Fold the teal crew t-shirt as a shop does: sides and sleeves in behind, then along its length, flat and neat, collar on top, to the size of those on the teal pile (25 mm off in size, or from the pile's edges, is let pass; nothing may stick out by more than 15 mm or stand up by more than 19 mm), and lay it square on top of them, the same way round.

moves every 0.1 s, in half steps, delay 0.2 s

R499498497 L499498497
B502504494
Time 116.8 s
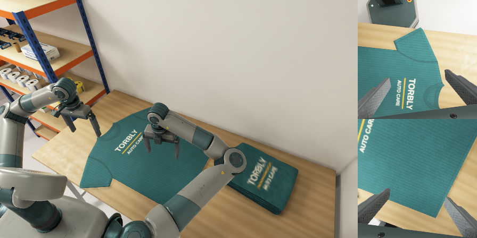C544 R482709395500600500597500477128e551676362 L387693415500600500403500523128e312663414

B508515480
B515528462
B521538449
B524542444
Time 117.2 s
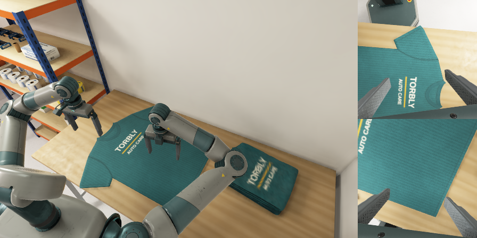C544 R484709394500600500596500471128e550676357 L391693420499600500404499529128e315663424

B523540446
B519532455
B512521471
B504508488
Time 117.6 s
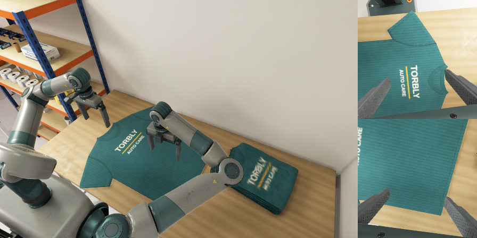C544 R485709397500600499590500456128e546676348 L397694437500600500410500544128e324663452

hold
hold
hold
hold
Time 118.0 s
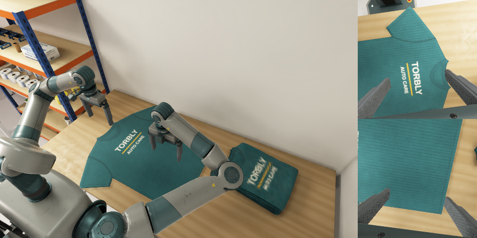C544 R486709395500600500589500454128e546676346 L399693436500600500411499546128e326663455

hold
hold
hold
hold
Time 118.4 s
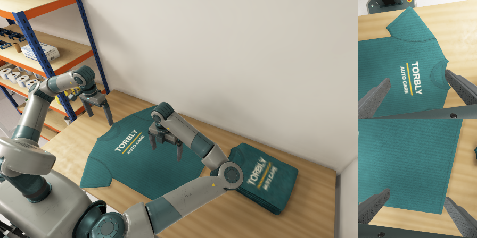C544 R486709396500600500589500454128e546676347 L399693438500600500411500545128e326663455

hold
hold
R505496496501506498497e504492493 L496500500500494500497e494496498
R513494494501516498490e508482484 L494502501500486500491e486488496
R525492490500526496500e514466471 L492506502500474500500e474480493
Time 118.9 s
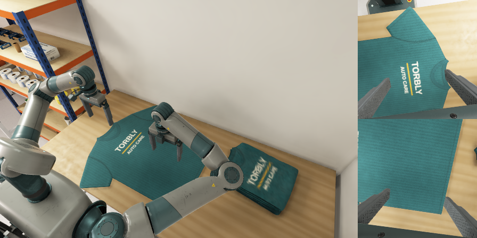C544 R486709395500600500589500454125e546675346 L399693437500600500411500545125e325663455

R532492487502534494494e517456463 L489508502500466500493e467470488
R536488488503540492500e517448459 L486510503500460500500e464466486
R539488487503542492493e515448458 L485510505500458500493e465464485
R539486487503542492500e513450458 L485510505501458498500e465466485
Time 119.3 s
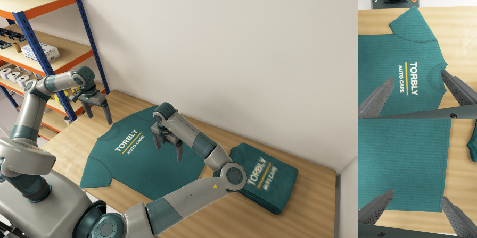C544 R491708394503600500580498440112e548668340 L398695438499600500405499530112e320658453

R542488486503542492494e511450457 L486510507501456498494e468468484
R542488486503542492500e508452458 L487510506500456500500e471478489
R540488485503542492493e506452461 L485510505500458500493
R540488485503542492500e505456463 L485510505500458500500
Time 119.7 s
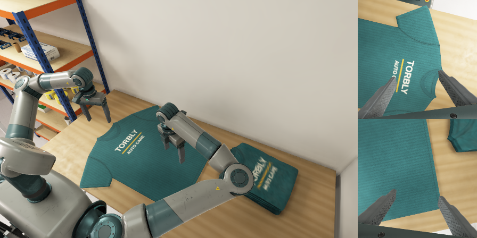C544 R499706392508600500559495420099e550659333 L395697440500600500400500501099e314652450

R540486485503542492494e501454465 L485510505500458500494
R540486485503542492500e500456467 L484510506500458500500
R540486485503542492493e499458468 L484510506500458500493
R540488485504544490500e500470474 L487510506501458498500
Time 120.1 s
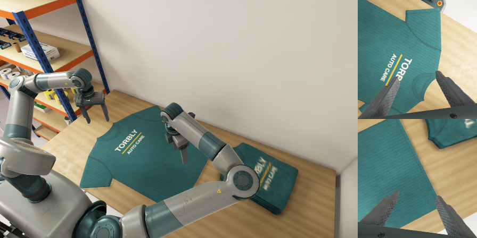C544 R506704390513599499536494407086e551650326 L392699441499600500403499475086e311652449

R540488485504544490494e501484479 L487510506501458498494
R540488485503542492500e502490482 L487510506500458500500
R540488485503542492493e500484481 L485510505500458500493
R539488484503542492500e499480480 L485510505500458500500
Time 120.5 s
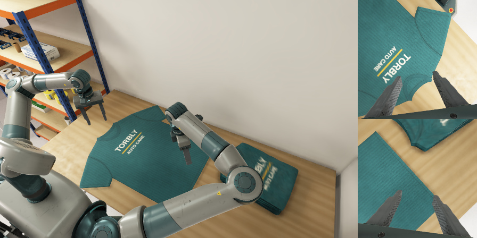C544 R513702388517599497513495401073e551646321 L390701442500600500411500454073e307653448

R539488484503542492493e496474481 L485510505500458500493
R539488484503542492500e497480482 L484510506500456500500
R539488484503542492494e496478483 L486510507500458500494
R539488484503542492500e497482486 L487510506500458500500
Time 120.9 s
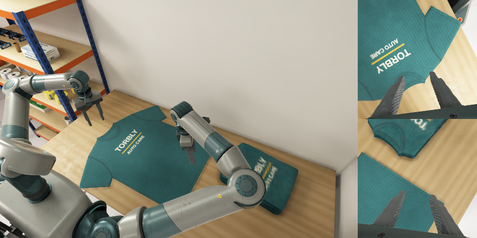C544 R520701385520598493487496401059e551642317 L388703443500600500427500432059e304653447

R537488486503540492497e494478487 L487510506500460500497
R532490487503534492500e496484491 L488508504500466500500
R524490489502526494500e496488495 L489506502500474500500
hold
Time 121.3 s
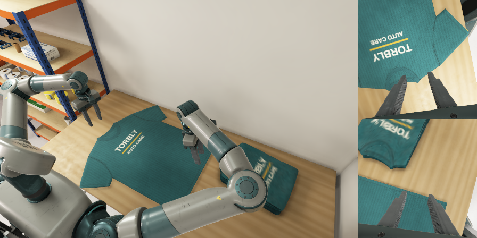C544 R527699383522597489460499408050e550639314 L385705445500600500448500414050e302654446

R505496496501506498500
hold
hold
hold
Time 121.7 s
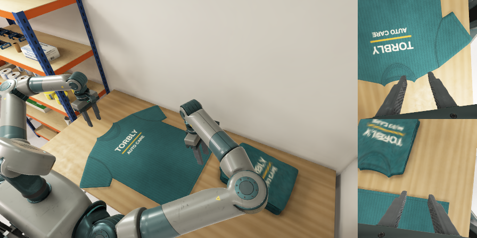C544 R529698382523597488454500411050e550638313 L385706445500600499454500411050e301654445

hold
hold
R498498496 L498498496
hold
R498496496
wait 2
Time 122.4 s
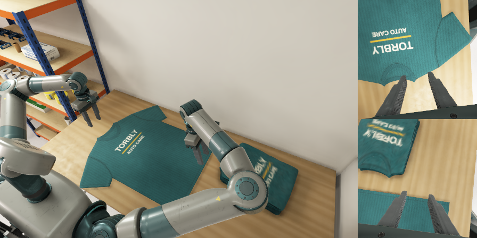C544 R529698382523597488454500411050e550638313 L384706445500600500454500411050e301654445

hold
R497502498501506498500 L499500497500492500500
R495506497503512499500 L498504499500486500500
R494510494506520499500 L497508498500478500500
R494514494507528500500 L495512497500470500500
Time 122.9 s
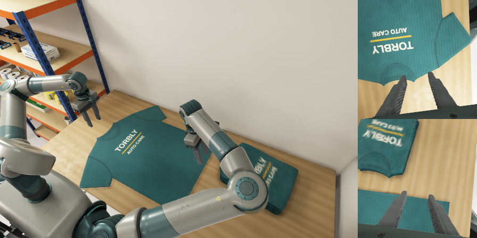C544 R529698382523597488452501413050e550638313 L384706445500600500457500410050e301654445

R493518493510536499500 L493514496500464500500
R490522494511542498500 L493516496500458500500
R490522494511544498500 L492518497500456500500
R489522491511544498500 L492520497500454500500
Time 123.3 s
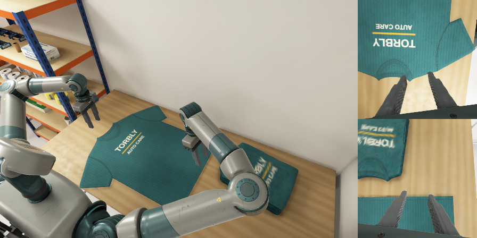C544 R527702381521597489435506424050e551639312 L384709445500600499476499403050e300655445

R489522491512544500500 L492520497501454498500
R489522491512544500500e503504492 L492518497503454499500
R490522494510544499500 L495518497500454500500
R490522494510544499500 L495518497500456500500e497500498
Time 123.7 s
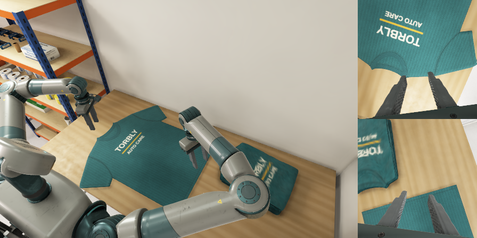C544 R526706380519598490417511445050e552641311 L382712445500600500505500400050e298656444

R490522494510544499500 L492518497500456500500e495500497
R489524491510544499500 L492518497500454500500e497502498
R489522491510544499500 L492518497500454500500e494506498
R489522491510546499500 L492518497500454500500e496508500
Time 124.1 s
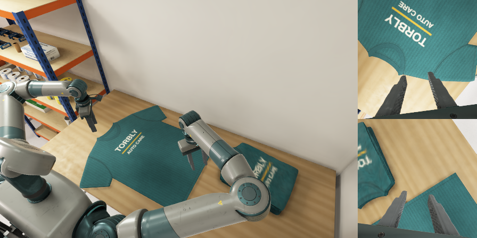C544 R524710379517598491405514470050e552642310 L381716444500600500532500405050e297656444

R490522494510546499500 L492518497500456500500e494506498
R490522494510544499500 L492518497500456500500
R491524492509544501500 L492518497500454500500
R489524491509544501500 L493518496500454500500
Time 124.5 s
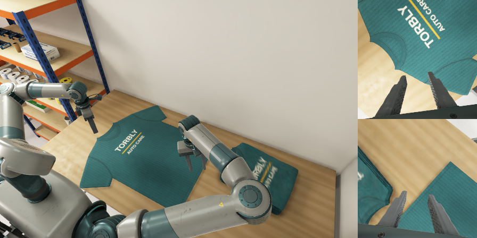C544 R522714378515598492401515499050e553643308 L380720444500600500557500418050e295657443

R489522491507544500500 L493520496500454500500
R490522494507544500500 L493520496500456500500
R490522494507546500500 L492518497500456500500
R490522494509546501500e502506497 L494518498500454500500
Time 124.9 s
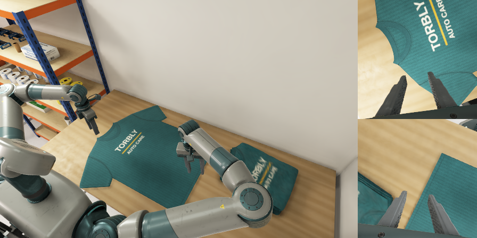C544 R521719377513599493405515526050e553645307 L379723444500600500578500437050e294659443

R491522492509544501500e500504496 L494518498500454500500
R488522492507544500500 L492518497500454500500
R489522491507544500500 L492518497500456500500
R488522492506546502500 L492518497500456500500e497502498
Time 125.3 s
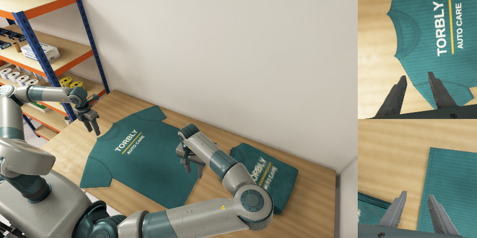C544 R519723376511599494416513552050e554646306 L378727444500600500592500462050e293660443

R491522492506546502500 L492520497500454500500
R491524492506546502500 L493518496500454500500
R490522494506544502500 L493518496500454500500
R490522494506544502500 L492518497500456500500
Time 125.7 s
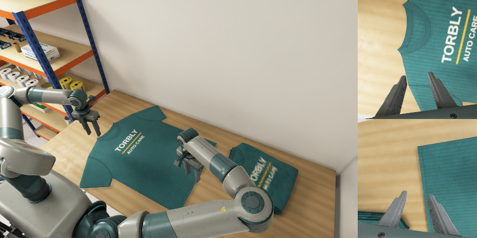C544 R518727375509599495434510574050e554648305 L377730444500600499599500489050e292661442

R490522494506544502500 L494518498502456501500
R489522491506546502500e501506498 L494518498500454500500
R489522491504546500500 L495518497500454500500
R489522491503546502500 L492520497500454500500
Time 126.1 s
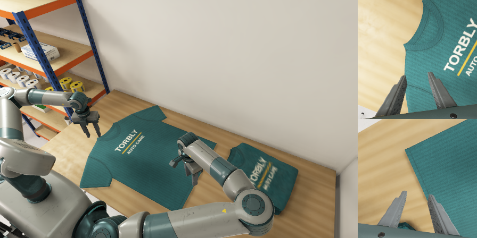C544 R516732374507600496457506590050e555650304 L376734443500600500599500517050e291663442

R488522492505544503500 L492520497500456500500
R490522494505544503500 L492520497500456500500
R490522494505544503500 L493518496500454500500e498502499
R491522492503546502500 L493518496500454500500
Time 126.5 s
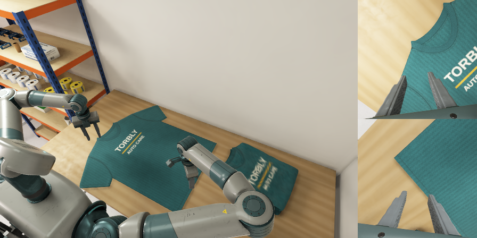C544 R514736372504600498487503599050e556652304 L375738443500600500589500546050e290665442

R491522492503546502500 L492518497500454500500
R490522494503546502500e502508501 L492518497500456500500
R490522494503546502500e501508503 L492518497500456500500
R491522492503544502500e500506500 L494518498500456500500
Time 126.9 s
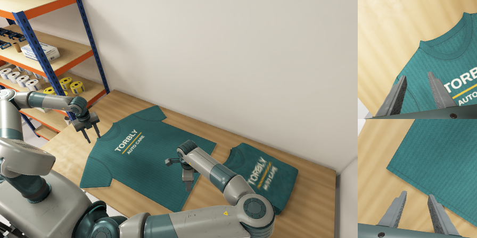C544 R512741371503600499515501599050e556654303 L373742443500600500572500569050e289666441

R491522492502542504500 L494518498500458500500
R491518492502536504500 L495514497500462500500
R492514495501528503500 L495510497500470500500
R493510496502522501500 L497508498502478501500
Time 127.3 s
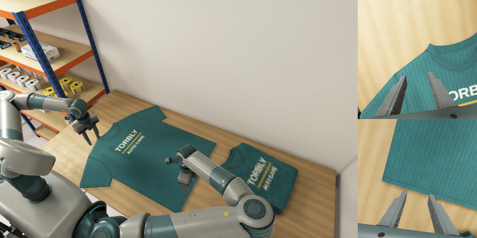C544 R511744370500600500539500592050e556656302 L373745443500600500553500585050e288667441

hold
hold
hold
hold
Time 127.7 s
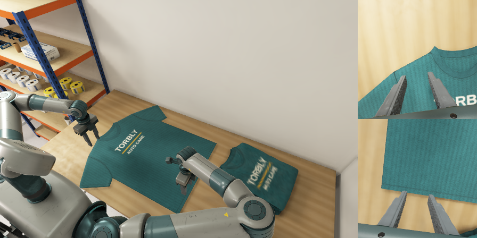C544 R510746370500600500546500589050e557657302 L372746443500600500546500589050e288668441

R498508499 L499510497
R497520498 L498520496
R494530498 L498528496
R494532498 L498530499
R493532500 L498534499
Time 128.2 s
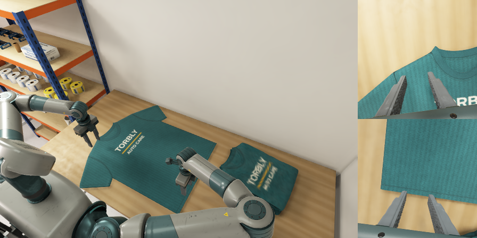C544 R510749370500600500546500589050e557658303 L372749443500600500546500589050e288669441

R494532498 L499534497
R494532498 L499534497e502510504
R494532498 L498532496
R494530498 L499530497
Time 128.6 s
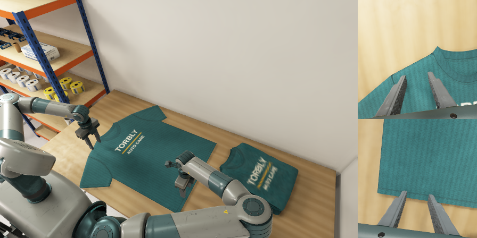C544 R509755370500600500546500589050e557661305 L372755442500600500546500589050e289672441

R496528500 L499528497
R498524499 L498524499
R498520499 L498518499
R498514499e501518506 L498512499
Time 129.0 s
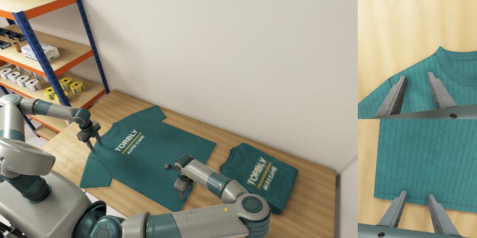C544 R508760370500600500546500589050e557663307 L372760442499600500546500589050e289674442

R498510499e503524499 L499508497
hold
hold
hold
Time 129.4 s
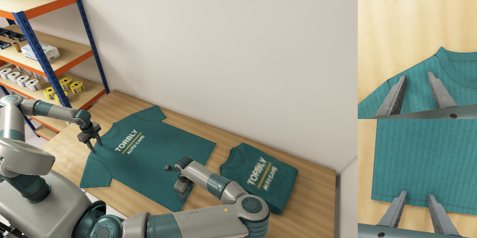C544 R508762370500600500546500589050e558666307 L372762442500600501546500589050e290675442

hold
R502504501500500500493 L500504500498500499493
R502504504500500500490 L501504503498500499490
R502504504500500500494 L502504504500498500493
R504504505500500500490 L503504507500498500490
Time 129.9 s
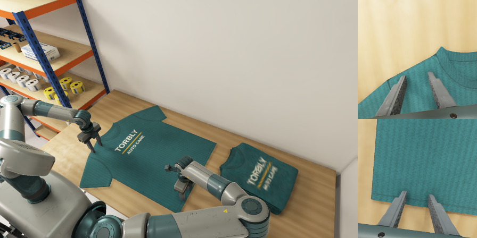C544 R508762371500600500546500589040e558667307 L372762443500600500546500589040e289675442

R504502505 L503504507
R503502507500500500494 L503504507500500500494
R505504508 L503504507
R505504508500500500494 L503504507500500500494
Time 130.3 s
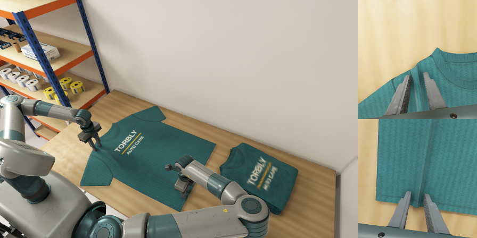C544 R509762372500600500546500589024e557667308 L373762444500600500546500589024e290675442

R505504508 L502504508
R504504505500500500493 L502504508500500500494
R504504505 L503504507
R504504505500500500496 L503504507502500501495
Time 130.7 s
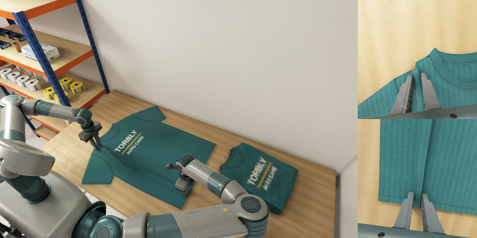C544 R510762373500600500546500589012e557667309 L373762445501600500546500589013e290675443

R505504508 L503504507
R505504508500500500495 L503504507
R505504508 L505504508
R504504505 L505504508
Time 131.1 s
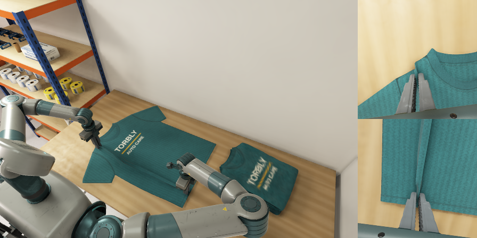C544 R510762374500600500546500589004e557667309 L374762446500600500546500589007e291675443

R502504504
L501504503
hold
hold
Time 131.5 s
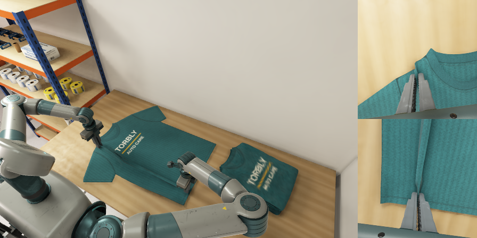C544 R511762375500600500546500589004e557666310 L375762447500600500546500589007e292675443

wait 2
R501494498 L499494502
R503482499 L498484503
R505466503e498494496 L500466507500500500495e500480500
R506450506e497474498 L502450508e502472501
R507436514e496464502 L507436514e506468502
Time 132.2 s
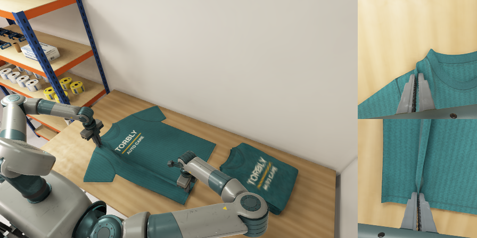C544 R511759376500600500546501589004e557666309 L375760448500600500546500589004e292674443

R512430522e494460506 L511430524e510468506
R517428532 L514428533e519470507
R522428540 L519428541e521468508
R524428541 L522428543
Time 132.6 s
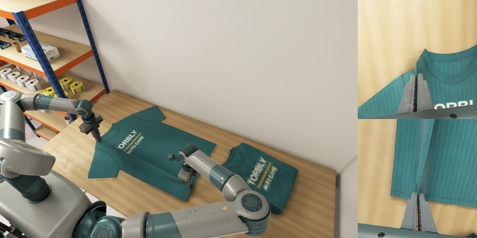C544 R513748379500600500546500589004e556660309 L376748452500600500546500589004e293668443

R522430543 L522430543
R523432546 L523432546
R525434547 L522434547
R525436549501500498500 L525436549
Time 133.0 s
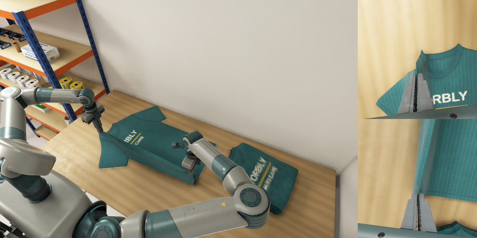C544 R518736387500600500546501589004e555654312 L381736460500600500546500589004e297663445

R525436549 L527436551
R526438552e484470540 L529438552
R528440553e483470541 L528440553
R529440554e482472543 L527440555
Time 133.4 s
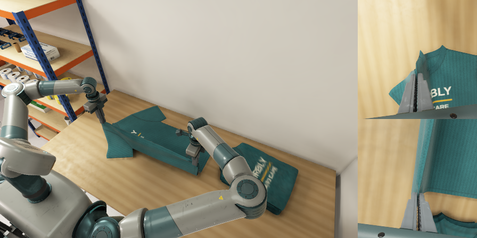C544 R522725397500600500546500589004e553649317 L385725469500600499546501589004e303658447

R528442553e482476543 L527442555
R529442554e480478546 L527442555
R528442553e479480548 L529442554
R528444556e475478550 L529444554
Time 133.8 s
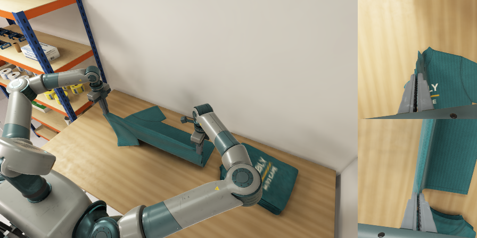C544 R528714407500600500546500589004e550645324 L390715479500600499546501589004e311653449

R528444556 L528444556
R528446556 L528446556
R528448556 L528448556
R527454551 L527454551
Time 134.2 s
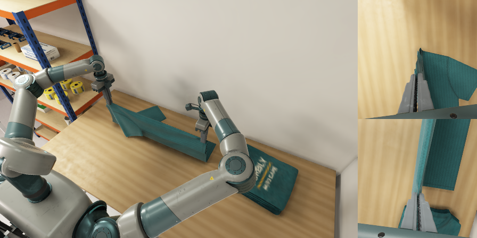C544 R533705417500600500546500589004e546641332 L396705489500600499546501589004e320649451

R522460543 L521460545
R517470532 L516468534
R511476524 L511476524
R507486512 L507486512
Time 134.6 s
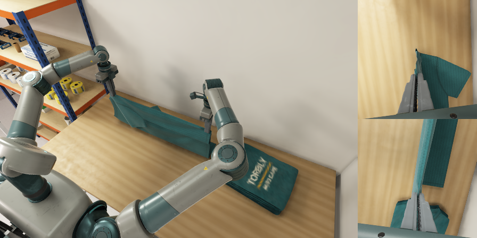C544 R537697426500600500546500589004e541638340 L400697498500600499546501589004e330646452

R502492504 L502492504
hold
hold
hold
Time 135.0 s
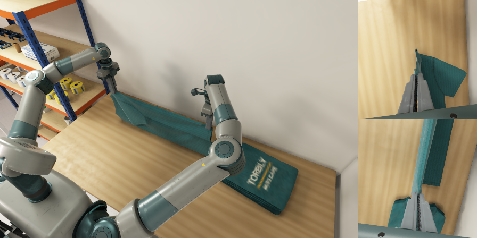C544 R538696427500600500546500589004e540638342 L401696500500600500546500589004e332645452

hold
hold
hold
hold
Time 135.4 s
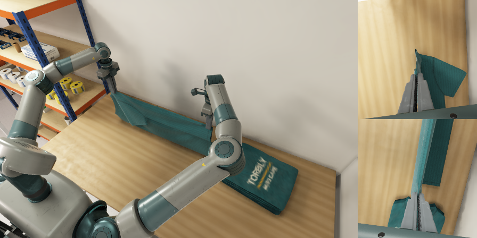C544 R538696427500600500546500589004e540638342 L401696500500600500546500589004e332645452

hold
hold
hold
hold
hold
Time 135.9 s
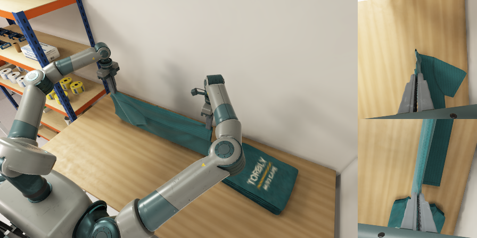C544 R538696427500600500546500589004e540638342 L401696500500600500546500589004e332645452

hold
hold
hold
hold
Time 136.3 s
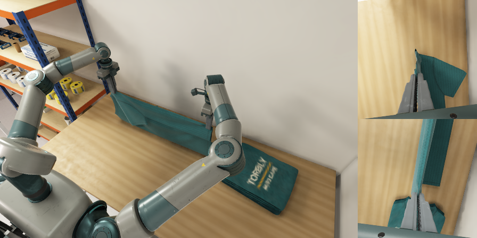C544 R538696427500600500546500589004e540638342 L401696500500600500546500589004e332645452

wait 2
R499502494 L496502495
R496508491 L495508492
R494516487 L493516486
R492520483 L492522483
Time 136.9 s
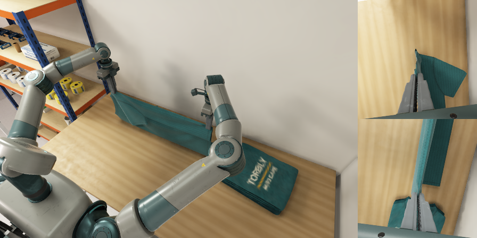C544 R538697427500600500546500589004e540638341 L401697499500600500546500589004e331646452

R488526478 L488528478e483508501
R486532474 L487532475
R484538469 L483538470
R484542466 L484542466
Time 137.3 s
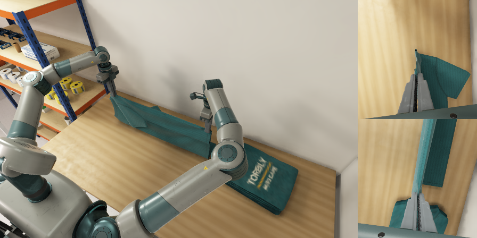C544 R536703423501600500546500589004e543640338 L399703496500600500546500589004e327647452

R482544465 L480544464
R480546464 L480544464
R480544461 L480542461501500498500
R480544461502500501500 L481544459
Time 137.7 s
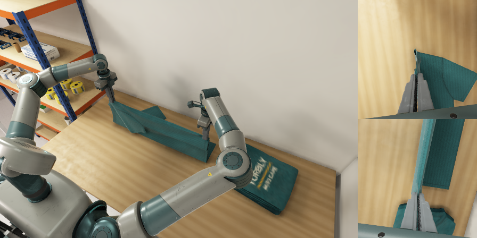C544 R533711417501600500546500589004e546643333 L396711490500600500546500589004e320651451

R480542461503500499500 L478542460503500499500
R479542458 L478542460
R479542458503500499500e513514473 L478542460503502499500
R479542458503500499500 L479542458
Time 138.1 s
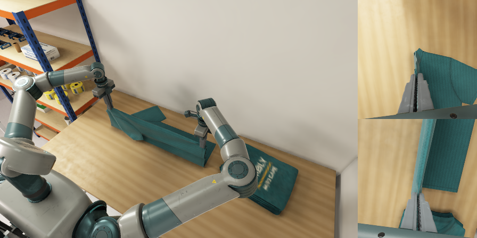C544 R530718411501600501546498589004e549647327 L393718484501600502546498589004e313654450

R479542458503500499500 L479542458504500498500
R478540460504500498500 L479540458
R479542458 L478540460504500498500
R479542458504500498500 L478540460
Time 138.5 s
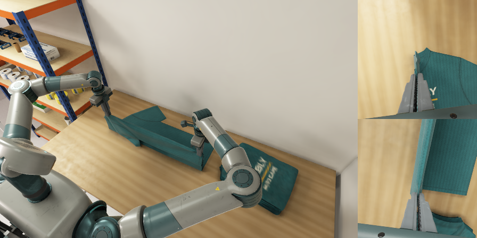C544 R526727404502600504546496589004e552649321 L389727476502600504546495589004e307658449

R479542458 L478542460504500498500
R478540460504500498500 L479542458504500498500
R478540460504500498500 L479542458504500498500
R479542458506500499500 L479542458504500498500e473516490
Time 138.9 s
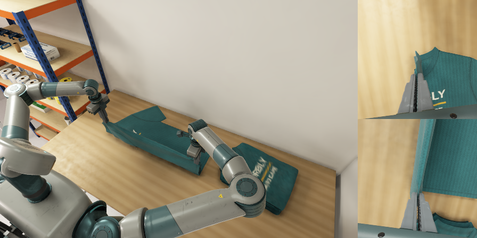C544 R523733397503600506546494589004e554653316 L386733470503600506546493589004e301662447

R479542458506500499500 L478542460504500498500e471516489
R481542459506500499500 L480542461505500496500e474516488
R480542461504500498500 L479542458505500496500
R478542460505500496500 L479542458505500496500
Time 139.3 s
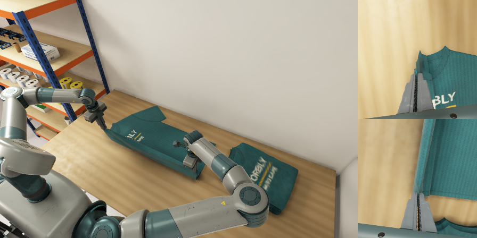C544 R519742390505599509546490588004e556657311 L382742462505599509546490588004e295665445

R479542458505500496500e507516478 L479542458507500497500
R479540458507500497500 L476542459
R478540457506500499500 L478538457507500497500
R478540457506500499500 L478538457
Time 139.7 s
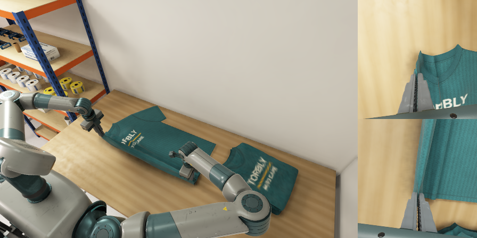C544 R516749384507599512545486588004e557660307 L379749456506599513545486588004e291669442

R479538455504500498500 L478538457504500498500
R479534455504500498500 L478536457
R478528457 L478528457501500498500
R479520458 L479520458501500498500
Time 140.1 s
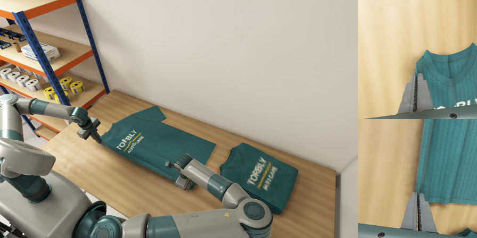C544 R511757375508599515545483588004e558665303 L374757448508599515545483588004e286673440

R480512461 L482512462
R484508466 L484508466
R487504473 L484504473
R490502479e501516491 L489502481e496494495
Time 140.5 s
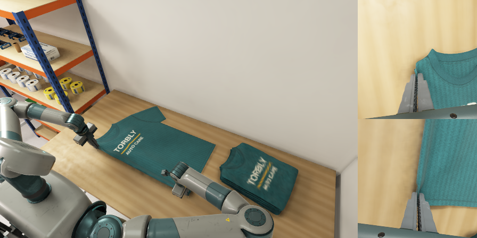C544 R508759369508598516545482588004e558668299 L371759442508598516545482587004e283676438

Re502516494 L493500488e499494497
L497498493
hold
hold
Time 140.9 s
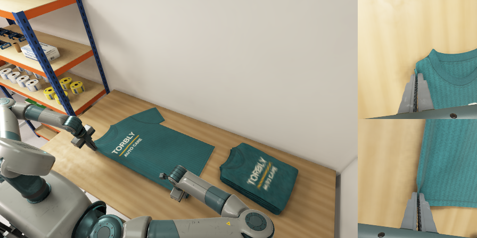C544 R507759367508598515545483588004e558670298 L370759440508598515545482588004e282675437

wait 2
R499498497500500500515 L499498497500500500515
R499496497500500500521 L498498499500500500521
L498496499
R498496499500500500513 L498496499500500500513
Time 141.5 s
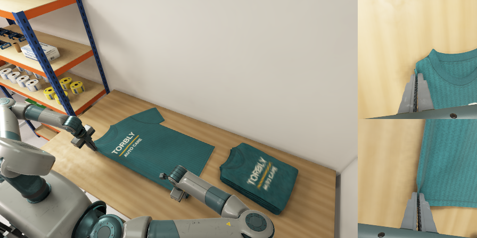C544 R507759367508599515545483588023e558671297 L370759439508598515545483588024e282675437

R498496499
R498496499500500500512 L501496498500500500512
R500494500 L501494498
hold
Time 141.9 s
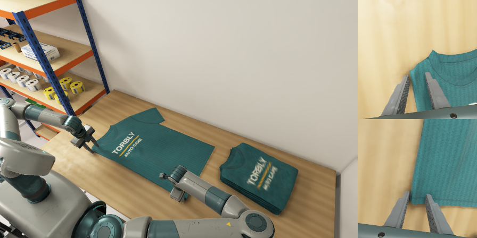C544 R507759367508599515545483588049e558670297 L370759439508599515545483588049e282675437

L498496499
hold
hold
hold
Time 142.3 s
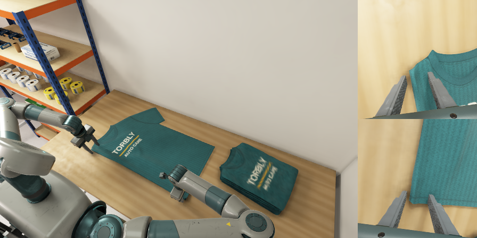C544 R507758367508599515545483588050e558670297 L370759440508599515545483588049e282675437

R500486500 L500486500499500502500
R501470503496500502500 L503470502496500502500
R504450509493500503500 L506452509493500503500
R508438517491500504500 L511438516492500505500
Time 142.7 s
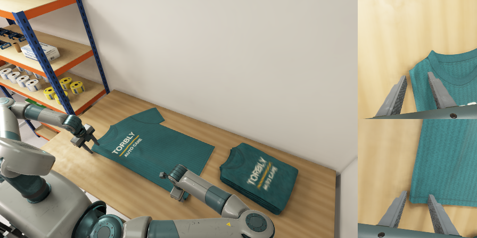C544 R507756367507599515545484588050e558669297 L370757440508599514545484588049e282674437

R515432529491500504500 L517432530492500505500
R522430540491500506500e492456528 L522430540491500506500
R528434553492500505500 L529432552492500505500
R531436563492500505500 L533436559492500505500e546464525
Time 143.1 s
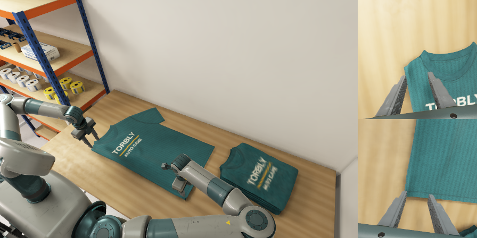C544 R510745372505599509546490588050e558663300 L373745445505599509546489588049e285669439

R534444569493500503500 L537444569493500503500e550466525
R536454573493500503500 L539454573493500503500e552470526
R538468574 L538468574
R538480574497500501500 L538480574496500502500
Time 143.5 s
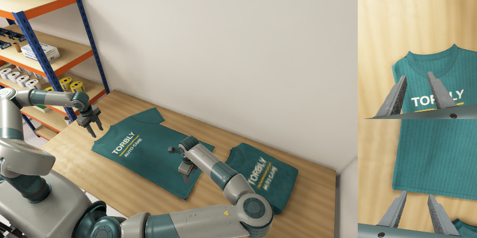C544 R516735384502600504546495589050e556657308 L379736456502600504546495589049e293663443

R538492574497500501500 L538492574
R538498574497500501500 L540498575499500502500
R539502577497500501500 L540502575499500502500
R540502578e482498565 L539504577
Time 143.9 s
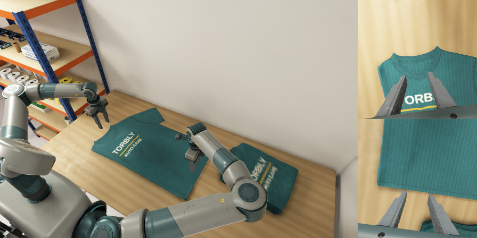C544 R523733398501600501546498589050e554656318 L386733470501600501546498589049e303662448

R540506575499500502500 L540506575499500502500
R537508571 L536508573e565500520
R532508558 L531508560
R522506543501500498500 L522506543
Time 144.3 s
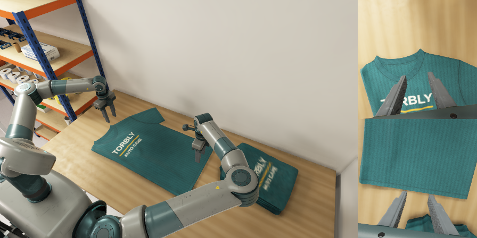C544 R530735411499600500546501589050e551656329 L393735483500600499546501589049e314662452

R513504525 L511502524
L504500509
hold
hold
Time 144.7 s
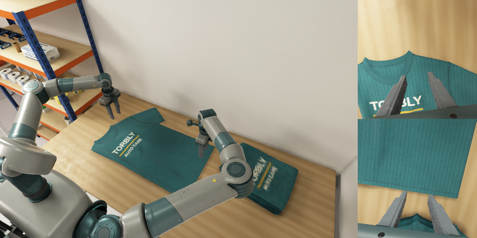C544 R533736417500600499546501589050e549657334 L396736489500600500546500589049e319662453

hold
R502512504 L504514505
R505526510 L507528512
R509540515 L509540515
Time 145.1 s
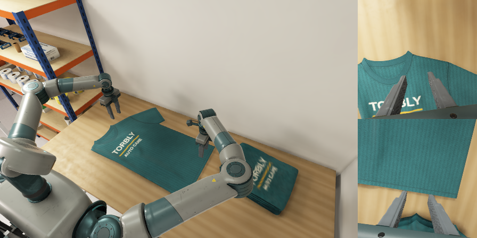C544 R533736418500600500546500589050e549657334 L396736490500600500546500589049e319662453

R511544519 L510544518
R511546519 L511546519
R510546518 L513546518
R510548518 L513546518
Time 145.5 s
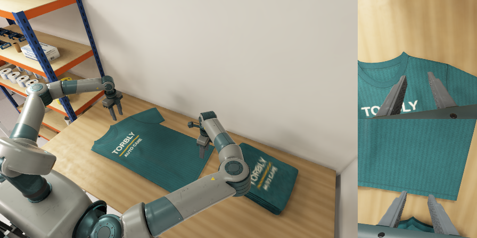C544 R535744421500600500546500589050e549661338 L398744493500600500546500589049e323667455

R511548516 L511546519
R511546519 L511544519
R511542516 L511544516
R507538512 L507540512
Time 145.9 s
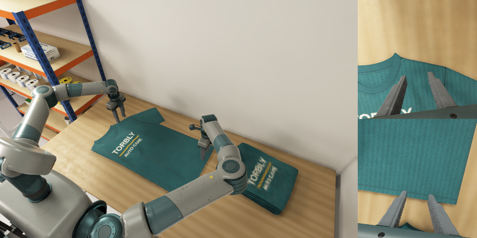C544 R537753425500600500546500589050e548666342 L401753497500600500546500589049e327671456

R503534507 L505536508
R501530503 L502530501
R500524500 L500524500
R499518497 L498518499
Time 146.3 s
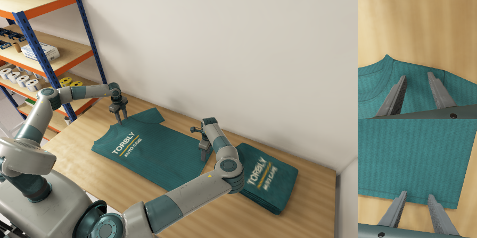C544 R538759427500600500546500589050e547670344 L402760499500600500546500589049e330675456

R499512497 L498510499
hold
hold
R498504496500500500493 L498504496500500500494
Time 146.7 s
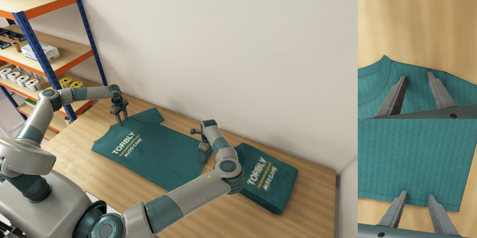C544 R538762427500600500546500589050e547671344 L402762499500600500546500589049e330676456

R497504493500500500490 L497504493500500500490
R496502491500500500494 L496504491500500500490
R495504490500500500490 L495504490500500500490
R495504490 L495504490
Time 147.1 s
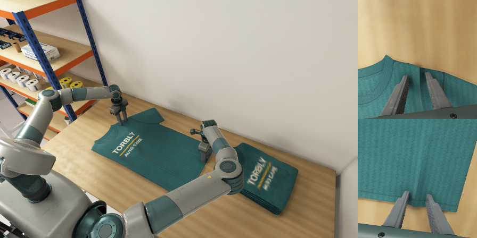C544 R538762426500600500546500589037e547671344 L402762498500600500546500589038e329676456

R495504490500500500495 L494504491500500500495
R496502488e500496500 L492504490
R496504488497500501493 L492504490500500500494
R496504488 L493504488
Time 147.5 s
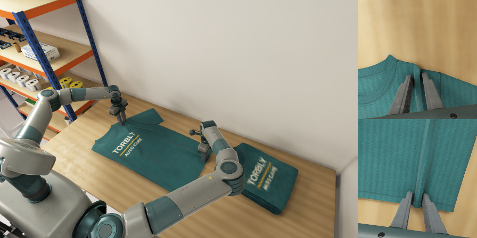C544 R537762425500600501546499589018e547671343 L401762497500600500546500589019e328676456

R495504490500500500494 L495504490499500502493
R496502488500500500500 L493504488
R496504488500500500496 L493504488500500500496
R495504490 L492504490500500500500
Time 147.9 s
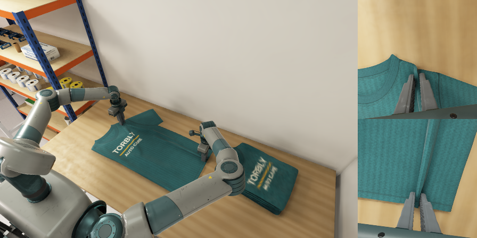C544 R537762423500600500546500589008e548670342 L401762495500600500546500589007e327676456

R495504490500500500495 L492504490
R495502490 L494504491
R495502490 L495504490
R496504491
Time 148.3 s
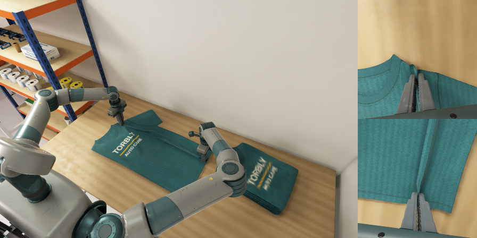C544 R536762422500600501546499589004e548670341 L400762494500600501546499589007e326676456

L495504492
L496504495499500502495
hold
hold
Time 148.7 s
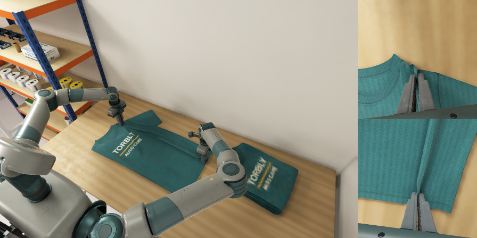C544 R536762422500600501546499589004e549670340 L400762494500600501546499589003e325676455

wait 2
R497496493 L496496495
R496486491 L494488491
R495472485 L491474487
R493458481 L489460484
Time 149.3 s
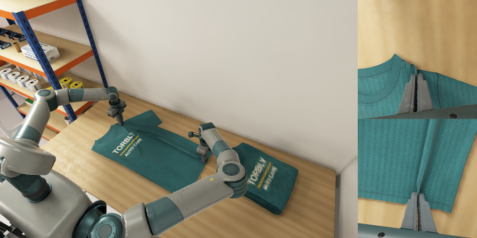C544 R536761421500600500546500589004e549670340 L399761493500600500546500589003e325675455

R489448476 L486448477
R486444470 L482444472e480468494
R482442465 L479442465
R481442459 L478442460
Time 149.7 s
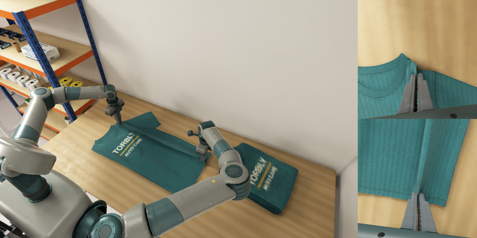C544 R534753418500600501546499589004e550665335 L397754490500600501546500589003e321671454

R479442455 L477440454
R478442453497500501500 L475442453
R476444452e506470468 L475444453
R476444452e504470472 L475444453
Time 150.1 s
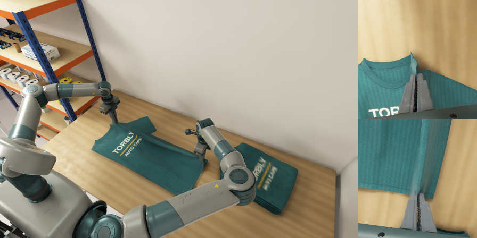C544 R531743410500600501546499589004e552661328 L393743483500600501546499589003e314666452

R476446452e504472467 L475446453
R476446452 L474446452
R475446451 L474446452
R475446451 L475446451
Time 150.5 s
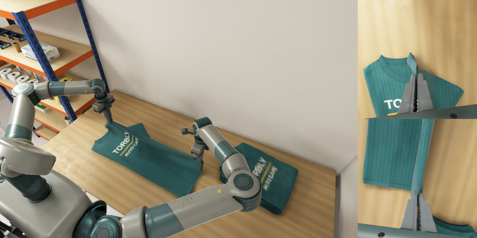C544 R526734402500600500546500589004e553655322 L389734475500600501546499589003e308661449

R475448451 L475446451
R475448451 L475448451
R475448451 L474448452
R475448451 L475448451
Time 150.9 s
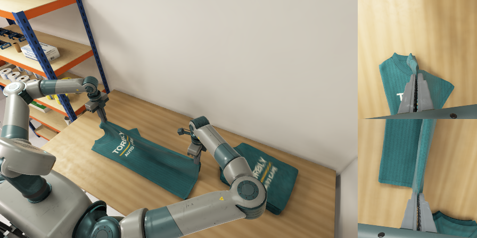C544 R522725394500600500546500589004e554652315 L385725466500600501546499589003e302658446

R475448451 L475448451
R475448451 L473448449e477476483
R475448451 L473448449e476476482
R475448451 L475448451e476476482
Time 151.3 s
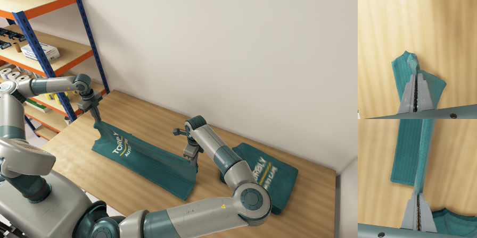C544 R518716385500600500546500589004e554649308 L380716458500600501546499589003e297654443

R475448451 L475450451
R476450452 L475450453
R478456457 L478456457
R480462464e496482481 L480462464
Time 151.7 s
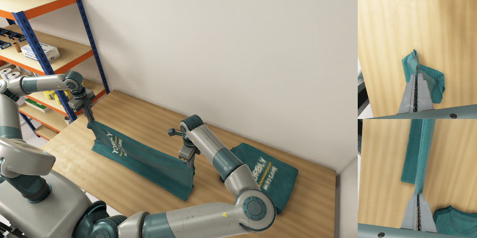C544 R513707377500600500546500589004e554646302 L376707450500600501546499589003e292650440

R485470471 L485470471
R490478479 L488478478
R493488486
hold
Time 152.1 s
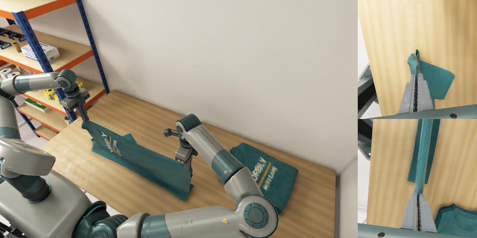C544 R511701372500600500546500589004e553643299 L373701444500600500546500589003e290648438

hold
hold
hold
hold
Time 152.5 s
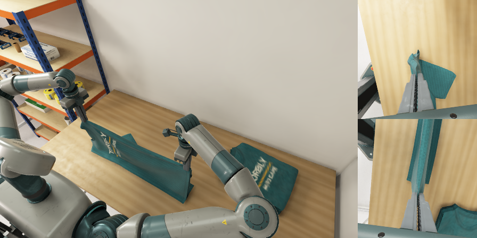C544 R510701371500600500546500589004e553643299 L373701444500600500546500589003e290648438

hold
hold
hold
hold
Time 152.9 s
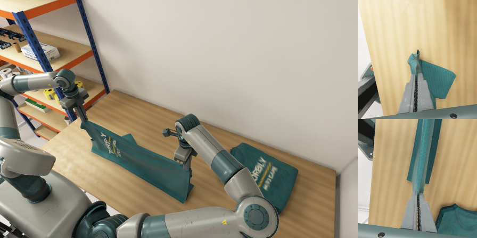C544 R510701371500600500546500589004e553643299 L373701444500600500546500589003e290648438

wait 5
R502502501 L500502500
R504506505 L502506504
R505512510 L505512510
R507516514 L507516514
R510520518 L510520518
R512526522 L512526522
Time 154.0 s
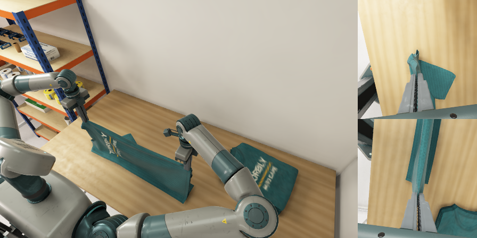C544 R511703373500600499546500589004e554644300 L374703446500600500546500589003e290649438

R513530527 L513530527
R517534530 L516534531
R517536532500500500500 L516536534500500500500
R517538532499500502500 L517538532498500499500
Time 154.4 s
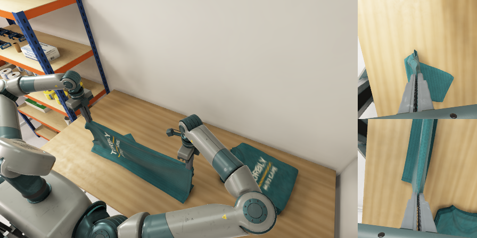C544 R514709378500600499546501589004e554646303 L377709451499600500546501589003e293651441

R516540531 L516538531497500501500
R517540530497500501500 L515540529e524512515
R515540529 L515542529499500502500e524510515
R513542527497500501500 L513542527499500502500
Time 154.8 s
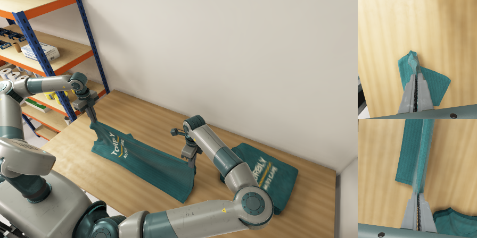C544 R517716384499600498546503589004e554649308 L380716457499600498546503589003e296654443

R513544525497500501500 L513544525497500501500
R513546525496500502500e499512528 L513544525497500501500
R513544525 L513546525496500502500
R514544523496500502500 L513546525496500502500
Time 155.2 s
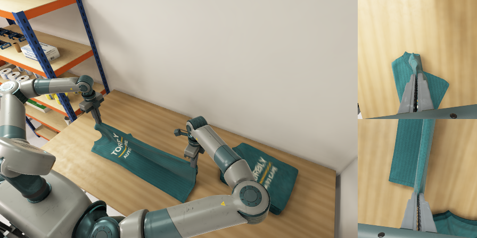C544 R520724389498600495546505589004e554652313 L382725462498600496546505589003e300657446

R514546523496500502500 L513546525496500502500
R513546525496500502500 L513544525496500502500
R513544525496500502500 L512544526496498502500
R514542526496500502500 L513542527496498502500
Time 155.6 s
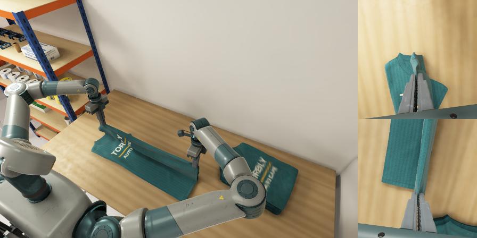C544 R522732393496600493545508589004e554655319 L384732466496600493546508588003e305661448

R513542527494500501500 L514542526496500502500
R515542529494500501500 L515542529496500502500
R517542530494500501500 L515542529496500502500
R517542530496500502500 L516542531496500502500
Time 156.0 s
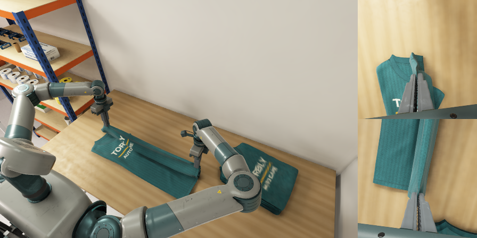C544 R524740398495599489545512588004e553658325 L387740471495599490546512588003e310665451

R516540531496500502500 L516540531496500502500
R516538531496500502500 L516538531495500504500
R516538534496500502500 L517538532495500504500
R516536534496500502500 L518536535496500502500e549516512
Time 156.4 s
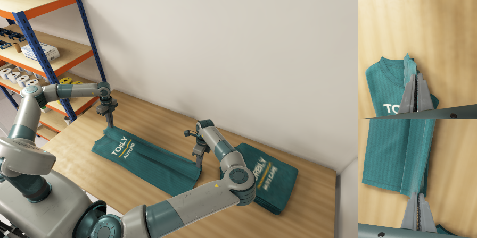C544 R528747404493599486545516588004e551663332 L390747477493599486545515588003e317668453

R518534535494500501500 L518534535496500502500
R520532536 L518532535
R518528538497500501500 L518530538496500502500
R520526539497500501500 L519526541
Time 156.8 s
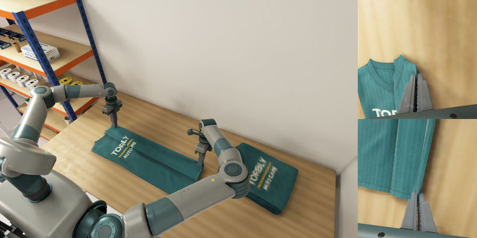C544 R531754411491598483545519587004e548667340 L394754483491598483545519587003e325671455

R520520539 L520520539
R520514536 L520514536
R516508531 L516508531
R513504525 L513504525
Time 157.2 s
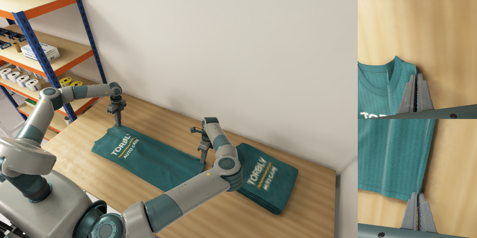C544 R535758419491598481545521587004e545670348 L398759491491598481545521587003e333675457

R511502519 L510502521
R509500515 L509500515
hold
R501498503
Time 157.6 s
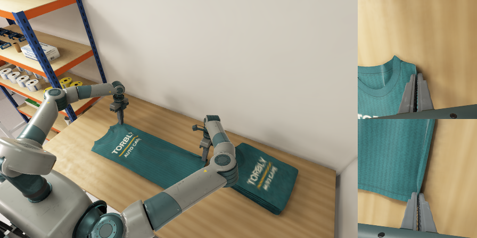C544 R537759422491598481545521587004e543672351 L399759495491598481545521587003e338676457

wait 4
R501498498
hold
hold
hold
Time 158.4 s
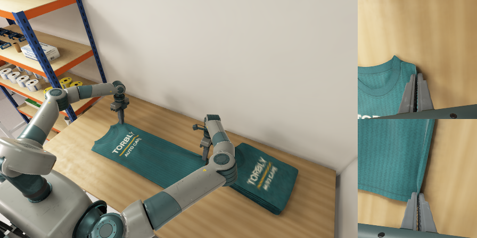C544 R537759423491598482545521587004e542672352 L400759495491598482545520587003e339676457

hold
R499498497500500500514 L498496499500500500515
R499496497500500500521 L498496499500500500522
hold
R498494499500500500534 L501496498500500500512
L501494498
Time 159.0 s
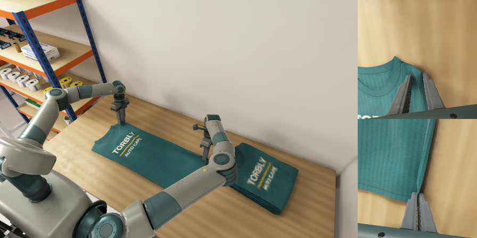C544 R537759423491598481545521587004e542672352 L400759495491598482545520587025e339676457

R500494500502500501540 L499494497500500500513
R501494498502500501526 L499494497
R499494497501500498511 L499494497503500499505
R498494499501500498500 L498494499
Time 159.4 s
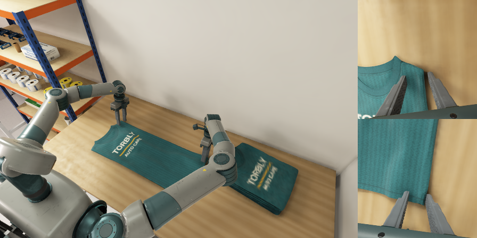C544 R537758423491598482545520587050e543672352 L400759495491598482545521587050e339676457

R498492499501500498505 L498492499503500499505
R496484500504500498500e499490502 L500484500503500499500
R494472498507500497504e503482495 L504472498505500496504
R490456501509500496500e505470489 L508458495508500495500
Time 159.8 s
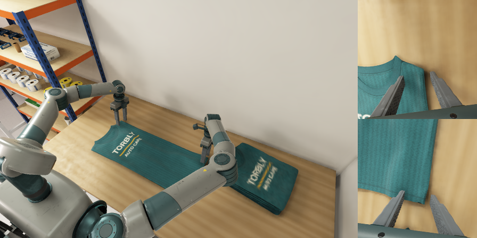C544 R537757423492598483545519587060e543670351 L400757496491598483545519587060e338675457

R486446500510500495500 L512446493512500493500
R477440502512500493500 L520440491513500494500
R471444501512500493500 L524444489512500493500
R476462501 L520460491508500495500
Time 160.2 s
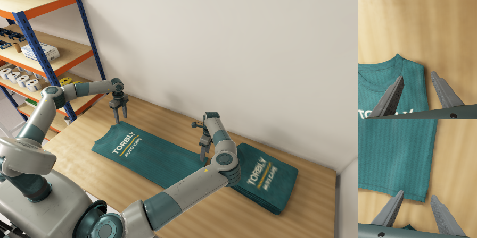C544 R536750423494599488545513588064e545664347 L401750495494599488545513588064e334670457

R487480499
R497494498502500501500
hold
hold
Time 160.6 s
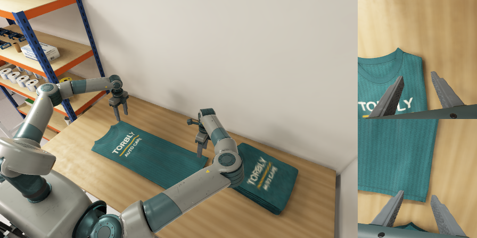C544 R532744424497600492545508589064e545661345 L405744494496600493546508589064e334667456

R487492494500494500500 L505492492500506500500
R475488491500488500500 L515488488500512500500
R458480485500480500500 L528480482501522498500
R445476479502472501500 L536474478501528498500
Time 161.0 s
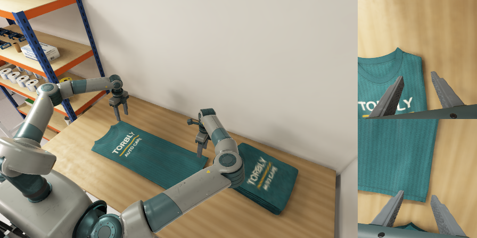C544 R531744423496600493544508590064e545661345 L405744494496600493547508588064e334667456

R431472475502466501500 L544470471501534498500
R422472474502462501500 L549468467501538498500
R419472474502460501500 L552470467501540498500
R418474476502458501500 L552472467499542497500
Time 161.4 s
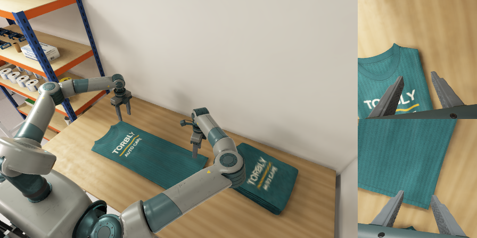C544 R521740420498600493528507596064e546658343 L412740490496600494562507578064e339664456

R418476476502458501500 L552476467499542497500
R417480478501460503500 L553478465500540496500
R418482480501460503500 L553482465502540497500
R418484480501460503500 L551486464502540497500
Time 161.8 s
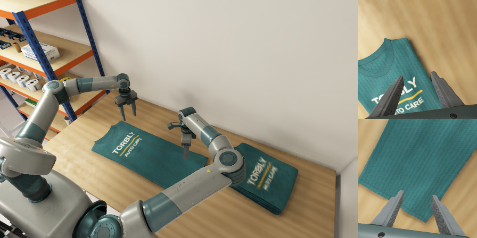C544 R507736416499600494502506600064e544655345 L421735484496600495580507560064e346663456

R416488482503460502500e480486528 L551492464501540498500
R416490482503460502500e479488529 L553494465501540498500e547496497
R415494484502460501500 L553496465499540497500e548498495
R415498484502458501500 L553498465500540496500
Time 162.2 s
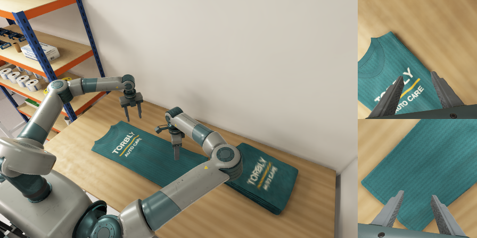C544 R492733413500600495478505597064e541652349 L431733478496600497592505538064e353662456

R414500485502458501500 L551500464499540497500
R415502488502460501500 L553502462501542498500
R414502490502460501500 L553502462501542498500
R414504490501460503500 L554502461502540497500
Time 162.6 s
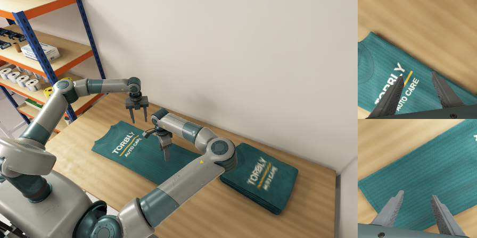C544 R476733411501600497451503587064e537652356 L442733472497600498599503511064e360662455

R414504490502460504500 L554504461500540496500
R413506492503460502500 L554506461500540496500
R412508493503460502500 L554508461501540498500
R413512494502460501500e447506556 L551510461501540498500
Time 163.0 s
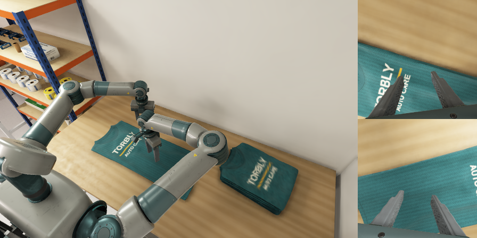C544 R463734409500600498434502575064e530652364 L450734466498600499599502489064e368663454

R418514495502460501500e450506551 L551512461502538497500
R424514496502464501500 L547514464500536496500
R437512498502472501500 L537512472499528497500
R453508499502480501500 L527508477501522498500
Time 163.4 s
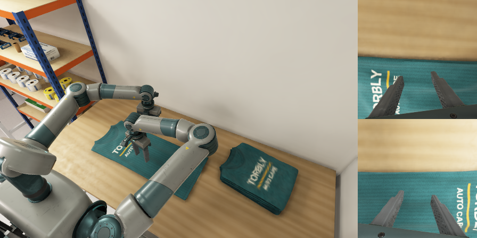C544 R448736409501600499417501556064e521653374 L459736459499600500594501465064e376664452

R472504499502488501500 L515504488
L507500493
hold
hold
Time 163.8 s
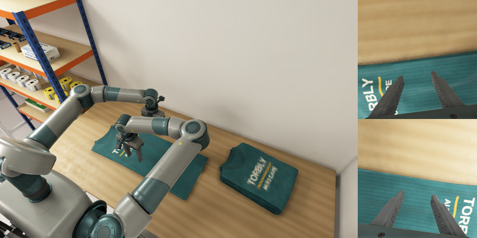C544 R440738409500600500411500546064e516654378 L464738456500600500589500454064e379665451

R499498497
R499500497 L498500499
R499510497 L498510499
R498524499 L498524499
R500534500 L498534499
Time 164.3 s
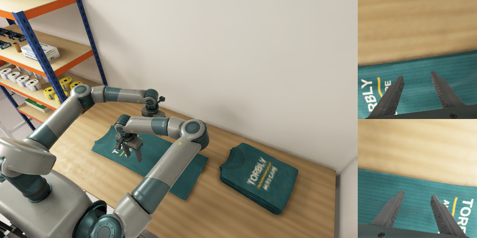C544 R440738409500600500411500546064e517654378 L464738456500600500589500454064e379666451

R500540500 L501540498
R501542498 L501542498
R499542497 L499542497
R499542497 L498542499
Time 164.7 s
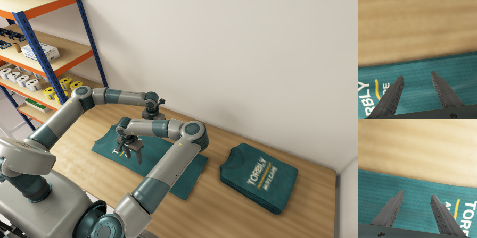C544 R440745409500600500411500546064e517659379 L464745456500600500589500454064e380670451

R498542499 L498540499
R498540499 L500540500
R500538500 L498538499
R500536500e497524505 L498536499
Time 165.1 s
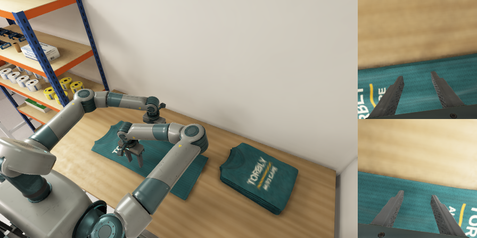C544 R440752409500600500411500546064e516664380 L464752456500600500589500454064e380674451

R499532497e501520503 L498532499
R498526499e498516503 L498528499
R499522497 L499522497
R498516499 L499514497
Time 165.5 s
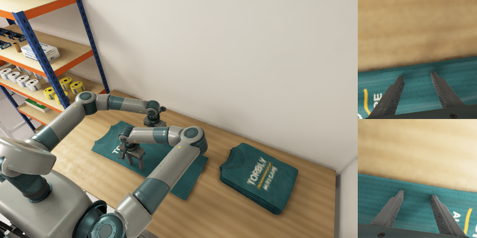C544 R440759409500600500411500546064e516668381 L464759456500600500589500454064e381678451

R498510499 L501508498
L498506499
R501504498
hold
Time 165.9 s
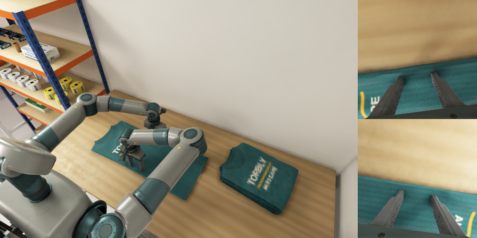C544 R440761409500600500411500546064e516669381 L464761456500600500589500454064e381679451

hold
hold
R497504501500500500493 L497504501498500499493
R494504501500500500490 L494504501498500499490
R492504502500500500493 L492506502500500500490
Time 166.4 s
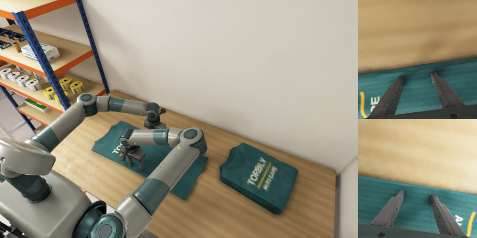C544 R440761409500600500411500546057e516669381 L464761456500600500589500454064e381679451

R492504502500500500490 L491506504
R492504502 L489504502
R492504502498500499494 L491504504500500500490
R492504502 L489504502500500500490
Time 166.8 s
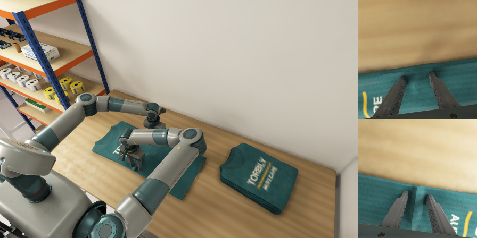C544 R439761409500600500411500546044e515669381 L464761457500600501589500454054e380679451

R492504502500500500493 L491506504500500500490
R491504504 L489506502499500502490
R492504502500500500494 L491504504499500502490
R491504504 L489504502
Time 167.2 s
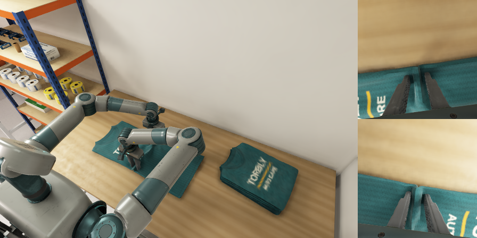C544 R438761410500600500411500546031e514669382 L462761458501600501589500454034e378679452

R492504502500500500493 L491504504500500500493
R491504504 L488506504
R492504502500500500493 L490506505500500500493
R491504504 L490506505
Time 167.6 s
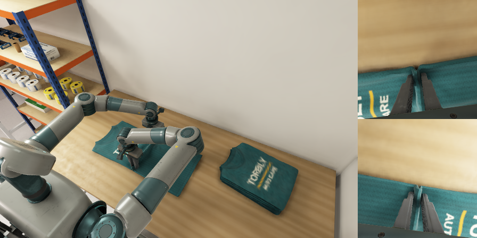C544 R437761411500600500411500546019e512670383 L461761458500600500589500454019e377679452

R492504502500500500496 L491504504500500500495
R492504502 L489504502
R492504502500500500495 L488504504
R491504504500500500495 L488506504
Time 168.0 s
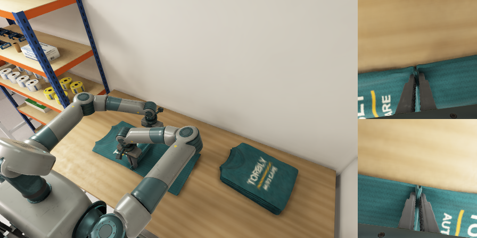C544 R435761411500600500411500546010e511670384 L460761459501600500589499454009e376679453

R491504504
R492504502 L492506502
hold
hold
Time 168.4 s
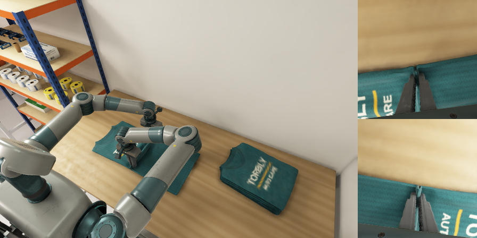C544 R434761412501600500411501546008e510670385 L459761459501600500589499454009e375679453

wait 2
R497496498 L494498501
R496488500 L492488502
R494476501 L492476502
R492462502 L492464502
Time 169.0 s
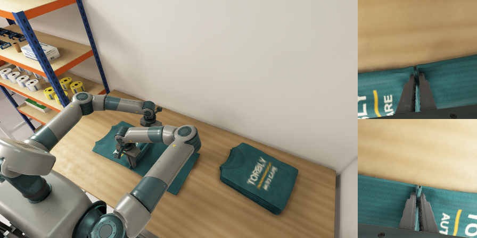C544 R434760412500600500411500546008e510669385 L458760460500600500589500454008e374679453

R487452501 L488452504
R483444504 L484444506
R480440509 L479440510
R474438514 L475436513
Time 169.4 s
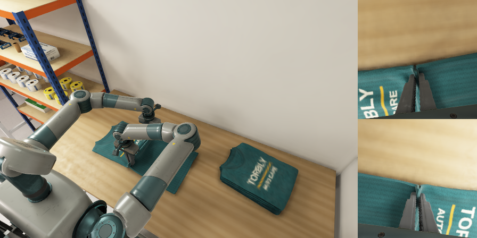C544 R432753413500600500411500546008e509665385 L456754461500600500589500454008e372674454

R470438517500498500500 L468438517499498502500
R468438517e470462509 L465438521e471462505
R465440518e466462512 L463440521500498500500
R464440520500498500500 L462438523500498500500
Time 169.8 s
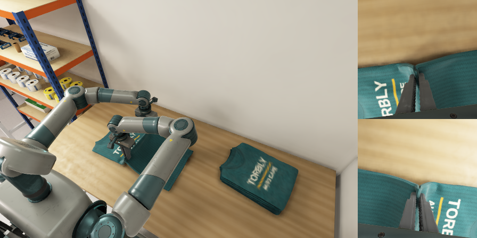C544 R427743416500600500411500545008e505658387 L451743464500600500589500454008e367668455

R464442520 L462440523
R467442522500496500500 L461442525500496500500
R467444522 L461444525
R467444522500496500500 L459444526502494501500
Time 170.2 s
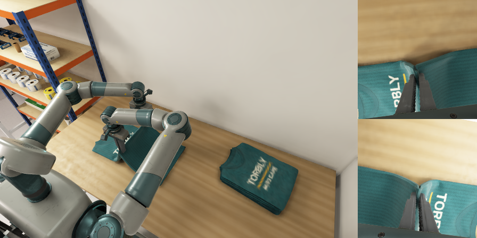C544 R421732420500600500410500544008e498652389 L445733468500600500590499456008e360662455

R467444522502494501500 L458444528
R466446523502494501500 L456446529499494502500
R468446524500494500500 L457446530500494500500
R467448526500492500500 L455446530500492500500
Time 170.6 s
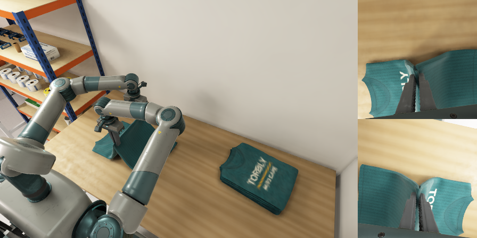C544 R415723424500600500409500541008e492647390 L437723474500600500591500458008e354657455

R468448524500492500500 L456446531500492500500
R468448524502492501500 L455446530500492500500
R469446526503492499500 L457446530502492501500
R469446526500492500500 L456444531502492501500
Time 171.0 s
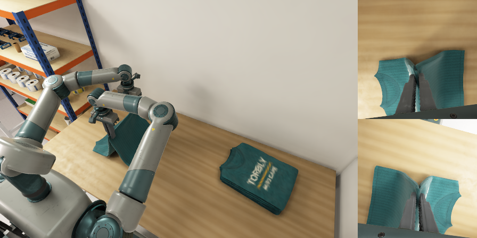C544 R408713430500600500407500536008e485643392 L428713480501600500593499463008e348653455

R470446524500492500500 L456444531502492501500
R472446525500492500500 L453446532499492502500
R471448527502490501500 L456448531500490500500
R474448526502490501500 L453448532500490500500
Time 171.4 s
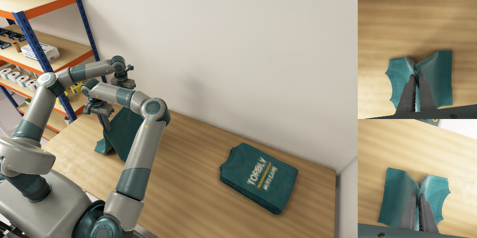C544 R404704434500600499405500532008e478639393 L421704486500600500594500467008e343649454

R474450526503490499500 L456450531502490501500
R475452524501490498500 L457450530502490501500
R478458519500490500500 L465458525502490501500
R484464518500492500500 L470464521502492501500
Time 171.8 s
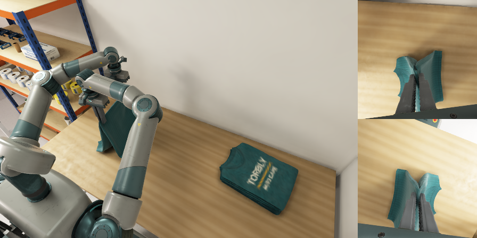C544 R398695440500600500403500526008e470636393 L412695492500600500597500474008e339646453

R489472514 L478472517502494501500
R492478509503496499500 L484478511
L490486505
L496492500500498500500
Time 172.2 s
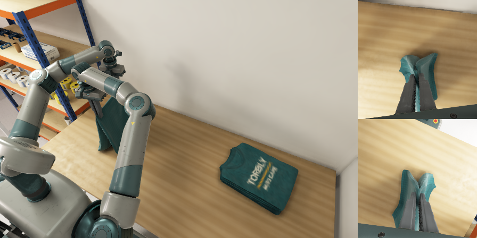C544 R396691443500600500403500523008e465634393 L408691496500600500597500477008e338644452

R501496498500498500500
hold
hold
hold
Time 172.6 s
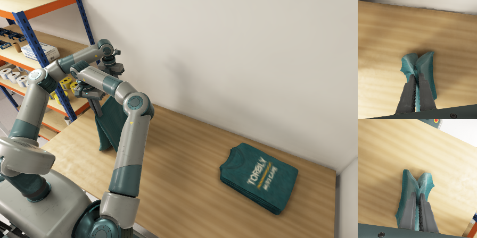C544 R396690443500600500402500522008e464634393 L408690496500600500598500478008e338643452

R500498496
hold
L502496497
R502498494
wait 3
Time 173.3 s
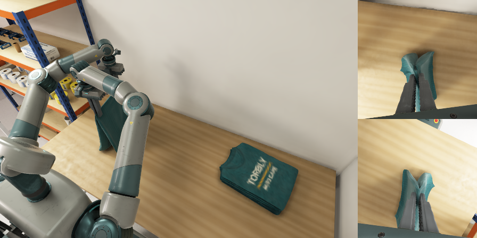C544 R396690443500600500402500522008e464634393 L408690496500600500598500478008e338643452

hold
L500496496
R502490497 L500490496e509490501
R502478497e496484502 L500478496e507478500
R502462497e496468502 L502460497e507464500
R500448496e496456502 L502446497e509454501
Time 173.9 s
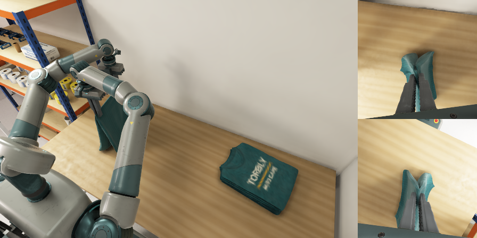C544 R396689443500600500402500522008e464633393 L408689496500600500598500478008e338641452

R500434496e494446501 L500434496e510446499
R500436496e494448501 L500436496e509448501
R502440497e494450501 L500440496e509450501
R502450497e496456502 L502448497e508454503
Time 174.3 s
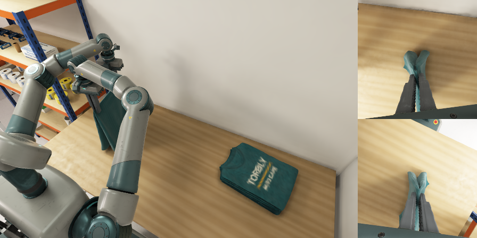C544 R396679443500600500402500522008e464623393 L408679496500600500598500478008e338632451

R501450498e496456502 L501452498e506454502
R500450496e496456502 L502450497e506454502
R500450496e496456502 L500450496e506454502
R500450496e498456503 L500448496e506456502
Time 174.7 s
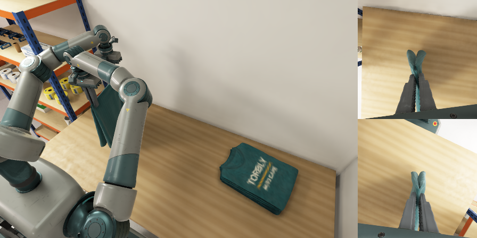C544 R396671443500600500402500522008e464615393 L408671496500600500598500478008e338623451

R502448497e498454503 L500448496e506454502
R502452497e498456503 L500452496e506454502
R502462497e500462504 L500462496e505460503
R500478496 L500476496
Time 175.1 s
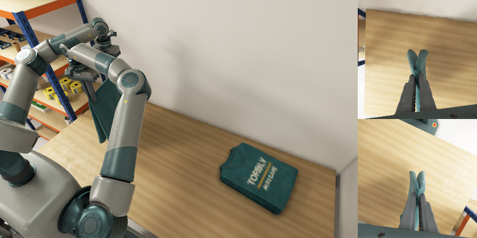C544 R396661443500600500402500522008e464606393 L408661496500600500598500478008e338615451

hold
L501496498
L501496498
hold
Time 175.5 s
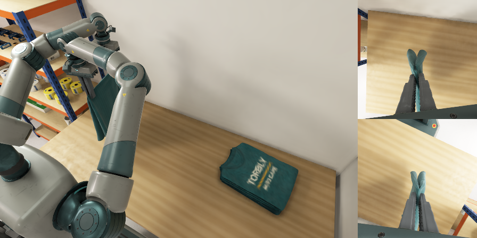C544 R396659443500600500402500522008e464603393 L408659496500600500598500478008e338612452

hold
hold
hold
hold
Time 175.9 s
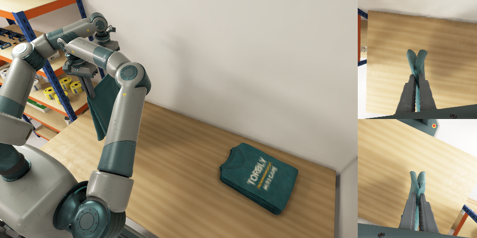C544 R396659443500600500402500522008e464603393 L408659496500600500598500478008e338611452

hold
hold
B500494499
B501482496
B502468493
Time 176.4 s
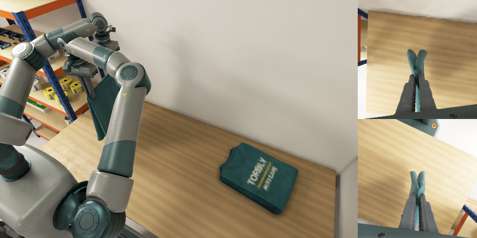C544 R396659443500600500402500522008e465603393 L408659496500600500597500478008e339611451

B502456490
B502447488
B503441486
B503439486
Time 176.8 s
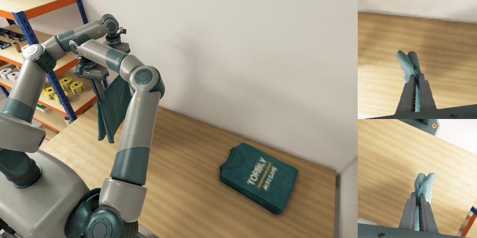C544 R418659435500600500403500525008e485602383 L431659487500600500597500475008e360611445

B502441487
B502447488
B502454489
B502465491
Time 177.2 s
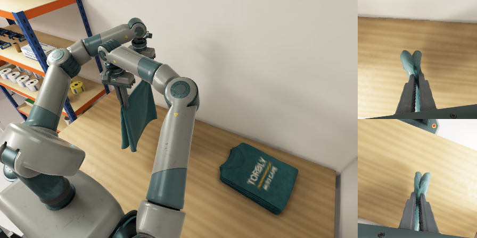C544 R446659422500600500404500529008e510603368 L462659474500600500596500471008e388611435

B501477494
hold
hold
hold
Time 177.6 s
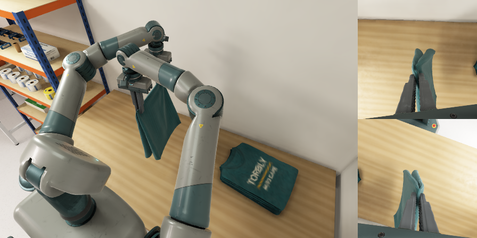C544 R459659416500600500405500530008e521603361 L476659468500600500595501469008e401611431

hold
hold
hold
hold
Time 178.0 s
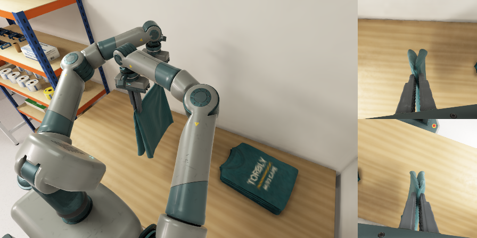C544 R456659417500600500405501530008e521603362 L473659469500600500595500469008e400611431

hold
hold
L498498496
hold
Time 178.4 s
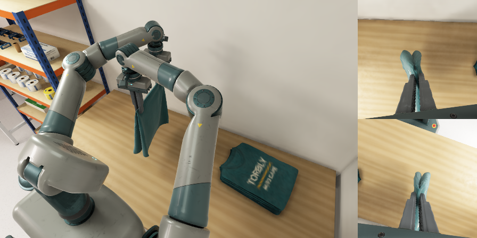C544 R457659417500600500405500530008e521603362 L474659469500600500595500469008e400611431

hold
hold
hold
hold
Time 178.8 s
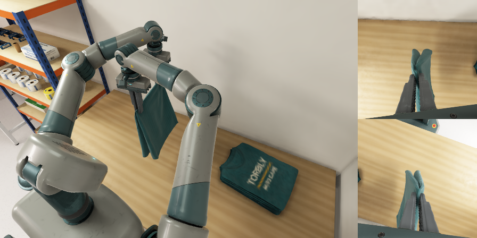C544 R457659417500600500405500530008e521603362 L474659469500600500595500469008e400611431

hold
hold
hold
hold
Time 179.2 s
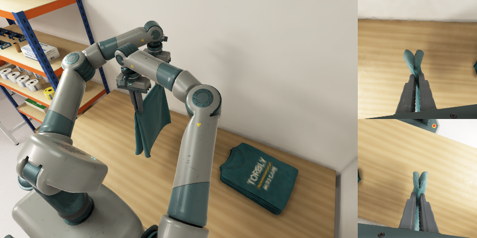C544 R457659417500600500405500530008e521603362 L474659469500600500595500469008e400611431

hold
hold
hold
hold
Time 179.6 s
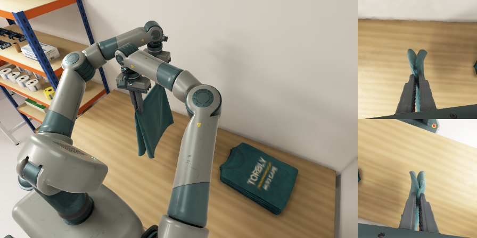C544 R457659417500600500405500530008e521603362 L474659469500600500595500469008e400611431

hold
hold
hold
hold
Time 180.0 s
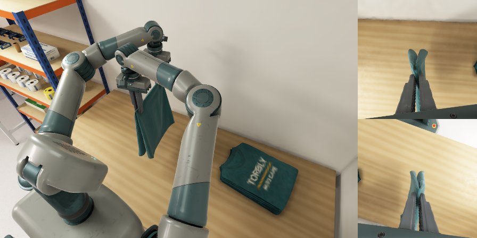C544 R457659417500600500405500530008e521603362 L474659469500600500595500469008e400611431

hold
hold
hold
hold
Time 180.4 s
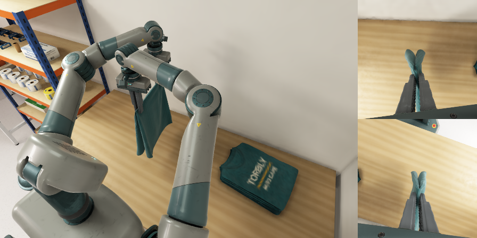C544 R457659417500600500405500530008e521603362 L474659469500600500595500469008e400611431

hold
hold
hold
hold
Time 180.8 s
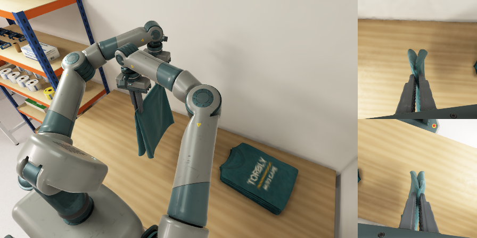C544 R457659417500600500405500530008e521603362 L474659469500600500595500469008e400611431

hold
hold
hold
hold
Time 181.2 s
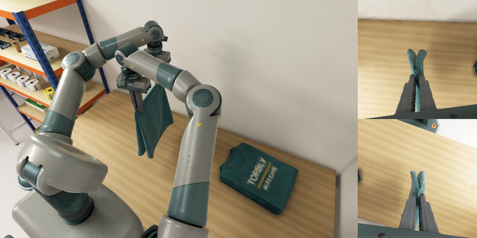C544 R457659417500600500405500530008e521603362 L474659469500600500595500469008e400611431

hold
hold
R502498497503500499500 L502494497
R502498497506502499500 L500490496503502499500
R502500497508502498500 L500486496
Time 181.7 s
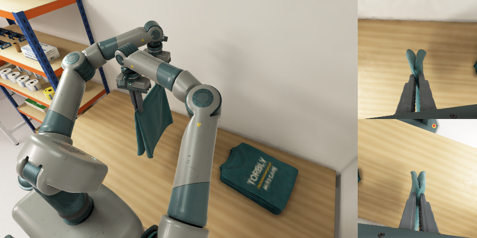C544 R457659417500600500405500530008e521603361 L474659469500600500595500469008e400611431

R502500494509500496500 L500482496506500499500
R500500496512500496500 L500480496506500499500
R500500496512500496500 L500480496506500499500
R499502497514500497500 L500480496506500499500
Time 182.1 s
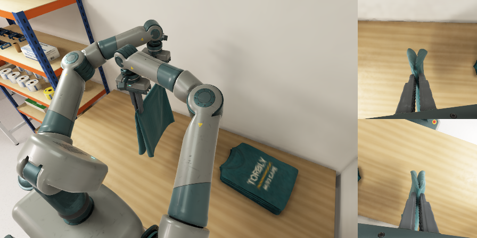C544 R458659417502600505405500531008e523601360 L474657469501600502595500469008e400610431

R500502496512500496500 L500478496507500497500
R501502498515500495500 L500478496507500497500
R502500497513500494500 L499478494506500499500
R501500498512498496500 L499480494506500499500
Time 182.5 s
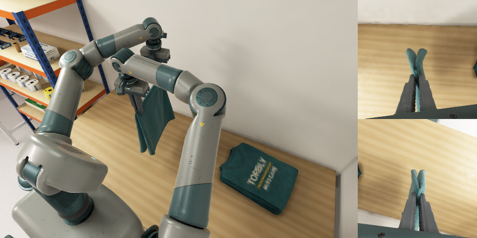C544 R457660417504599513405500531008e524599359 L474654469502600506595500469008e398609430

R502500497512498496500 L502480494506500499500
R501500498511500498500 L500482496
R501500498508500498500 L500486496503500499500
hold
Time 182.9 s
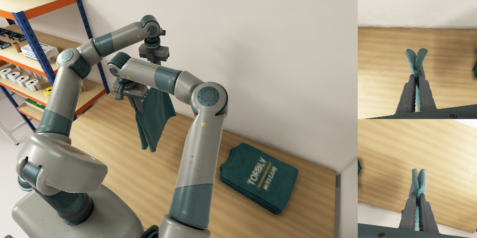C544 R458660417507598520405500531008e525597358 L474651468503600509595500469008e397607429

hold
R500498496
hold
hold
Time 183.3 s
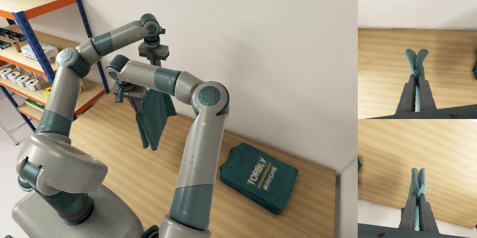C544 R458661418507597523405500531008e525597358 L474650468503600509595500469008e397607429

hold
hold
L502496494
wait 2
R500498496503500499500 L500494496504500498500
L500494496507500497500
R501500498504500498500 L500490496509500496500
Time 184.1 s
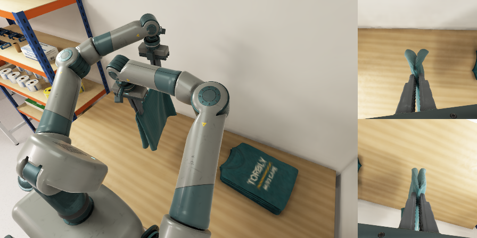C544 R458661418507597523405500531008e525597358 L474649468503599510595500469008e397607429

R501502498504500498500 L502488494512500496500
R501502498506500499500 L500486493512500496500
R501502498506500499500 L499488494515500495500
R501502498507500497500 L500486496515500495500
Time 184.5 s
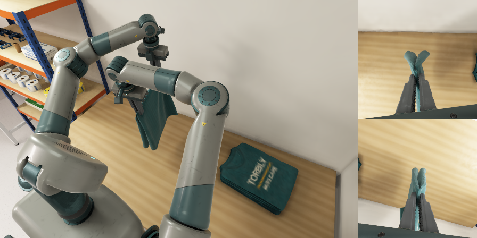C544 R458661418508597525405500531008e525597358 L474648468505599516595500469008e394606429

R501502498507500497500 L502486494515500495500
R502502497 L500486493513500494500
R502502497506500499500 L500488493512500496500
R503500499506498499500 L499488494511500498500
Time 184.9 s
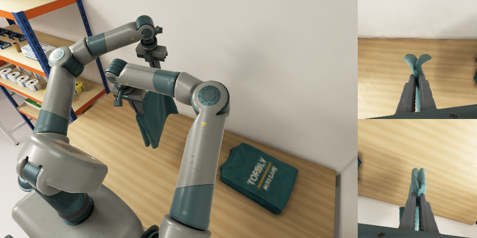C544 R458662418510595528405500531008e525596357 L474646467509596525595500469008e390605428

L500490496508500498500
R501498498503500499500
hold
hold
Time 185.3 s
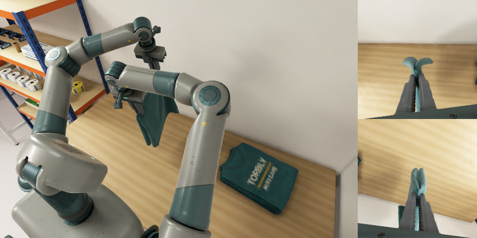C544 R458663418510595531405500531008e526596357 L474645467510595530595500469008e388605428

R500498496
hold
L500498496503500499500
hold
hold
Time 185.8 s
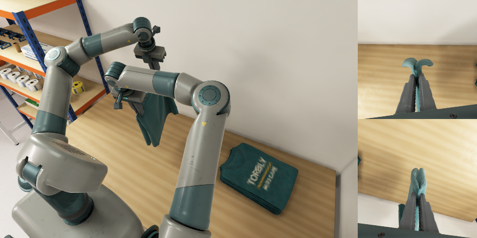C544 R458663418510595531405500531008e526596357 L474645467510595530595500469008e388605428

R502496497 L500496496
hold
hold
hold
R500498496
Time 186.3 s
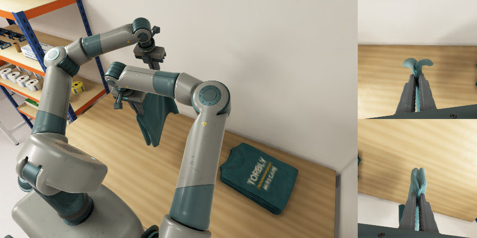C544 R458662419510595531405500531008e526596357 L474645467510594531595500469008e387605428

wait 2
R500498496498500499500 L502500497497500501500
R500496496497500501500 L502504497
R500494496493498503500 L501508498493500503500
R500494493491498504500 L500512500491500504500
R500494493488500504500 L502514501488500504500
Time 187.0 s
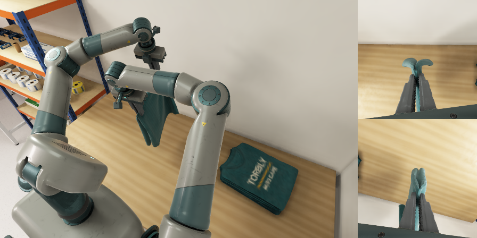C544 R458662418510595530405500531008e526596357 L474646467510595530595500468008e388605428

R500492493488500504500 L503516499488498504500
R500492493488500504500 L501516498488500504500
R500492493487500506500 L501518498488500504500
R500492493485500505500 L501518498488500504500
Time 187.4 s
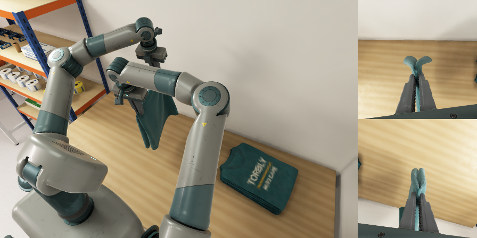C544 R458661418508597523405500531008e525598358 L474649468508597523595500469008e391607429

R500492493485500505500 L501518498487500506500
R499492494486498503500 L501518498487500506500
R499492494488500504500 L502518497485500505500
R499492494488500504500 L502518497488500504500
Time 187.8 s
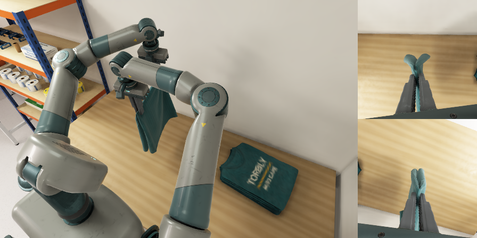C544 R458660417505599514405500531008e524600359 L474652468505599514595500469008e395608430

R502492494488500504500 L501518498488500504500
R500492496488500504500 L499518497488500504500
R500492496488500504500 L499516497488500504500
R500492496491500504500 L500512496491500504500
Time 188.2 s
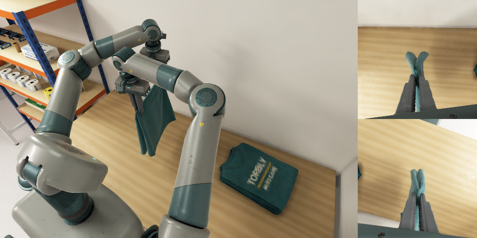C544 R458660417502600506405500531008e523601360 L474656469502600506595500468008e398611431

R500494496493500503500 L500508496
hold
hold
L500496496500500500500
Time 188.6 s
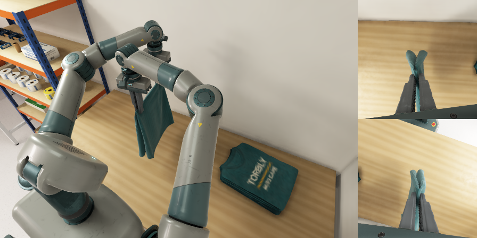C544 R458659417500600500405500531008e522602361 L474659469500600500595500468008e400612431

hold
hold
hold
hold
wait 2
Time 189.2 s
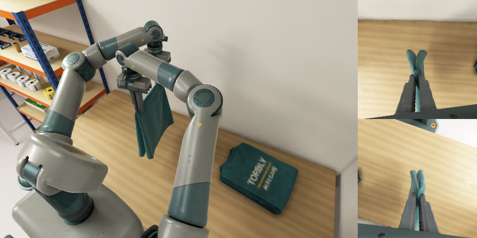C544 R458659417500600500405500531008e522602361 L474659468500600500595500468008e400612431

L499496497497498501500
R500498496501500498500 L499492497
R501498498504500498500 L502490497494500501500
R499498497507498497500 L502486497493500503500
R500498496508498498500 L502486494493500503500e527488496
R503498495507500497500 L502484494493500503500e526484493
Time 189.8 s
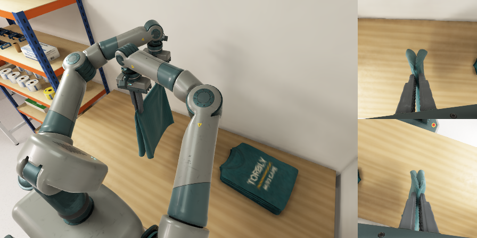C544 R458659417501600501405500531008e522602361 L474658469500600498595500469008e402612431

R502498497507500497500 L500484496493500503500e524484492
R499498497507500497500 L500486496493500503500e528486494
R499498497506500499500 L499488497493500503500e529490495
R500498496506500499500 L499488497
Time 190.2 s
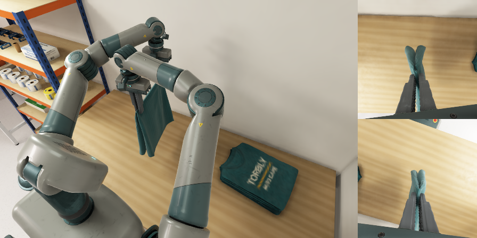C544 R458659417502600506405500531008e522601360 L474656469498600493595500469008e406608430

L500492496497500501500
hold
hold
hold
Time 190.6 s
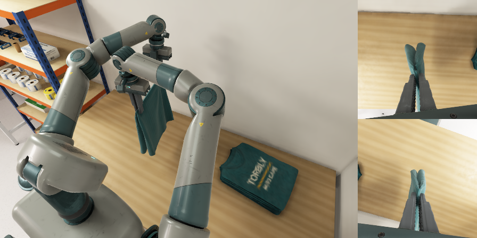C544 R458659417503600508405500531008e523600360 L474654469497599490595500469008e407607429

hold
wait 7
R493504500 L494502498
R483510501500502500500 L486508500500502500500
R471518505 L475516503500504500500
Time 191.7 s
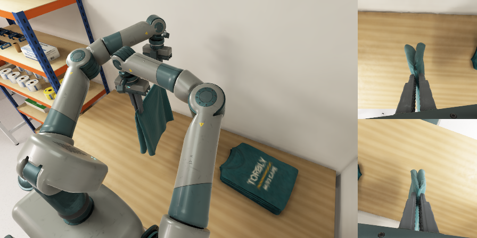C544 R457659417503600509405500531008e523600360 L474655469497599490595500469008e407607429

R461524508500504500500 L468524506500506500500
R455532511500506500500 L465532506500506500500
R453538510500506500500 L466536505500506500500
R457540508500508500500 L469540504500506500500
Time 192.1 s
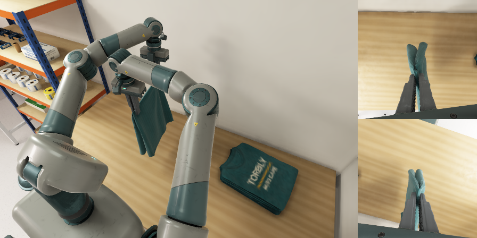C544 R451664419503600508406500534008e517603362 L469659470497599490594500466008e402610430

R463542505502506501500 L476542501500506500500
R469544504502506501500 L482544498500508500500
R477544502502506501500 L488542497500508500500
R483544501501508498500 L496544495500508500500
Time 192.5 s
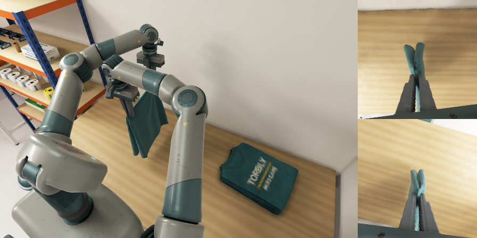C544 R443673421503600508407500538008e511607365 L464668471496599490592500462008e396614432

R490544501501508498500 L502546494500506500500
R499548497500508500500 L511548490500506500500
R507550493499506502500 L518550487499506502500
R515550488499506502500 L527552484499508502500
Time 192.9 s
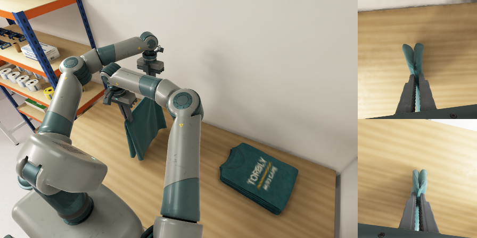C544 R442680422504600508409501542008e508611367 L464675471496599490591500458008e395618433

R521548485499506502500 L533550481499506502500
R528540482 L535544479497504501500
R529532481499504502500 L536536478
R536524478497502501500 L537530476497502501500
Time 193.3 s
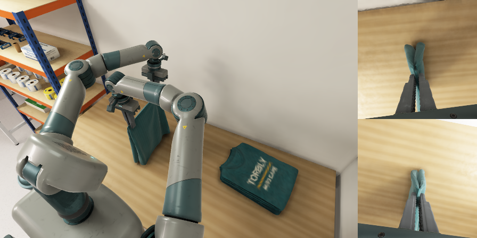C544 R445689420503600507411500545008e513615368 L469685468494599489589500455008e399623434

R539518475 L539524475
R546514473497500501500 L546520473497500501500
R552514471 L549518472497500501500
R553514470497500501500 L553518470
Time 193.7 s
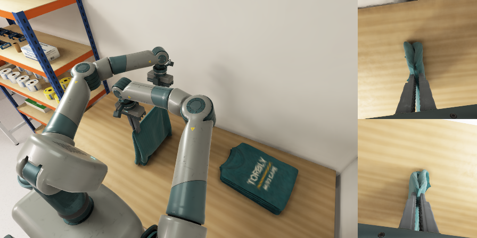C544 R451693417503600506411500545008e521617367 L476690465494599488589500454008e404626434

R553514470497500501500 L553516470499500502500
R550514470496500502500 L550518470
R549516472 L547520471
R545520474 L545526474
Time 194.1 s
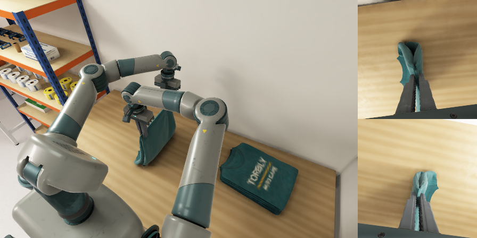C544 R461696412502600504411500545008e531617364 L485694460493599487589500454008e412627434

R541522476497500501500 L541528476e544512495
R538526477 L538534477
R538532477494500501500 L537536479
R536534478 L536540478
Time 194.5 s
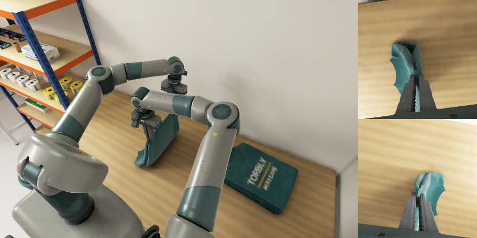C544 R468700408501600503411500545008e539620362 L493699456493599486589500455008e419629433

R536536478496502502500 L536542478
R535536479 L536542478
R536538478497500501500 L536540478
R536538478 L536540478
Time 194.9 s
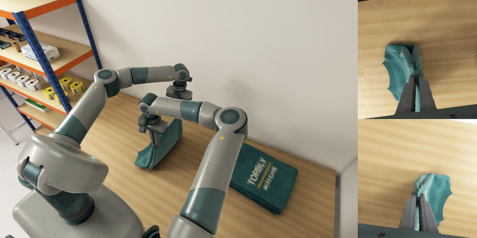C544 R474707405500600501411500546008e545624360 L499707453493599486589500454008e424633433

R536536478 L536538478
R537536479 L535536479501500498500
R537538479 L536536480502500497500
R536538480 L535536479504500498500
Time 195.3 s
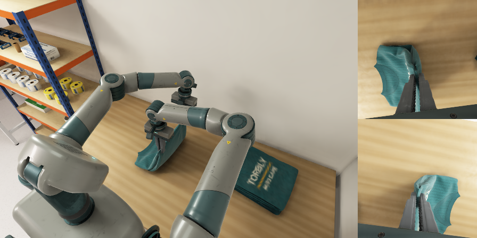C544 R481714401500600500411500545008e551628358 L506714450493599487589500454008e430638431

R535536479 L535536479505500496500
R532534480 L533534478
R528530482 L528530482504500498500
R521522485 L521522485504500498500
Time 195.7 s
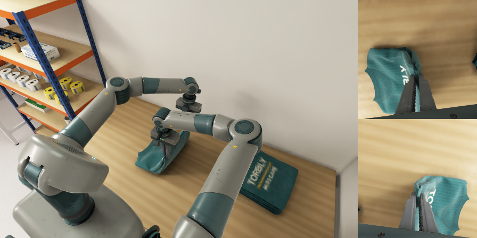C544 R488722398500600500411500545008e557632355 L512722446495599489589500454008e434641430

R515516491 L515514488
R507508493 L507508493503500499500
hold
hold
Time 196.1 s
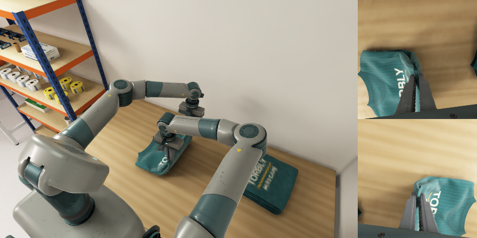C544 R490724397500600500411500545008e559634354 L515724445495599490589500454008e437643429

hold
hold
hold
L498498499
R498498499
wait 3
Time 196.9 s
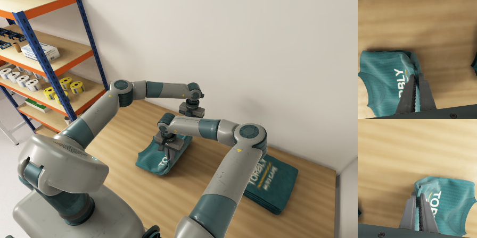C544 R490725397500600500411500545008e559634354 L515725445495599491589500455008e437643429

hold
R503506495 L502506497
R509516494 L506516494
R515532491 L514530490503500499500
R519542489 L518540487504500498500
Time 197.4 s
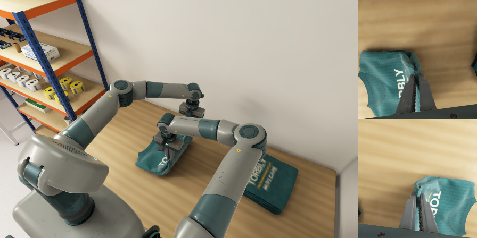C544 R491726396500600500411500545008e560635354 L515726445495599491589500455008e437644429

R521548485 L521546485505500496500
R522550483 L524550485505502496500
R523550486e515530491 L524550485507502497500
R525550487e516528489 L524548485507500497500
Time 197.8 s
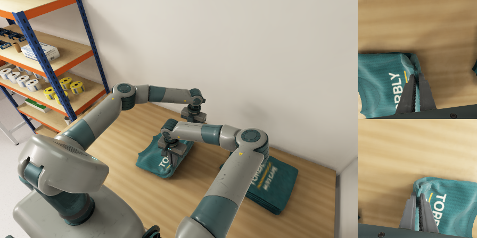C544 R494734394500600500411500545008e563640352 L519734443497600493589500454008e440648428

R526550486 L524548485507500497500
R524550485 L524550485507500497500
R527548484 L526548486508500495500
R527548484 L525550483508500495500
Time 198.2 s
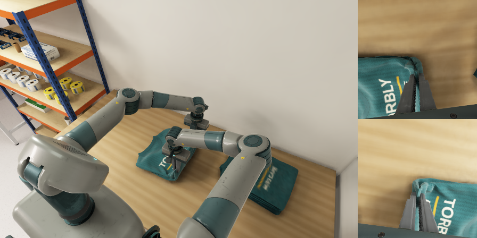C544 R499743392500600500411500545008e565645350 L523743441498600497589500454008e444653426

R527546484 L527546484
R527544484 L527542484
R524536485 L524534485
R520526487500500500510 L519526489501500498510
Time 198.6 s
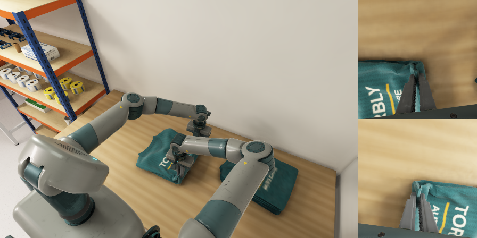C544 R504753390500600500411500545008e569651347 L529753438500600500589500454008e448659423

R510514492 L510514492
hold
hold
hold
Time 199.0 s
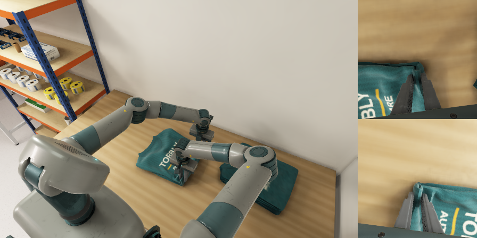C544 R506756388500600499411500545018e570653346 L531756437500600500589500454018e451661421

R499498497
hold
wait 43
R498498499501500498514 L498498499500500500514
hold
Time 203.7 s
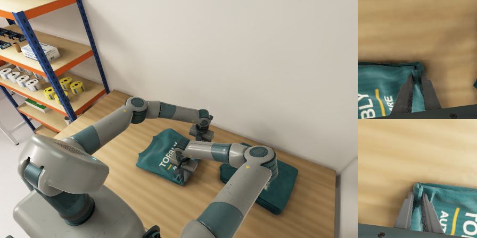C544 R506756388500600499411500545018e570653346 L531756437500600500589500454018e451661421

hold
hold
hold
hold
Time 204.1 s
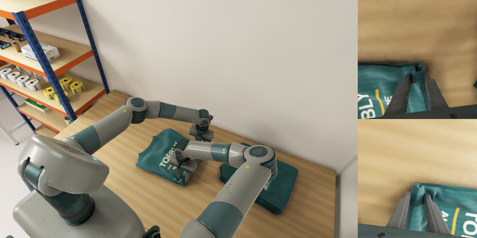C544 R506755388501600500411501545032e570653346 L531756437500600500589500454032e451661421

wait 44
R498498499502500501514 L499498497500500500514
L499496497
R499494497500500500507 L499492497500500500516
R499482497 L498480499
R498468499 L497468498
R497448501e503464499 L494448498
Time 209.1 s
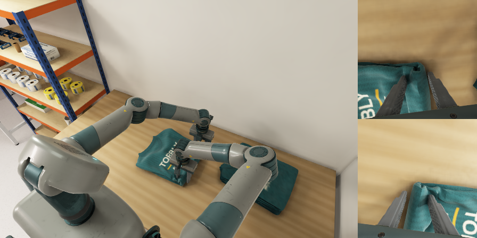C544 R506755388500600500411500545050e571652346 L531755437500600500589500454050e451661421

R493430500500502500494e502452501 L491428499500500500494
R488414504 L487412506
R480408506500500500494 L481408507500500500494
R474414512 L474414512
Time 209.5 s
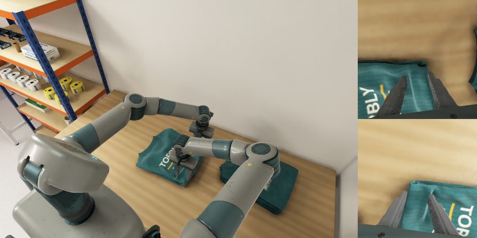C544 R506746389500600500411500546044e571644346 L530746437500600500589500454044e448654424

R471432512 L471430512
R477458509 L476458508
hold
L496494500
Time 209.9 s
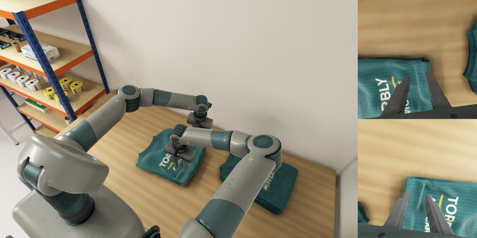C544 R501731391500600500411500545038e568637347 L526731439501600500589499454038e443646427

hold
hold
hold
B500507501
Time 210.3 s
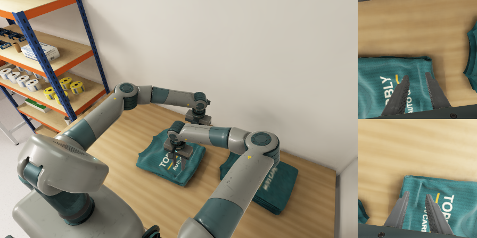C544 R501731391500600500411500545038e568636347 L525731440500600500589500454038e442646427

B500520504
B500534507
B500546510
B500554513
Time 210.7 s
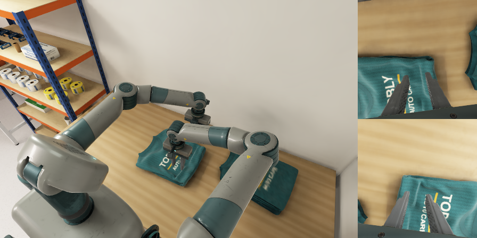C544 R496730394499600501411499545038e561637353 L521730442500600500589501455038e434646431

B500559513
B500559513
B500556512
B500549512
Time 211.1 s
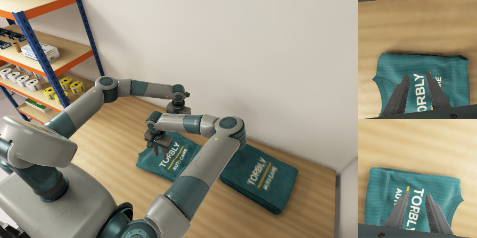C544 R470731410500600500409500541038e536636371 L492731459500600500591500458038e407646444

B500539509
L503498495 B500527507
B500514504
hold
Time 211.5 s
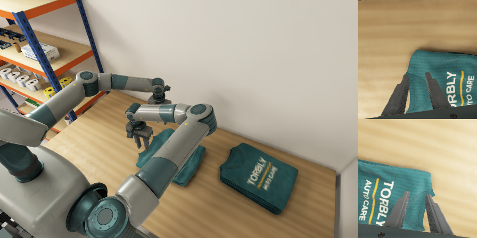C544 R448731421501600500408501539038e519636383 L469731472501600500592499461038e387646452

hold
hold
hold
hold
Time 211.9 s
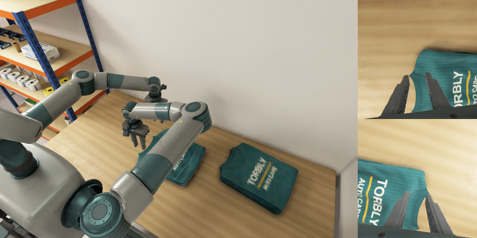C544 R448731422500600500408500538038e518636384 L469731472500600500592500462038e386646453

hold
hold
hold
hold
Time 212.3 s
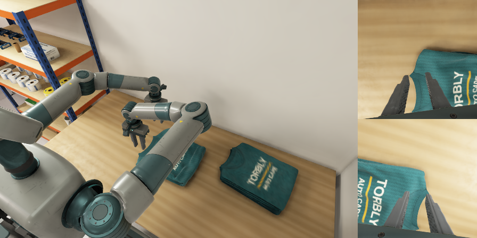C544 R447731422500600500408500538038e518636384 L467731473500600500592500462038e386646453

hold
hold
R510498492500496500505 L486498503500506500500
R525500487500490500500 L471498508500512500500
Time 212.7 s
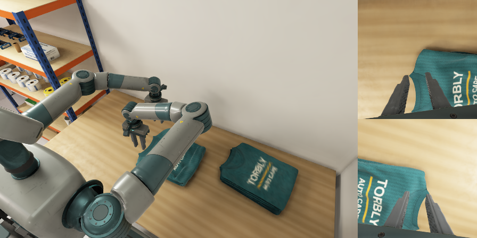C544 R447731422500600500408500538038e518636384 L468731472500600500592500462038e386646453

R544500483500482500500 L449498513500520500500
R558502480500476500497 L435500513500526500500
R570502480500470500500 L420500513500532500500
R574502485500466500500 L415502510500536500500
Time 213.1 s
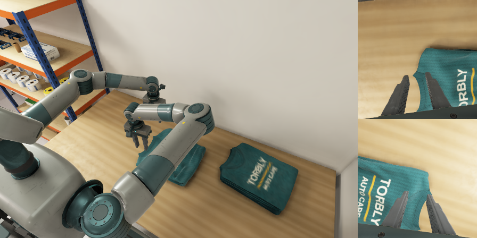C544 R452731420500600500405500531043e523637380 L462731474500600500589500454038e379645455

R574504493500464500500 L415502503500540500500
R568504501500464500500 L421502494500540500500
R560504510500464500500 L431502485500540500500
R554504520500464500500e515500484 L441502477500540500500
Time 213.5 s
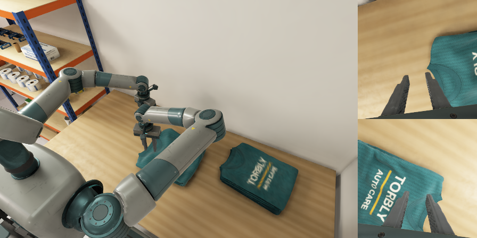C544 R465732418500600500401500511040e532637372 L448731476500600500576500435038e364645458

R552506533501464498500 L446504465499540502500
R554506546501464498500 L448504455499540502500
R554504556501464498500 L448506443499540502500
R554504561500464500500 L449506434500540500500e455494500
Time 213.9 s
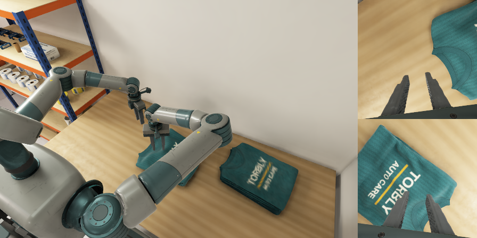C544 R475733423500600500401500489040e535637369 L437732472501600500558500419038e353645459

R548506562500464500500 L451508428500538500500e455496500
R541508562500464500500 L454508428500538500500
R530508564501464498500 L462510426499540502500
R521510568501464498500 L473512428499540502500
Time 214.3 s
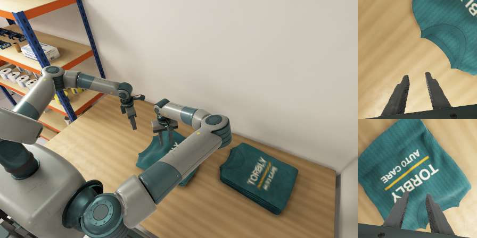C544 R484734434499600499406499467040e534640371 L428734461501600501537500407038e345643459

R506512573503464499500 L487512423499540502500
R494514577503464499500 L500512419499540502500
R484514577503464499500 L515514414497540501500
R477516573501464498500 L525514416498540499500
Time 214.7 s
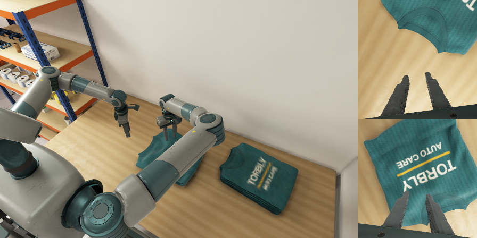C544 R487736447500600499415499447040e527644377 L424736448500600501513501401038e344645459

R470516566501464498500 L531516422500540500500e557512501
R465516558503464499500 L535516430500540500500
R459516552503464499500 L541518436500538500500
R455516552503464499500 L546518439500538500500
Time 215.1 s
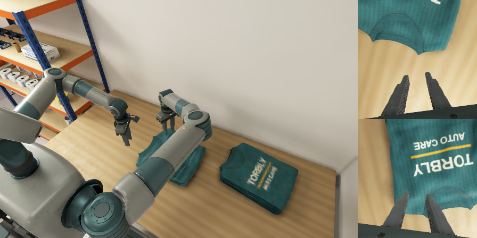C544 R482740461500600499431499428040e515649386 L429739433500600501485501401038e353647459

R451518547501466498500 L549520446500536500500
R452518541501470498500 L548518455500534500500e570512490
R459512531503476499500 L542514465500528500500
R468508520502482501500 L533510474500520500500
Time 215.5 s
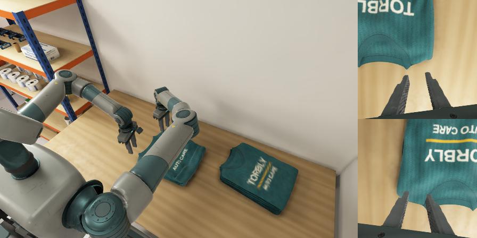C544 R475743469500600499446499416040e503653393 L436743424500600500466500406038e365650458

R480504509 L521504485
R492500502 L510500492498504499500
hold
hold
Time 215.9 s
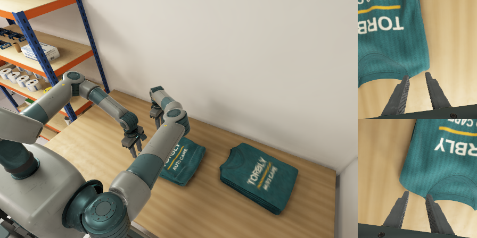C544 R470745473500600500455499411040e498655395 L442745420500600500455500411038e371650457

hold
R500508496 L499510497
R500520496 L500522496
R500530496 L500532496
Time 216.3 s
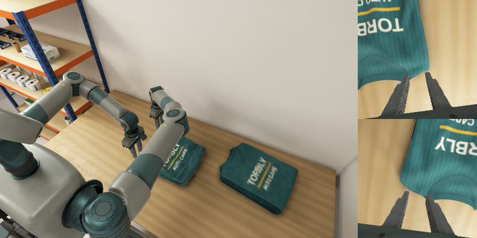C544 R470745473500600500455500411040e498655395 L442745420500600500455500411038e370651457

R500534496 L502534497
R502536494 L500534496
R502536494 L500536496
R502534494 L502534494
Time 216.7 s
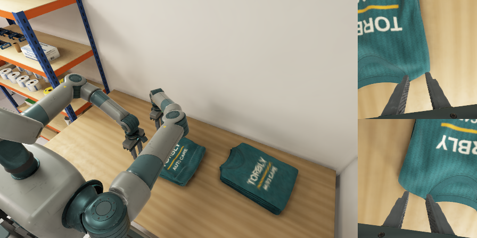C544 R470751472500600500455500411040e497659395 L442751420500600499455500411038e371655456

R502534494 L500534496
R500532496 L500532496
R500528496 L500530496
R500524496 L502526497
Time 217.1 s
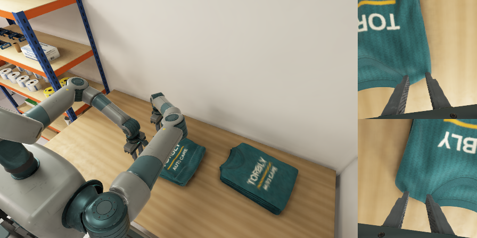C544 R470757472500600500455500411040e496663395 L442757419500600499455500411038e372660456

R500520496 L499522497
R499514497 L498514499
R499508497 L498510499
hold
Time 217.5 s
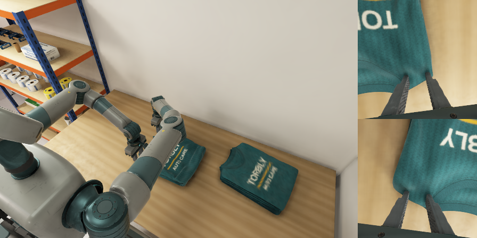C544 R470762472500600500454500411040e495666395 L443761419500600499455500411038e373663455

R498504499
hold
hold
hold
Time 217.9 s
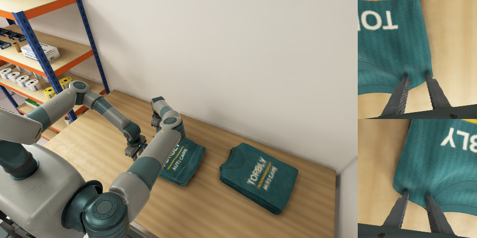C544 R470762472500600500455500411040e494666395 L443761419501600500455500411038e372663455

R498504496500500500494 L499506502502500501494
R497504493500500500490 L501506503502500501490
L501506503
R497504493502500501492 L501506503499500502493
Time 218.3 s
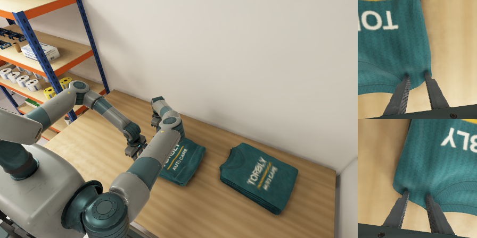C544 R470762472500600499455500411030e494666395 L443762419501600500455501411028e372663455

R497504493 L501506503
R497504493500500500494 L501506503499500502494
R496504491500500500500 L501506503e508498498
R498504492500500500494 L501506503502500501494
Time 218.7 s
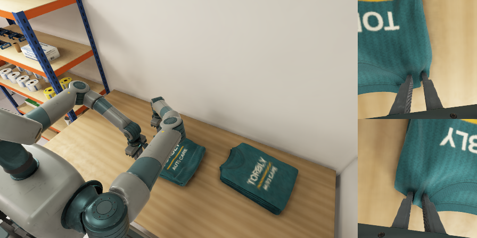C544 R470762471500600500455500411017e495666394 L443762420501600500455500411017e372663455

R498504492 L501506503
R498504492500500500496 L501506503502500501496
L501506503
R497504493 L500506504499500502500
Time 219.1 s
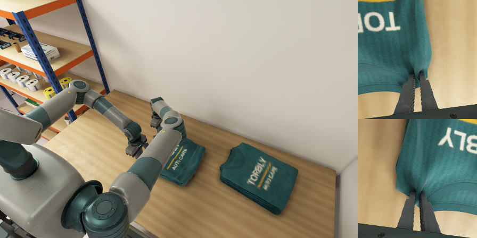C544 R469762470500600500455500411006e496666394 L443761421501600500455501411008e373662455

R498504492 L501506506
hold
L501506503
hold
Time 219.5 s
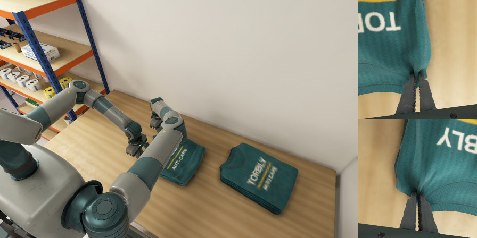C544 R469762469500600500455500411006e497666394 L444761421500600500454500411008e373662455

hold
R502490494 L500494500
R504474493 L504478498
R510452492500500500495 L508454495
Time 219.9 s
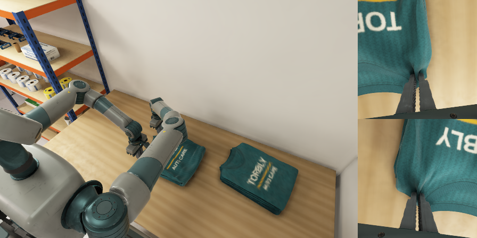C544 R469761469500600500455500411005e497665394 L444761422500600500454500411007e373661455

R514432490 L514432490
R517420485 L519420486
R524414482 L524416482
R527416480e539446484 L527418480
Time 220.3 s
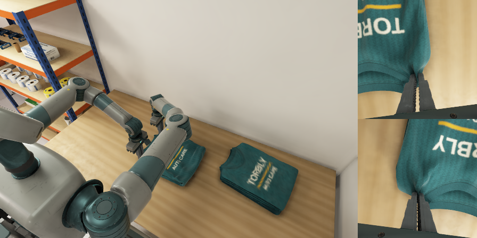C544 R471752468500600500455500411003e503658392 L446752421500600500455500411007e374655456

R531418477e537444483 L531420477500500500495
R533420474 L532420476
R533420474 L533420474
R532422473 L532422473
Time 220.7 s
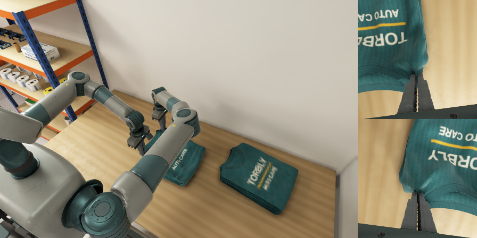C544 R477736464500600500455500411003e511647389 L452735417500600500455500411004e379646455

R532418476 L531420474
R531418474 L531420474
R530420472 L529420473
R530422472 L530422472
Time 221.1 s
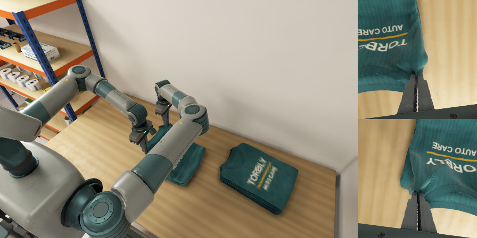C544 R482723460500600500455500411003e518639384 L457723413500600500455500411004e385638453

R527426472 L527426472
R523438479 L521438478e525462483
R515454484e509476487 L515456484
R506474490 L508474491
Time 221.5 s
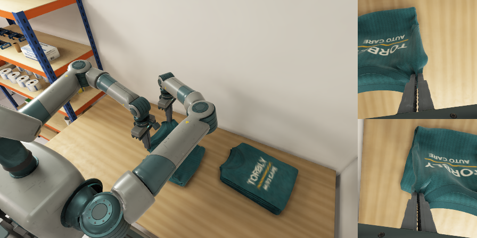C544 R488710456500600500455500411003e523631379 L463710408500600500455500411004e390630451

L503486495
hold
hold
R499498497
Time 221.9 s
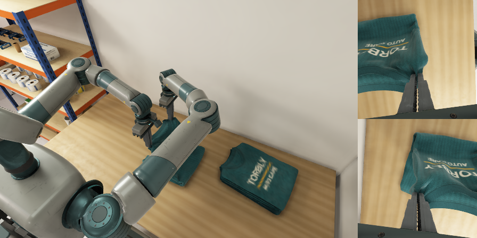C544 R488707455500600500455500411003e524629378 L463707408500600500455500411004e391628449

R499498497
hold
L497500498
R496498500 L496500500
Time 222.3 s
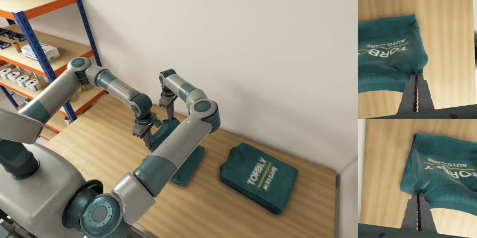C544 R489707455500600500455500411003e524629378 L464707408500600500455500411004e391628449

hold
hold
hold
R499498497
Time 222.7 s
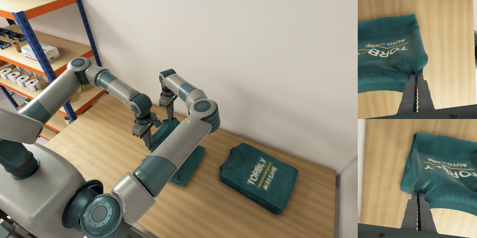C544 R488707455500600500455500411003e524629378 L463708408500600500455500411004e391628450

hold
hold
hold
hold
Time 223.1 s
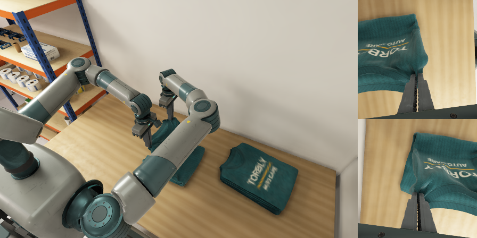C544 R488708455500600500455500411003e524629378 L463708408500600500455500411004e391628450

R503486495 L502486494
R509474489 L508474488
R516454482 L516454482
R523438475 L525438476
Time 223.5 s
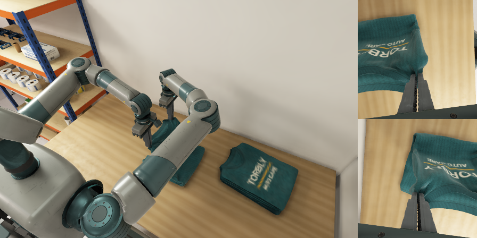C544 R489705454500600500455500411003e525628377 L464705407500600500455500411004e391627449

R528424471 L530424472
R531416470 L529418469
R528412471 L528412471
R527410472 L526412471
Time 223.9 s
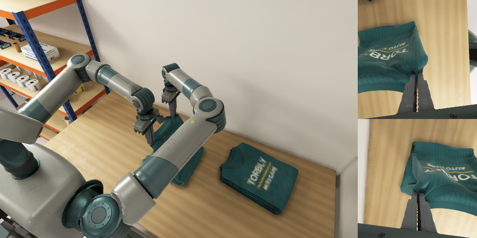C544 R495692449500600500455500411003e529622372 L469692402500600500455500411004e396620445

R522408474 L522410474
R519408474 L521408475
R518408476 L518408476
R517408477e496454481 L515406476
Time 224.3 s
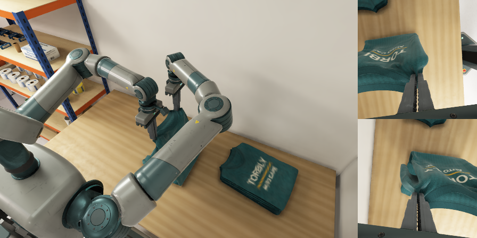C544 R499676445500600500455500411003e531614367 L474676398500600500455500411004e400611440

R516406479 L515406476e514448466
R514406478 L514406478e513448465
R512404477 L512406477
R511404479 L511406479
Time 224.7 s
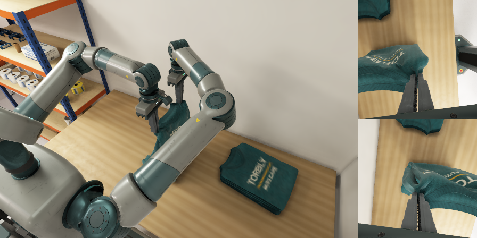C544 R502662442500600500455500411003e531606362 L477662395500600500455500411004e402601434

R508404479 L510404480
R507404481 L507404481
R505408482e477454492 L505408482
R502416485e470446491 L502416485
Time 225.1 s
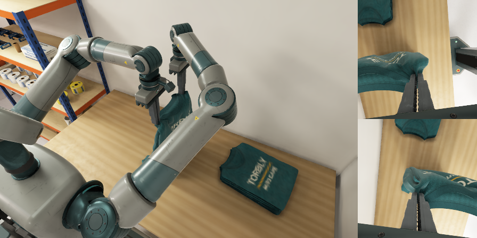C544 R505645438500600500455500411003e529598359 L479645391500600500455500411004e404593428

R500432488e471452493 L500432488
R498448492 L498450492e500468474
R498470496 L498470496e497476482
hold
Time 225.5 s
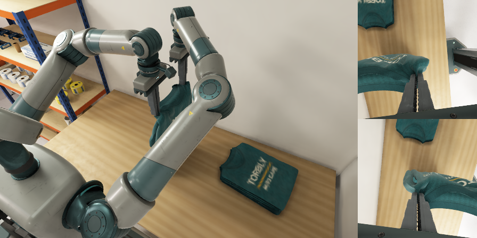C544 R505633436500600500455500411003e525590357 L480633389500600500455500411004e405586422

R498496499
hold
hold
hold
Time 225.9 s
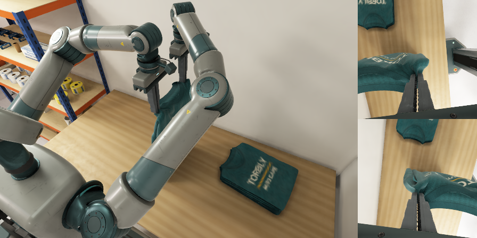C544 R506631436500600500455500411003e525589357 L481631389500600500455500411004e404584421

hold
R494496498 L494498498
L494498498
hold
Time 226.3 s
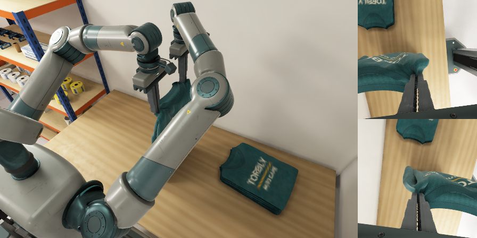C544 R506631436500600500455500411003e525589357 L480631389500600500455500411004e404584421

R494498498
hold
hold
hold
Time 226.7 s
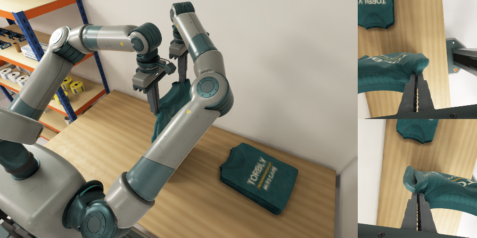C544 R505631436500600500455500411003e525589357 L480631389500600500455500411004e404584421

hold
R496496500 L496494500
R497488498e498494506 L496488500e502494501
R497476498e498482506 L497476498e502482501
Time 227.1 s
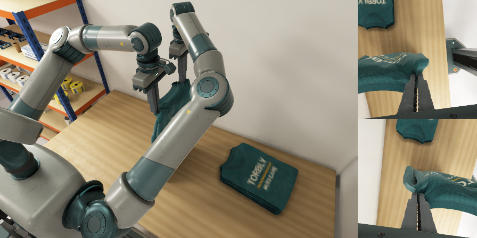C544 R505631436500600500455500411003e524589357 L480631389500600500455500411004e404584421

R497462498e498466506 L497462498e503468502
R497450498e496456507 L495450497e503458502
R497438498e493450507 L495438497e503450499
R496436500e493450507 L496438500e501450498
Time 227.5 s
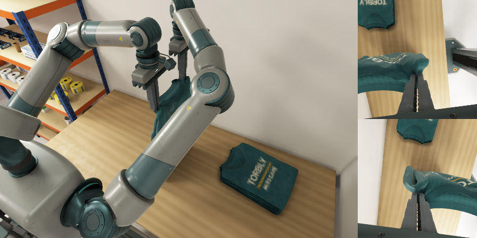C544 R505626436500600500455500411003e524583357 L480626389500600500455500411004e404578421

R496442500e495452508 L496442500e503452499
R496446500e496454507 L496448500e502454501
R497448498e496454507 L497448498e503454499
R497450498e497456505 L497450498e504456500
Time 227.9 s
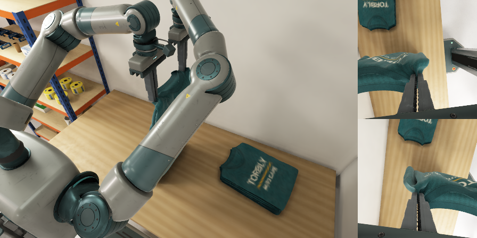C544 R505614436500600500455500411003e524574357 L480614389500600500455500411004e404569421

R497452498e498456506 L497452498e503458502
R497450498e498454506 L497450498e503456502
R496448500e497454508 L496448500e503454502
R496446500e497452508 L496446500e502452501
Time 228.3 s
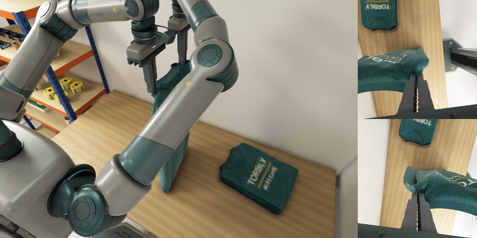C544 R505606436500600500455500411003e524565357 L480606389500600500455500411004e404560420

R494446498e497452508 L494448498e503452502
R495446497e498452506 L495446497e503452502
R497446498e498452506 L495446497e503452502
R497444498e496450507 L497444498e503452502
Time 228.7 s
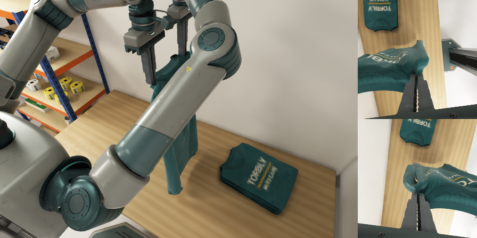C544 R505598436500600500455500411003e524556357 L480598389500600500455500411004e404551421

R497446498e496452507 L497446498e503452502
R496450500e498454506 L496450500e503454502
R496458500e501458506 L496458500e503458507
R496470500e501468506 L496470500e503470507
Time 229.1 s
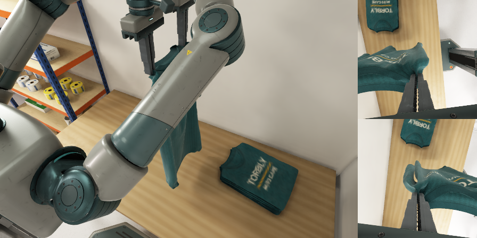C544 R505588436500600500455500411003e524547357 L480588389500600500455500411004e404542421

hold
R497494498
R497496498
hold
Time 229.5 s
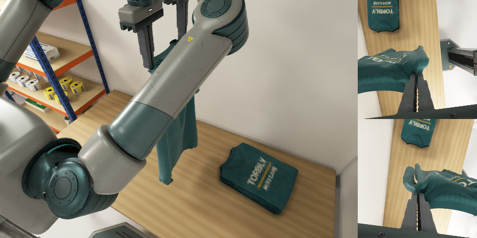C544 R505585436500600500455500411003e525542357 L480585389500600500455500411004e404538421

hold
hold
hold
hold
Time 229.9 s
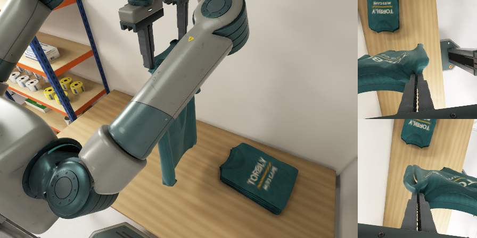C544 R505585436500600500455500411003e525542357 L480585389500600500455500411004e404538421

hold
hold
hold
hold
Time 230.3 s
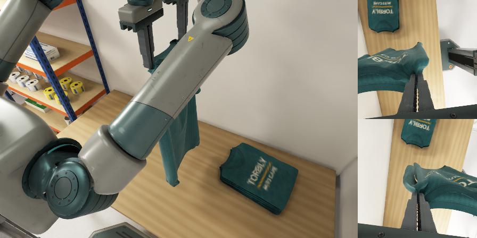C544 R505585436500600500455500411003e525542357 L480585389500600500455500411004e404538421

hold
hold
hold
hold
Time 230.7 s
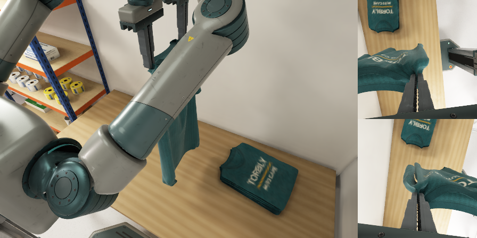C544 R505585436500600500455500411003e525542357 L480585389500600500455500411004e404538421

hold
hold
hold
hold
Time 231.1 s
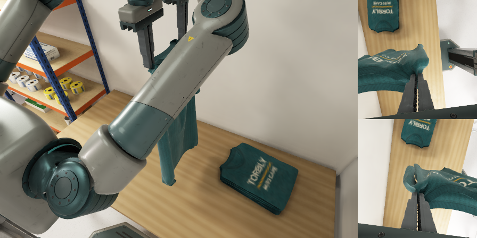C544 R505585436500600500455500411003e525542357 L480585389500600500455500411004e404538421

hold
hold
hold
R494506501 L494506501
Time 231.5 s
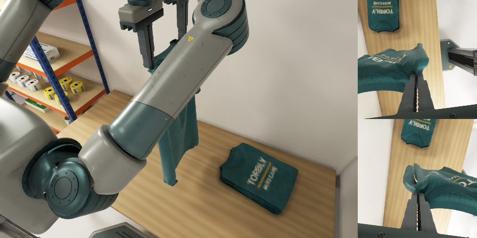C544 R505585436500600500455500411003e525542357 L480585389500600500455500411004e404538421

R492518505 L492518505
R489532510 L489532510
R486542517 L485542516
R480548523 L480548523
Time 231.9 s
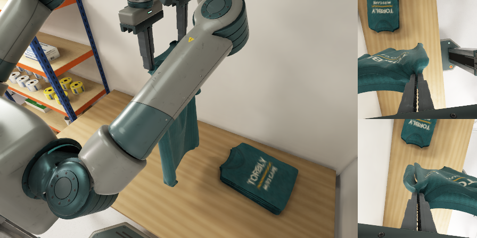C544 R505588437500600500455500411003e525544358 L480588390500600500455500411004e404539423

R473552530 L473552530
R462550540 L464550541
R453546551 L454548549
R444542557 L444542557
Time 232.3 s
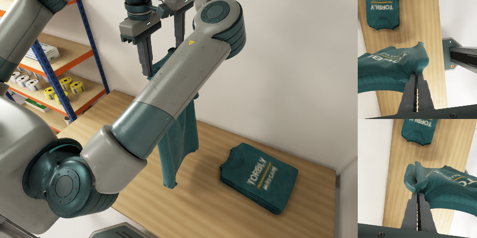C544 R500598443500600500455499411003e524548362 L475598396500600500455500411004e400544430

R440540557 L437540557
R435542549 L435542549
R435546539 L435546539
R436550530 L436550530
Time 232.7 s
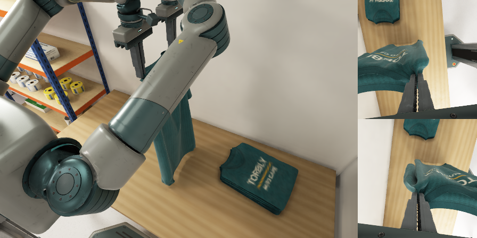C544 R490606453500600499455499411003e516552372 L465606406501600500455500411004e389550439

R436554526 L436554526e440532538
R437556524 L437556524
R437558524e465528537 L436558523
R438558522e463528536 L437558521
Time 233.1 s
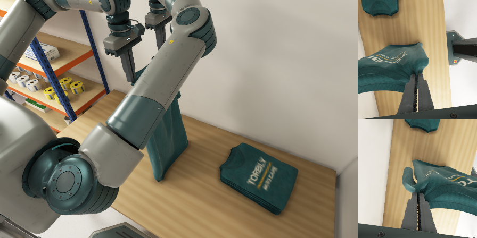C544 R479616459500600500455500411003e511557379 L454616411500600500455500411004e378555445

R437560521 L437560521
R438560519 L438558519
R436558518 L439558518
R437558517 L437558517
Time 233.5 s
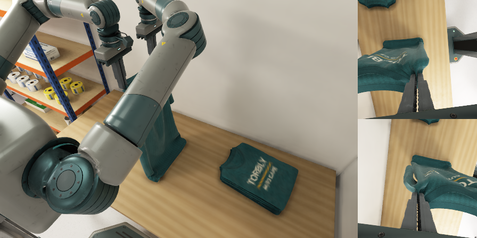C544 R469626463500600499455500411003e504561385 L444626415501600500455500411004e368562451

R438556512 L436558514
R438558512 L436558511
R437558509 L437558509
R436560507 L436558507
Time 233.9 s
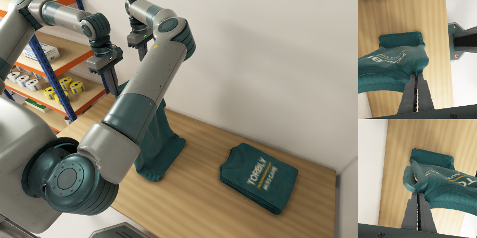C544 R458637466500600500455500411003e498567390 L433637419501600500455500411004e357569455

R437560505 L435558506e437538509
R437558502 L436558504
R435558501 L437560502
R438556501 L439558499
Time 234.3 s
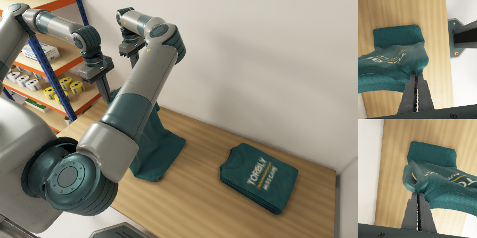C544 R445649468500600499455500411003e491573395 L420649421500600500455500411004e345576457

R442554498 L442554498
R449546498 L448546495
R459540497 L457538496
R467530496 L467530496
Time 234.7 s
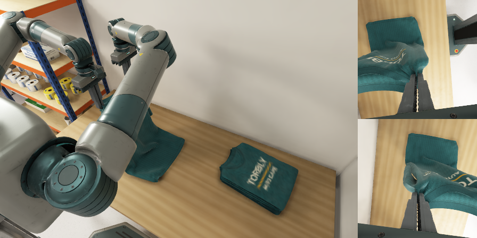C544 R436658468500600500455500411003e484579398 L411658421501600500455500411004e335583457

R477520495 L477522495
R487510494 L487512494
hold
hold
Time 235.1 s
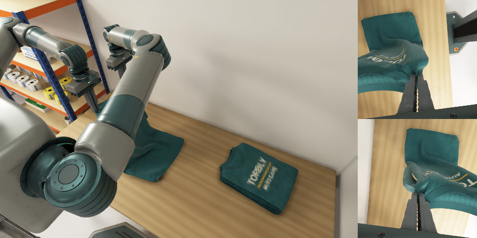C544 R431662468500600500455500411003e481581400 L406663421500600500455500411004e330587457

hold
hold
hold
R502498497 L502498497
R506498494 L505498496
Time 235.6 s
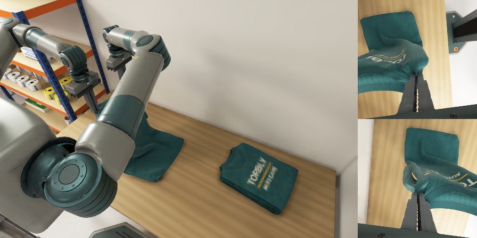C544 R431662468500600500455500411003e481582400 L406663421500600500455500411004e330587457

hold
L505498496
hold
hold
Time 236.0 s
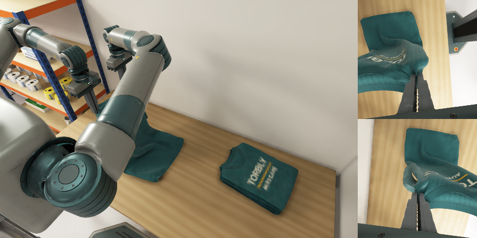C544 R432663468500600500455500411003e481582399 L407663421500600500455500411004e331587457

hold
hold
hold
hold
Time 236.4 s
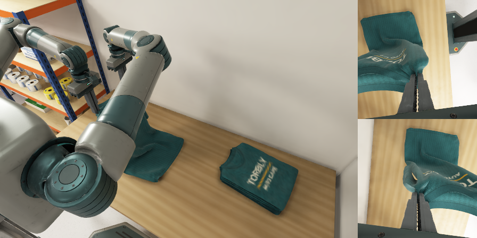C544 R432663468500600500455500411003e481581399 L407663421500600500455500411004e331587457

R502498497
hold
hold
hold
hold
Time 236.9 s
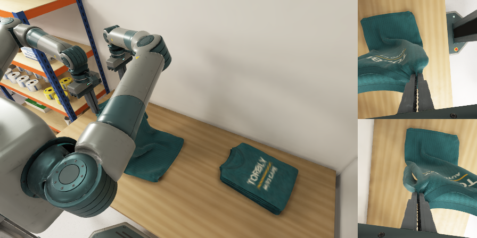C544 R432663468500600500455500411003e481582399 L407663421500600500455500411004e331587457

hold
hold
hold
hold
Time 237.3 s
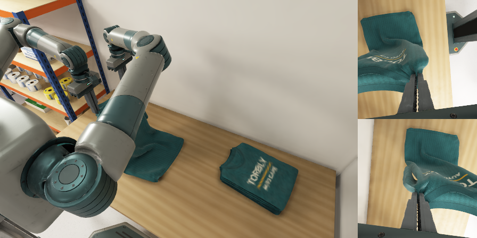C544 R432663468500600500455500411003e481582399 L407663421500600500455500411004e331587457

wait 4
L503496495
R504498493 B500502500
R507498493 L507498493 B500503500
R509498494 L507498493 B500504500
R512496493 L512498493 B500505500
R515496491 L515498491 B499506500
R519496489 L516498489 B499507500
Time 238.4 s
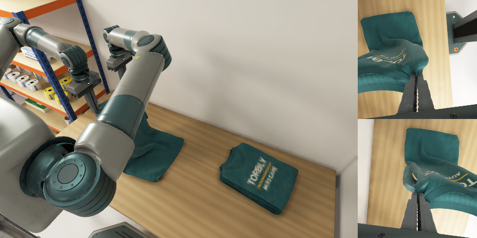C544 R431663468500600500455500411003e481581400 L406663421500600500455500411004e331587458

R520498487 L519498486e525494502 B500508500
R521498485 L521498485 B500509500
R523498486e515496495 L525498487 B499510501
R526498486 L526498486 B499511501
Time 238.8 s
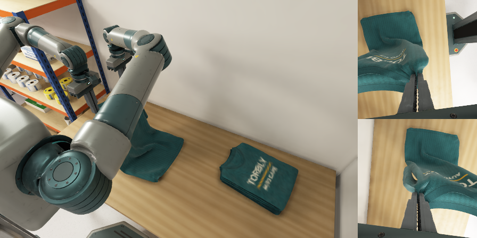C544 R432662468500600500455500411003e482581400 L406663421500600500455500411004e332586460

R527496484 L527498484 B500512500
R530498483 L528498482 B499513500
R534498484 L532498483 B499513500
R535498482 L533498481 B499514500
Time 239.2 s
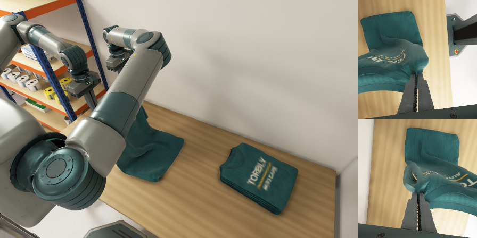C544 R431663468500600500455500411003e481579401 L406663421500600500455500411004e333586462

R535496479 L536496480 B499515500
R536498480 L535498482 B499515500
R535498479 L535498479 B500515501
R539498480 L537498479 B499516501
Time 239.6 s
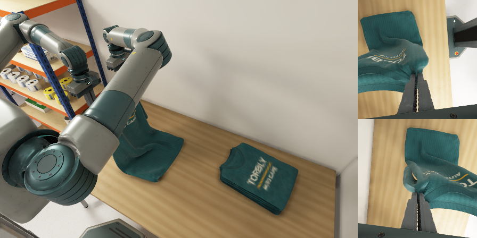C544 R431663468500600500455500411003e481578401 L406663421500600500455500411004e335586465

R539498480 L539498480 B499516500
R540496478 L539498480 B499516500
R540496478 L540498478e545496496 B499517501
R540498478 L540498478 B499517500
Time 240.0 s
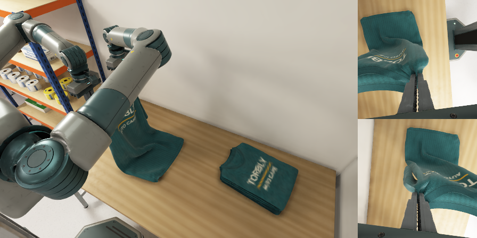C544 R431663468500600500455500411003e481578401 L406663421500600500455500411004e337586468

R537498479 L537498479 B499517500
R539498480 L539498480 B499517501
R539498480 L539498480 B499517501
R539498480 L537498479 B499516500
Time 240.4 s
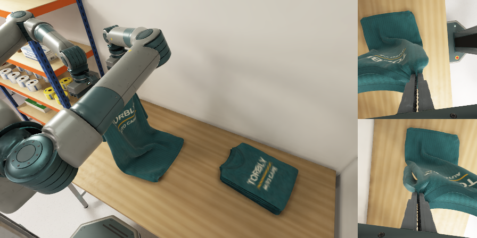C544 R431663468500600500455500411003e480577400 L406663421500600500455500411004e338585469

R539498480 L536498480 B499516500
R539498480 L537498479 B499516500
R536498480 L535498482 B499515500
R533498481 L533498481500502500500 B500514500
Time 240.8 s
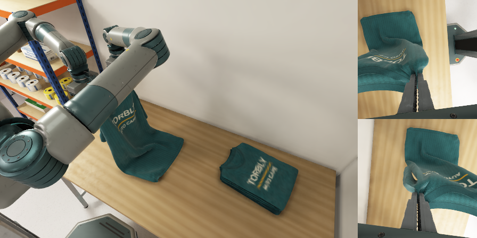C544 R431663468500600500455500411003e480577400 L406663421500600500455500411004e339585471

R532496483 L532498483 B500514501
R531498484e520498484 L532498483 B499514501
R529498485e516496486 L529498485 B499513500
R525496483 L525498483 B499512500
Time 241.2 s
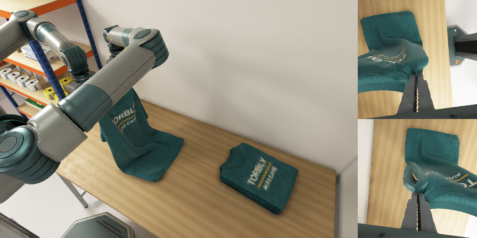C544 R432663468500600500455500411003e478576399 L407663421500600500455500411004e340585472

R524496485 L524498485 B499511500
R524498485 L524498485 B500510500
R522498488 L522498488 B500509500
R521500490500502500500 L521498490 B499508500
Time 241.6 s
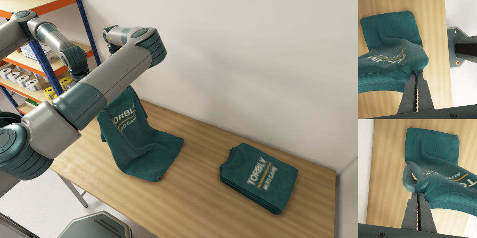C544 R432662468500600500455500411003e477575398 L406662421500600500455500411004e341585472

R518498490 L516498489 B499507500
R514496490 L514498490 B500506500
R510496492 L511498490 B500505500
R507498493 L509498494 B500504501
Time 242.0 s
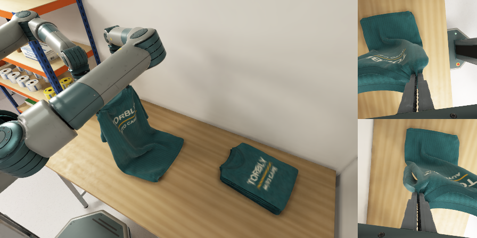C544 R432663468500600500454500411003e477575397 L407663421500600500455500411004e341586472

R506500494 L506498494 B500503501
hold
hold
hold
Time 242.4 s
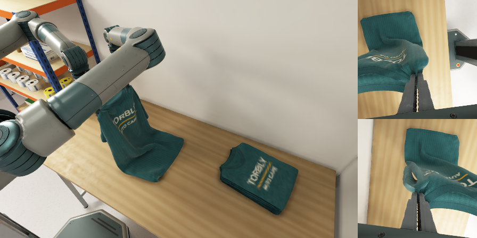C544 R432663468500600500455500411003e476576397 L407663421500600500455500411004e341586472

hold
hold
hold
hold
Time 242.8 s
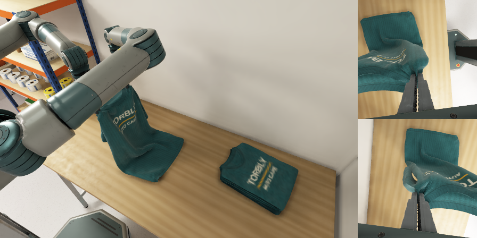C544 R432663468500600500455500411003e477576397 L407663420500600500455500411004e341586472

hold
hold
hold
hold
hold
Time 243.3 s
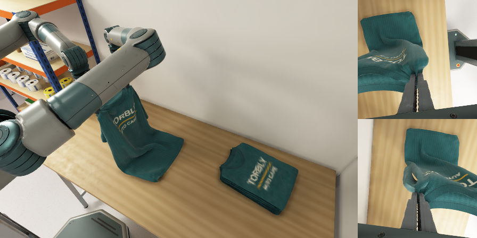C544 R432663468500600500455500411003e477576397 L407663420500600500455500411004e341586472

hold
hold
hold
hold
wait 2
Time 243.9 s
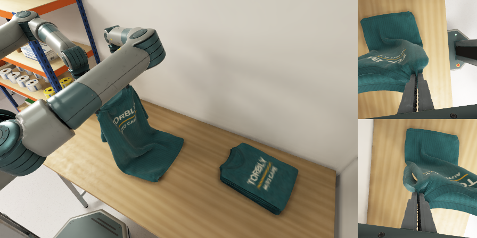C544 R432663468500600500455500411003e477576397 L407663420500600500455500411004e341586472

hold
R500500512 L504500509
R504502527 L511502524
R509506546 L515508543
R513512561 L515514557
R512524570501498498500 L513524568
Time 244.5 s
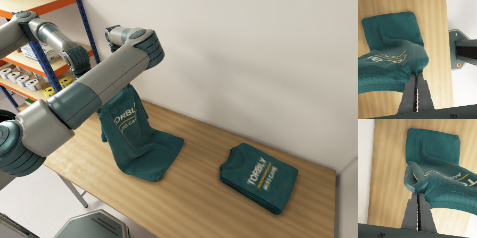C544 R433663472500600500455499411003e475577399 L409663424500600500455500411004e340587472

R509534572 L510534573
R502550570 L501550572
R494562565 L493564567
R484572551 L481572552
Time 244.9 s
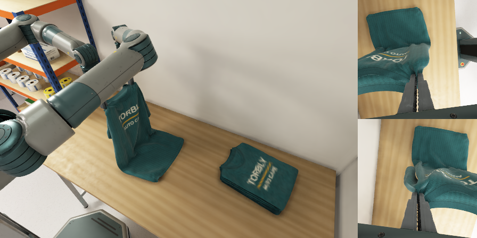C544 R435669485500600499455499411003e467584407 L411669437499600499455499411004e336592474

R470576536 L470578536
R456578512 L456578512
R446576496503500499500 L446576496
R439572484 L438572482e459542509
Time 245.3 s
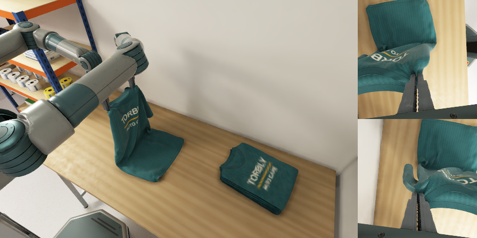C544 R430685492500600499455500411003e458595413 L406685445500600500455500411004e330600477

R435570480 L435570480
R431570477 L431568477
R431566477 L430568479
R429564478 L429566478
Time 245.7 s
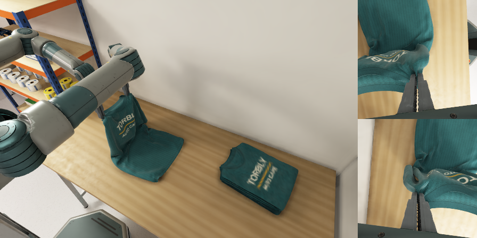C544 R418698489500600500455500411003e454601416 L394698441500600500455500411004e322608478

R430562476 L430564476
R430562476e456536517 L428562475
R428562475 L429560474
R430560476 L428560475
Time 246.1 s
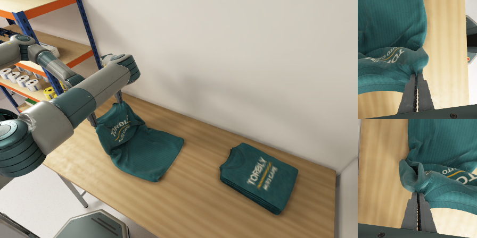C544 R408708486500600500455500411003e448608418 L383708438500600500455500411004e313616479

R430560476 L430560479e450536496
R436554481 L435556480
R444548483 L443548482
R456536486 L456536484
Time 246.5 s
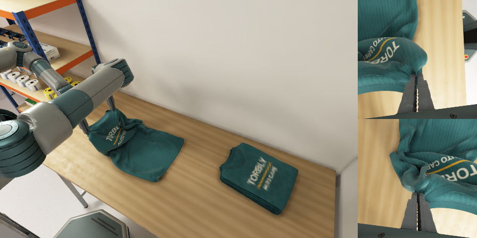C544 R395719483500600500455500411003e440614420 L371719435500600500455500411004e304623478

R467526488 L470526488
R484514492 L484514492
R494504494
hold
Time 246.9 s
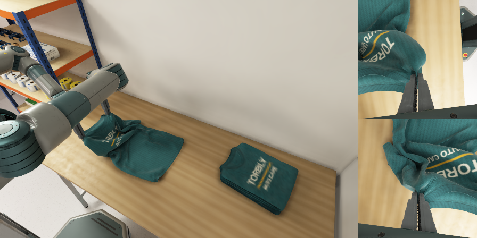C544 R388725481500600500455500411003e435618421 L364725433500600500455500411004e299627477

L499498497
hold
hold
hold
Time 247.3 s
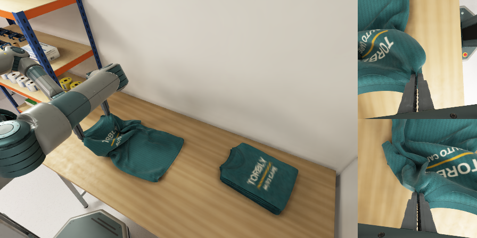C544 R388725481500600500455500411003e435618421 L364725433500600500455500411004e299627477

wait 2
R493506496 L495506497
R486516496 L484514495
R473530494 L471526493
R461540494 L460534491
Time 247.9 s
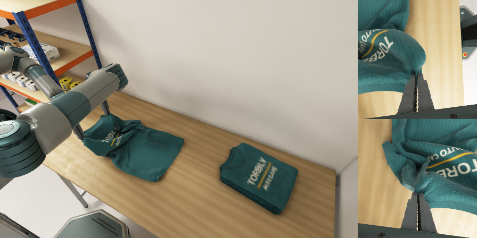C544 R388725481500600500455500411003e434619421 L364725433500600500455500411004e298628477

R455546493 L454540490
R452550490 L453544489
R454550490 L452546486e464524489
R454552487 L452546486e464522489
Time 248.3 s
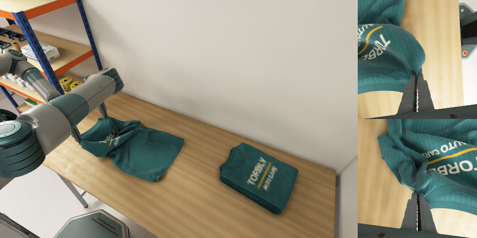C544 R381733480500600500455500411003e427626421 L357732432500600500455500411004e291632475

R455550485 L453544484
R453550484 L451544483
R451550483e449560484 L451544480
R452550481 L451544480
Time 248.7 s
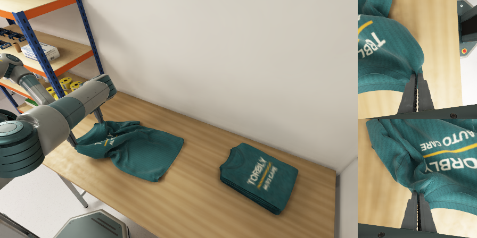C544 R373742478500600500455500411003e418633420 L348740430500600500455500411004e285637473

R452552479 L452544479
R456550476 L455544478
R458550476e446550477 L458546476
R466548476e452552474 L463544476
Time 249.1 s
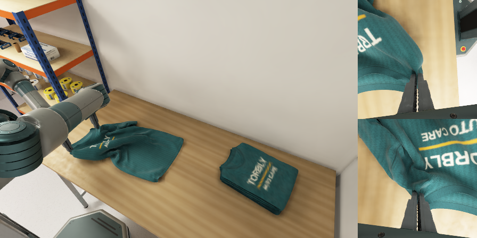C544 R363753475500600500455500411003e409643417 L338749427500600500455500411004e278642470

R475540479e460544477 L472538480
R485528483502500501514 L480528483500498500514
R491514487502500501511 L489516488500498500508
R494504487500500500516 L495506490
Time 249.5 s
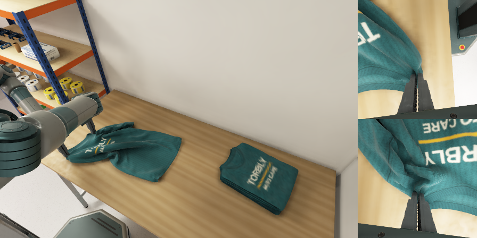C544 R358761472500600500455500411009e403650414 L333757423500600500455500411018e274647466

R494498487 L498500492500500500506
R494498484500500500512 L498498492500500500516
R495498485 L496498491
R497498486500500500510 L496498491500500500508e493504496
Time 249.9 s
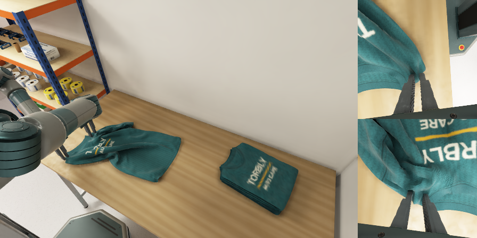C544 R356762470500600500455500411034e403650414 L332758422500600500455500411026e274648466

R497498486 L498498492e492506495
R495498485500500500510 L498498492502500501508
R495498485 L498498492
R495498485 L498498492
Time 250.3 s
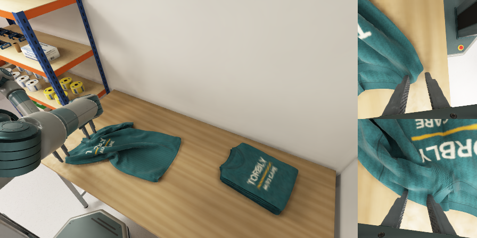C544 R356762468500600500455500411054e404650414 L331758421500600500455500411044e272649465

hold
hold
hold
hold
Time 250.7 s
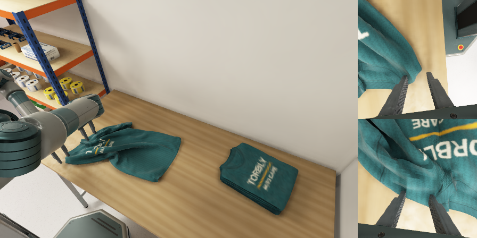C544 R355762467500600500455500411054e405650414 L331758420500600500455500410044e272649464

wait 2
R502484497500500500496 L501490498500500500506
R505468496 L501480498
R510446495 L501464498
R516430494 L503452499
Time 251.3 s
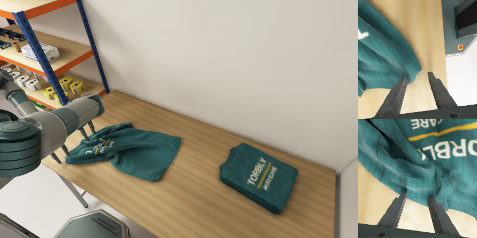C544 R355759466500600500455500411050e407648415 L331756420500600500455500410050e272649465

R526416493 L503440499
R533406493 L502434501e494460517
R543400492500500500500 L503430502
R551398490 L506428506
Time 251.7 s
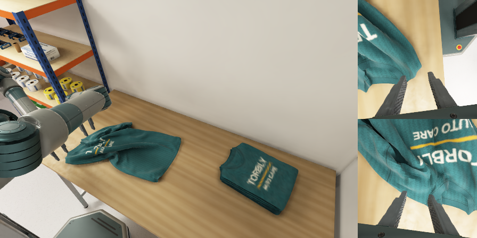C544 R359746466500600500455500411050e418639418 L331747421500600500456500410050e270644467

R563400491 L511426509
R572400491 L514424516
R581404492 L519424519e508444524
R586410491 L523426524
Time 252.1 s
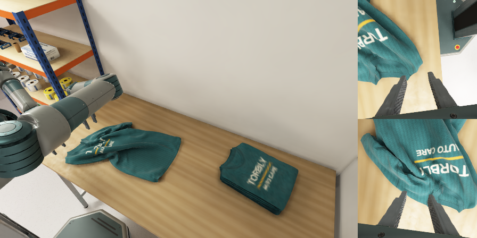C544 R369729465500600501455501411050e433626420 L333734423500600500455500410050e270637470

R591420492 L527432529
R594432491 L529438533
R595446489 L531448534
R596458488 L531458534
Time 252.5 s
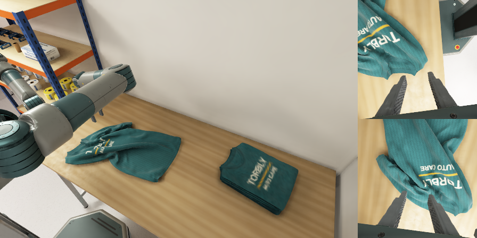C544 R385714464500600501455501411050e448615417 L337722428500600500455500410050e272627473

R597468486 L533464538
R600472485 L535468542e517460514
R603476483 L540470545e522460514
R606478482 L541472548
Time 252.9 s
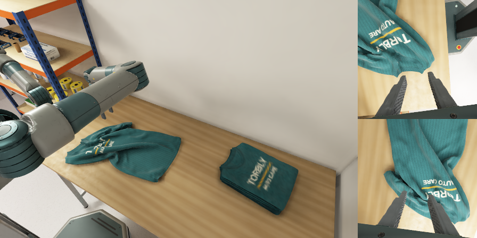C544 R404707462500600500455500411050e462609410 L343715436500600500455500410050e274620476

R610482480 L543474551
R613482480 L546476554
R616484479e566480445 L549480557
R616486479 L549484557
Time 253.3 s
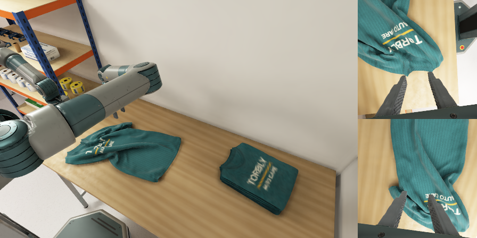C544 R423704459500600500455500411050e475606401 L351710446500600500455500410050e278615478

R606490480 L548488555e532480509
R593492484 L543490549
R574496485 L532494539
R555498488 L522496528
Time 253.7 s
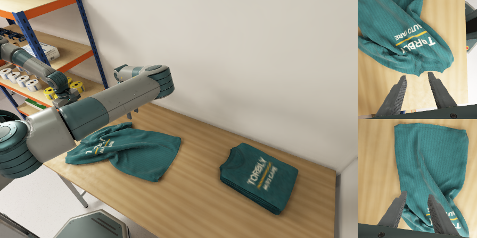C544 R440703457500600500455500411050e486603392 L358709455500600500455500410050e283611479

R530498491 L514496516
hold
hold
hold
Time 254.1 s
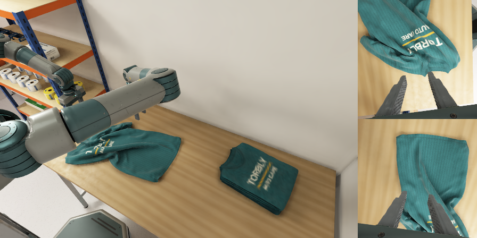C544 R447703455500600500455500411050e489603388 L362708458500600500455500410050e285611479

hold
hold
R500498500 L498500499
hold
R498500499
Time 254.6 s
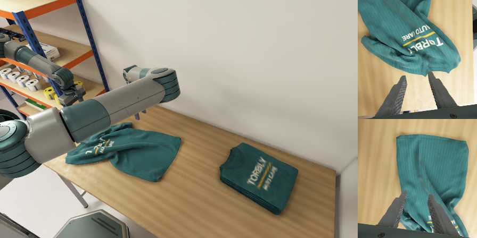C544 R447703455500600500455500411050e489603388 L362708459500600500455500410050e285611479

R497500498
hold
hold
hold
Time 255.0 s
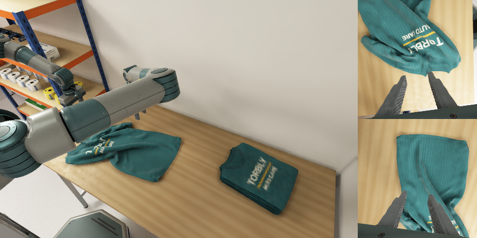C544 R447703456500600500455500411050e489603388 L362708459500600500455500410050e285611479

R508514477 L499514502
R516532456 L498530506
R524548437 L498544511
R524552432 L498548511
R526556429 L497552512
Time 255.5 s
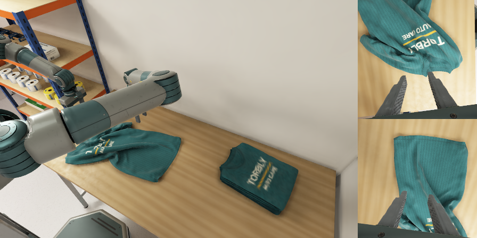C544 R449708450500600500455500411050e492605384 L361713460500600500455500410050e285613479

R528556427 L497552512
R527560425 L497554512
R527560425 L498554515e512526496
R528560423 L499554513
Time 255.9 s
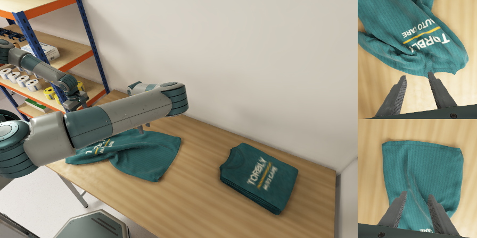C544 R455719436500600500455500411050e497611375 L361724463499600500455500410050e286619478

R529560421 L498554515
R529560421 L498556515
R528560423e519526452 L498556515
R527560425 L498556515
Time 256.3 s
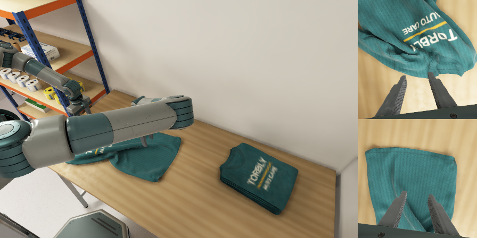C544 R460730422500600500455500411050e502616366 L361734466499600500455500410050e287624477

R526558426 L498554515
R526558426 L499552513
R525556428 L499550513
R525554431 L497550512
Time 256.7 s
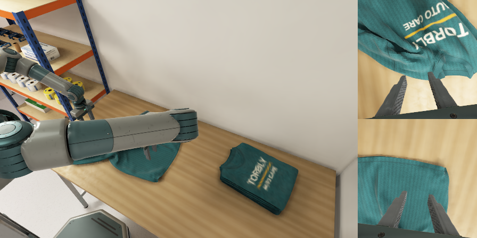C544 R465741409500600500455500411050e505621357 L361744469499600500455500410050e289630476

R524552437 L497548512
R516548453 L497544508
R508546472 L500542504e516522494
R502542489 L499538502e516520494
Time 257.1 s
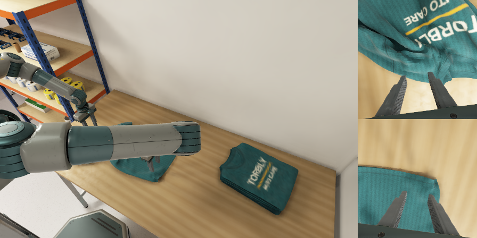C544 R468750400500600500455500411050e506626349 L361752471499600500455500410050e291635474

R498538496 L497536501e514520493
R498534499 L496532500
R497530498 L498528499
R498524499 L499522497
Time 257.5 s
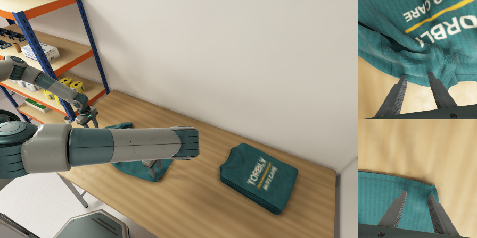C544 R469757399500600500455500411050e505630349 L360758471500600500455500410050e293639473

R498518499 L499518497
R498512499 L498512499
R498508499
L497506501
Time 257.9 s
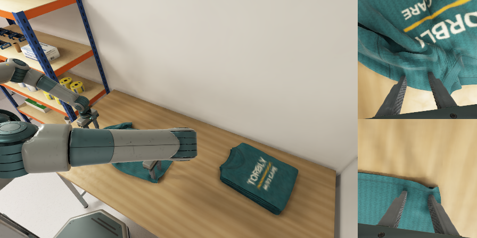C544 R469761399500600500455500411050e503633350 L361762471500600500455500411050e294641472

hold
hold
hold
R500502500500500500493 L497506498501500498493
R502502501500500500490 L495506497501500498490
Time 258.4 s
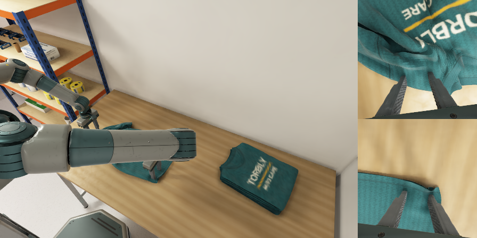C544 R469761399500600500455500411050e503633351 L361762471500600500455500411050e294641472

R502502504500500500494 L494506494500500500493
R502502504501500498490 L494506494502500501490
R502502504 L494506494
R502502504501500498494 L494506494502500501494
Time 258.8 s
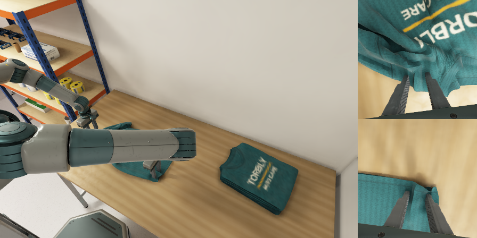C544 R469761399500600500455500411030e503633351 L360762470500600500455500411031e294641472

R502502504e498498511 L494506494
R502502504502500501493 L494506494500500500493
R502502504
R502502504500500500493 L494506494500500500494
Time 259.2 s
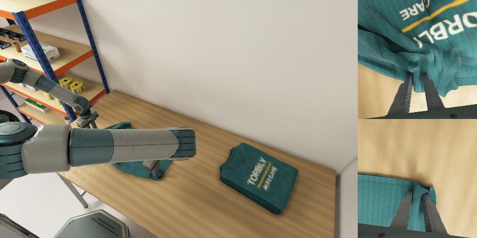C544 R469761400500600500455500410019e503633352 L360762470500600500455500411018e294641472

R502502504 L493506493
R502502504501500498495 L493506493500500500495
R502502504 L494506491
R501502503 L493506493
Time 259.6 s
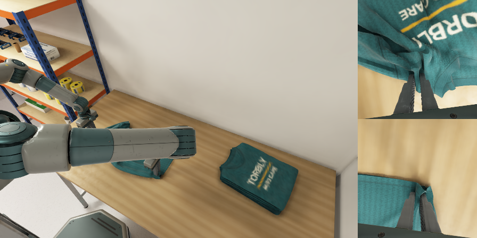C544 R470761401500600500456500410008e503632352 L360762469500600500455500411007e293641472

R502502504 L494506491
L494506491
R501502503
hold
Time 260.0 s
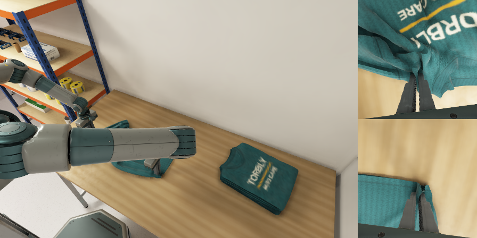C544 R470761401500600500455500410008e503632352 L360762469501600500455500411007e292641472

L494506494
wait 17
R499490502 L496502495
R500476504 L496498495
R501454510 L495494497
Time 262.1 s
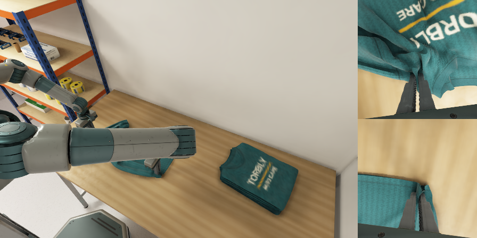C544 R470761402500600500456500410008e503632352 L359762468501600500455500411007e292641472

R503434514 L495488497
R505420522 L497486498502500501495
R506414528e511446509 L498484496
R508412536
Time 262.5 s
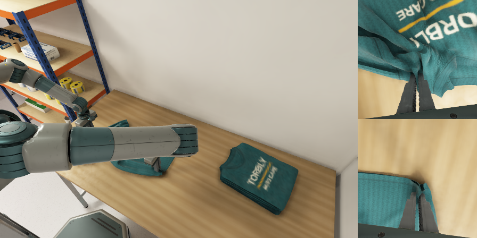C544 R471751404500600501455501410008e505626351 L359760468500600500455500411004e292641472

R511412543
R513414546
R514414552
R514414552
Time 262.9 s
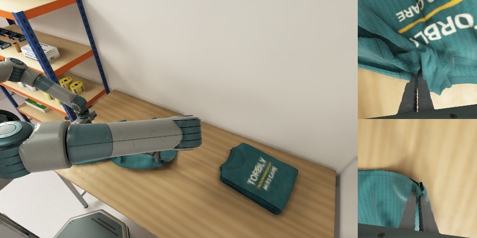C544 R473738410500600501455501410008e507617352 L359759468500600500455500411004e292640473

R513414551 L498498499
R512414548e497452524
R513412546
R512412544
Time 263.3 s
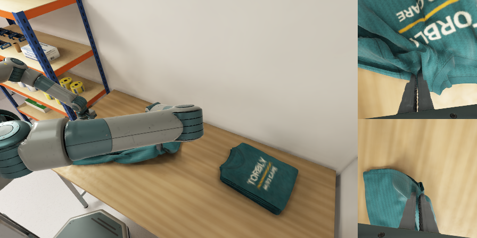C544 R476723420500600501455501410008e507609355 L359759468500600500455500411004e292640473

R510412544
R510410544
R511410543
R511410543
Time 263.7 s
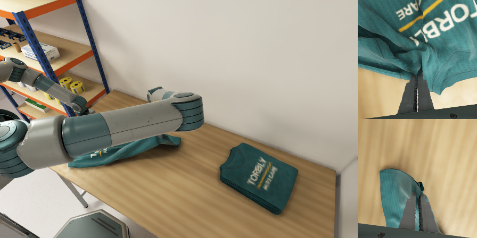C544 R478706429500600501455501410008e507601357 L359759468500600500455500411004e292640472

R510412540e489460524
R508416539e487460527
R507424533e489464521
R506440528e490476520
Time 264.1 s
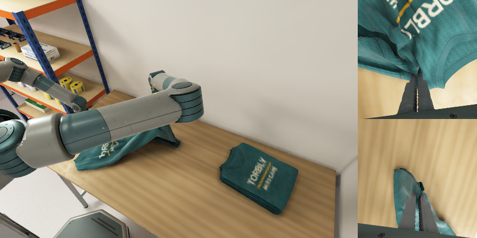C544 R480692436500600500455500410008e506593360 L359759468500600500455500411004e292640472

R505456518e491482518
R502474508
hold
hold
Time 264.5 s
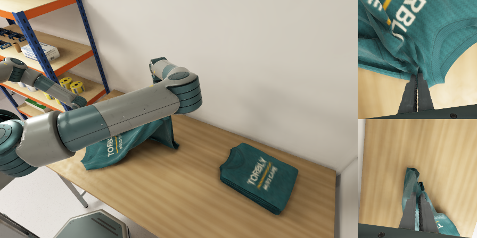C544 R482682441500600500455500410008e505589362 L359759468500600500455500411004e291640473

hold
hold
hold
hold
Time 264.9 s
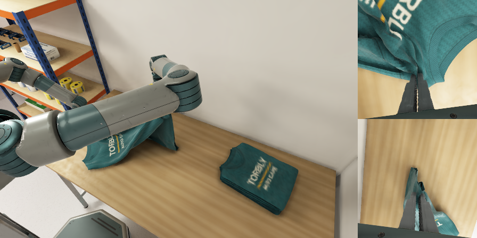C544 R482682441500600500455500410008e504589362 L359759468500600500455500411004e291640473

hold
hold
hold
hold
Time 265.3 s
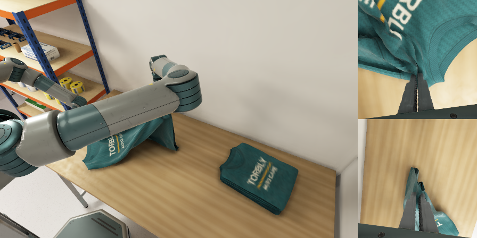C544 R482682441500600500455500410008e504589362 L359759468500600500455500411004e291640473

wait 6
R495500490
R489502476
R483508460
R480512447
R474522433
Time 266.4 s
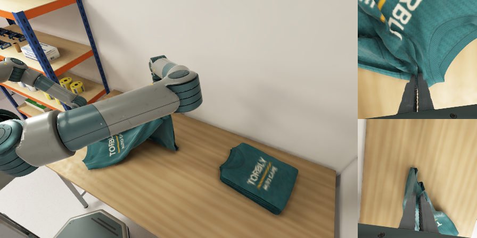C544 R481682439500600500455501410008e505589360 L359759468500600500455500411004e291640473

R469528426
R467536422
R468542420
R468550420e512522463
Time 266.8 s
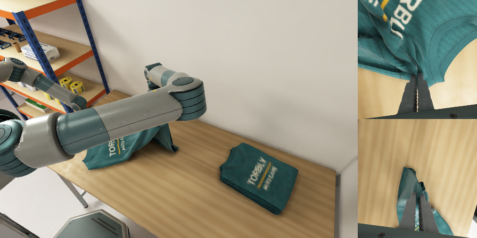C544 R476687427501600501455501410008e508591352 L359759468500600500455500411004e291640472

R470556421e511524469 Le506498502
R469560426
R471562427
R471564427
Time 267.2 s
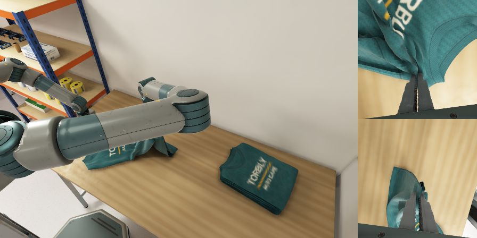C544 R470697412501600501455501410007e511596345 L359759468500600501455500411004e292639473

R473564428
R470566431
R472568432
R471570434e501542484
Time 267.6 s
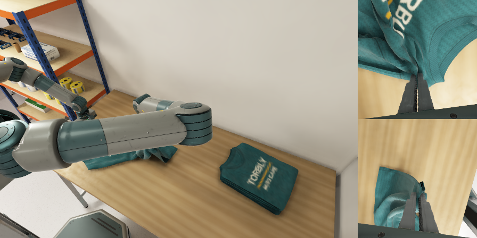C544 R466708401500600501455501411007e512603340 L359759468500600500455500411004e292639473

R473570435e499540487
R473570438
R475572439e497556479
R475574439e495566471
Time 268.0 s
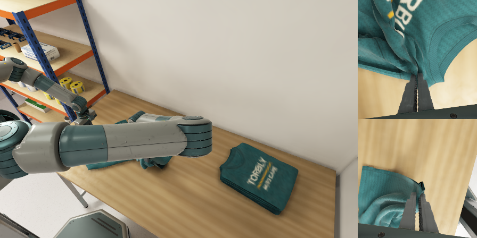C544 R462721390500600500455501410007e512610336 L359759468500600500455500411004e292639473

R478576438
R478576441
R480576442
R479576444
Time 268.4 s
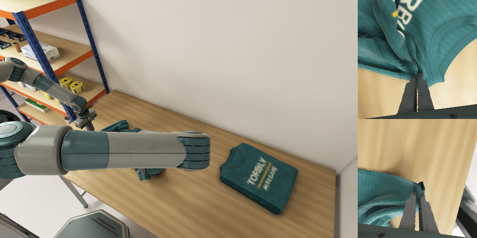C544 R458734379500600500455500410007e511622332 L359759468500600501455500411004e292639473

R481574448
R482568453
R485558460e487546480
R489544469e489538481
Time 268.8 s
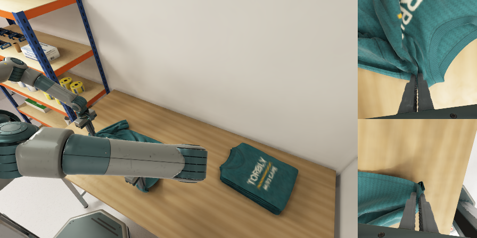C544 R455748370500600500455500410007e509631329 L359759468500600500455500411004e292640473

R492532479500500500523e491528485
R494518487e496514495
hold
hold
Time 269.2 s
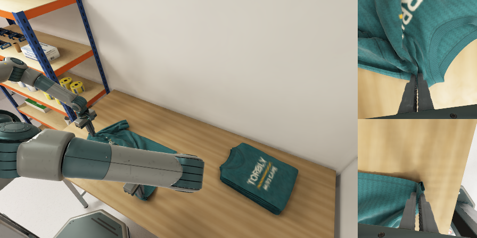C544 R453756365500600500455500410030e507636326 L359759468500600501455500411004e292639473

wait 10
R498498499
hold
hold
hold
hold
hold
hold
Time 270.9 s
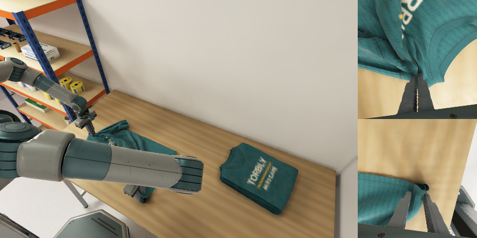C544 R453757364500600500455500410030e507636326 L359759468500600500455500411004e292640473

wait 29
R498498499500500500520
R498494499
R498488499
R497476501
R498462503
R498444506
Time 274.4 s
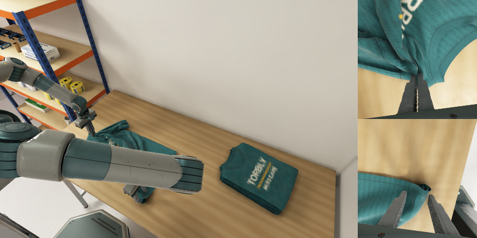C544 R453755364500600500456500410050e507635325 L359759468500600500455500411004e292640473

R500428514
R503418528
R510414544e514450516
R514418559
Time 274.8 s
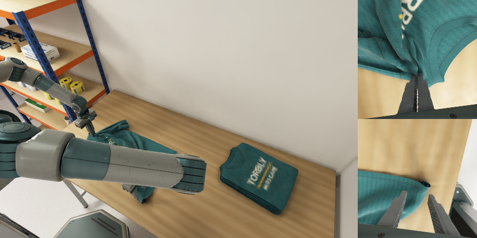C544 R453745366500600500455500410050e509630323 L359759468500600500455500411004e292640473

R519426571
R522440576
R526454578
R528464579
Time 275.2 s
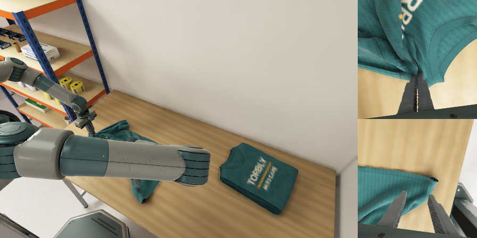C544 R457730379500600500455500410050e511622328 L359759468500600500455500411004e292640473

R528472582e497478553
R532476587e495480556
R534480588e493480559
R535484589
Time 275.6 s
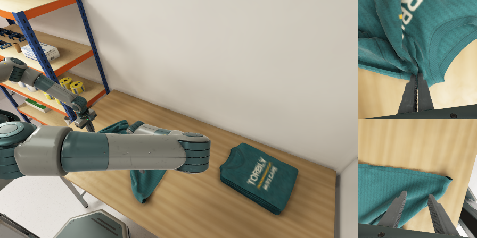C544 R461726391500600500455500410050e511618336 L359759468500600501455500411004e292639473

R535486586
R531492574
R522494555
R513496532
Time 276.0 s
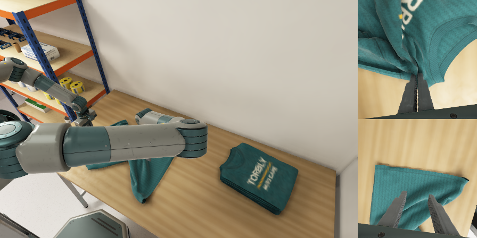C544 R468723407500600500455500410050e509616345 L359759468500600500455500411004e292640473

hold
hold
hold
R503516499
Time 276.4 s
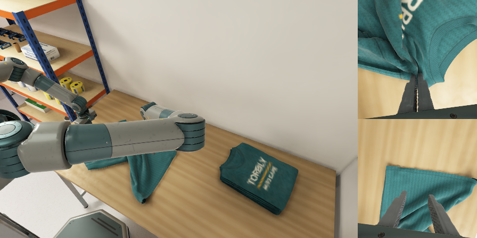C544 R470723413500600500455500410050e509616348 L359759468500600500455500411004e292639473

R508532503
R513546506
R513550509
R515554507e489526517
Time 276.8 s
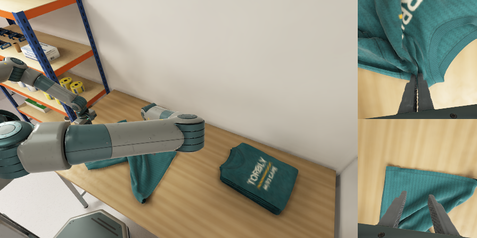C544 R471726413500600500455500410050e508618349 L359759468500600500455500411004e292639473

R516554508e488526519
R517556506e487528520
R516556508
R516556508
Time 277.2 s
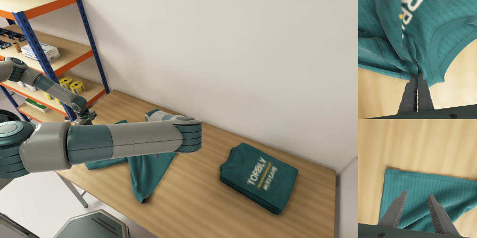C544 R475738415500600500455500410050e506623351 L359759468500600500455500411004e292639473

R515554507
R515552507
R514550504
R511548505
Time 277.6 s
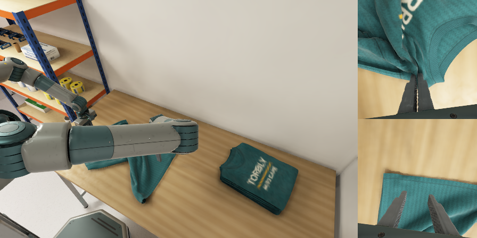C544 R477747417500600500455500410050e504629354 L359759468500600500455500411004e292639473

R507546504
R505540503
R500536500
R498528499
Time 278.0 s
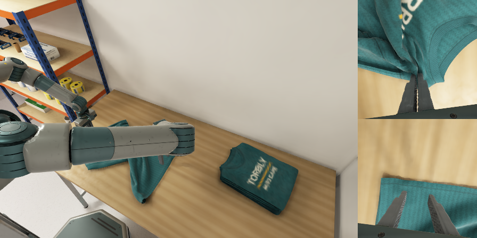C544 R480756418500600500456500410050e501634356 L359759468500600500455500411004e292639473

R498524499
R499516497
R498510499
R498504499
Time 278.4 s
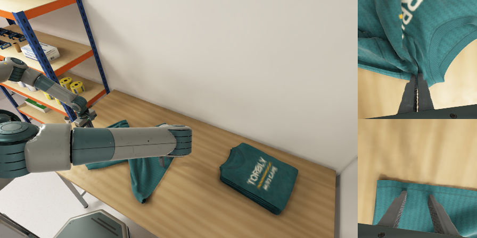C544 R480761418500600500455500410050e499637357 L359759468500600500455500411004e292639473

R499502497500500500493
R498502496
R497502493500500500490
R495502492
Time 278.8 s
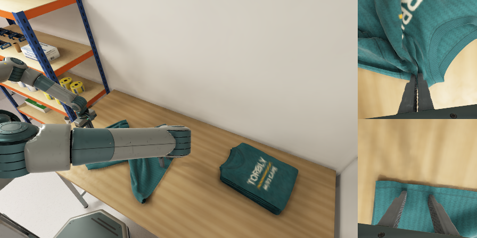C544 R480762418500600500455500410044e499637357 L359759468500600500455500411004e292640473

R495502490500500500495
R494502487
R494502487500500500493
R494502487
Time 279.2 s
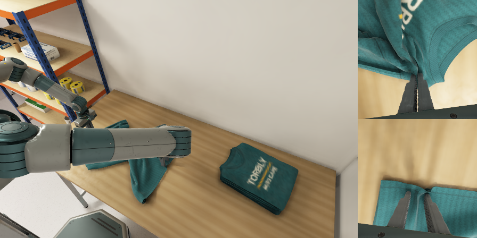C544 R479762417500600500455500410031e500637356 L359759468500600500455500411004e292640473

R493502488500502500494
R493502488
R493502488500500500493
R494502487
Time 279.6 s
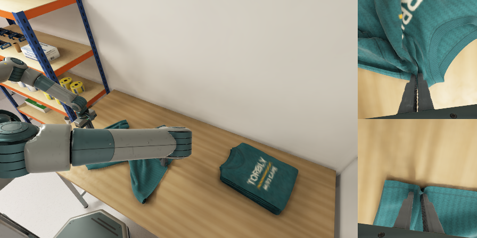C544 R479762416500600501455501411019e500637355 L359759468500600500455500411004e292640473

R494504487497500501496
R494504487
R493504488497500501495
R494502487500500500500
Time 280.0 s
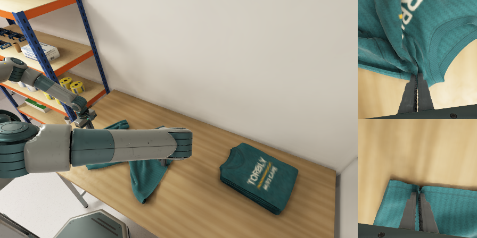C544 R478762415500600500455500411007e500637355 L359759468500600500455500411004e292640473

R494504487
hold
hold
hold
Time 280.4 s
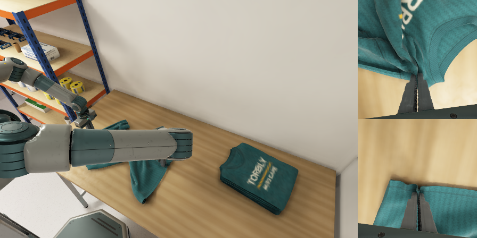C544 R478762414500600501455501411004e501637354 L359759468500600500455500411004e292640473

hold
R498492492e500492507 L499488497
R498480492 L498476496
R499462490 L496462495
R499446490 L493450493
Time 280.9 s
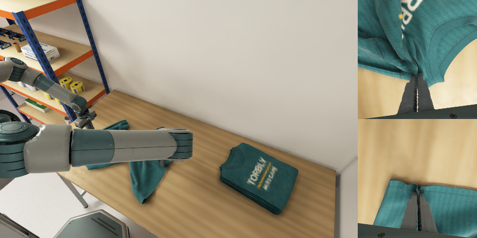C544 R477761413500600500455501411004e501636354 L359758468500600500455500411004e291639473

R501432487 L490436489
R502420482 L488424485
R506412475 L482416479
R504406467 L480408475e471446512
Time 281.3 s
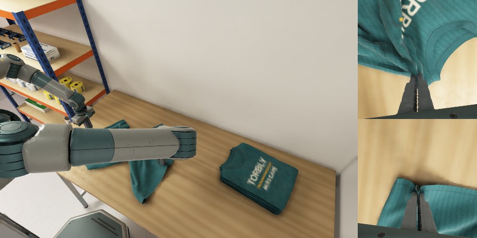C544 R478752411500600501455501411004e505629349 L358749467500600501455501411004e287633475

R505406458 L475406472e469444511
R505406451 L474406469e469446508
R506408447 L472408466497500501500e466450505
R503408443 L473408464e469448504
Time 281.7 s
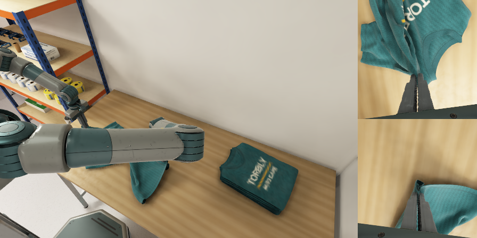C544 R479736406500600501455501411004e510620339 L355733463500600501455501411004e281623476

R502408442 L472408466
R501406443e511448438 L474408467
R499406450e508450443 L476406468
R494404454e504458446 L476404470
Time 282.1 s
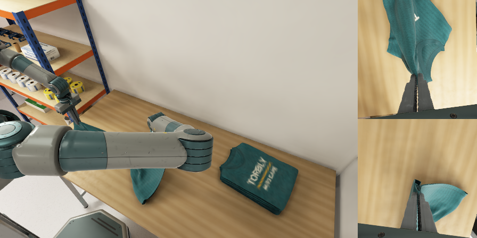C544 R480719396500600501455501411004e513611326 L350717457501600500455500411004e274614477

R491404459e503464443 L478406472
R490402460e501464446 L478404472
R489402462 L479404470
R487400461 L481404471
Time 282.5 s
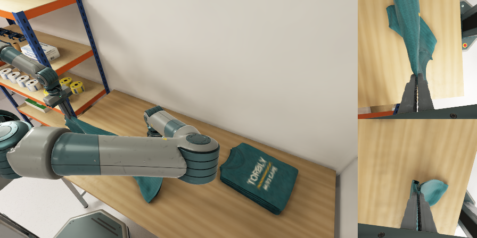C544 R479700387500600501455501411004e514603315 L346698451501600500455501411004e269605476

R486400463 L482404472
R487400465 L481404474
R489400469 L483402475e491438492
R489398472 L485402479e489436491
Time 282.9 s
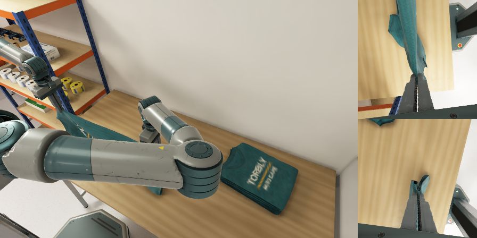C544 R477685382500600501455501411004e513598305 L344683447501600500455500411004e265595475

R492396476 L489402481e492436490
R492398479 L489402484e491438487
R493396481 L491400485e493438486
R492396483 L491400487e491440485
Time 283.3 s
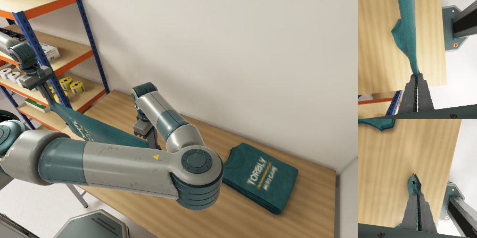C544 R476667377500600501455501411004e512594299 L342666444501600500455500411004e263584473

R493396486 L491402487e492442483
R494396487 L491402487e493442481
R495400490 L493406488
R495406490 L494410491
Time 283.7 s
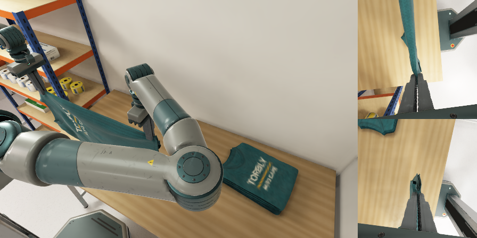C544 R475649374500600501455501411004e511589297 L341648441500600500455500411004e261573470

R495418492 L496422495
R496432495 L495434497
R498448496 L497450498
R497460498 L497462498
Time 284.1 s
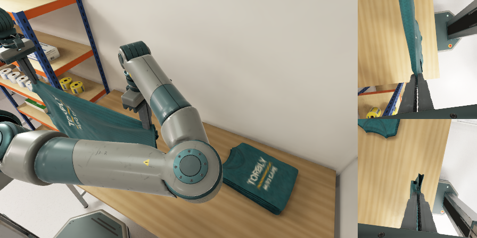C544 R475633373500600501455501411004e511585298 L340633440500600500455500411004e259566467

R497476498 L497478498
L497488498
L497496498
hold
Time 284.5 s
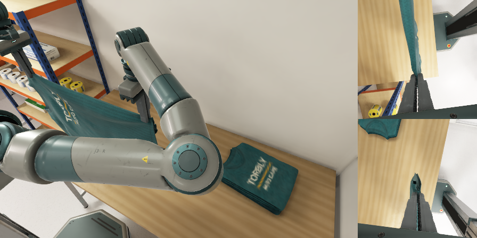C544 R474627373500600500455500411004e511583300 L340627440500600500455500411004e259563466

hold
hold
hold
L496500500
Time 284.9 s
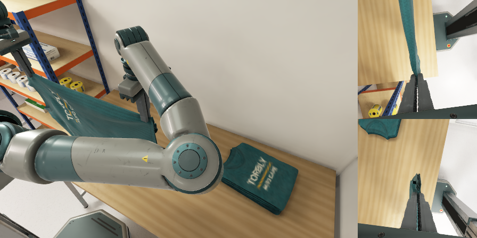C544 R475627373500600500455500411004e511583300 L340627440500600500455500411004e259563466

hold
hold
hold
hold
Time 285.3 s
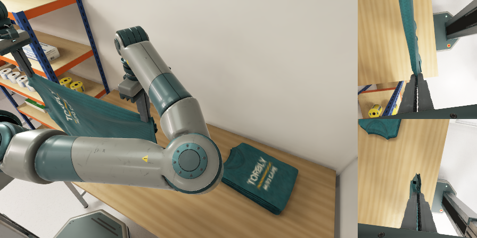C544 R474627373500600500455500411004e511583300 L340627440500600500455500411004e259564466

hold
hold
hold
hold
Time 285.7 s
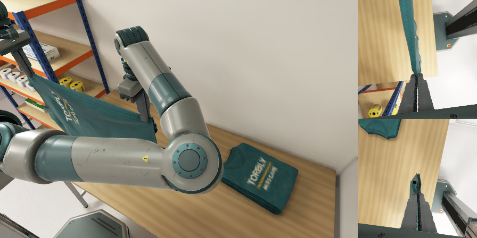C544 R474627373500600500455500411004e511583300 L340627440500600500455500411004e259564466

hold
hold
hold
hold
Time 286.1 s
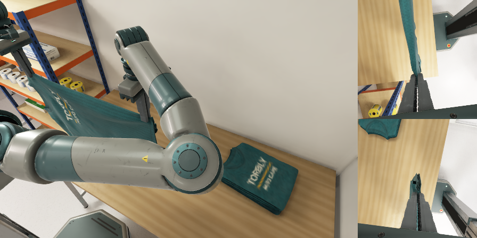C544 R474627373500600500455500411004e511583300 L340627440500600500455500411004e259564466

R497500498 L497500498
R497508498e498502503 L497508498e501506498
R497522498e498516503 L497522498e501518498
R498536499e500532504 L497536498e503534499
R498548499e501544503 L498550499e503546502
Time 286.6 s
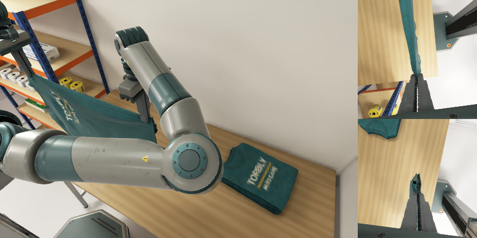C544 R474628373500600500455500411004e511584299 L340628440500600500455500411004e259565466

R498552499e501546503 L498554499e503552502
R498552499e501548503 L498554499e503552502
R498546499e500546504 L497546498e502550501
R497544498e500546504 L497544498e502548501
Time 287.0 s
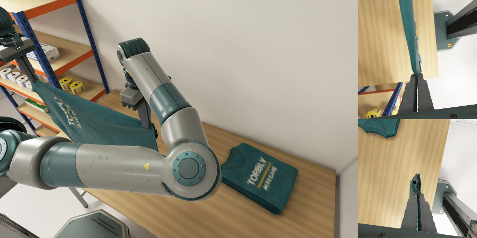C544 R474637373500600500455500411004e511592299 L340637440500600500455500411004e259573467

R497542498e500546504 L497542498e502548501
R497544498e500546504 L497546498e502548501
R498544499e500546504 L498546499e502548501
R498546499e500548504 L498546499e502550501
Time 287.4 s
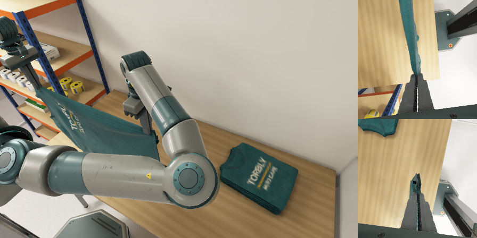C544 R474646373500600500455500411004e511601299 L340647440500600500455500411004e259581467

R498548499e500548504 L498546499e502550501
R498548496e501548503 L497548498e502550501
R498542496e501546503 L497544498e502548501
R498540496e500544504 L497542498e502546501
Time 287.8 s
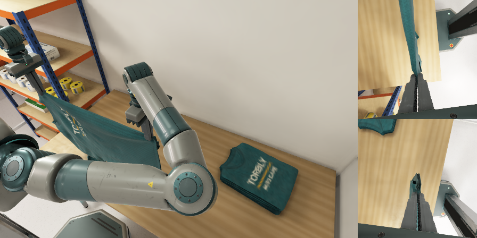C544 R474654373500600500455500411004e511609299 L340654440500600500455500411004e259590467

R497542498e501544506 L497542498e502546501
R498540499e501542506 L498540499e502544501
R498540499e500542504 L498542499e502544501
R498538499e500540504 L498540499e503544499
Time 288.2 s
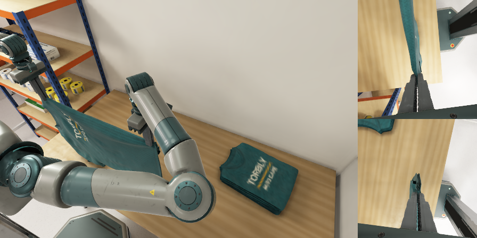C544 R474663373500600500455500411004e511617299 L340663440500600500455500411004e259598467

R498532499e498540506 L497532498e501542498
R498520499e500528507 L497520498e501530498
Le501514498
hold
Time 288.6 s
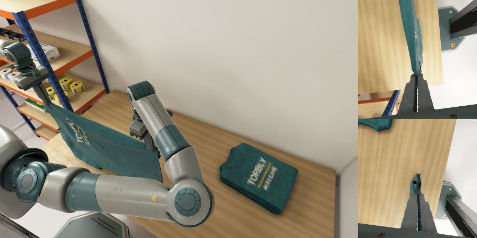C544 R474669373500600500455500411004e511624299 L340669440500600500455500411004e259605466

hold
hold
hold
hold
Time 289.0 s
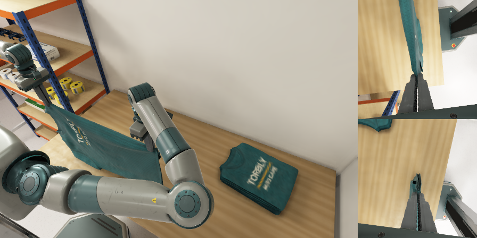C544 R474669373500600500455500411004e511625300 L340670440500600500455500411004e259605466

hold
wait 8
R500504504 L498504506
R502510511498500499500 L501512513
R506522520497500501500 L504522524499500502500
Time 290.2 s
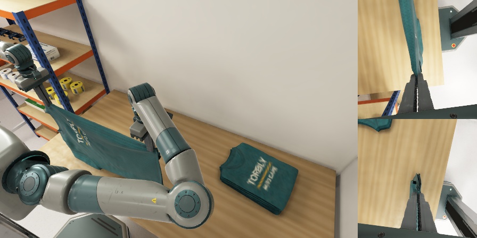C544 R475670373500600500455500411004e511625300 L340670441500600500455500411004e259605466

R509530530 L507530533
R513540539497500501500 L511540543499500502500
R518548547 L514548549497500501500
R519554555497500501500 L515556555497500501500
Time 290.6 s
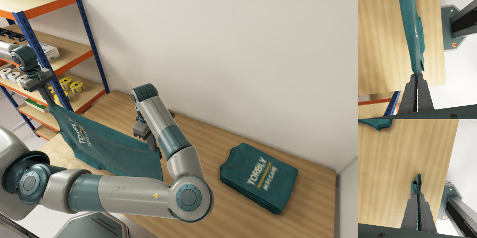C544 R476675378499600498455498411004e512625304 L341675446499600499455498411004e260609468

R522560559 L516562560497500501500
R521562561497500501500e505506555 L517564563499500502500e514538516
R522564562497500501500e504506557 L518564564499500502500e516536515
R522562562 L517564563499500502500e521538516
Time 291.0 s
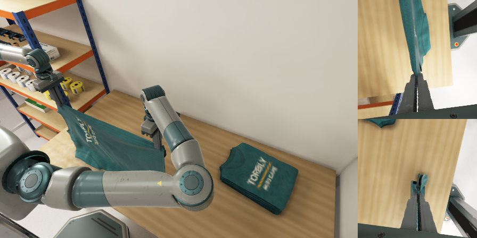C544 R480685389498600496455496411004e513627313 L345686456498600496455495411004e262617471

R522564562499500502500 L517564566497500501500e521538516
R522564562499500502500 L517564566497500501500
R522564562497498501500 L517564566
R524564563497498501500 L519564562499500502500
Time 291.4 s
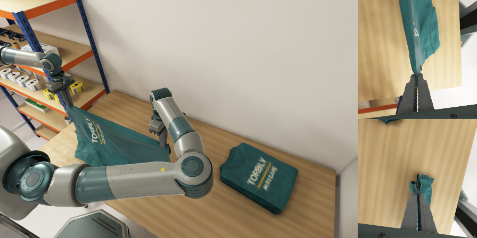C544 R484697400497600494455493411004e513629323 L348697468497600493455493411004e265624474

R525562561497500501500 L522562562499500502500
R528562561 L525562561499500502500
R529562559497500501500 L528564561497500501500
R529564559 L529564559497500501500
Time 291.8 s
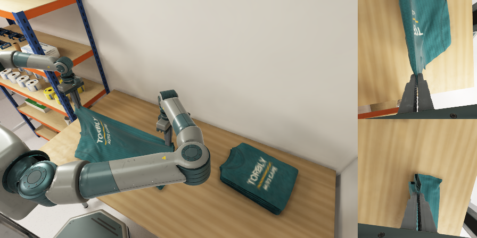C544 R489709411495600491455490411004e512633334 L352709479496600491456490411004e271630476

R529564559497500501500 L528564561497500501500e551530513
R529564559 L529564559499500502500e558530513
R529562559497500501500 L529562559499500502500
R531562560 L531562560499500502500
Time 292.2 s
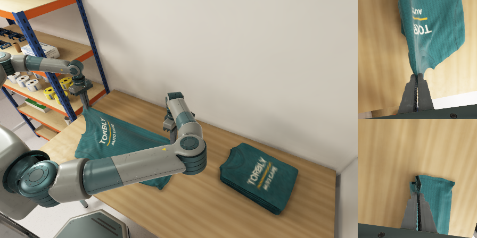C544 R494720422494599489455488411004e510638346 L357721490495599489456487411004e279636479

R532562558497500501500e474528578 L531562560
R531562560e470530580 L531564560499500502500
R529562559498500499500e466540578 L529564559499500502500
R529562559498500499500e461544580 L529562559
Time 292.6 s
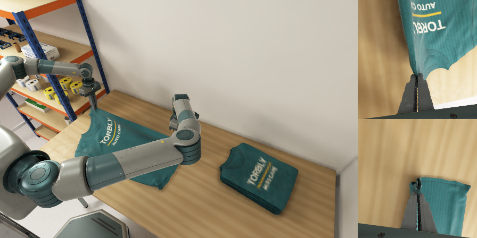C544 R500732433493599487456485412004e506643359 L363732501493599487456485412004e290643481

R529562559 L531562560500500500500
R529562559 L531562560
R530564557 L529562559
R529560554 L528558556
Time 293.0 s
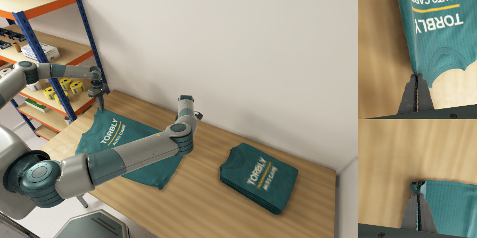C544 R506745445492599486456484412004e500651372 L369746513492599485456483412004e302651480

R526554552 L526554552
R521546545 L523548546
R518538538 L518538538
R513528527 L515530529
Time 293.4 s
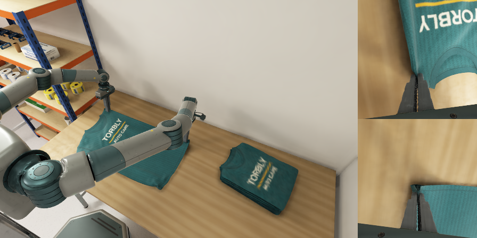C544 R511755454492599486456484412004e489660385 L373756522493599485456483412004e316660478

R508520517 L509520520
R505510508 L505510510
L501502503
hold
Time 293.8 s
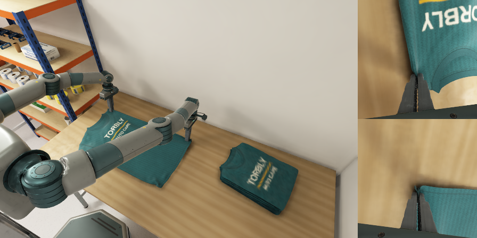C544 R513759458493599486456484412004e479666394 L376759526493599485456484412004e325665475

hold
R494496494
hold
hold
hold
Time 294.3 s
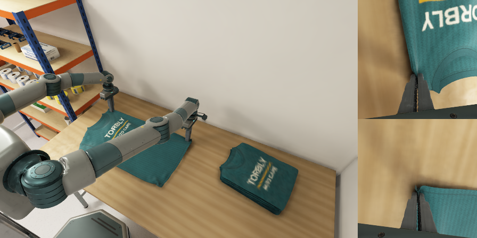C544 R513759458493599486456485412004e478666395 L375759526493599486456484412004e326665475

R498494499500500500514 L499496502500500500515
R500492500 L501494503501500498514
hold
R493494496 L498496499
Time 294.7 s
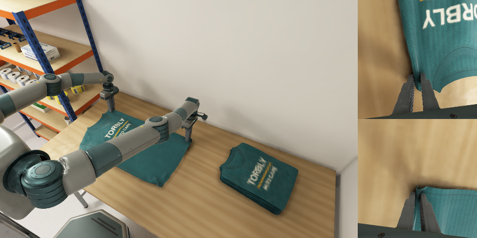C544 R513759459493599486455484412018e475667398 L376759527493599486456484412018e327665475

hold
R494494491500500500518 L499494497500500500518
R497490493 L500492500
R497484498501500498514 L501486503500500500515
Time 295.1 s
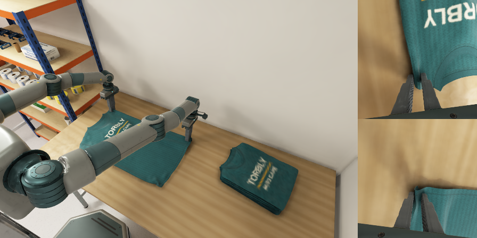C544 R513759459493599486455484412036e472668400 L376759527493599486456484412036e327665475

R496474500e504486500 L499476502502500501500
R493462496e543460473 L499464497
R492444490503500499500e573438456 L499446494503500499500
R491432485e569428452 L499430490504500498500
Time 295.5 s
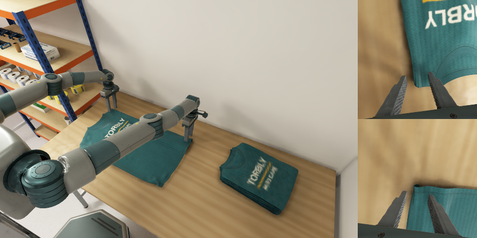C544 R514755461494599486456485412050e474665400 L376756528493599486456485412050e327663475

R487420482506500499500e566428452 L498422485504500498500
R482416479506500499500e557430451 L494418480504500498500
R476416470506500499500 L487418468504500498500
R471420460506500499500 L482420453505500496500
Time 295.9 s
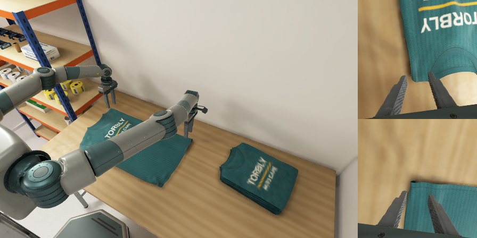C544 R512743459495599489456488411050e488650389 L376743526494599489456487411050e318654479

R464424449506500499500 L478426441
R460430441506500499500 L475432434502500497500
R458440440 L475442432502500497500
R458450440503500499500 L473450431504500498500
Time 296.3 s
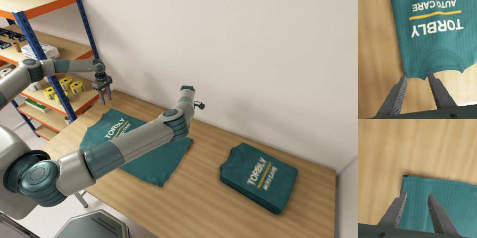C544 R507730451497600492455492411050e499637374 L373730517496600492455491411050e303644481

R458458440503500499500 L473458431504500498500
R457462437506500499500e525466438 L473462431504500498500e448470495
R454464435506500499500 L472466425502500497500e451470495
R452468431 L471468422502500497500e454478494
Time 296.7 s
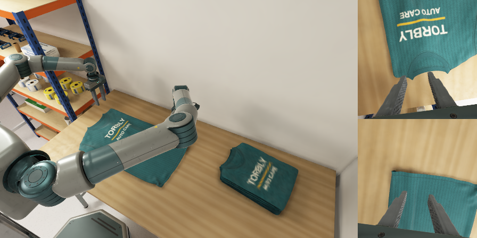C544 R500722440498600495455495411050e505630361 L369723505497600496455495411050e291638481

R448472429503500499500 L467472417502500497500e450480492
R449476427503500499500 L467476417504500498500e453484491
R451482428504500498500 L469482418
R455486433 L472486425
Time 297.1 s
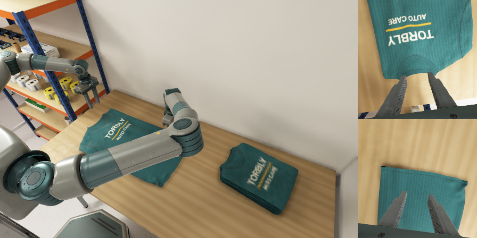C544 R490717427500600499455499411050e508625349 L363717490500600499455499411050e281633479

R461492446 L477492440500500500500
R472496463502500501500 L482496458
R484498480 L490498475500500500500
R492498490
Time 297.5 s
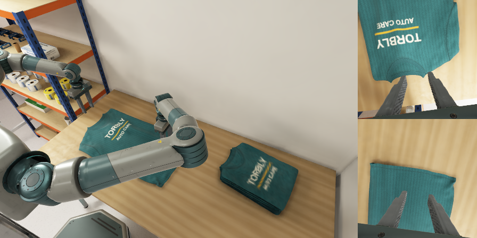C544 R484716418500600500455500411050e510625341 L360716481500600500455500411050e276632478

hold
hold
hold
R499514490 L494516491
R497534482 L488534485
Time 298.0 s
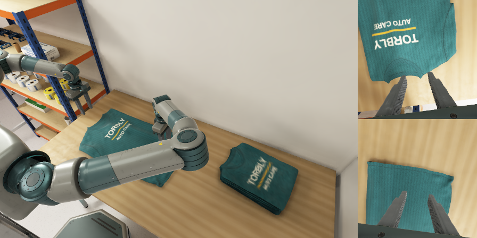C544 R483716417500600501455500411050e511625339 L359716479500600500455500411050e276632478

R496550476 L484550480
R496554473e503522499 L485556479
R494558472 L483558478
R495558471 L482560476
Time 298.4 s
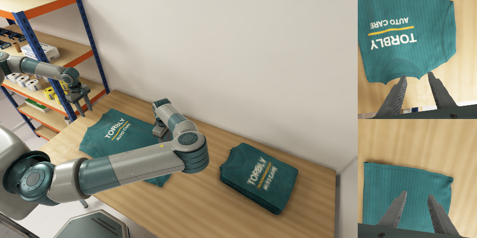C544 R483723414500600500455500411050e511628338 L357723477500600500455500411050e275636478

R496560469 L482560476
R496560469 L482562476
R494562468 L483562475e498534499
R495562471 L483562475e498532499
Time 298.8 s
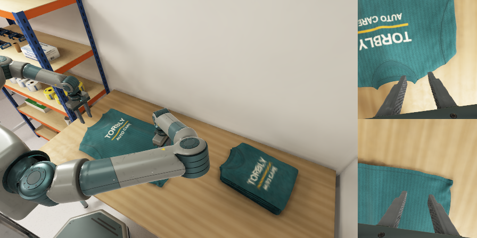C544 R483732410500600500455500411050e512633336 L355733473500600500455500411050e273642478

R495560471 L485560476e498532499
R495558471 L483558478e497534498
R497556472 L483556478e499534497
R496554473 L484552480
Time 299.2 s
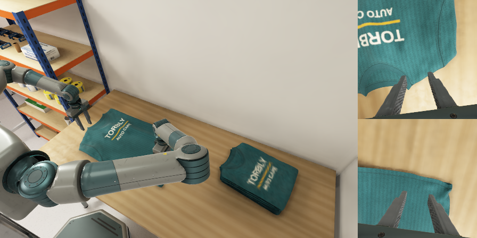C544 R482745404500600500455500411050e513639334 L352746469499600500455500411050e273648477

R497550482e498542499 L488550485
R498546489e498542503 L494546491
R499542494 L498542496
R499536497 L498538496
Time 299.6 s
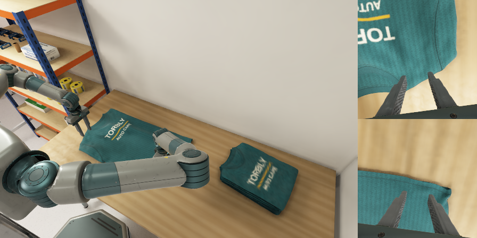C544 R482755401500600500455500411050e513645333 L350755466500600500455500411050e273653477

R498530499 L498532499
R498524499 L498524499
R498516499 L498518499
R498510499 L498510499
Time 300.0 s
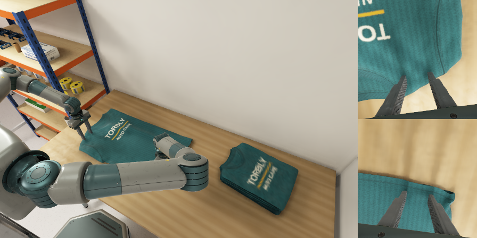C544 R482761400500600500455500411050e512648335 L350761466500600500455500411050e274657477

L498506499
hold
hold
R499504502500500500493 L499506502500500500493
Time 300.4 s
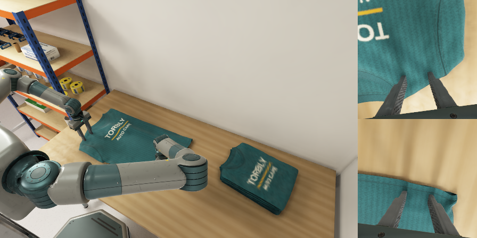C544 R482762400500600501455500411050e512649335 L350762466500600500455500411050e274658476

R501502503500500500490 L501506503500500500490
R501502506500500500490 L501506506500500500494
R503502507500500500490 L501506506500500500490
R503502507 L502506508
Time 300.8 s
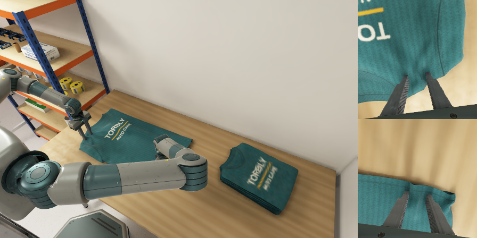C544 R482762401500600500455500411039e512649336 L350762467500600500455500411037e274658477

R503502507500500500494 L502506508500500500495
R503502507 L502506508
R503502507500500500494 L502506508500500500493
R503502507 L502506508
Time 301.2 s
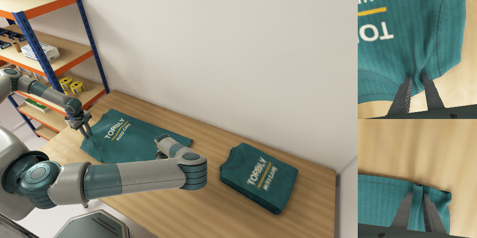C544 R482762402500600500455500411024e512649336 L351762468500600500455500411025e275658477

R503502507501500498493 L502506508500500500494
R502502508 L502506508
R503502507500500500496 L502506508500500500496
R503502507 L502506508
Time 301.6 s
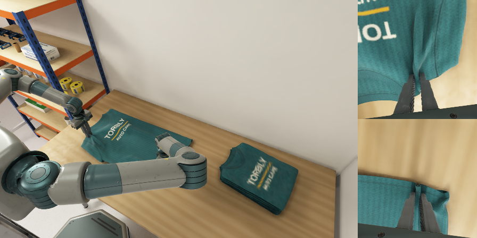C544 R483762404500600501455500411012e512649337 L351762469500600500455500411012e275658477

R503502507 L502506508
R503504507 L502506508
R503502507 L502506508
L500506507
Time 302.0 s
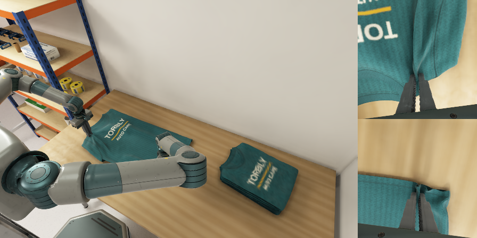C544 R484762405499600500455500411007e512649338 L352762470500600500455500411008e276658477

L500504504
R502492501 L500496504
R502480501 L500484504
R503464502501500498495 L500466504503498499495
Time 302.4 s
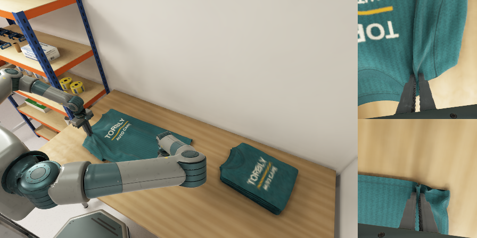C544 R484762406499600500455500411007e512649339 L352762471500600500455500411008e276658477

R503450502 L500452504e495466504
R507440507508500495500e504470486 L499440509507500497500e492466502
R510436511512500493500 L502436515510500495500e486466500
R513434520514500493500 L507434523514500493500e484464499
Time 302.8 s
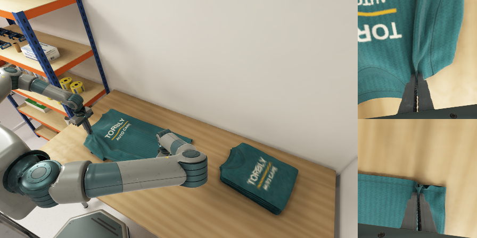C544 R485756406500600501455501411004e512645336 L352756472500600501455501410004e274653477

R517434525515500491500 L509436530517500492500
R522436533517500492500 L513436539518500490500
R524438537518500490500 L515438543518500490500
R527438543518500490500 L518440547518500490500
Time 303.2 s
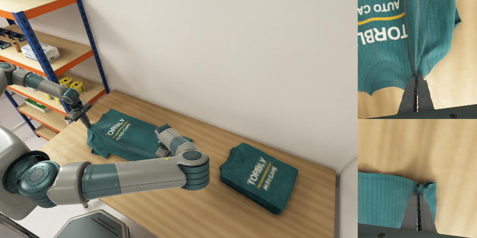C544 R488743411505599511455512411004e513640331 L354743478506599511456512411004e271647477

R526440545518500490500 L519440548519500493500
R526440548518500490500 L521442549519500493500
R526442545518500490500 L522442547519500493500
R523442546518500490500 L523442546518500490500
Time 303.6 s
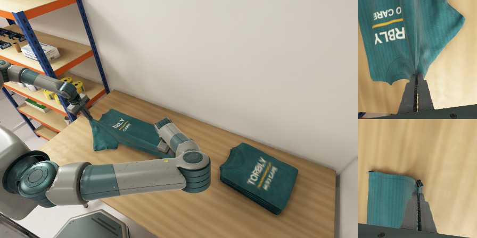C544 R493734418510597520456523413004e513638329 L357734485510597520456523413004e269642477

R521442545518500490500e499482502 L521442545518500490500
R521440545518500490500e498480503 L520442543518500490500e502476501
R521442545518500490500 L521442545520500491500
R523442546518500490500 L522442547520500491500
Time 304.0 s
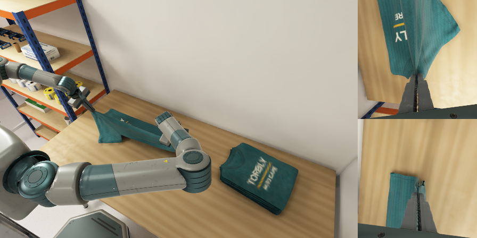C544 R497723427516593532458536416004e513635328 L362723495516594532458535416004e269639476

R523444546518500490500 L523444546518500490500
R523442546518500490500 L522444547518500490500
R523444546518500490500 L520444546518500490500
R522444547518500490500 L522446547520500491500
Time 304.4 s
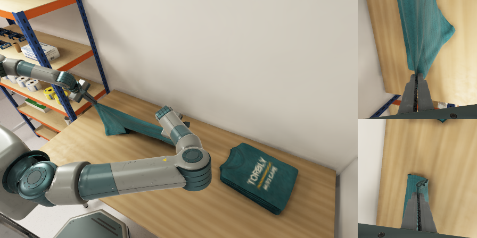C544 R501714434520589540460545420004e513633329 L366714502520589540460545420004e269635476

R522446547517500492500 L522446547517500492500
R521452542513500494500 L521452542513500494500e511480502
R520458536509500496500e496486521 L517458537508500495500
R513468527e496486521 L513468527
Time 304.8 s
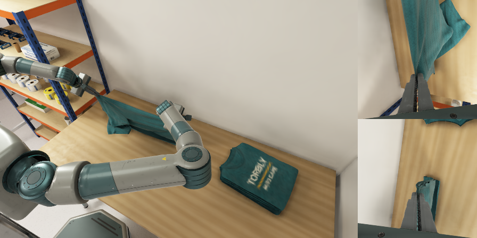C544 R505705443525584549463555425004e513631330 L370705510525583549462555425004e270633476

R509476520e496488521 L510476521
R504484512 L504486512
hold
hold
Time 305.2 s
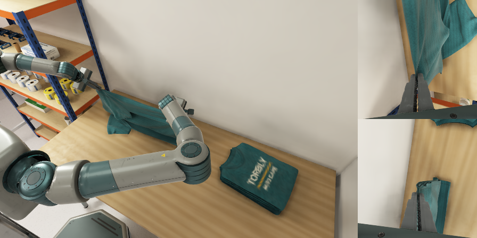C544 R508700448525582551463557427004e512629332 L373700516526582551463557427004e271630477

hold
hold
hold
hold
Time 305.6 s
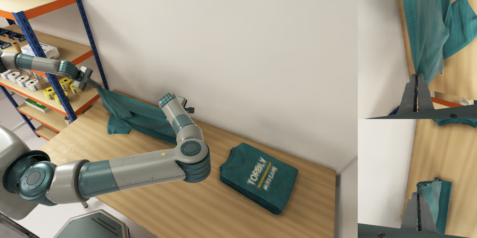C544 R508699449525582551463557427004e512629332 L373700516526582551463557427004e271630477

hold
hold
hold
hold
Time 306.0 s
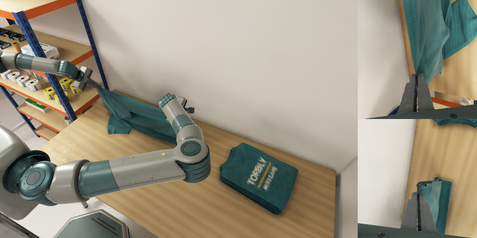C544 R508699449525582551463557427004e512629332 L373700516526582551463557427004e271630477

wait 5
R499504497 L497504498
R500512496498500499500 L497512498499500502500
R499524494497500501500 L495524497
R497532493496500502500 L496534495496500502500
R495540492493500503500 L495542492493500503500
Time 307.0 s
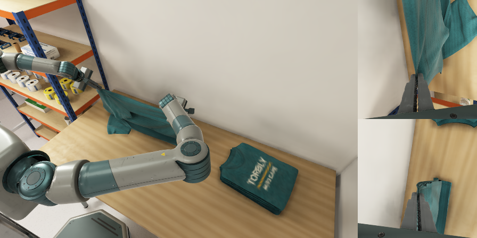C544 R508702448525583550463556426004e512630333 L372703516525583550463556426004e272631477

R493546488493500503500 L493546488493500503500
R489548481492500502500 L489548481492500505500
R487548473492502505500 L486548474492500505500
R482548465492502505500 L481546467491500504500
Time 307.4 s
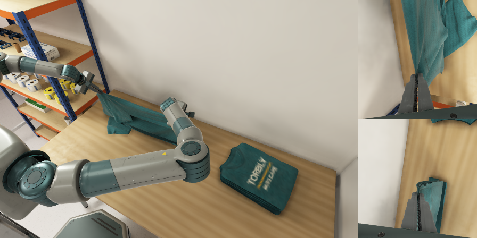C544 R508710447524585547462553424004e512632334 L372710514523585547462553424004e272635477

R481546459492500505500e500510500 L478548460491500504500
R477544454491500504500 L476546456492500505500
R475544453491500504500 L475544453492500505500e496514500
R475544451490500505500 L475544451492500505500
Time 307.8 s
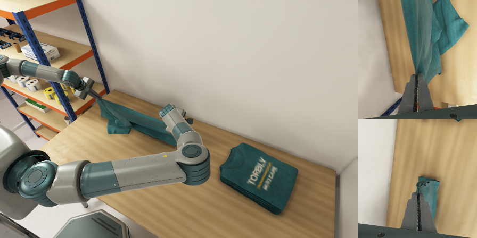C544 R504719439521588542460547421004e513635333 L368720507521588542460547421004e271639477

R475544451490500505500 L475542451491500504500
R475544451491500504500 L473544449490500505500
R475544451491500504500 L474544452490500505500
R475544453492500505500 L475546453491500506500
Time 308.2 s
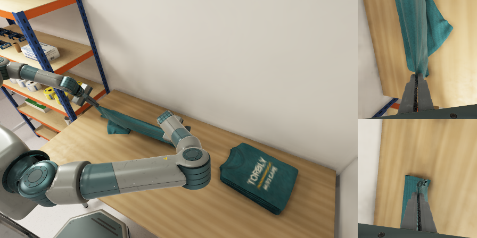C544 R500726432519591537459542419004e513637330 L364727500519591538459542419004e270642477

R478544457491500506500 L478546457492500505500
R479546458490500505500 L478546457491500504500
R478546457491500504500 L476544459491500504500
R478544457491500504500 L476546459490500505500e503520499
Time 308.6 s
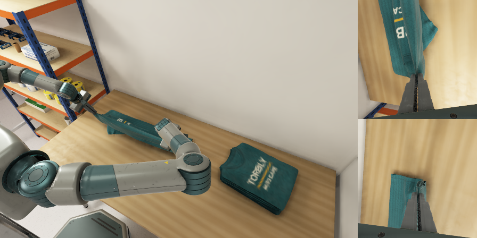C544 R496735424516593533458536417004e513640328 L360735492516593533458537417004e269646476

R478544457492500505500 L478546457491500506500e506516502
R479544458492500505500e500512500 L478546457492500505500
R479546458490500505500 L478546457491500504500
R478546457490500505500 L478546457491500504500
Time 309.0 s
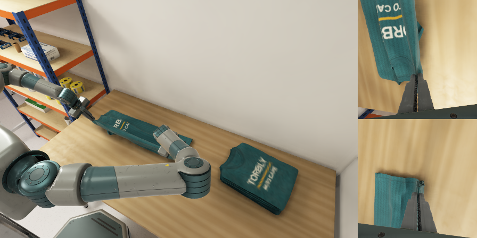C544 R492744416514595527457530415004e514643327 L356745484513595527457530415004e269649476

R476544459490500505500 L478544460490498505500
R478542460491500504500 L478544460492500505500
R480540461492500505500 L480540461492500505500
R482536465493500503500 L482538465492500505500
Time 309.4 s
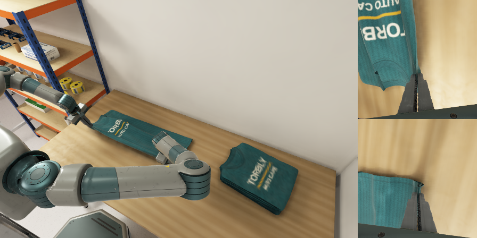C544 R489752410511597522456525413004e513646327 L353752478511597522457525413004e268654476

R484532469493500503500 L484530469493500503500
R487524475 L487524475493500503500
R492516483496500502500 L490518482
R495508490 L492510490
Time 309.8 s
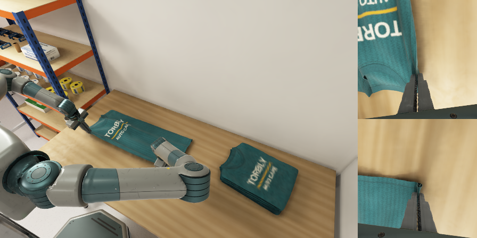C544 R486758404509598518456521413004e513649326 L351758472509598518456521413004e268658475

hold
R498500496
hold
hold
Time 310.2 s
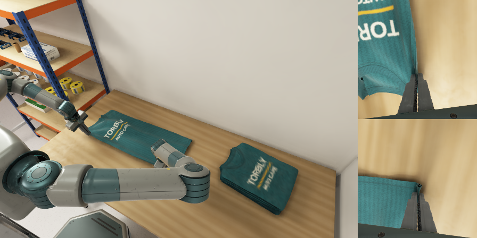C544 R486759403509598518456520412004e513649326 L350759471509598518456520412004e268659475

hold
L498496496
R499496497 L496496495
R498496496 L495494492
R496494495 L495494490
R496496495 L493494488
L493496488
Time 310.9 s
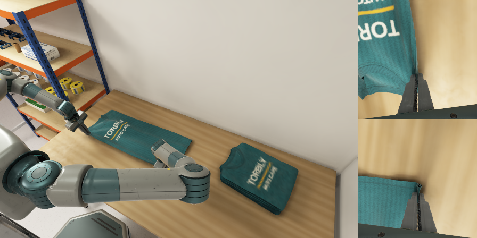C544 R486759403509598518456520412004e513649326 L349759470509598518456520412004e267658475

R496498495 L493500488
R496500495 L493502488
L493504488e503496502
R498500496 L494504491e503496502
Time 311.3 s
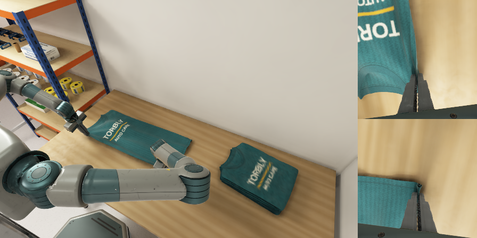C544 R485759402509598518456520412004e513649325 L349759468509598518456520412004e267659474

R498500496 Le503498502
Re499498509 L498500496
hold
hold
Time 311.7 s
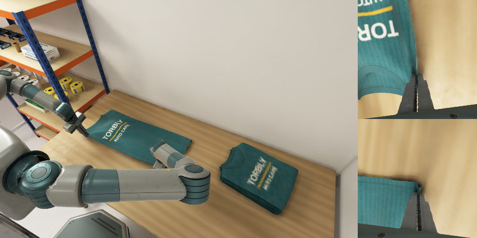C544 R485759402509598518456520412004e513649325 L348759467509598518456520412004e267658474

hold
hold
R497496493500500500515 L496496495500500500514
R495494492500500500532 L494494491500500500532
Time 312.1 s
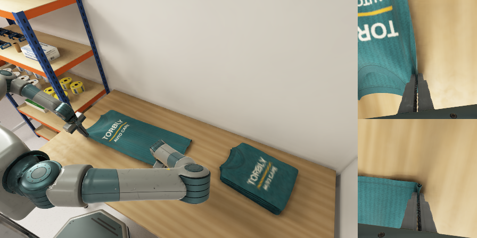C544 R485759402509598518456520412004e513649325 L348759467509598518456520412004e267658474

R495490490 L495492490
R495488490500500500529 L495488490500500500528
R495484492 L495482492
R496478495 L498476496
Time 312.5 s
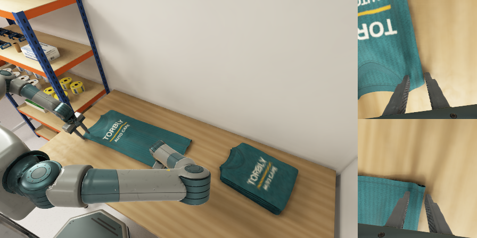C544 R485758401509598518456520412064e513649324 L347758466509598518456520412064e266658474

R496470500 L501466498
R497462501498498499500 L502456501500498500500
R496452502498486499500 L503446499498486499500
R493444503497474498500 L504440500496474500500
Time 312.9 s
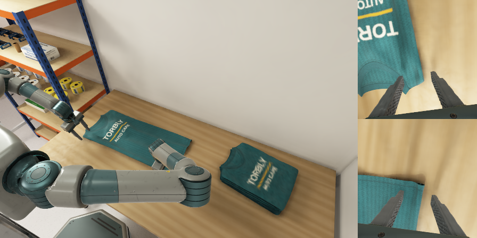C544 R484752400509598517457519412064e514647322 L347752466509598518457520412064e265655474

R490438505496464500500e502466501 L511436505494464498500
R486436507494462498500e500462507 L521436508494462498500e509482508
R480434513494462498500e499462516 L533438512496462500500e535466515
R473436516495462497500 L544440516496462500500
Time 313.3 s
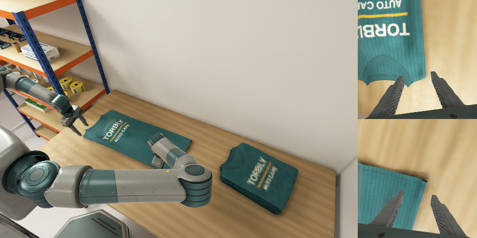C544 R483743401506598517473518405064e514641321 L349742466507598516473517405064e266651475

R464436520494460498500 L555442521496460500500
R458438521494460498500 L563446521494460498500
R453440525494460498500 L569448523495460497500
R451442528494462498500 L572450525497462498500
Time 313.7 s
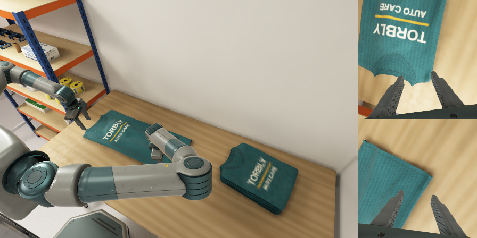C544 R477732405504599514497515401064e513636325 L358732470503599514497514401064e276645478

R448448529494462498500 L574454526497462498500
R450452530496462500500e488464559 L575456524497462498500
R450456530496462500500 L574460521495462497500
R452458531497462498500 L571462519495462497500
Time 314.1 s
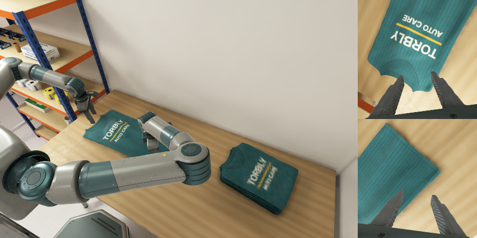C544 R469723410502599512521511403064e512630334 L372724475501599512521511403064e288642480

R449462531495460497500 L569464518497462498500
R449464536495460497500 L570464516497462498500e574484500
R446464539494462498500 L574466519497462498500e575482498
R447466542496462500500 L575466517497462498500
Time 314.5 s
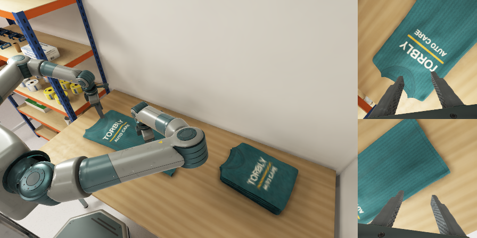C544 R459716417501600509546507412064e509624345 L386717478500600508546508412064e301640481

R444468543496462500500 L576468515495460497500
R444472543496460500500 L577470514495460497500
R443476544494460498500e465480577 L578472515497462498500
R441480543495462497500e459478578 L578476512497462498500
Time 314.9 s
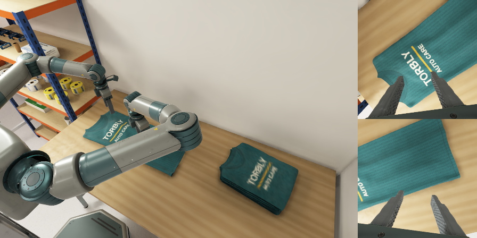C544 R450710425499600505566504425064e505620357 L400712481499600505566504425064e314637480

R443484542497462498500 L578480507497462498500
R441490540497462498500 L578484505497460498500
R440494538496460500500 L580488501497462498500
R440498538496464500500 L578494497497464498500
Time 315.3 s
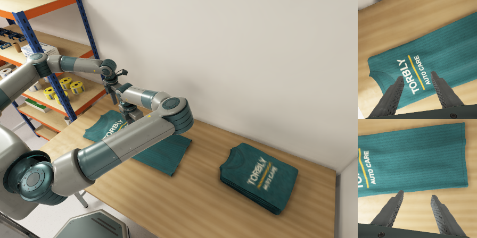C544 R441708432500600503580502440064e498617370 L413709483499600502580502441064e328637477

R443498537498474499500 L574498495498474496500
R445498534498488499500 L568498494
R451498528 L560498491
R459498524e471500538 L551498490
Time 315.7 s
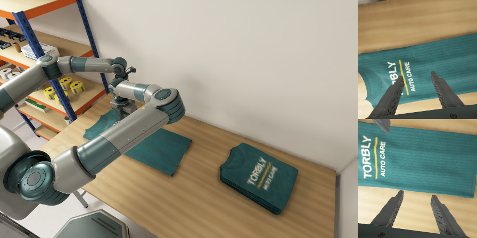C544 R432708438500600500589500455064e491618382 L427708483500600500589500455064e342637472

R467498519e476498530 L540498493
R475498513 L528498494
R484498506 L515498495
hold
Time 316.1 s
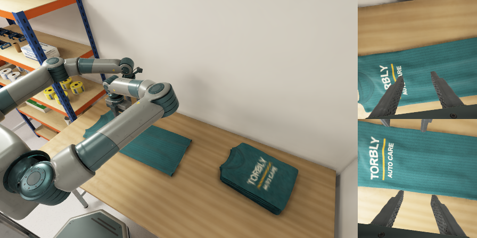C544 R426708442500600500589500455064e486617387 L435708482500600500589500455064e350638468

hold
L498498499
hold
R497500501 L498502499
R497516501 L499516497
R498536503 L500534496
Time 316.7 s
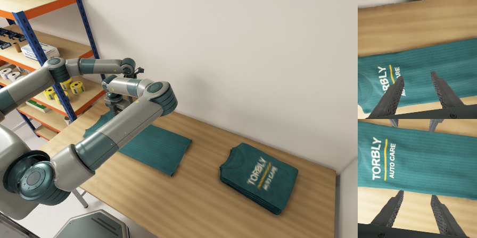C544 R425708443500600500589500455064e485617388 L436708481500600500589500455064e351638468

R498552503500498500500 L500550496
R497558505 L500556496
R497560505 L502560494
R497562505e491538518 L503562492500498500500
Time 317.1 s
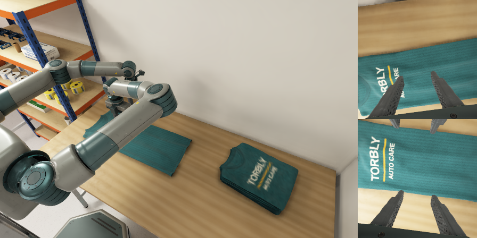C544 R425715443500600500589500455064e485622390 L436715481500600500589500455064e352642467

R497562505 L503562492
R497564505 L503564492
R497564505 L502564494
R497566505 L502564494
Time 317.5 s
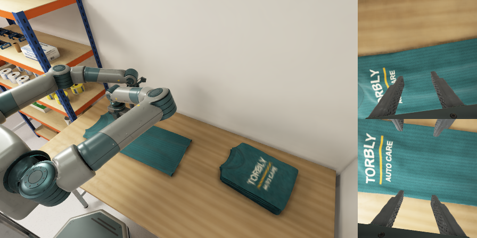C544 R425726445500600500590500456064e484629393 L437726480500600500590500456064e354649466

R497564505 L503564495
R497564505502498501500 L503564492
R497562505 L503562492
R497560505 L502558494
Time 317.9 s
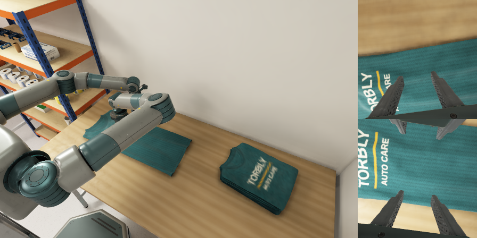C544 R424738446500600500590500456064e483637395 L438738479500600500590500456064e355656464

R497556505 L502554497501498498500
R497554505 L500554496
R497550501e484534514 L500550496
R497546501501500498500 L498546496
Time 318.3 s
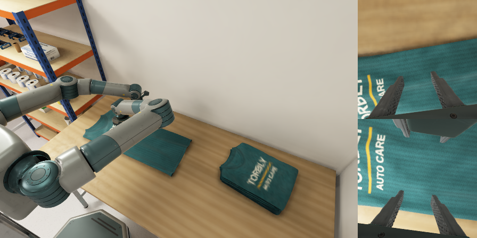C544 R424749447500600500590500456064e481644396 L439749479500600500590500457064e357662462

R498540499 L498540499
R498536499 L496536500
R498530499 L498530499
R498524499 L498522499
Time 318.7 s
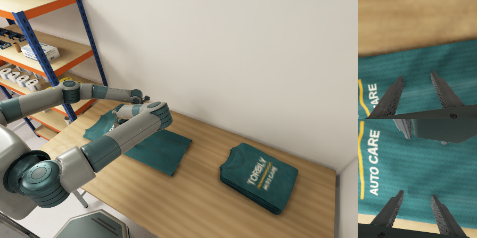C544 R424757447500600500590500456064e480649398 L439758478500600500590500457064e359667460

R498516499 L498516496
R497510498 L498510496
hold
hold
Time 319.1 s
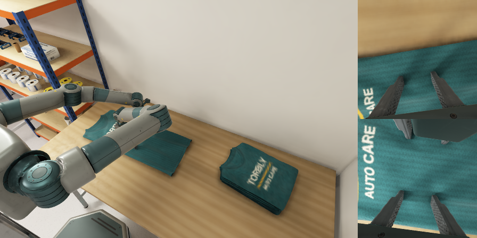C544 R424761447500600501590500456064e479651398 L439761478500600500590500457064e359669459

R498504499
hold
hold
R498504499500500500493 L497506498500500500493
hold
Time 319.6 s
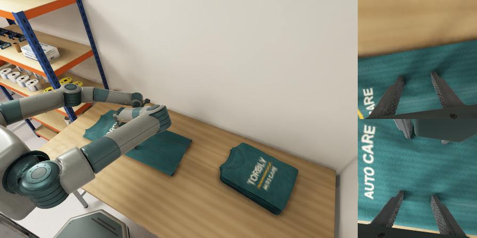C544 R424761447500600501590500456060e479651398 L439761479500600501590500457062e360669458

hold
hold
R499504497500500500493 L497506498500500500493
hold
hold
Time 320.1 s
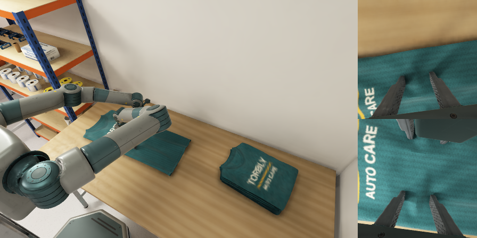C544 R424761447500600501590500456051e479651398 L439761478500600501590500457050e360669458

hold
R499504497500500500493 L497506498500500500494
hold
hold
hold
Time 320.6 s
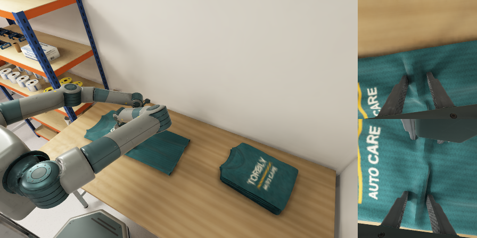C544 R424761447500600501590500457044e479651398 L439761478500600501590500457045e359669459

R499504497497500501494 L497506498499500502493
hold
hold
R499504497500500500500
hold
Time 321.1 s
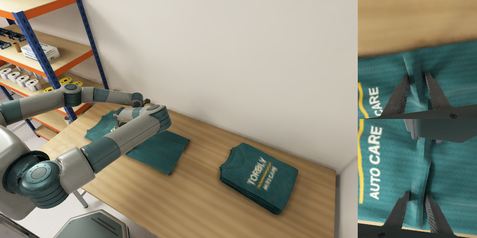C544 R424761447500600500590500457039e479651398 L439761479500600501590501457038e360669458

R499504497500500500493 L497506498500500500493
hold
hold
hold
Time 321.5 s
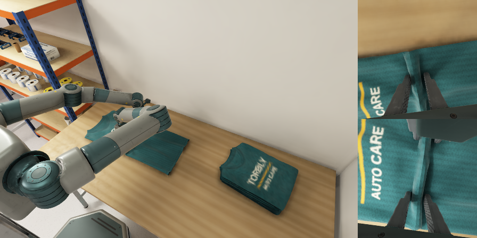C544 R424761447500600500590500457032e479651398 L439761478500600501590500457032e360669458

R498504499500500500493 L497506498500500500493
hold
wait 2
R499504497500500500493 L497506498498500499493
hold
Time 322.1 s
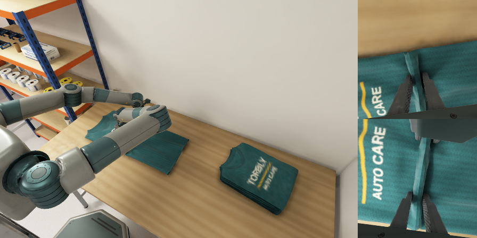C544 R424761447500600501590500457026e479651398 L439761478500600501590500457025e360669458

hold
L497506498500500500500
R499504497498500499493 L497506498500500500493
hold
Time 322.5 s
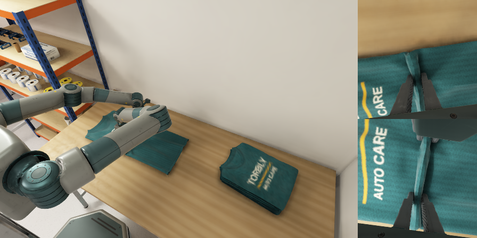C544 R424761447500600501590500457013e479651398 L439761479500600500590500457014e360669458

hold
R498504499500500500500
R498504499500500500494 L497506498500500500493
hold
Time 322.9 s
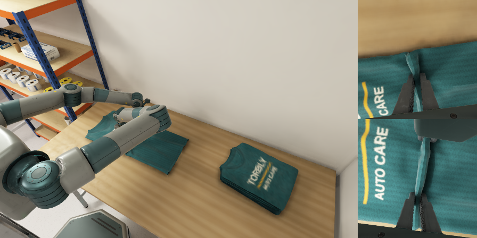C544 R424761447500600500590500457013e479651398 L439761479500600500590500457014e360669458

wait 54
R499496497 L497498498
R497484498 L495488497
R496470500 L494474498
R493454500 L491456499
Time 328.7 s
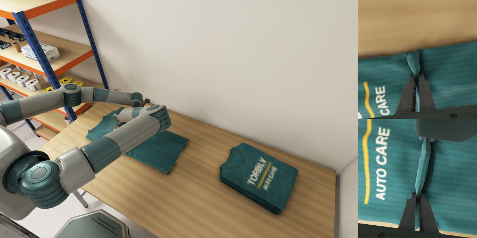C544 R424761447500600500590500457008e479651398 L439761479500600500590500457007e359669459

R487444501 L487444501
R483440504 L482438505
R479440508 L479438508
R474440512 L471440512
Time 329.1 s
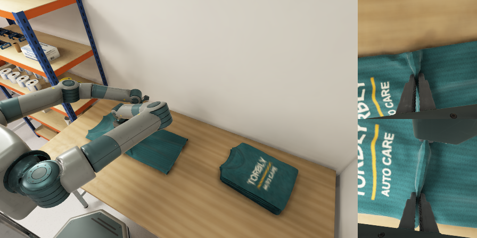C544 R422751448500600500590500457008e480646398 L437751479500600500590500457007e356664463

R467442514 L467442514
R463444514e474466522 L461444516
R461444516 L461442513
R461442516 L463442514
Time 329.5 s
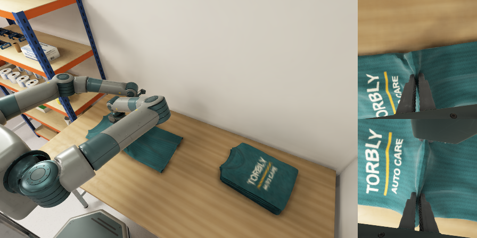C544 R418742450500600500590500457008e477639400 L432743482500600501590500457007e349657468

R465442513 L465440513
R469442511 L469442511
R473440509 L472440511
R475438510 L473440509
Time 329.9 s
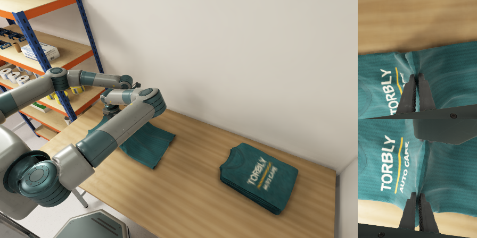C544 R412732453500600500590500457008e473633403 L426732484501600501590500457007e342651472

R475438510 L475436510
R476438508 L476438508
R476438508 L479436508
R479438508e485464505 L480438506
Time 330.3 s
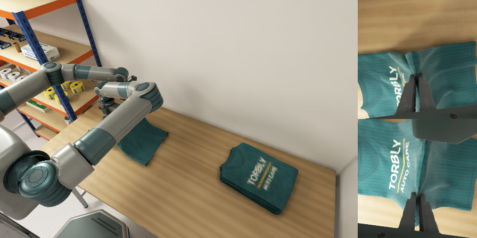C544 R407721455500600500590500457008e470627404 L422722486500600500590500457007e338645474

R481440507 L481440504
R485446505 L482446505
R487456501 L486456503
R490468501 L492466502
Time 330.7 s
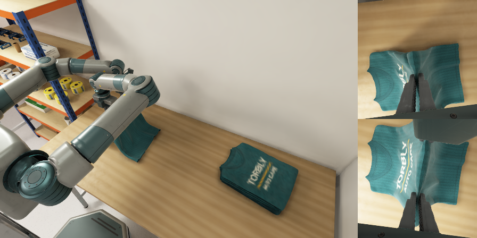C544 R404710457500600500590500457008e468621405 L418711488500600500590500457007e334639475

R496482500
hold
hold
L499496497
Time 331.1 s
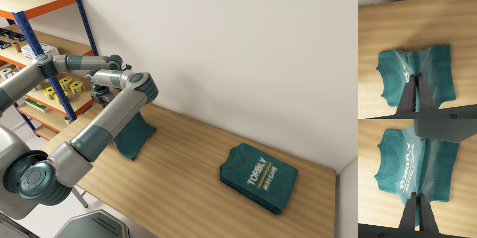C544 R403707457500600500590500457008e467619405 L418708488500600500590500457007e333637476

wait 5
L500496496
hold
hold
L499498497
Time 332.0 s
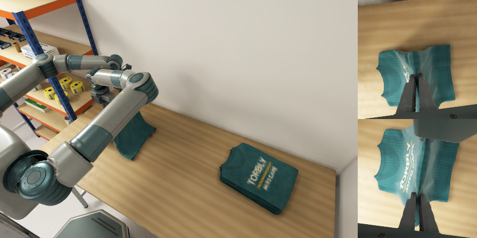C544 R403707457500600500590500457008e467619405 L418707488500600500590500457007e333636476

R499496497
hold
hold
R499498497
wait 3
R499492497 L498490499
R499484497 L498482499
R499472497 L499470497
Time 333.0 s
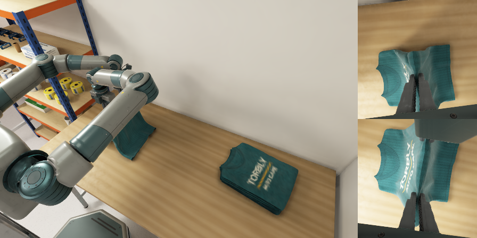C544 R403707457500600500590500457008e467618405 L418707488500600500590500457007e333636475

R499462497 L498462496
R498454496 L498454496
R498450496 L498450496
R498448496 L498448496
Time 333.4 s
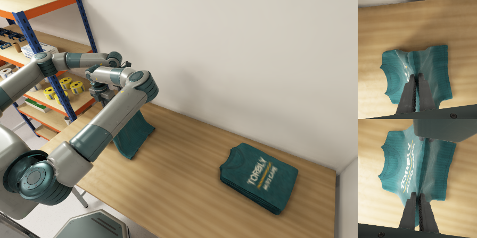C544 R403700457500600500590500457008e467615404 L418700488500600500590500457007e333633475

R499448497 L498448496
R498448496e495472492 L499448494
R499448494 L499448494e512468493
R502448494 L502448494
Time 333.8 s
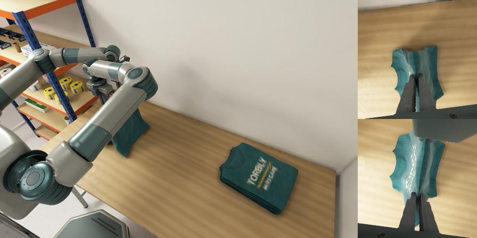C544 R403692457500600500590500457008e467610402 L418693488500600500590500457007e333628475

R503448492 L503448492
R506448490 L506448490
R508448488 L508448488
R510450488 L510448485
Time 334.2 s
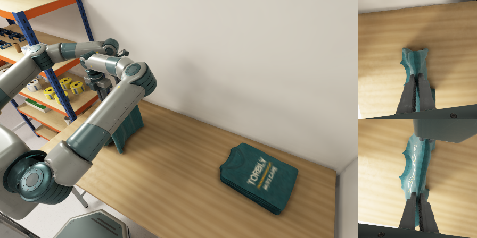C544 R404682456500600500590500457008e467605400 L418683487500600500590500457007e334623474

R511450486 L511450486
R514452483 L512452484
R514454483 L514454483
R516458482 L517458480
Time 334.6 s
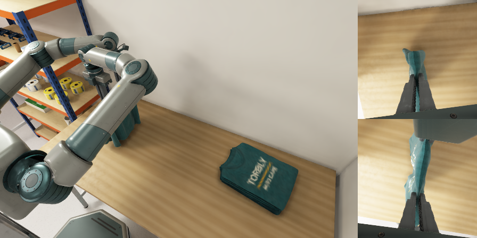C544 R406675454500600500590500457008e469601397 L420675485500600500590500457007e336618472

R516462482 L516462482
R515470484e511486483 L514470485
R510478488e506488487 L510478488
R505488492 L505486492
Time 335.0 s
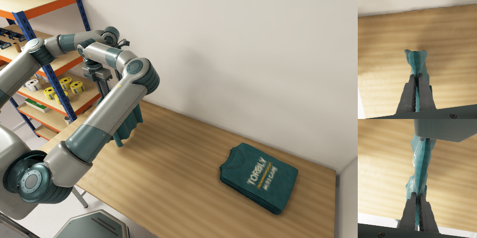C544 R409668451500600501590500457008e471598393 L423669482500600500590500457007e340614469

R500494496
hold
hold
hold
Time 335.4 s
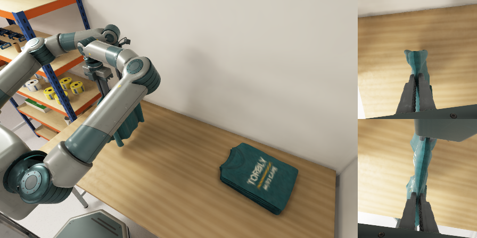C544 R410667450500600500590500457008e471597392 L424667482500600500590500457007e341613469

hold
hold
hold
hold
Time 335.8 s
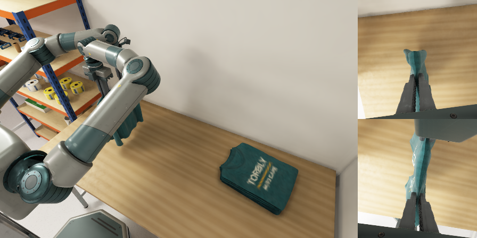C544 R410667450500600500590500457008e471596392 L424667481500600500590500457007e341613469

hold
B500495500
B500484500
B500471501
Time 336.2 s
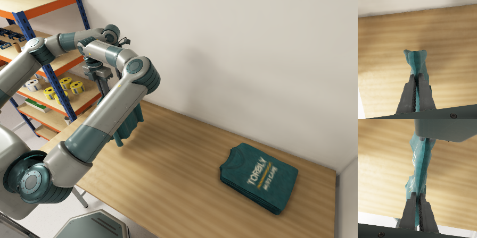C544 R410667450500600500590500457008e472596392 L425667481500600500590500457007e342613468

B501459500
B501449500
B501442500
B501439500
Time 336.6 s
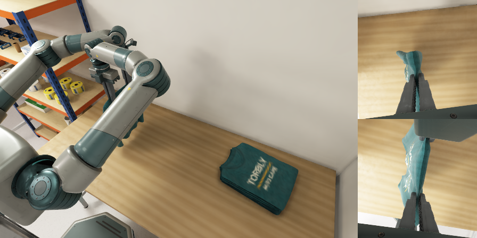C544 R425667443501600500590500457008e488597384 L440667474500600500590500457007e357613461

B501439501
B501442501
B501448500
B501456500
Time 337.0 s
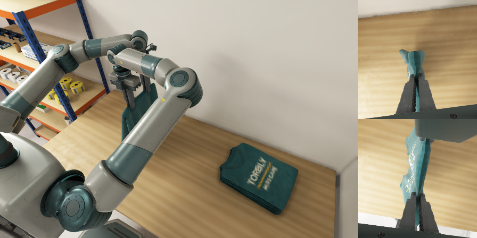C544 R449667431500600500590500457008e511597373 L464667462500600500590500457007e380613449

B500467500
B500480500
B500492500
hold
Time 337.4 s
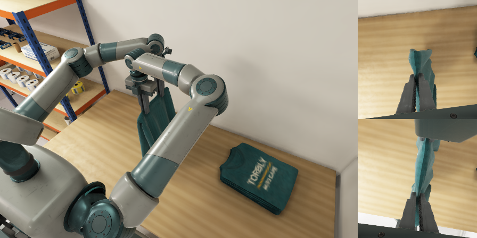C544 R464667424500600500590500457008e524596367 L479667455500600500590501457007e394613443

hold
hold
hold
hold
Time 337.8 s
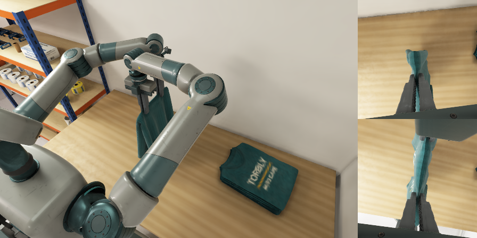C544 R462667425501600500590500457008e525596366 L477667456500600500590500457007e394613443

L500498496
hold
hold
hold
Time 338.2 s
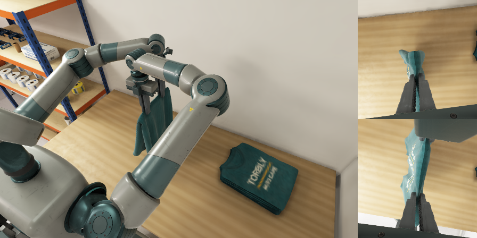C544 R463667424500600500590500457008e525597366 L478667455500600500590500457007e394613442

hold
hold
hold
hold
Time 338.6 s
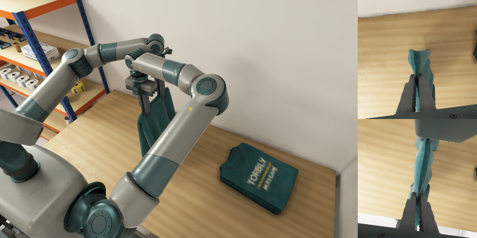C544 R463667424500600500590500457008e525597366 L478667455500600500590500457007e394613442

hold
hold
hold
hold
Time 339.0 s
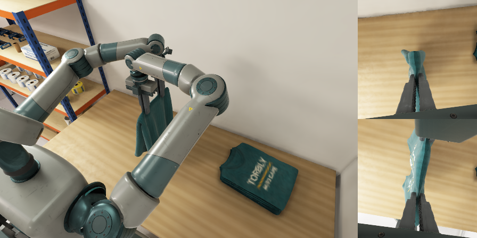C544 R463667424500600500590500457008e525597366 L478667455500600500590500457007e394613442

hold
hold
hold
hold
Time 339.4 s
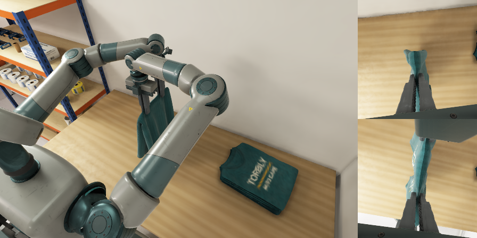C544 R463667424500600500590500457008e525597366 L478667455500600500590500457007e394613442

hold
hold
hold
hold
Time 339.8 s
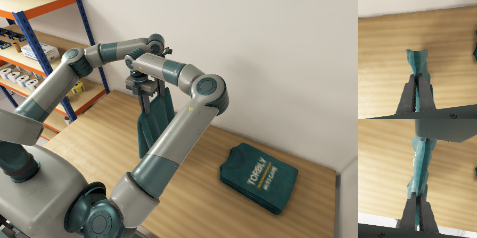C544 R463667424500600500590500457008e525597366 L478667455500600500590500457007e394613442

hold
L497498498
R496498500 L496498500 B500499500
R492498502 L492498502 B500498499
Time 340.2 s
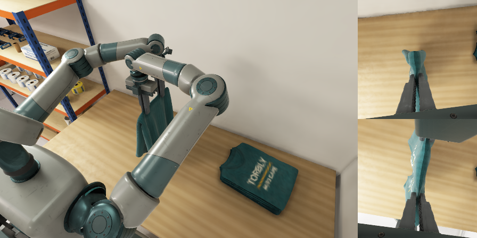C544 R463667424500600500590500457008e525597366 L477667455500600500590500457007e394613442

R488498504 L488498504 B499496499
R487498506 L484498506 B499494498
R483498508500498500500 L480496509500498500500 B499493498
R479498510 L479496510 B499492497
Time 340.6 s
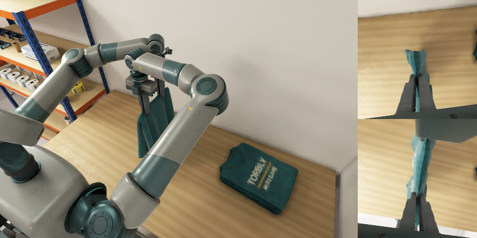C544 R463667424500600500590500457008e525597366 L478667455500600500590500457007e394613442

R474498514 L473498513 B499491497
R471498515 L469498516500498500500 B499490497
R468498517500498500500 L464498520 B498488496
R464498520 L463498521500498500500 B498487496
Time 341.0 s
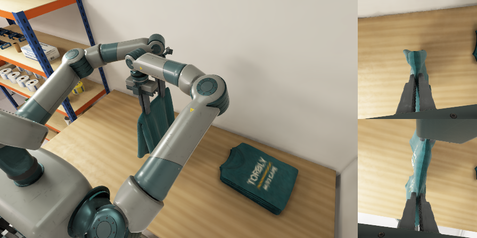C544 R463667424500600500590500457008e525597366 L478667455500600500590500457007e395614442

R464498520502498501500 L461498520 B498486496
R460498522502498501500 L460498522500498500500 B498486495
R459498524502498501500 L456498524 B498485495
R456498524e456500529 L455498526500498500500 B498485495
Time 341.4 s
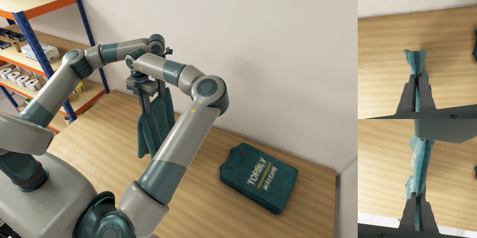C544 R464667424500600500590500457008e525597365 L478667455500600500590500457007e395614441

R456498524501496498500 L452498526500496500500 B498484495
R455496526 L452496526 B497484495
R456498524 L452496526 B497484495
R456498524502498501500 L452496526502498501500 B498484494
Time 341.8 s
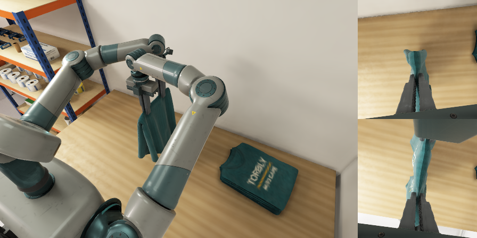C544 R464667424501600500590499457008e524597364 L478667455501600500590499457007e395615439

R458498525 L452498526 B498484494
R459498526502498501500 L457498527500496500500 B498484495
R459498524 L458498525 B498485496
R460496522500496500500 L457496522500498500500 B498485496
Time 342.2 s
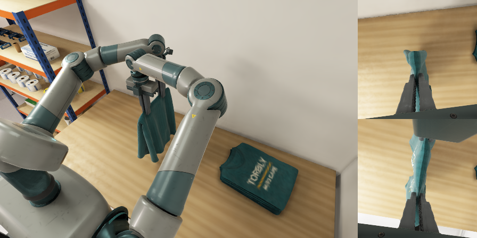C544 R464667424500600500590500456008e523598363 L479667455500600500590500457007e396615437

R460498522 L458498521 B498486495
R464498520 L461498520502498501500 B498487495
R469498518502498501500 L467498519 B498489496
R471498515 L469498518500498500500 B498489497
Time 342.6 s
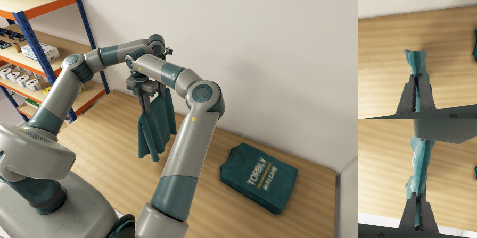C544 R464667424500600500590500457008e521599361 L478667455500600500590500456007e397616434

R474498514 L471496515500498500500 B499490497
R476498511 L476496511 B499492497
R482498510 L480496509 B499493498
R483498508501498498500 L483498508 B499494498
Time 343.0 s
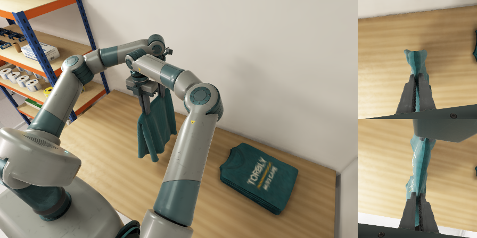C544 R464667424500600500590500456008e520600360 L478667455500600500590500457007e397616433

R488498504 L488498504500498500500 B500496499
R494496501 L492498502
R496498500 B500499500
hold
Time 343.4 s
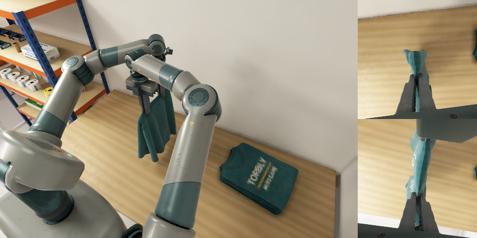C544 R463667424501600501590500457008e519601360 L478667455500600500590500457007e397616432

L500496496
hold
hold
hold
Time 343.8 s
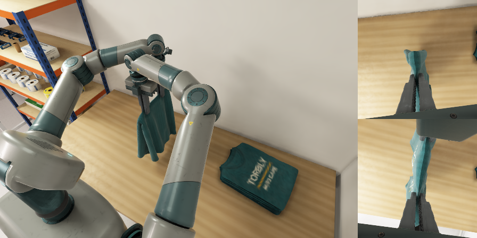C544 R463667424501600501590500457008e519601360 L478667455500600500590500457007e397616432

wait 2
B501498499
B506491496
B514481491
B521470485
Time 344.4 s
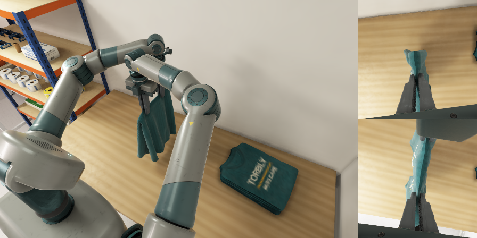C544 R463667424501600501590499457008e521601359 L478667455501600500590500457007e400616432

B527460480
B531453478
B533451476
B533451476
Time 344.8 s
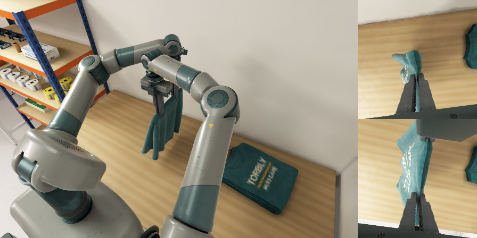C544 R494667423501600500587500451008e546601354 L511668453500600500588500452007e429616434

B532453477
B528459480
B522467483
B516477488
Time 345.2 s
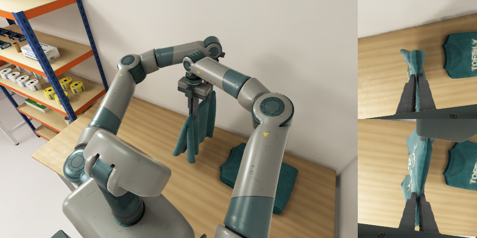C544 R525667419501600501584500446008e575601347 L543667448500600500584500446007e463616435

B508488494
hold
hold
hold
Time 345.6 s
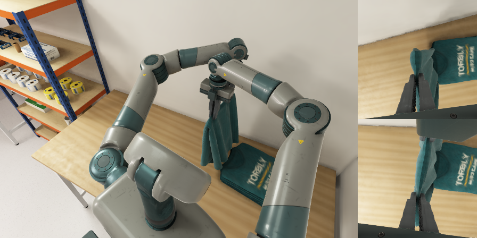C544 R540667416500600501583500444008e584601344 L559667445500600500583501444007e475616434

hold
hold
hold
hold
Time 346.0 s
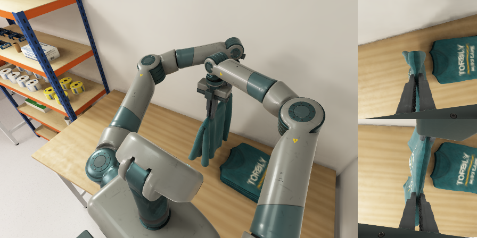C544 R537667417501600500583499444008e584601344 L557667445501600500583500444007e475616434

hold
hold
hold
hold
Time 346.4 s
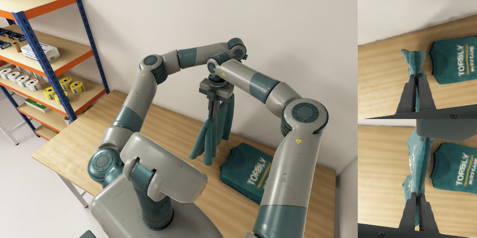C544 R538667417501600500583500444008e584601344 L558667445500600500583500444007e474616434

hold
R500498496
hold
hold
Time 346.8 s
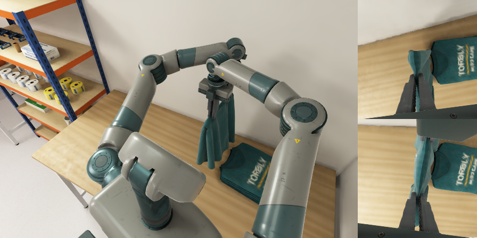C544 R538667417501600500583500444008e584601344 L558667445500600500583500444007e475616434

hold
hold
hold
hold
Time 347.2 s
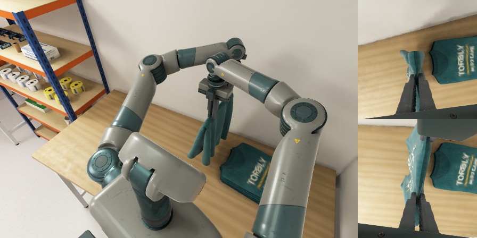C544 R538667417501600500583500444008e584601344 L558667445500600500583500444007e475616434

hold
hold
hold
hold
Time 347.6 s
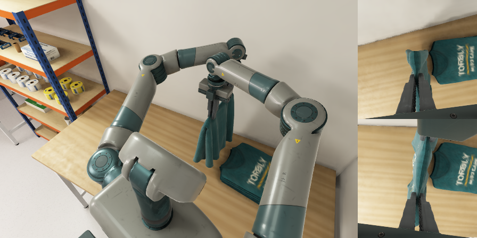C544 R538667417501600500583500444008e584601344 L558667445500600500583500444007e475616434

hold
hold
hold
hold
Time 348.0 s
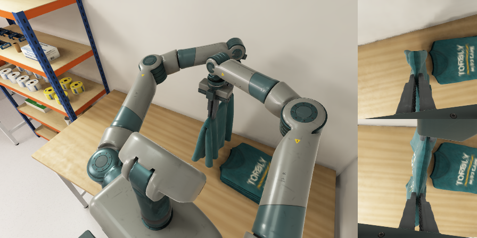C544 R538667417501600500583500444008e584601344 L558667445500600500583500444007e475616434

hold
R498502499 L499502502
R496508502499500502500 L497506505
R496514507 L496514510
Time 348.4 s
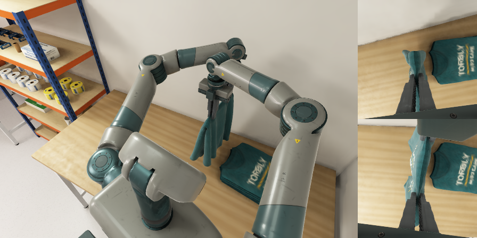C544 R538667417501600500583500444008e584601344 L558667445500600500583500444007e475616434

R497520512 L497520512500502500500
R499526513 L500526514
R501532513502502501500 L503530514
R504534512 L505532510
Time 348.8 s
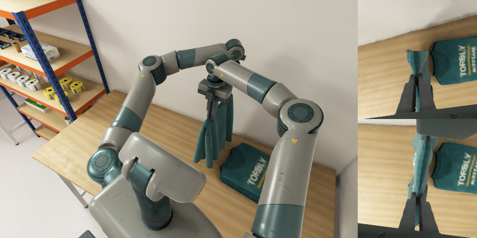C544 R537670419500600500583500444008e582604346 L557670447500600500582500443007e474619435

R509536508 L508536505
R515538502 L516538501
R521540497 L522538495
R526532488 L528532489
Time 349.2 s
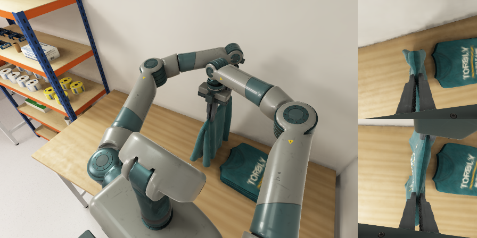C544 R539678421500600500582500443008e583608348 L559678450500600500582500443007e475622435

R530522483 L530524483
R531512477 L531514477
R532508473 L532506473
R536504470 L534504472
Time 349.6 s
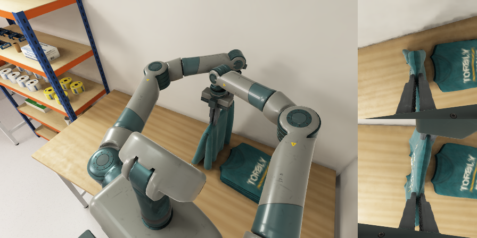C544 R544683420500600500582500443008e588611346 L564683448500600500582500443007e480625434

R537502469 L538502470500502500500
R539502468 L539502468
R541502469 L539500468
R541500469e533498478 L539500468
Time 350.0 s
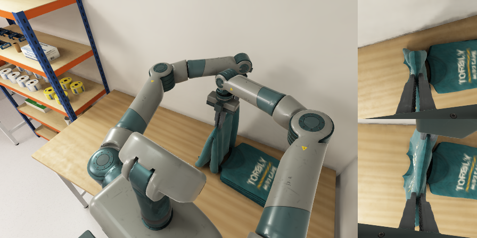C544 R549684415500600501582501443008e595611342 L569684444500600500582500443007e486625432

R539500468 L539500468
R538500470 L538500470
R538500470 L537500469
R538500470 L537500472
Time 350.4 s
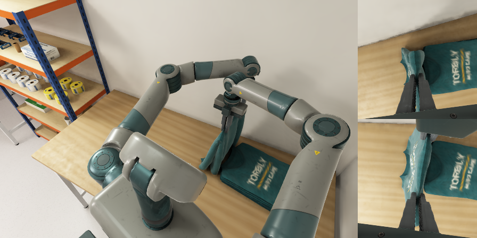C544 R556685411500600501582501443008e602610337 L576685439500600500582500443007e493625429

R538500470 L538500470
R537500472 L537500472
R536500470 L537500469
R536500470 L536500470
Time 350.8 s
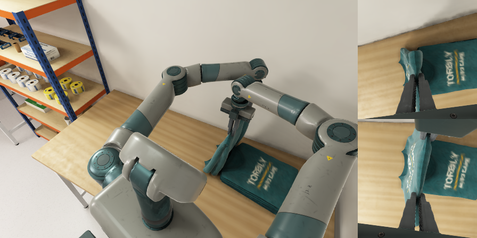C544 R563685406500600501582501443008e608610332 L583685435500600500582500443007e499625426

R534500472498502499500 L534500472
R531498474 L530498476
R526498478 L525498480
R518498483 L518498483
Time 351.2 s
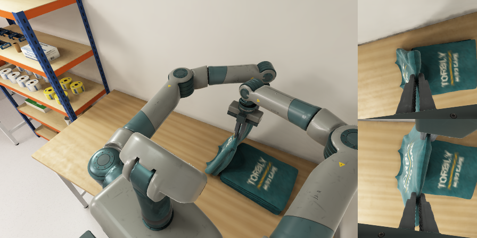C544 R570685401500600500582500443008e613610327 L590685430500600500582500442007e505626423

R512498489 L513498487
R507498493
hold
hold
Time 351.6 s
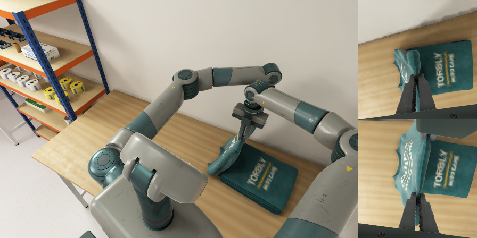C544 R573685399500600500582500443008e615610325 L593686428500600500582500443007e508626421

hold
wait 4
R504500493 L504500493
R510506488502500501500e511504490 L512504489
R521512482e519508481 L522512481502500501500
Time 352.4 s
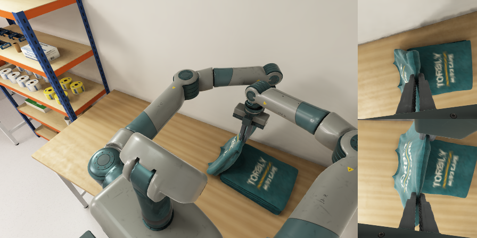C544 R574686398500600500582500443008e616610325 L594686427500600500582500443007e508626421

R530516476e525512476 L528516475
R536522473501500503500e529516473 L533522471
R534524472e530518472 L534524472502500501500
R534526472e530522472 L534526472
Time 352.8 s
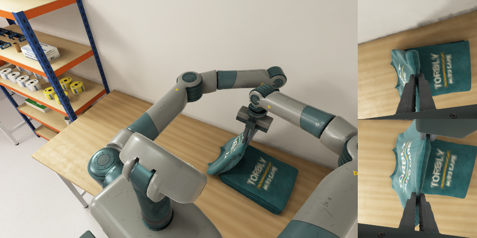C544 R578689395499600501582501443008e620611321 L598689424499600501582501443007e513627418

R533526474502500501500 L534526472502500501500
R533528474 L532526473502500501500
R532528476 L531528474502500501500
R531530474502500501500 L531530474502500501500
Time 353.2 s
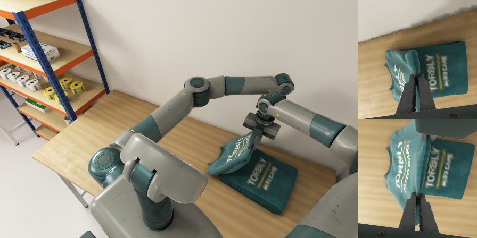C544 R585694390498600502582503443008e625614315 L605694419498600501582502443007e520630412

R531530474 L530532476502500501500
R531532474 L530532476502500501500
R530532476 L530532476
R526534478501500503500 L527532477502500501500
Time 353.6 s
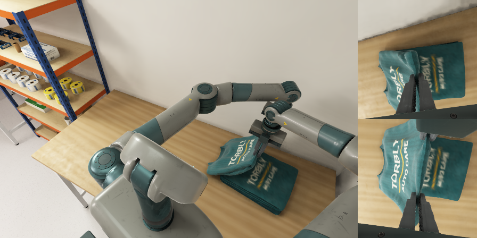C544 R591700386497600502582504443008e630618310 L611700415497600502582504443007e527633406

R525532480 L523532479
R521526482 L518526483
R515520488 L513518487502500501500
R507510493 L504508493
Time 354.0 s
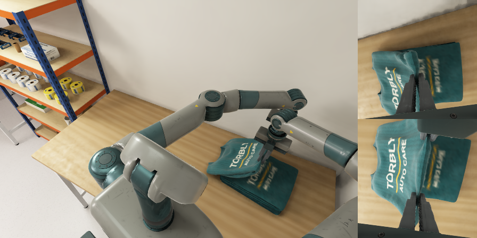C544 R595705383496600503582505443008e633622305 L616706412496600502582505443007e533637400

hold
L496500500501500498500
L496498500
hold
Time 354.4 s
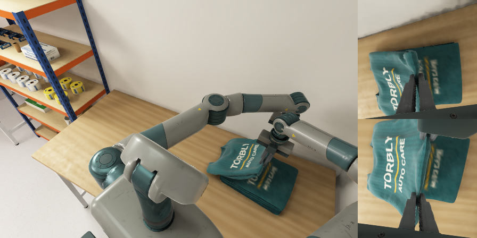C544 R597707382496600503582505443008e634623304 L617707411495600503582506443007e535638398

R497498501502500501500
hold
R497498498
hold
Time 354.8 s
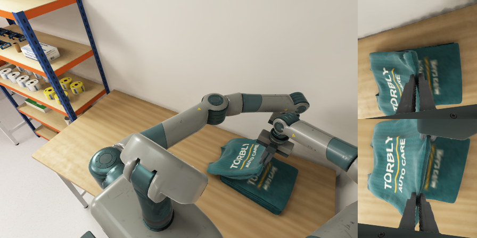C544 R597707382495600503582506443008e634624304 L617707411496600503582505443007e535638398

L493498500
hold
hold
hold
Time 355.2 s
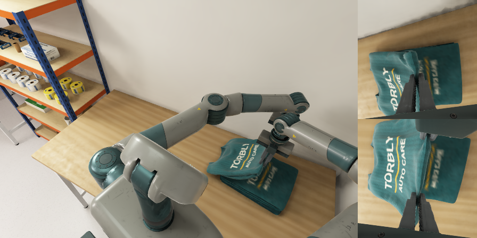C544 R597707382495600503582506443008e634624304 L617707411496600503582505443007e534638398

L497496498
hold
hold
hold
hold
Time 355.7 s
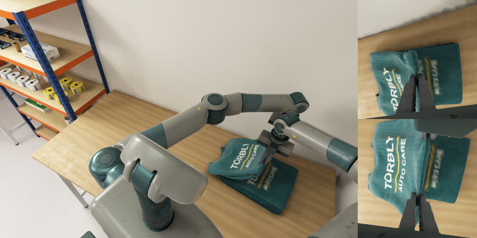C544 R597707382495600503582506443008e634624304 L617707411496600503582505443007e534638398

R497496501 L494498501
R495496504 L492498502 B500500499
R491498506 L488498507500498500500 B500500497
R487498509500498500500 L485498509 B500500494
R485498512500496500500 L480498513500496500500 B500500493
R483498515500494500500 L478498517500496500500 B500500491
R478498519 L472496522500494500500 B500500489
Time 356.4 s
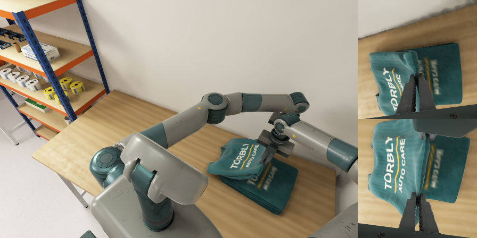C544 R597707382495600503582506443008e634624303 L617707411496600503582506443007e534638400

R476498523501494498500e482498531 L469496526500494500500 B500500488
R472498525501494498500 L464496530500494500500 B500500487
R470498528500492500500 L462498533498492499500 B500500485
R469498530500492500500 L458498535498492499500 B500500483
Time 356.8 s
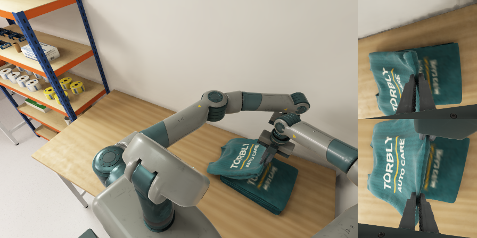C544 R597707382496600503582505443008e632623303 L617707411495600503582506443007e534637403

R467498533500492500500 L456498539500492500500 B500500482
R464498534500490500500 L454498542500490500500 B500501481
R462496537500490500500 L450496544500490500500 B500501480
R458496540500490500500 L448496548500490500500 B499500479
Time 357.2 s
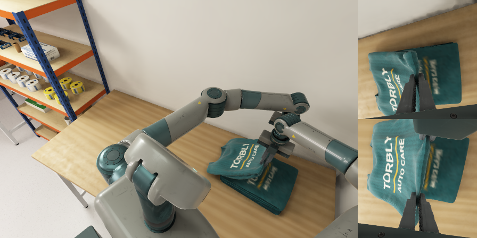C544 R597707382495600503582506442008e629624301 L617707411496600503582505442007e534637408

R459496542501490498500 L446496546500490500500 B499500478
R458498540501490498500 L446498546500488500500 B500500477
R459498542501488498500 L444498550499488502500 B500500477
R458500544500488500500 L445498553499488502500 B500500477
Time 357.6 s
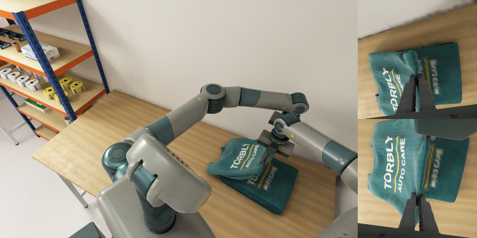C544 R597707382496600503581505442008e626625300 L617707410496600503581505442007e534637414

R456498546500488500500e467506552 L443498552499488502500 B500500476
R455496545502488501500e467504552 L443496552500488500500 B500500476
R456496543503488499500 L443496552500488500500 B500501476
R457498541501488498500 L443496552500488500500 B500501476
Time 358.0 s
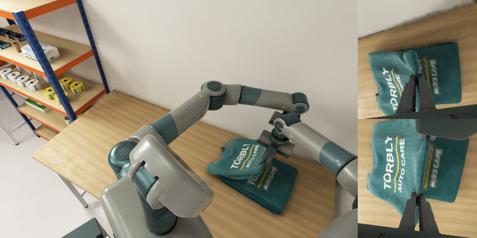C544 R597707382496600503582505442008e622625299 L617707410495600503582505442007e535636419

R456498543500488500500 L443498552500488500500 B500500477
R456498543500490500500 L446498551500488500500 B500500478
R458498540502490501500 L448498548500490500500 B500500478
R461498539502490501500 L449498546500490500500 B500500478
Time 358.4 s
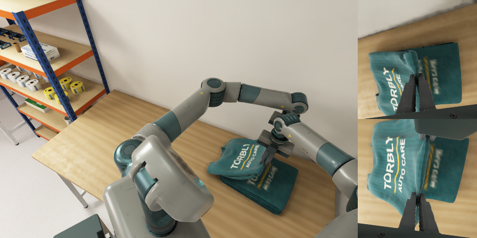C544 R597707382496600503582505442008e617626298 L617707411496600503582505443007e535636423

R463498536500490500500 L450496544500490500500 B500500479
R463498536501490498500 L452496541499490502500e460496529 B500500480
R465498532501490498500 L455496540499490502500 B500500482
R468498532501490498500 L458498535500490500500 B499500483
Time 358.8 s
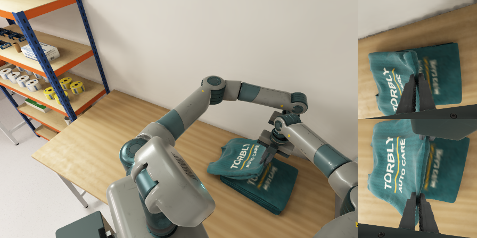C544 R597707382496600503581505442008e614627297 L617707411496600503581505442007e536636427

R470498528500492500500 L461498535500492500500 B499500484
R472496525500494500500 L464498530500494500500 B500500486
R476496523502494501500 L468496527500494500500 B500501487
R480498520502494501500 L472498525502494501500 B500501489
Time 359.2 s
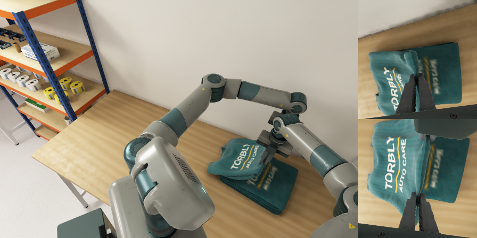C544 R597707382496600503582505443008e610628296 L617707411496600503582505442007e536636429

R482498517 L475498520502494501500 B500500490
R482498513501496498500 L479498515 B500500492
R487498509 L485498509500496500500 B500500494
R490496505500498500500 L488496507 B500500496
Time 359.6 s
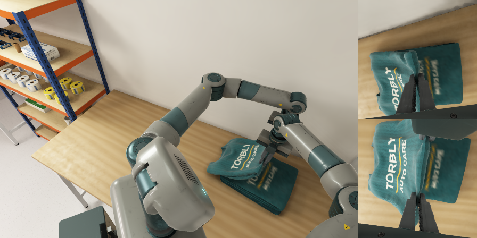C544 R596707383496600503582506443008e608629296 L616707411496600503582505443007e537636431

R493496503500498500500 L491496506
hold
hold
hold
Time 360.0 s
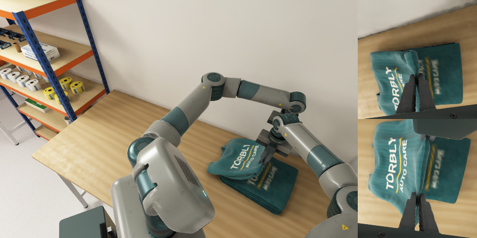C544 R596707383496600503582505443008e607629296 L616707412496600503582505443007e536636432

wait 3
R502502494 L503502495
R509506489502500501500 L509506489502500501500
R518512483 L519512481
R525516476501500503500 L525516476502500504500
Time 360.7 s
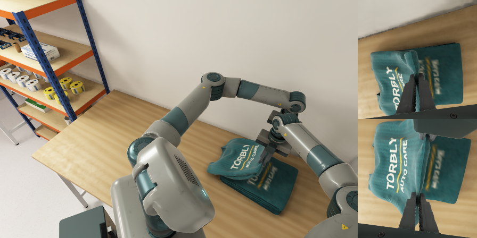C544 R596707383496600503582505443008e608629296 L616707412496600503582505443007e537636431

R530524472501502503500 L532522473
R533528471502502504500 L534528469502502501500
R534530472 L536530470502502501500
R532532473 L533532471
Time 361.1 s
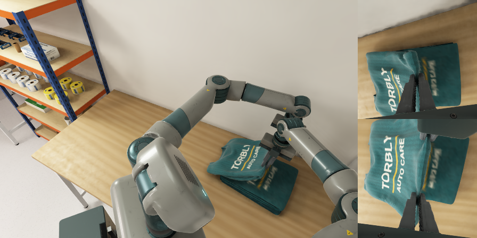C544 R601711379494600504582507443008e611632291 L621711408494600504582507443007e544638426

R532534473502500501500 L533534471502500501500
R532536473 L532536473503500502500
R532540473502502501500 L531538474
R531542474503502502500 L531540474
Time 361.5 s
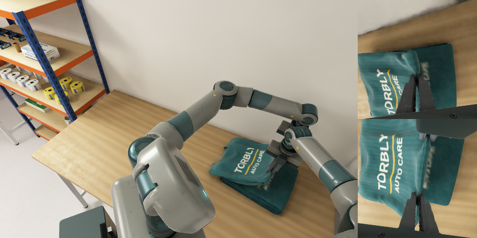C544 R607717375493600505582509443008e614636286 L627717404492600505582509443007e551642420

R530542476 L530542476503500499500
R528542475502500501500 L528542478502500501500
R527542477501500503500 L527542477
R527542477 L527542477502502501500
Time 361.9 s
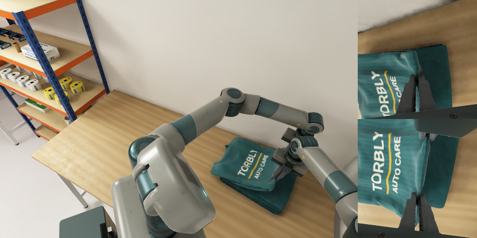C544 R613725371492599506581511442008e617642282 L633725400491599506581511443007e557646413

R527542477502500501500 L527542477503500502500
R527542477503500502500 L527542477
R528542475 L527542477
R528544478 L527542477503500499500
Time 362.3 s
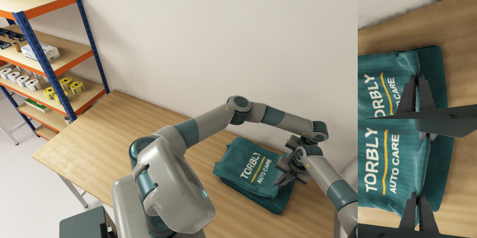C544 R618734367490599507581512443008e618647279 L639734396489599507581513443007e563651405

R525540480502500501500 L523540479503502502500
R521536482 L522534481
R517526485503500502500 L517528485
R512520489 L510520488503500499500
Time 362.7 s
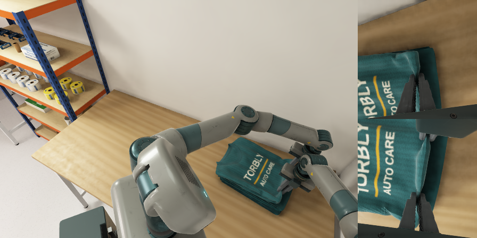C544 R622741364489599508581514443008e619653276 L643741393488599508581515443007e568656396

R505510492
hold
R499500497 L498500499
hold
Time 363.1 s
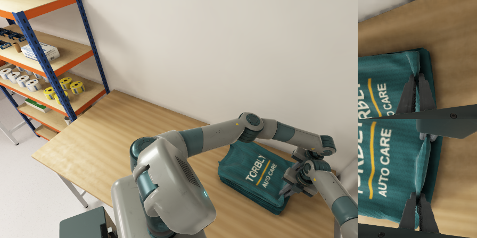C544 R625744362488599510581516443008e620655274 L645744391487599509581516443008e570658392

hold
R500502496 L500500496
R503502495 L502502494
R506504494 L504504493
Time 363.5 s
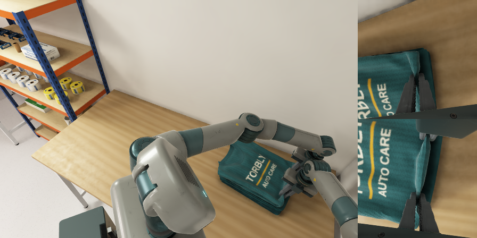C544 R625744362488599510581516443008e620655274 L645744391488599509581516443008e570658392

R507506493 L504506493
R508508491 L505506492
R508508491 L505506492
R508508491 L505506492
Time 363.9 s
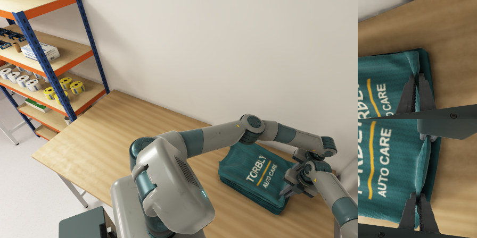C544 R625745362487599510581516443009e620655274 L646745390487599509581516443008e571659389

R508508491498500499513 L505506492500500500514
R508506491 L507502493
R509502489498500499531 L506498494500500500517
R510498488 L507492493
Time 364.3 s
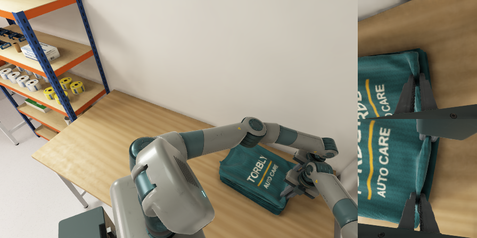C544 R627745361487599510581516443009e620656274 L647746389487599509581516443022e573660385

R513494487498500499540 L505488492500500500517
R508484491500500500517 L506482490
R507476493 L504476490
R503472495499500497500 L502470494499500497500
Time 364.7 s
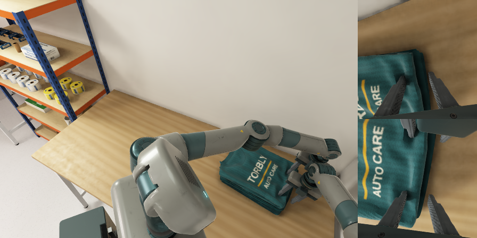C544 R629745359487599509581516443056e620655272 L649745388487599509580516443056e574659382

R500466496498500496500 L498466496498500496500
R497454501498500496500 L493454500496500495500
R494442501498500496500 L492442502496500495500
R492432502496500495500e499456509 L491430504
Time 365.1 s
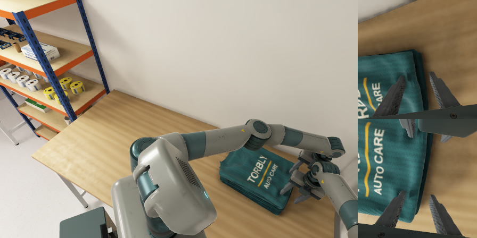C544 R630739359489599508581514443056e621651272 L650739387488599508581514443056e573656385

R488428504e498452515 L486428503498500496500
R482430510496500495500 L480428509498500496500
R474432514 L470432517496500495500
R464434522498500496500 L463434521
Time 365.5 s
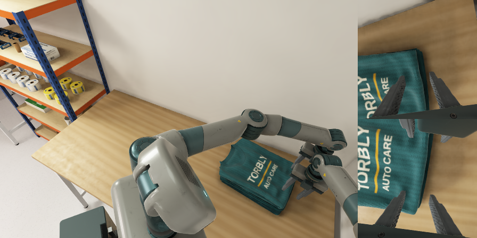C544 R628727360491599507581511442056e621642273 L649727388491599507581511442056e570648395

R458436528498500496500 L457436527495500497500
R453442529496500495500 L453440529495500497500
R452446531 L451446533
R449450531498500496500 L449450531498500496500
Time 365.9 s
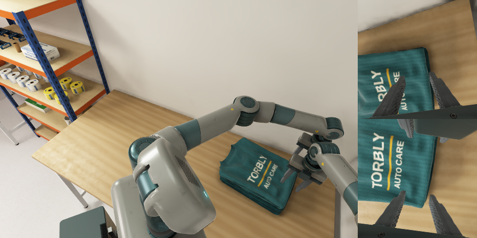C544 R623718364494600505581508442056e619635277 L643718392494600505581508442056e562642407

R449454531498500496500 L449454531498500496500
R448458533496500495500 L446456532496500495500
R445462534 L445460534
R444466535498500496500 L444466535497498498500
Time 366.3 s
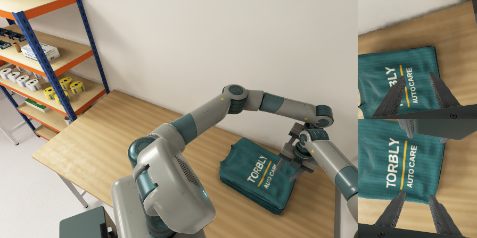C544 R614709370496600503581505442056e615629284 L634709399497600504581505442056e552637418

R448472533498500496500 L445472534497498498500
R457478527498500496500 L455478526497500498500
R467484519498500496500 L467484519497500498500
R479490510 L480490509
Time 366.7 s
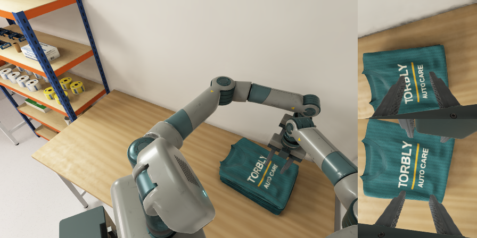C544 R605704377499600501581502442056e610626292 L625704405499600501582502443056e542635427

L492494502498500499500
hold
hold
hold
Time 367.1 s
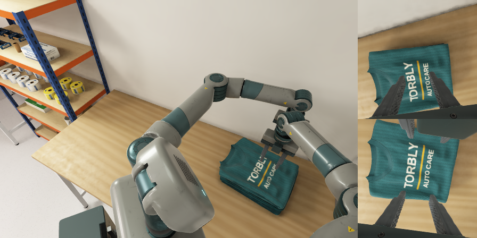C544 R601702379500600500581500442056e608625294 L622702407500600500582500442056e539635429

R498498496 L497498498
hold
L498498496
L499500494
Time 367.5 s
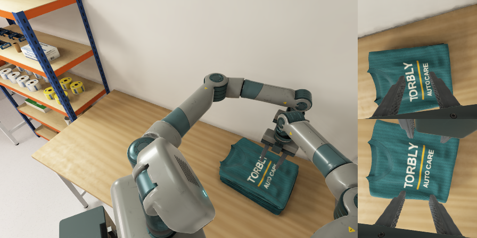C544 R601702379500600500581500442056e608625294 L622702407500600500582500442056e539635430

hold
L500498496
hold
hold
hold
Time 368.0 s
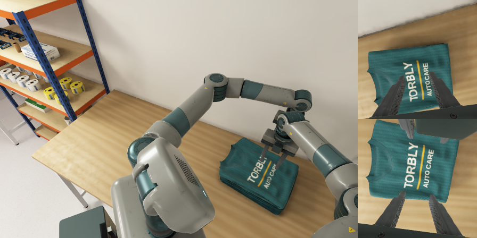C544 R601702379500600500581500442056e608625294 L622703407500600500582500442056e539635429

R496516491500500500497 L496514495500500500496
R496532483500500500493 L495532492500500500492
R496548476 L494548491
R495552475500500500496 L495552490500500500496e504522498
R494556472 L493554488
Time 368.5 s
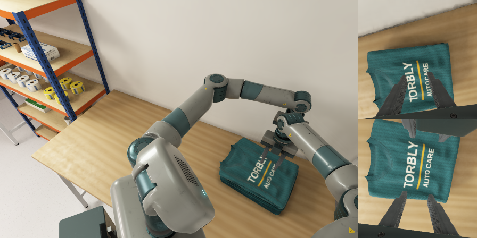C544 R601706377500600500581500442049e610627292 L621706407500600500582500442048e539638430

R494556472500500500496e511530490 L492556490500500500496
R494558472e511530486 L492558490
R494558472500500500495e510532488 L494558491501500498496
R492560471e510536488 L493560488
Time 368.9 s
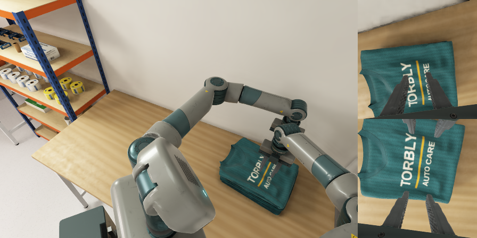C544 R600718373500600500581500442041e612632290 L620718405500600500582500442040e539642430

R494558472500500500496e509538489 L493558488501500498496
R494556472e508536491 L493558488500500500500
R496556473500500500497e508534488 L494556491500500500496
R493554474 L494552491
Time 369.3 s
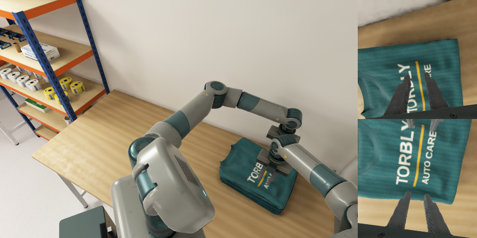C544 R600727369500600500581500442032e614638287 L620727404500600500582500442032e539647429

R493552477 L494552491
R495548482 L495546492
R496544488 L496544495
R499540494 L498538496
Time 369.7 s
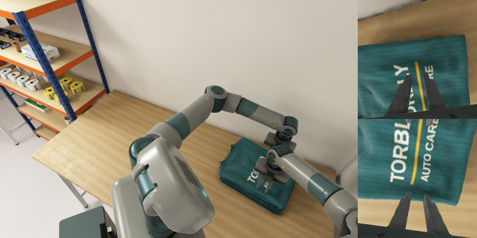C544 R599737365500600500581500442029e615643286 L619737403500600500582500442028e539653429

R499536497 L497536498
R499530497 L498530499
R499524497 L499524497
R499518497 L499518497
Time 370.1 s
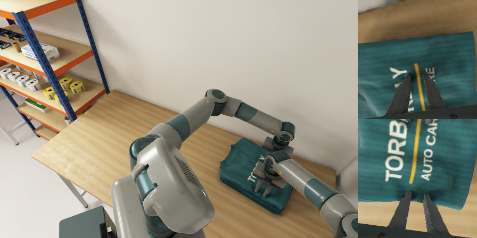C544 R599744364500600500582500442029e615647286 L619744403500600500582500442028e540656428

R499516497 L498516496
L499516497
hold
hold
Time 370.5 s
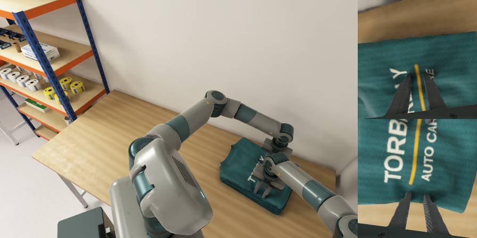C544 R599746364500600500582500442029e614648286 L619746403501600500582500442028e540657428

hold
R499490497 L498492496
R498466496 L498468496
R493450500 L496452500
R486444503 L488444504
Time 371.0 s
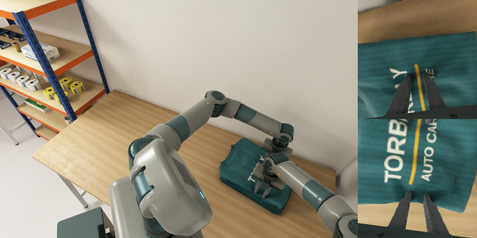C544 R599743364500600500582500442029e615647286 L619743403500600500582500442028e540656428

R468450513 L475448513
R453462522 L466460523
R442478532 L460478533
R440492535 L458492540
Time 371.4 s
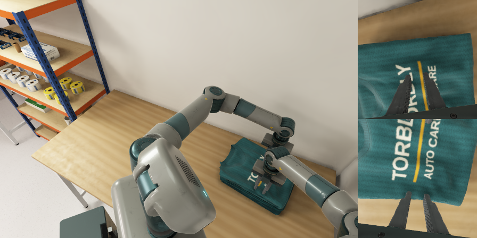C544 R594736366500600500581500442029e614642288 L616736405500600500582500442028e536652431

R443506533 L461504535
R452516524 L468514527
R468526513 L479526515
R482536505 L487538506
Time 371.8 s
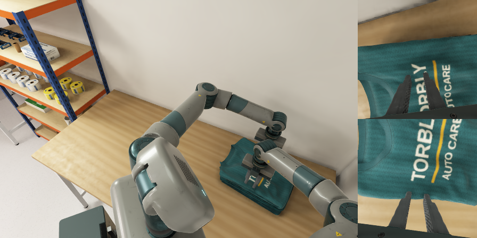C544 R585736373500600499581499442029e609643295 L609736412500600500582500442028e529651436

R494548501 L494548501
R498554499 L498552499e511524490
R498538499 L499538497
hold
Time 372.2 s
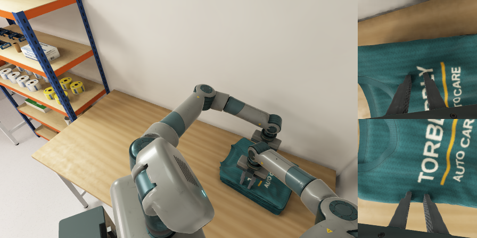C544 R583744374500600499581500442029e607648297 L608744413500600500582500442028e528655436

hold
R499506497 L498508499
R499492497 L498494499
R499474497 L498478496
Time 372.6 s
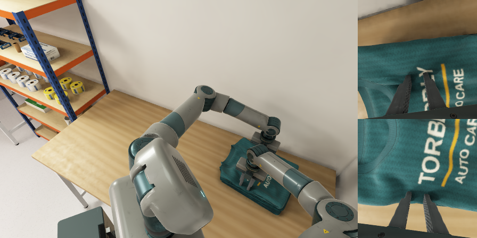C544 R582745374500600500581500442029e607649298 L608745413500600500582500442028e529655435

R499464497 L498466496
R502458494 L500460496
R510460488 L508460488
R526464478 L517464480
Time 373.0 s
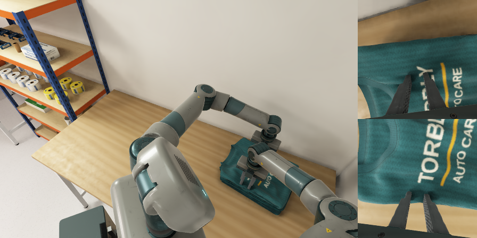C544 R583741374500600500581500442029e607646297 L608741413500600500582500442028e528653436

R545472467 L532470468
R561478456 L545478460
R574484448e537486443 L555484452
R582488446e536490440 L560488448
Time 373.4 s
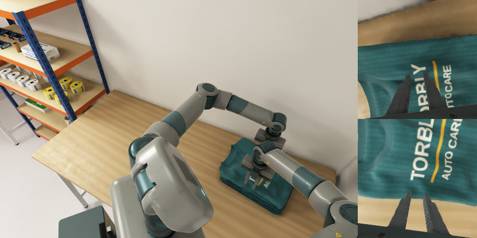C544 R589736369500600500581500442029e612642291 L613736409500600500582500442028e533651433

R583496444e532494442 L560492448
R579502446 L558498450
R570508450 L551506454
R559512460 L542514460
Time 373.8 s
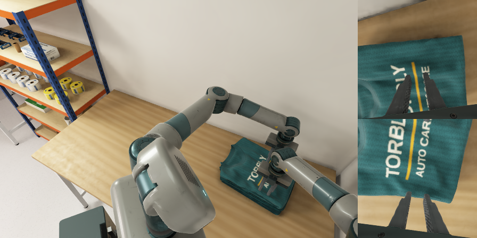C544 R604735360500600500582500442029e618640280 L623735400500600500582500442028e543651426

R540518471 L529518473
R522524483 L515522484
R508528491 L505528492
R502532497 L500534496
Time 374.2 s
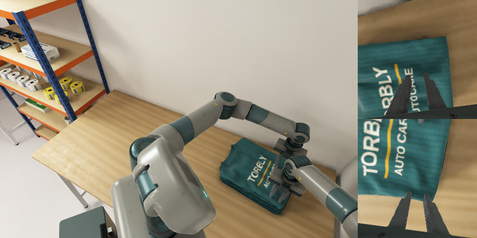C544 R613739354500600500582500442029e621642274 L630739395500600500582500442028e549654420

R499538497 L498538499
R499540497 L499538497
R499528497 L499528497
hold
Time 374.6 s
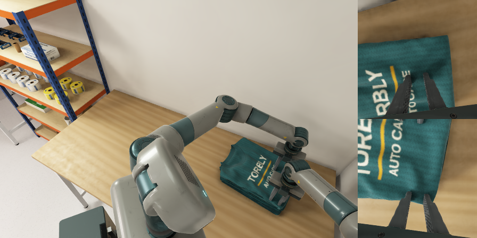C544 R613745354500600500581500442029e620647275 L630745395500600500582500442028e550657419

hold
hold
R499496497 L499498497
R498480496 L499486497
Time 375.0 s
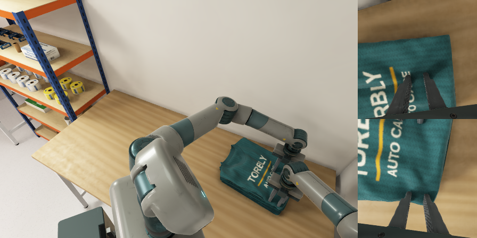C544 R613746354500600500581500442029e620647275 L630746395500600500582500442029e550658418

R499460497 L498468499
R498440499502500501540 L498448499500500500540
R497428498500500500540 L498436496500500500540
R494426498500500500540 L496432495500500500540
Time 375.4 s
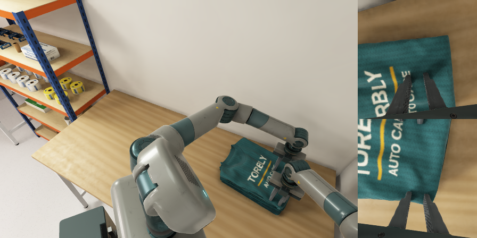C544 R613740354500600500582500442043e621644274 L630742395500600500582500442046e550656419

R494430506500500500540 L496432500500500500540
R492434512500500500527 L493436503500500500537
R489436521 L492436509e498462506
R483436530 L489438514
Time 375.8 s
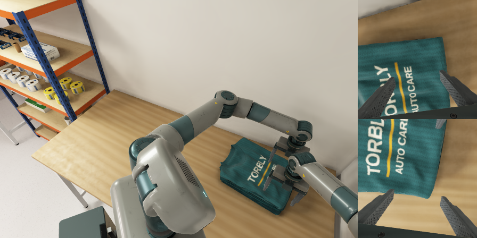C544 R612728355500600500582500442110e621637274 L630730395500600500582500442110e549650421

R476438537 L485436516
R475440543e475468546 L480438520
R472444551 L479438525
R471446557 L478440526
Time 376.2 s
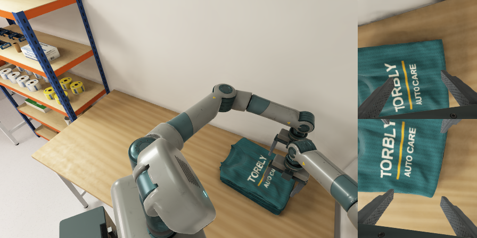C544 R609717362500600500582500442110e618631279 L627719398500600500582500442110e546643424

R466450561 L476442530
R467452562 L476446530
R471462553 L478454526
R477474540 L483466520
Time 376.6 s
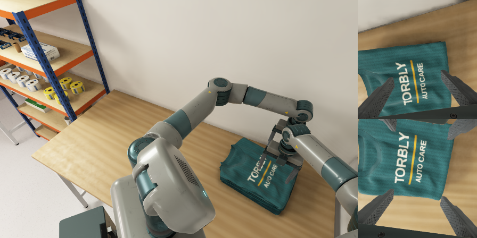C544 R604708373500600500582500442110e612626289 L624709404500600500582500442110e541638428

R486484522 L489480510
hold
hold
hold
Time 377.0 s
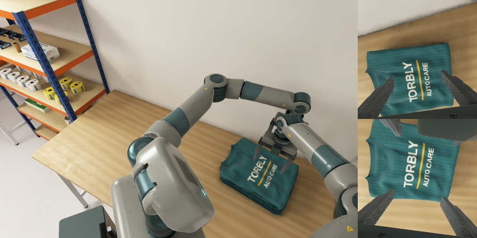C544 R601705379500600500582500442110e608625294 L621705407500600500582500442110e539636429

hold
hold
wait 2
R499498494
hold
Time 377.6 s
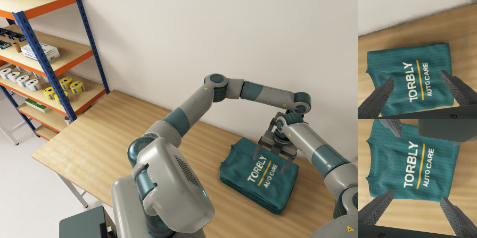C544 R601705379500600500582500442110e608625294 L621705407500600500582500442110e539636429

hold
hold
B500500501
B500500510
B500500527
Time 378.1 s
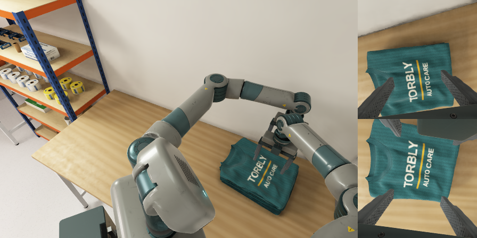C544 R601705379500600500582500442110e608625294 L621705407500600500582500443110e539636429

B500500544
B500500553
B500500554
B500500547
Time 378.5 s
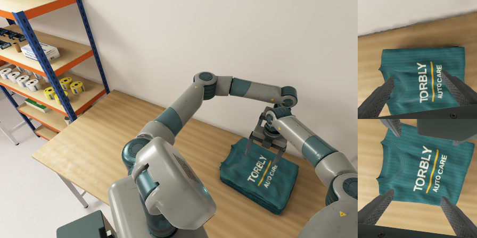C544 R589705392500600500588500452110e606625309 L605705422500600500588500452110e521636435

B500500533
B500500515
hold
hold
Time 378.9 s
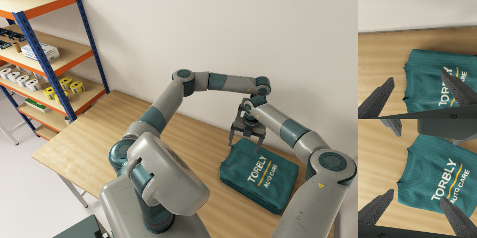C544 R576705402500600500592499461110e602625321 L590705434500600500592500462110e505636438

hold
hold
R493500493497504501460 L501502503504504498460
R490506486496506502460 L507506504509506494460
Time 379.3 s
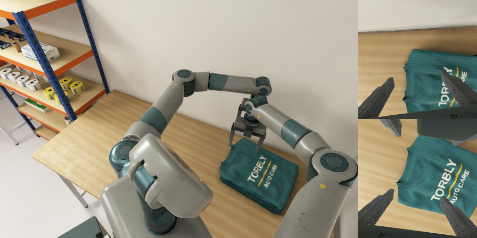C544 R577705402500600500592500461110e602625321 L591705434500600500592500462110e505636438

R485512479496508502460 L513512509512508493460
R481518474496508502460 L517518514513508494460
R474522469496510502500 L521524518514510493465
R470526464495510504500 L521528523514510493500
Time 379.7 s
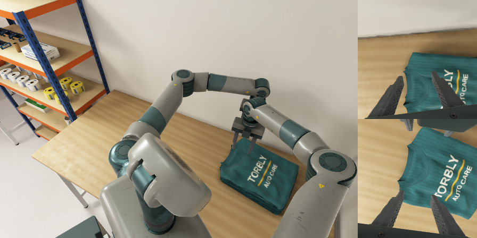C544 R575707399499600498591500458031e603626321 L592707436503600506591499458036e505637438

R467530462495510504500 L521532523513510491500
R467530462495508504500 L521534523513508491500
R468532465493508503500 L522536521514508493500
R469534466493508503500 L522534521514508493500
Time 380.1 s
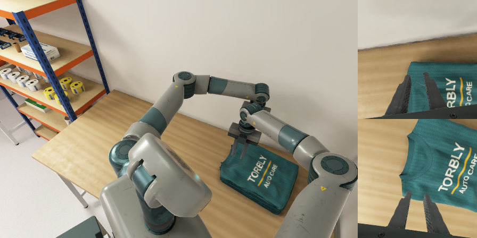C544 R569713393497600495588500452030e605628320 L597714441509599514588499452030e506639438

R469536466495510504500 L522534521514510493500
R470536464496510502500 L522534521513510491500
R469536463496510502500 L520536520513510491500
R467536462495508504500 L520536520514508493500
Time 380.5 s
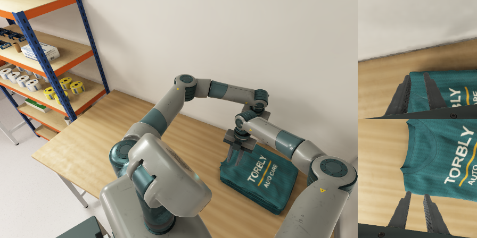C544 R564719388495600492585500447030e605632319 L601720445514597520585499447030e507643438

R466538464495508504500 L520538520513508494500
R468540465496508502500 L520540517512508493500
R473542468 L515540514
R477542473497502501500 L510540511
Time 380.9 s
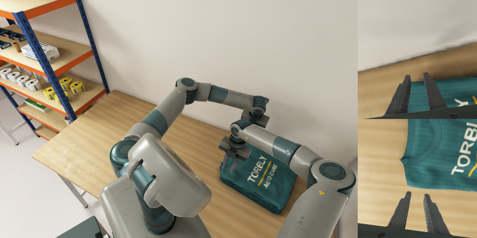C544 R558727381493599489582500443030e606636319 L605728449519594527582500443030e508647437

R484544480e498528503 L506542506
R490546486e497524505 L503542502
R495548492e495530504 L501544498e510520492
R496550495 L499544497e513526491
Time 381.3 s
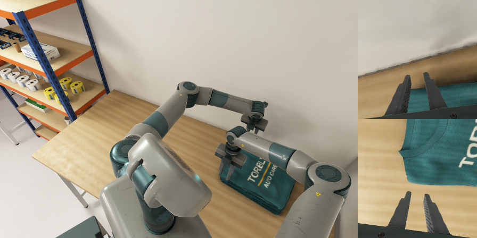C544 R555734379492599488582499442030e606640320 L606735451520594528582500442030e509651436

R499546497 L500538496
R499542497 L499534494
R499534497 L498528496
R499524497 L498520499
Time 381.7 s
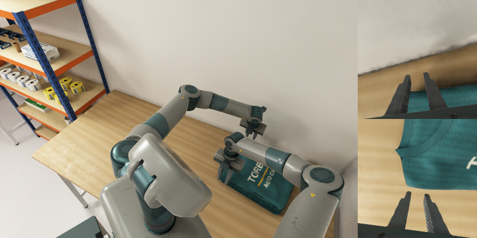C544 R555743378492599488582499442030e605646320 L606743451520594528582500442030e511655435

R499512497
hold
hold
hold
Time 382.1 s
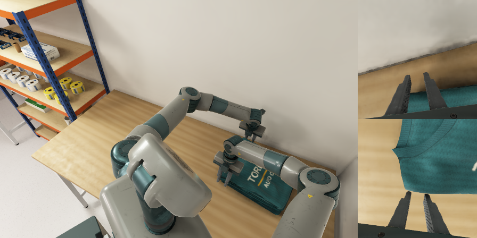C544 R555746378492599488582499442030e604648321 L606746451520594528582500442030e511657435

R501500498 L498498496
R502500501 L497500493
R502500504 L495500492
R504498505 L495498490
R506498506 L493498488
R506498506 L491498487
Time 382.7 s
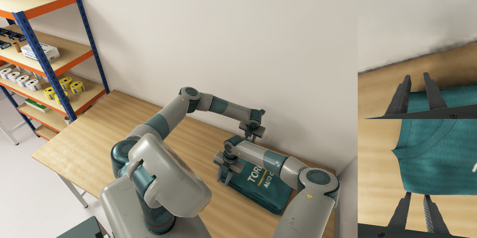C544 R555747379492599488582499442030e604648321 L606746450520594528582500442030e510657435

R506498506 L491498487
R506498506 L493498488
R506498506 L493496488
R507498507 L493496488
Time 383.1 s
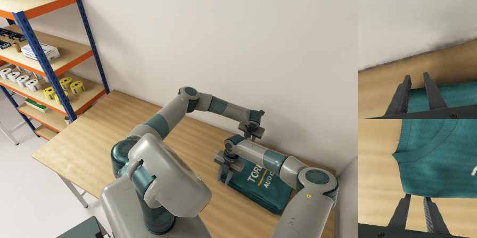C544 R557747381492599488582499442030e604649321 L604746448520594528582500442030e509657435

R507496507 L493496488
R506496506 L493498488
R504498505 L495498490
L495498492
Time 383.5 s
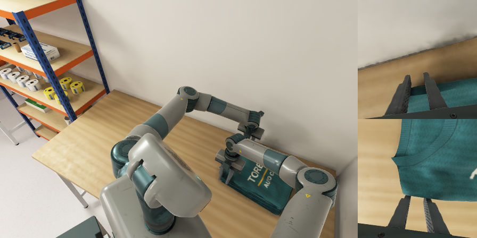C544 R558747382492599488582499442030e603649322 L603746447520594528582500442030e508657436

hold
hold
hold
R495496492 L503496502
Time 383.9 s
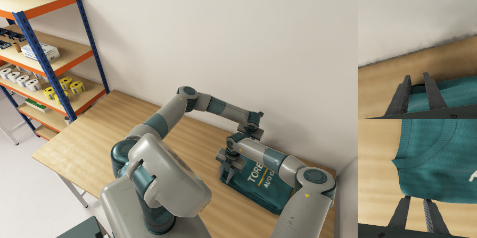C544 R558747383492599488582499442030e603649322 L603746446520594528582500442030e508657436

R491496485 L506496509
R487492480 L512492515
R485488476 L514486519
R488476478 L514474516
R489466481 L510464511
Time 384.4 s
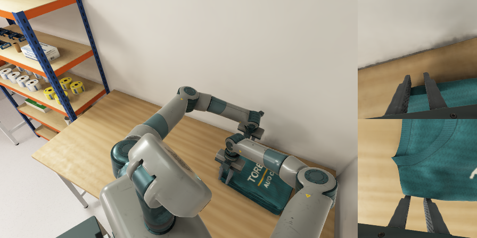C544 R557746381492599488582499442030e604648321 L604746448520594528582500442030e509657435

R493464488 L505462503
R495466492 L502464501
R499462497 L499462497
R500456500500500500540 L499456494500500500540
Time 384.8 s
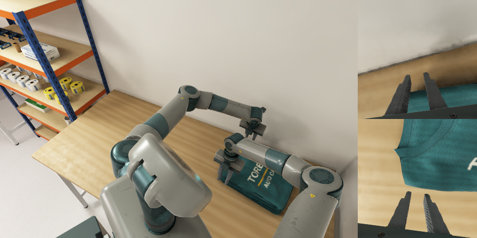C544 R555741378492599488582499442030e605644320 L606740450520594528582500442030e510654435

R500448500502500501540 L497450493500500500540
R500444500500500500540 L495446492500500500540
R503446502501500498540 L493446488498500503540
R504448505504500498540 L494448484493500507540
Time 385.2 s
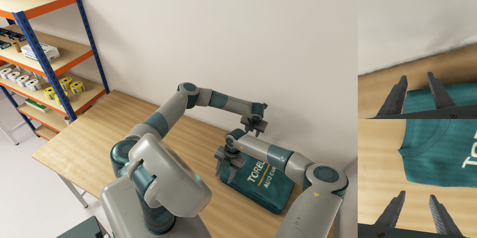C544 R555732379492599489582500442081e606639319 L606732450520594528582500442072e509650436

R510450506504500498515e503466495 L493450481490500508524e517470496
R516452508504500498500e504468493 L493454477487500509500
R521452511504500498500e500468496 L492454471487500509500
R525454513505500496500e500472496 L491454466487500509500
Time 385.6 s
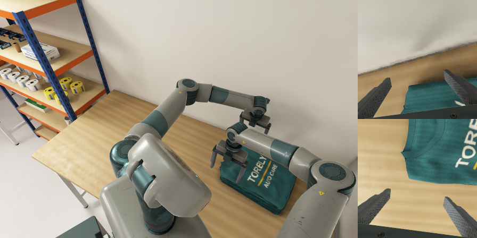C544 R557723380494599491582500442125e607633318 L605723447516596523582500442125e509644436

R530456517505500496500 L490456460490500508500
R535456520505500496500 L492454457490500508500
R540458523505500496500 L491460451489500510500
R544460524505500496500 L490460449487500509500
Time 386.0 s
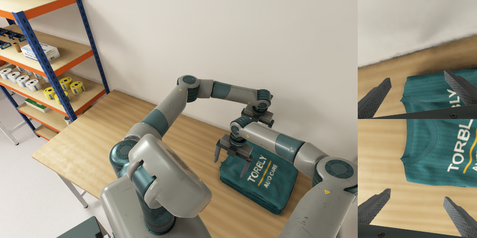C544 R561716383496600493582500442125e607627317 L603717442512598517582500442125e510641436

R548462526505500496500 L489462443487500509500
R551466528507500497500 L487464442487500509500
R553468529 L487466442489500510500
R550472525505500496500 L489470443489500510500
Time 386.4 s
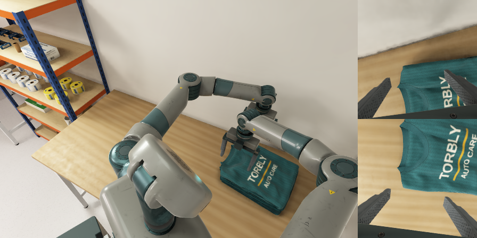C544 R569710388498600496582500442125e608625316 L602710433507599510582500442125e512637435

R541478521505500496500 L491476451487500509500
R531484515505500496500 L492484461488500507500
R518490509 L493490477492500505500
hold
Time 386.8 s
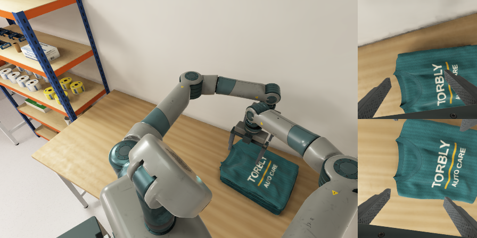C544 R577705393499600499582500442125e608623315 L600706425502600503582500442125e514636434

L499496494499500502500
hold
hold
hold
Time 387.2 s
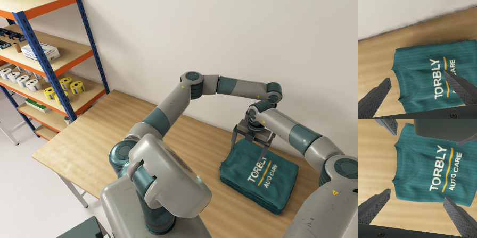C544 R579705394500600499582500442125e608623315 L599705423500600500582500442125e515636434

hold
R490516494501500498487
R482534491501500498472
R474548488
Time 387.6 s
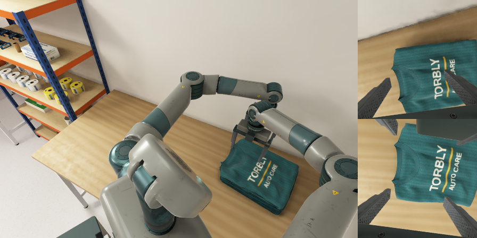C544 R578706394500600500582499442098e608623315 L599705423500600500582500442125e515636434

R474552488502500501484
R473556487
R471558486500500500484
R470558488500500500500e491530513
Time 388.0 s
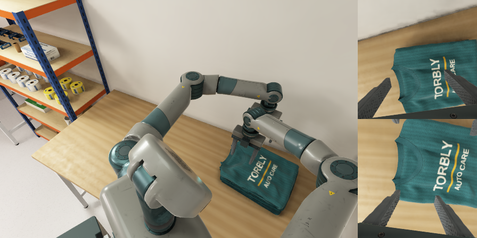C544 R574715392500600500582500442081e608628316 L599705423500600500582500442125e515636434

R468558487500500500484 L498498496
R470558488
R470558488500500500486
R471556486
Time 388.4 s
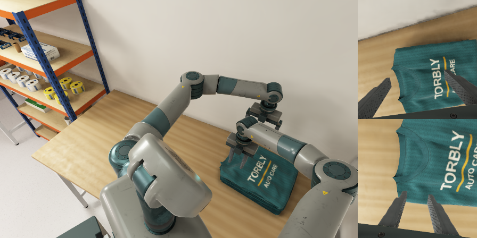C544 R569727391501600500582499442036e607633318 L599705423500600500582500442125e514636434

R474554488502500501493
R479550489
R482546491
R489542495500500500500
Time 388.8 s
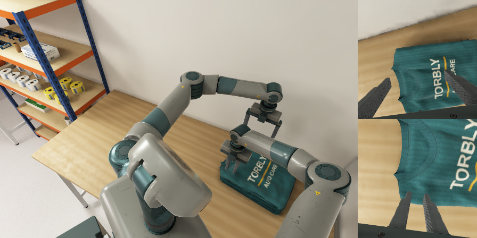C544 R564737389500600500582500442028e605640320 L599705423500600500582500442125e514636434

R495538497
R499532497
R499526497
R499518497
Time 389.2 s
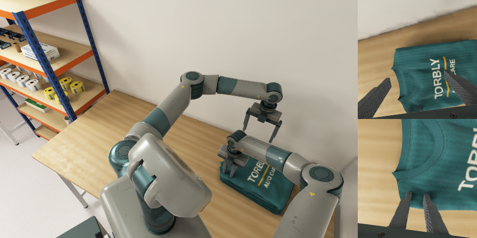C544 R563743389500600500582500442028e604644321 L599705423500600500582500442125e514636434

R499512497
hold
R499502497
R499484497
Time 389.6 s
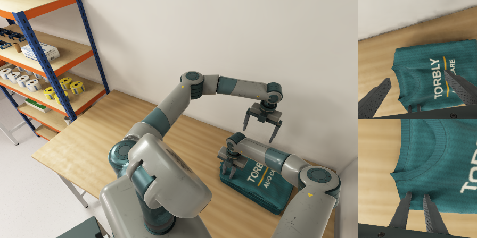C544 R563745389500600500582500442028e604646321 L599705422500600500582500442125e515636434

R501464498
R508452498
R517450499
R536458504
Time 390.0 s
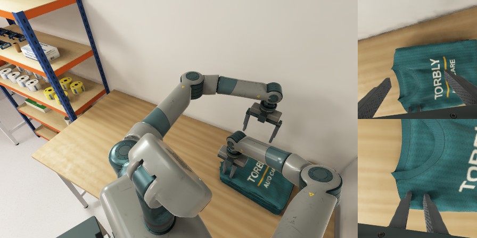C544 R564741389500600500582500442028e605643321 L599705423500600500582500442125e515636434

R557468508
R574480514
R581492514
R575504512
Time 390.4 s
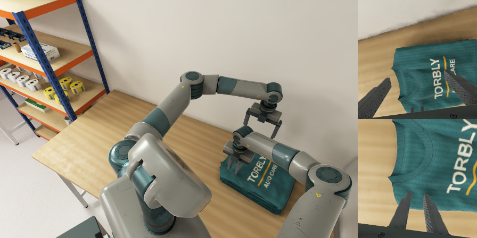C544 R572735391500600500582500442028e608640318 L599705423500600500582500442125e515636434

R561514508
R540526504
R521536501
R507546500
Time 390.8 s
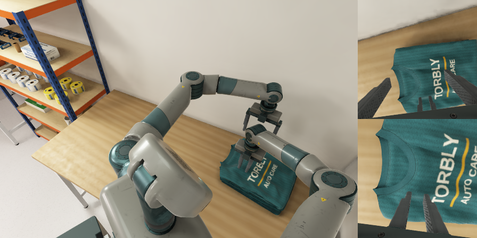C544 R584738393500600500582500442028e609643316 L599705423500600500582500442125e514636434

R501550498
R499538497
hold
hold
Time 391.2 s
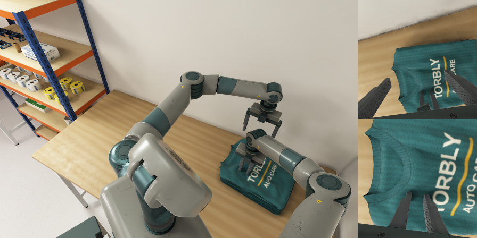C544 R585745393500600500582500442028e609648317 L599705423500600500582500442125e514636434

R500498496
R499476497e500482500
R499448497
R499432497
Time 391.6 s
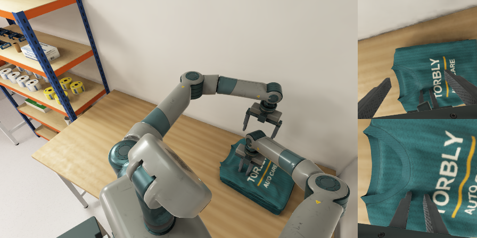C544 R585743393500600500582500442028e609648316 L599705423500600500582500442125e514636434

R499428497500500500540
R498432496500500500540
R497436498500500500540
R495438497500500500540
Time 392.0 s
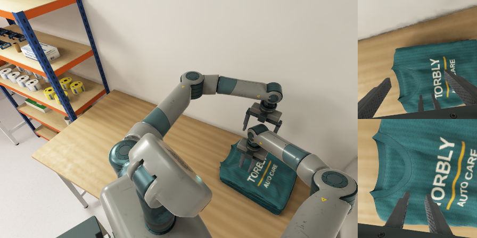C544 R585731393500600500582500442076e610640316 L599705423500600500582500442125e514636434

R492438497500500500540
R489438498500500500520
R488436500
R487438499
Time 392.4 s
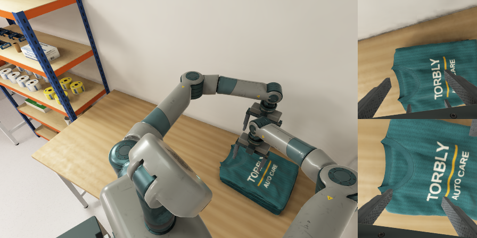C544 R584721393500600500582500442125e610633315 L599705423500600500582500442125e514636434

R484438499
R484440499
R484444499
R485452498
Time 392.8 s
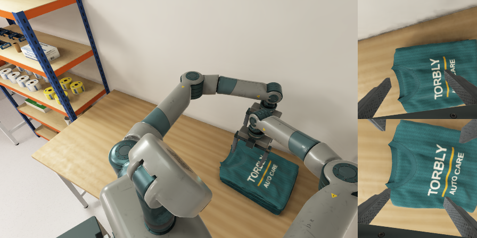C544 R581712394500600500582500442125e609627315 L599705423500600500582500442125e514636434

R488466497
R494478498
R497490498
hold
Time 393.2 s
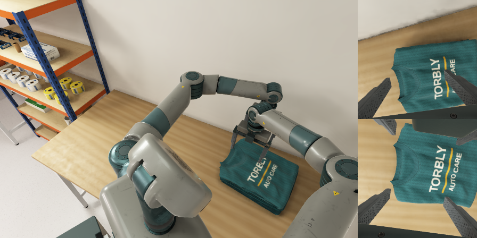C544 R579705394500600500582500442125e608623315 L599705423500600500582500442125e514636434

hold
R493502493499500502460
R488506490496500502460
R477514483495500504460
R472520480495500504460e496510507
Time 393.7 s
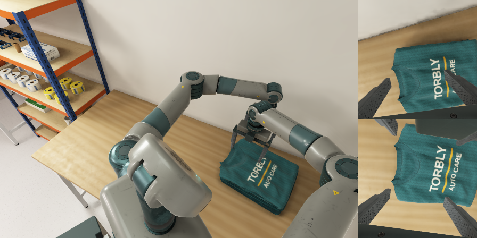C544 R579705394500600500582500442108e608623315 L599705423500600500582500442125e514636434

R466526476495500504460
R461530475495500504476
R461534472495500504500
R461536472495500504500
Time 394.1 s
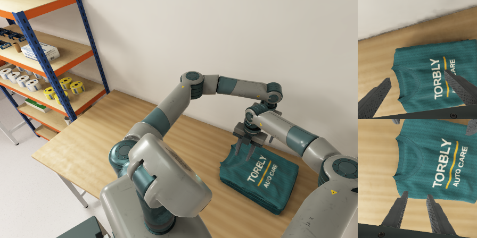C544 R573710390497600496582500442030e608625316 L599705423500600500582500442125e514636434

R461538475495500504500
R461540475495500504500
R461540475495500504500
R461540472495500504500
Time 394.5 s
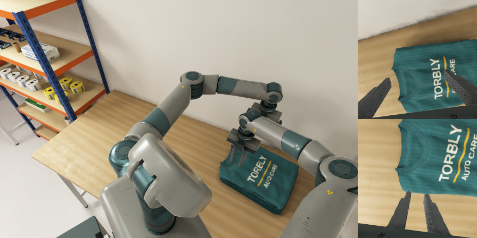C544 R567716387495600493582500442030e607629317 L599705423500600500582500442125e514636434

R461542472495500504500
R461542475495500504500
R465544477
R468546480
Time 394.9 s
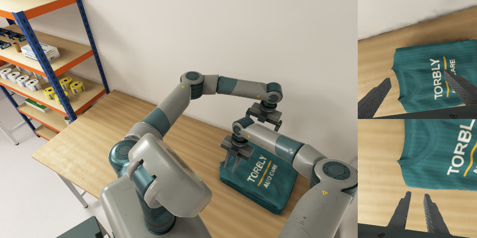C544 R560724382493599490582500442030e606634319 L599705423500600500582500442125e514636434

R476546482
R483548486
R491550492500500500500
R496552495
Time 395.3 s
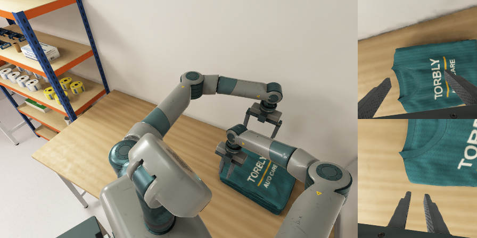C544 R554733379492599489582500442030e605640320 L599705423500600500582500442125e515636434

R499550497
R498546499
R499536497e491522506
R499526497
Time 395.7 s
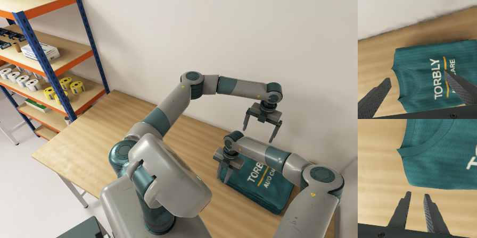C544 R554741379492599488582500442030e604646321 L599705423500600500582500442125e515636434

R501514498
R502508501
R505500503
R506498506
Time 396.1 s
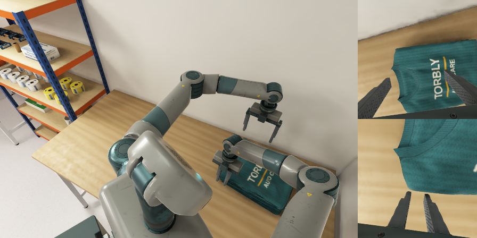C544 R554746379492599489582500442030e603647321 L599705423500600500582500442125e515635434

R506498506
R506498506
R506498506
R506498506
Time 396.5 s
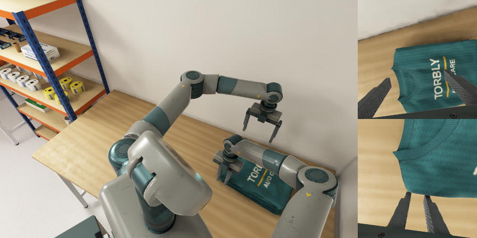C544 R555746381492599489582500442030e603648322 L599705423500600500582500442125e515635434

R504498505
R502498504
R502498501
hold
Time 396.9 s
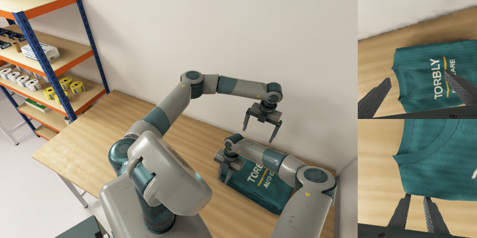C544 R556746382492599489582500442030e603648322 L599705423500600500582500442125e515635434

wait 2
R497498493
R493496488
R489494484
R489488481
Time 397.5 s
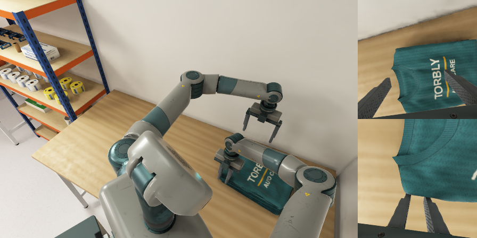C544 R556746382492599489582500442030e603648322 L599705423500600500582500442125e515635434

R489476481
R491464485
R495462490
R497464493
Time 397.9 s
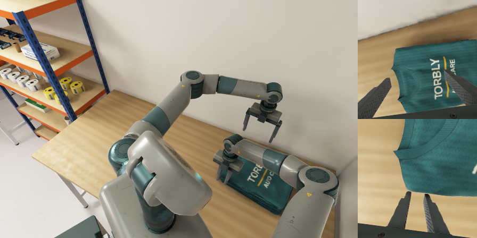C544 R554743379492599489582500442030e604645321 L599705423500600500582500442125e515635434

R499458497
R500448500500500500540
R500442500500500500540
R502440501500500500540
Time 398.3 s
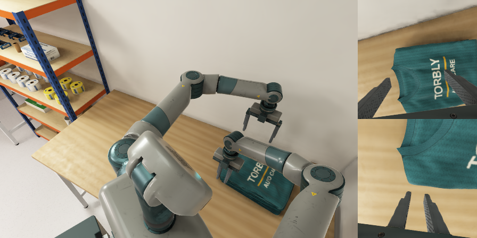C544 R554737379492599489582500442030e605641320 L599705423500600500582500442125e515635434

R505442503501500498540
R509444508504500498540
R515446510504500498524
R523448512505500496500
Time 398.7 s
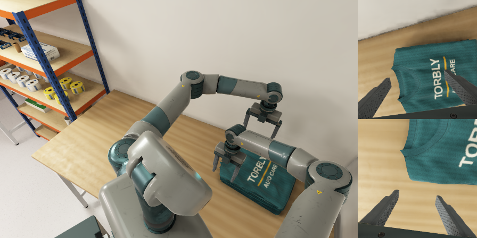C544 R555727380493599490582500442112e606634320 L599705423500600500582500442125e515635434

R530448517505500496500
R536450518505500496500
R541454521505500496500
R549456524505500496500
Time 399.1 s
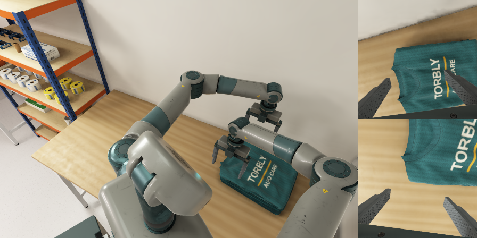C544 R559718383495600492582500442125e607629318 L599705423500600500582500442125e515635434

R552458526505500496500
R557460529507500497500
R559464531507500497500
R558468528505500496500
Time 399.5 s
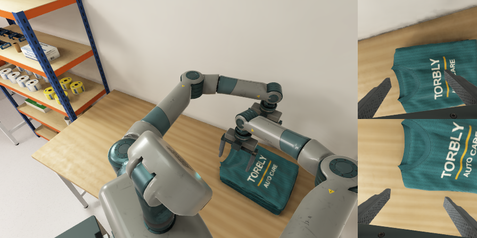C544 R567710388497600495582500442125e608625316 L599705423500600500582500442125e515635434

R549476524506500494500
R539482518506500494500
R522490510
hold
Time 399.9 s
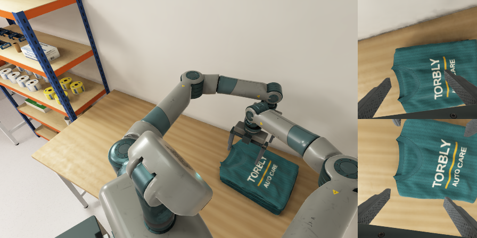C544 R577705393499600498582500442125e608624315 L599705423500600500582500442125e514635434

hold
hold
R494496491 L495496492
R489494484 L491494485
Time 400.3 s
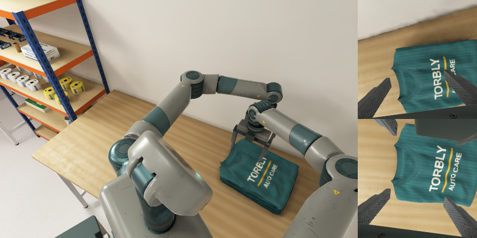C544 R579705394500600500582500442125e608623315 L599705423500600500582500442125e514635434

R482490472 L483492475
R474488462 L477488466
R468486453 L470486457
R465486447 L466484452
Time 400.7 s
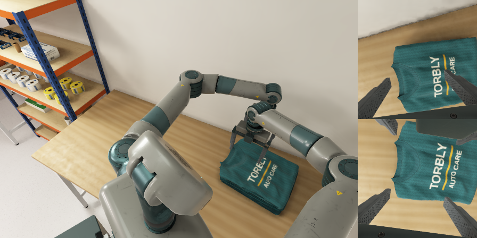C544 R577704390500600500582500442125e610622313 L597704419500600500582500442125e513634435

R463486443 L463484450
R461484442 L464484449
R461484442 L464484449
R460484444 L464484449
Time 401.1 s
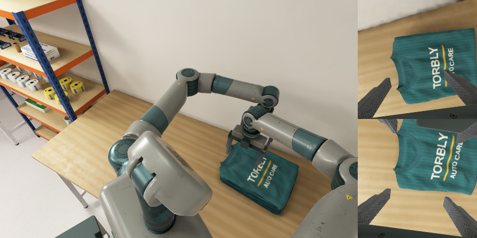C544 R569701380501600500582500442125e613618309 L590701410501600501582500442125e509633436

R460484444 L463484450
R460484444 L464484449
R461484442 L464484449
R461486442 L464484449
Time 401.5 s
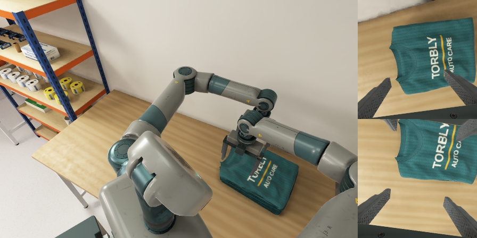C544 R563699372501600500582500442125e614615306 L585699403501600501582500442125e507631437

R461486442 L464486449
R462486445e501480484 L465486451499500502500
R464484449e500482486 L467486455
R468486453e500486488 L471486460
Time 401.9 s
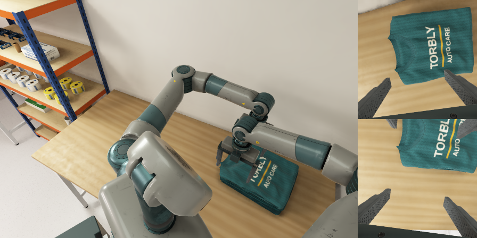C544 R557697362501600500582500442125e615612304 L579697394501600501582500442125e505630438

R474488462e503492492 L477486466
R482492472e500492496 L484492473
R489496484e501500498 L489496484
hold
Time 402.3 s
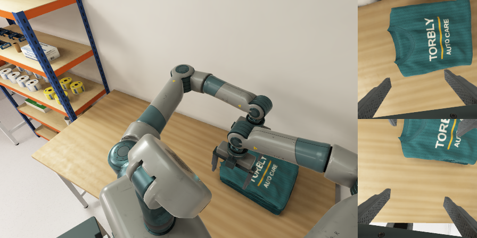C544 R552695355501600500582500442125e614609302 L574695388500600500582500442125e505629438

hold
L499498497
hold
hold
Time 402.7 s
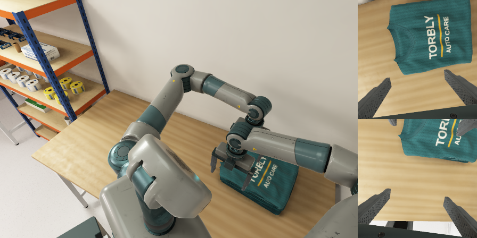C544 R551695355500600500582500442125e614609302 L574695388500600500582500442125e505629438

hold
L500498496
hold
hold
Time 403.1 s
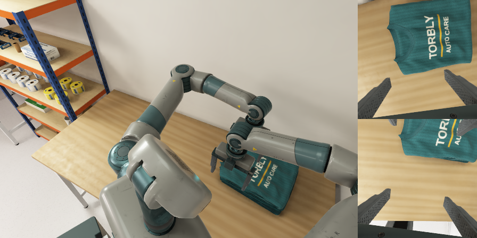C544 R551695355500600500582500442125e614609302 L574695388500600500582500442125e505629438

hold
hold
hold
hold
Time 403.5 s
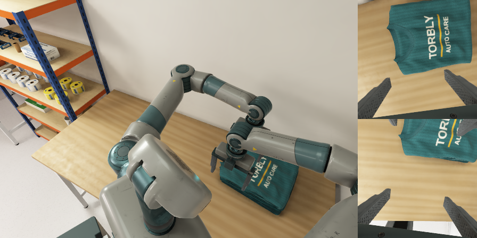C544 R551695355500600500582500442125e614609302 L574695388500600500582500442125e505629438

done
